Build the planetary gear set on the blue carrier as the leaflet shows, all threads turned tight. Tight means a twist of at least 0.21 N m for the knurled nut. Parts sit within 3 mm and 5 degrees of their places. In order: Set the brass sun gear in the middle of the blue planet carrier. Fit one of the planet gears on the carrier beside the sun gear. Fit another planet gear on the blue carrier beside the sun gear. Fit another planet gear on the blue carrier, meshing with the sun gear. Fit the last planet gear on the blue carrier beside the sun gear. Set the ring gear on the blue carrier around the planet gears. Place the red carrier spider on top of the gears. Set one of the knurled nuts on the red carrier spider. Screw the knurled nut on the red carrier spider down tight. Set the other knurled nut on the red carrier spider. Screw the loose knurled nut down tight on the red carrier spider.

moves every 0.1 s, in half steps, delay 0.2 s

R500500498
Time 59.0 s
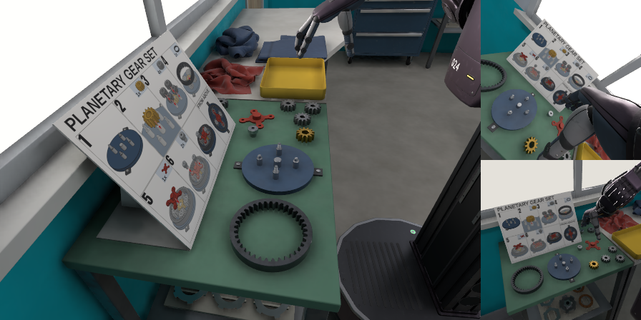C540 R544553401500600499401500510081t513490603i518589604m503590605r489590602l476588586e582483460

hold
Ri501500500r500491501l500498501
Rm501500500r500464495l502480506
Ri502500500m502500500r502447473l505455497
Rr502458456l506449473
Rr502481463l503469461
Rl502491469
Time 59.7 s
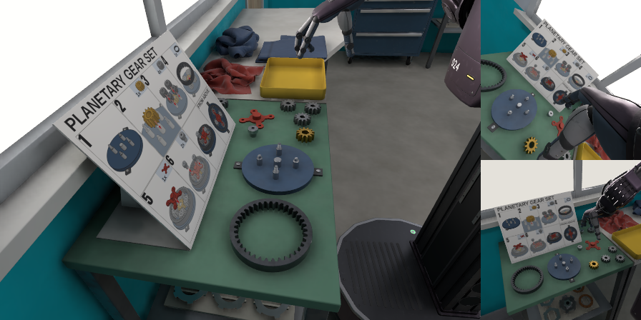C540 R544553401500600499401500510081t513490603i519589604m505590605r490542586l480552589e582483460

Rl500500489
Rr500501496l501500496
R502494498r500500498
R502480498e500482500
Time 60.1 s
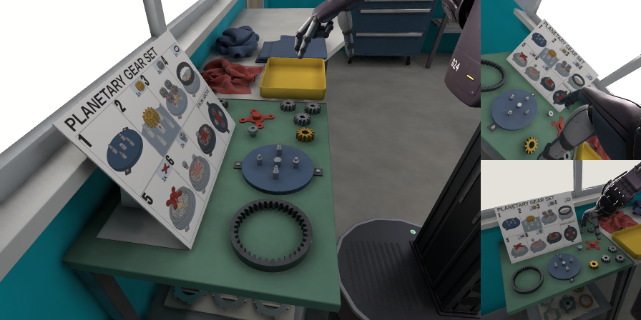C540 R544553401500600499401500510081t513489603i520589604m505590605r491533557l482532552e582483460

R502464498r500500499e500462498
R500448496e500450498
R500442496e504448500
R500444496e504452502
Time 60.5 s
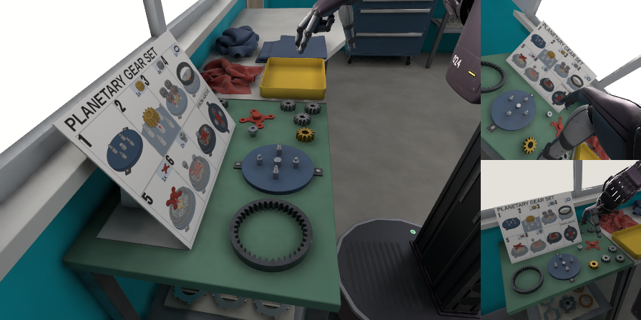C540 R544547401500600499401500510081t513489603i520589604m505590605r492533556l482532551e582477460

R502452498e500454500
R502458498e498456500
R500462498e496456498
R500476498e494468498
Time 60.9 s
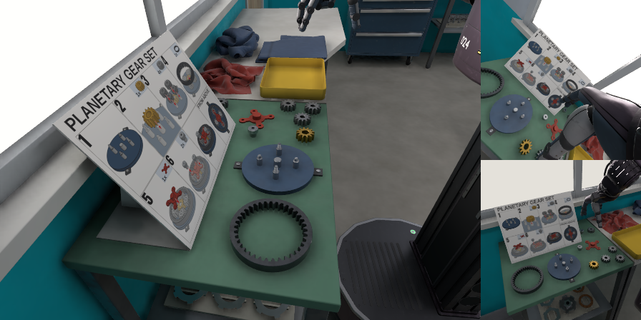C540 R544538401500600499401500510081t513489603i520589604m505590605r492533556l482532551e582468461

hold
hold
hold
hold
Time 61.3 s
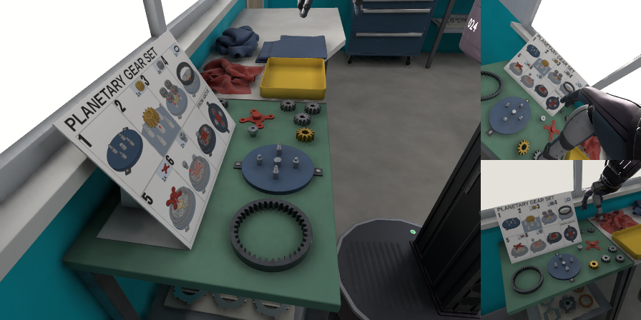C540 R544534401500600499401500510081t513489603i520589604m505590605r492533556l482532551e581464460

hold
R500522504500498500500t500506501i500492501m500493500
R498546512500494500500t500512501i500485501m500488500
R496574520500492500500t500514501i500487500m500488500
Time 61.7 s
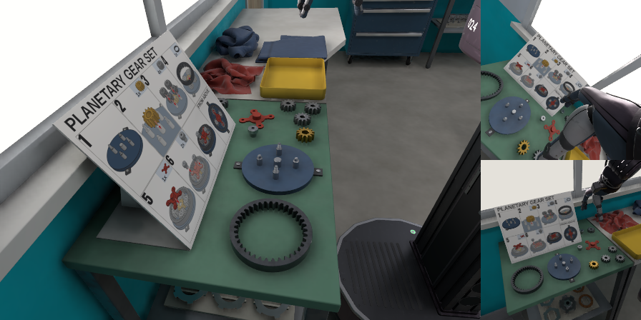C540 R544535401500600499401500510081t513491604i520586605m505588605r492533556l482532551e581465461

R494588524500490500500t500512500i500490500m500488500
R493600528500488500500t500505500i500495500m500495500e462558519
R493604530500486500500t500504500m500495500
R493604530502486500500t500508500i500497500l500501499
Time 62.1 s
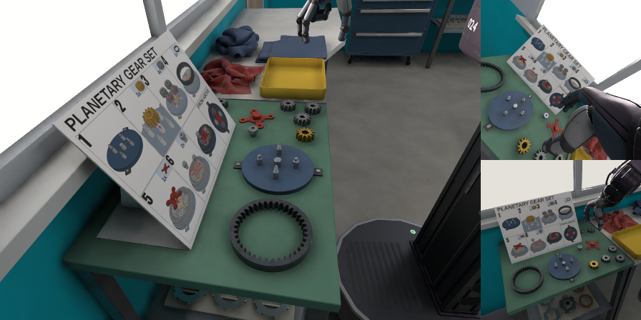C540 R543551406500600499400500503054t513506605i520571605m505573605r492533556l482532551e574474464

R495606528502488500500t500501500i500499500m500499500
R496608524500488502500t500499500i500501500m500499500
R496610518500488502500t500498500i500501500e473610531
R498608510500488500500e481620532
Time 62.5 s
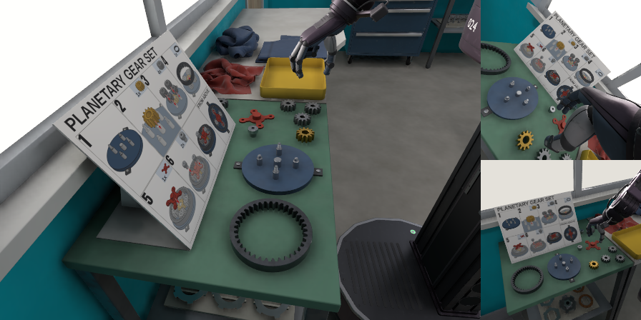C540 R541575412500600500400500493050t513508605i520570605m505571605r492533555l482533550e567490470

R498606504500488500500e489624528
R500594500500488500500e500614524
R502578500500490502500
R502548500
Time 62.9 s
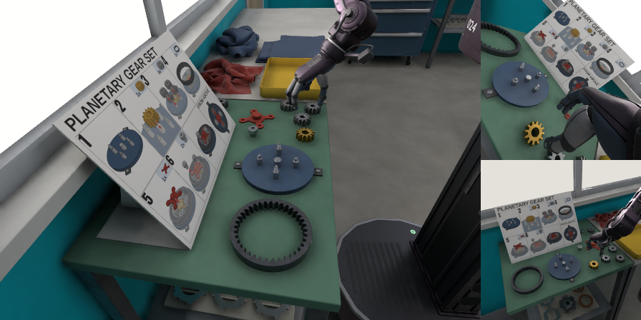C540 R541593414501600500401501486050t513508605i520570605m505571605r492533555l482533550e565514475

R502518498
hold
hold
hold
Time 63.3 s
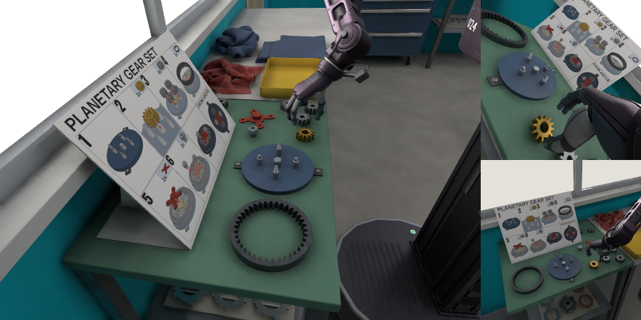C540 R541599414500600500401500484050t513508605i520570605m505571605r492533555l482533550e565520476

hold
hold
R502498496
hold
hold
R500498498
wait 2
R502522498e504530502
R502546498e508554506
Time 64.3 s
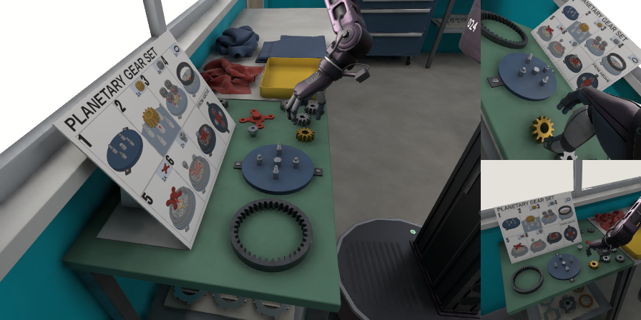C540 R541599414500600500401500484050t513508605i520570605m505571605r492533555l482533550e565520476

R502558500e508560502
R500552500
R500532498
R502512498
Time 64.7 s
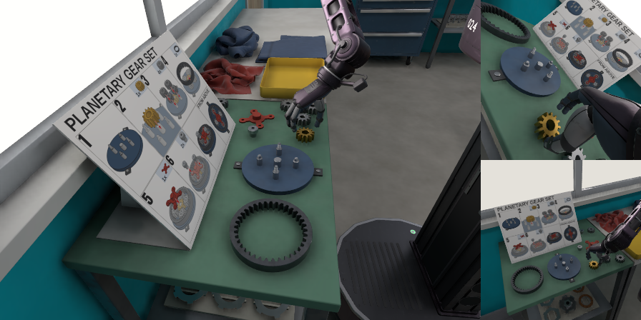C540 R541607414500600500401500484050t513508605i520570605m505571605r492533555l482533550e566529476

hold
hold
hold
Rt500505500i500495500m500495500
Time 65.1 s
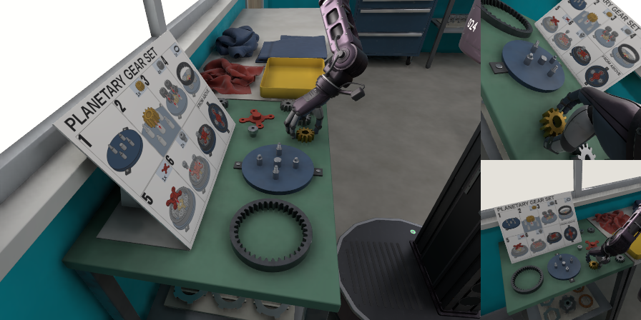C540 R541610414500600500401500484050t513508605i520570605m505571605r492533555l482533550e566531476

hold
Ri500495500m500495500
Rt500504500i500495500m500495500
Rt500499500i500495500m500495500
Ri501500500m500495500
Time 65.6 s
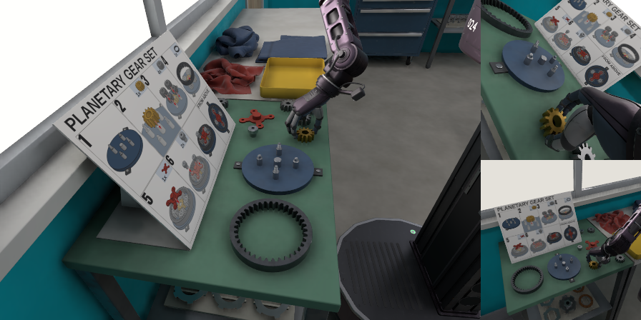C540 R541610414500600500401500484039t513512605i520565605m505564605r492533555l482533550e566531476

Rt500502500i500499500m500499500
Rt501512499i499496499m500498499r500501499
Rt501520496i499491498m500494497r500500498l500500498
Rt502523495i499489498m500491497r500500497
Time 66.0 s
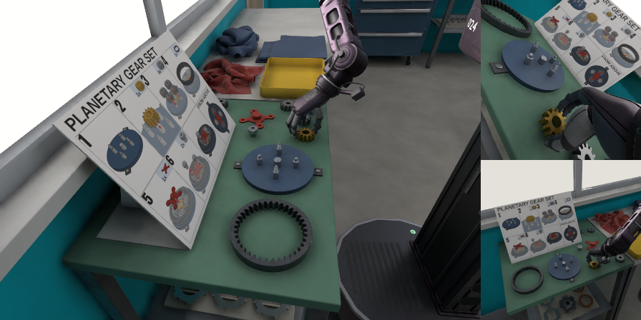C540 R541610414500600500401500484036t513513605i520563605m505562605r492534555l482533549e566531476

R500496498t501520495m500491497
R500484498t502521495i499488498m499489497r500500498l501500498
R500468498r500500498
R500450496r500500498l501500498
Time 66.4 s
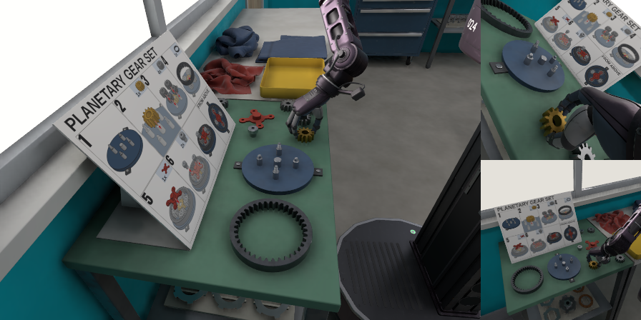C540 R541609414500600500401500484034t513516604i520562605m506562605r492533552l482533547e566530476

R496438490500498500500
R479444466500490500500t501521495r500500498l500500498e482454480
R461458439500482500500e467456453
R446478419502476500500
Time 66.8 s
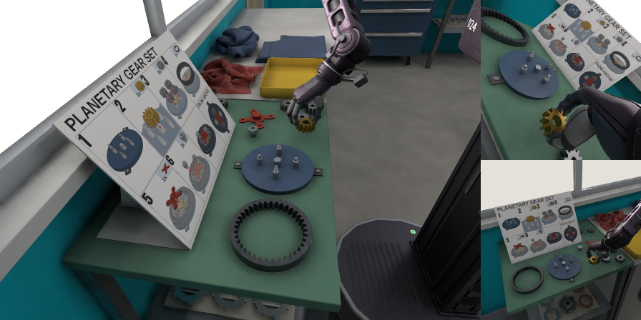C540 R539599412500600500402500482034t513515604i519562605m505561605r492533550l482533545e565523476

R442492413500476500500r500501499l500501499
R440498413500476500500
R442500415500476500500e467494423
R448500421500478500500e473492427
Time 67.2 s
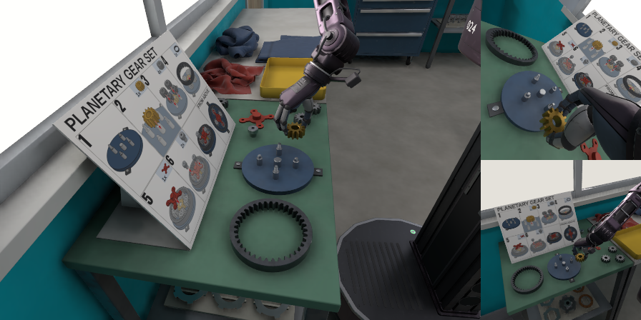C540 R528597396500600500406500467034t512515604i519562605m505561605r492534549l482534544e558519463

R457500433500482502500r500501499l500501499e479496440
R477500460e491502464
R492498484e496500488
hold
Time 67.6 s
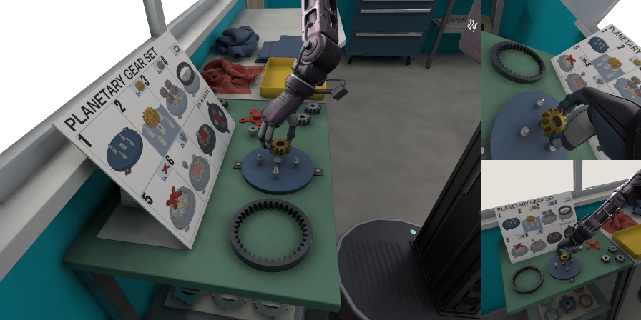C540 R519597383500600501410501455034t512515604i519562605m505561605r492535548l482535543e554518450

Rr499501499
R502500500
hold
hold
R504500500
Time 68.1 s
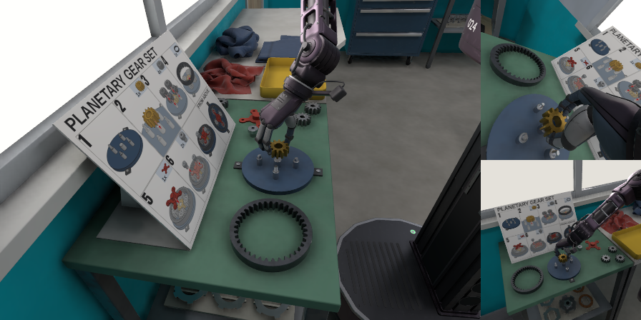C540 R519597383500600500410500456034t512515604i519562605m505561605r491536547l482535543e554519450

hold
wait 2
R500506498
R498512498e502518506
R500518498e502530504
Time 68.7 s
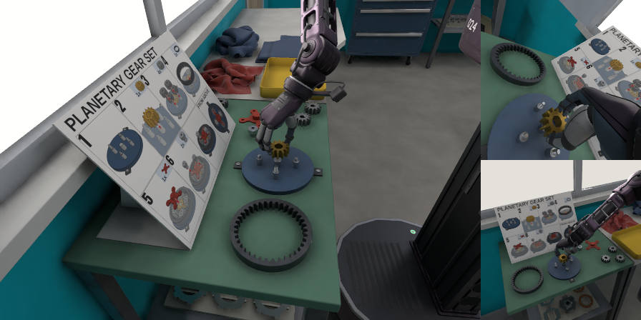C540 R520598383500600500410500456034t512515604i519562605m505561605r491536547l482535543e554519450

R500518498e504532508
R502518498e502522502
R502518498
R502518498
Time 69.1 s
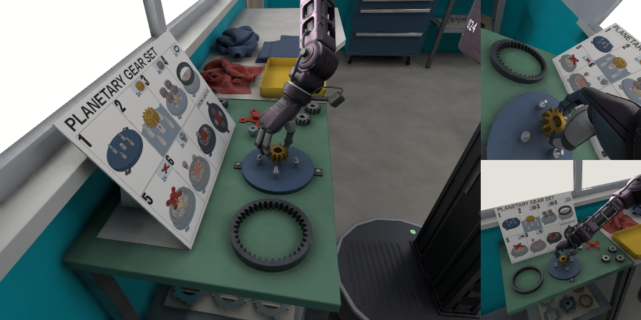C540 R519601383500600501410500456034t512515604i519562605m505561605r491536547l482535543e554525451

R502518498
R502520498
R502520498
R500512498
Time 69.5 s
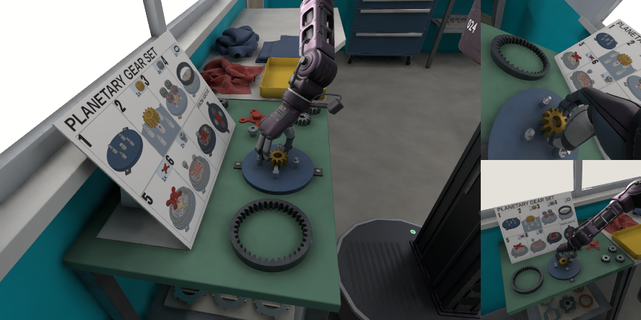C540 R519606383500600500410500456033t512515604i519561605m505561605r491536547l482535543e554528451

hold
hold
R502502498t501516496i500492498m500493498
Rt500506499i500497499m500497499
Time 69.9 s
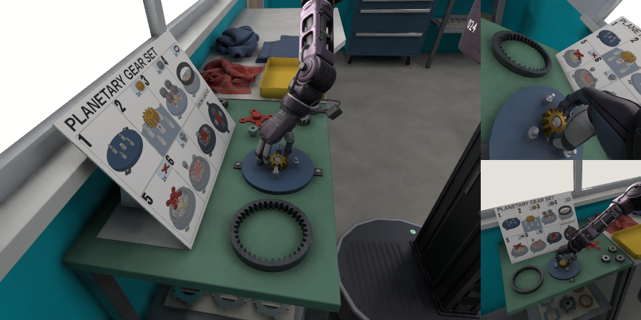C540 R519607383500600500410500456033t512515604i519561605m505561605r491536547l482535543e555529450

Rt500499500i500501500m500501500
Rt500497500i500503500m500503500
Rt500497500i500504500m500504500
hold
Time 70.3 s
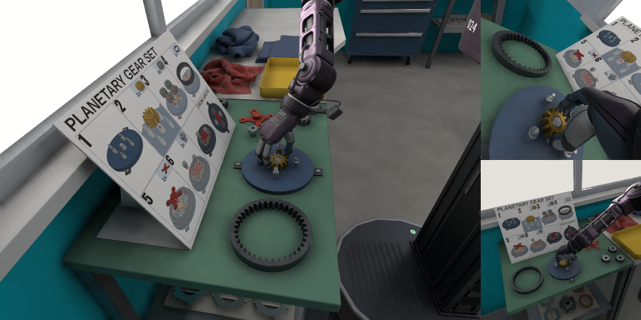C540 R519607383500600500410500456038t512512604i519563605m505562605r491536547l482535543e555529450

hold
Rt501500500r500500501l500500501
Rt501501500m500501500r500499503l500498502
Rt501502500l501497503
Rl501499504
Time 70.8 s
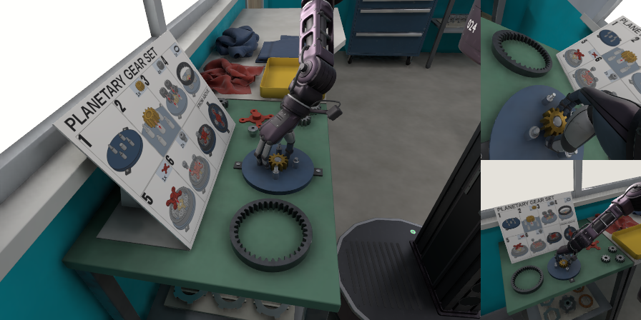C540 R519608383500600500410500456043t512510604i519566605m506566605r491535548l481535544e555529450

Rr500500502
Rl500500501
Rr500500502l500500501
R500498498
hold
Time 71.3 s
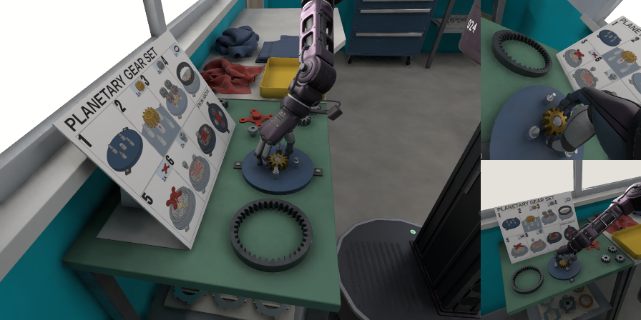C540 R519607383500600500410500456042t512511604i519566605m506566605r491535552l482533548e555529450

Rr500499501
Rt500502500
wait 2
R502482498t501497500i500505500m500504500r500500501l500500501
R502464498t501496500r500500502
R506446508500504500500t501496500
R514444522500508500500t500498500m500502500l501500501
R527458555500516500500r500500501e515464554
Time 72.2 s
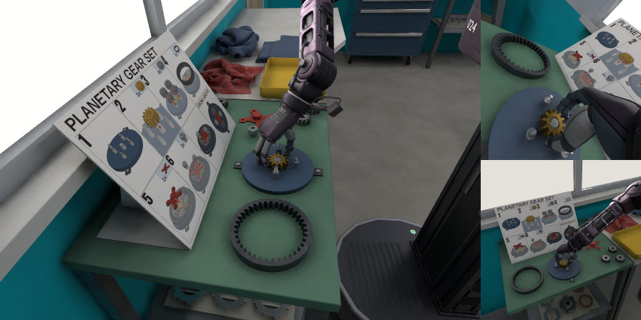C540 R519602384500600500410500456049t513508604i519571605m506570605r491534555l482533549e554525452

R538480581500522500500e525482570
R546496599500528500500l500499501e534500581
R550506603500530498500e542510585
R550508603500530498500e548510585
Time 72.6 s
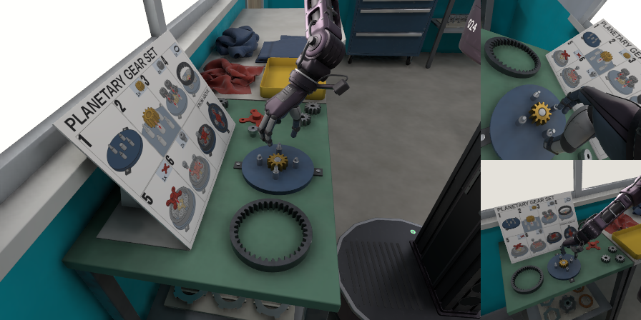C540 R526596398499600500405499469051t513508604i519571605m506571605r491534555l482533550e559521465

R550510601500528500500e552508579
R548508601502528500500
R548506597502528500500
R542508587500526498500
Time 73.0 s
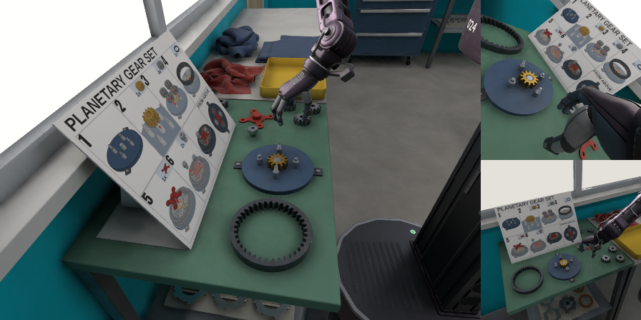C540 R534598416500600500401500486051t513508604i519571605m506571605r491534556l482532550e569523481

R537506573500520500500e553500549
R521504544502512500500e531500527
hold
hold
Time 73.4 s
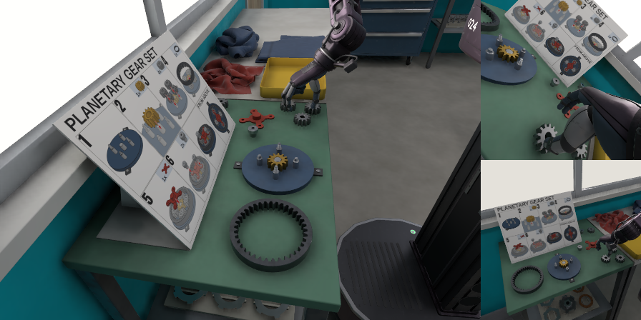C540 R542599433500600500400500502051t513508604i519571605m506571605r491534556l482532550e580524491

hold
hold
R502522498
R504546498
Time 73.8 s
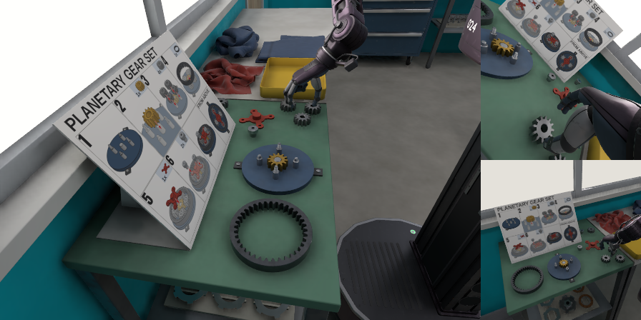C540 R542599433500600500400500503051t513508604i519571605m506571605r491534556l482532550e580524491

R504558498
R502550498
R500530498e496516494
Re496502496
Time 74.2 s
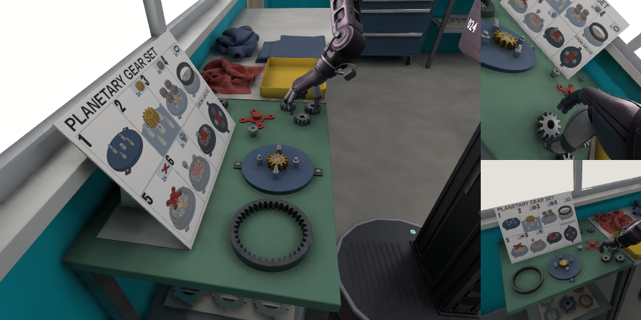C540 R543609433500600500400500503051t513508604i519571605m506571605r491534556l482532550e579531490

hold
hold
hold
Rt500505500i500495500m500495500
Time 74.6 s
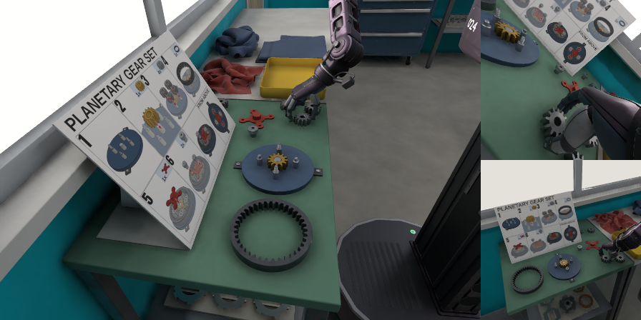C540 R542610433500600500400500503051t513508604i519571605m506571605r491534556l482532550e578531489

hold
Rt500505500i500495500m500495500
Rt500499500i500495500m500495500
Ri500495500m500495500
Ri500495500m500495500
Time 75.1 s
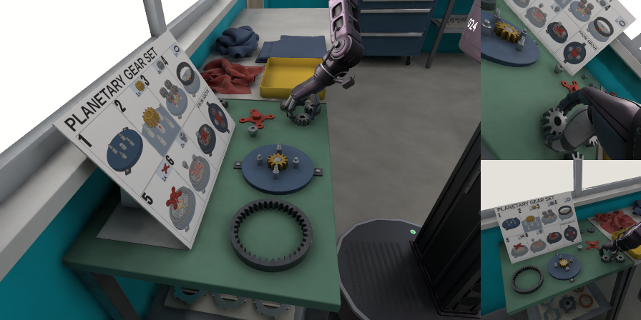C540 R542610433500600500400500503041t513512604i519565605m506565605r491534556l482532550e578531489

Ri500501500m500495500
Rm500495500
Rt500502500i500499500m499500500
Rt500511499i500494499m500497499r500500499l500500499
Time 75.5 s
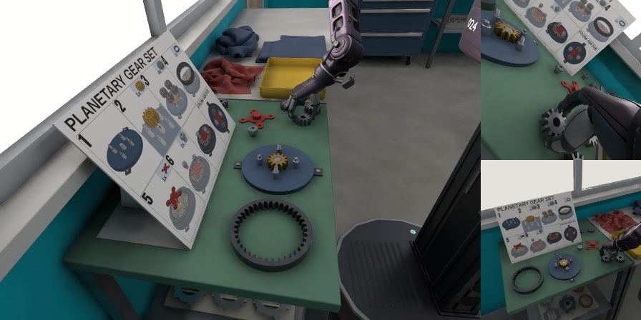C540 R542610433500600500400500503040t513509604i520564605m506559605r491534556l482532550e578531489

Rt501519497i500491498m500494497r500500497l501500498
Rt501519497i500491498m500492497
R500490498t501519497i499490499m499490497l501501498
R500474498t501519497r500500498l501500498
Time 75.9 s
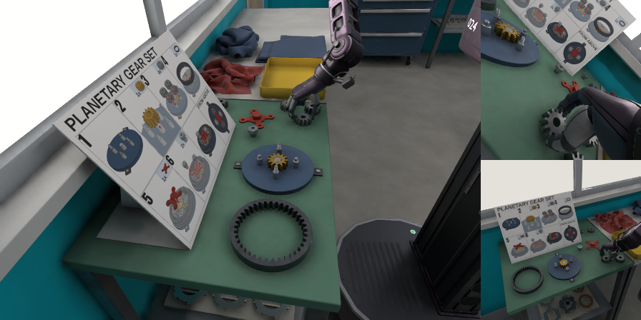C540 R542610433500600500400500503035t513512604i520561605m506559605r492534553l482532549e578531489

R500454496t501520496i499490498m499490497r500500498
R498436490500502500500r500500498l500500498
R489436470500506500500t502521495m500489496r500500498l500500498e478462488
R475452436500510500500t502522495r500500498e445480449
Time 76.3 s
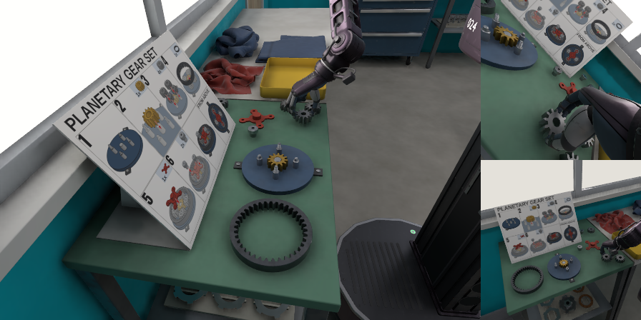C540 R542603433500600500400500503034t512513604i519560605m505559605r492533551l483533546e579527490

R464474405500512500500m499489496r500500498l500500498e420492414
R458490391500514500500r500501498e410488386
R458498391500514500500e414468372
R458500391500514500500e425458363
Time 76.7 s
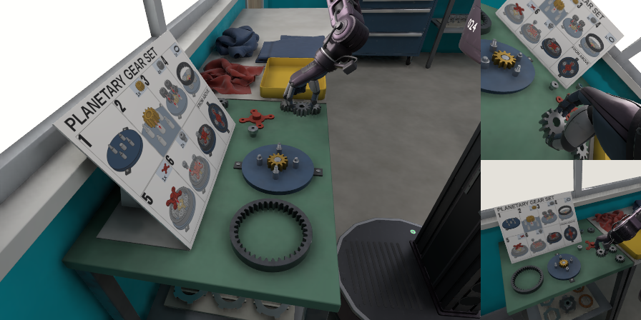C540 R537597420500600500400500509033t513513604i519560605m506559605r492533549l482533544e565524476

R458500393500516500500e443458357
R458498391500516500500e459482367
R458498391500514502500e474506385
R460500391500514502500
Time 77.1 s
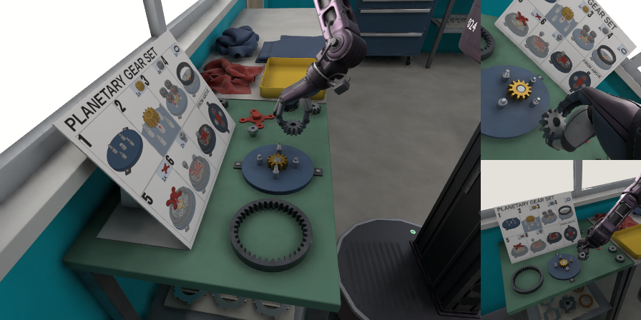C540 R528597399500600500402500520033t513513604i519560605m505559605r492534548l482533544e553517449

R462500399500514502500e494542408
R468496411500512500500e501552430
R477498440500508500500e505548454
R489498470e502522474
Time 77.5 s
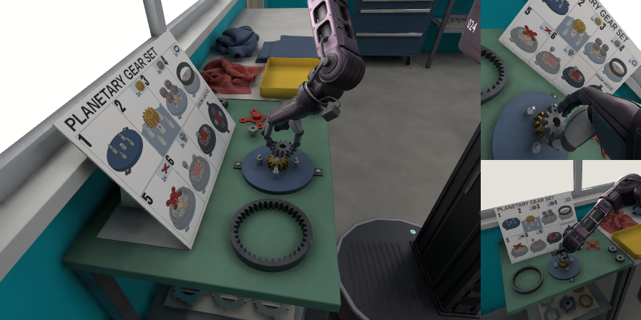C540 R520597379500600501404500529033t513513604i519560605m505559605r492534548l482533544e552524430

Re500504492
hold
hold
hold
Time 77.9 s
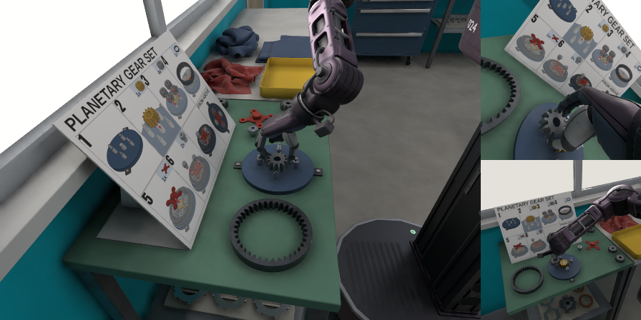C540 R518597373500600501405500532033t513513604i519560605m505559605r492534548l482533544e552527427

hold
R502500500
R502500502
hold
hold
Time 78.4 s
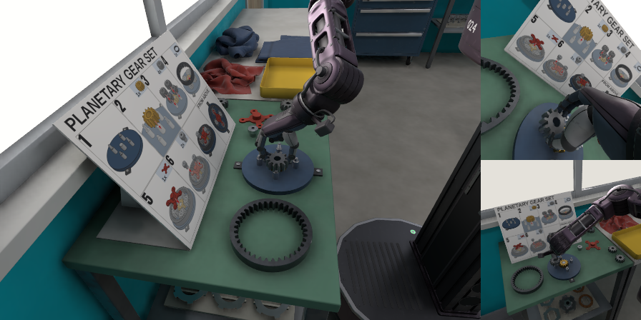C540 R518597373500600500405500532033t513513604i519560605m505559605r492534548l482533544e552527427

hold
R500498500496500504500
R500500502494498506500e502514520
R500502504t501521495r500501499l500501500
R502502502498500502500
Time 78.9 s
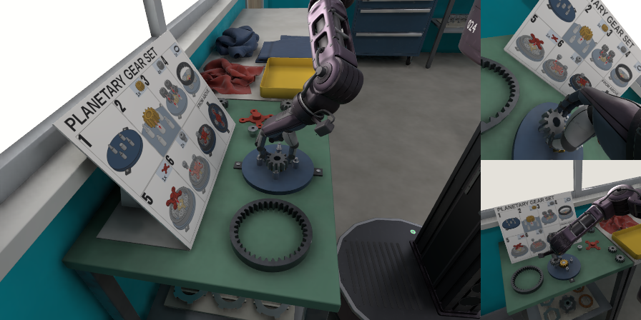C540 R518598373498600498405499531033t513513604i519560605m505559605r492534548l482533544e552528429

R502508500
R502516498e504522504
R502522498t501521496r499501499l500501499
R502524500
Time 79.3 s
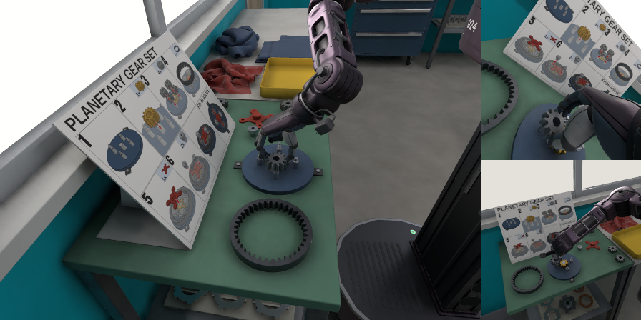C540 R518599374497600497405498531033t513513604i519560605m505559605r492535547l482534544e553531430

R502522498e506524502
R502522498e506528502
R502522500e506528500
R502520500e506524502
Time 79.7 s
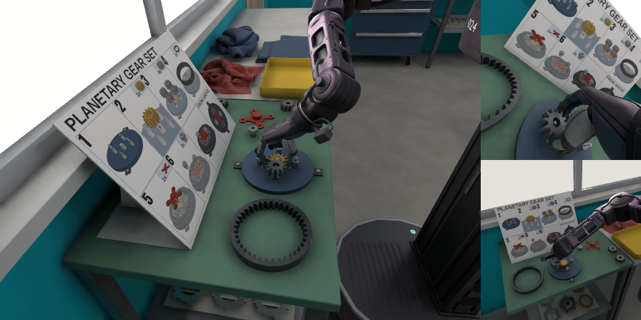C540 R518604374498600497405498531034t512513604i519560605m505559605r491536547l481535543e554536430

R502512500
hold
hold
Rt501516497i500493498m500492497
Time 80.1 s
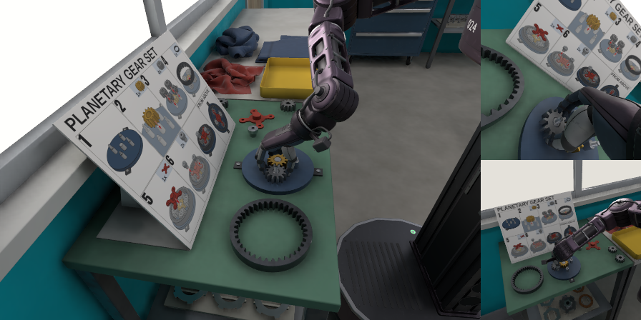C540 R517607374497600497405498531034t512513604i519560605m505559605r491536547l481535543e554540430

Rt500506499i500497499m500497499
Rt500499500i500501500m500501500
R502500498t500497500i500503500m499503500
Rt500496500i500504500m500504500
Rt500498500m500503500
hold
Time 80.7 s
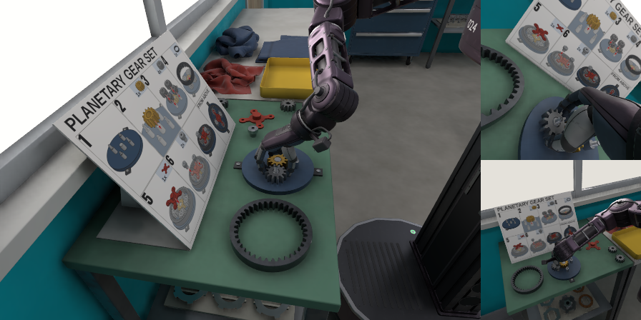C540 R518607374497600497405498531040t512510604i520562605m505561605r491536547l481535543e554540430

Rt500502500i500502500m500503500r500500501l500500501
Rt500503500r500498505l501498505
Rt500503500r500499504l500499503
hold
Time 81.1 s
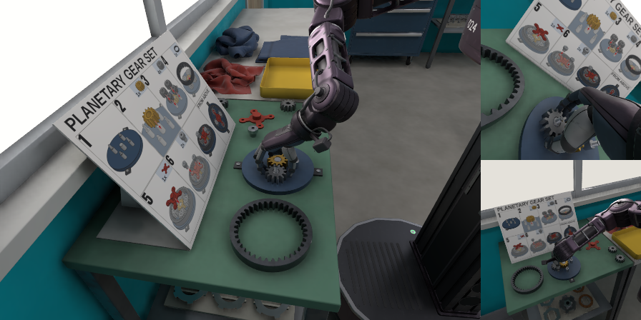C540 R518607374497600497405498531043t512510604i520566605m506566605r491535550l482533546e554540430

Rt500502500r500500502l500500501
R500490500t500497500i500505500m500505500
R500474500e494472504
R504456506500498500500t501497500r500500502l501500501e488444508
R510442518500492500500l501500501e486422522
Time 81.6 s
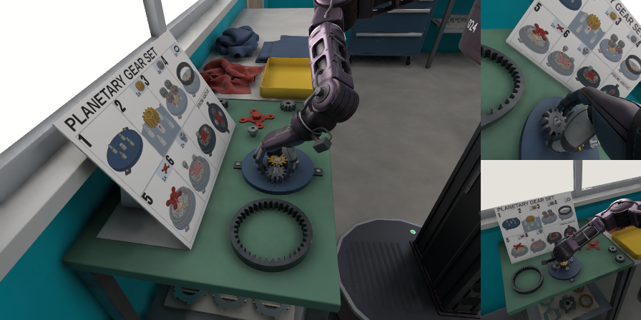C540 R518606374497600497405498531047t512509604i520569605m506569605r491534552l481533547e554538430

R523448542500484500500l501500501e487406540
R537468575502478498500t500501500r500500502l500500501e497418574
R546488599502472498500l500500501e506440600
R550500609502468498500l500500501e520464616
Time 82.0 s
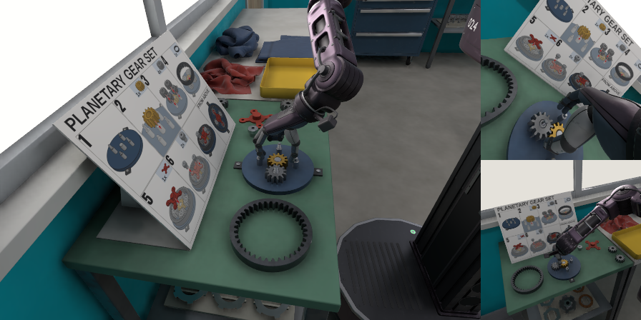C540 R521596381497600497403498522051t513508604i520571605m506571605r491534554l482533548e552522438

R552506609502468498500e530476619
R552506607502468498500r500499500l501500501e540480617
R552506605502468498500e556496627
R552506607502466498500e577518642
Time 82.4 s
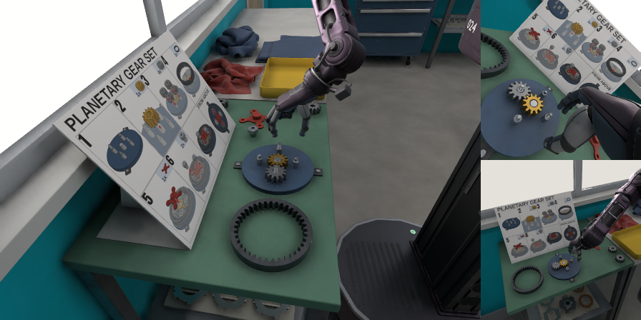C540 R531597403499600498400499501050t513508604i520571605m506571605r491534555l482533549e557516461

R552506607502468498500e601530644
R552504607502468500500e621534634
R552504605502468500500e638528623
R552504605502468500500e646518603
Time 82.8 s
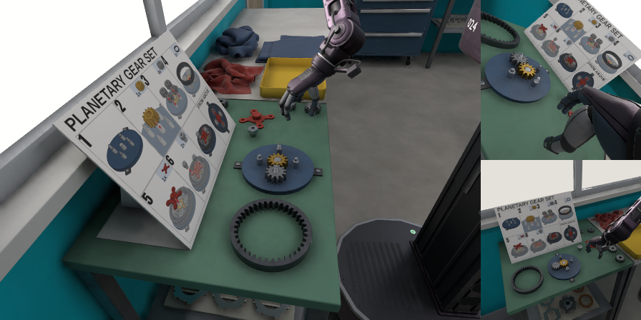C540 R540598422500600499402500481050t513508604i520571605m506571605r491533555l482533550e575521488

R548506599502470500500e641512579
R542504585502474500500e625506556
R529504561502482500500e587500534
R513500530502490500500e542498513
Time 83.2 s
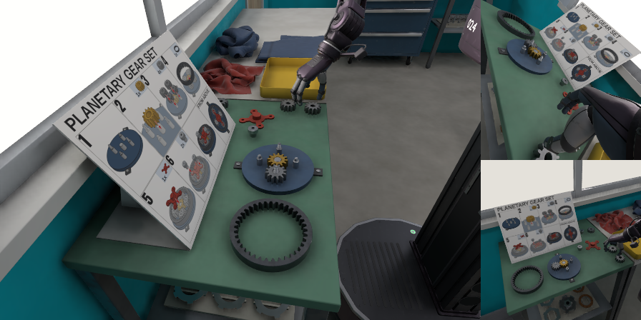C540 R550599442500600499408500461050t513508604i520571605m506571605r491533555l482533550e602524505

Re512498504
hold
R498500498
R500504500
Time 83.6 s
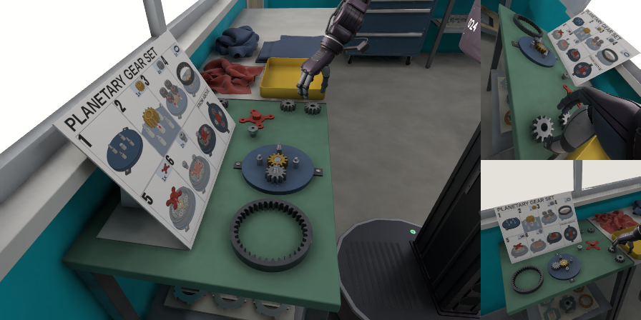C540 R552599448500600500411500455050t513508604i520571605m506571605r491533555l482533550e608523506

R500524500
R500546498500500498500
R500558498
R500552498
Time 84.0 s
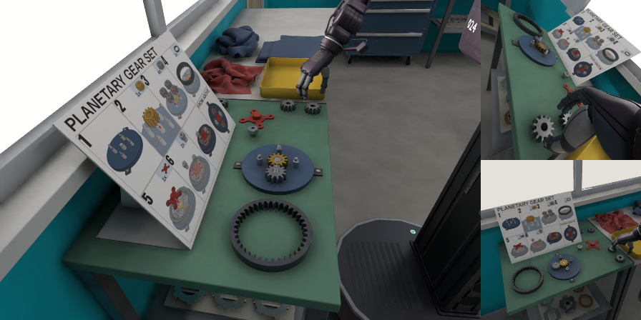C540 R552602448500600500410500455050t513508604i520571605m506571605r491533555l482533550e606525506

R502532498
hold
hold
hold
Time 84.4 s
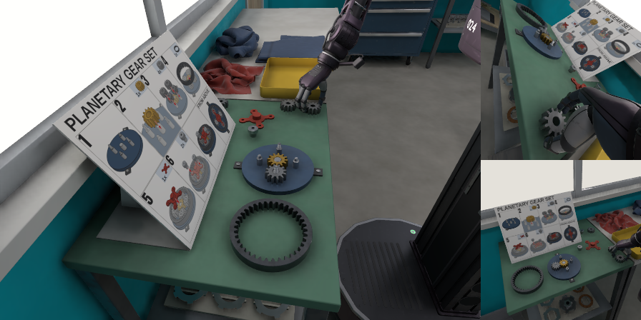C540 R552611448501600500411501455050t513508604i520571605m506571605r491533555l482533550e604529505

hold
hold
R498498498
hold
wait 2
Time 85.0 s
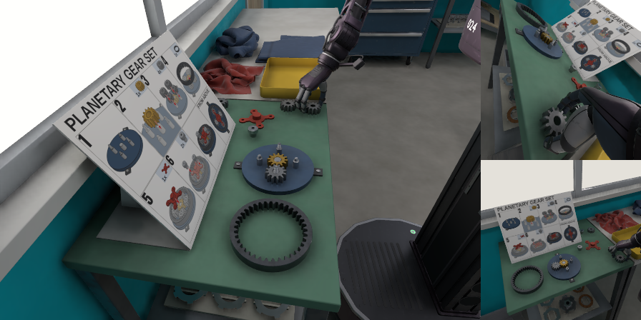C540 R552610448501600500411501455050t513508604i520571605m506571605r491533555l482533550e604529505

Rt500505500i500495500m500495500
hold
Rt500505500i500495500m500495500
Rt500499500i500495500m500495500
Ri500495500m500495500
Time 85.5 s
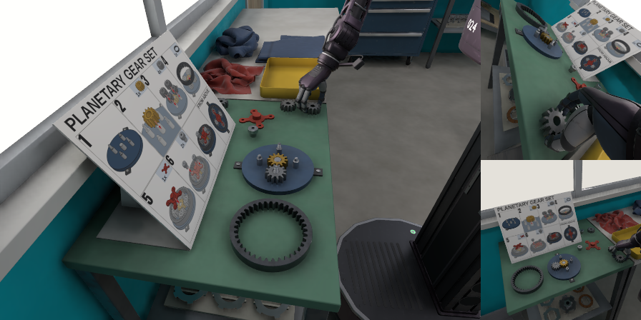C540 R552610448501600500411501455041t513512604i520566605m506565605r491533555l482533550e604529505

Ri500501500m500495500
Ri500502500m500495500
Rm500497500
Rt500507500i500496500m500498499
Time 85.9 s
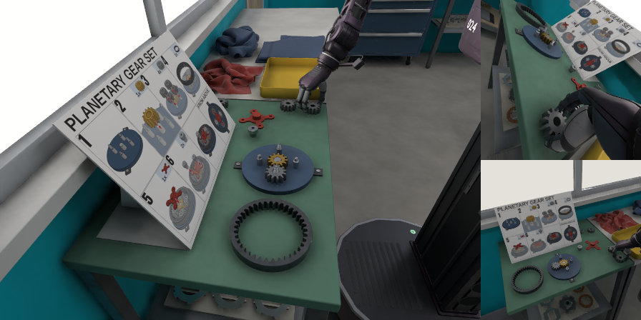C540 R552610448501600500411501455040t513510604i520565605m506560606r491533555l482533550e604529505

Rt500512499i500493499m500497498r500500497l500500498
R500496498
R500482498t500512498i500494499m499494498
R500462496t501513498m499492498r500500498l501500498
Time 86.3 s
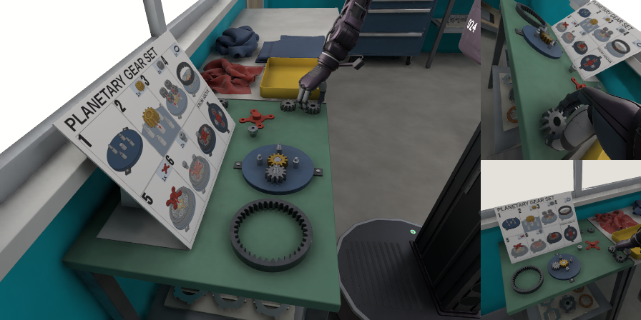C540 R552610448501600500411501455036t513513605i520562605m506561605r491533553l482533548e604529505

R498440488500496500500t501515498i499493499m499491498r500500498
R492430476500490500500r500500498l501500498
R479444442500480500500t501518497i499492499m500491497r500500498l500500498
R468468409500470500500t502520496i500491499m500490497r500500498
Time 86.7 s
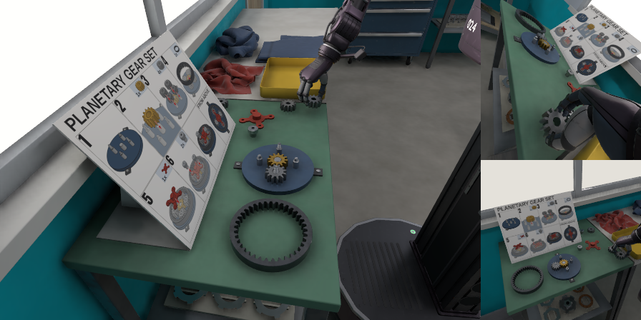C540 R551601446501600500412501453035t513513605i519561605m505560605r492533551l483533546e605524506

R460488385500462500500t502521495i500491498m500489496r500501498l500500498
R460496381500460500500t502523495i499489498m499487496r500501498l500501498
R460500381500460500500
R462500381498462502500
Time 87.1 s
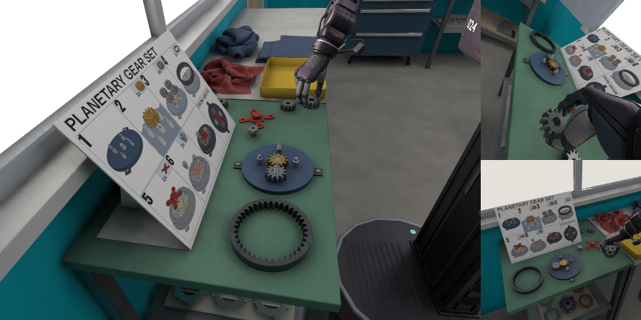C540 R543597424501600500427501431033t513514605i519561605m506559605r492534548l482534543e587523497

R462500381498462502500
R462500383500462500500r500501499l500501499
R460500381500462500500
R462498387500464500500
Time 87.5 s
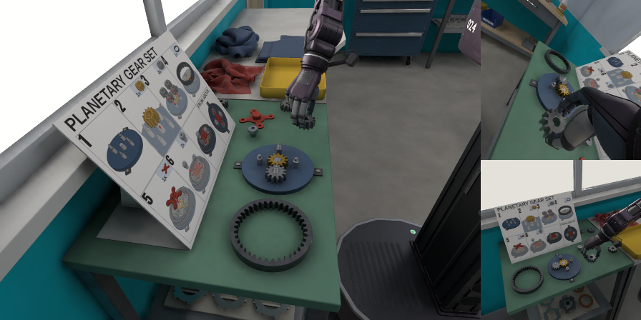C540 R536597401501600500448501415033t513514605i519560606m506559605r492535547l482535543e567521478

R468498397500466502500e446476389
R474498415500472502500t501523495r500501500e466504417
R485498448498482500500
R494496478
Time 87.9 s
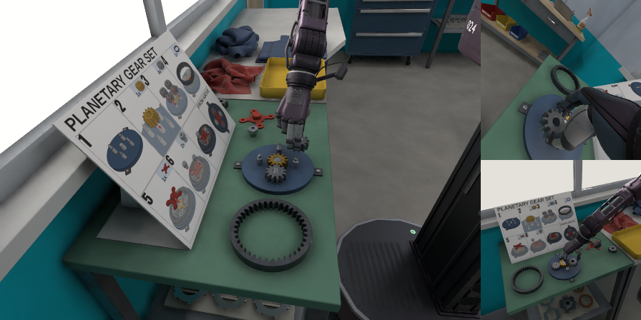C540 R530598383500600501465501406033t513514605i519560606m506559605r492535547l482535542e556517457

hold
hold
hold
hold
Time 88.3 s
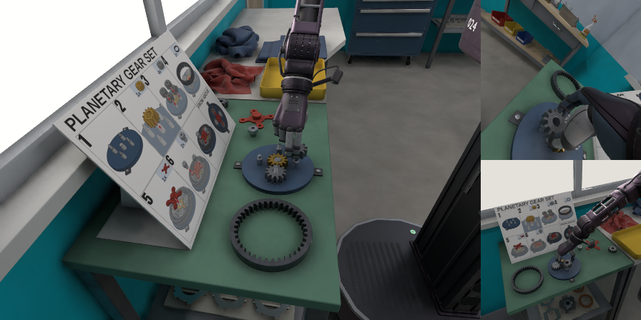C540 R529597381501600500468500405033t513514605i519560606m506559605r492536547l482535542e555518456

R504500500
hold
hold
hold
R502502496498498496500
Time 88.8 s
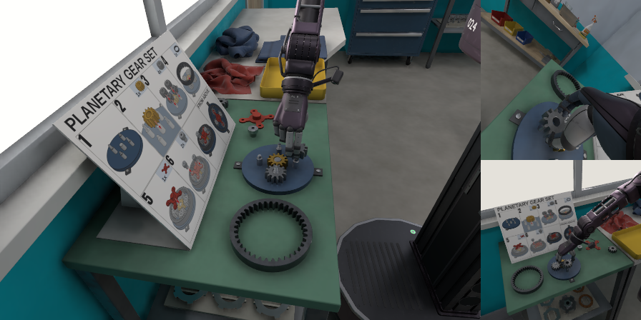C540 R529598381501600500468500405033t513514605i519560606m506559605r492536547l482535542e555518456

R502506494496498492500t500523494i500490497m499488496
R502508494
R502510496e498506494
R500514496
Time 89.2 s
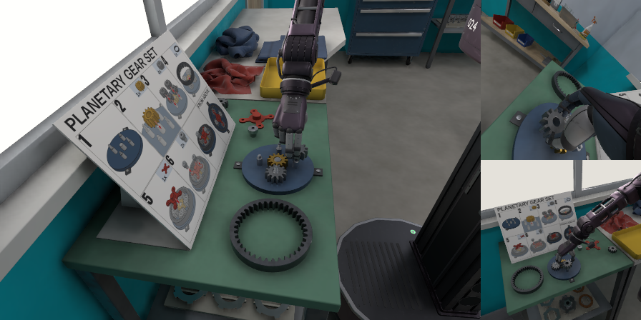C540 R529599381504600498469499405033t512514605i519560605m505559606r492536547l482535542e555521456

R502520498
R502524498
R502524500
R500524498
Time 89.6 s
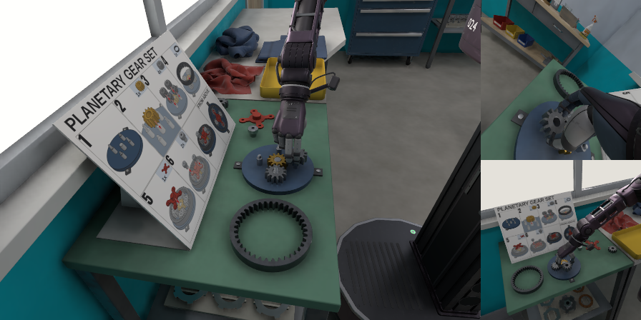C540 R529603380505600498469499405033t512514604i519560605m505559606r492536547l482535542e555523455

R502524498
R502516498
hold
hold
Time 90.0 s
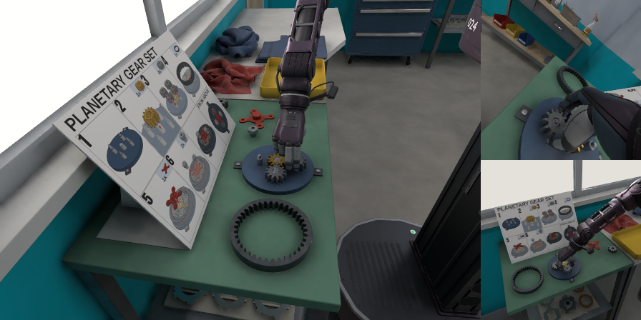C540 R529607380504600498469499405033t512514604i519560605m505559606r492536547l482535542e555526454

R500500498t502517497i500493499m499491497
Rt500506499i500498499m500497499
Rt500499500i500501500m500501500
Rt500497500i500503500m500503500
Rt500497500i500504500m500504500
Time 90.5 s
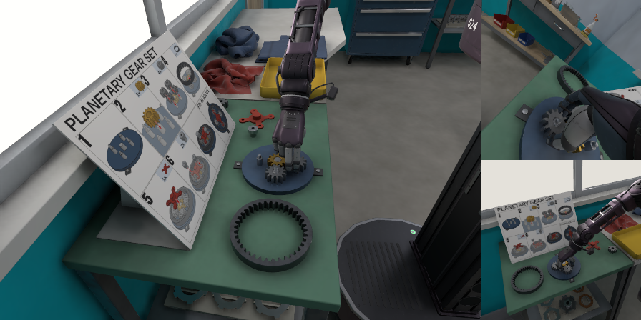C540 R529607380504600498469499405035t512512604i519561605m506559606r492536547l482535542e555526454

hold
Rm500503500
Rm499503500
Rt500501500
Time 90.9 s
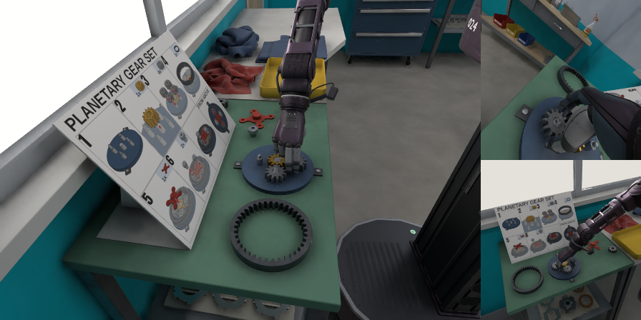C540 R529607380504600498469499405043t512509604i520565605m506564605r492536547l482535542e555526454

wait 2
R500482498t500497500i500505500m499509500r500500501l500500501
R500462500t501497500m499510500r500497503l500499503
R502444514500504500500t501498500m500509499r500498505l501498505e502448518
R505442536500510500500t501500500i500502500m500502500r500499503l500499503e511444538
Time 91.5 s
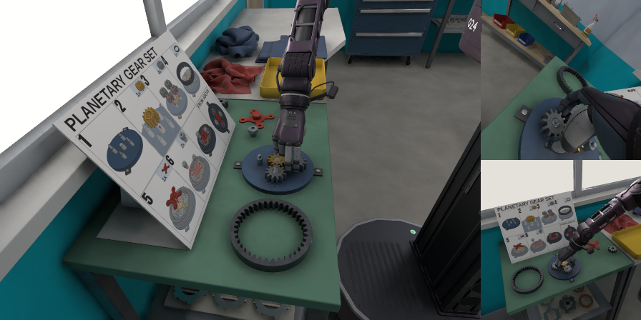C540 R529604380504600498469499405050t512507604i520569605m505571605r492535548l481535543e555524455

R509458570502522502500m501498500r500500502e527466571
R510480602502530502500t500501500r500500502l500500501
R512500618502534502500m500498500
R510504622502536502500r500500503l501499503
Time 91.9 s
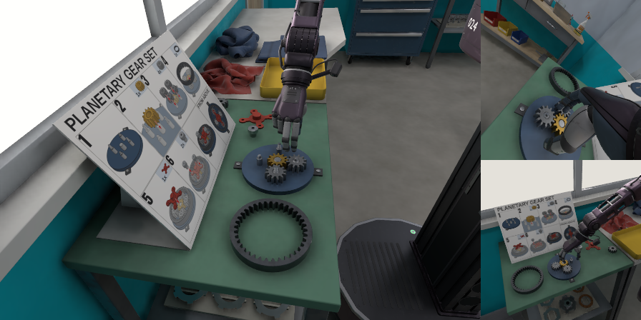C540 R530596393503600498457499409051t513507604i520570605m505572605r492534552l482534547e560517467

R510506622502536502500m500499500
R510506620502536500500
R512508620502536500500l500500501
R510506620502536502500
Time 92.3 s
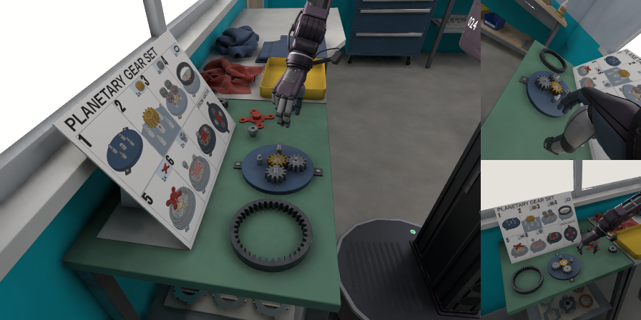C540 R532597417501600498437499422050t513508604i520570605m505571605r492533555l482533550e574520487

R510506622504536502500
R510506620504534500500e575494549
R508506606502532500500
R506504586502526500500
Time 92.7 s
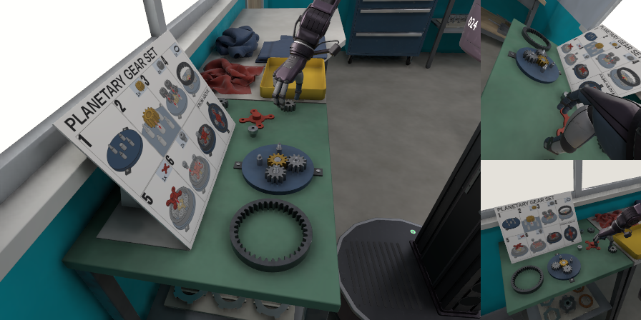C540 R534599444500600500419500442050t513508604i520570605m505571605r492534555l482533550e590521499

R505500552502516500500
R504500520
R500500500
hold
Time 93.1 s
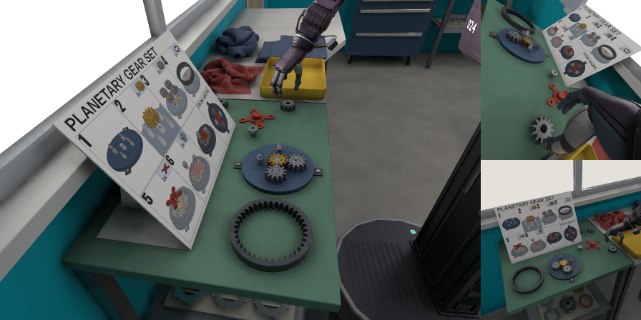C540 R534599454500600500413500450050t513508604i520570605m505571605r492534555l482533550e598521503

hold
hold
R502524498500502502500
R504546498
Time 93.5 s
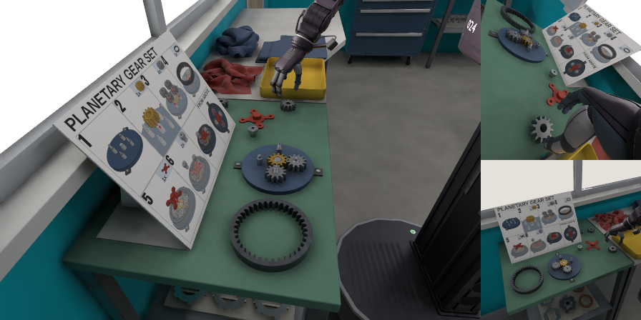C540 R534599454500600500413500450050t513508604i520570605m505571605r492534555l482533550e598521503

R504558498
R502550498
R500532498
hold
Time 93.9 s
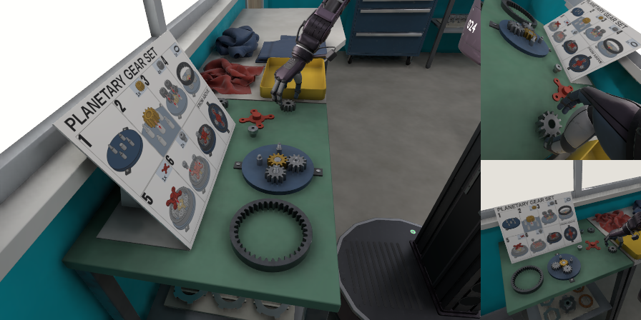C540 R535610454499600500413500451050t513508604i520570605m505571605r492534555l482533550e596527502

hold
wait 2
Rt500505500i500494500m500495500
hold
Rt500505500m500495500
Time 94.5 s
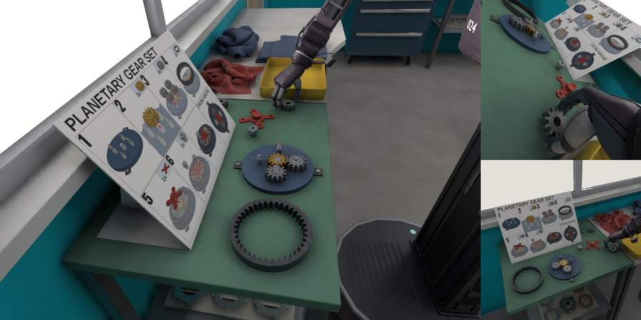C540 R534610454499600500413499451050t513508604i520570605m505571605r492534555l482533550e596528501

R502500498t500504500i500495500m500495500
Rt500499500m500495500
Ri500501500m500495500
Rm500495500
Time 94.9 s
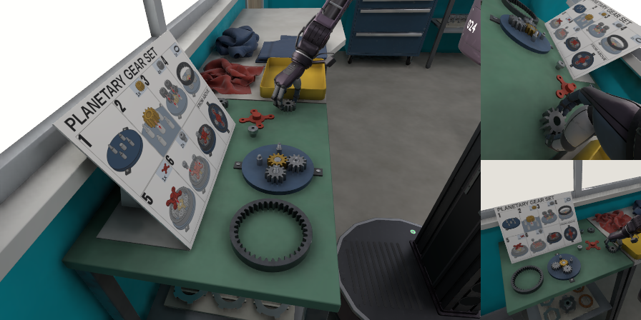C540 R535610454499600500413499451039t512512604i520564605m505563605r492534555l482533550e596528501

Rt500502500i500499500m500499500
Rt501511499i500495500m500497499r500500499l500500499
Rt501519497i499491499m500494498r500500498l500500498
R500496498t501523495i499490498m499491496r500500497l501500498
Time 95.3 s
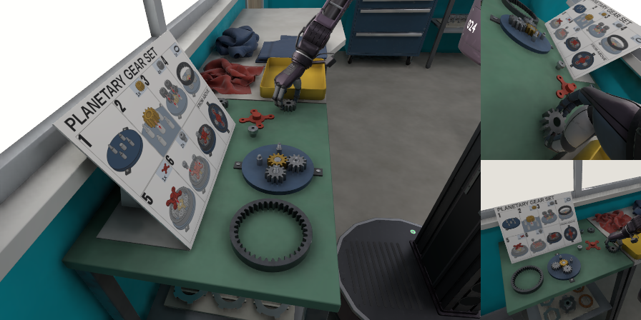C540 R535610454499600500413499451039t513511604i520564605m505561606r492534555l482533550e596528501

R500484498t501521496l501500498
R500466498t501521495i500488497m499488496r500500498l501501498
R500446494500502500500i500489498r500500498l500500498
R498438486500506500500r500500498l500500498
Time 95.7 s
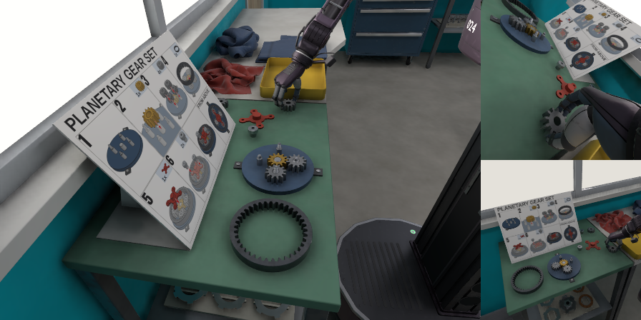C540 R534608454499600500413499451034t512514604i519562605m505560605r492533552l483533547e597527502

R493444456500518498500e486488494
R485458424500532500500r500500498l500500498e458504479
R478478400500540500500
R476492392500542502500
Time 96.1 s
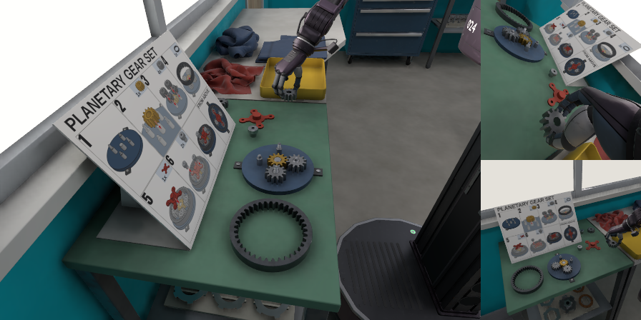C540 R534598449500600500409500458034t512514604i519561605m505560605r492533550l482533545e594524501

R476500388500544500500r499501499l500501499
R478500390500544500500
R478500390500544500500e408534400
R478500390500542500500e406508384
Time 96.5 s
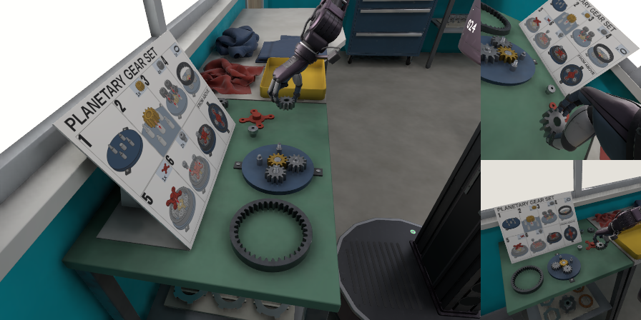C540 R528597425500600500401500489034t512514604i519561605m505560605r492534548l482534544e577532488

R478500392500542500500r500501499l500501499e408480372
R478500394500542502500e419470362
R482498406500538502500e437458367
R486498422500530502500e456460385
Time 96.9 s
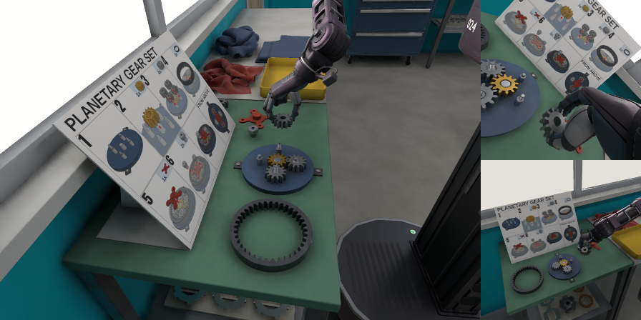C540 R524597404500600500402500518034t512514604i519561605m505560605r491535547l482535543e559531463

R491496454500518500500e477470432
Re491486468
hold
hold
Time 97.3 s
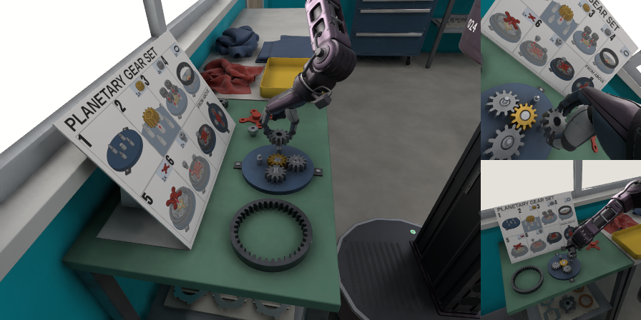C540 R521597394500600500405500532034t512514604i519561605m505560605r491535547l482535543e553525448

hold
R504500498
R506502498e500494498
Re498490492
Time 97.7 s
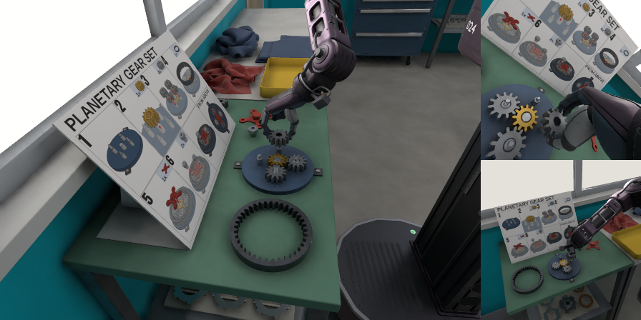C540 R521597394500600500405500532034t512514604i519561605m505560605r491535547l482535543e553525448

R502504498e496482486
R502512498e496488486
R502516500e498498490
R502520500e498500490
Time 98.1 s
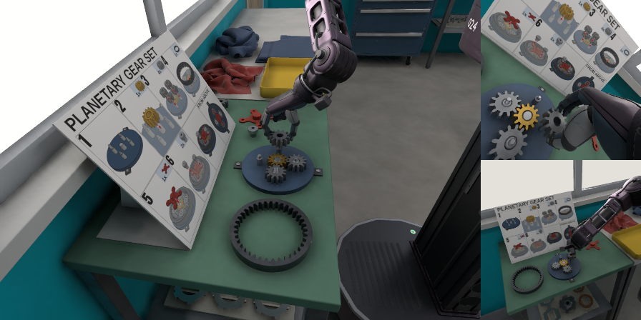C540 R522599394500600500405500532034t512514604i519561605m505560605r491535547l482535543e553522446

R502522500e498504488
R500522498e498506488
R502520498
R502522498
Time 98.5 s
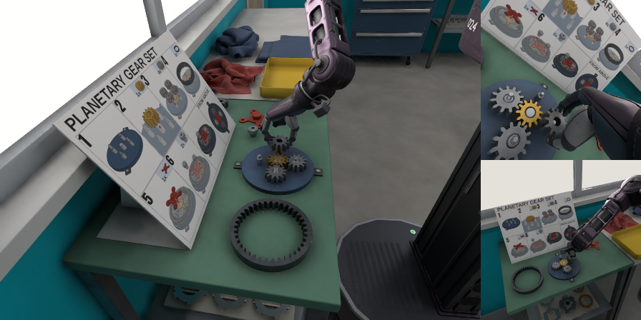C540 R522603394500600500405500532034t512514604i519561605m505560605r491535547l482535543e553523444

R502520498
R502514498
hold
hold
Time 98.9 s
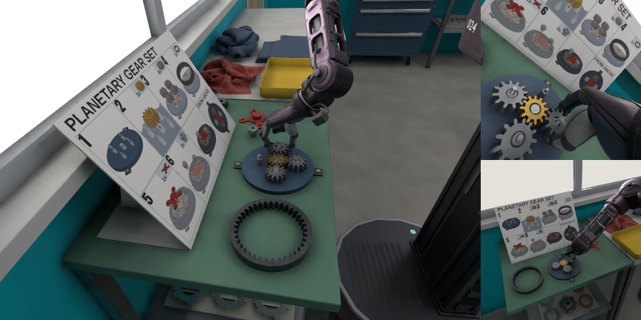C540 R522607394500600500405500532034t512514604i519561605m505560605r491535547l482535543e553526443

Rt501516497i500492499m500492498r500501500
Rt500506499i500497499m500497499
Rt500499500i500501500m500501500r500499500
Rt500497500i500503500m500503500r500499500
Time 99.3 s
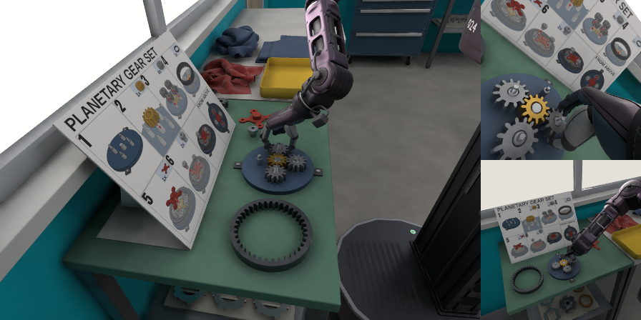C540 R522607394500600500405500532035t512513604i520562605m506561605r492536547l482535543e553526443

Rt500497500i500503500m500503500
hold
hold
Rt500501500i500501500m500502500r500500501l500500501
Rr500499503l500499503
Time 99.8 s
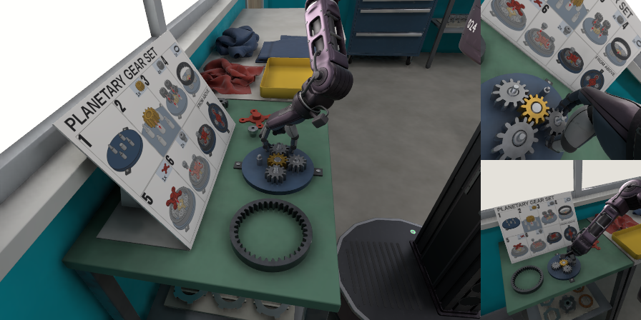C540 R522607394500600500405500532042t512510604i520565605m506565605r492535548l482535543e553526443

Rt501502500l500498505
hold
Rr500500502l501499502
Rl501500501
R502490500t500496500i500505500m500505500r500500502l501500501
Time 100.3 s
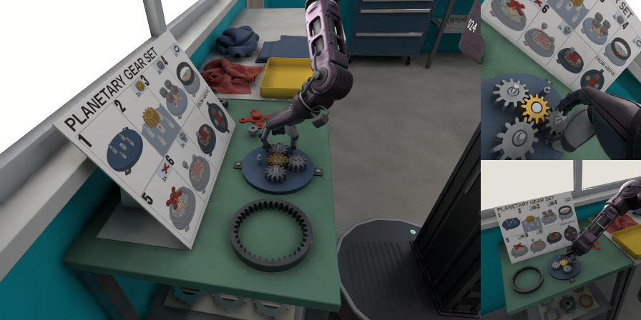C540 R522607394500600500405500532042t512511604i520566605m506566605r492534551l482533548e553526443

R502474500l500500501
R500456504r500500502l500500502
R496442514500496500500t500499500e502454522
R487446540500490500500r500500502
R479462574500482500500r500500502
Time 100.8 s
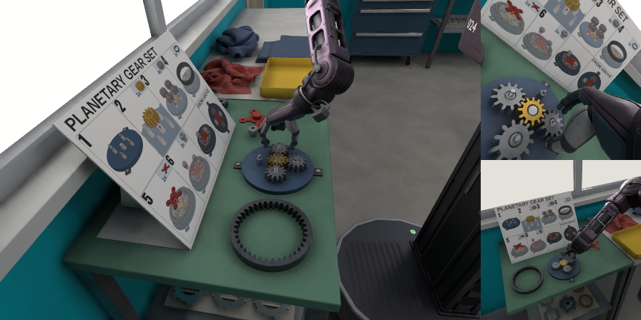C540 R522602395500600500405500531050t512508604i520570605m506570605r492534553l482533549e553521446

R470484599500478500500e530472597
R462494609500474500500e540488605
R456500607500474500500e544502597
R448502603500474500500e546514589
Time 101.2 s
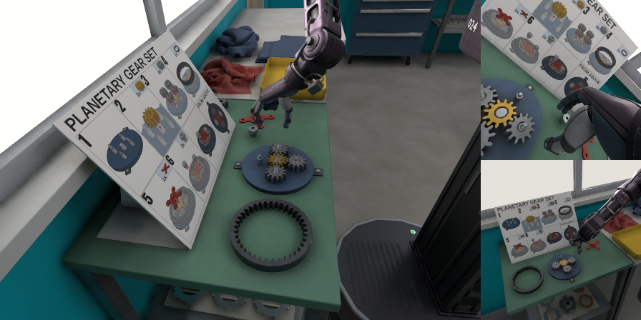C540 R516595412500600500401500517050t512508604i520570605m506571605r492534555l482533550e558515462

R442504599502474500500e541516569
R436504597502474502500
R436508593500474500500e523514534
R432506593500474500500e518514522
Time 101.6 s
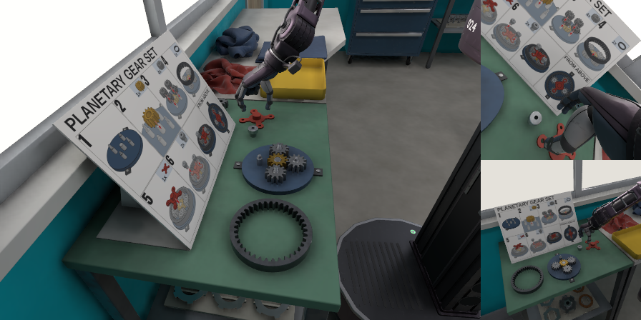C540 R505597432500600500400500500050t512508604i520570605m506571605r492534555l482533550e566517477

R434508587500476500500e506526508
R436506583502476502500e500536500
R439506575502478502500
R443504569502480502500
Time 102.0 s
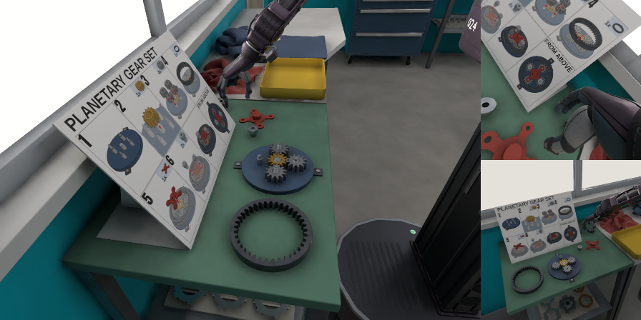C540 R491598450501600500401501483050t512508604i520570605m506571605r492534555l482533550e567522479

R453504555500482502500
R475502532
R492500512
hold
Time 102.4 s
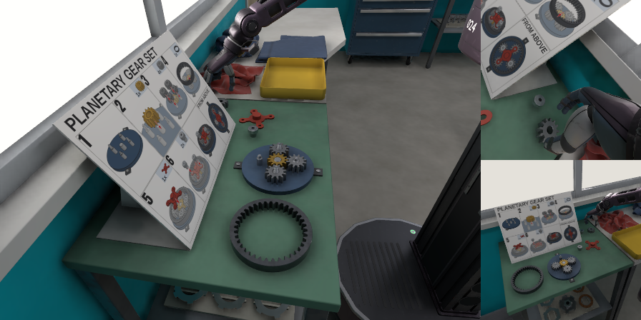C540 R482599461500600499404500472050t512508604i520570605m506571605r492534555l482533550e566531475

R502498498
hold
hold
R504522498
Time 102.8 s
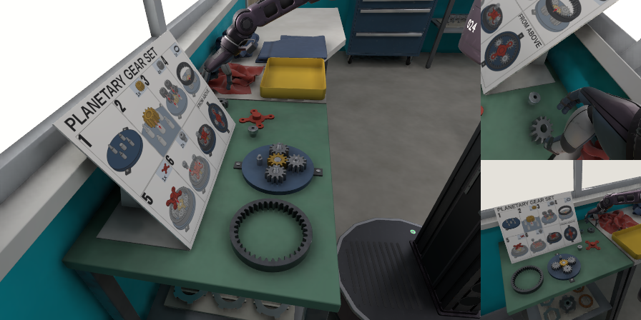C540 R482599462500600500404500472050t512508604i520570605m506571605r492534555l482533550e566532475

R504544500
R504558500
R502550498
R504530498
R502510498
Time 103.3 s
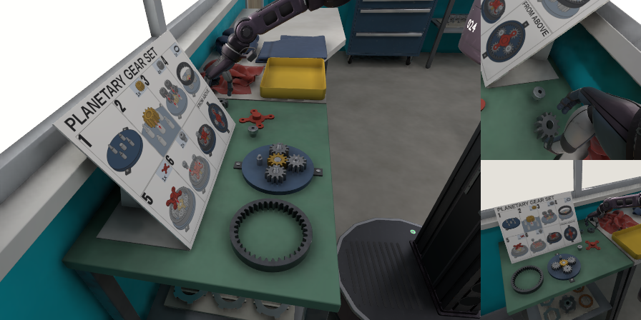C540 R482609462500600500404500472050t512508604i520570605m506571605r492534555l482533550e565539471

hold
hold
hold
hold
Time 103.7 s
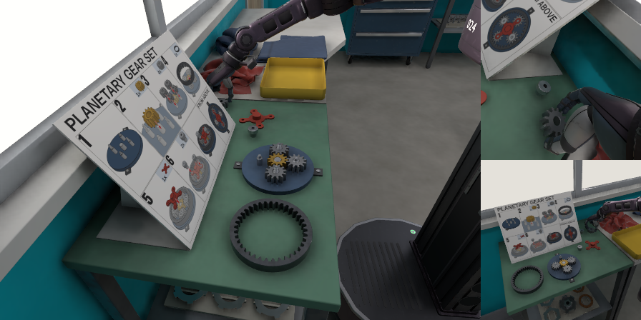C540 R482610462500600500404500472050t512508604i520570605m506571605r492534555l482533550e565540470

hold
R502496496
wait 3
Rt500506500i500495500m500495500
hold
Ri500495500m500495500
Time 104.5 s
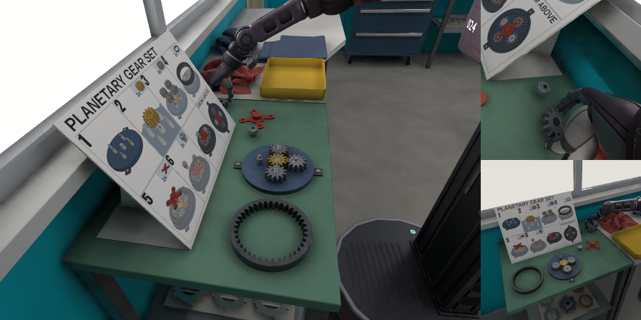C540 R482610462500600500404500472048t512509604i520569605m506569605r492534555l482533550e565540471

Rt500499500i500495500m500495500
Ri500495500m500495500
Ri500501500m500495500
Ri500502500m500495500
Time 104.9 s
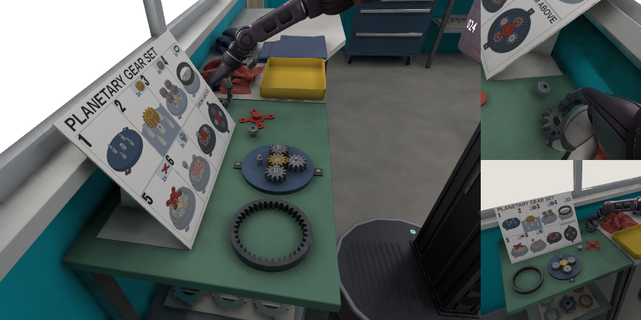C540 R482610462500600500404500472039t512511604i520563605m506563605r492534555l482533550e565540471

Rt501501500i500499500m499500500
Rt501510499i500494499m499497498r500500499l500500499
Rt501518498i499491499m499494498r500500498l500500498
Rt501523496i499490498m500490497r500500497l501500498
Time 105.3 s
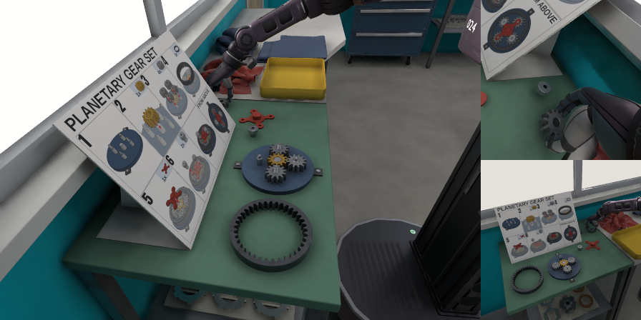C540 R482610462500600500404500472038t513511604i520563605m505561605r492534555l482533550e565540471

R500498498t501521496l501500498
R500490498t501521495i499489497m500488496r500500498l501501498
R502474498t501518496i500490498m499489497r500500498
R502452498t501514498i500492499m499491498r500500498l500500498
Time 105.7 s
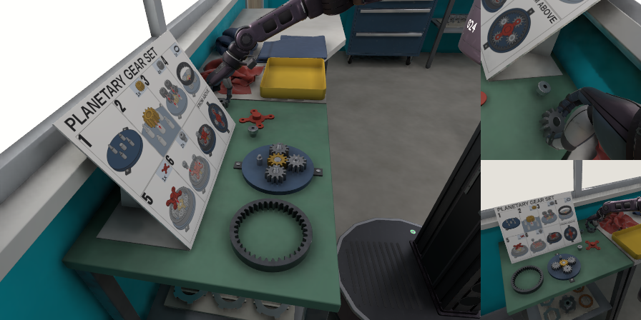C540 R482610462500600500404500472034t512514604i519561605m506560605r492534552l483533547e565540470

R504432498t501516497r500500498l500500498e503446528
R512426480500492500500t501519497i500492499m500490497r500500498
R529432453500480500500t501521495i499490498m499489496r500500498l500500498
R545454423500468500500t501522495r500501498l500501498
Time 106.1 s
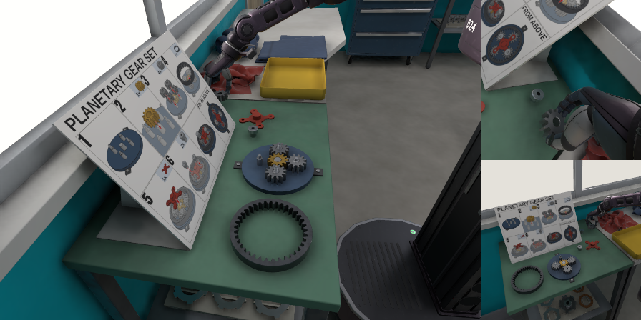C540 R483599461499600500404500471034t512513605i520561605m506560605r492534550l482534545e566531476

R554476407500464500500
R558492399500462500500
R558498397500462500500e500486502
R556498393500462500500r499501499l500501500e492486492
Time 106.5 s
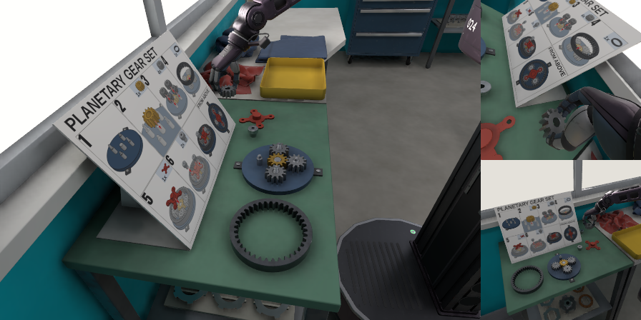C540 R493593442499600500415499447034t512514604i519561605m505560605r492534548l482535543e569525480

R550498393500462498500e486490482
R546498391500462498500
R540500389500462500500
R534500387500464500500
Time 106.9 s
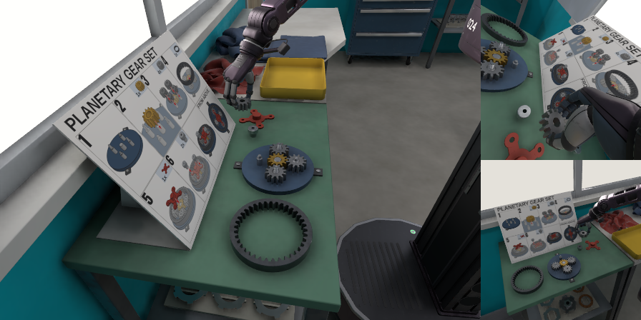C540 R502593424500600501429500430034t512514604i519561605m505560605r491535547l482535543e566522477

R526498386500464500500
R518498384500464500500e465512435
R514498384498464500500e463516425
R512506396500466500500
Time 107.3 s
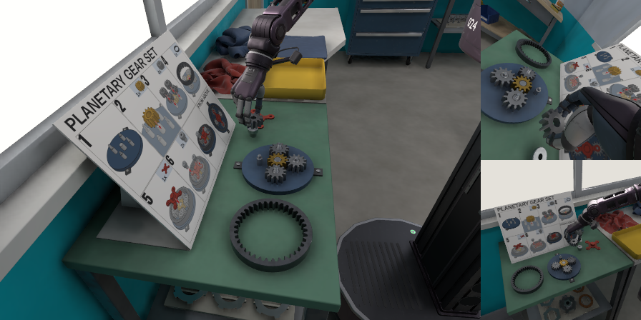C540 R507594399499600501451500413034t512514604i519561605m505560605r491535547l482535543e560525467

R510518418500470500500
R507520446500478500500
R505512472
hold
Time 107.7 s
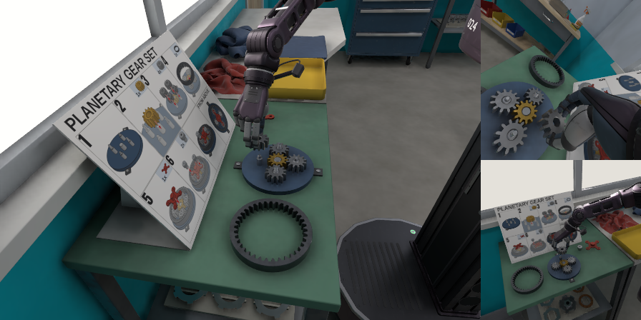C540 R509597385500600500468500405034t512514604i519561605m505560605r491535547l482535543e556530455

hold
hold
hold
hold
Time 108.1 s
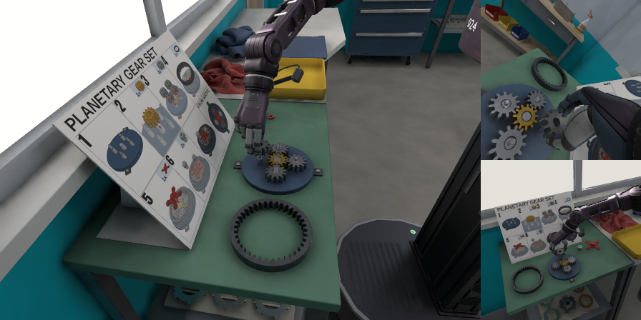C540 R509597385500600500468500405034t512514604i519561605m505560605r491535547l482535543e556531454

R502500500
hold
Rt500521495m500489496r500501500
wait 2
R500502494
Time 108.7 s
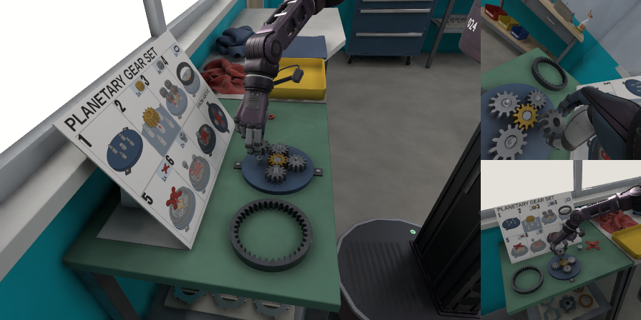C540 R509597385500600500468500405033t511514604i519560605m505560605r491536547l482535543e556531454

R500508492500502500500
R500510494
R500512498
R500516498
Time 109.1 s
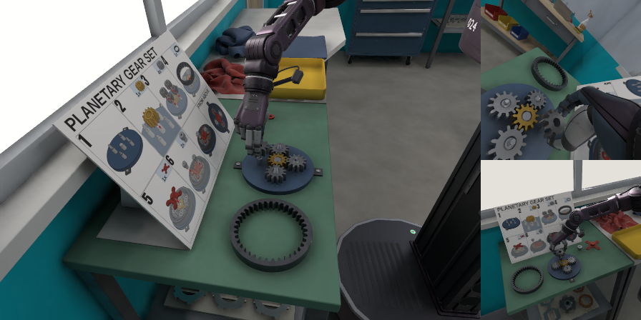C540 R509598384500600500467500405033t511514604i519560605m506560605r491536547l482535543e556532453

R502520498
R502524498
R502524498t503521495
R502528498
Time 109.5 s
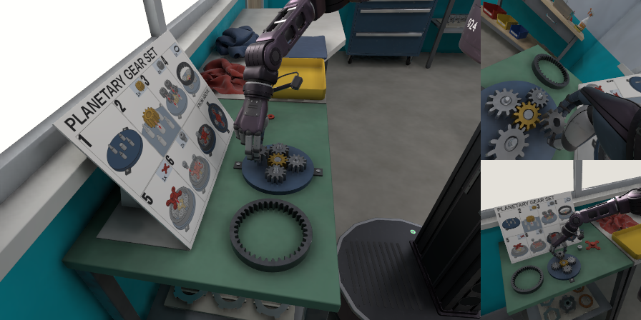C540 R508602384500600500467500406033t510514604i519560605m506560605r491536547l482535543e556535452

R500524498
R500516498
hold
hold
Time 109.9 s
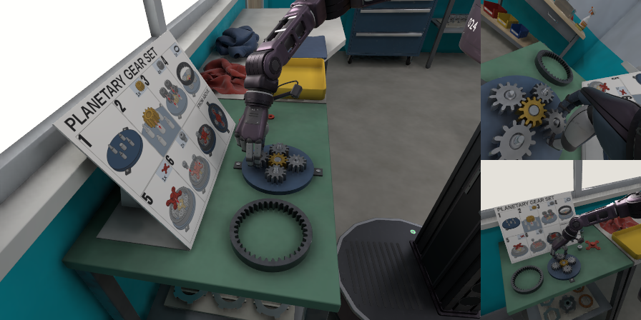C540 R509607384500600500467500406033t512513604i519559605m506558605r491536547l482535543e557538451

R500502498t501517497i500494499m499493498
Rt500506499i500498499m500497499
Rt500499500i500501500m500501500
Rt500497500i500503500m500503500
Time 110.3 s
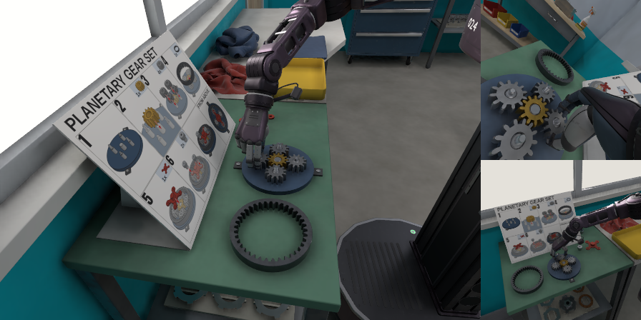C540 R508607384500600500467500406035t512512604i519560605m506559605r491536547l482535543e557539451

Rt500497500i500504500m500504500
hold
R502496498
R502484498
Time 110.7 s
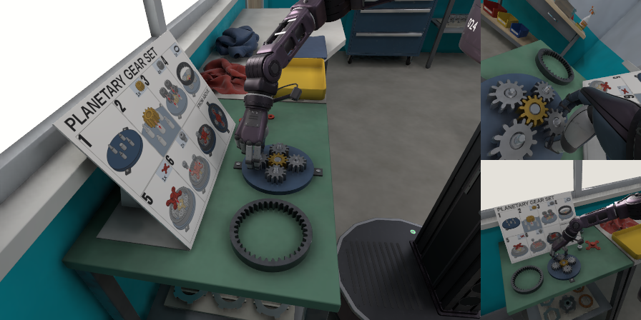C540 R508608384500600500467500406042t512508604i519564605m506563605r491536547l482535543e557539451

R502468498
R502450498e494460512
R502442498t500503500i500501500m500503500r500499502l500499501
R502456498i500502500r500499503l501498503
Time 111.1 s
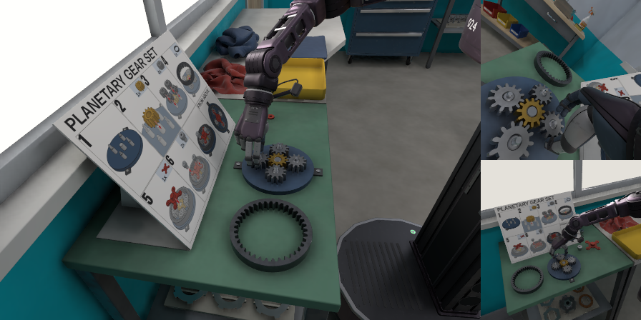C540 R508601384500600500467500406043t512508604i519564605m506563605r491536547l482535543e556535452

Rt501503500m499502500r500497504l500499503
Rt501502500r500499505l500499504
Rl500499503
Rt500501500r500501503l501499503
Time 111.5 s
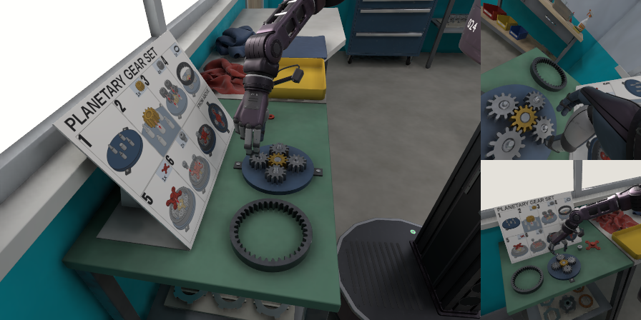C540 R508597384500600500467500406042t512511604i519566605m505566605r492533552l482534547e556531453

Ri500501500
Rt500495501i499507501m500492497r500500501
Rt500487501i497515501m499479484
Rt500481499i495519499m500473468
Rt500483498i494515498m500481465r500500501
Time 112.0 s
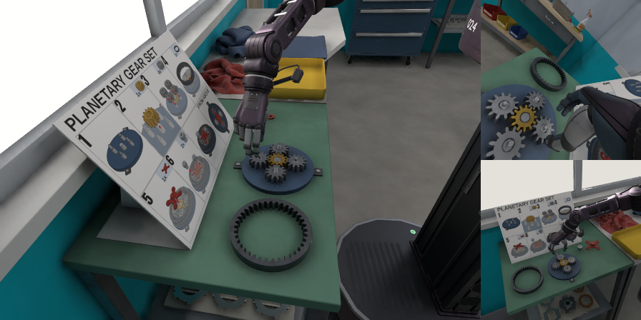C540 R508597384500600500467500406044t512509605i519571606m505560603r492534555l482533549e556531453

Ri496508498m501492476
Rm500498491
Rm500500496
hold
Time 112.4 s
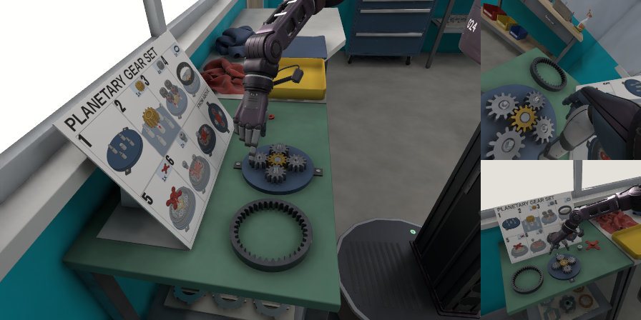C540 R508597384500600500467500406060t512490603i513588604m505536565r492534556l482533550e556531453

R500496502500512500500t500511501i500488501
R496492510500532500500
R492492518500552498500t500514501i500488501
R492494522498564498500t500512500i500488500
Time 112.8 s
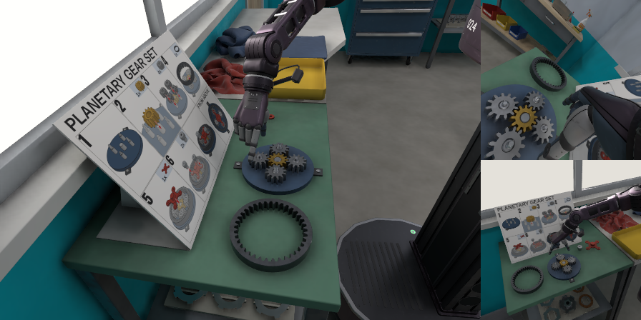C540 R508597385500600500463500407051t513495604i513581605m505537563r492534556l482533550e556529454

R494498520498570496500t500512500i500488500e500476508
R494498518496572498500t500512500i500489500e506508516
R492500518496574498500t500510500i500495500e508526516
R488498520496576500500t500508500i500495500e506524508
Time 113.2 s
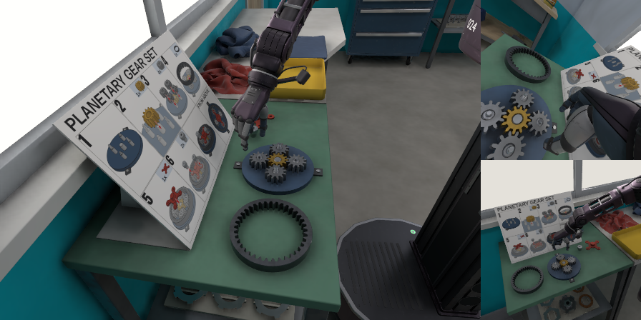C540 R507596389502600499428501431028t513511605i513566605m505537563r492534556l482533550e556524456

R490500520498574500500t500501499i500494499e502522498
R492500518498574500500t501515496i502479495m500500498r500500498l500500499e498522488
R492500518496574500500t501507499i501493499m500500499r500500499l500500501e496520482
R492500518496572500500t502520495i502484495m500500498r500500498l500500499e494514476
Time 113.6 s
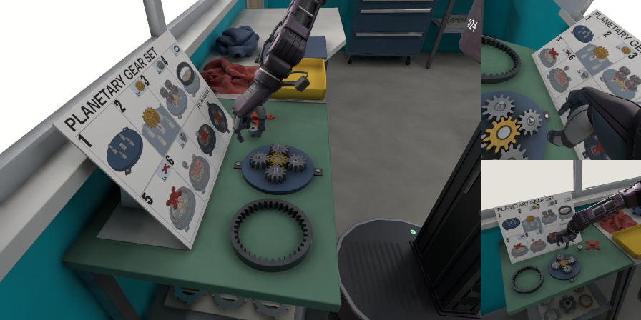C540 R504596393501600496404500474016t513519604i513559605m505536562r492534556l482533550e556528457

R492500520496572502500t500493502i499510503m500500501r500500501l500500501e493506472
R494500518498572502500t499490502e491506464
R494502518498572502500e487492454
R494502516498572500500i499504500e485474446
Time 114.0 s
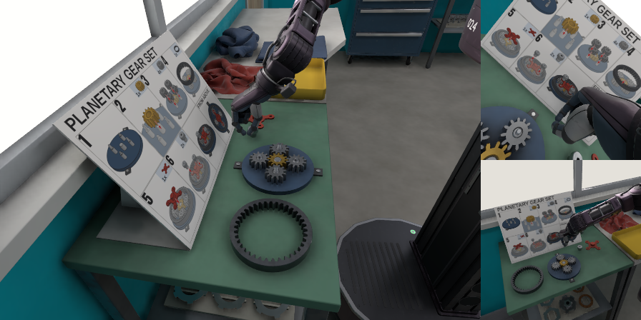C540 R502596398497600493404499529008t513525604i513554605m505536562r492534555l482533550e555530452

R492500518498572502500e485460440
R492498518498574502500e487466434
R492498518498572504500e491472434
R492500518498572504500e495482434
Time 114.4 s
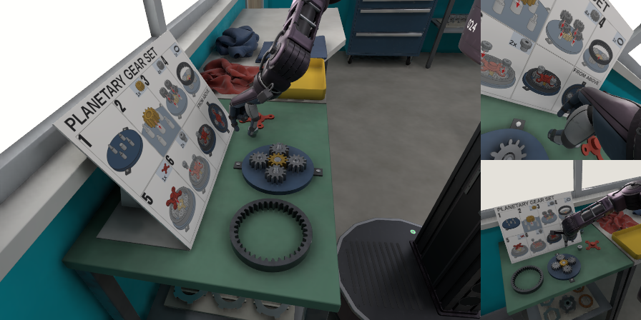C540 R500597401494600493425500566015t513520604i513558605m505536562r492534555l482533550e552525440

R494500520500572504500e497490430
R494500520500574502500e503492426
R496498514500558502500e503496436
R496498504498532502500e503498460
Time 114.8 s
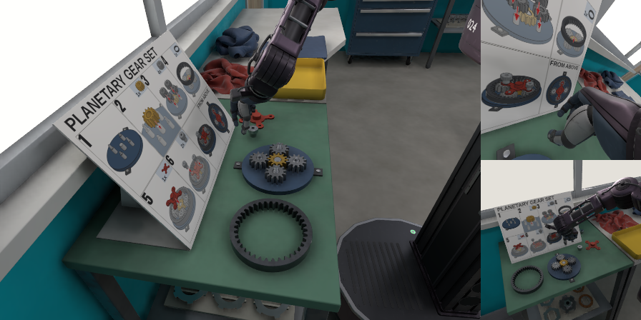C540 R498597405489599496465500594015t513520604i513558605m505536562r492534555l482533550e552522427

hold
R502498500500500500500
hold
hold
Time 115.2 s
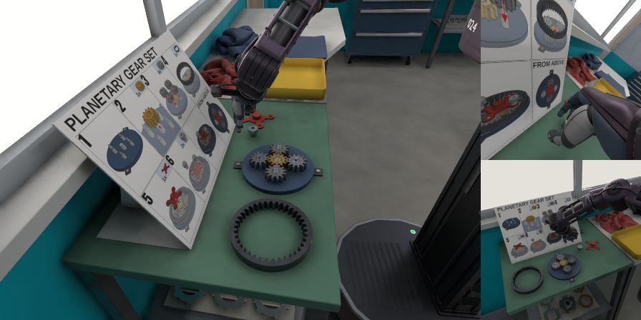C540 R497597406488599498485500599015t513520604i513558605m505536562r492534555l482533550e552521422

B500500501
B498503508
B494508523
B490514539
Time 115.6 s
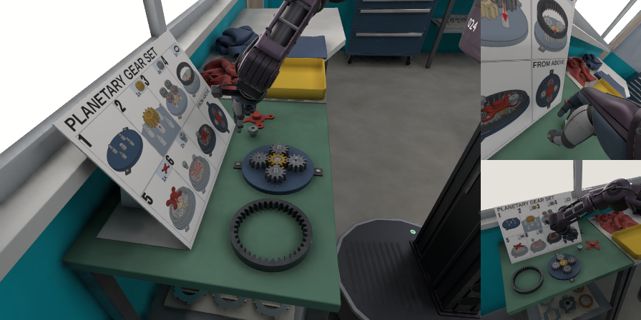C540 R497597405488599498484500599015t513520604i513558605m505536562r492534555l482533550e552521421

B486519554
B484523565
B481525573
B481525573
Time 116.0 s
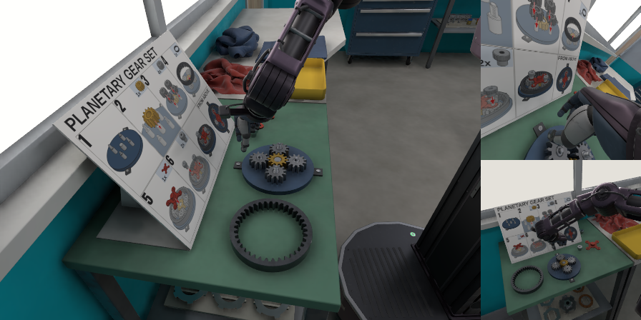C540 R501597377488599496470500595015t513520604i513558605m505536562r492534555l482533550e553521401

B481524572
B483522566
B486519556
B489515542
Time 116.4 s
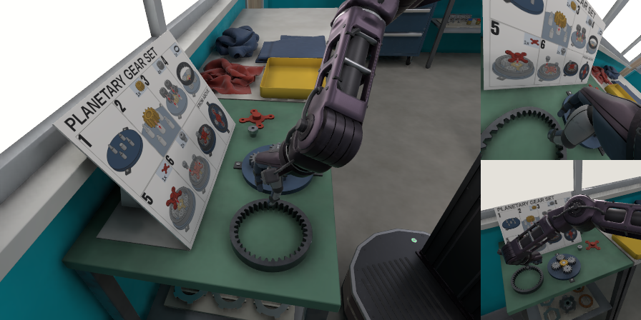C540 R516597334489599494450500586015t513520604i513558605m505536562r492534555l482533550e560521372

B493509526
hold
hold
hold
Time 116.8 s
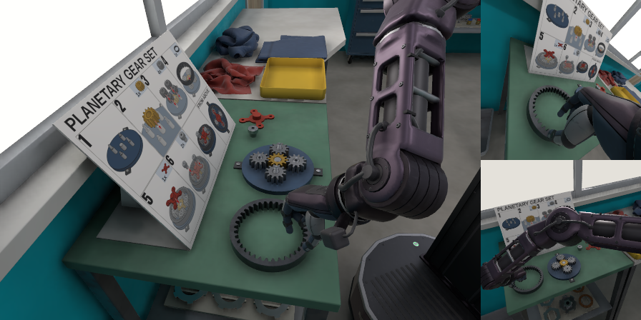C540 R522597323489599493444500583015t513520604i513558605m505536562r492534555l482533550e565521360

hold
hold
hold
hold
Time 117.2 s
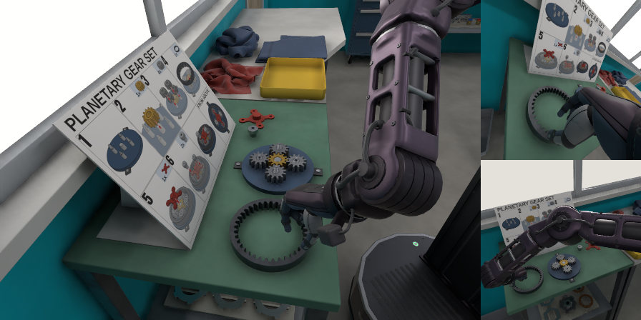C540 R521597323490599493444500583015t513520604i513558605m505536562r492534555l482533550e564521361

hold
R504520498
R506540494e508542496
R506552494500498500500e508558496
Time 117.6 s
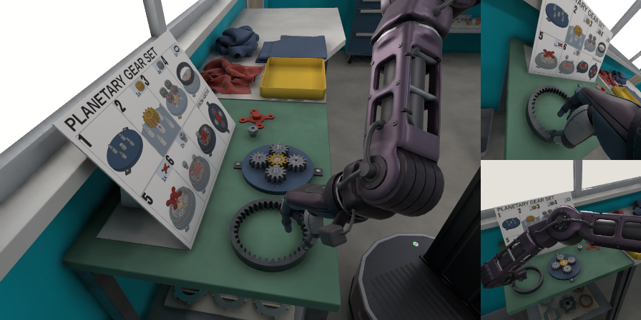C540 R521599323490599493444500583015t513520604i513558605m505536562r492534555l482533550e564522361

R504552496e512554498
R504548498e512554496
R504542498
R502526500
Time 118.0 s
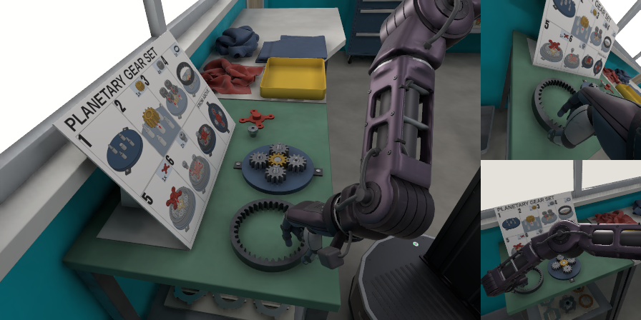C540 R522608322490599493444500583015t513520604i513558605m505536562r492534555l482533550e567533360

hold
hold
hold
Rt500505500i500496500
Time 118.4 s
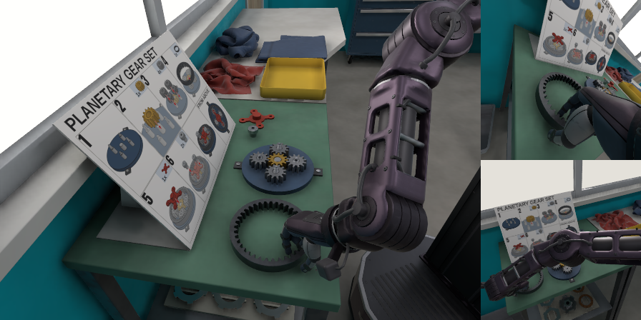C540 R522611322490599493443500582015t513520604i513558605m505536562r492534555l482533550e568536359

hold
Rt500505500i500495500
Rt500504500i500495500
Rt500503500i501495500
Rt500504500
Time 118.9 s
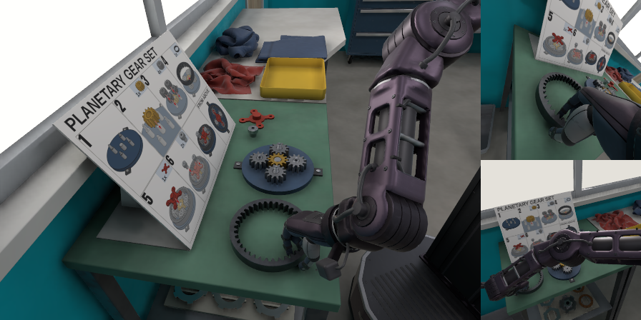C540 R522611322490599493443500583007t513525604i513553605m505536562r492534555l482533550e568536359

Rt500504500i500500499
Rt500502500
Rt501510497i502487496m500500499r500500499l500500499
Rt502519492i504477491m500500497r500500497l501500498
Rt501513495i502484495
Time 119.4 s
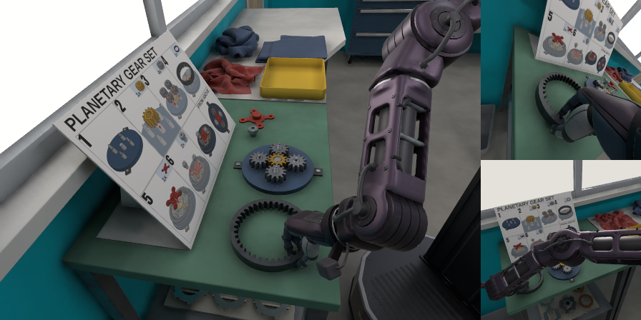C540 R522611322490599493444500583003t513529604i513552605m505537562r492534555l482533550e568536359

Rm500500497l501500498
R504496500m500500497r500500498l501500498
R504494500r500500498
R502488500m500500497r500500498l500500498
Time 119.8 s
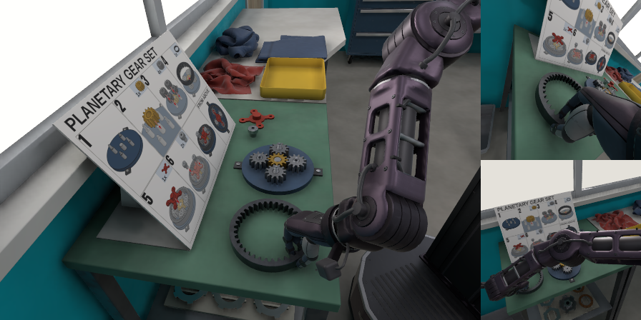C540 R522611322490599493443500582000t513529604i513548605m505537558r492534552l483533547e568536359

R500480500t501516494i503485493r500500498l500500498
R500470502496500498500t502519492i504481491m500500498r500500498
R498464508488500492500t502521491i504479490m500500498r500500498l500501498
R494456512478500486500t503524489i505476488r500501498
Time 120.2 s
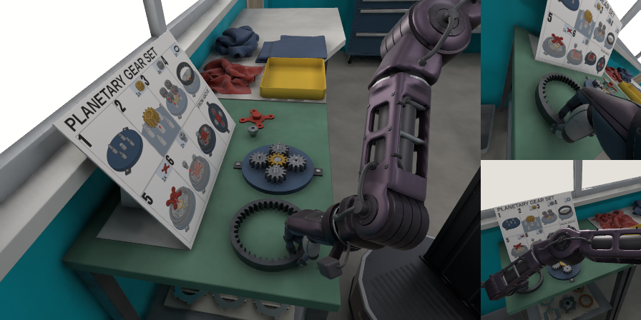C540 R522609322490599493443500582000t513530604i514548605m505537555r492534550l482533545e566534361

R490448518472500481500t503526487i505474486m500501498
R486444524466500477500t504528485i506473484l500501499
R483442530461500473500r500501499e460454595
R479442534457500471500t503527486
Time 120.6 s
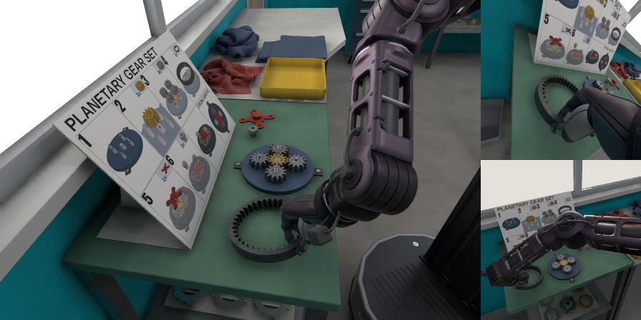C540 R521600325502597475445521581000t513531604i514547605m505538553r492534548l482534544e558525373

R475442540455500469500
R471446545453500467500
R467450551453500467500
R465458553453500469500
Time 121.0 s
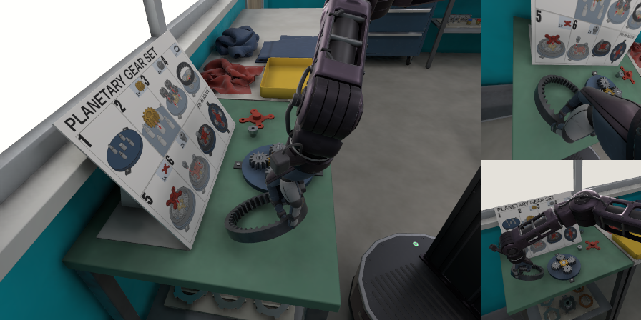C540 R517590330518586452451551571000t513531603i514547605m505538553r492535547l482535543e553520393

R463464555453500469500
R463472557455500469500
R463478557461500473500
R465484553470500481500
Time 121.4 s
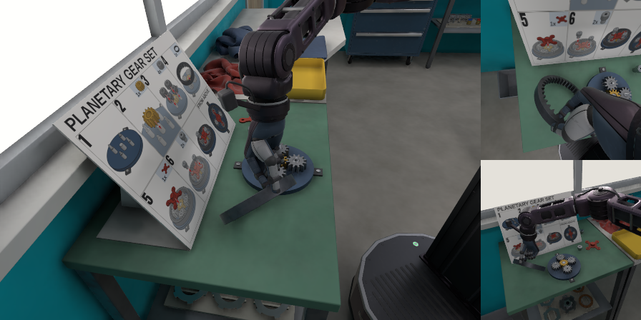C540 R511582339534560428466579550000t513531603i514547605m505538553r492535547l482535543e553525407

R469486547484500490500
R477488538e496494490
R483488528
R490482518502500502500
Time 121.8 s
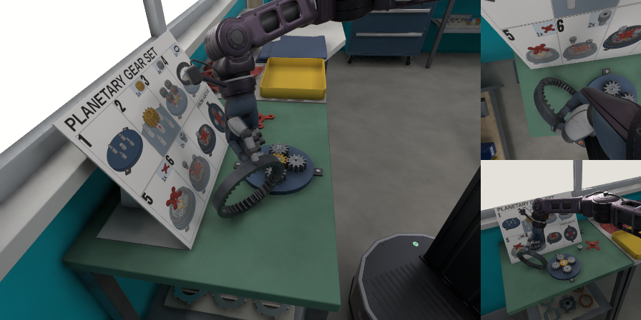C540 R504578349540543419476590535000t513532603i514547605m505538553r492535547l482535543e553528407

R496468508t503524488r499501499e498478500
R500448504t503521489e500460508
R506432508t503521489i507468482e498448518
R511432528e503450536
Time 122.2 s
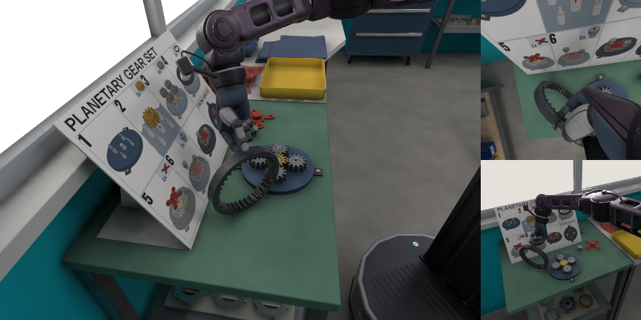C540 R501575353540543419476590536000t514535602i513550605m505538553r492536547l482535543e553523407

R517448556e509458562
R518472582e516470578
R522488592
R522496592
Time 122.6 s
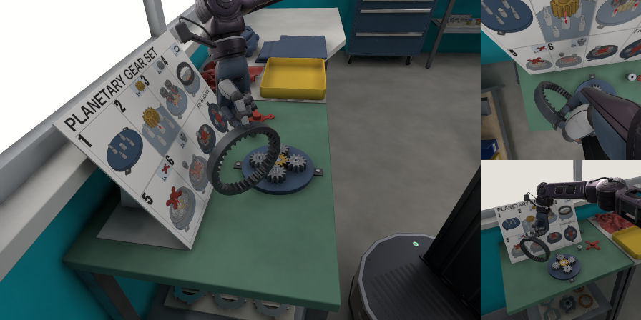C540 R503564360540543419475590536000t513536602i513550606m505538553r491536547l482535543e554515419

R522498588e525490568
R522500590t502520490i507467481e527490565
R522498590500502500500e529492563
R520498588
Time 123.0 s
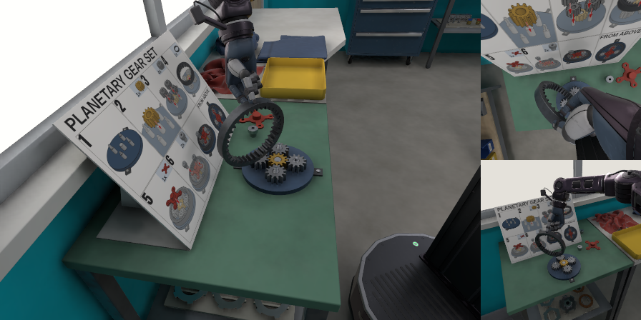C540 R507564380540543419475590536000t513536602i513550606m505538553r491536547l482535543e559513433

R518498582
R515498560
R511496530
R506494506
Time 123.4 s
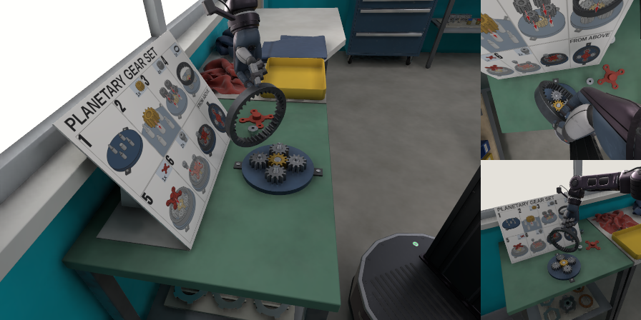C540 R510565395539543419476590536000t513536602i513550606m505538553r491536547l482535543e564513443

hold
hold
hold
hold
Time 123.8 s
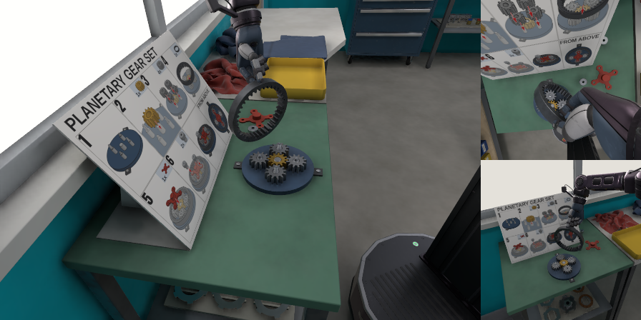C540 R510565397539543419476590536000t513536602i513550606m505538553r491536547l482535543e565513444

hold
R506494500
hold
hold
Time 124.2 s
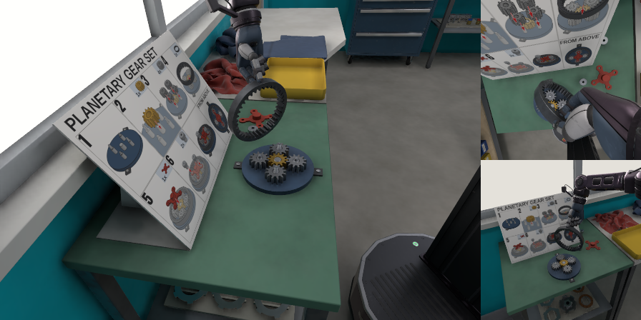C540 R511565397539543419476590536000t513536602i513550606m505538553r491536547l482535543e565513444

hold
R502506496t501519491i507466480
R502518494
R502528494
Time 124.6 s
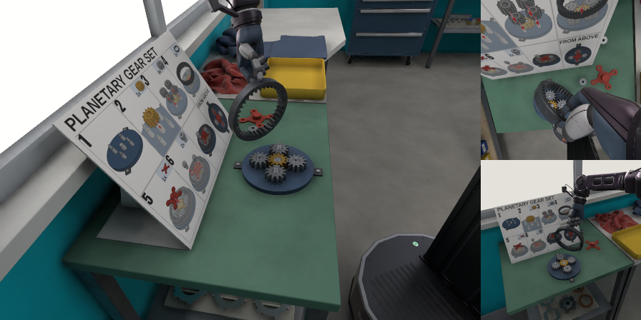C540 R511565398539543419476590536000t513535602i513550606m505538553r491536547l482535543e565514444

R502528498
R502526500
R506522496502500502500
R514516484
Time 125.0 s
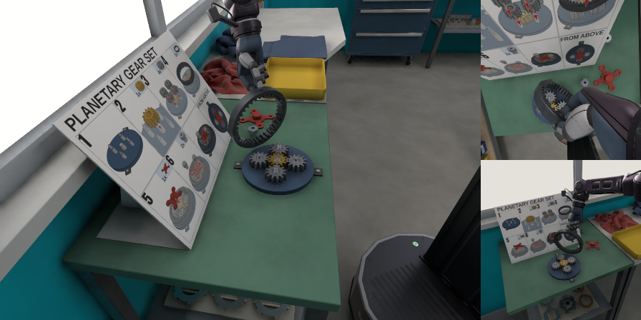C540 R510572397539543419476590536000t513535602i513550606m505538553r491536547l482535543e564517443

R523510470502498502500
R529508465504498502500
R529510461508500504500t502522489e502488502
R529512461518500510500e502478502
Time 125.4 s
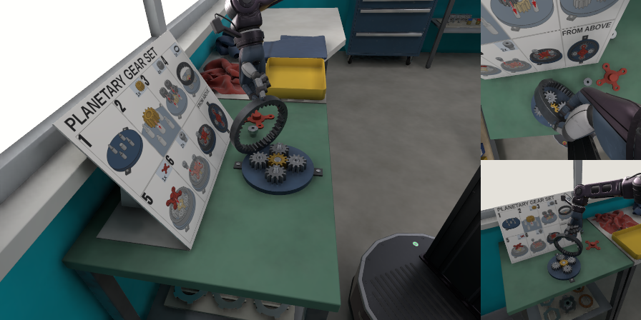C540 R514575392540544420474589537000t513533603i514548605m505538553r491536547l482535543e564517444

R531512459528500517500t502525488i507468480e500472498
R531514459534500523500e498472494
R531518461534500523500t503527486e492472484
R529522463532500523500
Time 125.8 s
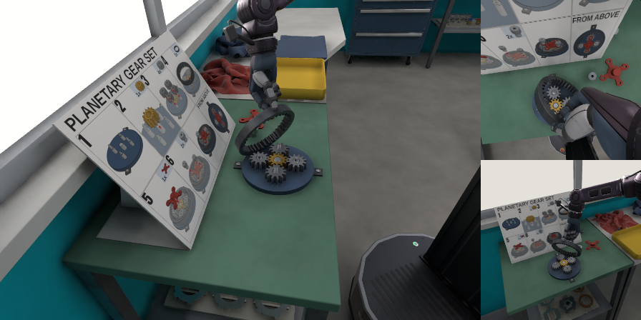C540 R518578386535558426468582548000t513531604i514547605m505538553r491536547l482535543e565512444

R525522464530500521500
R516514476520500514500
R508504488
hold
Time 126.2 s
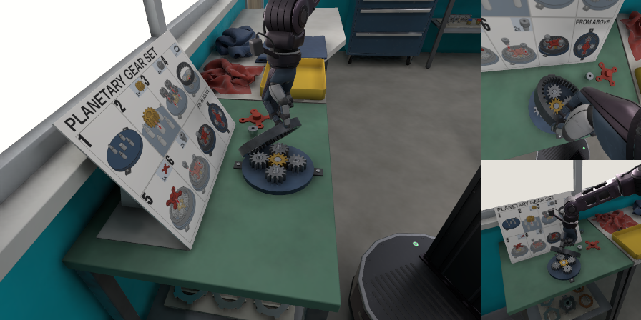C540 R523583378525577441456563564000t513531604i514547605m505538553r491536547l482535543e562508438

hold
R510508488514502506500e492510488
R518520474528504515500e481512464
R525532464536504519500
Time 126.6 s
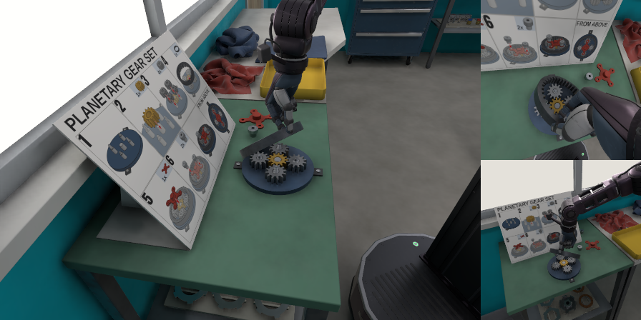C540 R523583378524578442456562565000t513531604i514547605m505538553r491536547l482535543e561508437

R523534466536502521500
R521536472534500521500
R518534476532500521500
R516534480530500521500e481502424
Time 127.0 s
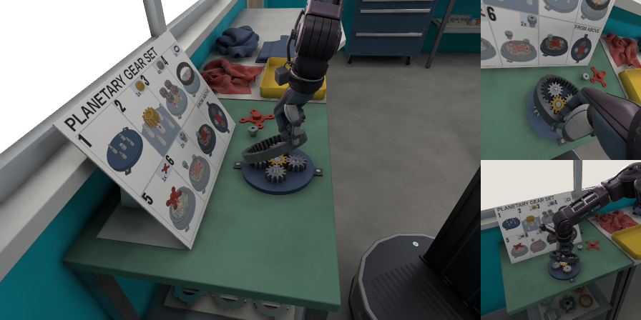C540 R527591372511593464450536579000t513531604i514547605m505538553r491536547l482535543e556510425

R514534482528500521500e484510418
R512534482528500521500e488516422
R512534486526500516500e491528428
R510532488520500514500e495530440
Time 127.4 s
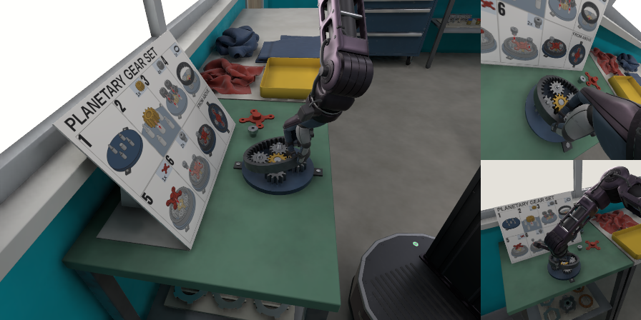C540 R529599369497598483446513583000t513531604i514547605m505538553r491536547l482535543e553512409

R508528492514500510500e499526456
R506526496508500506500
R504524498
R502512500
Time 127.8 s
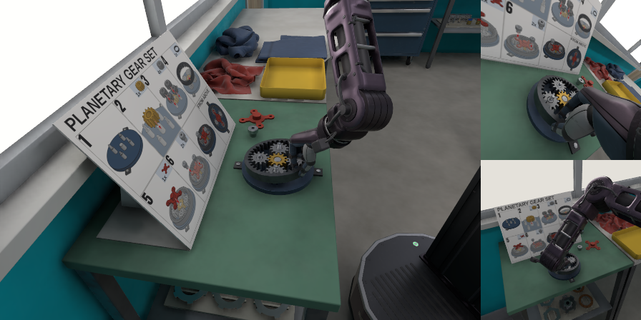C540 R530605368490599493446500584000t513531604i514547605m505538553r491536547l482535543e552517400

Rt504530484i506472483
hold
hold
hold
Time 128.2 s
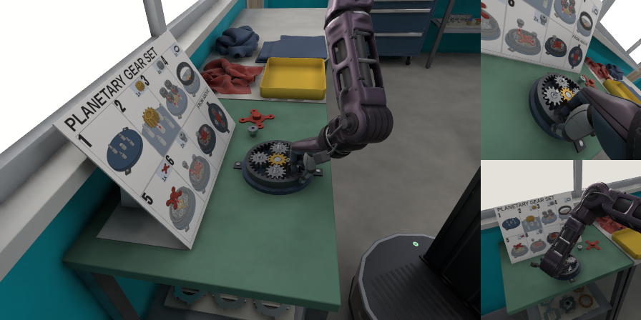C540 R530608368489599494446499584000t513530604i514546605m505538553r491536547l482535543e552519399

hold
R500498500
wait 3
R502500498t503527486i505475485m500500501r500500501
Rt501514494i502488494m500500502r500499503l501499502
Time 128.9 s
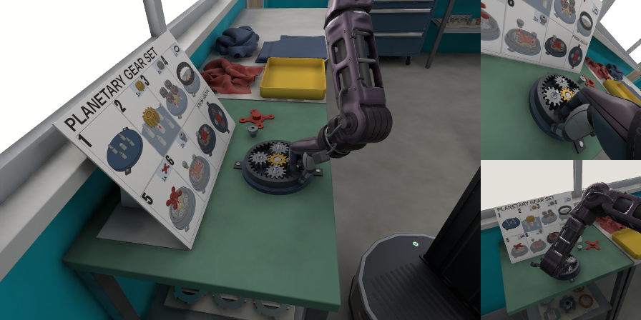C540 R530608369489599494446499584000t513530604i514546605m505538553r491536547l482535543e552519400

Rt500498499i499504499m500500505r500498507l500499504
Rt500492500i499510500m500499505r500499504l500499506
Rt500491501i499511501
Ri499509501m500500502r500500502l501499503
Rt500498500i500503500m500500502l500500501
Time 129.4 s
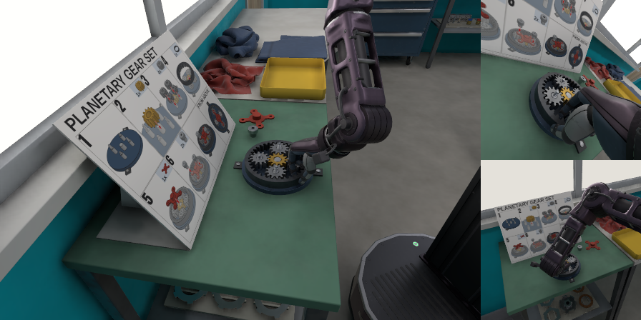C540 R530608368489599494446500584007t513526604i513553605m505537558r491534552l482533548e552519400

Ri500499500l500500501
R502490500t500501500m500500502r500500502
R502476500m500500502e500480504
R502458498e502456498
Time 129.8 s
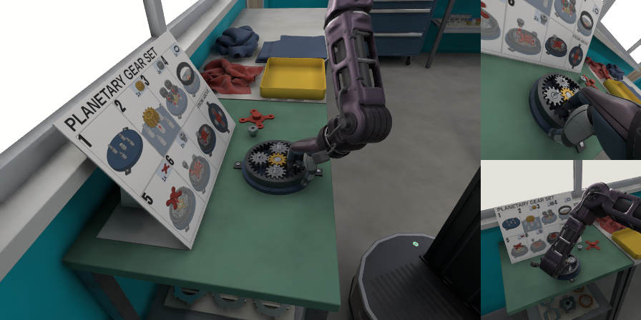C540 R530608368490599494446500584013t513522604i513558605m505537560r491534554l482533550e552519400

R502442498e504442496
R504448498m500500501e506450500
R502466500e504470502
Re500498502
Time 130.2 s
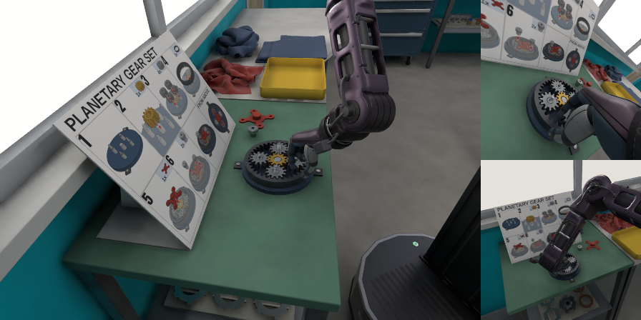C540 R530598368489599493446500584012t513522604i513557605m505537562r491534555l482533550e553510400

hold
hold
hold
R502498498t500496501i500505501m500500504
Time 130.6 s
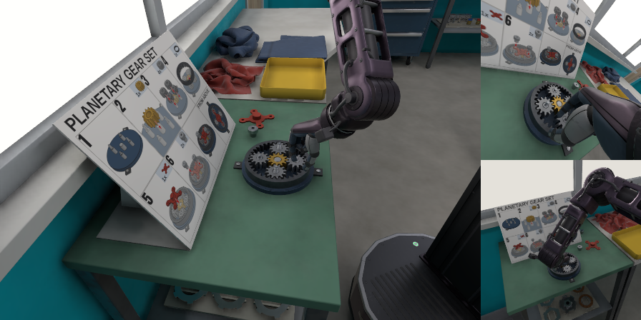C540 R530597368490599494446500584012t513522604i513557605m505537562r491534555l482533550e553509400

Rt500487502i500515502m499502518
Rt500476500i502524500m498520535
Rt500473498i505525498m499544537
Rt500480497m501549522
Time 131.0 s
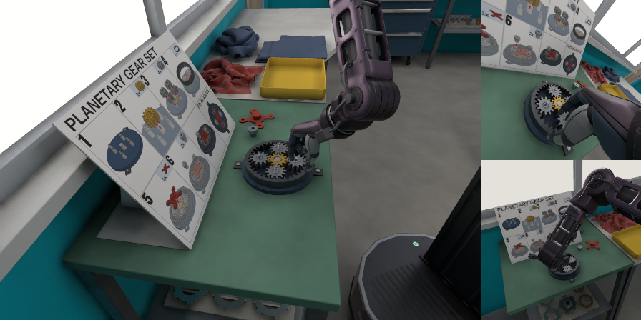C540 R530597368490599494446500584044t512505606i514577607m504546591r491534555l482533550e553509400

Ri505508498m502531506
Rm501515500
hold
Rm500503500
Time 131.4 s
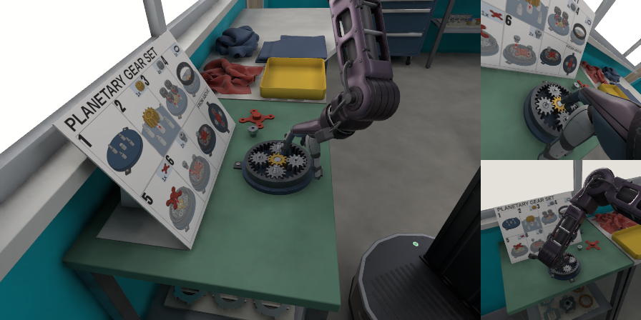C540 R530597368490599494446500584081t512490603i519588604m505587605r491534555l482533550e553509400

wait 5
R502498502t500502501i500499501m500499500
R498494514500496500500t500516501i500485501m500488500
R491490532502490500500t500511501i500485501
R487492556502480498500t501510501m500489500
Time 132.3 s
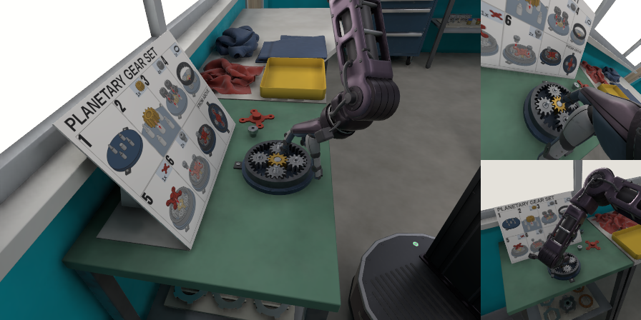C540 R529597369490599494445500584079t512493604i520584606m505586605r491534555l482533550e553509401

R483498574502472498500t501504500i500491499m500488500e509482572
R478502590502466496500t500503499i500496500m500488500e516490598
R474504598504464496500t500503498i500495500m500495500e526510627
R472504603504462496500t500508499i500496500m500495500e537534641
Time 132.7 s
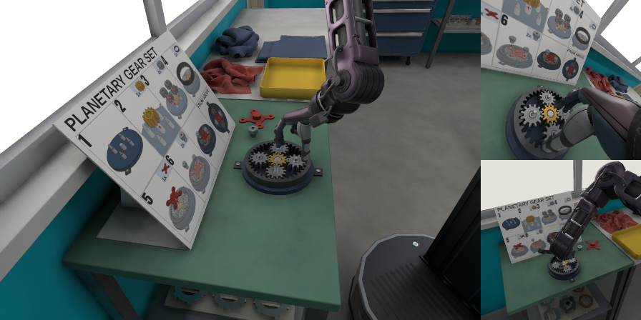C540 R526596383492599493432500573053t513504605i520570605m505570605r491534555l482533550e555506415

R472504603504462498500t500501500i500498500e551540641
R472504605506460498500t501516499i500490499m500489498r500500498l501500498e563544633
R474504604506460498500t500505500i500498500m500498499r500499500l501500500e574544621
R472504603506460498500t501521496i499490499m500492498r500500499l500500499e578544608
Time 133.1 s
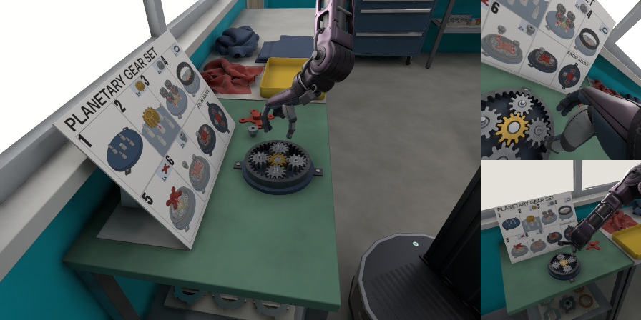C540 R519598406497600495413500550034t513515605i520562605m505561605r491534555l482533549e564513442

R472504603504460498500t499497500i500503500m500505501r500500501l500500501e578538592
R472504603506462500500
R474504600506462500500
R476502588506466500500
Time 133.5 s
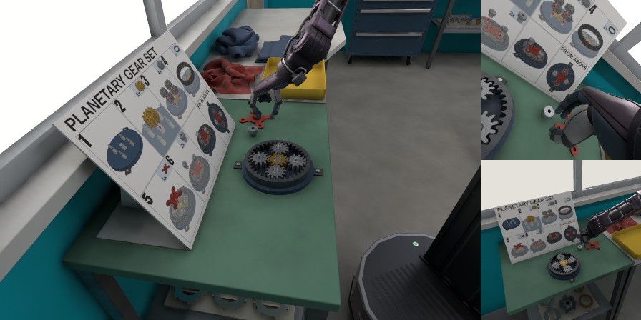C540 R514599424499600498404500529032t513518604i520563605m505563605r492534555l482533550e578520460

R479500572504472500500
R487500544502484500500
R496500518
hold
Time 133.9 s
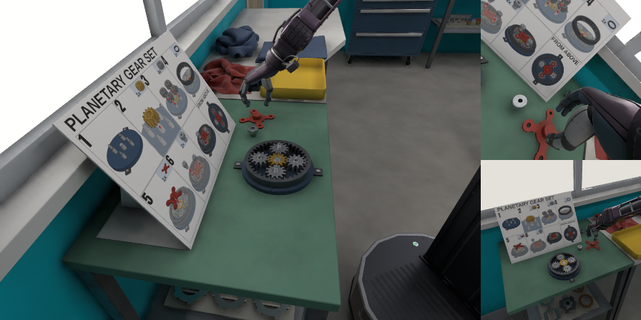C540 R510599439500600500400500510038t512514604i520565605m505565605r492534555l482533550e584520465

hold
hold
hold
hold
R502500496
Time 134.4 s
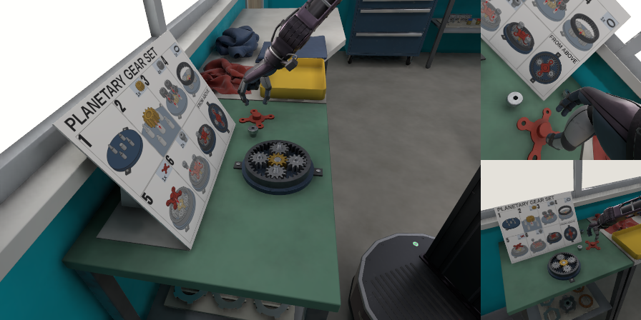C540 R510599439500600500400500510038t512514604i520565605m505565605r492534555l482533550e584520465

hold
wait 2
R502522500
R504546500500498500500
R504558500e486528488
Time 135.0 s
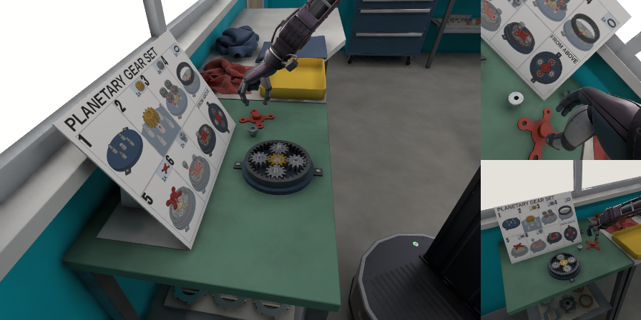C540 R510600439500600500400500510038t512514604i520565605m505565605r492534555l482533550e584521465

R502548500e490530490
R502530500
hold
hold
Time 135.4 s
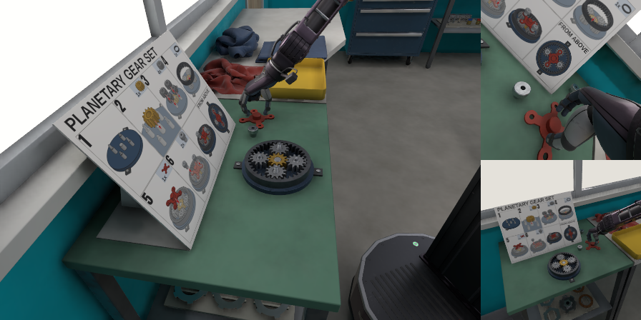C540 R510610439500600500400500509038t512514604i520565605m505565605r492534555l482533550e581525462

hold
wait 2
R500498500
hold
hold
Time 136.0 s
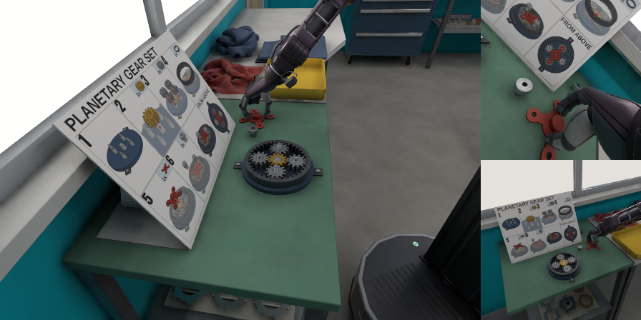C540 R510610439500600500400500509038t512514604i520565605m505565605r492534555l482533550e581526462

hold
Rt500506500i500496500m500495500
hold
Ri500496500m500495500
Rt500504500i500496500m500495500
Rt500504500i500496500m500495500
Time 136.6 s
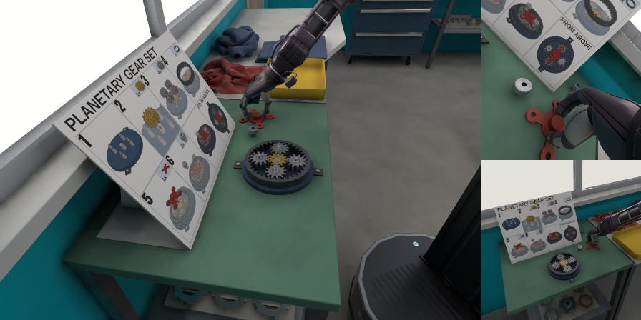C540 R510610439500600500400500509029t512519604i520561605m505560605r492534555l482533550e581525462

Rt500504500m500495500
Rt500499500i500496501m500495500
Rm500499500
Ri500495500
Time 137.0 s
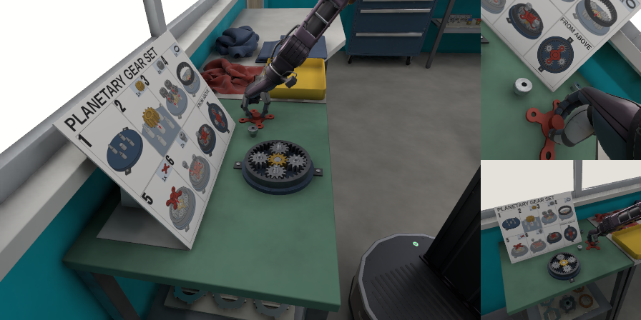C540 R510610439500600500400500509022t512521605i520557605m505556606r492534555l482533550e581525462

Ri500493500
Rt501506499i500496499m500497499
Rt501513497i499495498m500494498r500500498l500500498
Rt501514497i499495498m500494498l501500498
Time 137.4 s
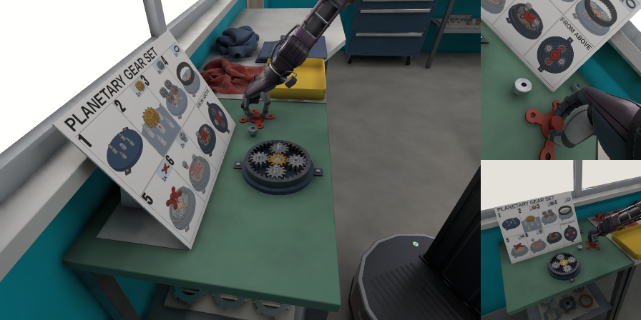C540 R510610439500600500400500509022t512519605i520553606m505555605r492534555l482533550e581525462

Rt501515496i499493497m500494497r500500497l501500498
R502488498t502515496l501500498
R502472498m500494498r500500498
R502450494500502502500r500500498l500500498e522494516
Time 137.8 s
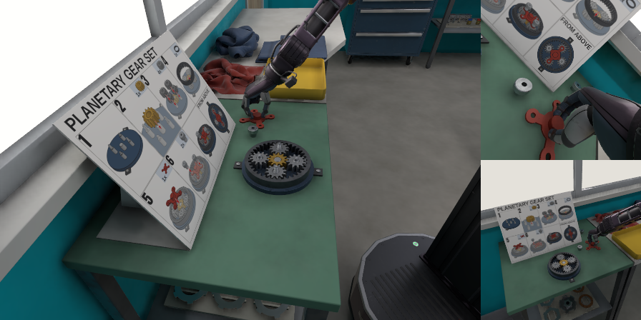C540 R510610439500600500400500509019t512521604i520553605m505554605r492534553l483533548e582525463

R504432486500504500500r500500498l500500498
R509434460500508500500t501515496i498492498m499493497r500500498
R513452422500514500500t501517495i498491497m499491496r500500498l500501498
R518476392502518500500t502519494i498490497r500501498
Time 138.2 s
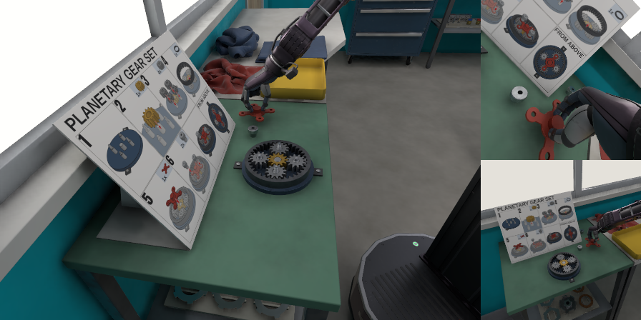C540 R511599437500600500401500512019t513522604i520553605m505554605r492534550l482533545e585523465

R520494378502520500500t502520493i498489496m500491496l500501498
R518500376500520500500r500501499e433506439
R520502376498522500500r500501499l500501499e431502431
R520500380500520500500e430498419
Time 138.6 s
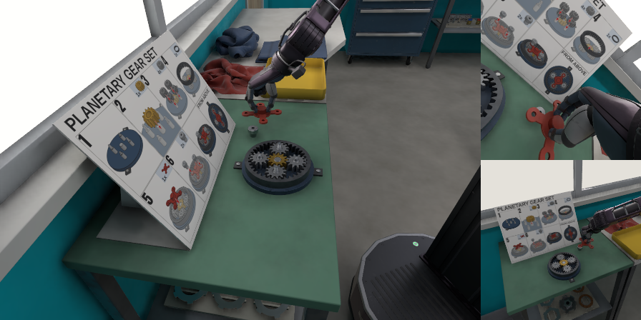C540 R514597415500600501403500525018t513522604i520553605m505553605r492534548l482534543e576524457

R522500378500520500500e432500409
R522500386500520500500e438490405
R518500398500518500500t502520494r499501499e446480403
R513498430500512500500e463478425
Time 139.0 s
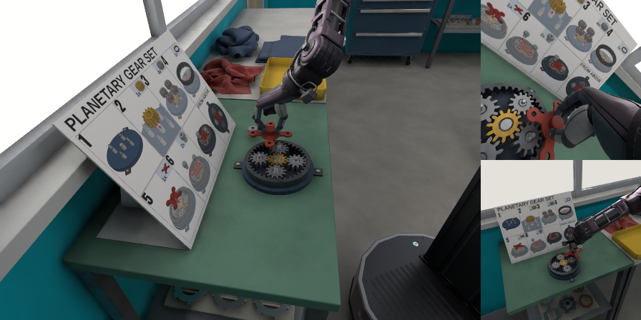C540 R518597394500600500407500536018t513522604i519553605m505553605r492535548l482535543e562524440

R509496464
R504498492500502500500
hold
hold
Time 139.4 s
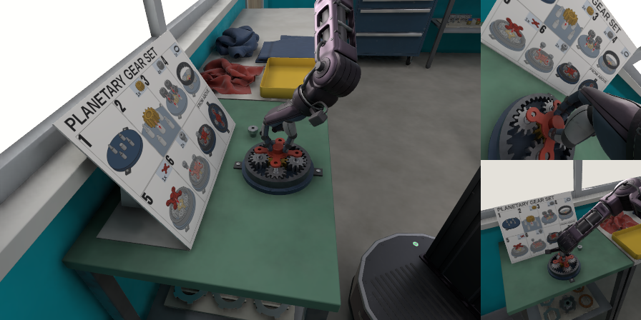C540 R520598382500600500410499543019t513522604i519553605m505553605r491536547l482535543e557521430

R502498498500496500500
R502498500500492500500
R502500502500492500500
R502500502
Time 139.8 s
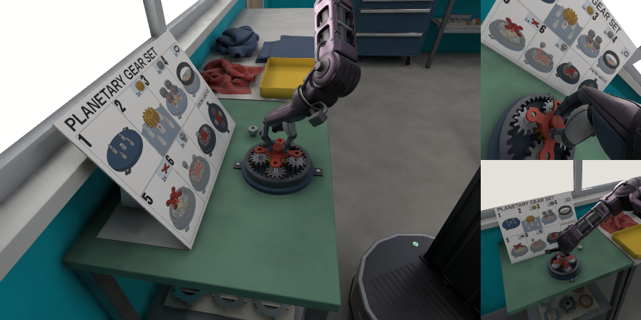C540 R520598383500600500409500541019t513522604i519553605m505553605r491536547l482535543e558521430

R502504500
R502508498
R502512498
R502512498
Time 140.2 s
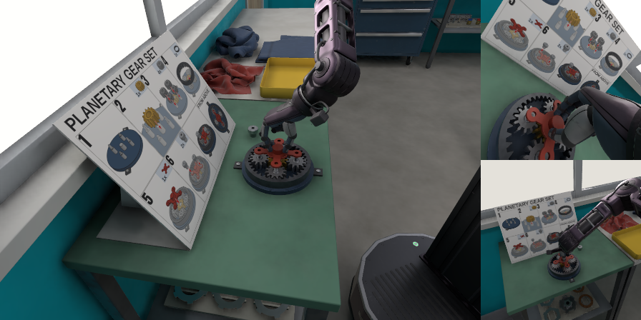C540 R519599383500600500408500539019t513522604i519553605m505553605r491536547l482535543e558522431

R502514500t501520494
R502512500
hold
hold
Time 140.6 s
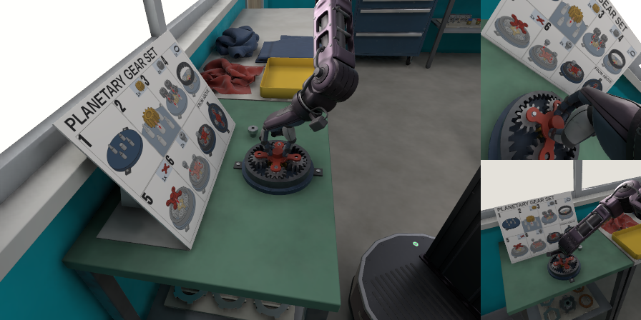C540 R520602383500600500408500539019t513522604i519553605m505553605r491536547l482535543e558524430

hold
R502500500t500511497i500495498m500495498
Rt499500500i500499500m500499500
Rt500498500i500502500m500502500
Rt500496500i499504500m500504500
Rt500495500i500508500m500507500r500500501l500500501
Rm500506500r501497503l501498503
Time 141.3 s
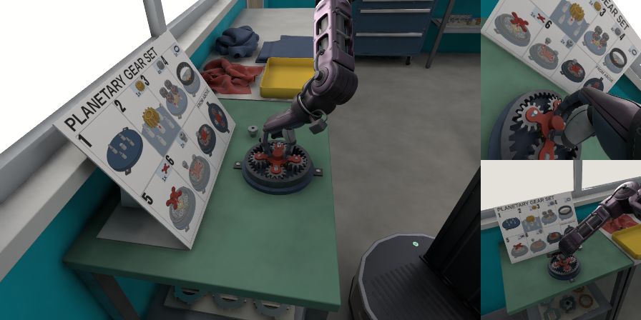C540 R519602383500600500408500539024t512519604i520555605m505555605r491536547l482535543e558524430

Rt500498500r500498505l500499503
Rt500501500i500501500r500499503l501498503
Rr500500502l500499504
Rr500500502
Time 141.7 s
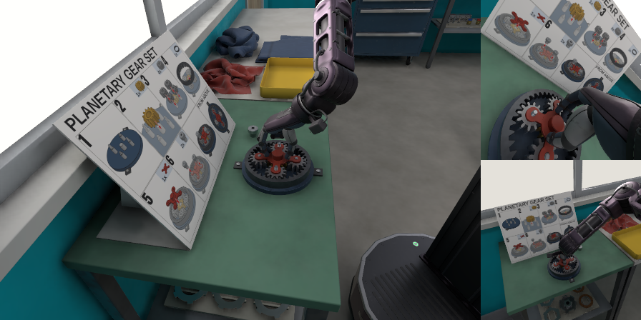C540 R520602383500600500408500539033t512516604i520562605m505561605r491534551l482533546e558524430

hold
Rr500500502l501500501
Rr500500502l501500501
R502496498t500496500i500504500m500504501
R500482502r500500501
R498468510r500500501
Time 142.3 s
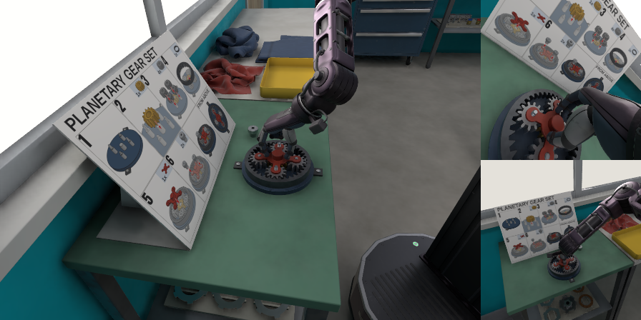C540 R520602383500600500408500539034t512516605i520562605m505562605r492534555l482533550e558524430

R491466530500490500500e515474538
R483474554500478500500e529478559
R472490579500468500500
R466502595500462500500
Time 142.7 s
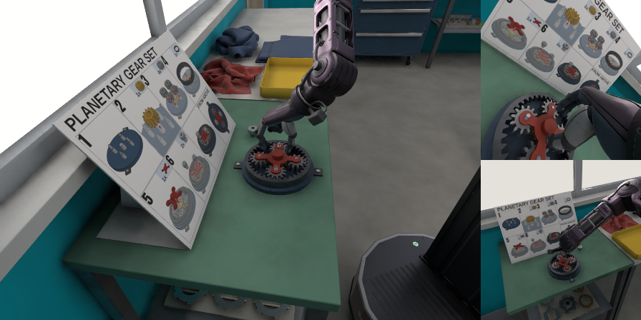C540 R518597387500600500406500535040t512513605i520566605m505565606r492534555l482533550e560520437

R462508603500458502500
R464510603500458502500
R468508593500462502500
R475506576500468500500
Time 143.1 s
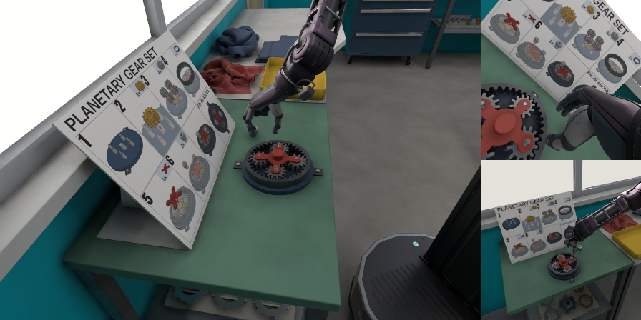C540 R511598405500600500401500510040t512513605i520566605m505565606r492534555l482533550e571520452

R483502546500480500500
hold
hold
hold
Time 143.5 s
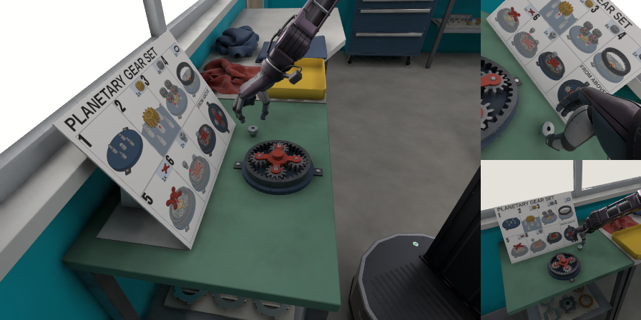C540 R506599419500600500400500492040t512513605i520566605m505565606r492534555l482533550e575520457

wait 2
R502500498
hold
R502500496
hold
R502500498
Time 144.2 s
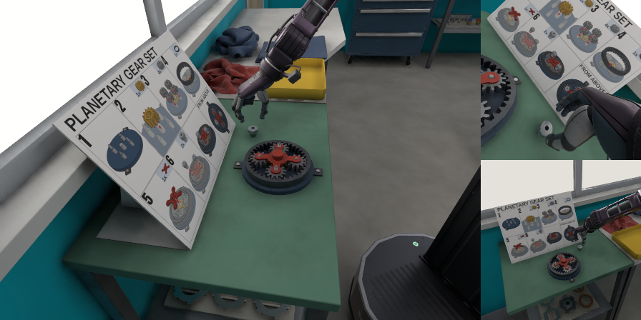C540 R506599418500600500400500492040t512513605i520566605m505565606r492534555l482533550e575520457

hold
R504510500
R506530502e500524498
R504546502e498532496
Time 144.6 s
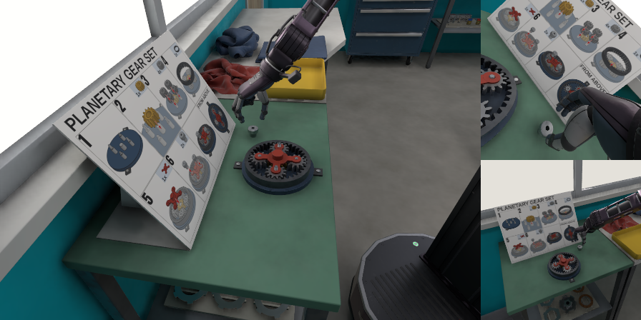C540 R507600418500600500400500492040t512513605i520566605m505565606r492534555l482533550e575521457

R504550502
R502536498
hold
hold
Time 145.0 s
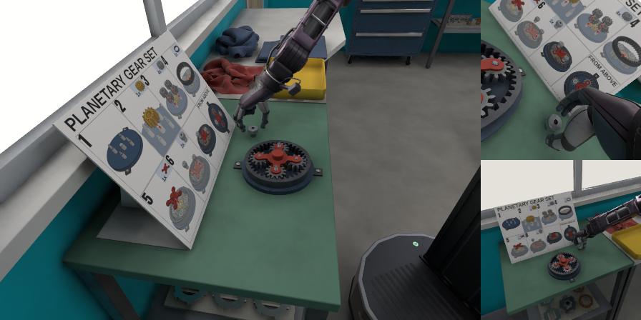C540 R507609419500600500400500492040t512513605i520566605m505565606r492534555l482533550e574526455

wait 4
R500498500
hold
hold
hold
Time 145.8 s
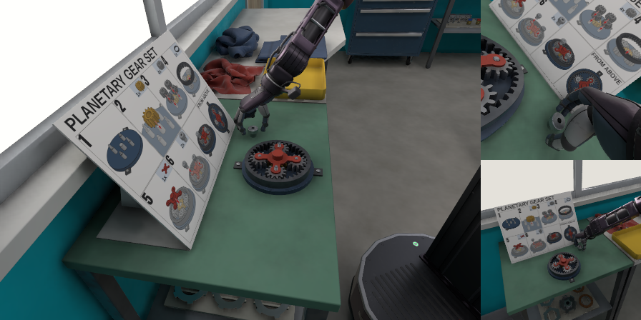C540 R507609419500600500400500492040t512513605i520566605m505565606r492534555l482533550e574526455

Rt500506500i500495500m500494500
hold
Rt500506500i500495500m500494500
Rt500505500i500495500m500494500
Rt500504500i500495500m501494500
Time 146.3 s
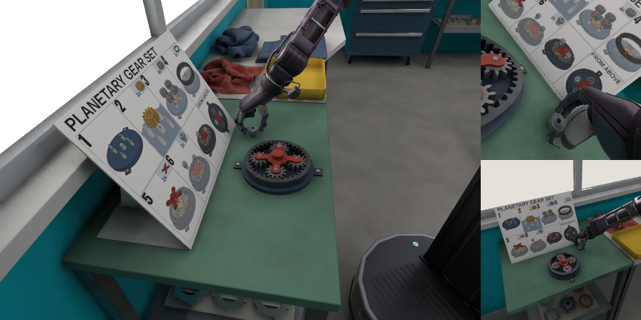C540 R507609419500600500400500492029t512518605i520561605m505559606r492534555l482533550e574526455

Rt500504500i500495500m501494499
Rt500501500i500499500m500498499
Rt501513496i499495498m499494497r500500499l500500499
Rt503525491i498489496m499489495r500500497l500500498
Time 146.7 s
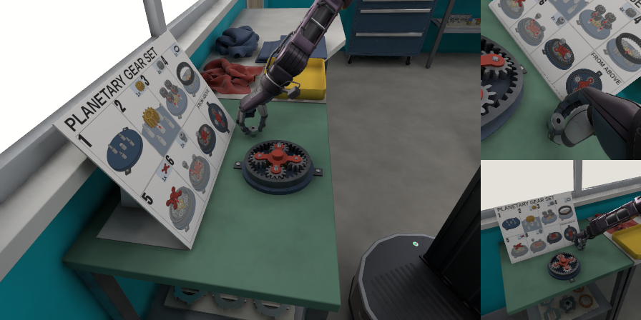C540 R507609419500600500400500492023t512520605i520557606m506555606r492534555l482533550e574526455

Rt504532486i498484495m499485493
R502488498t503530487i498484495r500500498l501500498
R502470498i498483495m500484493r500500498l501501498
R504450494502496500500i498483494r500500498
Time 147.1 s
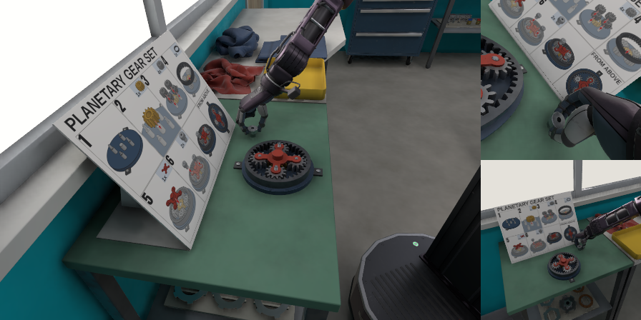C540 R507608419500600500400500492019t513524604i520557605m504554605r492534552l482533547e574526455

R508434488502486500500r500500498l500500498
R521438468500468500500
R535456445500448500500r500500498l500500498
R545480423500434500500
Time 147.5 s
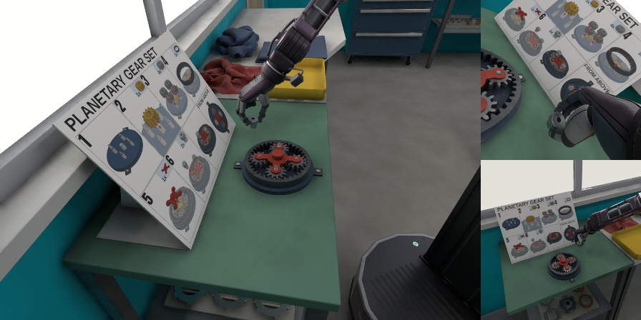C540 R509597415500600500402500478019t513523604i521556605m505554605r492533550l482533545e577522459

R550494415500428498500
R548500417500430498500r500501499l500501499
R548502421500432500500
R537502439500450500500
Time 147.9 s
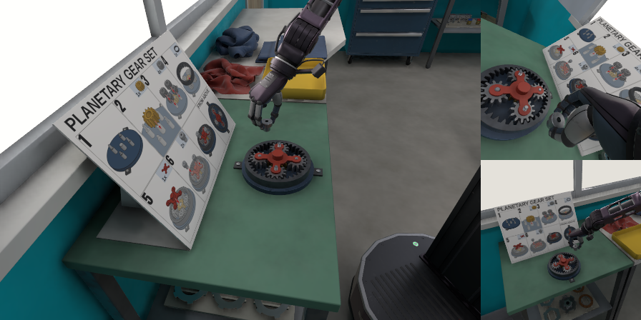C540 R517596401500600501420501440019t513523604i521556605m505554605r492534549l482534544e576520458

R521500464498472500500
Rr500501499l500501499
hold
hold
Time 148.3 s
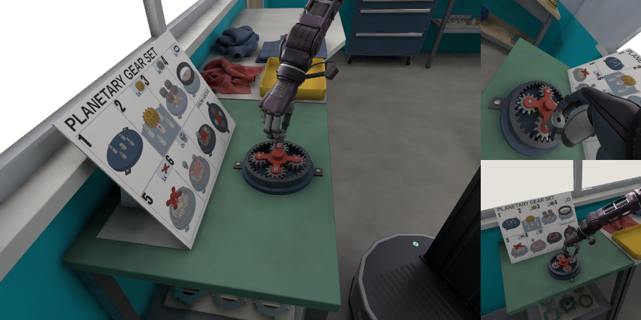C540 R522596394500600500435500424019t513523604i521556605m505554605r492535548l482535543e574519455

hold
R504502500
R504506500
R502508500
R500508498
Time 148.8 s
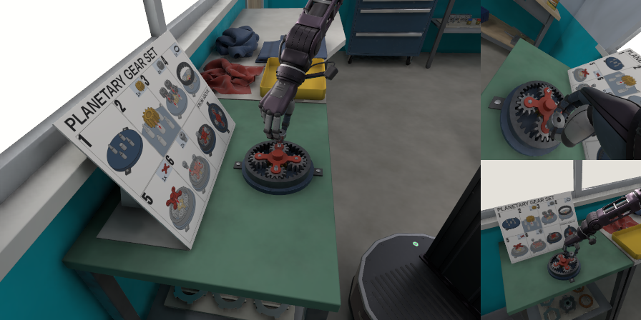C540 R522597394500600500435500424019t513523604i521556605m505554605r492535547l482535543e574519456

R502508498
R502508498
hold
hold
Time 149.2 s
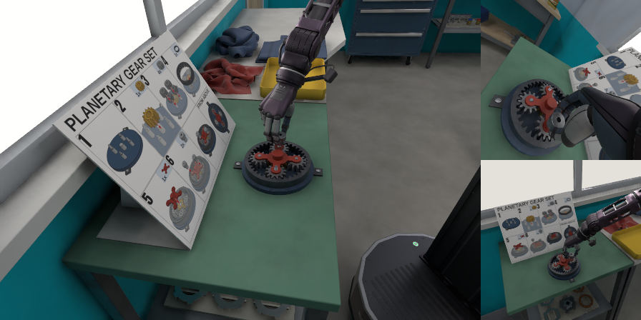C540 R522599394500600500435500424019t513523604i521556605m505554605r492535547l482535543e573520455

hold
R504498498502512500500
R506498496502526500500
R506498498502550498500
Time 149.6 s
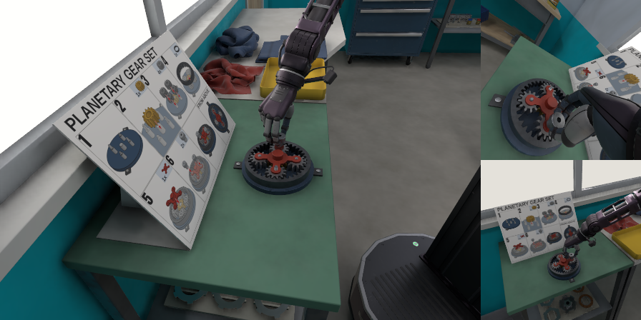C540 R522599394500600500434500425019t512523604i521556605m505554605r492535547l482535543e573520455

R506498498500572500500e512540508
R504498498500592502500
R504498498500606502500t506529487r499501499
R502498498500618502500
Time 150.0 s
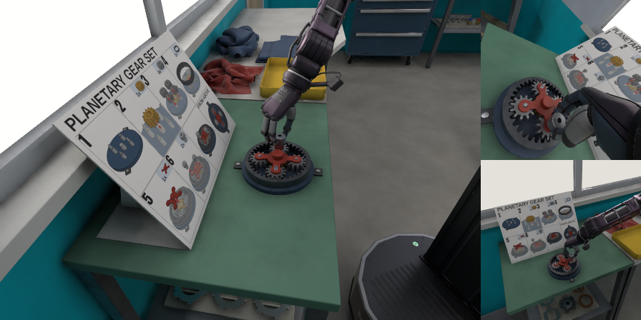C540 R522599394500600501405501468019t511524604i521556605m505555606r492535547l482535543e574526456

R502498498500622502500e447514431
R502498498500606502500e445490427
R502496498502564502500
hold
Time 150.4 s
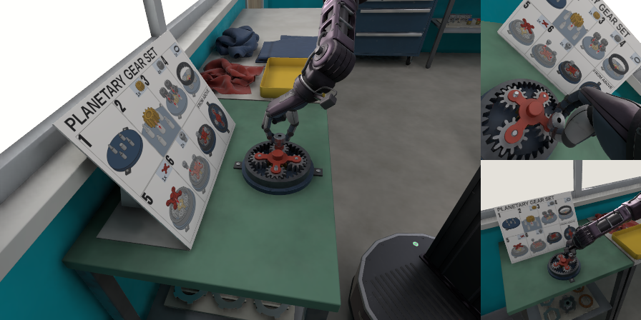C540 R522599394500600500406500534019t512523604i521556605m505554605r491536547l482535543e566529445

hold
Rt506530487
R500498498t505526490i497486496m499487494
Rt502512497i499494499m500494498
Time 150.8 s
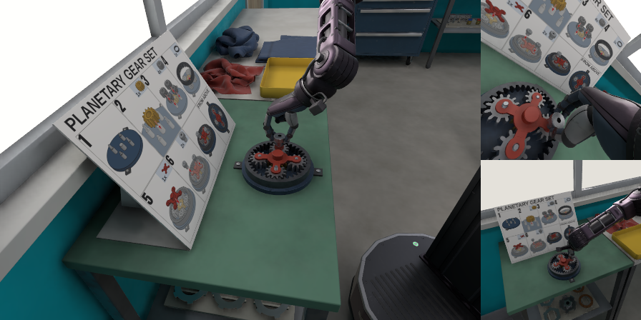C540 R522599394500600501410499544019t512523604i521556605m505554605r491536547l482535543e564528442

Rt499500500i500501500m500501500
Rt499498500i500503500m500503500
Rt500496500i500505500m500505500
Rt500495500i500506500m500507500r500499503l500499503
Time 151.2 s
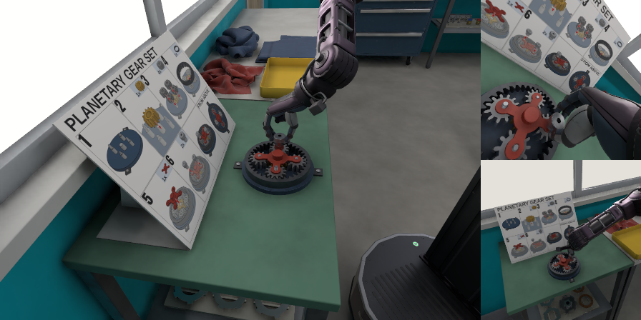C540 R522599394500600501410499544025t512520604i521558605m505556606r491536547l482535543e564528442

Ri500502500m500505500
Rt500499500i499500500m500502500r500498506l501498505
Rr500499503l500500503
R496498502t501501500l500500502
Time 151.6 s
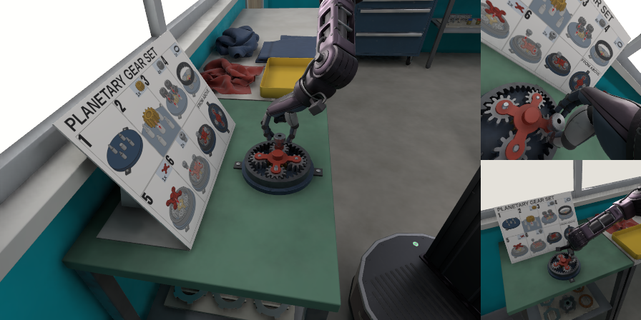C540 R522599393500600501410499544033t512516604i521562605m505562606r491534550l482534546e564528442

R488496504r500500502l500500501e498492498
R472496491r500499502e486482480
R459498473r500500502l501500501e473470455
R487498452t501506500r500500502e471470449
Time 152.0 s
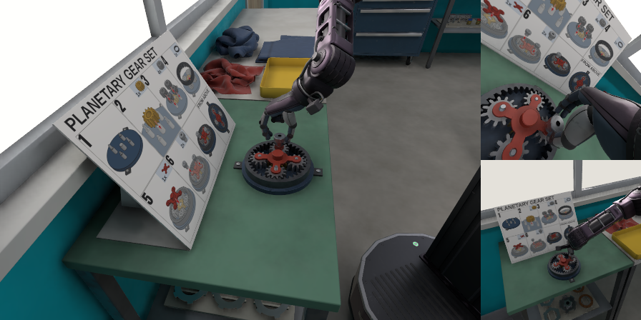C540 R519598393500600501410500544038t511511605i520561605m505561606r491533554l481533548e563526441

R537498445t502509500e475468452
R556500481t501503500l500500501
R539498537
R535500571t500499500l500499501
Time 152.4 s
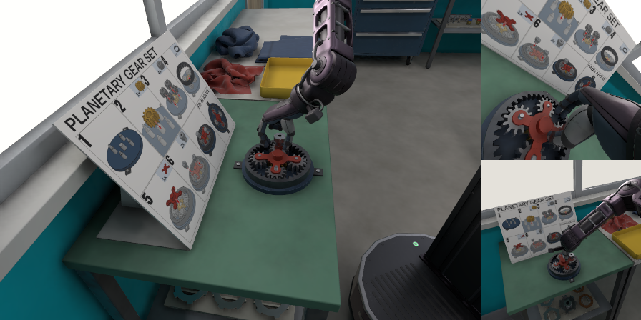C540 R522598386500600501410499544030t513519605i520561605m505561606r491534555l482534549e559521433

R549502577500502498500m498496499
R519500558m499493498
R459498537i499492499m500498499
R438498499i500498500
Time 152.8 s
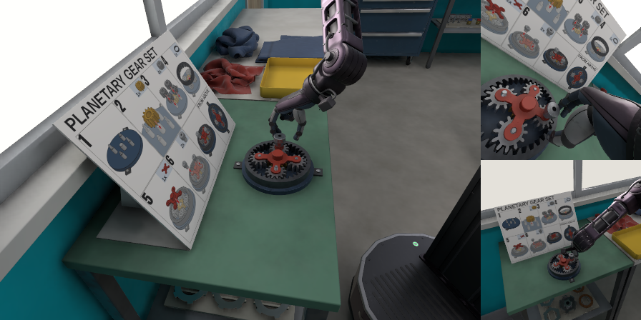C540 R527598400500600500410500544031t513518605i520562605m505561605r491534556l482533550e565521445

R463502459
R477502442
R467498443t503500500
R489498442t509504500
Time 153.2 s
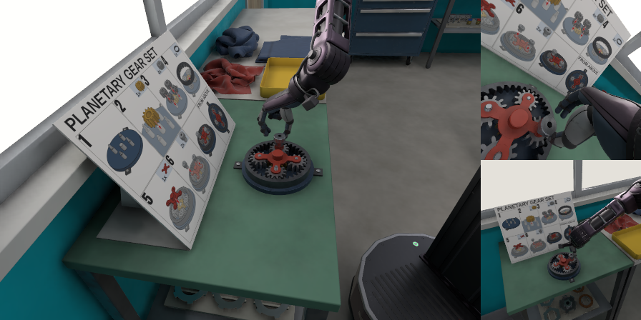C540 R520599395501600500410500544034t505514604i520561605m505561605r491534556l482533550e562522440

R533500443t509510500
R554502483t503505500
R537498537t499501500
R535498569
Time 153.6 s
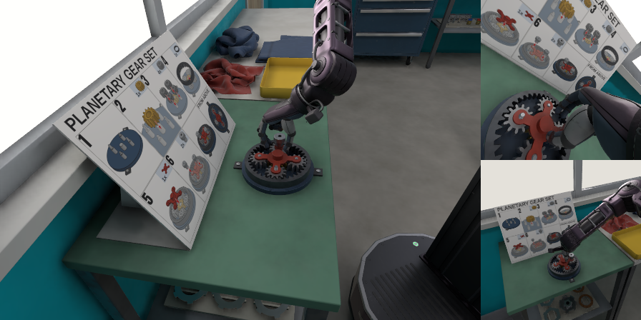C540 R523599387500600500410500544030t515518605i520561606m506562605r491534556l482533550e559523434

R551500575
R519500558m498493499e519472536
R461500539i498492499m499498500
R438498499i499498499
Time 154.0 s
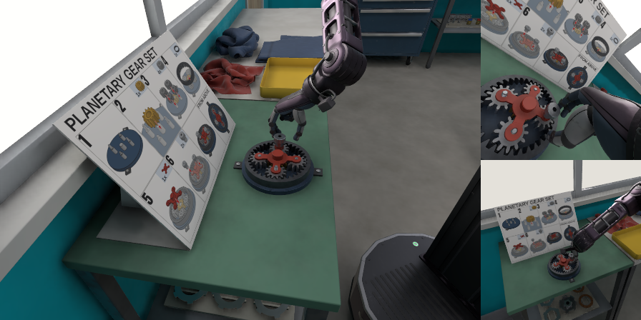C540 R528599399500600500410500544031t513518605i520563606m505561605r491534556l482533550e565522445

R465502461m500501500
R475498442i500501500
R465496443e471502445
R489498442t509504500
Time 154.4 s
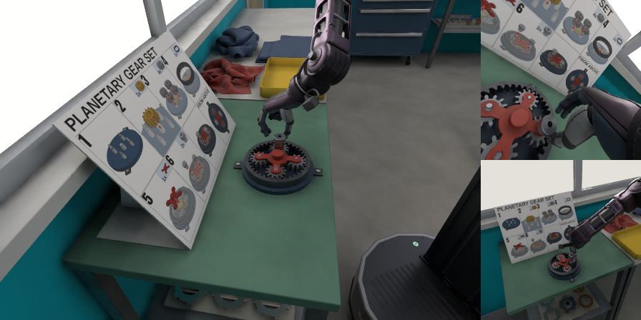C540 R519599394501600500410500544038t504511604i520561605m505561605r491534556l482533550e562520439

R535500441t509510500
R554502483t503505499
R537498537t500501500
R535498571
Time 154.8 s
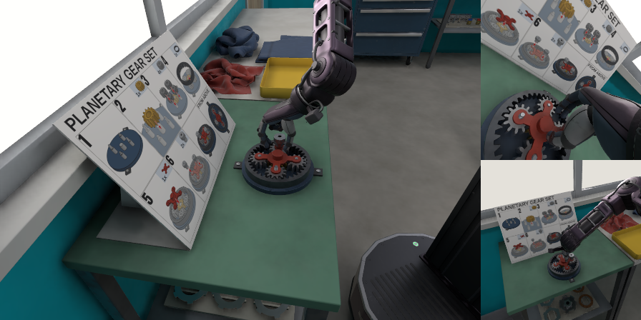C540 R522599386500600500410500544031t514518604i520561605m505561605r491534556l482533550e558521432

R551500575t499499500
R519500558m499493499e525490544
R459498539i499492500m500498500e510486516
R438498499i500498500e488492482
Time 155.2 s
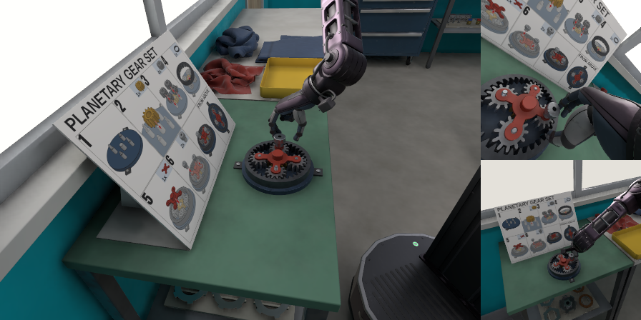C540 R528599399500600500410500544032t513518604i520563605m505561605r491534556l482533550e565520444

R465500459e477500462
R477500442e471504449
R467498443e471500443
R489498442t508504501
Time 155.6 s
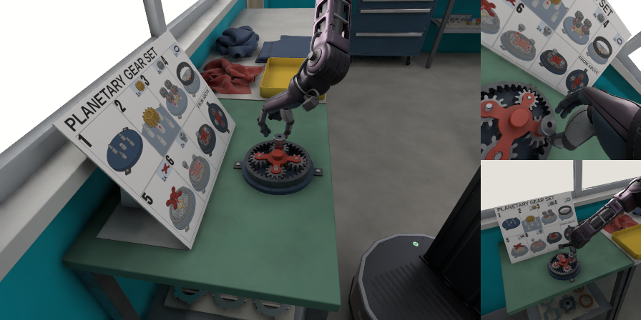C540 R520599395501600500410500544035t506513604i520561605m505561605r491534556l482533550e561519438

R533500441t508510500
R554500483t502505500
R537498539t500501500
R535498571t499500500
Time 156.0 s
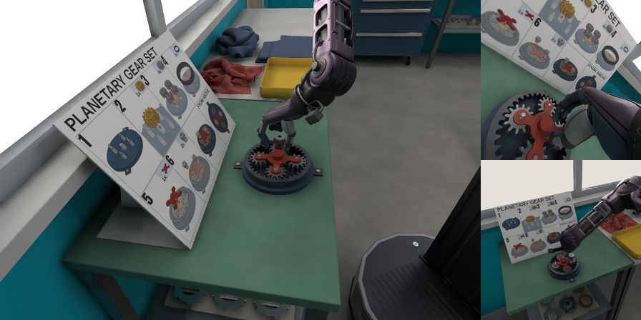C540 R523599386500600500410500544030t514518604i520561605m506562606r491534556l482533550e558520432

R553502575t499499500
R553500547m499493498
R532498519i498492499m500498499
hold
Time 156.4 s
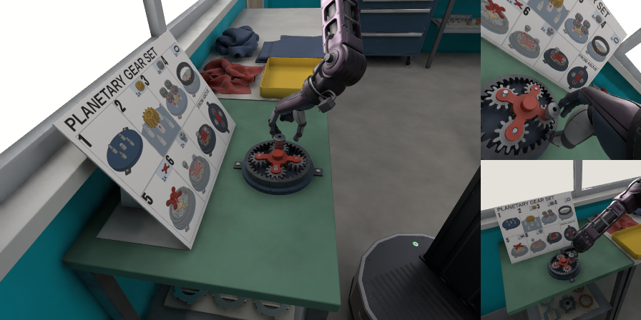C540 R531599398500600500410500544031t513518605i520562605m505560605r491534556l482533550e565520444

Ri500499500m500501500
hold
Ri500501500
R500498502
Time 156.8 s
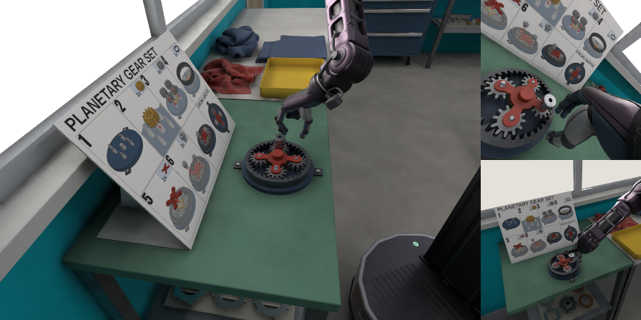C540 R530599398500600500410500544031t513517605i520560605m505561605r491534556l482533550e565520445

R468498509
R432500519
R434500497
R467500463
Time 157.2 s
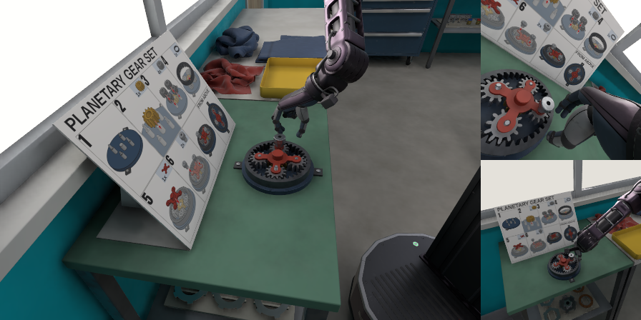C540 R522599401500600500410500545031t513517605i520561605m505561605r491534556l482533550e565520445

R477498442
R465496441
R489498440t509504500
R535500441t509511500
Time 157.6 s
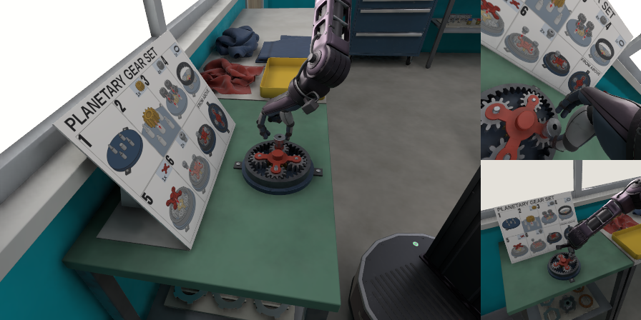C540 R517599391500600500410500544038t509510605i520561605m505561605r491534556l482533550e560521437

R556502483t503505499
R539498537t499501500
R535498571
R549500575
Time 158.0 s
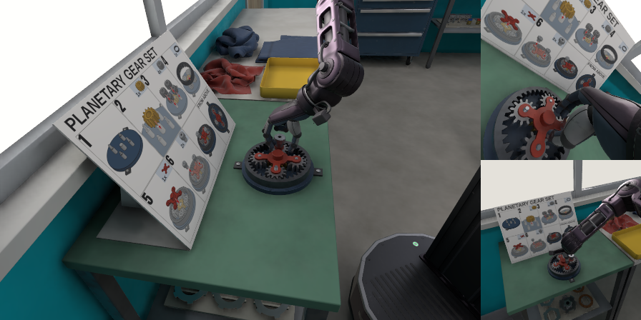C540 R523599388499600500410499544032t514518604i520561605m507565606r491534556l482533550e560522436

R519500558m499493499
R461498539i499492500m500498500
R438498501i500498500
R463500459
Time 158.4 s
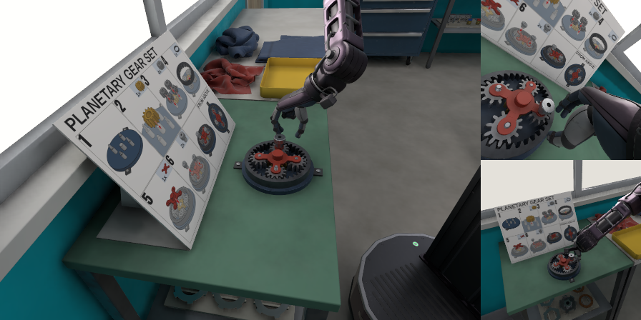C540 R523599401500600500410500544031t513517604i520561605m505561605r491534556l482533550e566522446

R475500440
R467498443
R489498442t509504500
R535500443t509510500
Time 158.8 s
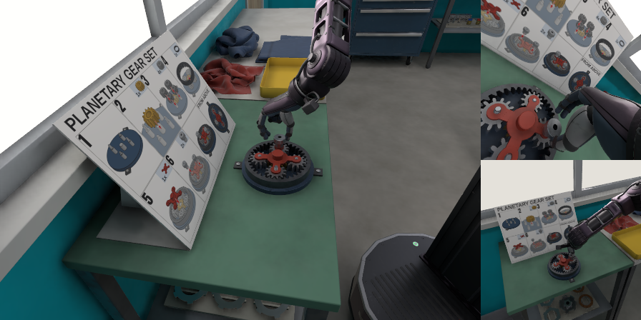C540 R518599392500600500410500544039t507509604i520561605m505561605r491534556l482533550e561523437

R554500483t503505500
R539496537t499501500
R535498571
R549500575
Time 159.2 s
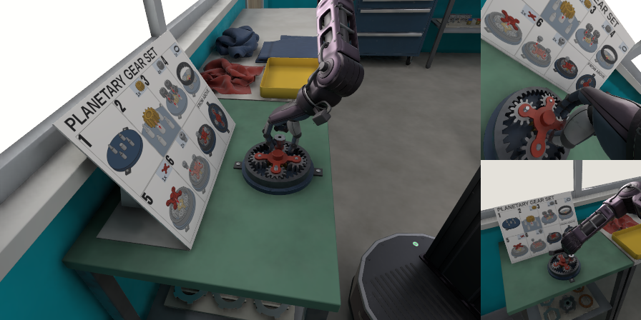C540 R523599390499600500410499544033t514518604i520561605m508567606r491534556l482533550e560524437

R519500558m498493499
R461500539i498492499
R440498501i500498500m499500500
R465500461m500501500
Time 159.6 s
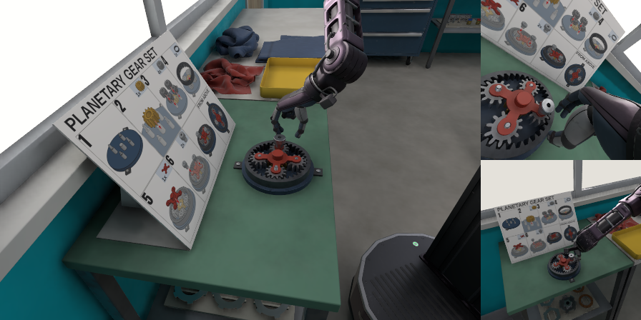C540 R525599400500600500410500544030t513518604i520561605m505560605r491534556l482533550e566524446

R475500442
R465498443
R489498442t509504501
R535500441t509510500
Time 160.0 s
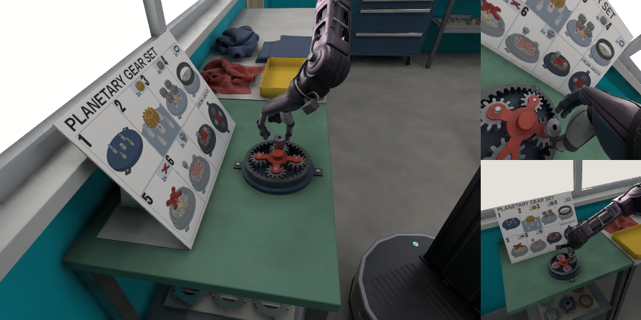C540 R517599391500600500410500544038t509510605i520561605m505561605r491534556l482533550e562525438

R554502483
R539498537t500501500
R535498571
R551500573e521448544
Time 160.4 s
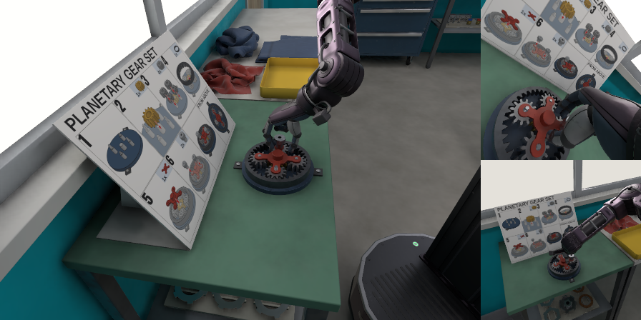C540 R523599390499600500410499544033t514518605i520561605m507567606r491534556l482533550e561526437

R535502555t499500500m499492499
R495500530i497491499m500498499
R464504493502488498500i499497500
R461504461500470498500m500501500
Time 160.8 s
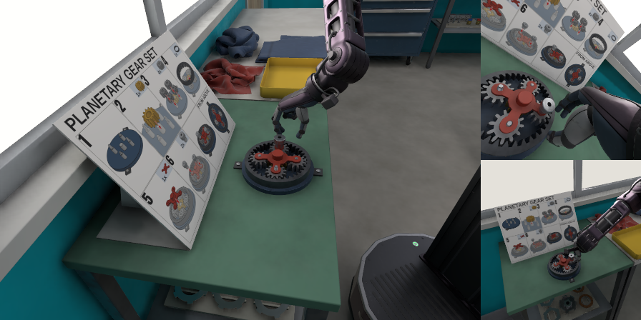C540 R528599399499600500410500544031t513518605i520561605m505560605r491534556l482533550e565520444

R475502458500438500500i500501500e504506510
R490500478500408500500
R500498496500388500500
R504496502498384500500
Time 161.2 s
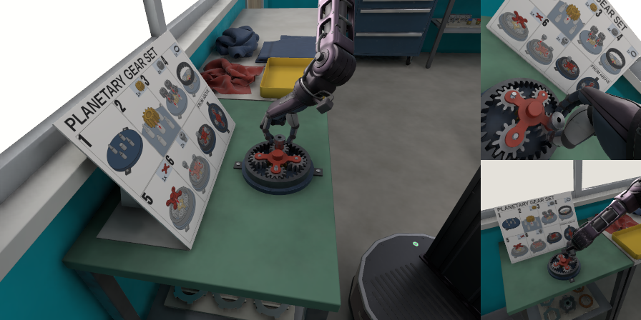C540 R522600393501600501400501509031t513518605i520561605m505561605r491534556l482533550e565520445

R502498500498400502500
R502498498498424502500e521498526
R502498498500438500500
R504500500500442498500e492472488
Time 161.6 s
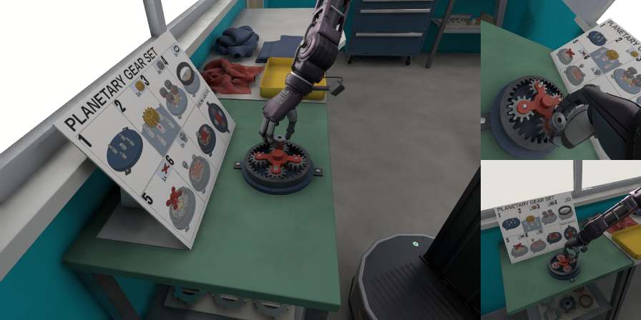C540 R522600393500600501416500445031t513518605i520561605m505561605r491534556l482533550e571518453

R500496500500458502500
hold
hold
hold
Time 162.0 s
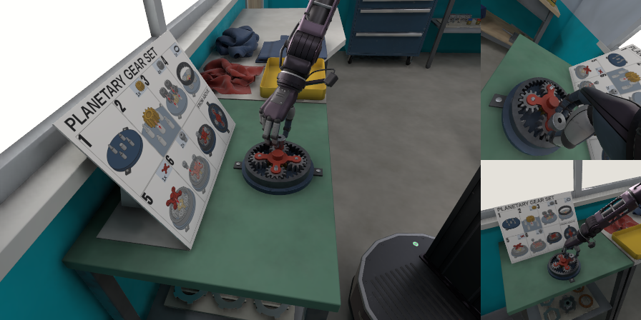C540 R522600394500600500435500424031t513518605i520561605m505561605r491534556l482533550e570514451

R502500498
Rt500503500i500498500m500498500
Rt500505500i500490500m500495500
Rt500505500i500495500m500495500
Rt500505500i501500500m500495500
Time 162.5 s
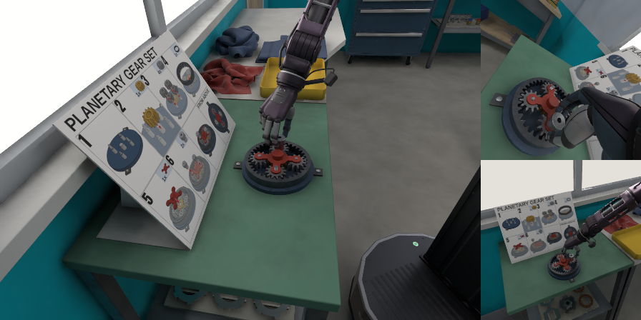C540 R522600394500600500435500424028t513519605i520560605m505560605r491534556l482533550e570514451

Rt500500499m500495500
Rt501510497i499492498m500495498
Rt502525491i498485496m499489495r500500498l501500498
Rt502526491i498485496m499488495
Rt503529488i498484495m500487494r500500497
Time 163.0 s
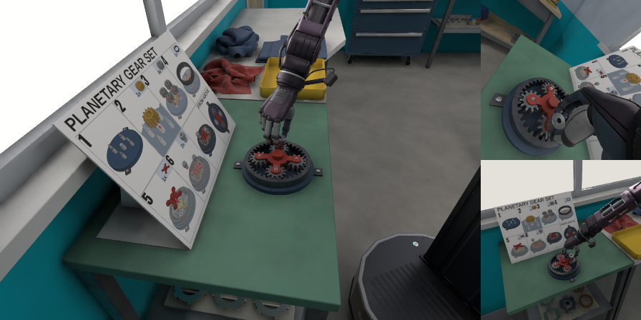C540 R522600393500600501435500424021t513523604i520557605m505556605r491534555l482533550e570514451

R504500498500516498500t504530487i497484494m500486493l501500498
R504500498500536498500i497483494m500485493r500500498
R504498498500554500500t505532486r500500498l500500498
R502498500500564502500t508535482i497481493m499482491r500500498l500500498
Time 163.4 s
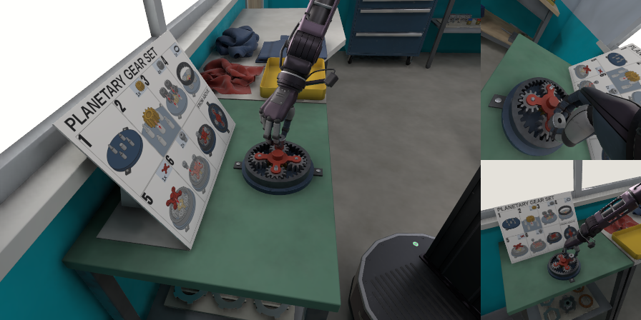C540 R522600393501600500425501434019t509524604i521556605m505556605r492533552l483533547e571517453

R502498500500582502500t511538479i496479492m498479490r500500498e506548502
R500498500500596502500t513537480i496480492m499480490r500500498l500501498
R500498500500604502500t514533483i496481492m503484492r500501498e471528461
R500498498500606502500t516532483i495480492m504488494e457514443
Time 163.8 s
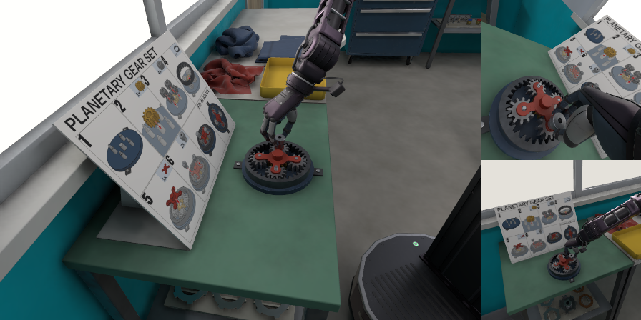C540 R522600394501600500403501476014t504527602i522556605m500551603r492533550l482533545e572525454

R504496492500604500500t516527487m500490496r500501499l500501499e449502429
R506496486500604500500t511524489i496482494m499491497r500501499e440474409
R502496484500602500500t510518493i498483495m500496499l500501499e434440387
R498494484502592500500t510513496i498485496m500497500r500501499
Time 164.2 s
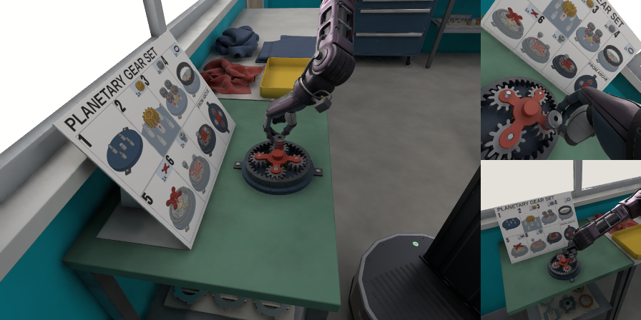C540 R522600396500600500410500544001t505536600i520554605m505545601r492534548l482535544e564526442

R500494488502558500500t509502501i498488497m500498500e469452425
R502494488500524500500t510497503i498492498m500498500r500501499e487478462
Rt510492505i499494499m500499500
R502496488t510490505i499496499m500499500
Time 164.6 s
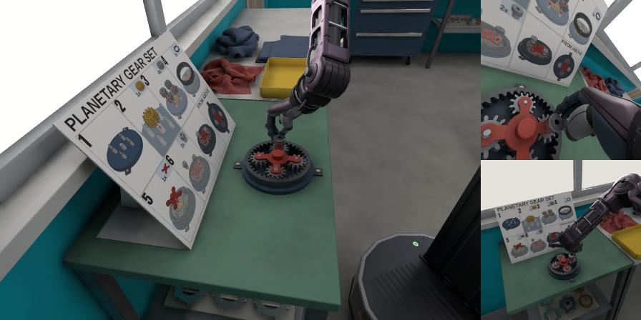C540 R522600395499600501438499578000t503543598i521551605m505549605r492536547l482535543e556517427

Rt510488505i499497499m500500499r500500501l500500501
R502496486500506498500t509487505i499498499m500500499r500500502l501499502
R502498486500514498500r500499503e494490480
R502498484498514500500t509486506m500500501r500499503l501499503e494488480
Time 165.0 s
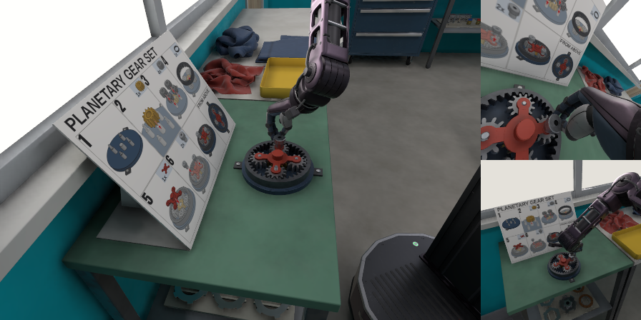C540 R522600395500600501440499580000t504543598i520551606m505551604r492536548l482534544e556517427

Rr500499503
Ri500499499l500499502
Rt509485506r500500502l500499502
Ri500499500
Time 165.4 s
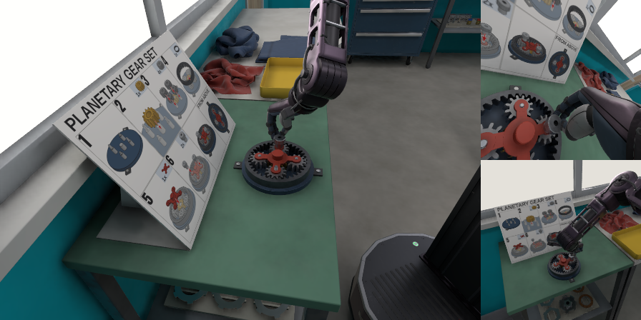C540 R522600395499600501444499583000t504543598i520551605m506552606r492534552l482533547e556515424

R502498484500502498500r500500502
R502498484500510498500m500500499l500500501e496496486
R500498484500514500500e494492478
R500498484498510500500
Rt508484507
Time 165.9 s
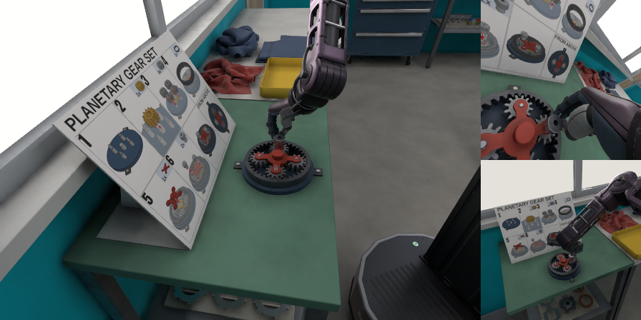C540 R522600395500600501449499586000t504544598i520551606m506552605r492534554l482533549e555515423

Rt508485507i499498500m500498500
hold
R500498484
R500498484500506500500i500498499
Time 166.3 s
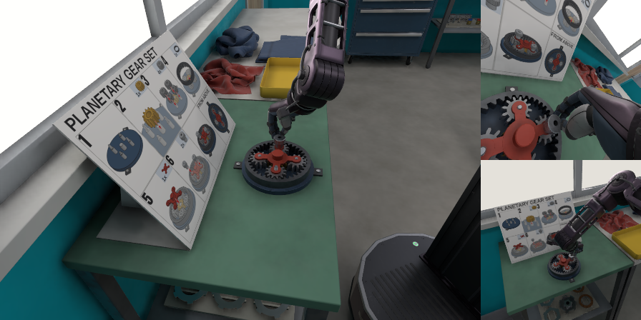C540 R522600395500600501450499587000t504544598i520551606m506552606r492534554l482533549e555514422

R500498484498514500500e496496484
R500500484498514500500e496492482
hold
hold
R498500484
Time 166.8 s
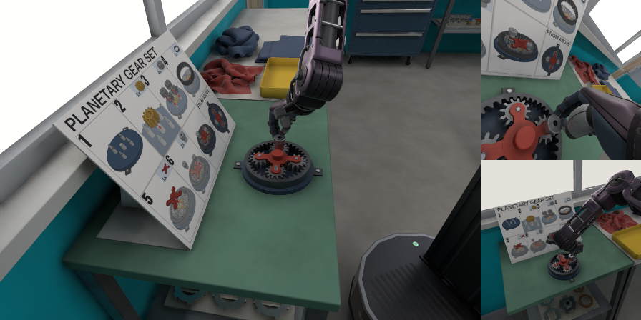C540 R522600395499600501457499590000t505545598i520551606m506552606r492534554l482533549e555514420

hold
Rt506484506
R498500484498496498500t505481506i500502500m500502500r500499501l500500501
R498500484498494498500t505476506i500507500m500507500
R498500484498488500500t504473507i500510500m500508500
R498500484498474500500t505470507m500507500
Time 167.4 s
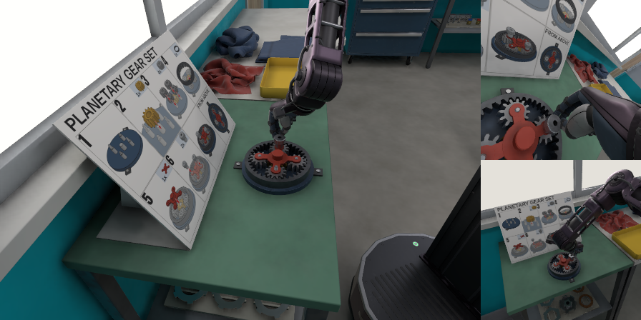C540 R522600395500600501456499590000t505544597i520553605m506555606r492534555l482533550e555514420

R498500484498442500500t507466507
R500502482500412498500t509462507
R504502480500396498500t512460506e528512583
R506504480498404498500t515458505e536536595
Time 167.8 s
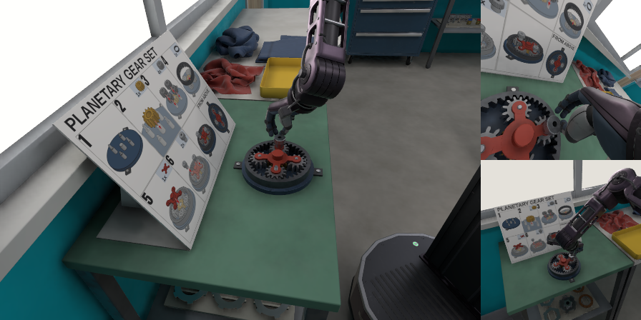C540 R522599396499600501436499577010t503539598i520561606m506561606r492533555l482533550e556512426

R508506482498440498500t519457504e527530565
Rt518477500e512516524
R502500498t501510501
Rt493520501
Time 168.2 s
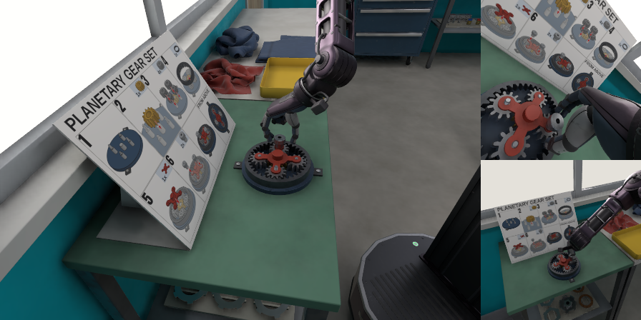C540 R522600393500600500406500534051t518498604i520561606m506562606r492533555l482533550e561516437

Rt492518501
Rt496510500
Rt498504500
R502500500
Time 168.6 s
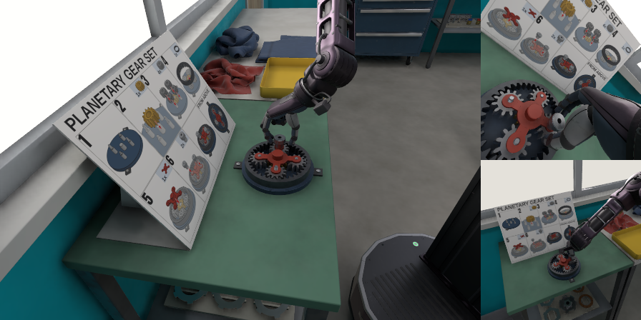C540 R522600393500600500406500534034t514515605i520561606m506562606r492533555l482533550e561517438

hold
hold
hold
Rt500505500i500497500m500497500
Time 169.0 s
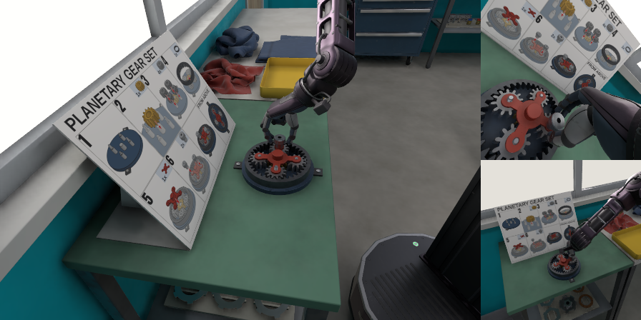C540 R522600394500600500406500534032t512517605i520561606m506562606r492533555l482533550e561517438

Rt500507500i500494500m500494500
Rt500507500i500494500m500494500
Rt500502499i500494499m500494499
Rt501513496i499494498m499495498
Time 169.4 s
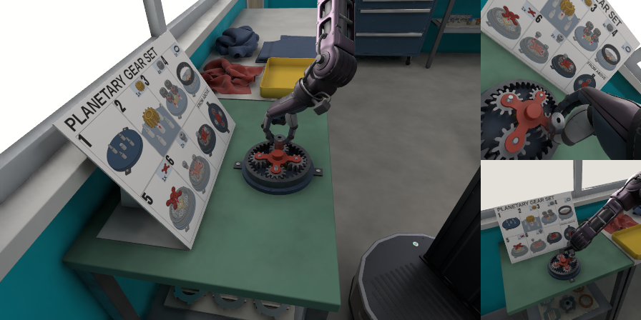C540 R522600394500600500406500534023t512521605i520557606m506557606r492533555l482533550e561517439

Rt503529489i498487496m499488495r500501498l500500498
Rt505540479i497480492m499483491r500500497l501500498
R500498498500520502500t507542476i496478491m499482490
R500498498500550502500t506538480i496479492m499484492r500500498l501501498
R500498498500574500500t508539478i497477491m499483492r500500498e475504446
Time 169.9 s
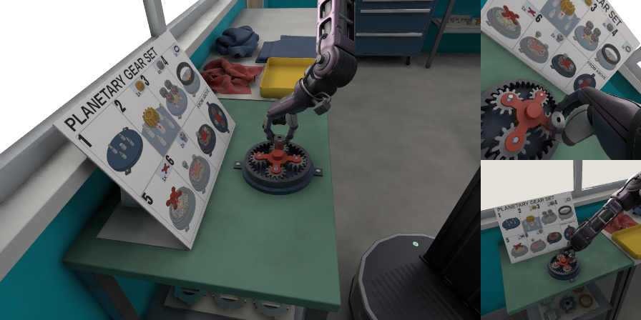C540 R522600394500600500409500541018t510525604i519556605m504553604r492534552l483533548e561517438

R500498502500582500500t511538479i498478491m500484492r500500498l500500498e473494435
R500498500500562500500t512535482i495482493m501485493r500500498l500500498
Rt513529487i492485494m502493497r500500498e491492474
R500496500502508500500t515524491i493487496m502494498r500500498l500500498
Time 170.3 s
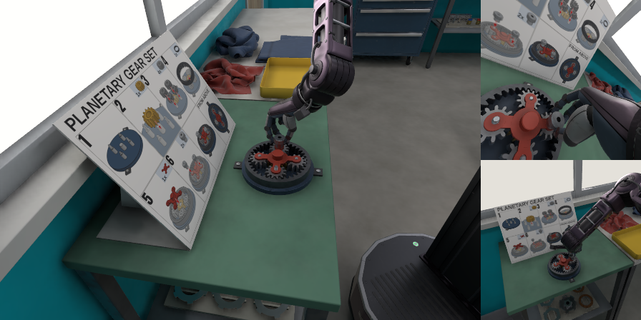C540 R522600394500600500436500577013t504527603i524554605m503551603r492534550l482533545e557517428

R498496498t516520493i495488496m501496499r499501498l500501498
Rt516518494i496489496m501498499
R496498496500502500500t515516495i497490497m501499499
R496498496500510500500t514516495r500501499l500501499e498492492
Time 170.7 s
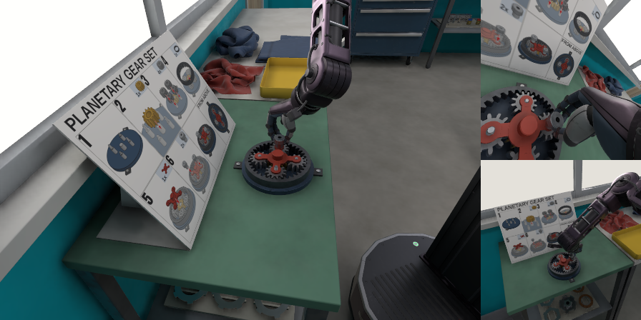C540 R523600394500600501437499578015t506526604i520556605m505551604r491534548l482534543e556516426

R496498496500516500500t515518494i498488496m500497499e496490486
Rt516523491i498486495m499495498r500501499
R496496496498506502500t516526489i498484494m499494498r500501500
Rt516528488i498483494m500494498
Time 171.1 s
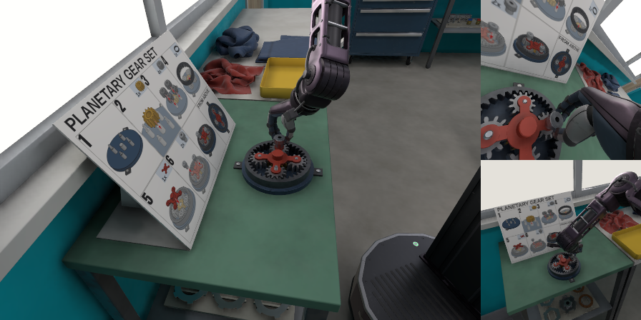C540 R523600394501600501443500582014t507526604i519555605m505550603r492535547l482535542e556516424

R494496494t516528487
Rt516526489m500499500
R492496494500506502500t516524490i498484494m500501500
R490496494500514502500t515521491i498487495e494494480
R490498494500514500500t514519493i498488496m500502501e494490478
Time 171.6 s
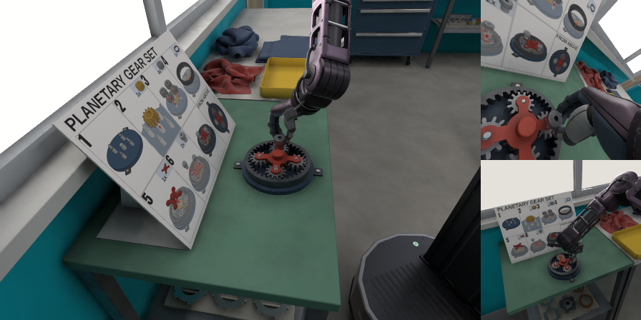C540 R523600395500600500444500583012t508527604i519555605m505548603r492536547l482535542e556516424

Rt514517494i498487496m500502501
hold
Rt514517494i499487496
Ri499488496m500497498
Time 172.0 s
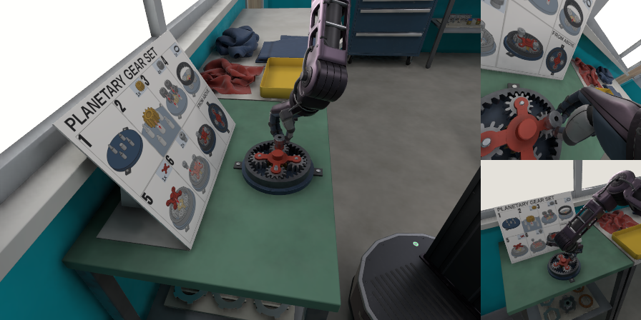C540 R523600394501600501450500586014t508527604i518555605m505550604r492536547l482535542e555515422

R492496494500504502500t515518493m500496498
R492496494500510502500t515519493i499487496
R492498494500516502500t516521492i499486495e496494484
hold
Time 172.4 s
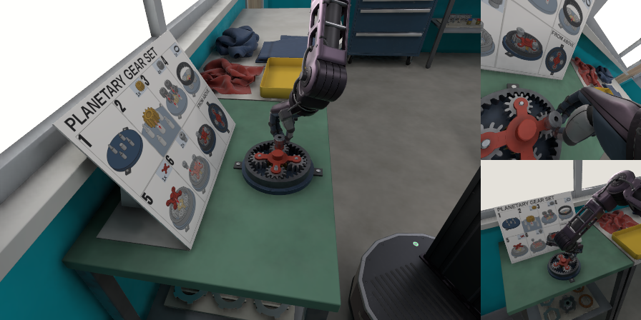C540 R523600394501600501453499588012t507527604i519555605m505548602r492536547l482535542e555515421

Rt507521493i499488497m500496499
R490496494498502502500t507520493i499489497m500497499
Rt508518494
Rt509516495i498490497m500499499
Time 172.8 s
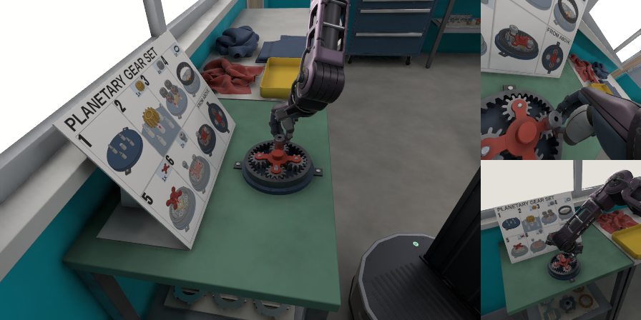C540 R523600394500600501457500590010t505529603i520555605m505547603r492536547l482535542e555514420

Rt509512497i499493498m500501500r500500501l500500501
Rt508501500i499500499m500508502l501498502
Rt508490501i500507500m500514503r500499505l501498506
Rt508488501i500508500m500514502r500498507l501498506
Rt509489501i500507500
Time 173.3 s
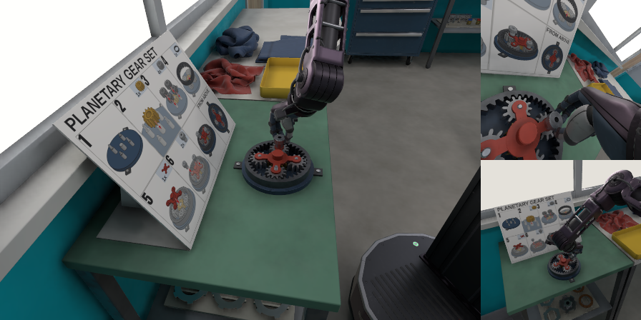C540 R523600394500600500458500591019t506524604i520557605m505555604r492535549l482533545e555514420

Rt505493500i500503500r500499504l500500502
Rt501498500l500500501
Rt499501500r500500501
hold
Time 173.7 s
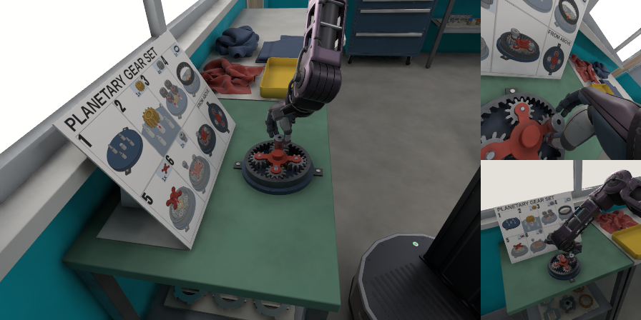C540 R522600394500600500457500590037t513514605i520564605m505564605r492534556l482533550e554514420

R502500498t499502500
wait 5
R502498498
hold
hold
R502482498t500497500i500502500m500502500e502486502
R504464500e504468502
R504448514500496500500t500498500e512454522
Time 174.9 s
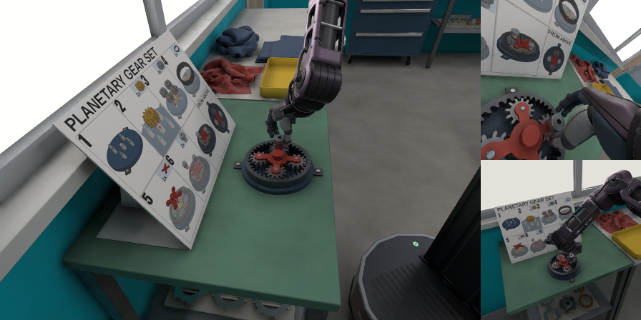C540 R522599394500600500457500590036t513515605i520564605m505564605r492534556l482533550e555513420

R503444534500490500500e519454542
R499458568500482500500e529468571
R492476594502476500500e538482591
R472492603500474500500
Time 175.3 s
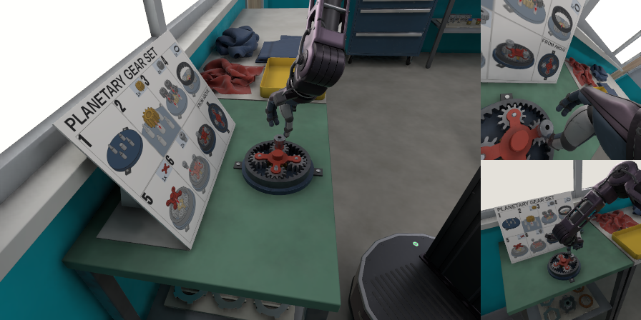C540 R522590400500600500452500587039t513513604i520565605m505565605r492534556l482533550e558505427

R450496597500472500500e542518587
R430498589500472500500e539540577
R418498582502472500500e531554561
R411498576502472502500e521552540
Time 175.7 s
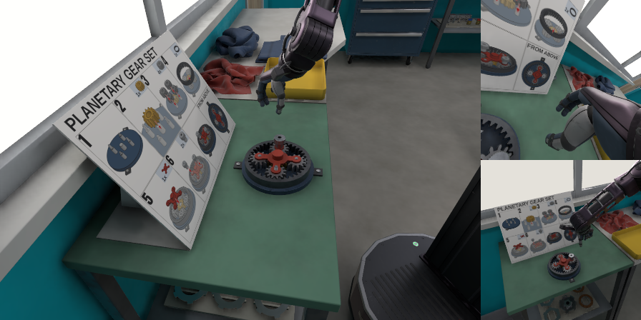C540 R515589417500600500438500578040t513513604i520565605m505565605r492534556l482533550e566508444

R407498570500472502500e510548520
R405498564500472502500e498542502
R405500564500472502500e486536486
R407510560500470502500
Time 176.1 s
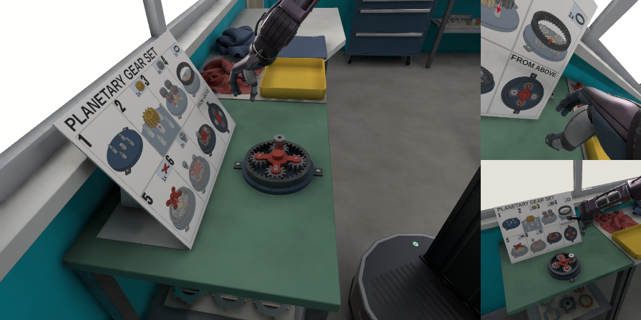C540 R498589432501600500424500565040t513513604i520565605m505565605r492534556l482533550e568517449

R415524554500472502500
R441546535500476502500
R470558517500480502500
R490546504
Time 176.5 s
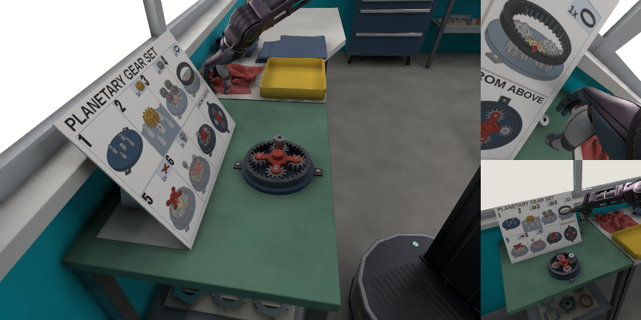C540 R480592444501600500413501550040t513513604i520565605m505565605r492534556l482533550e563525441

R498520498500494502500
R502502496
R504498498500500502500
R504498498
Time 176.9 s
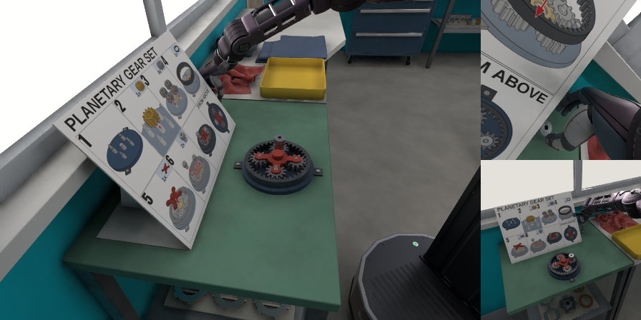C540 R478599446500600500410500543040t513513604i520565605m505565605r492534556l482533550e562530438

hold
hold
hold
hold
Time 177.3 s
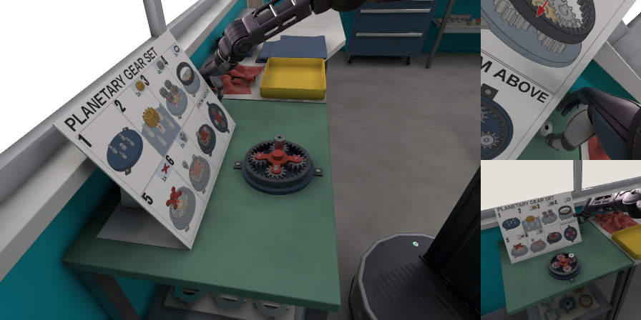C540 R478599446500600500410500543040t513513604i520565605m505565605r492534556l482533550e562530438

R502498496
hold
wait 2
R504518500
R506540500
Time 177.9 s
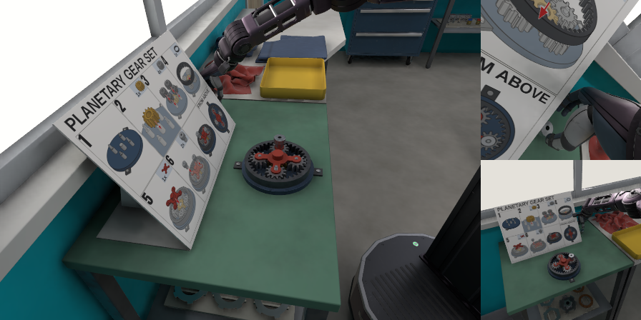C540 R478599445500600500410500543040t513513604i520565605m505565605r492534556l482533550e562530438

R506550500
R504544498
R504526498
hold
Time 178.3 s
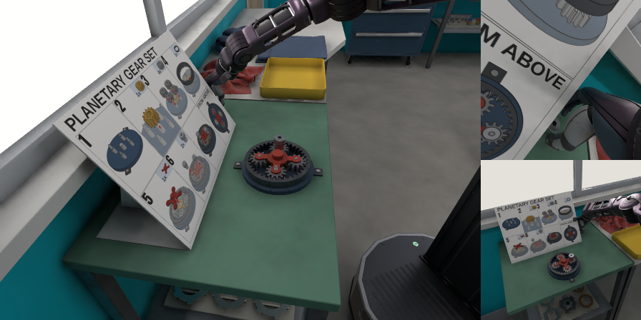C540 R478609446500600500410500543040t513513604i520565605m505565605r492534556l482533550e561536435

hold
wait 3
R502496500
hold
hold
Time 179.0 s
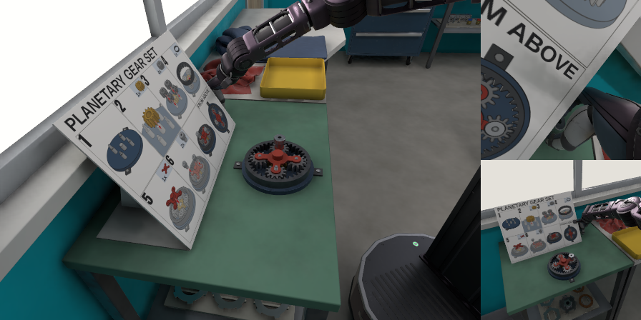C540 R478609446500600500410500543040t513513604i520565605m505565605r492534556l482533550e561537434

hold
R504480498
R502462498
R502448500
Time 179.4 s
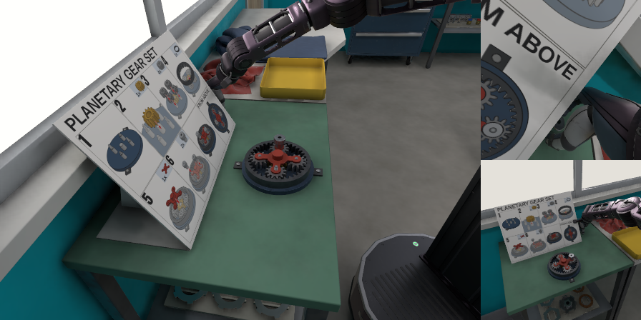C540 R478608446500600500410500543040t513513604i520565605m505565605r492534556l482533550e561536434

R504448498
R504462498
hold
hold
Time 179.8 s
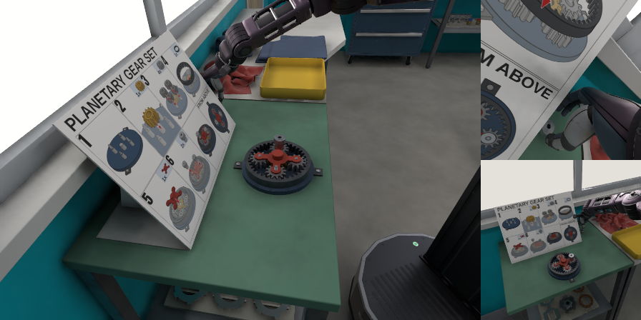C540 R478599446500600500410500543040t513513604i520565605m505565605r492534556l482533550e562530439

hold
hold
R504520498
R504542498
R502552498
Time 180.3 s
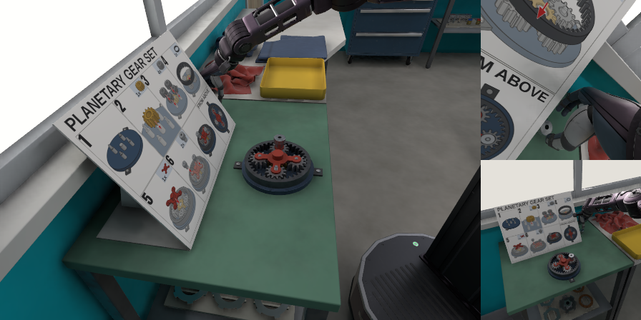C540 R478599446500600500410500543040t513513604i520565605m505565605r492534556l482533550e562531439

R502544500
R502526498
R504510498
hold
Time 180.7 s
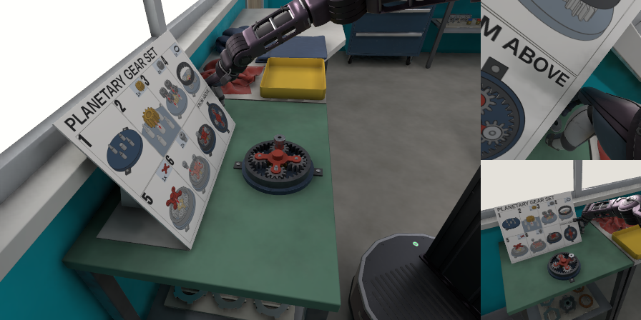C540 R478609446500600500410500543040t513513604i520565605m505565605r492534556l482533550e561538434

hold
hold
R502480498e498480508
R502460498
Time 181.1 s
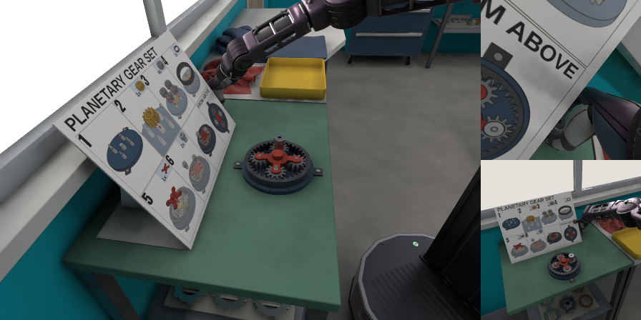C540 R478609446500600500410500543040t513513604i520565605m505565605r492534556l482533550e561538434

R502444500
R504446500
R504462500
hold
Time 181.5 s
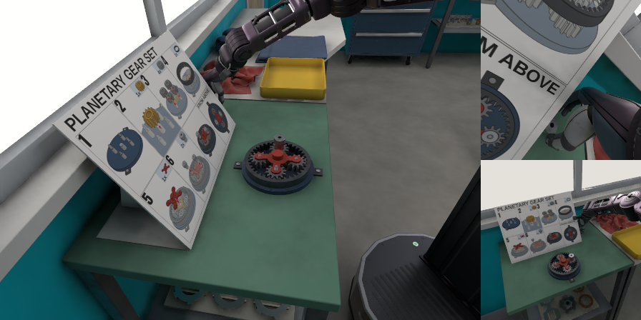C540 R478601446500600500410500543040t513513604i520565605m505565605r492534556l482533550e562531438

hold
hold
hold
R504520496
R504542496
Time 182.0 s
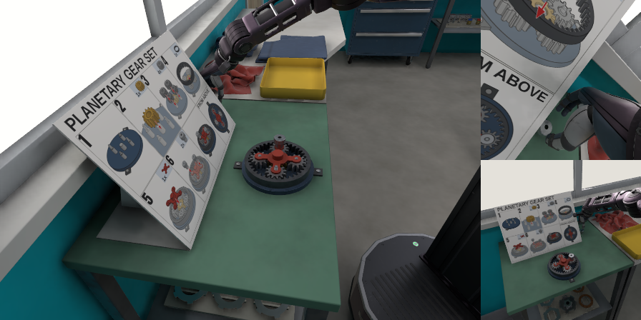C540 R478599446500600500410500543040t513513604i520565605m505565605r492534556l482533550e562529439

R502554496
R502546498
R504528498
hold
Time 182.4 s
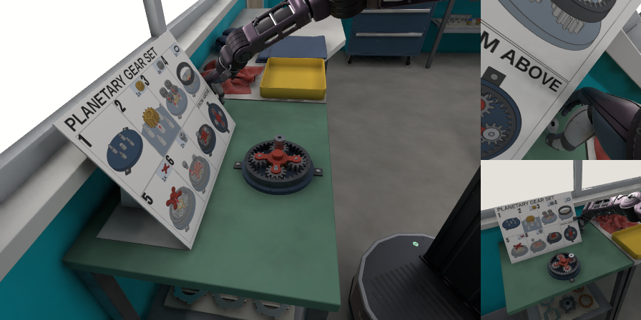C540 R478607445500600500410500543040t513513604i520565605m505565605r492534556l482533550e561536435

hold
hold
R502480500
R502462500
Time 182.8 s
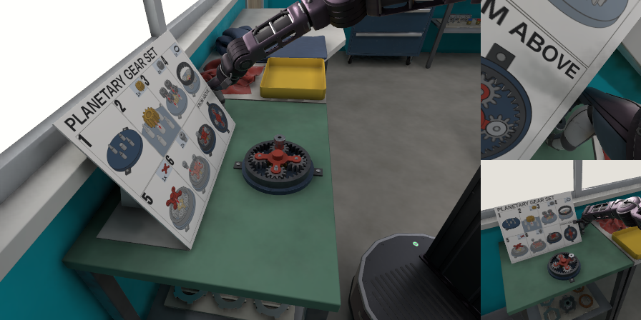C540 R478609445500600500410500543040t513513604i520565605m505565605r492534556l482533550e561537434

R502448498
R504448498
R504462498
hold
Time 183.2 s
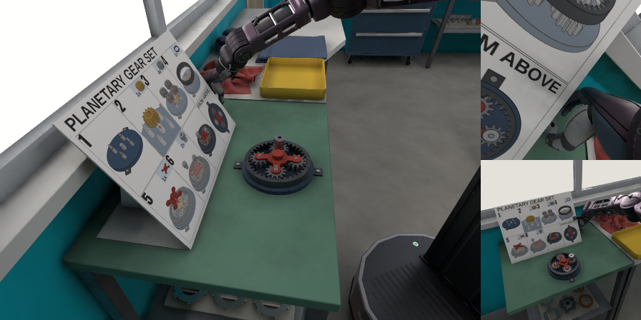C540 R478600446500600500410500543040t513513604i520565605m505565605r492534556l482533550e562531438

hold
hold
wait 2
R502520498
R502540498
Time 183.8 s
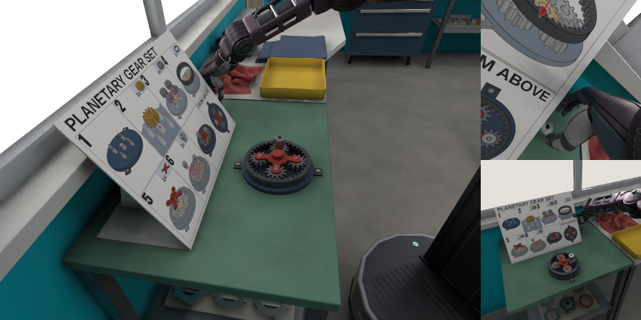C540 R478599445500600500410500543040t513513604i520565605m505565605r492534556l482533550e562530439

R502550498
R502542500
R504526500
hold
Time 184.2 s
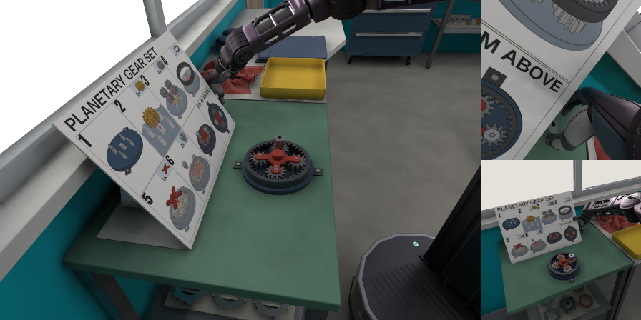C540 R478608446500600500410500543040t513513604i520565605m505565605r492534556l482533550e561536435

hold
hold
R502480498e498482506
R502462498
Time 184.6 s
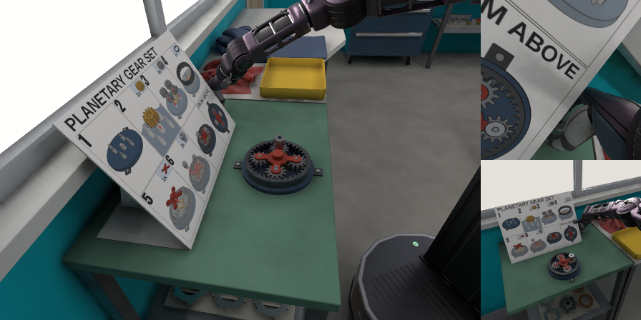C540 R478609446500600500410500543040t513513604i520565605m505565605r492534556l482533550e561538434

R504448498
R506448498
R504464500
hold
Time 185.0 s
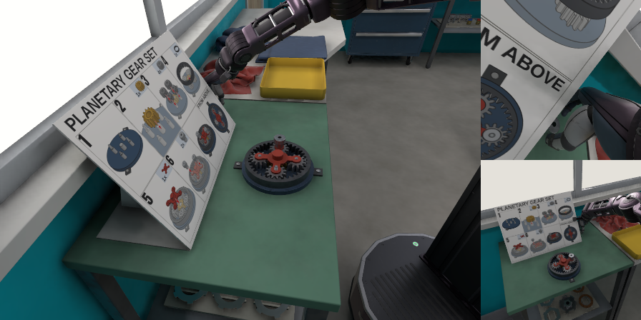C540 R478601445500600500410500543040t513513604i520565605m505565605r492534556l482533550e562531438

hold
R502498498
hold
R504508498
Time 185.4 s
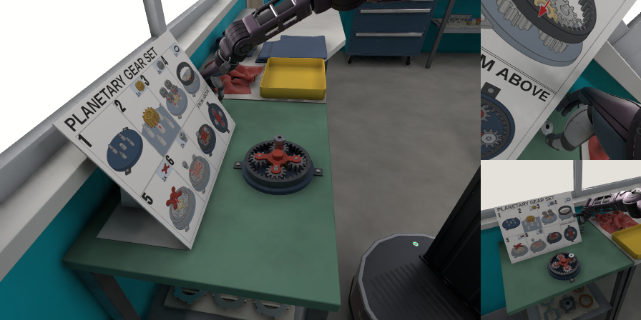C540 R478599446500600500410500543040t513513604i520565605m505565605r492534556l482533550e562530439

R502530498
R502546498
R502548498
R504534498
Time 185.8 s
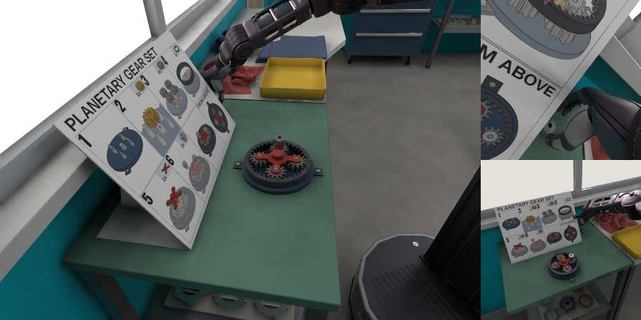C540 R478606445500600500410500543040t513513604i520565605m505565605r492534556l482533550e561533436

R504516498
hold
hold
hold
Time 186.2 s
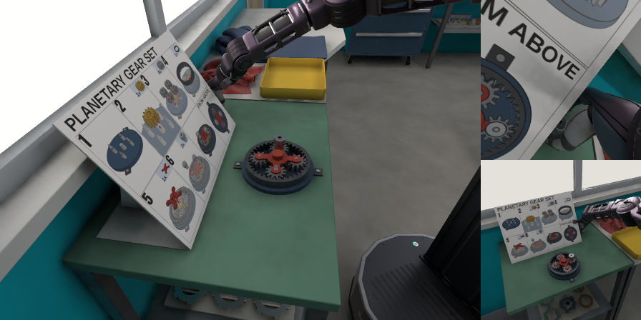C540 R478609445500600500410500543040t513513604i520565605m505565605r492534556l482533550e561537434

R502480498
R502462498
R504448500
R504448498
R504464498
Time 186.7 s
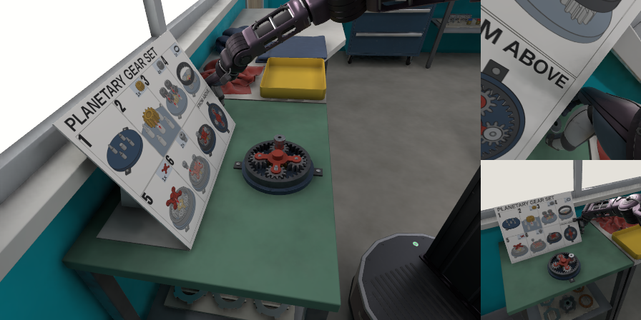C540 R478604445500600500410500543040t513513604i520565605m505565605r492534556l482533550e562533437

R502482498
hold
hold
hold
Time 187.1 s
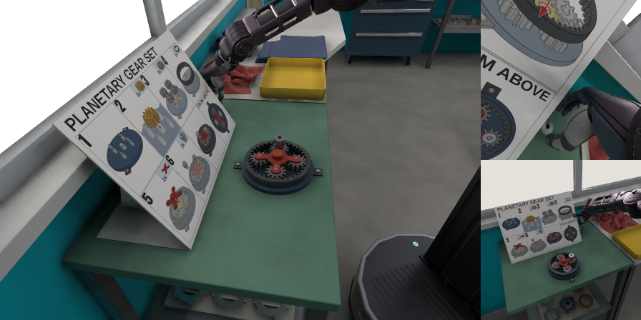C540 R478599446500600500410500543040t513513604i520565605m505565605r492534556l482533550e562530439

R504520498
R504540498
R502550498
R502544500
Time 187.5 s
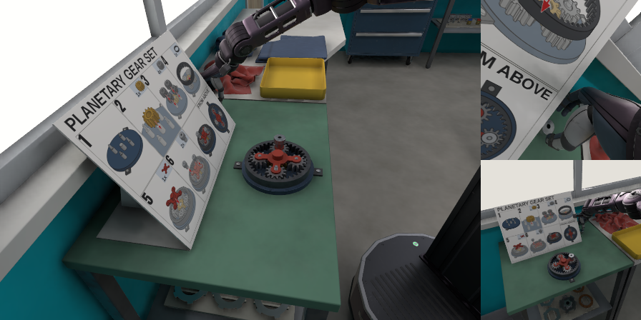C540 R478603445500600500410500543040t513513604i520565605m505565605r492534556l482533550e562533437

R502528498
hold
R504498500500500500500
hold
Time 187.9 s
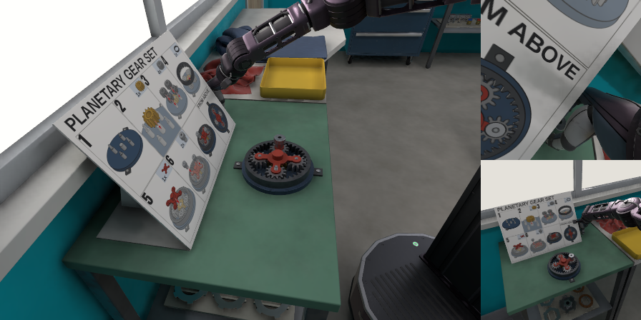C540 R478609445500600500410500543040t513513604i520565605m505565605r492534556l482533550e561538434

hold
hold
Rt500505500i500495500m500495500
hold
Rt500505500i500495500m500495500
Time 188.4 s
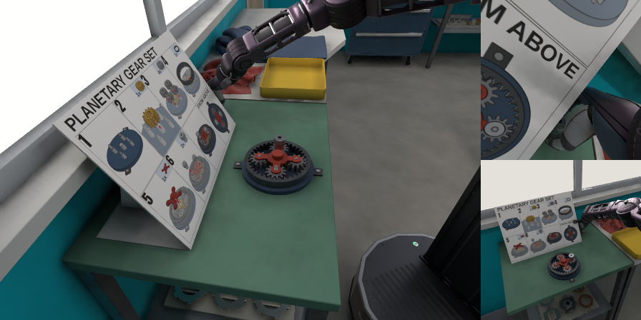C540 R478609446500600500410500543038t513514605i520564605m505564605r492534556l482533550e561538434

Rt500505500i500495500m500495500
Ri500495500m500495500
Rt500504500i500495500m500495500
Rt499500500i500499500m500495500
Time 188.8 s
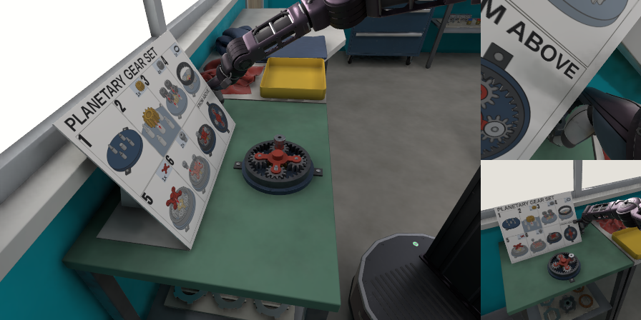C540 R478609446500600500410500543024t513520605i520557605m505557605r492534556l482533550e561538434

Rt500506499i500497499m500498499
Rt502519495i499492498m500493497r500500498l500500499
Rt503530489i498487496m500489495l500500498
R502488498t503528489i498487496m500488495r500500497l501500498e498486500
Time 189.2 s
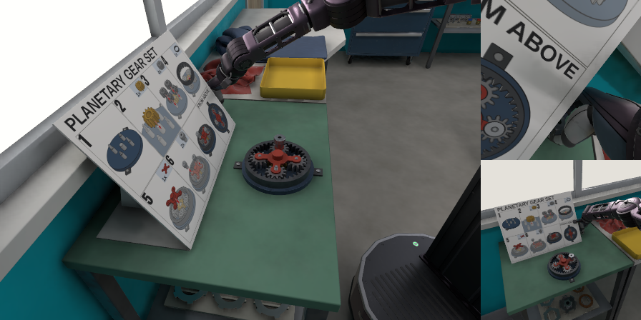C540 R478609446500600500410500543021t513522605i520556605m505555605r492534555l482533549e561538434

R502472498t503528489i498484495m499486494l501500498
R502448498r500500498l501500498
R504430498t503528488i497483494r500500498l500500498
R504410498t503531486i497483494m500485493r500500498l500500498
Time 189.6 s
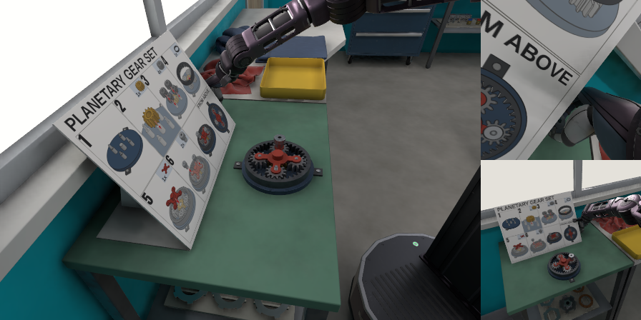C540 R478605446500600500410500543019t513523604i521556605m504555605r492533552l483533547e561533436

R504394498r500500498l500500498
R520396486r500500498
R547418465r500500498l500501498
R575448445
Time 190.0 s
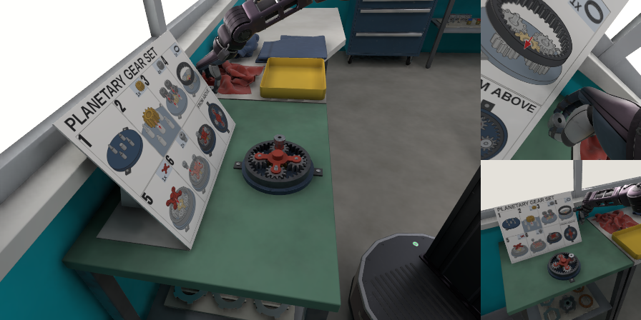C540 R480585444500600500410500543019t513523604i521555605m505555605r492533550l482533545e564522444

R589476434e543474553
R597492426r499501499l500501499e537486543
R599500424e533492535
R597502426e524500524
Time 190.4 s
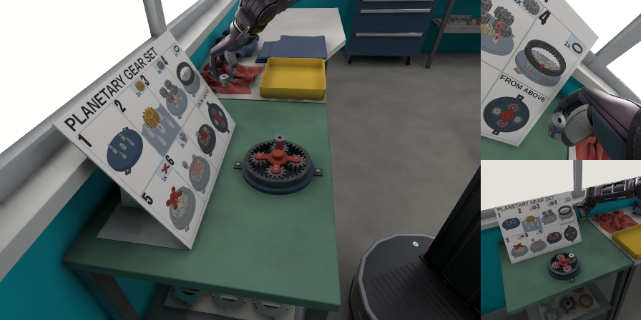C540 R494580433499600500410499543019t513523604i521555605m505555605r492534548l482534543e573515455

R595502426498498498500e518498516
R596500420500484498500r500501499l500501500
R592500416500460498500
R584500410500442498500
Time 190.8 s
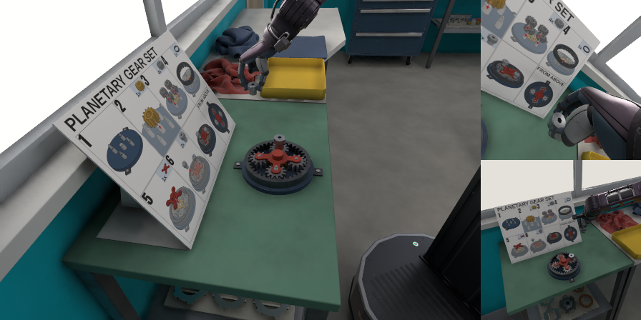C540 R513580419499600500408499540019t513523604i521555605m505555605r491534548l482535543e577515459

R574502401500432498500
R552502393500432498500
R524502384500430498500e463486463
R494502384500430498500e451478449
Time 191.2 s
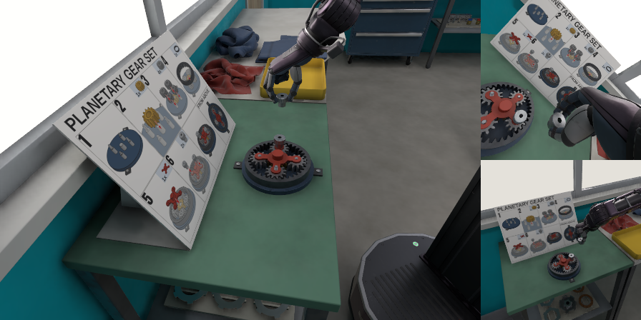C540 R526579401499600500400499500019t513523604i521555605m505555605r491535547l482535543e578516459

R466502385498430498500
R454520401498432498500
R456546419498432500500
R471572445500436500500e465530451
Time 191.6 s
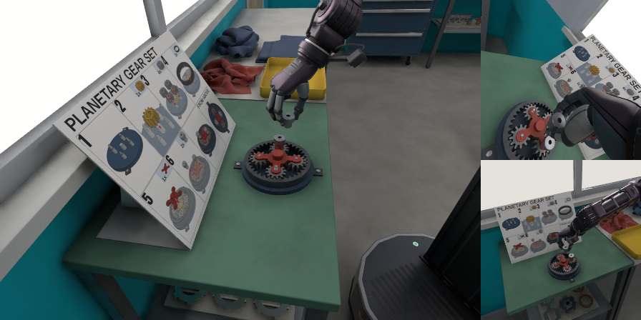C540 R521582378500600500413501450019t513523604i521555605m505555605r491535547l482535543e568512448

R487580472498444500500i496482493r500501500e479538470
R496568490498460500500e488536484
R500536498498480502500
hold
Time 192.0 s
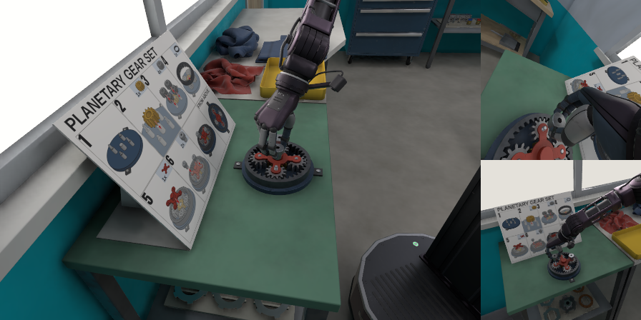C540 R518595373501600500433501426019t513523604i520556605m505555605r492536547l482535543e563518441

hold
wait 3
R502500500
hold
hold
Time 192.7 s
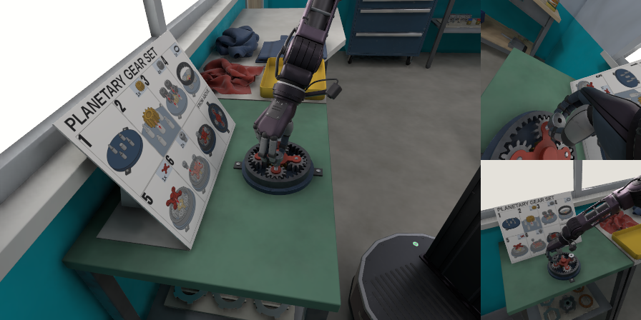C540 R518596373500600500435500424019t513523604i520556605m505555605r492536547l482535543e562519440

hold
R504502500
R504506500
R504508498
R502508498
R502508498
R502508500
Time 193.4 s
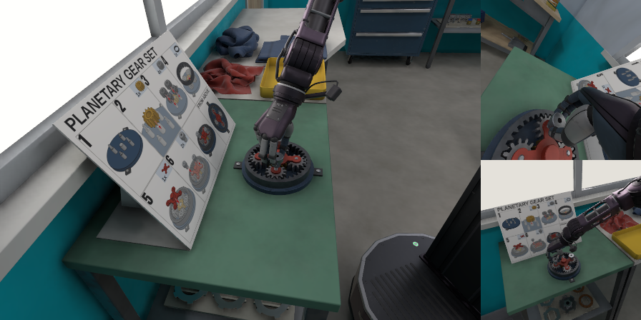C540 R518598373500600500435500424019t513523604i520556605m505555605r492536547l482535543e562520440

hold
hold
R504500498502512500500
R504500498502528500500
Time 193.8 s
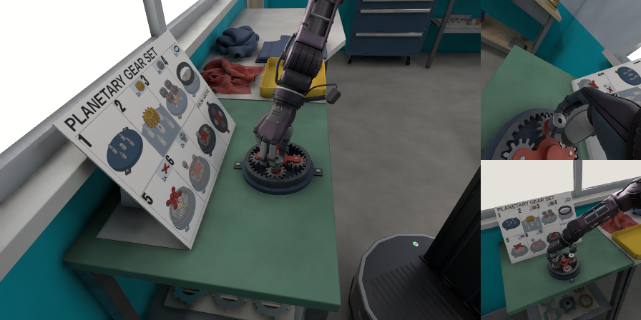C540 R518599373500600499435500424019t513523604i520556605m505555605r492536547l482535543e562521440

R504500498502564498500
R502500500500596500500
R502498498500616502500
R502498500500622502500
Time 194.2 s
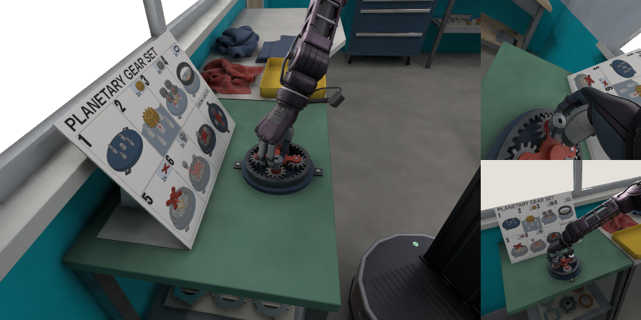C540 R518599373501600501412501453019t512523604i520556605m505555605r492536547l482535543e562526440

R502500498500620500500e466512419
R502500498500612500500e460474403
R502498498502578502500e469462423
R502498500502536502500
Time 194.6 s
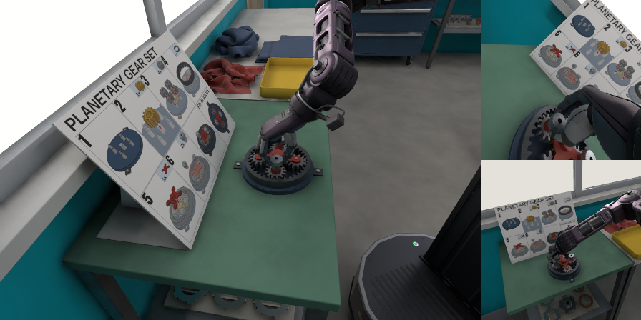C540 R518599373501600499402501521019t512523604i520556605m505555605r492536547l482535543e557529427

R502498500
hold
hold
Rt502518494i499490497m500492497
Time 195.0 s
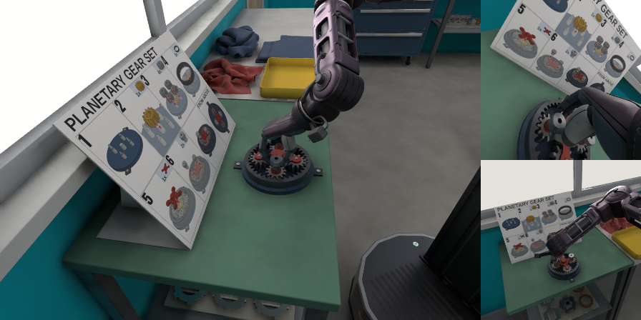C540 R518599373500600500411500545020t512523604i520556605m505555605r492536547l482535543e555526422

Rt500502500i500499500m500499500
Rt500498500i500502500m500502500
Rt500497500i500504500m500504500
Rt500495500i500506500m500506500r500500501l500500501
Rl500498502
Rt500498500i500501500m500502500r500498505l501498505
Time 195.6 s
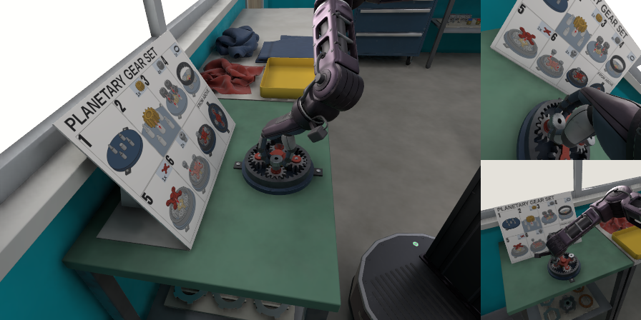C540 R518599373500600500410500545028t512519605i520560605m505559605r492536547l482536543e555526422

Rr500499503l500499503
R498498500t500501500e498490496
R492498504r500500502l500500501e498488496
R480496498e496482488
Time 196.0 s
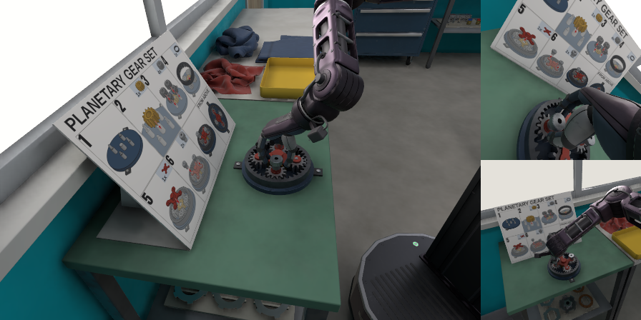C540 R518599373500600500410500545032t512517605i520561605m505561605r492534551l482534547e555525422

R462498481l500500501e491480464
R473498461r500500502l500500501e487474444
R517498444t503507499l500500501
R553498463r500500502
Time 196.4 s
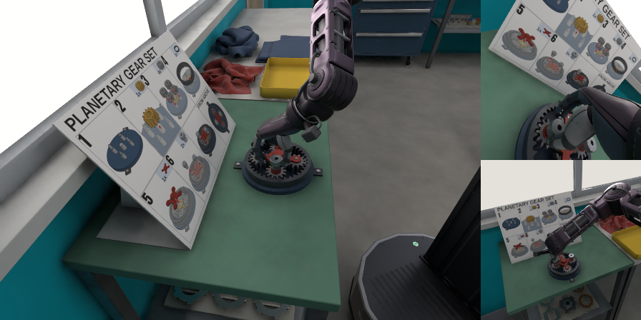C540 R513599371500600500410500544037t511511605i520561605m505561605r492534553l481534548e553522416

R548498515t501501500l501500501
R533498561
R543502575
R535500565m498492499
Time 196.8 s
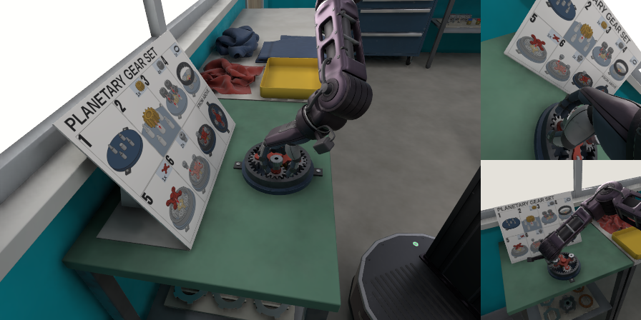C540 R519598367499600499410500544033t513518604i520561605m507566606r492534555l482533549e554521417

R483500548i498492499l500499501
R444498517m500499500
R452502475i500499500
R475502448
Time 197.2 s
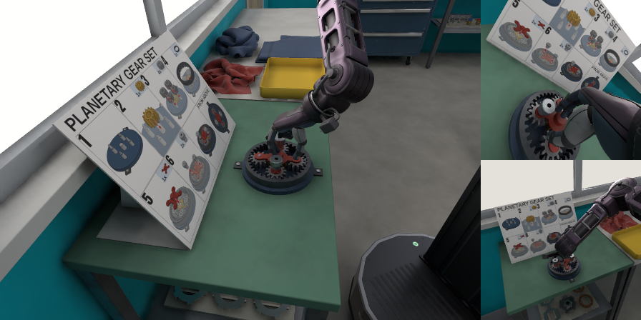C540 R518598380500600500410500545030t513517605i520561605m505560605r492534555l482533550e556521426

R469498443
R475496444
R515500438t509509500
R553502463
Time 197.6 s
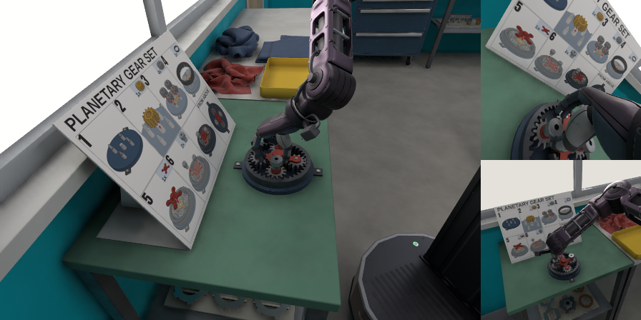C540 R514599371500600500410500544039t508509605i520561605m505561605r492534555l482533550e554522416

R548498517t500502500
R533498561t499500500
R543500575t499499500
R537500567
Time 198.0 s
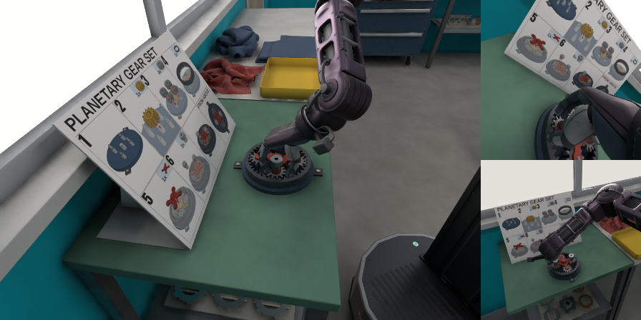C540 R519598367499600499410500544032t514518605i520561605m507565606r492534555l482533550e554523418

R485500550m499496499
R444500517m500499500
R452500475
R473500447
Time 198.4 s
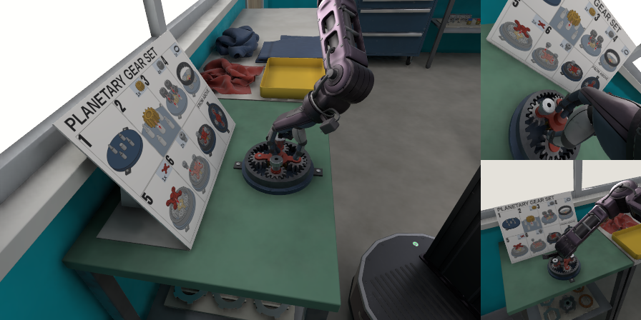C540 R519599380500600500410500545031t513518604i520561605m505561605r492534555l482533550e556523427

R469498443
R475498442
R517498438t510509500
R551502463
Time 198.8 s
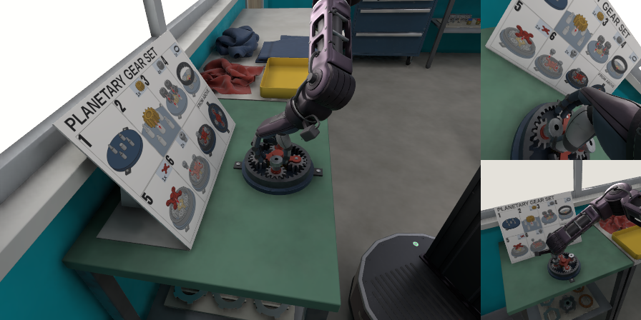C540 R514599371500600500410500544039t508509605i520561605m505561605r492534555l482533550e554524417

R548498517t501502500
R535498561t499500500
R545500575m499499499
R535500565t499500500
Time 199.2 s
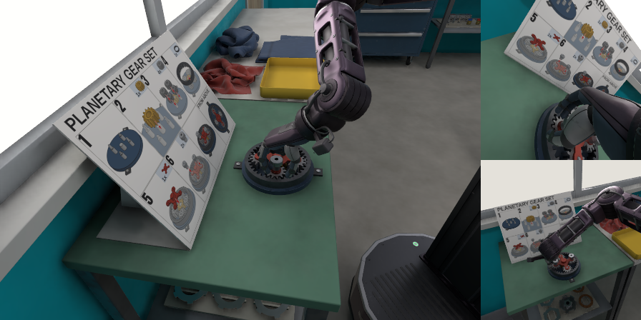C540 R519599367499600500410500544032t514518604i520561605m507565607r492534555l482533550e554525419

R485500550m499496499
R444500517t499500500i499495499m500499500
R452500475i500499500
R473500447m500501500
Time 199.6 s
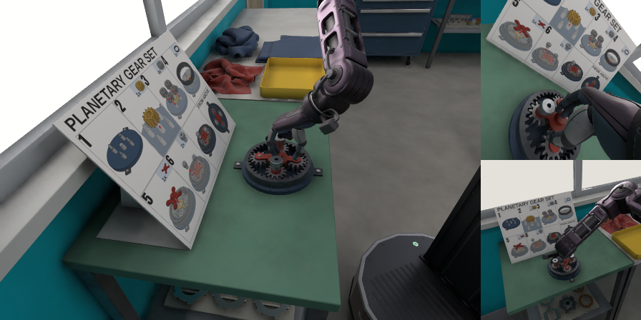C540 R518599380500600500410500545030t513518604i520561605m505560605r492534555l482533550e556524427

R469498441
R477496442t508502501
R517498438t511509500
R551500463
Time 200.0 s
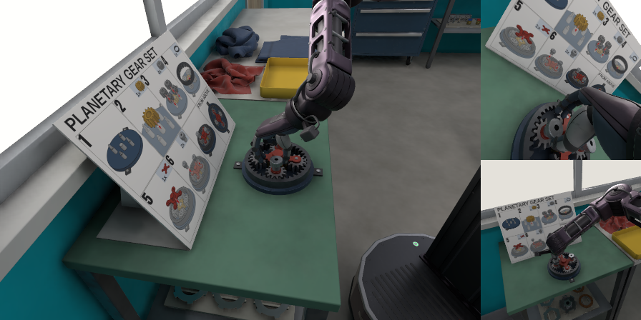C540 R513599370500600500410500544037t509512605i520561605m505561605r492534555l482533550e554525417

R548500517t501502500
R535498561t499500500
R545500575
R553500557m498492499
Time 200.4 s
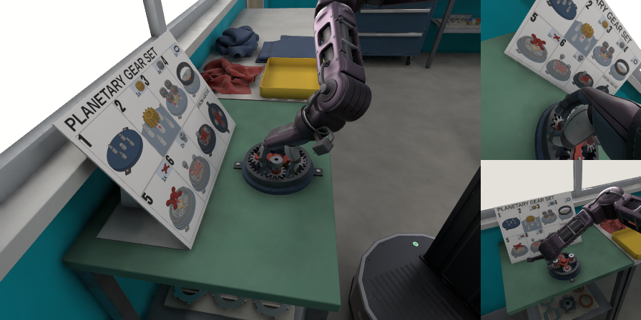C540 R519599367499600500410500544033t514518604i520561605m507566606r492534555l482533550e554525420

R541498531
Ri498494499m500498500
Ri499499500m501500500
hold
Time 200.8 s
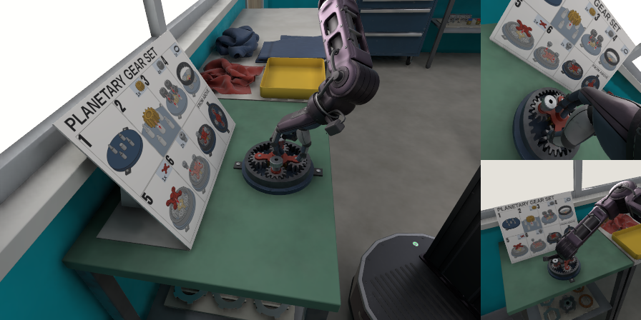C540 R527599377500600500410500544030t513518604i520561605m505560605r492534555l482533550e556522426

Rm500501500
hold
R484500506e496480492
R446500517
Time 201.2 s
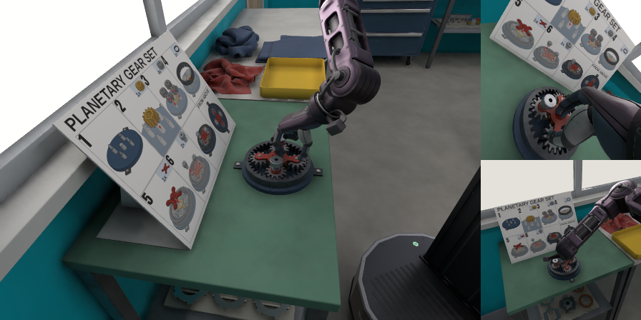C540 R527599377500600500410500545030t513518604i519561606m505561605r492534555l482533550e556522426

R430498509
R454500477
R477498448
R469498441
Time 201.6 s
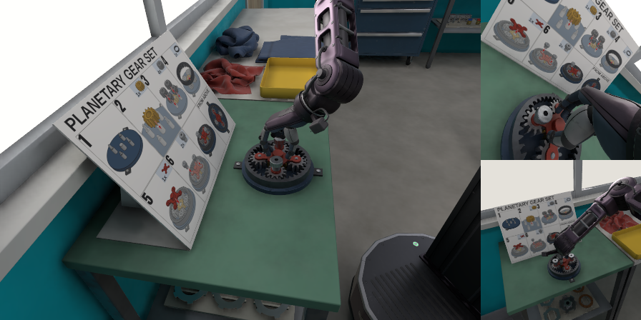C540 R516599378500600500411500545031t512518604i519561606m505561605r492534555l482533550e555520423

R475496442e487492440
R515498438t510508500
R551500461t504507500
R548498515t501502500
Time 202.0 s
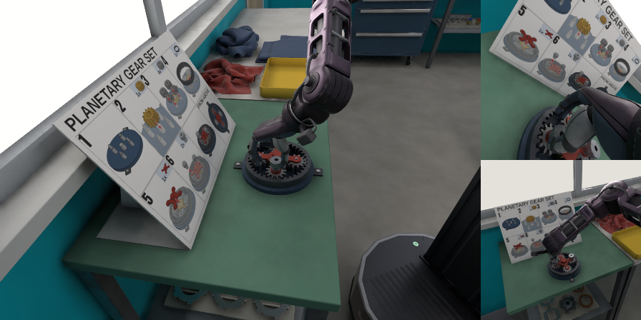C540 R514599367500600500410500544032t513516604i519561606m505561605r492534555l482533550e553520412

R535496561t499500500
R545498577
R537500567m498492499
R485500548e506470516
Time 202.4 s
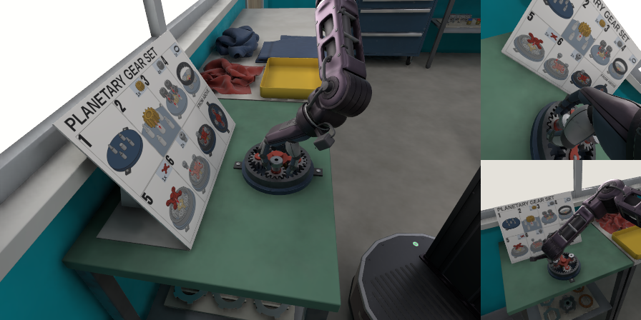C540 R520599371499600500410500544035t514518604i520564606m506567606r492534555l482533550e554519420

R442498517i500496499m500499500e496470482
R451498473
R475500448m500501500
R469498443i500501500
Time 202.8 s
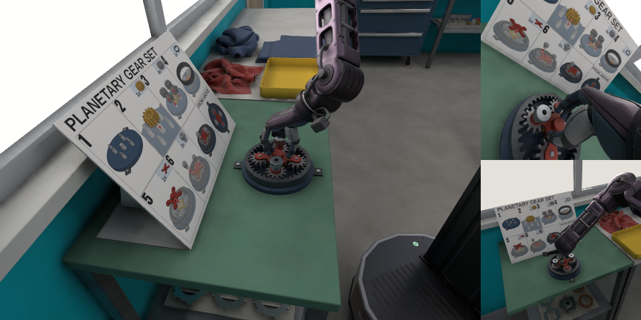C540 R516599378500600500410500545030t512518604i520560605m505560605r492534555l482533550e555516420

R475498444
R517500440t509509500e493504450
R553502463
R548498517t501502500
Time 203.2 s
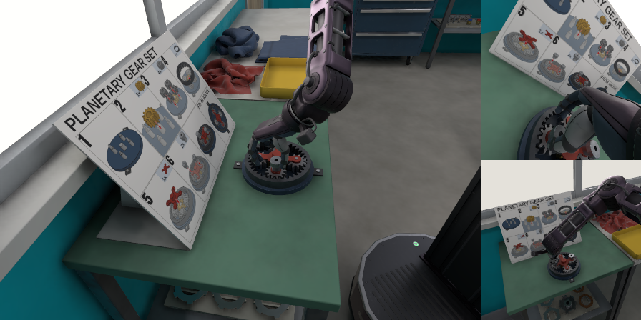C540 R514599367500600500410500545032t513516604i520561605m505561605r492534555l482533550e553517410

R535496561t499500500
R543500575
R535500565m498492498
R483500548i498492500
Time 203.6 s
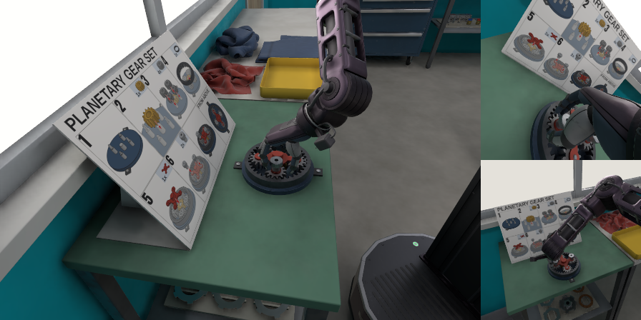C540 R521599373499600500410500544036t513518604i522568606m506564606r492534555l482533550e554516418

R444498517m500499500
R452500475i500499500
R475500448m500501500
R469498443
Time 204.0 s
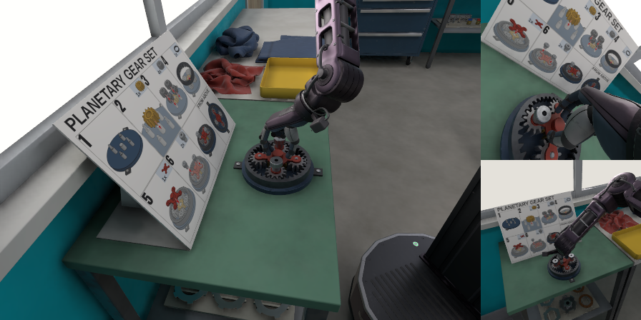C540 R516599378500600500410500545030t512518604i520560606m505561605r492534555l482533550e555517421

R469498449t509500501
R497500456t517505502
R522504482500494502500t516512501
R536504517500478500500t504505500e505490532
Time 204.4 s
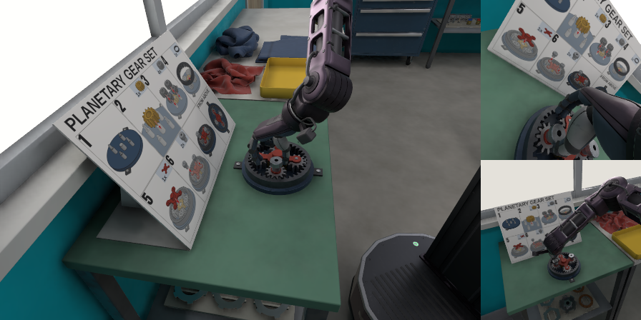C540 R513599370500600500410500544038t508511605i520561605m505561605r492534555l482533550e553519412

R529500535500452500500t498501500e515486570
R520498524500420500500e524510598
R508500508500398500500e532530607
R502498500500386500500
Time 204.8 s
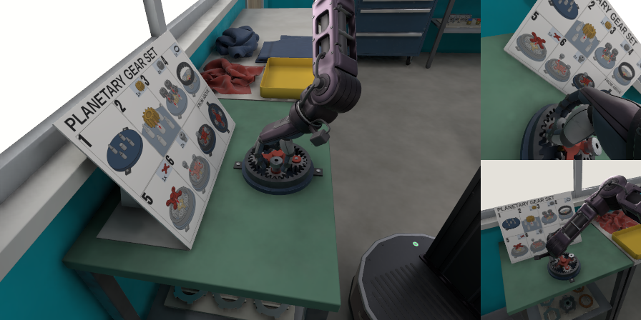C540 R518600372500600500403500524030t515518605i520561605m505562605r492534555l482533550e555518424

R502500498500384500500e531508573
R502498498498386500500
R500500498498404500500
R496496498498442502500
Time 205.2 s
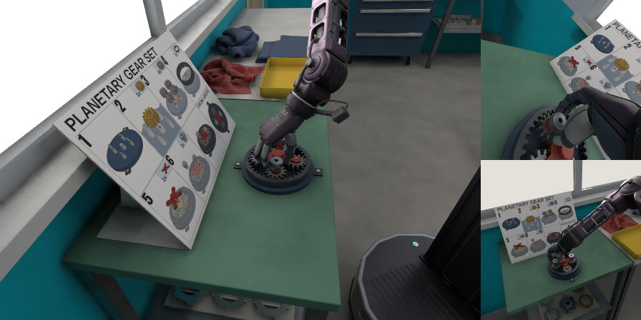C540 R519601373501600501418501443031t513518605i520561605m505562605r492534555l482533550e561520437

R496494498e498482494
hold
hold
Rt499503500i500498500m500498500
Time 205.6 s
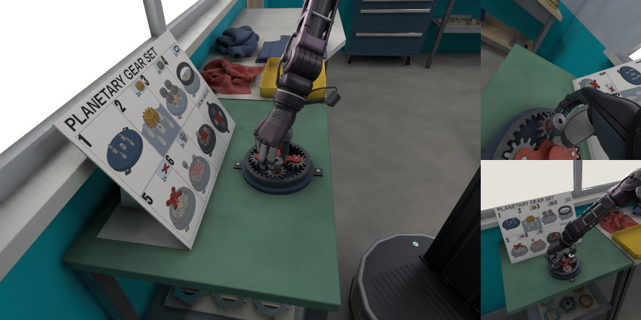C540 R518600373500600500435500424031t513518605i520561605m505562605r492534555l482533550e560515436

Rt499506500i500495500m500490500
Ri500495500
Rt500506500i500495500m500495500
Rt501512497i499495499m500496498
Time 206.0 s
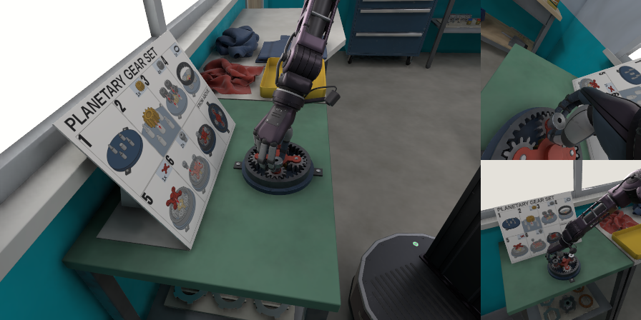C540 R518600373500600500435500424024t512521605i520558605m505557605r492534555l482533550e560515436

Rt503528489i498488496m499488494r500500498l500500498
Rt506539479i497481492m499481490l501500498
R504502496500526498500t506539478i498479492m499480490r500500498
R504500496500566500500t506540477i498477491m499479489r500500498l501501498
R502498498500596500500r500500498e504554508
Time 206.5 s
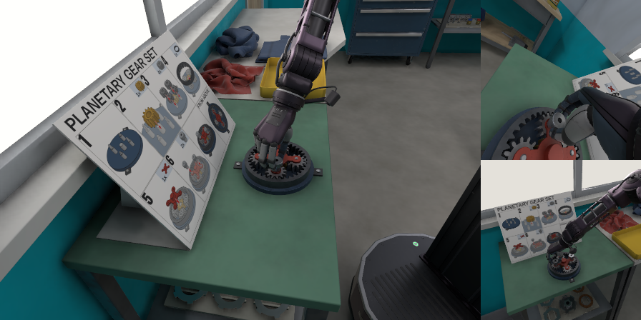C540 R518600373501600500432501427019t511524604i520556605m504555605r492534553l483533548e560517437

R502498496500604502500t509538479i495479492m500480491r500500498l500500498
R504498494500604502500t511535482i493482493m495481492r500500498l500500498
R504498496500604502500t514531486i493487495m495483493r500500498e477520446
R502498498500606500500t516526489i494489496m498486494r500500498l500500498e470498421
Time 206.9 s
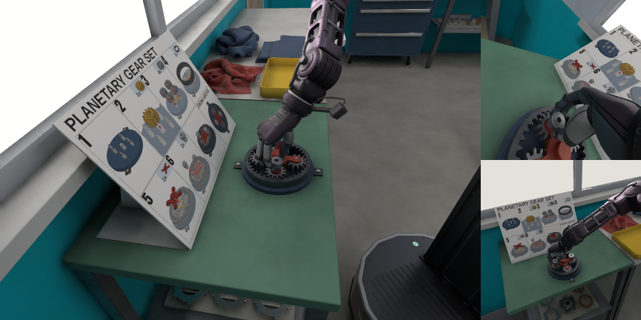C540 R518600373501600500401501484016t504526603i524553605m506556605r492534551l482533546e560526435

R502498498502606500500t517523491i496489496m500488495r500500498e466468399
R502498500502606500500t517522492i497489496r500501498l500501498e468452389
R502496500502604500500i497488496
R502496502502580500500t514525490i496488496m500484494e490464414
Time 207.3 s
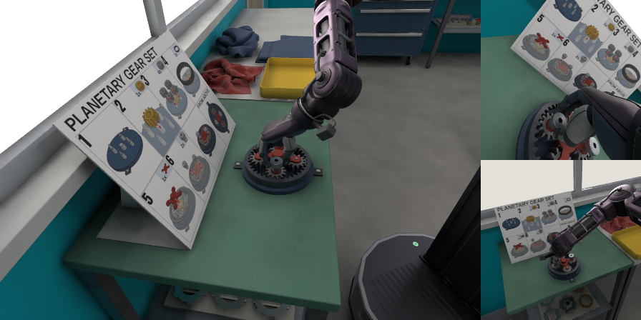C540 R518600372500600499414501551019t508524604i521555605m504557605r492534549l482533544e554522417

R500496500500540502500t514529488i496485495m500486494r499501499l500501500
R498496498t515530486i496483494m500486494
Rt515531486i498483494m500490495
Rt515530486m501493496r500501499
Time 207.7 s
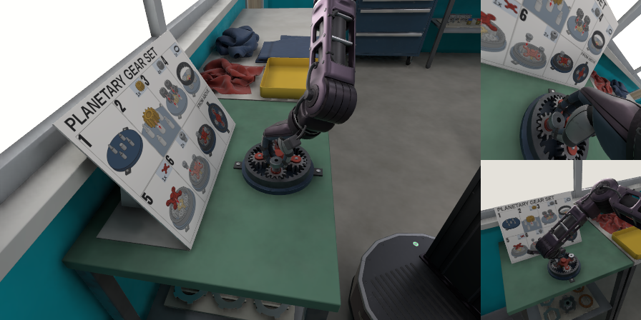C540 R519600373500600500437500578016t508525604i519556605m504550604r491535548l482535543e553518407

R496496494500502500500t515529487m501494497
R494496494500510500500e500494488
R494498494500516500500e500492482
Rt515527488i497484494
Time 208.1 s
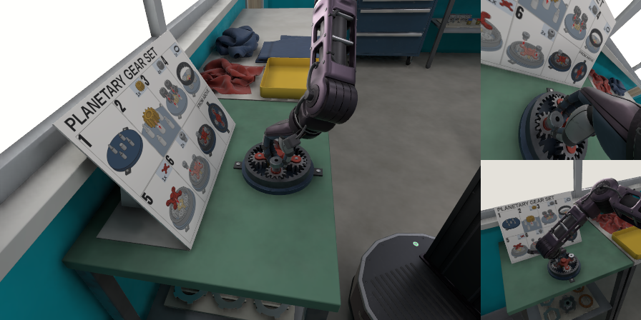C540 R519600373500600500439500579016t510525604i520556605m505550603r491536547l482535543e552517406

hold
Rt516526489i497484495m500494498
hold
hold
R494498492500506502500t515526489
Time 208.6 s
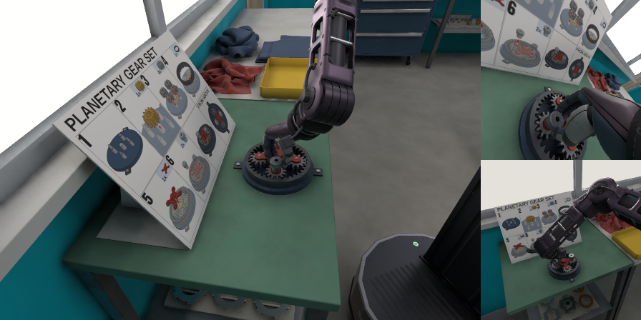C540 R519600373500600500443500582016t509525604i519556605m505551604r491536547l482535543e552517404

R494498492500516502500t515525490i498485495e500496484
R494498494498516500500t515524491m499495498e500492484
R494496494498508500500t515523491i498486495
hold
R494498494t515522492m500496498
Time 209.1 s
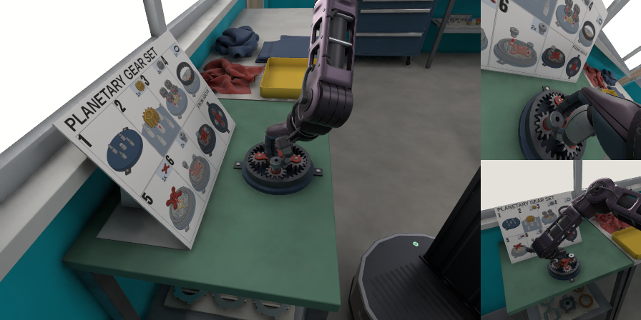C540 R519600373500600500450500586016t508525604i519556605m504551604r491536547l482535543e552516402

Rt515522491i498485495
R494498494500504500500
R494498494500510500500t516524490m500495498
R494496494500516502500t517526489i498484494m500494497e500498486
R494496494498512502500
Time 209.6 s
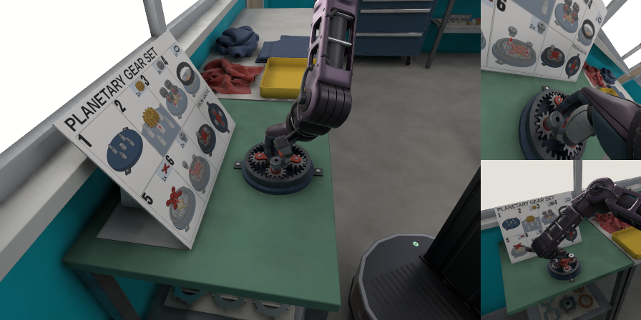C540 R519600373501600501452500588015t508525604i520556605m504551604r491536547l482535543e552516401

Ri497483494m500494498
hold
Rt517525490
Rt514523491i498485495m500496498
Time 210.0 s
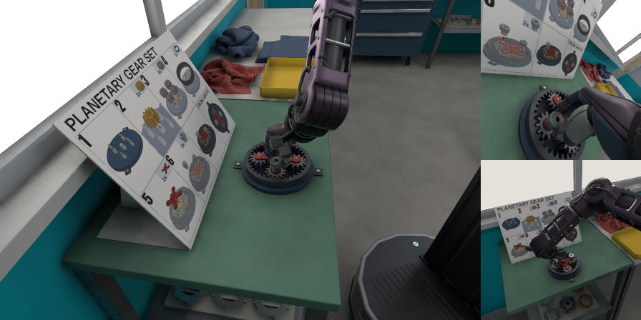C540 R519600373500600500457500590015t507526604i519556605m504550604r491536547l482535543e552516400

Rt507510497i500493498m500499499
Rt500499500i501501500m500501500
Rt500497500i501503500m500503500
R494498494t501496500i500504500m500505500
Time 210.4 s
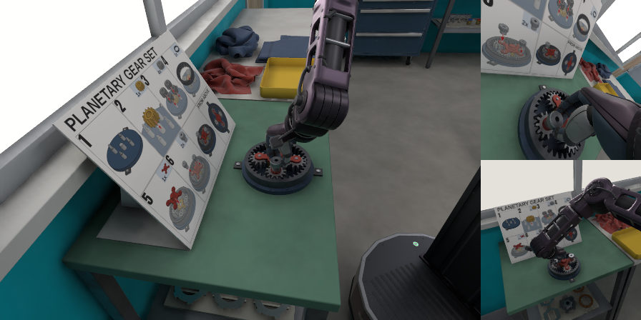C540 R519600373500600500457500590016t506525604i519557605m504551604r491536547l482535543e552516400

Rt504490500i500509500m500511500r500500501l500500501
Rt506491500i500506500m501511500r500498505l500500503
Rt505494501i501501500m501509501r500499504l500499503
Rt503499501m501502501r500498505l501497504
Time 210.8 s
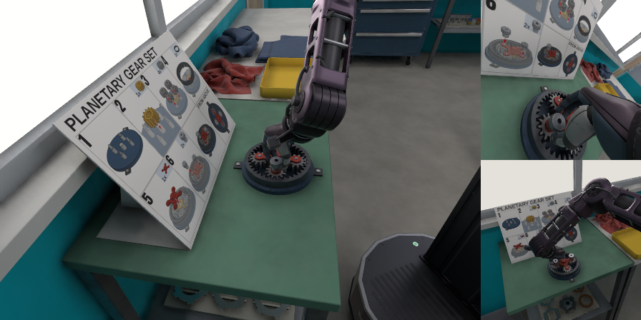C540 R518600373500600500457500590035t509516604i519565605m504561604r491536549l482535544e552516400

R502486500r500499504l501498503
R502470500t501502500m500498500r500499503l501499503e502472498
R506450498r500500502e506448498
R514434496e508438498
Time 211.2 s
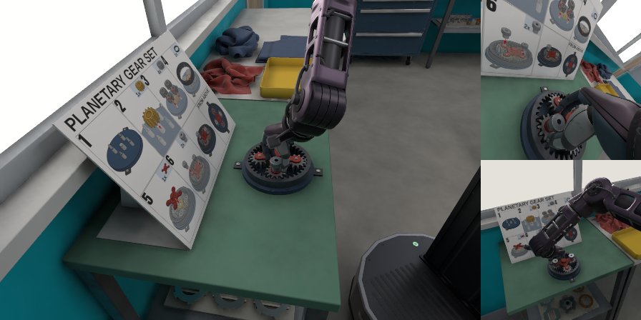C540 R518597373500600500457500590035t512515605i520563605m505563605r492534554l482533549e553514400

R526414495l500500501e514422500
R540400493e524404498
R552394491e534394495
R560390489e542394493
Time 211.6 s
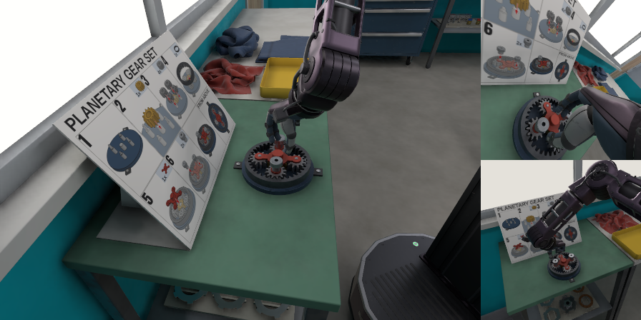C540 R523580372499600499457500590035t512516604i520563605m505563605r492534555l482532550e555499400

R546418491e534424495
R524458494
hold
hold
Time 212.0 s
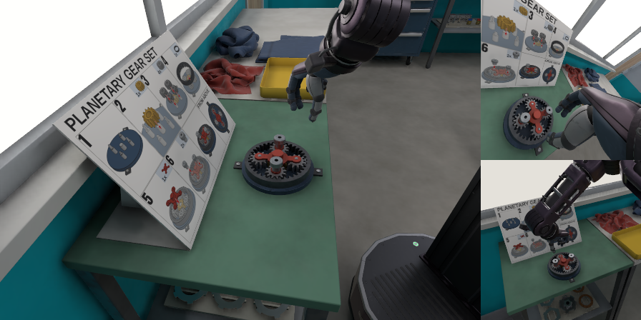C540 R530567371499600500457500590035t512516604i520563605m505563605r492534555l482532550e562483399

R502500498
hold
hold
hold
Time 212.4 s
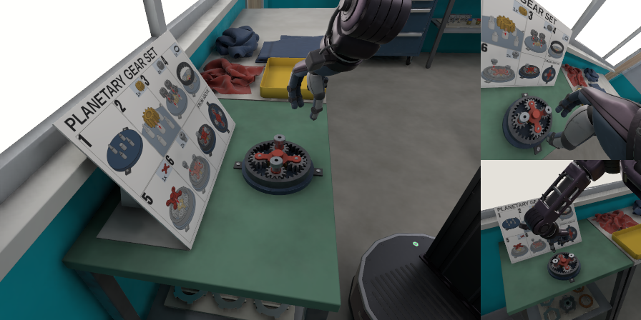C540 R530567371500600500457500590035t512516604i520563605m505563605r492534555l482532550e562483399

hold
hold
hold
hold
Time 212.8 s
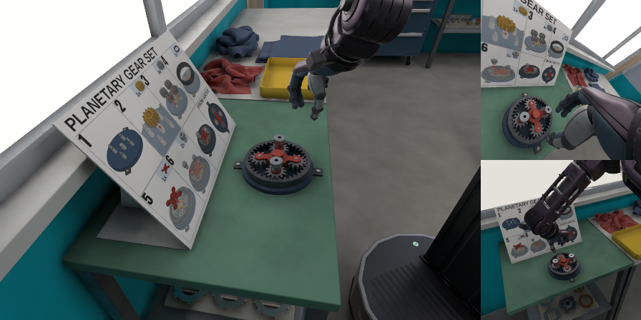C540 R530567371500600500457500590035t512516604i520563605m505563605r492534555l482532550e562483399

hold
hold
hold
hold
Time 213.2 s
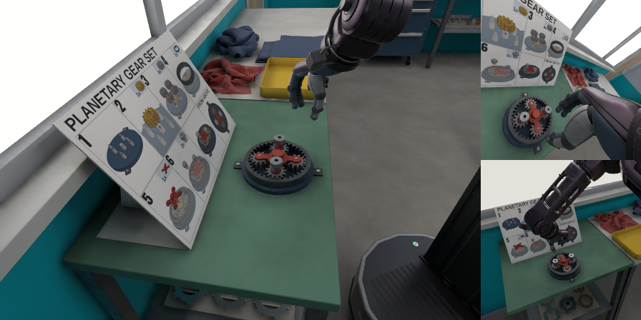C540 R530567371500600500457500590035t512516604i520563605m505563605r492534555l482532550e562483399

done
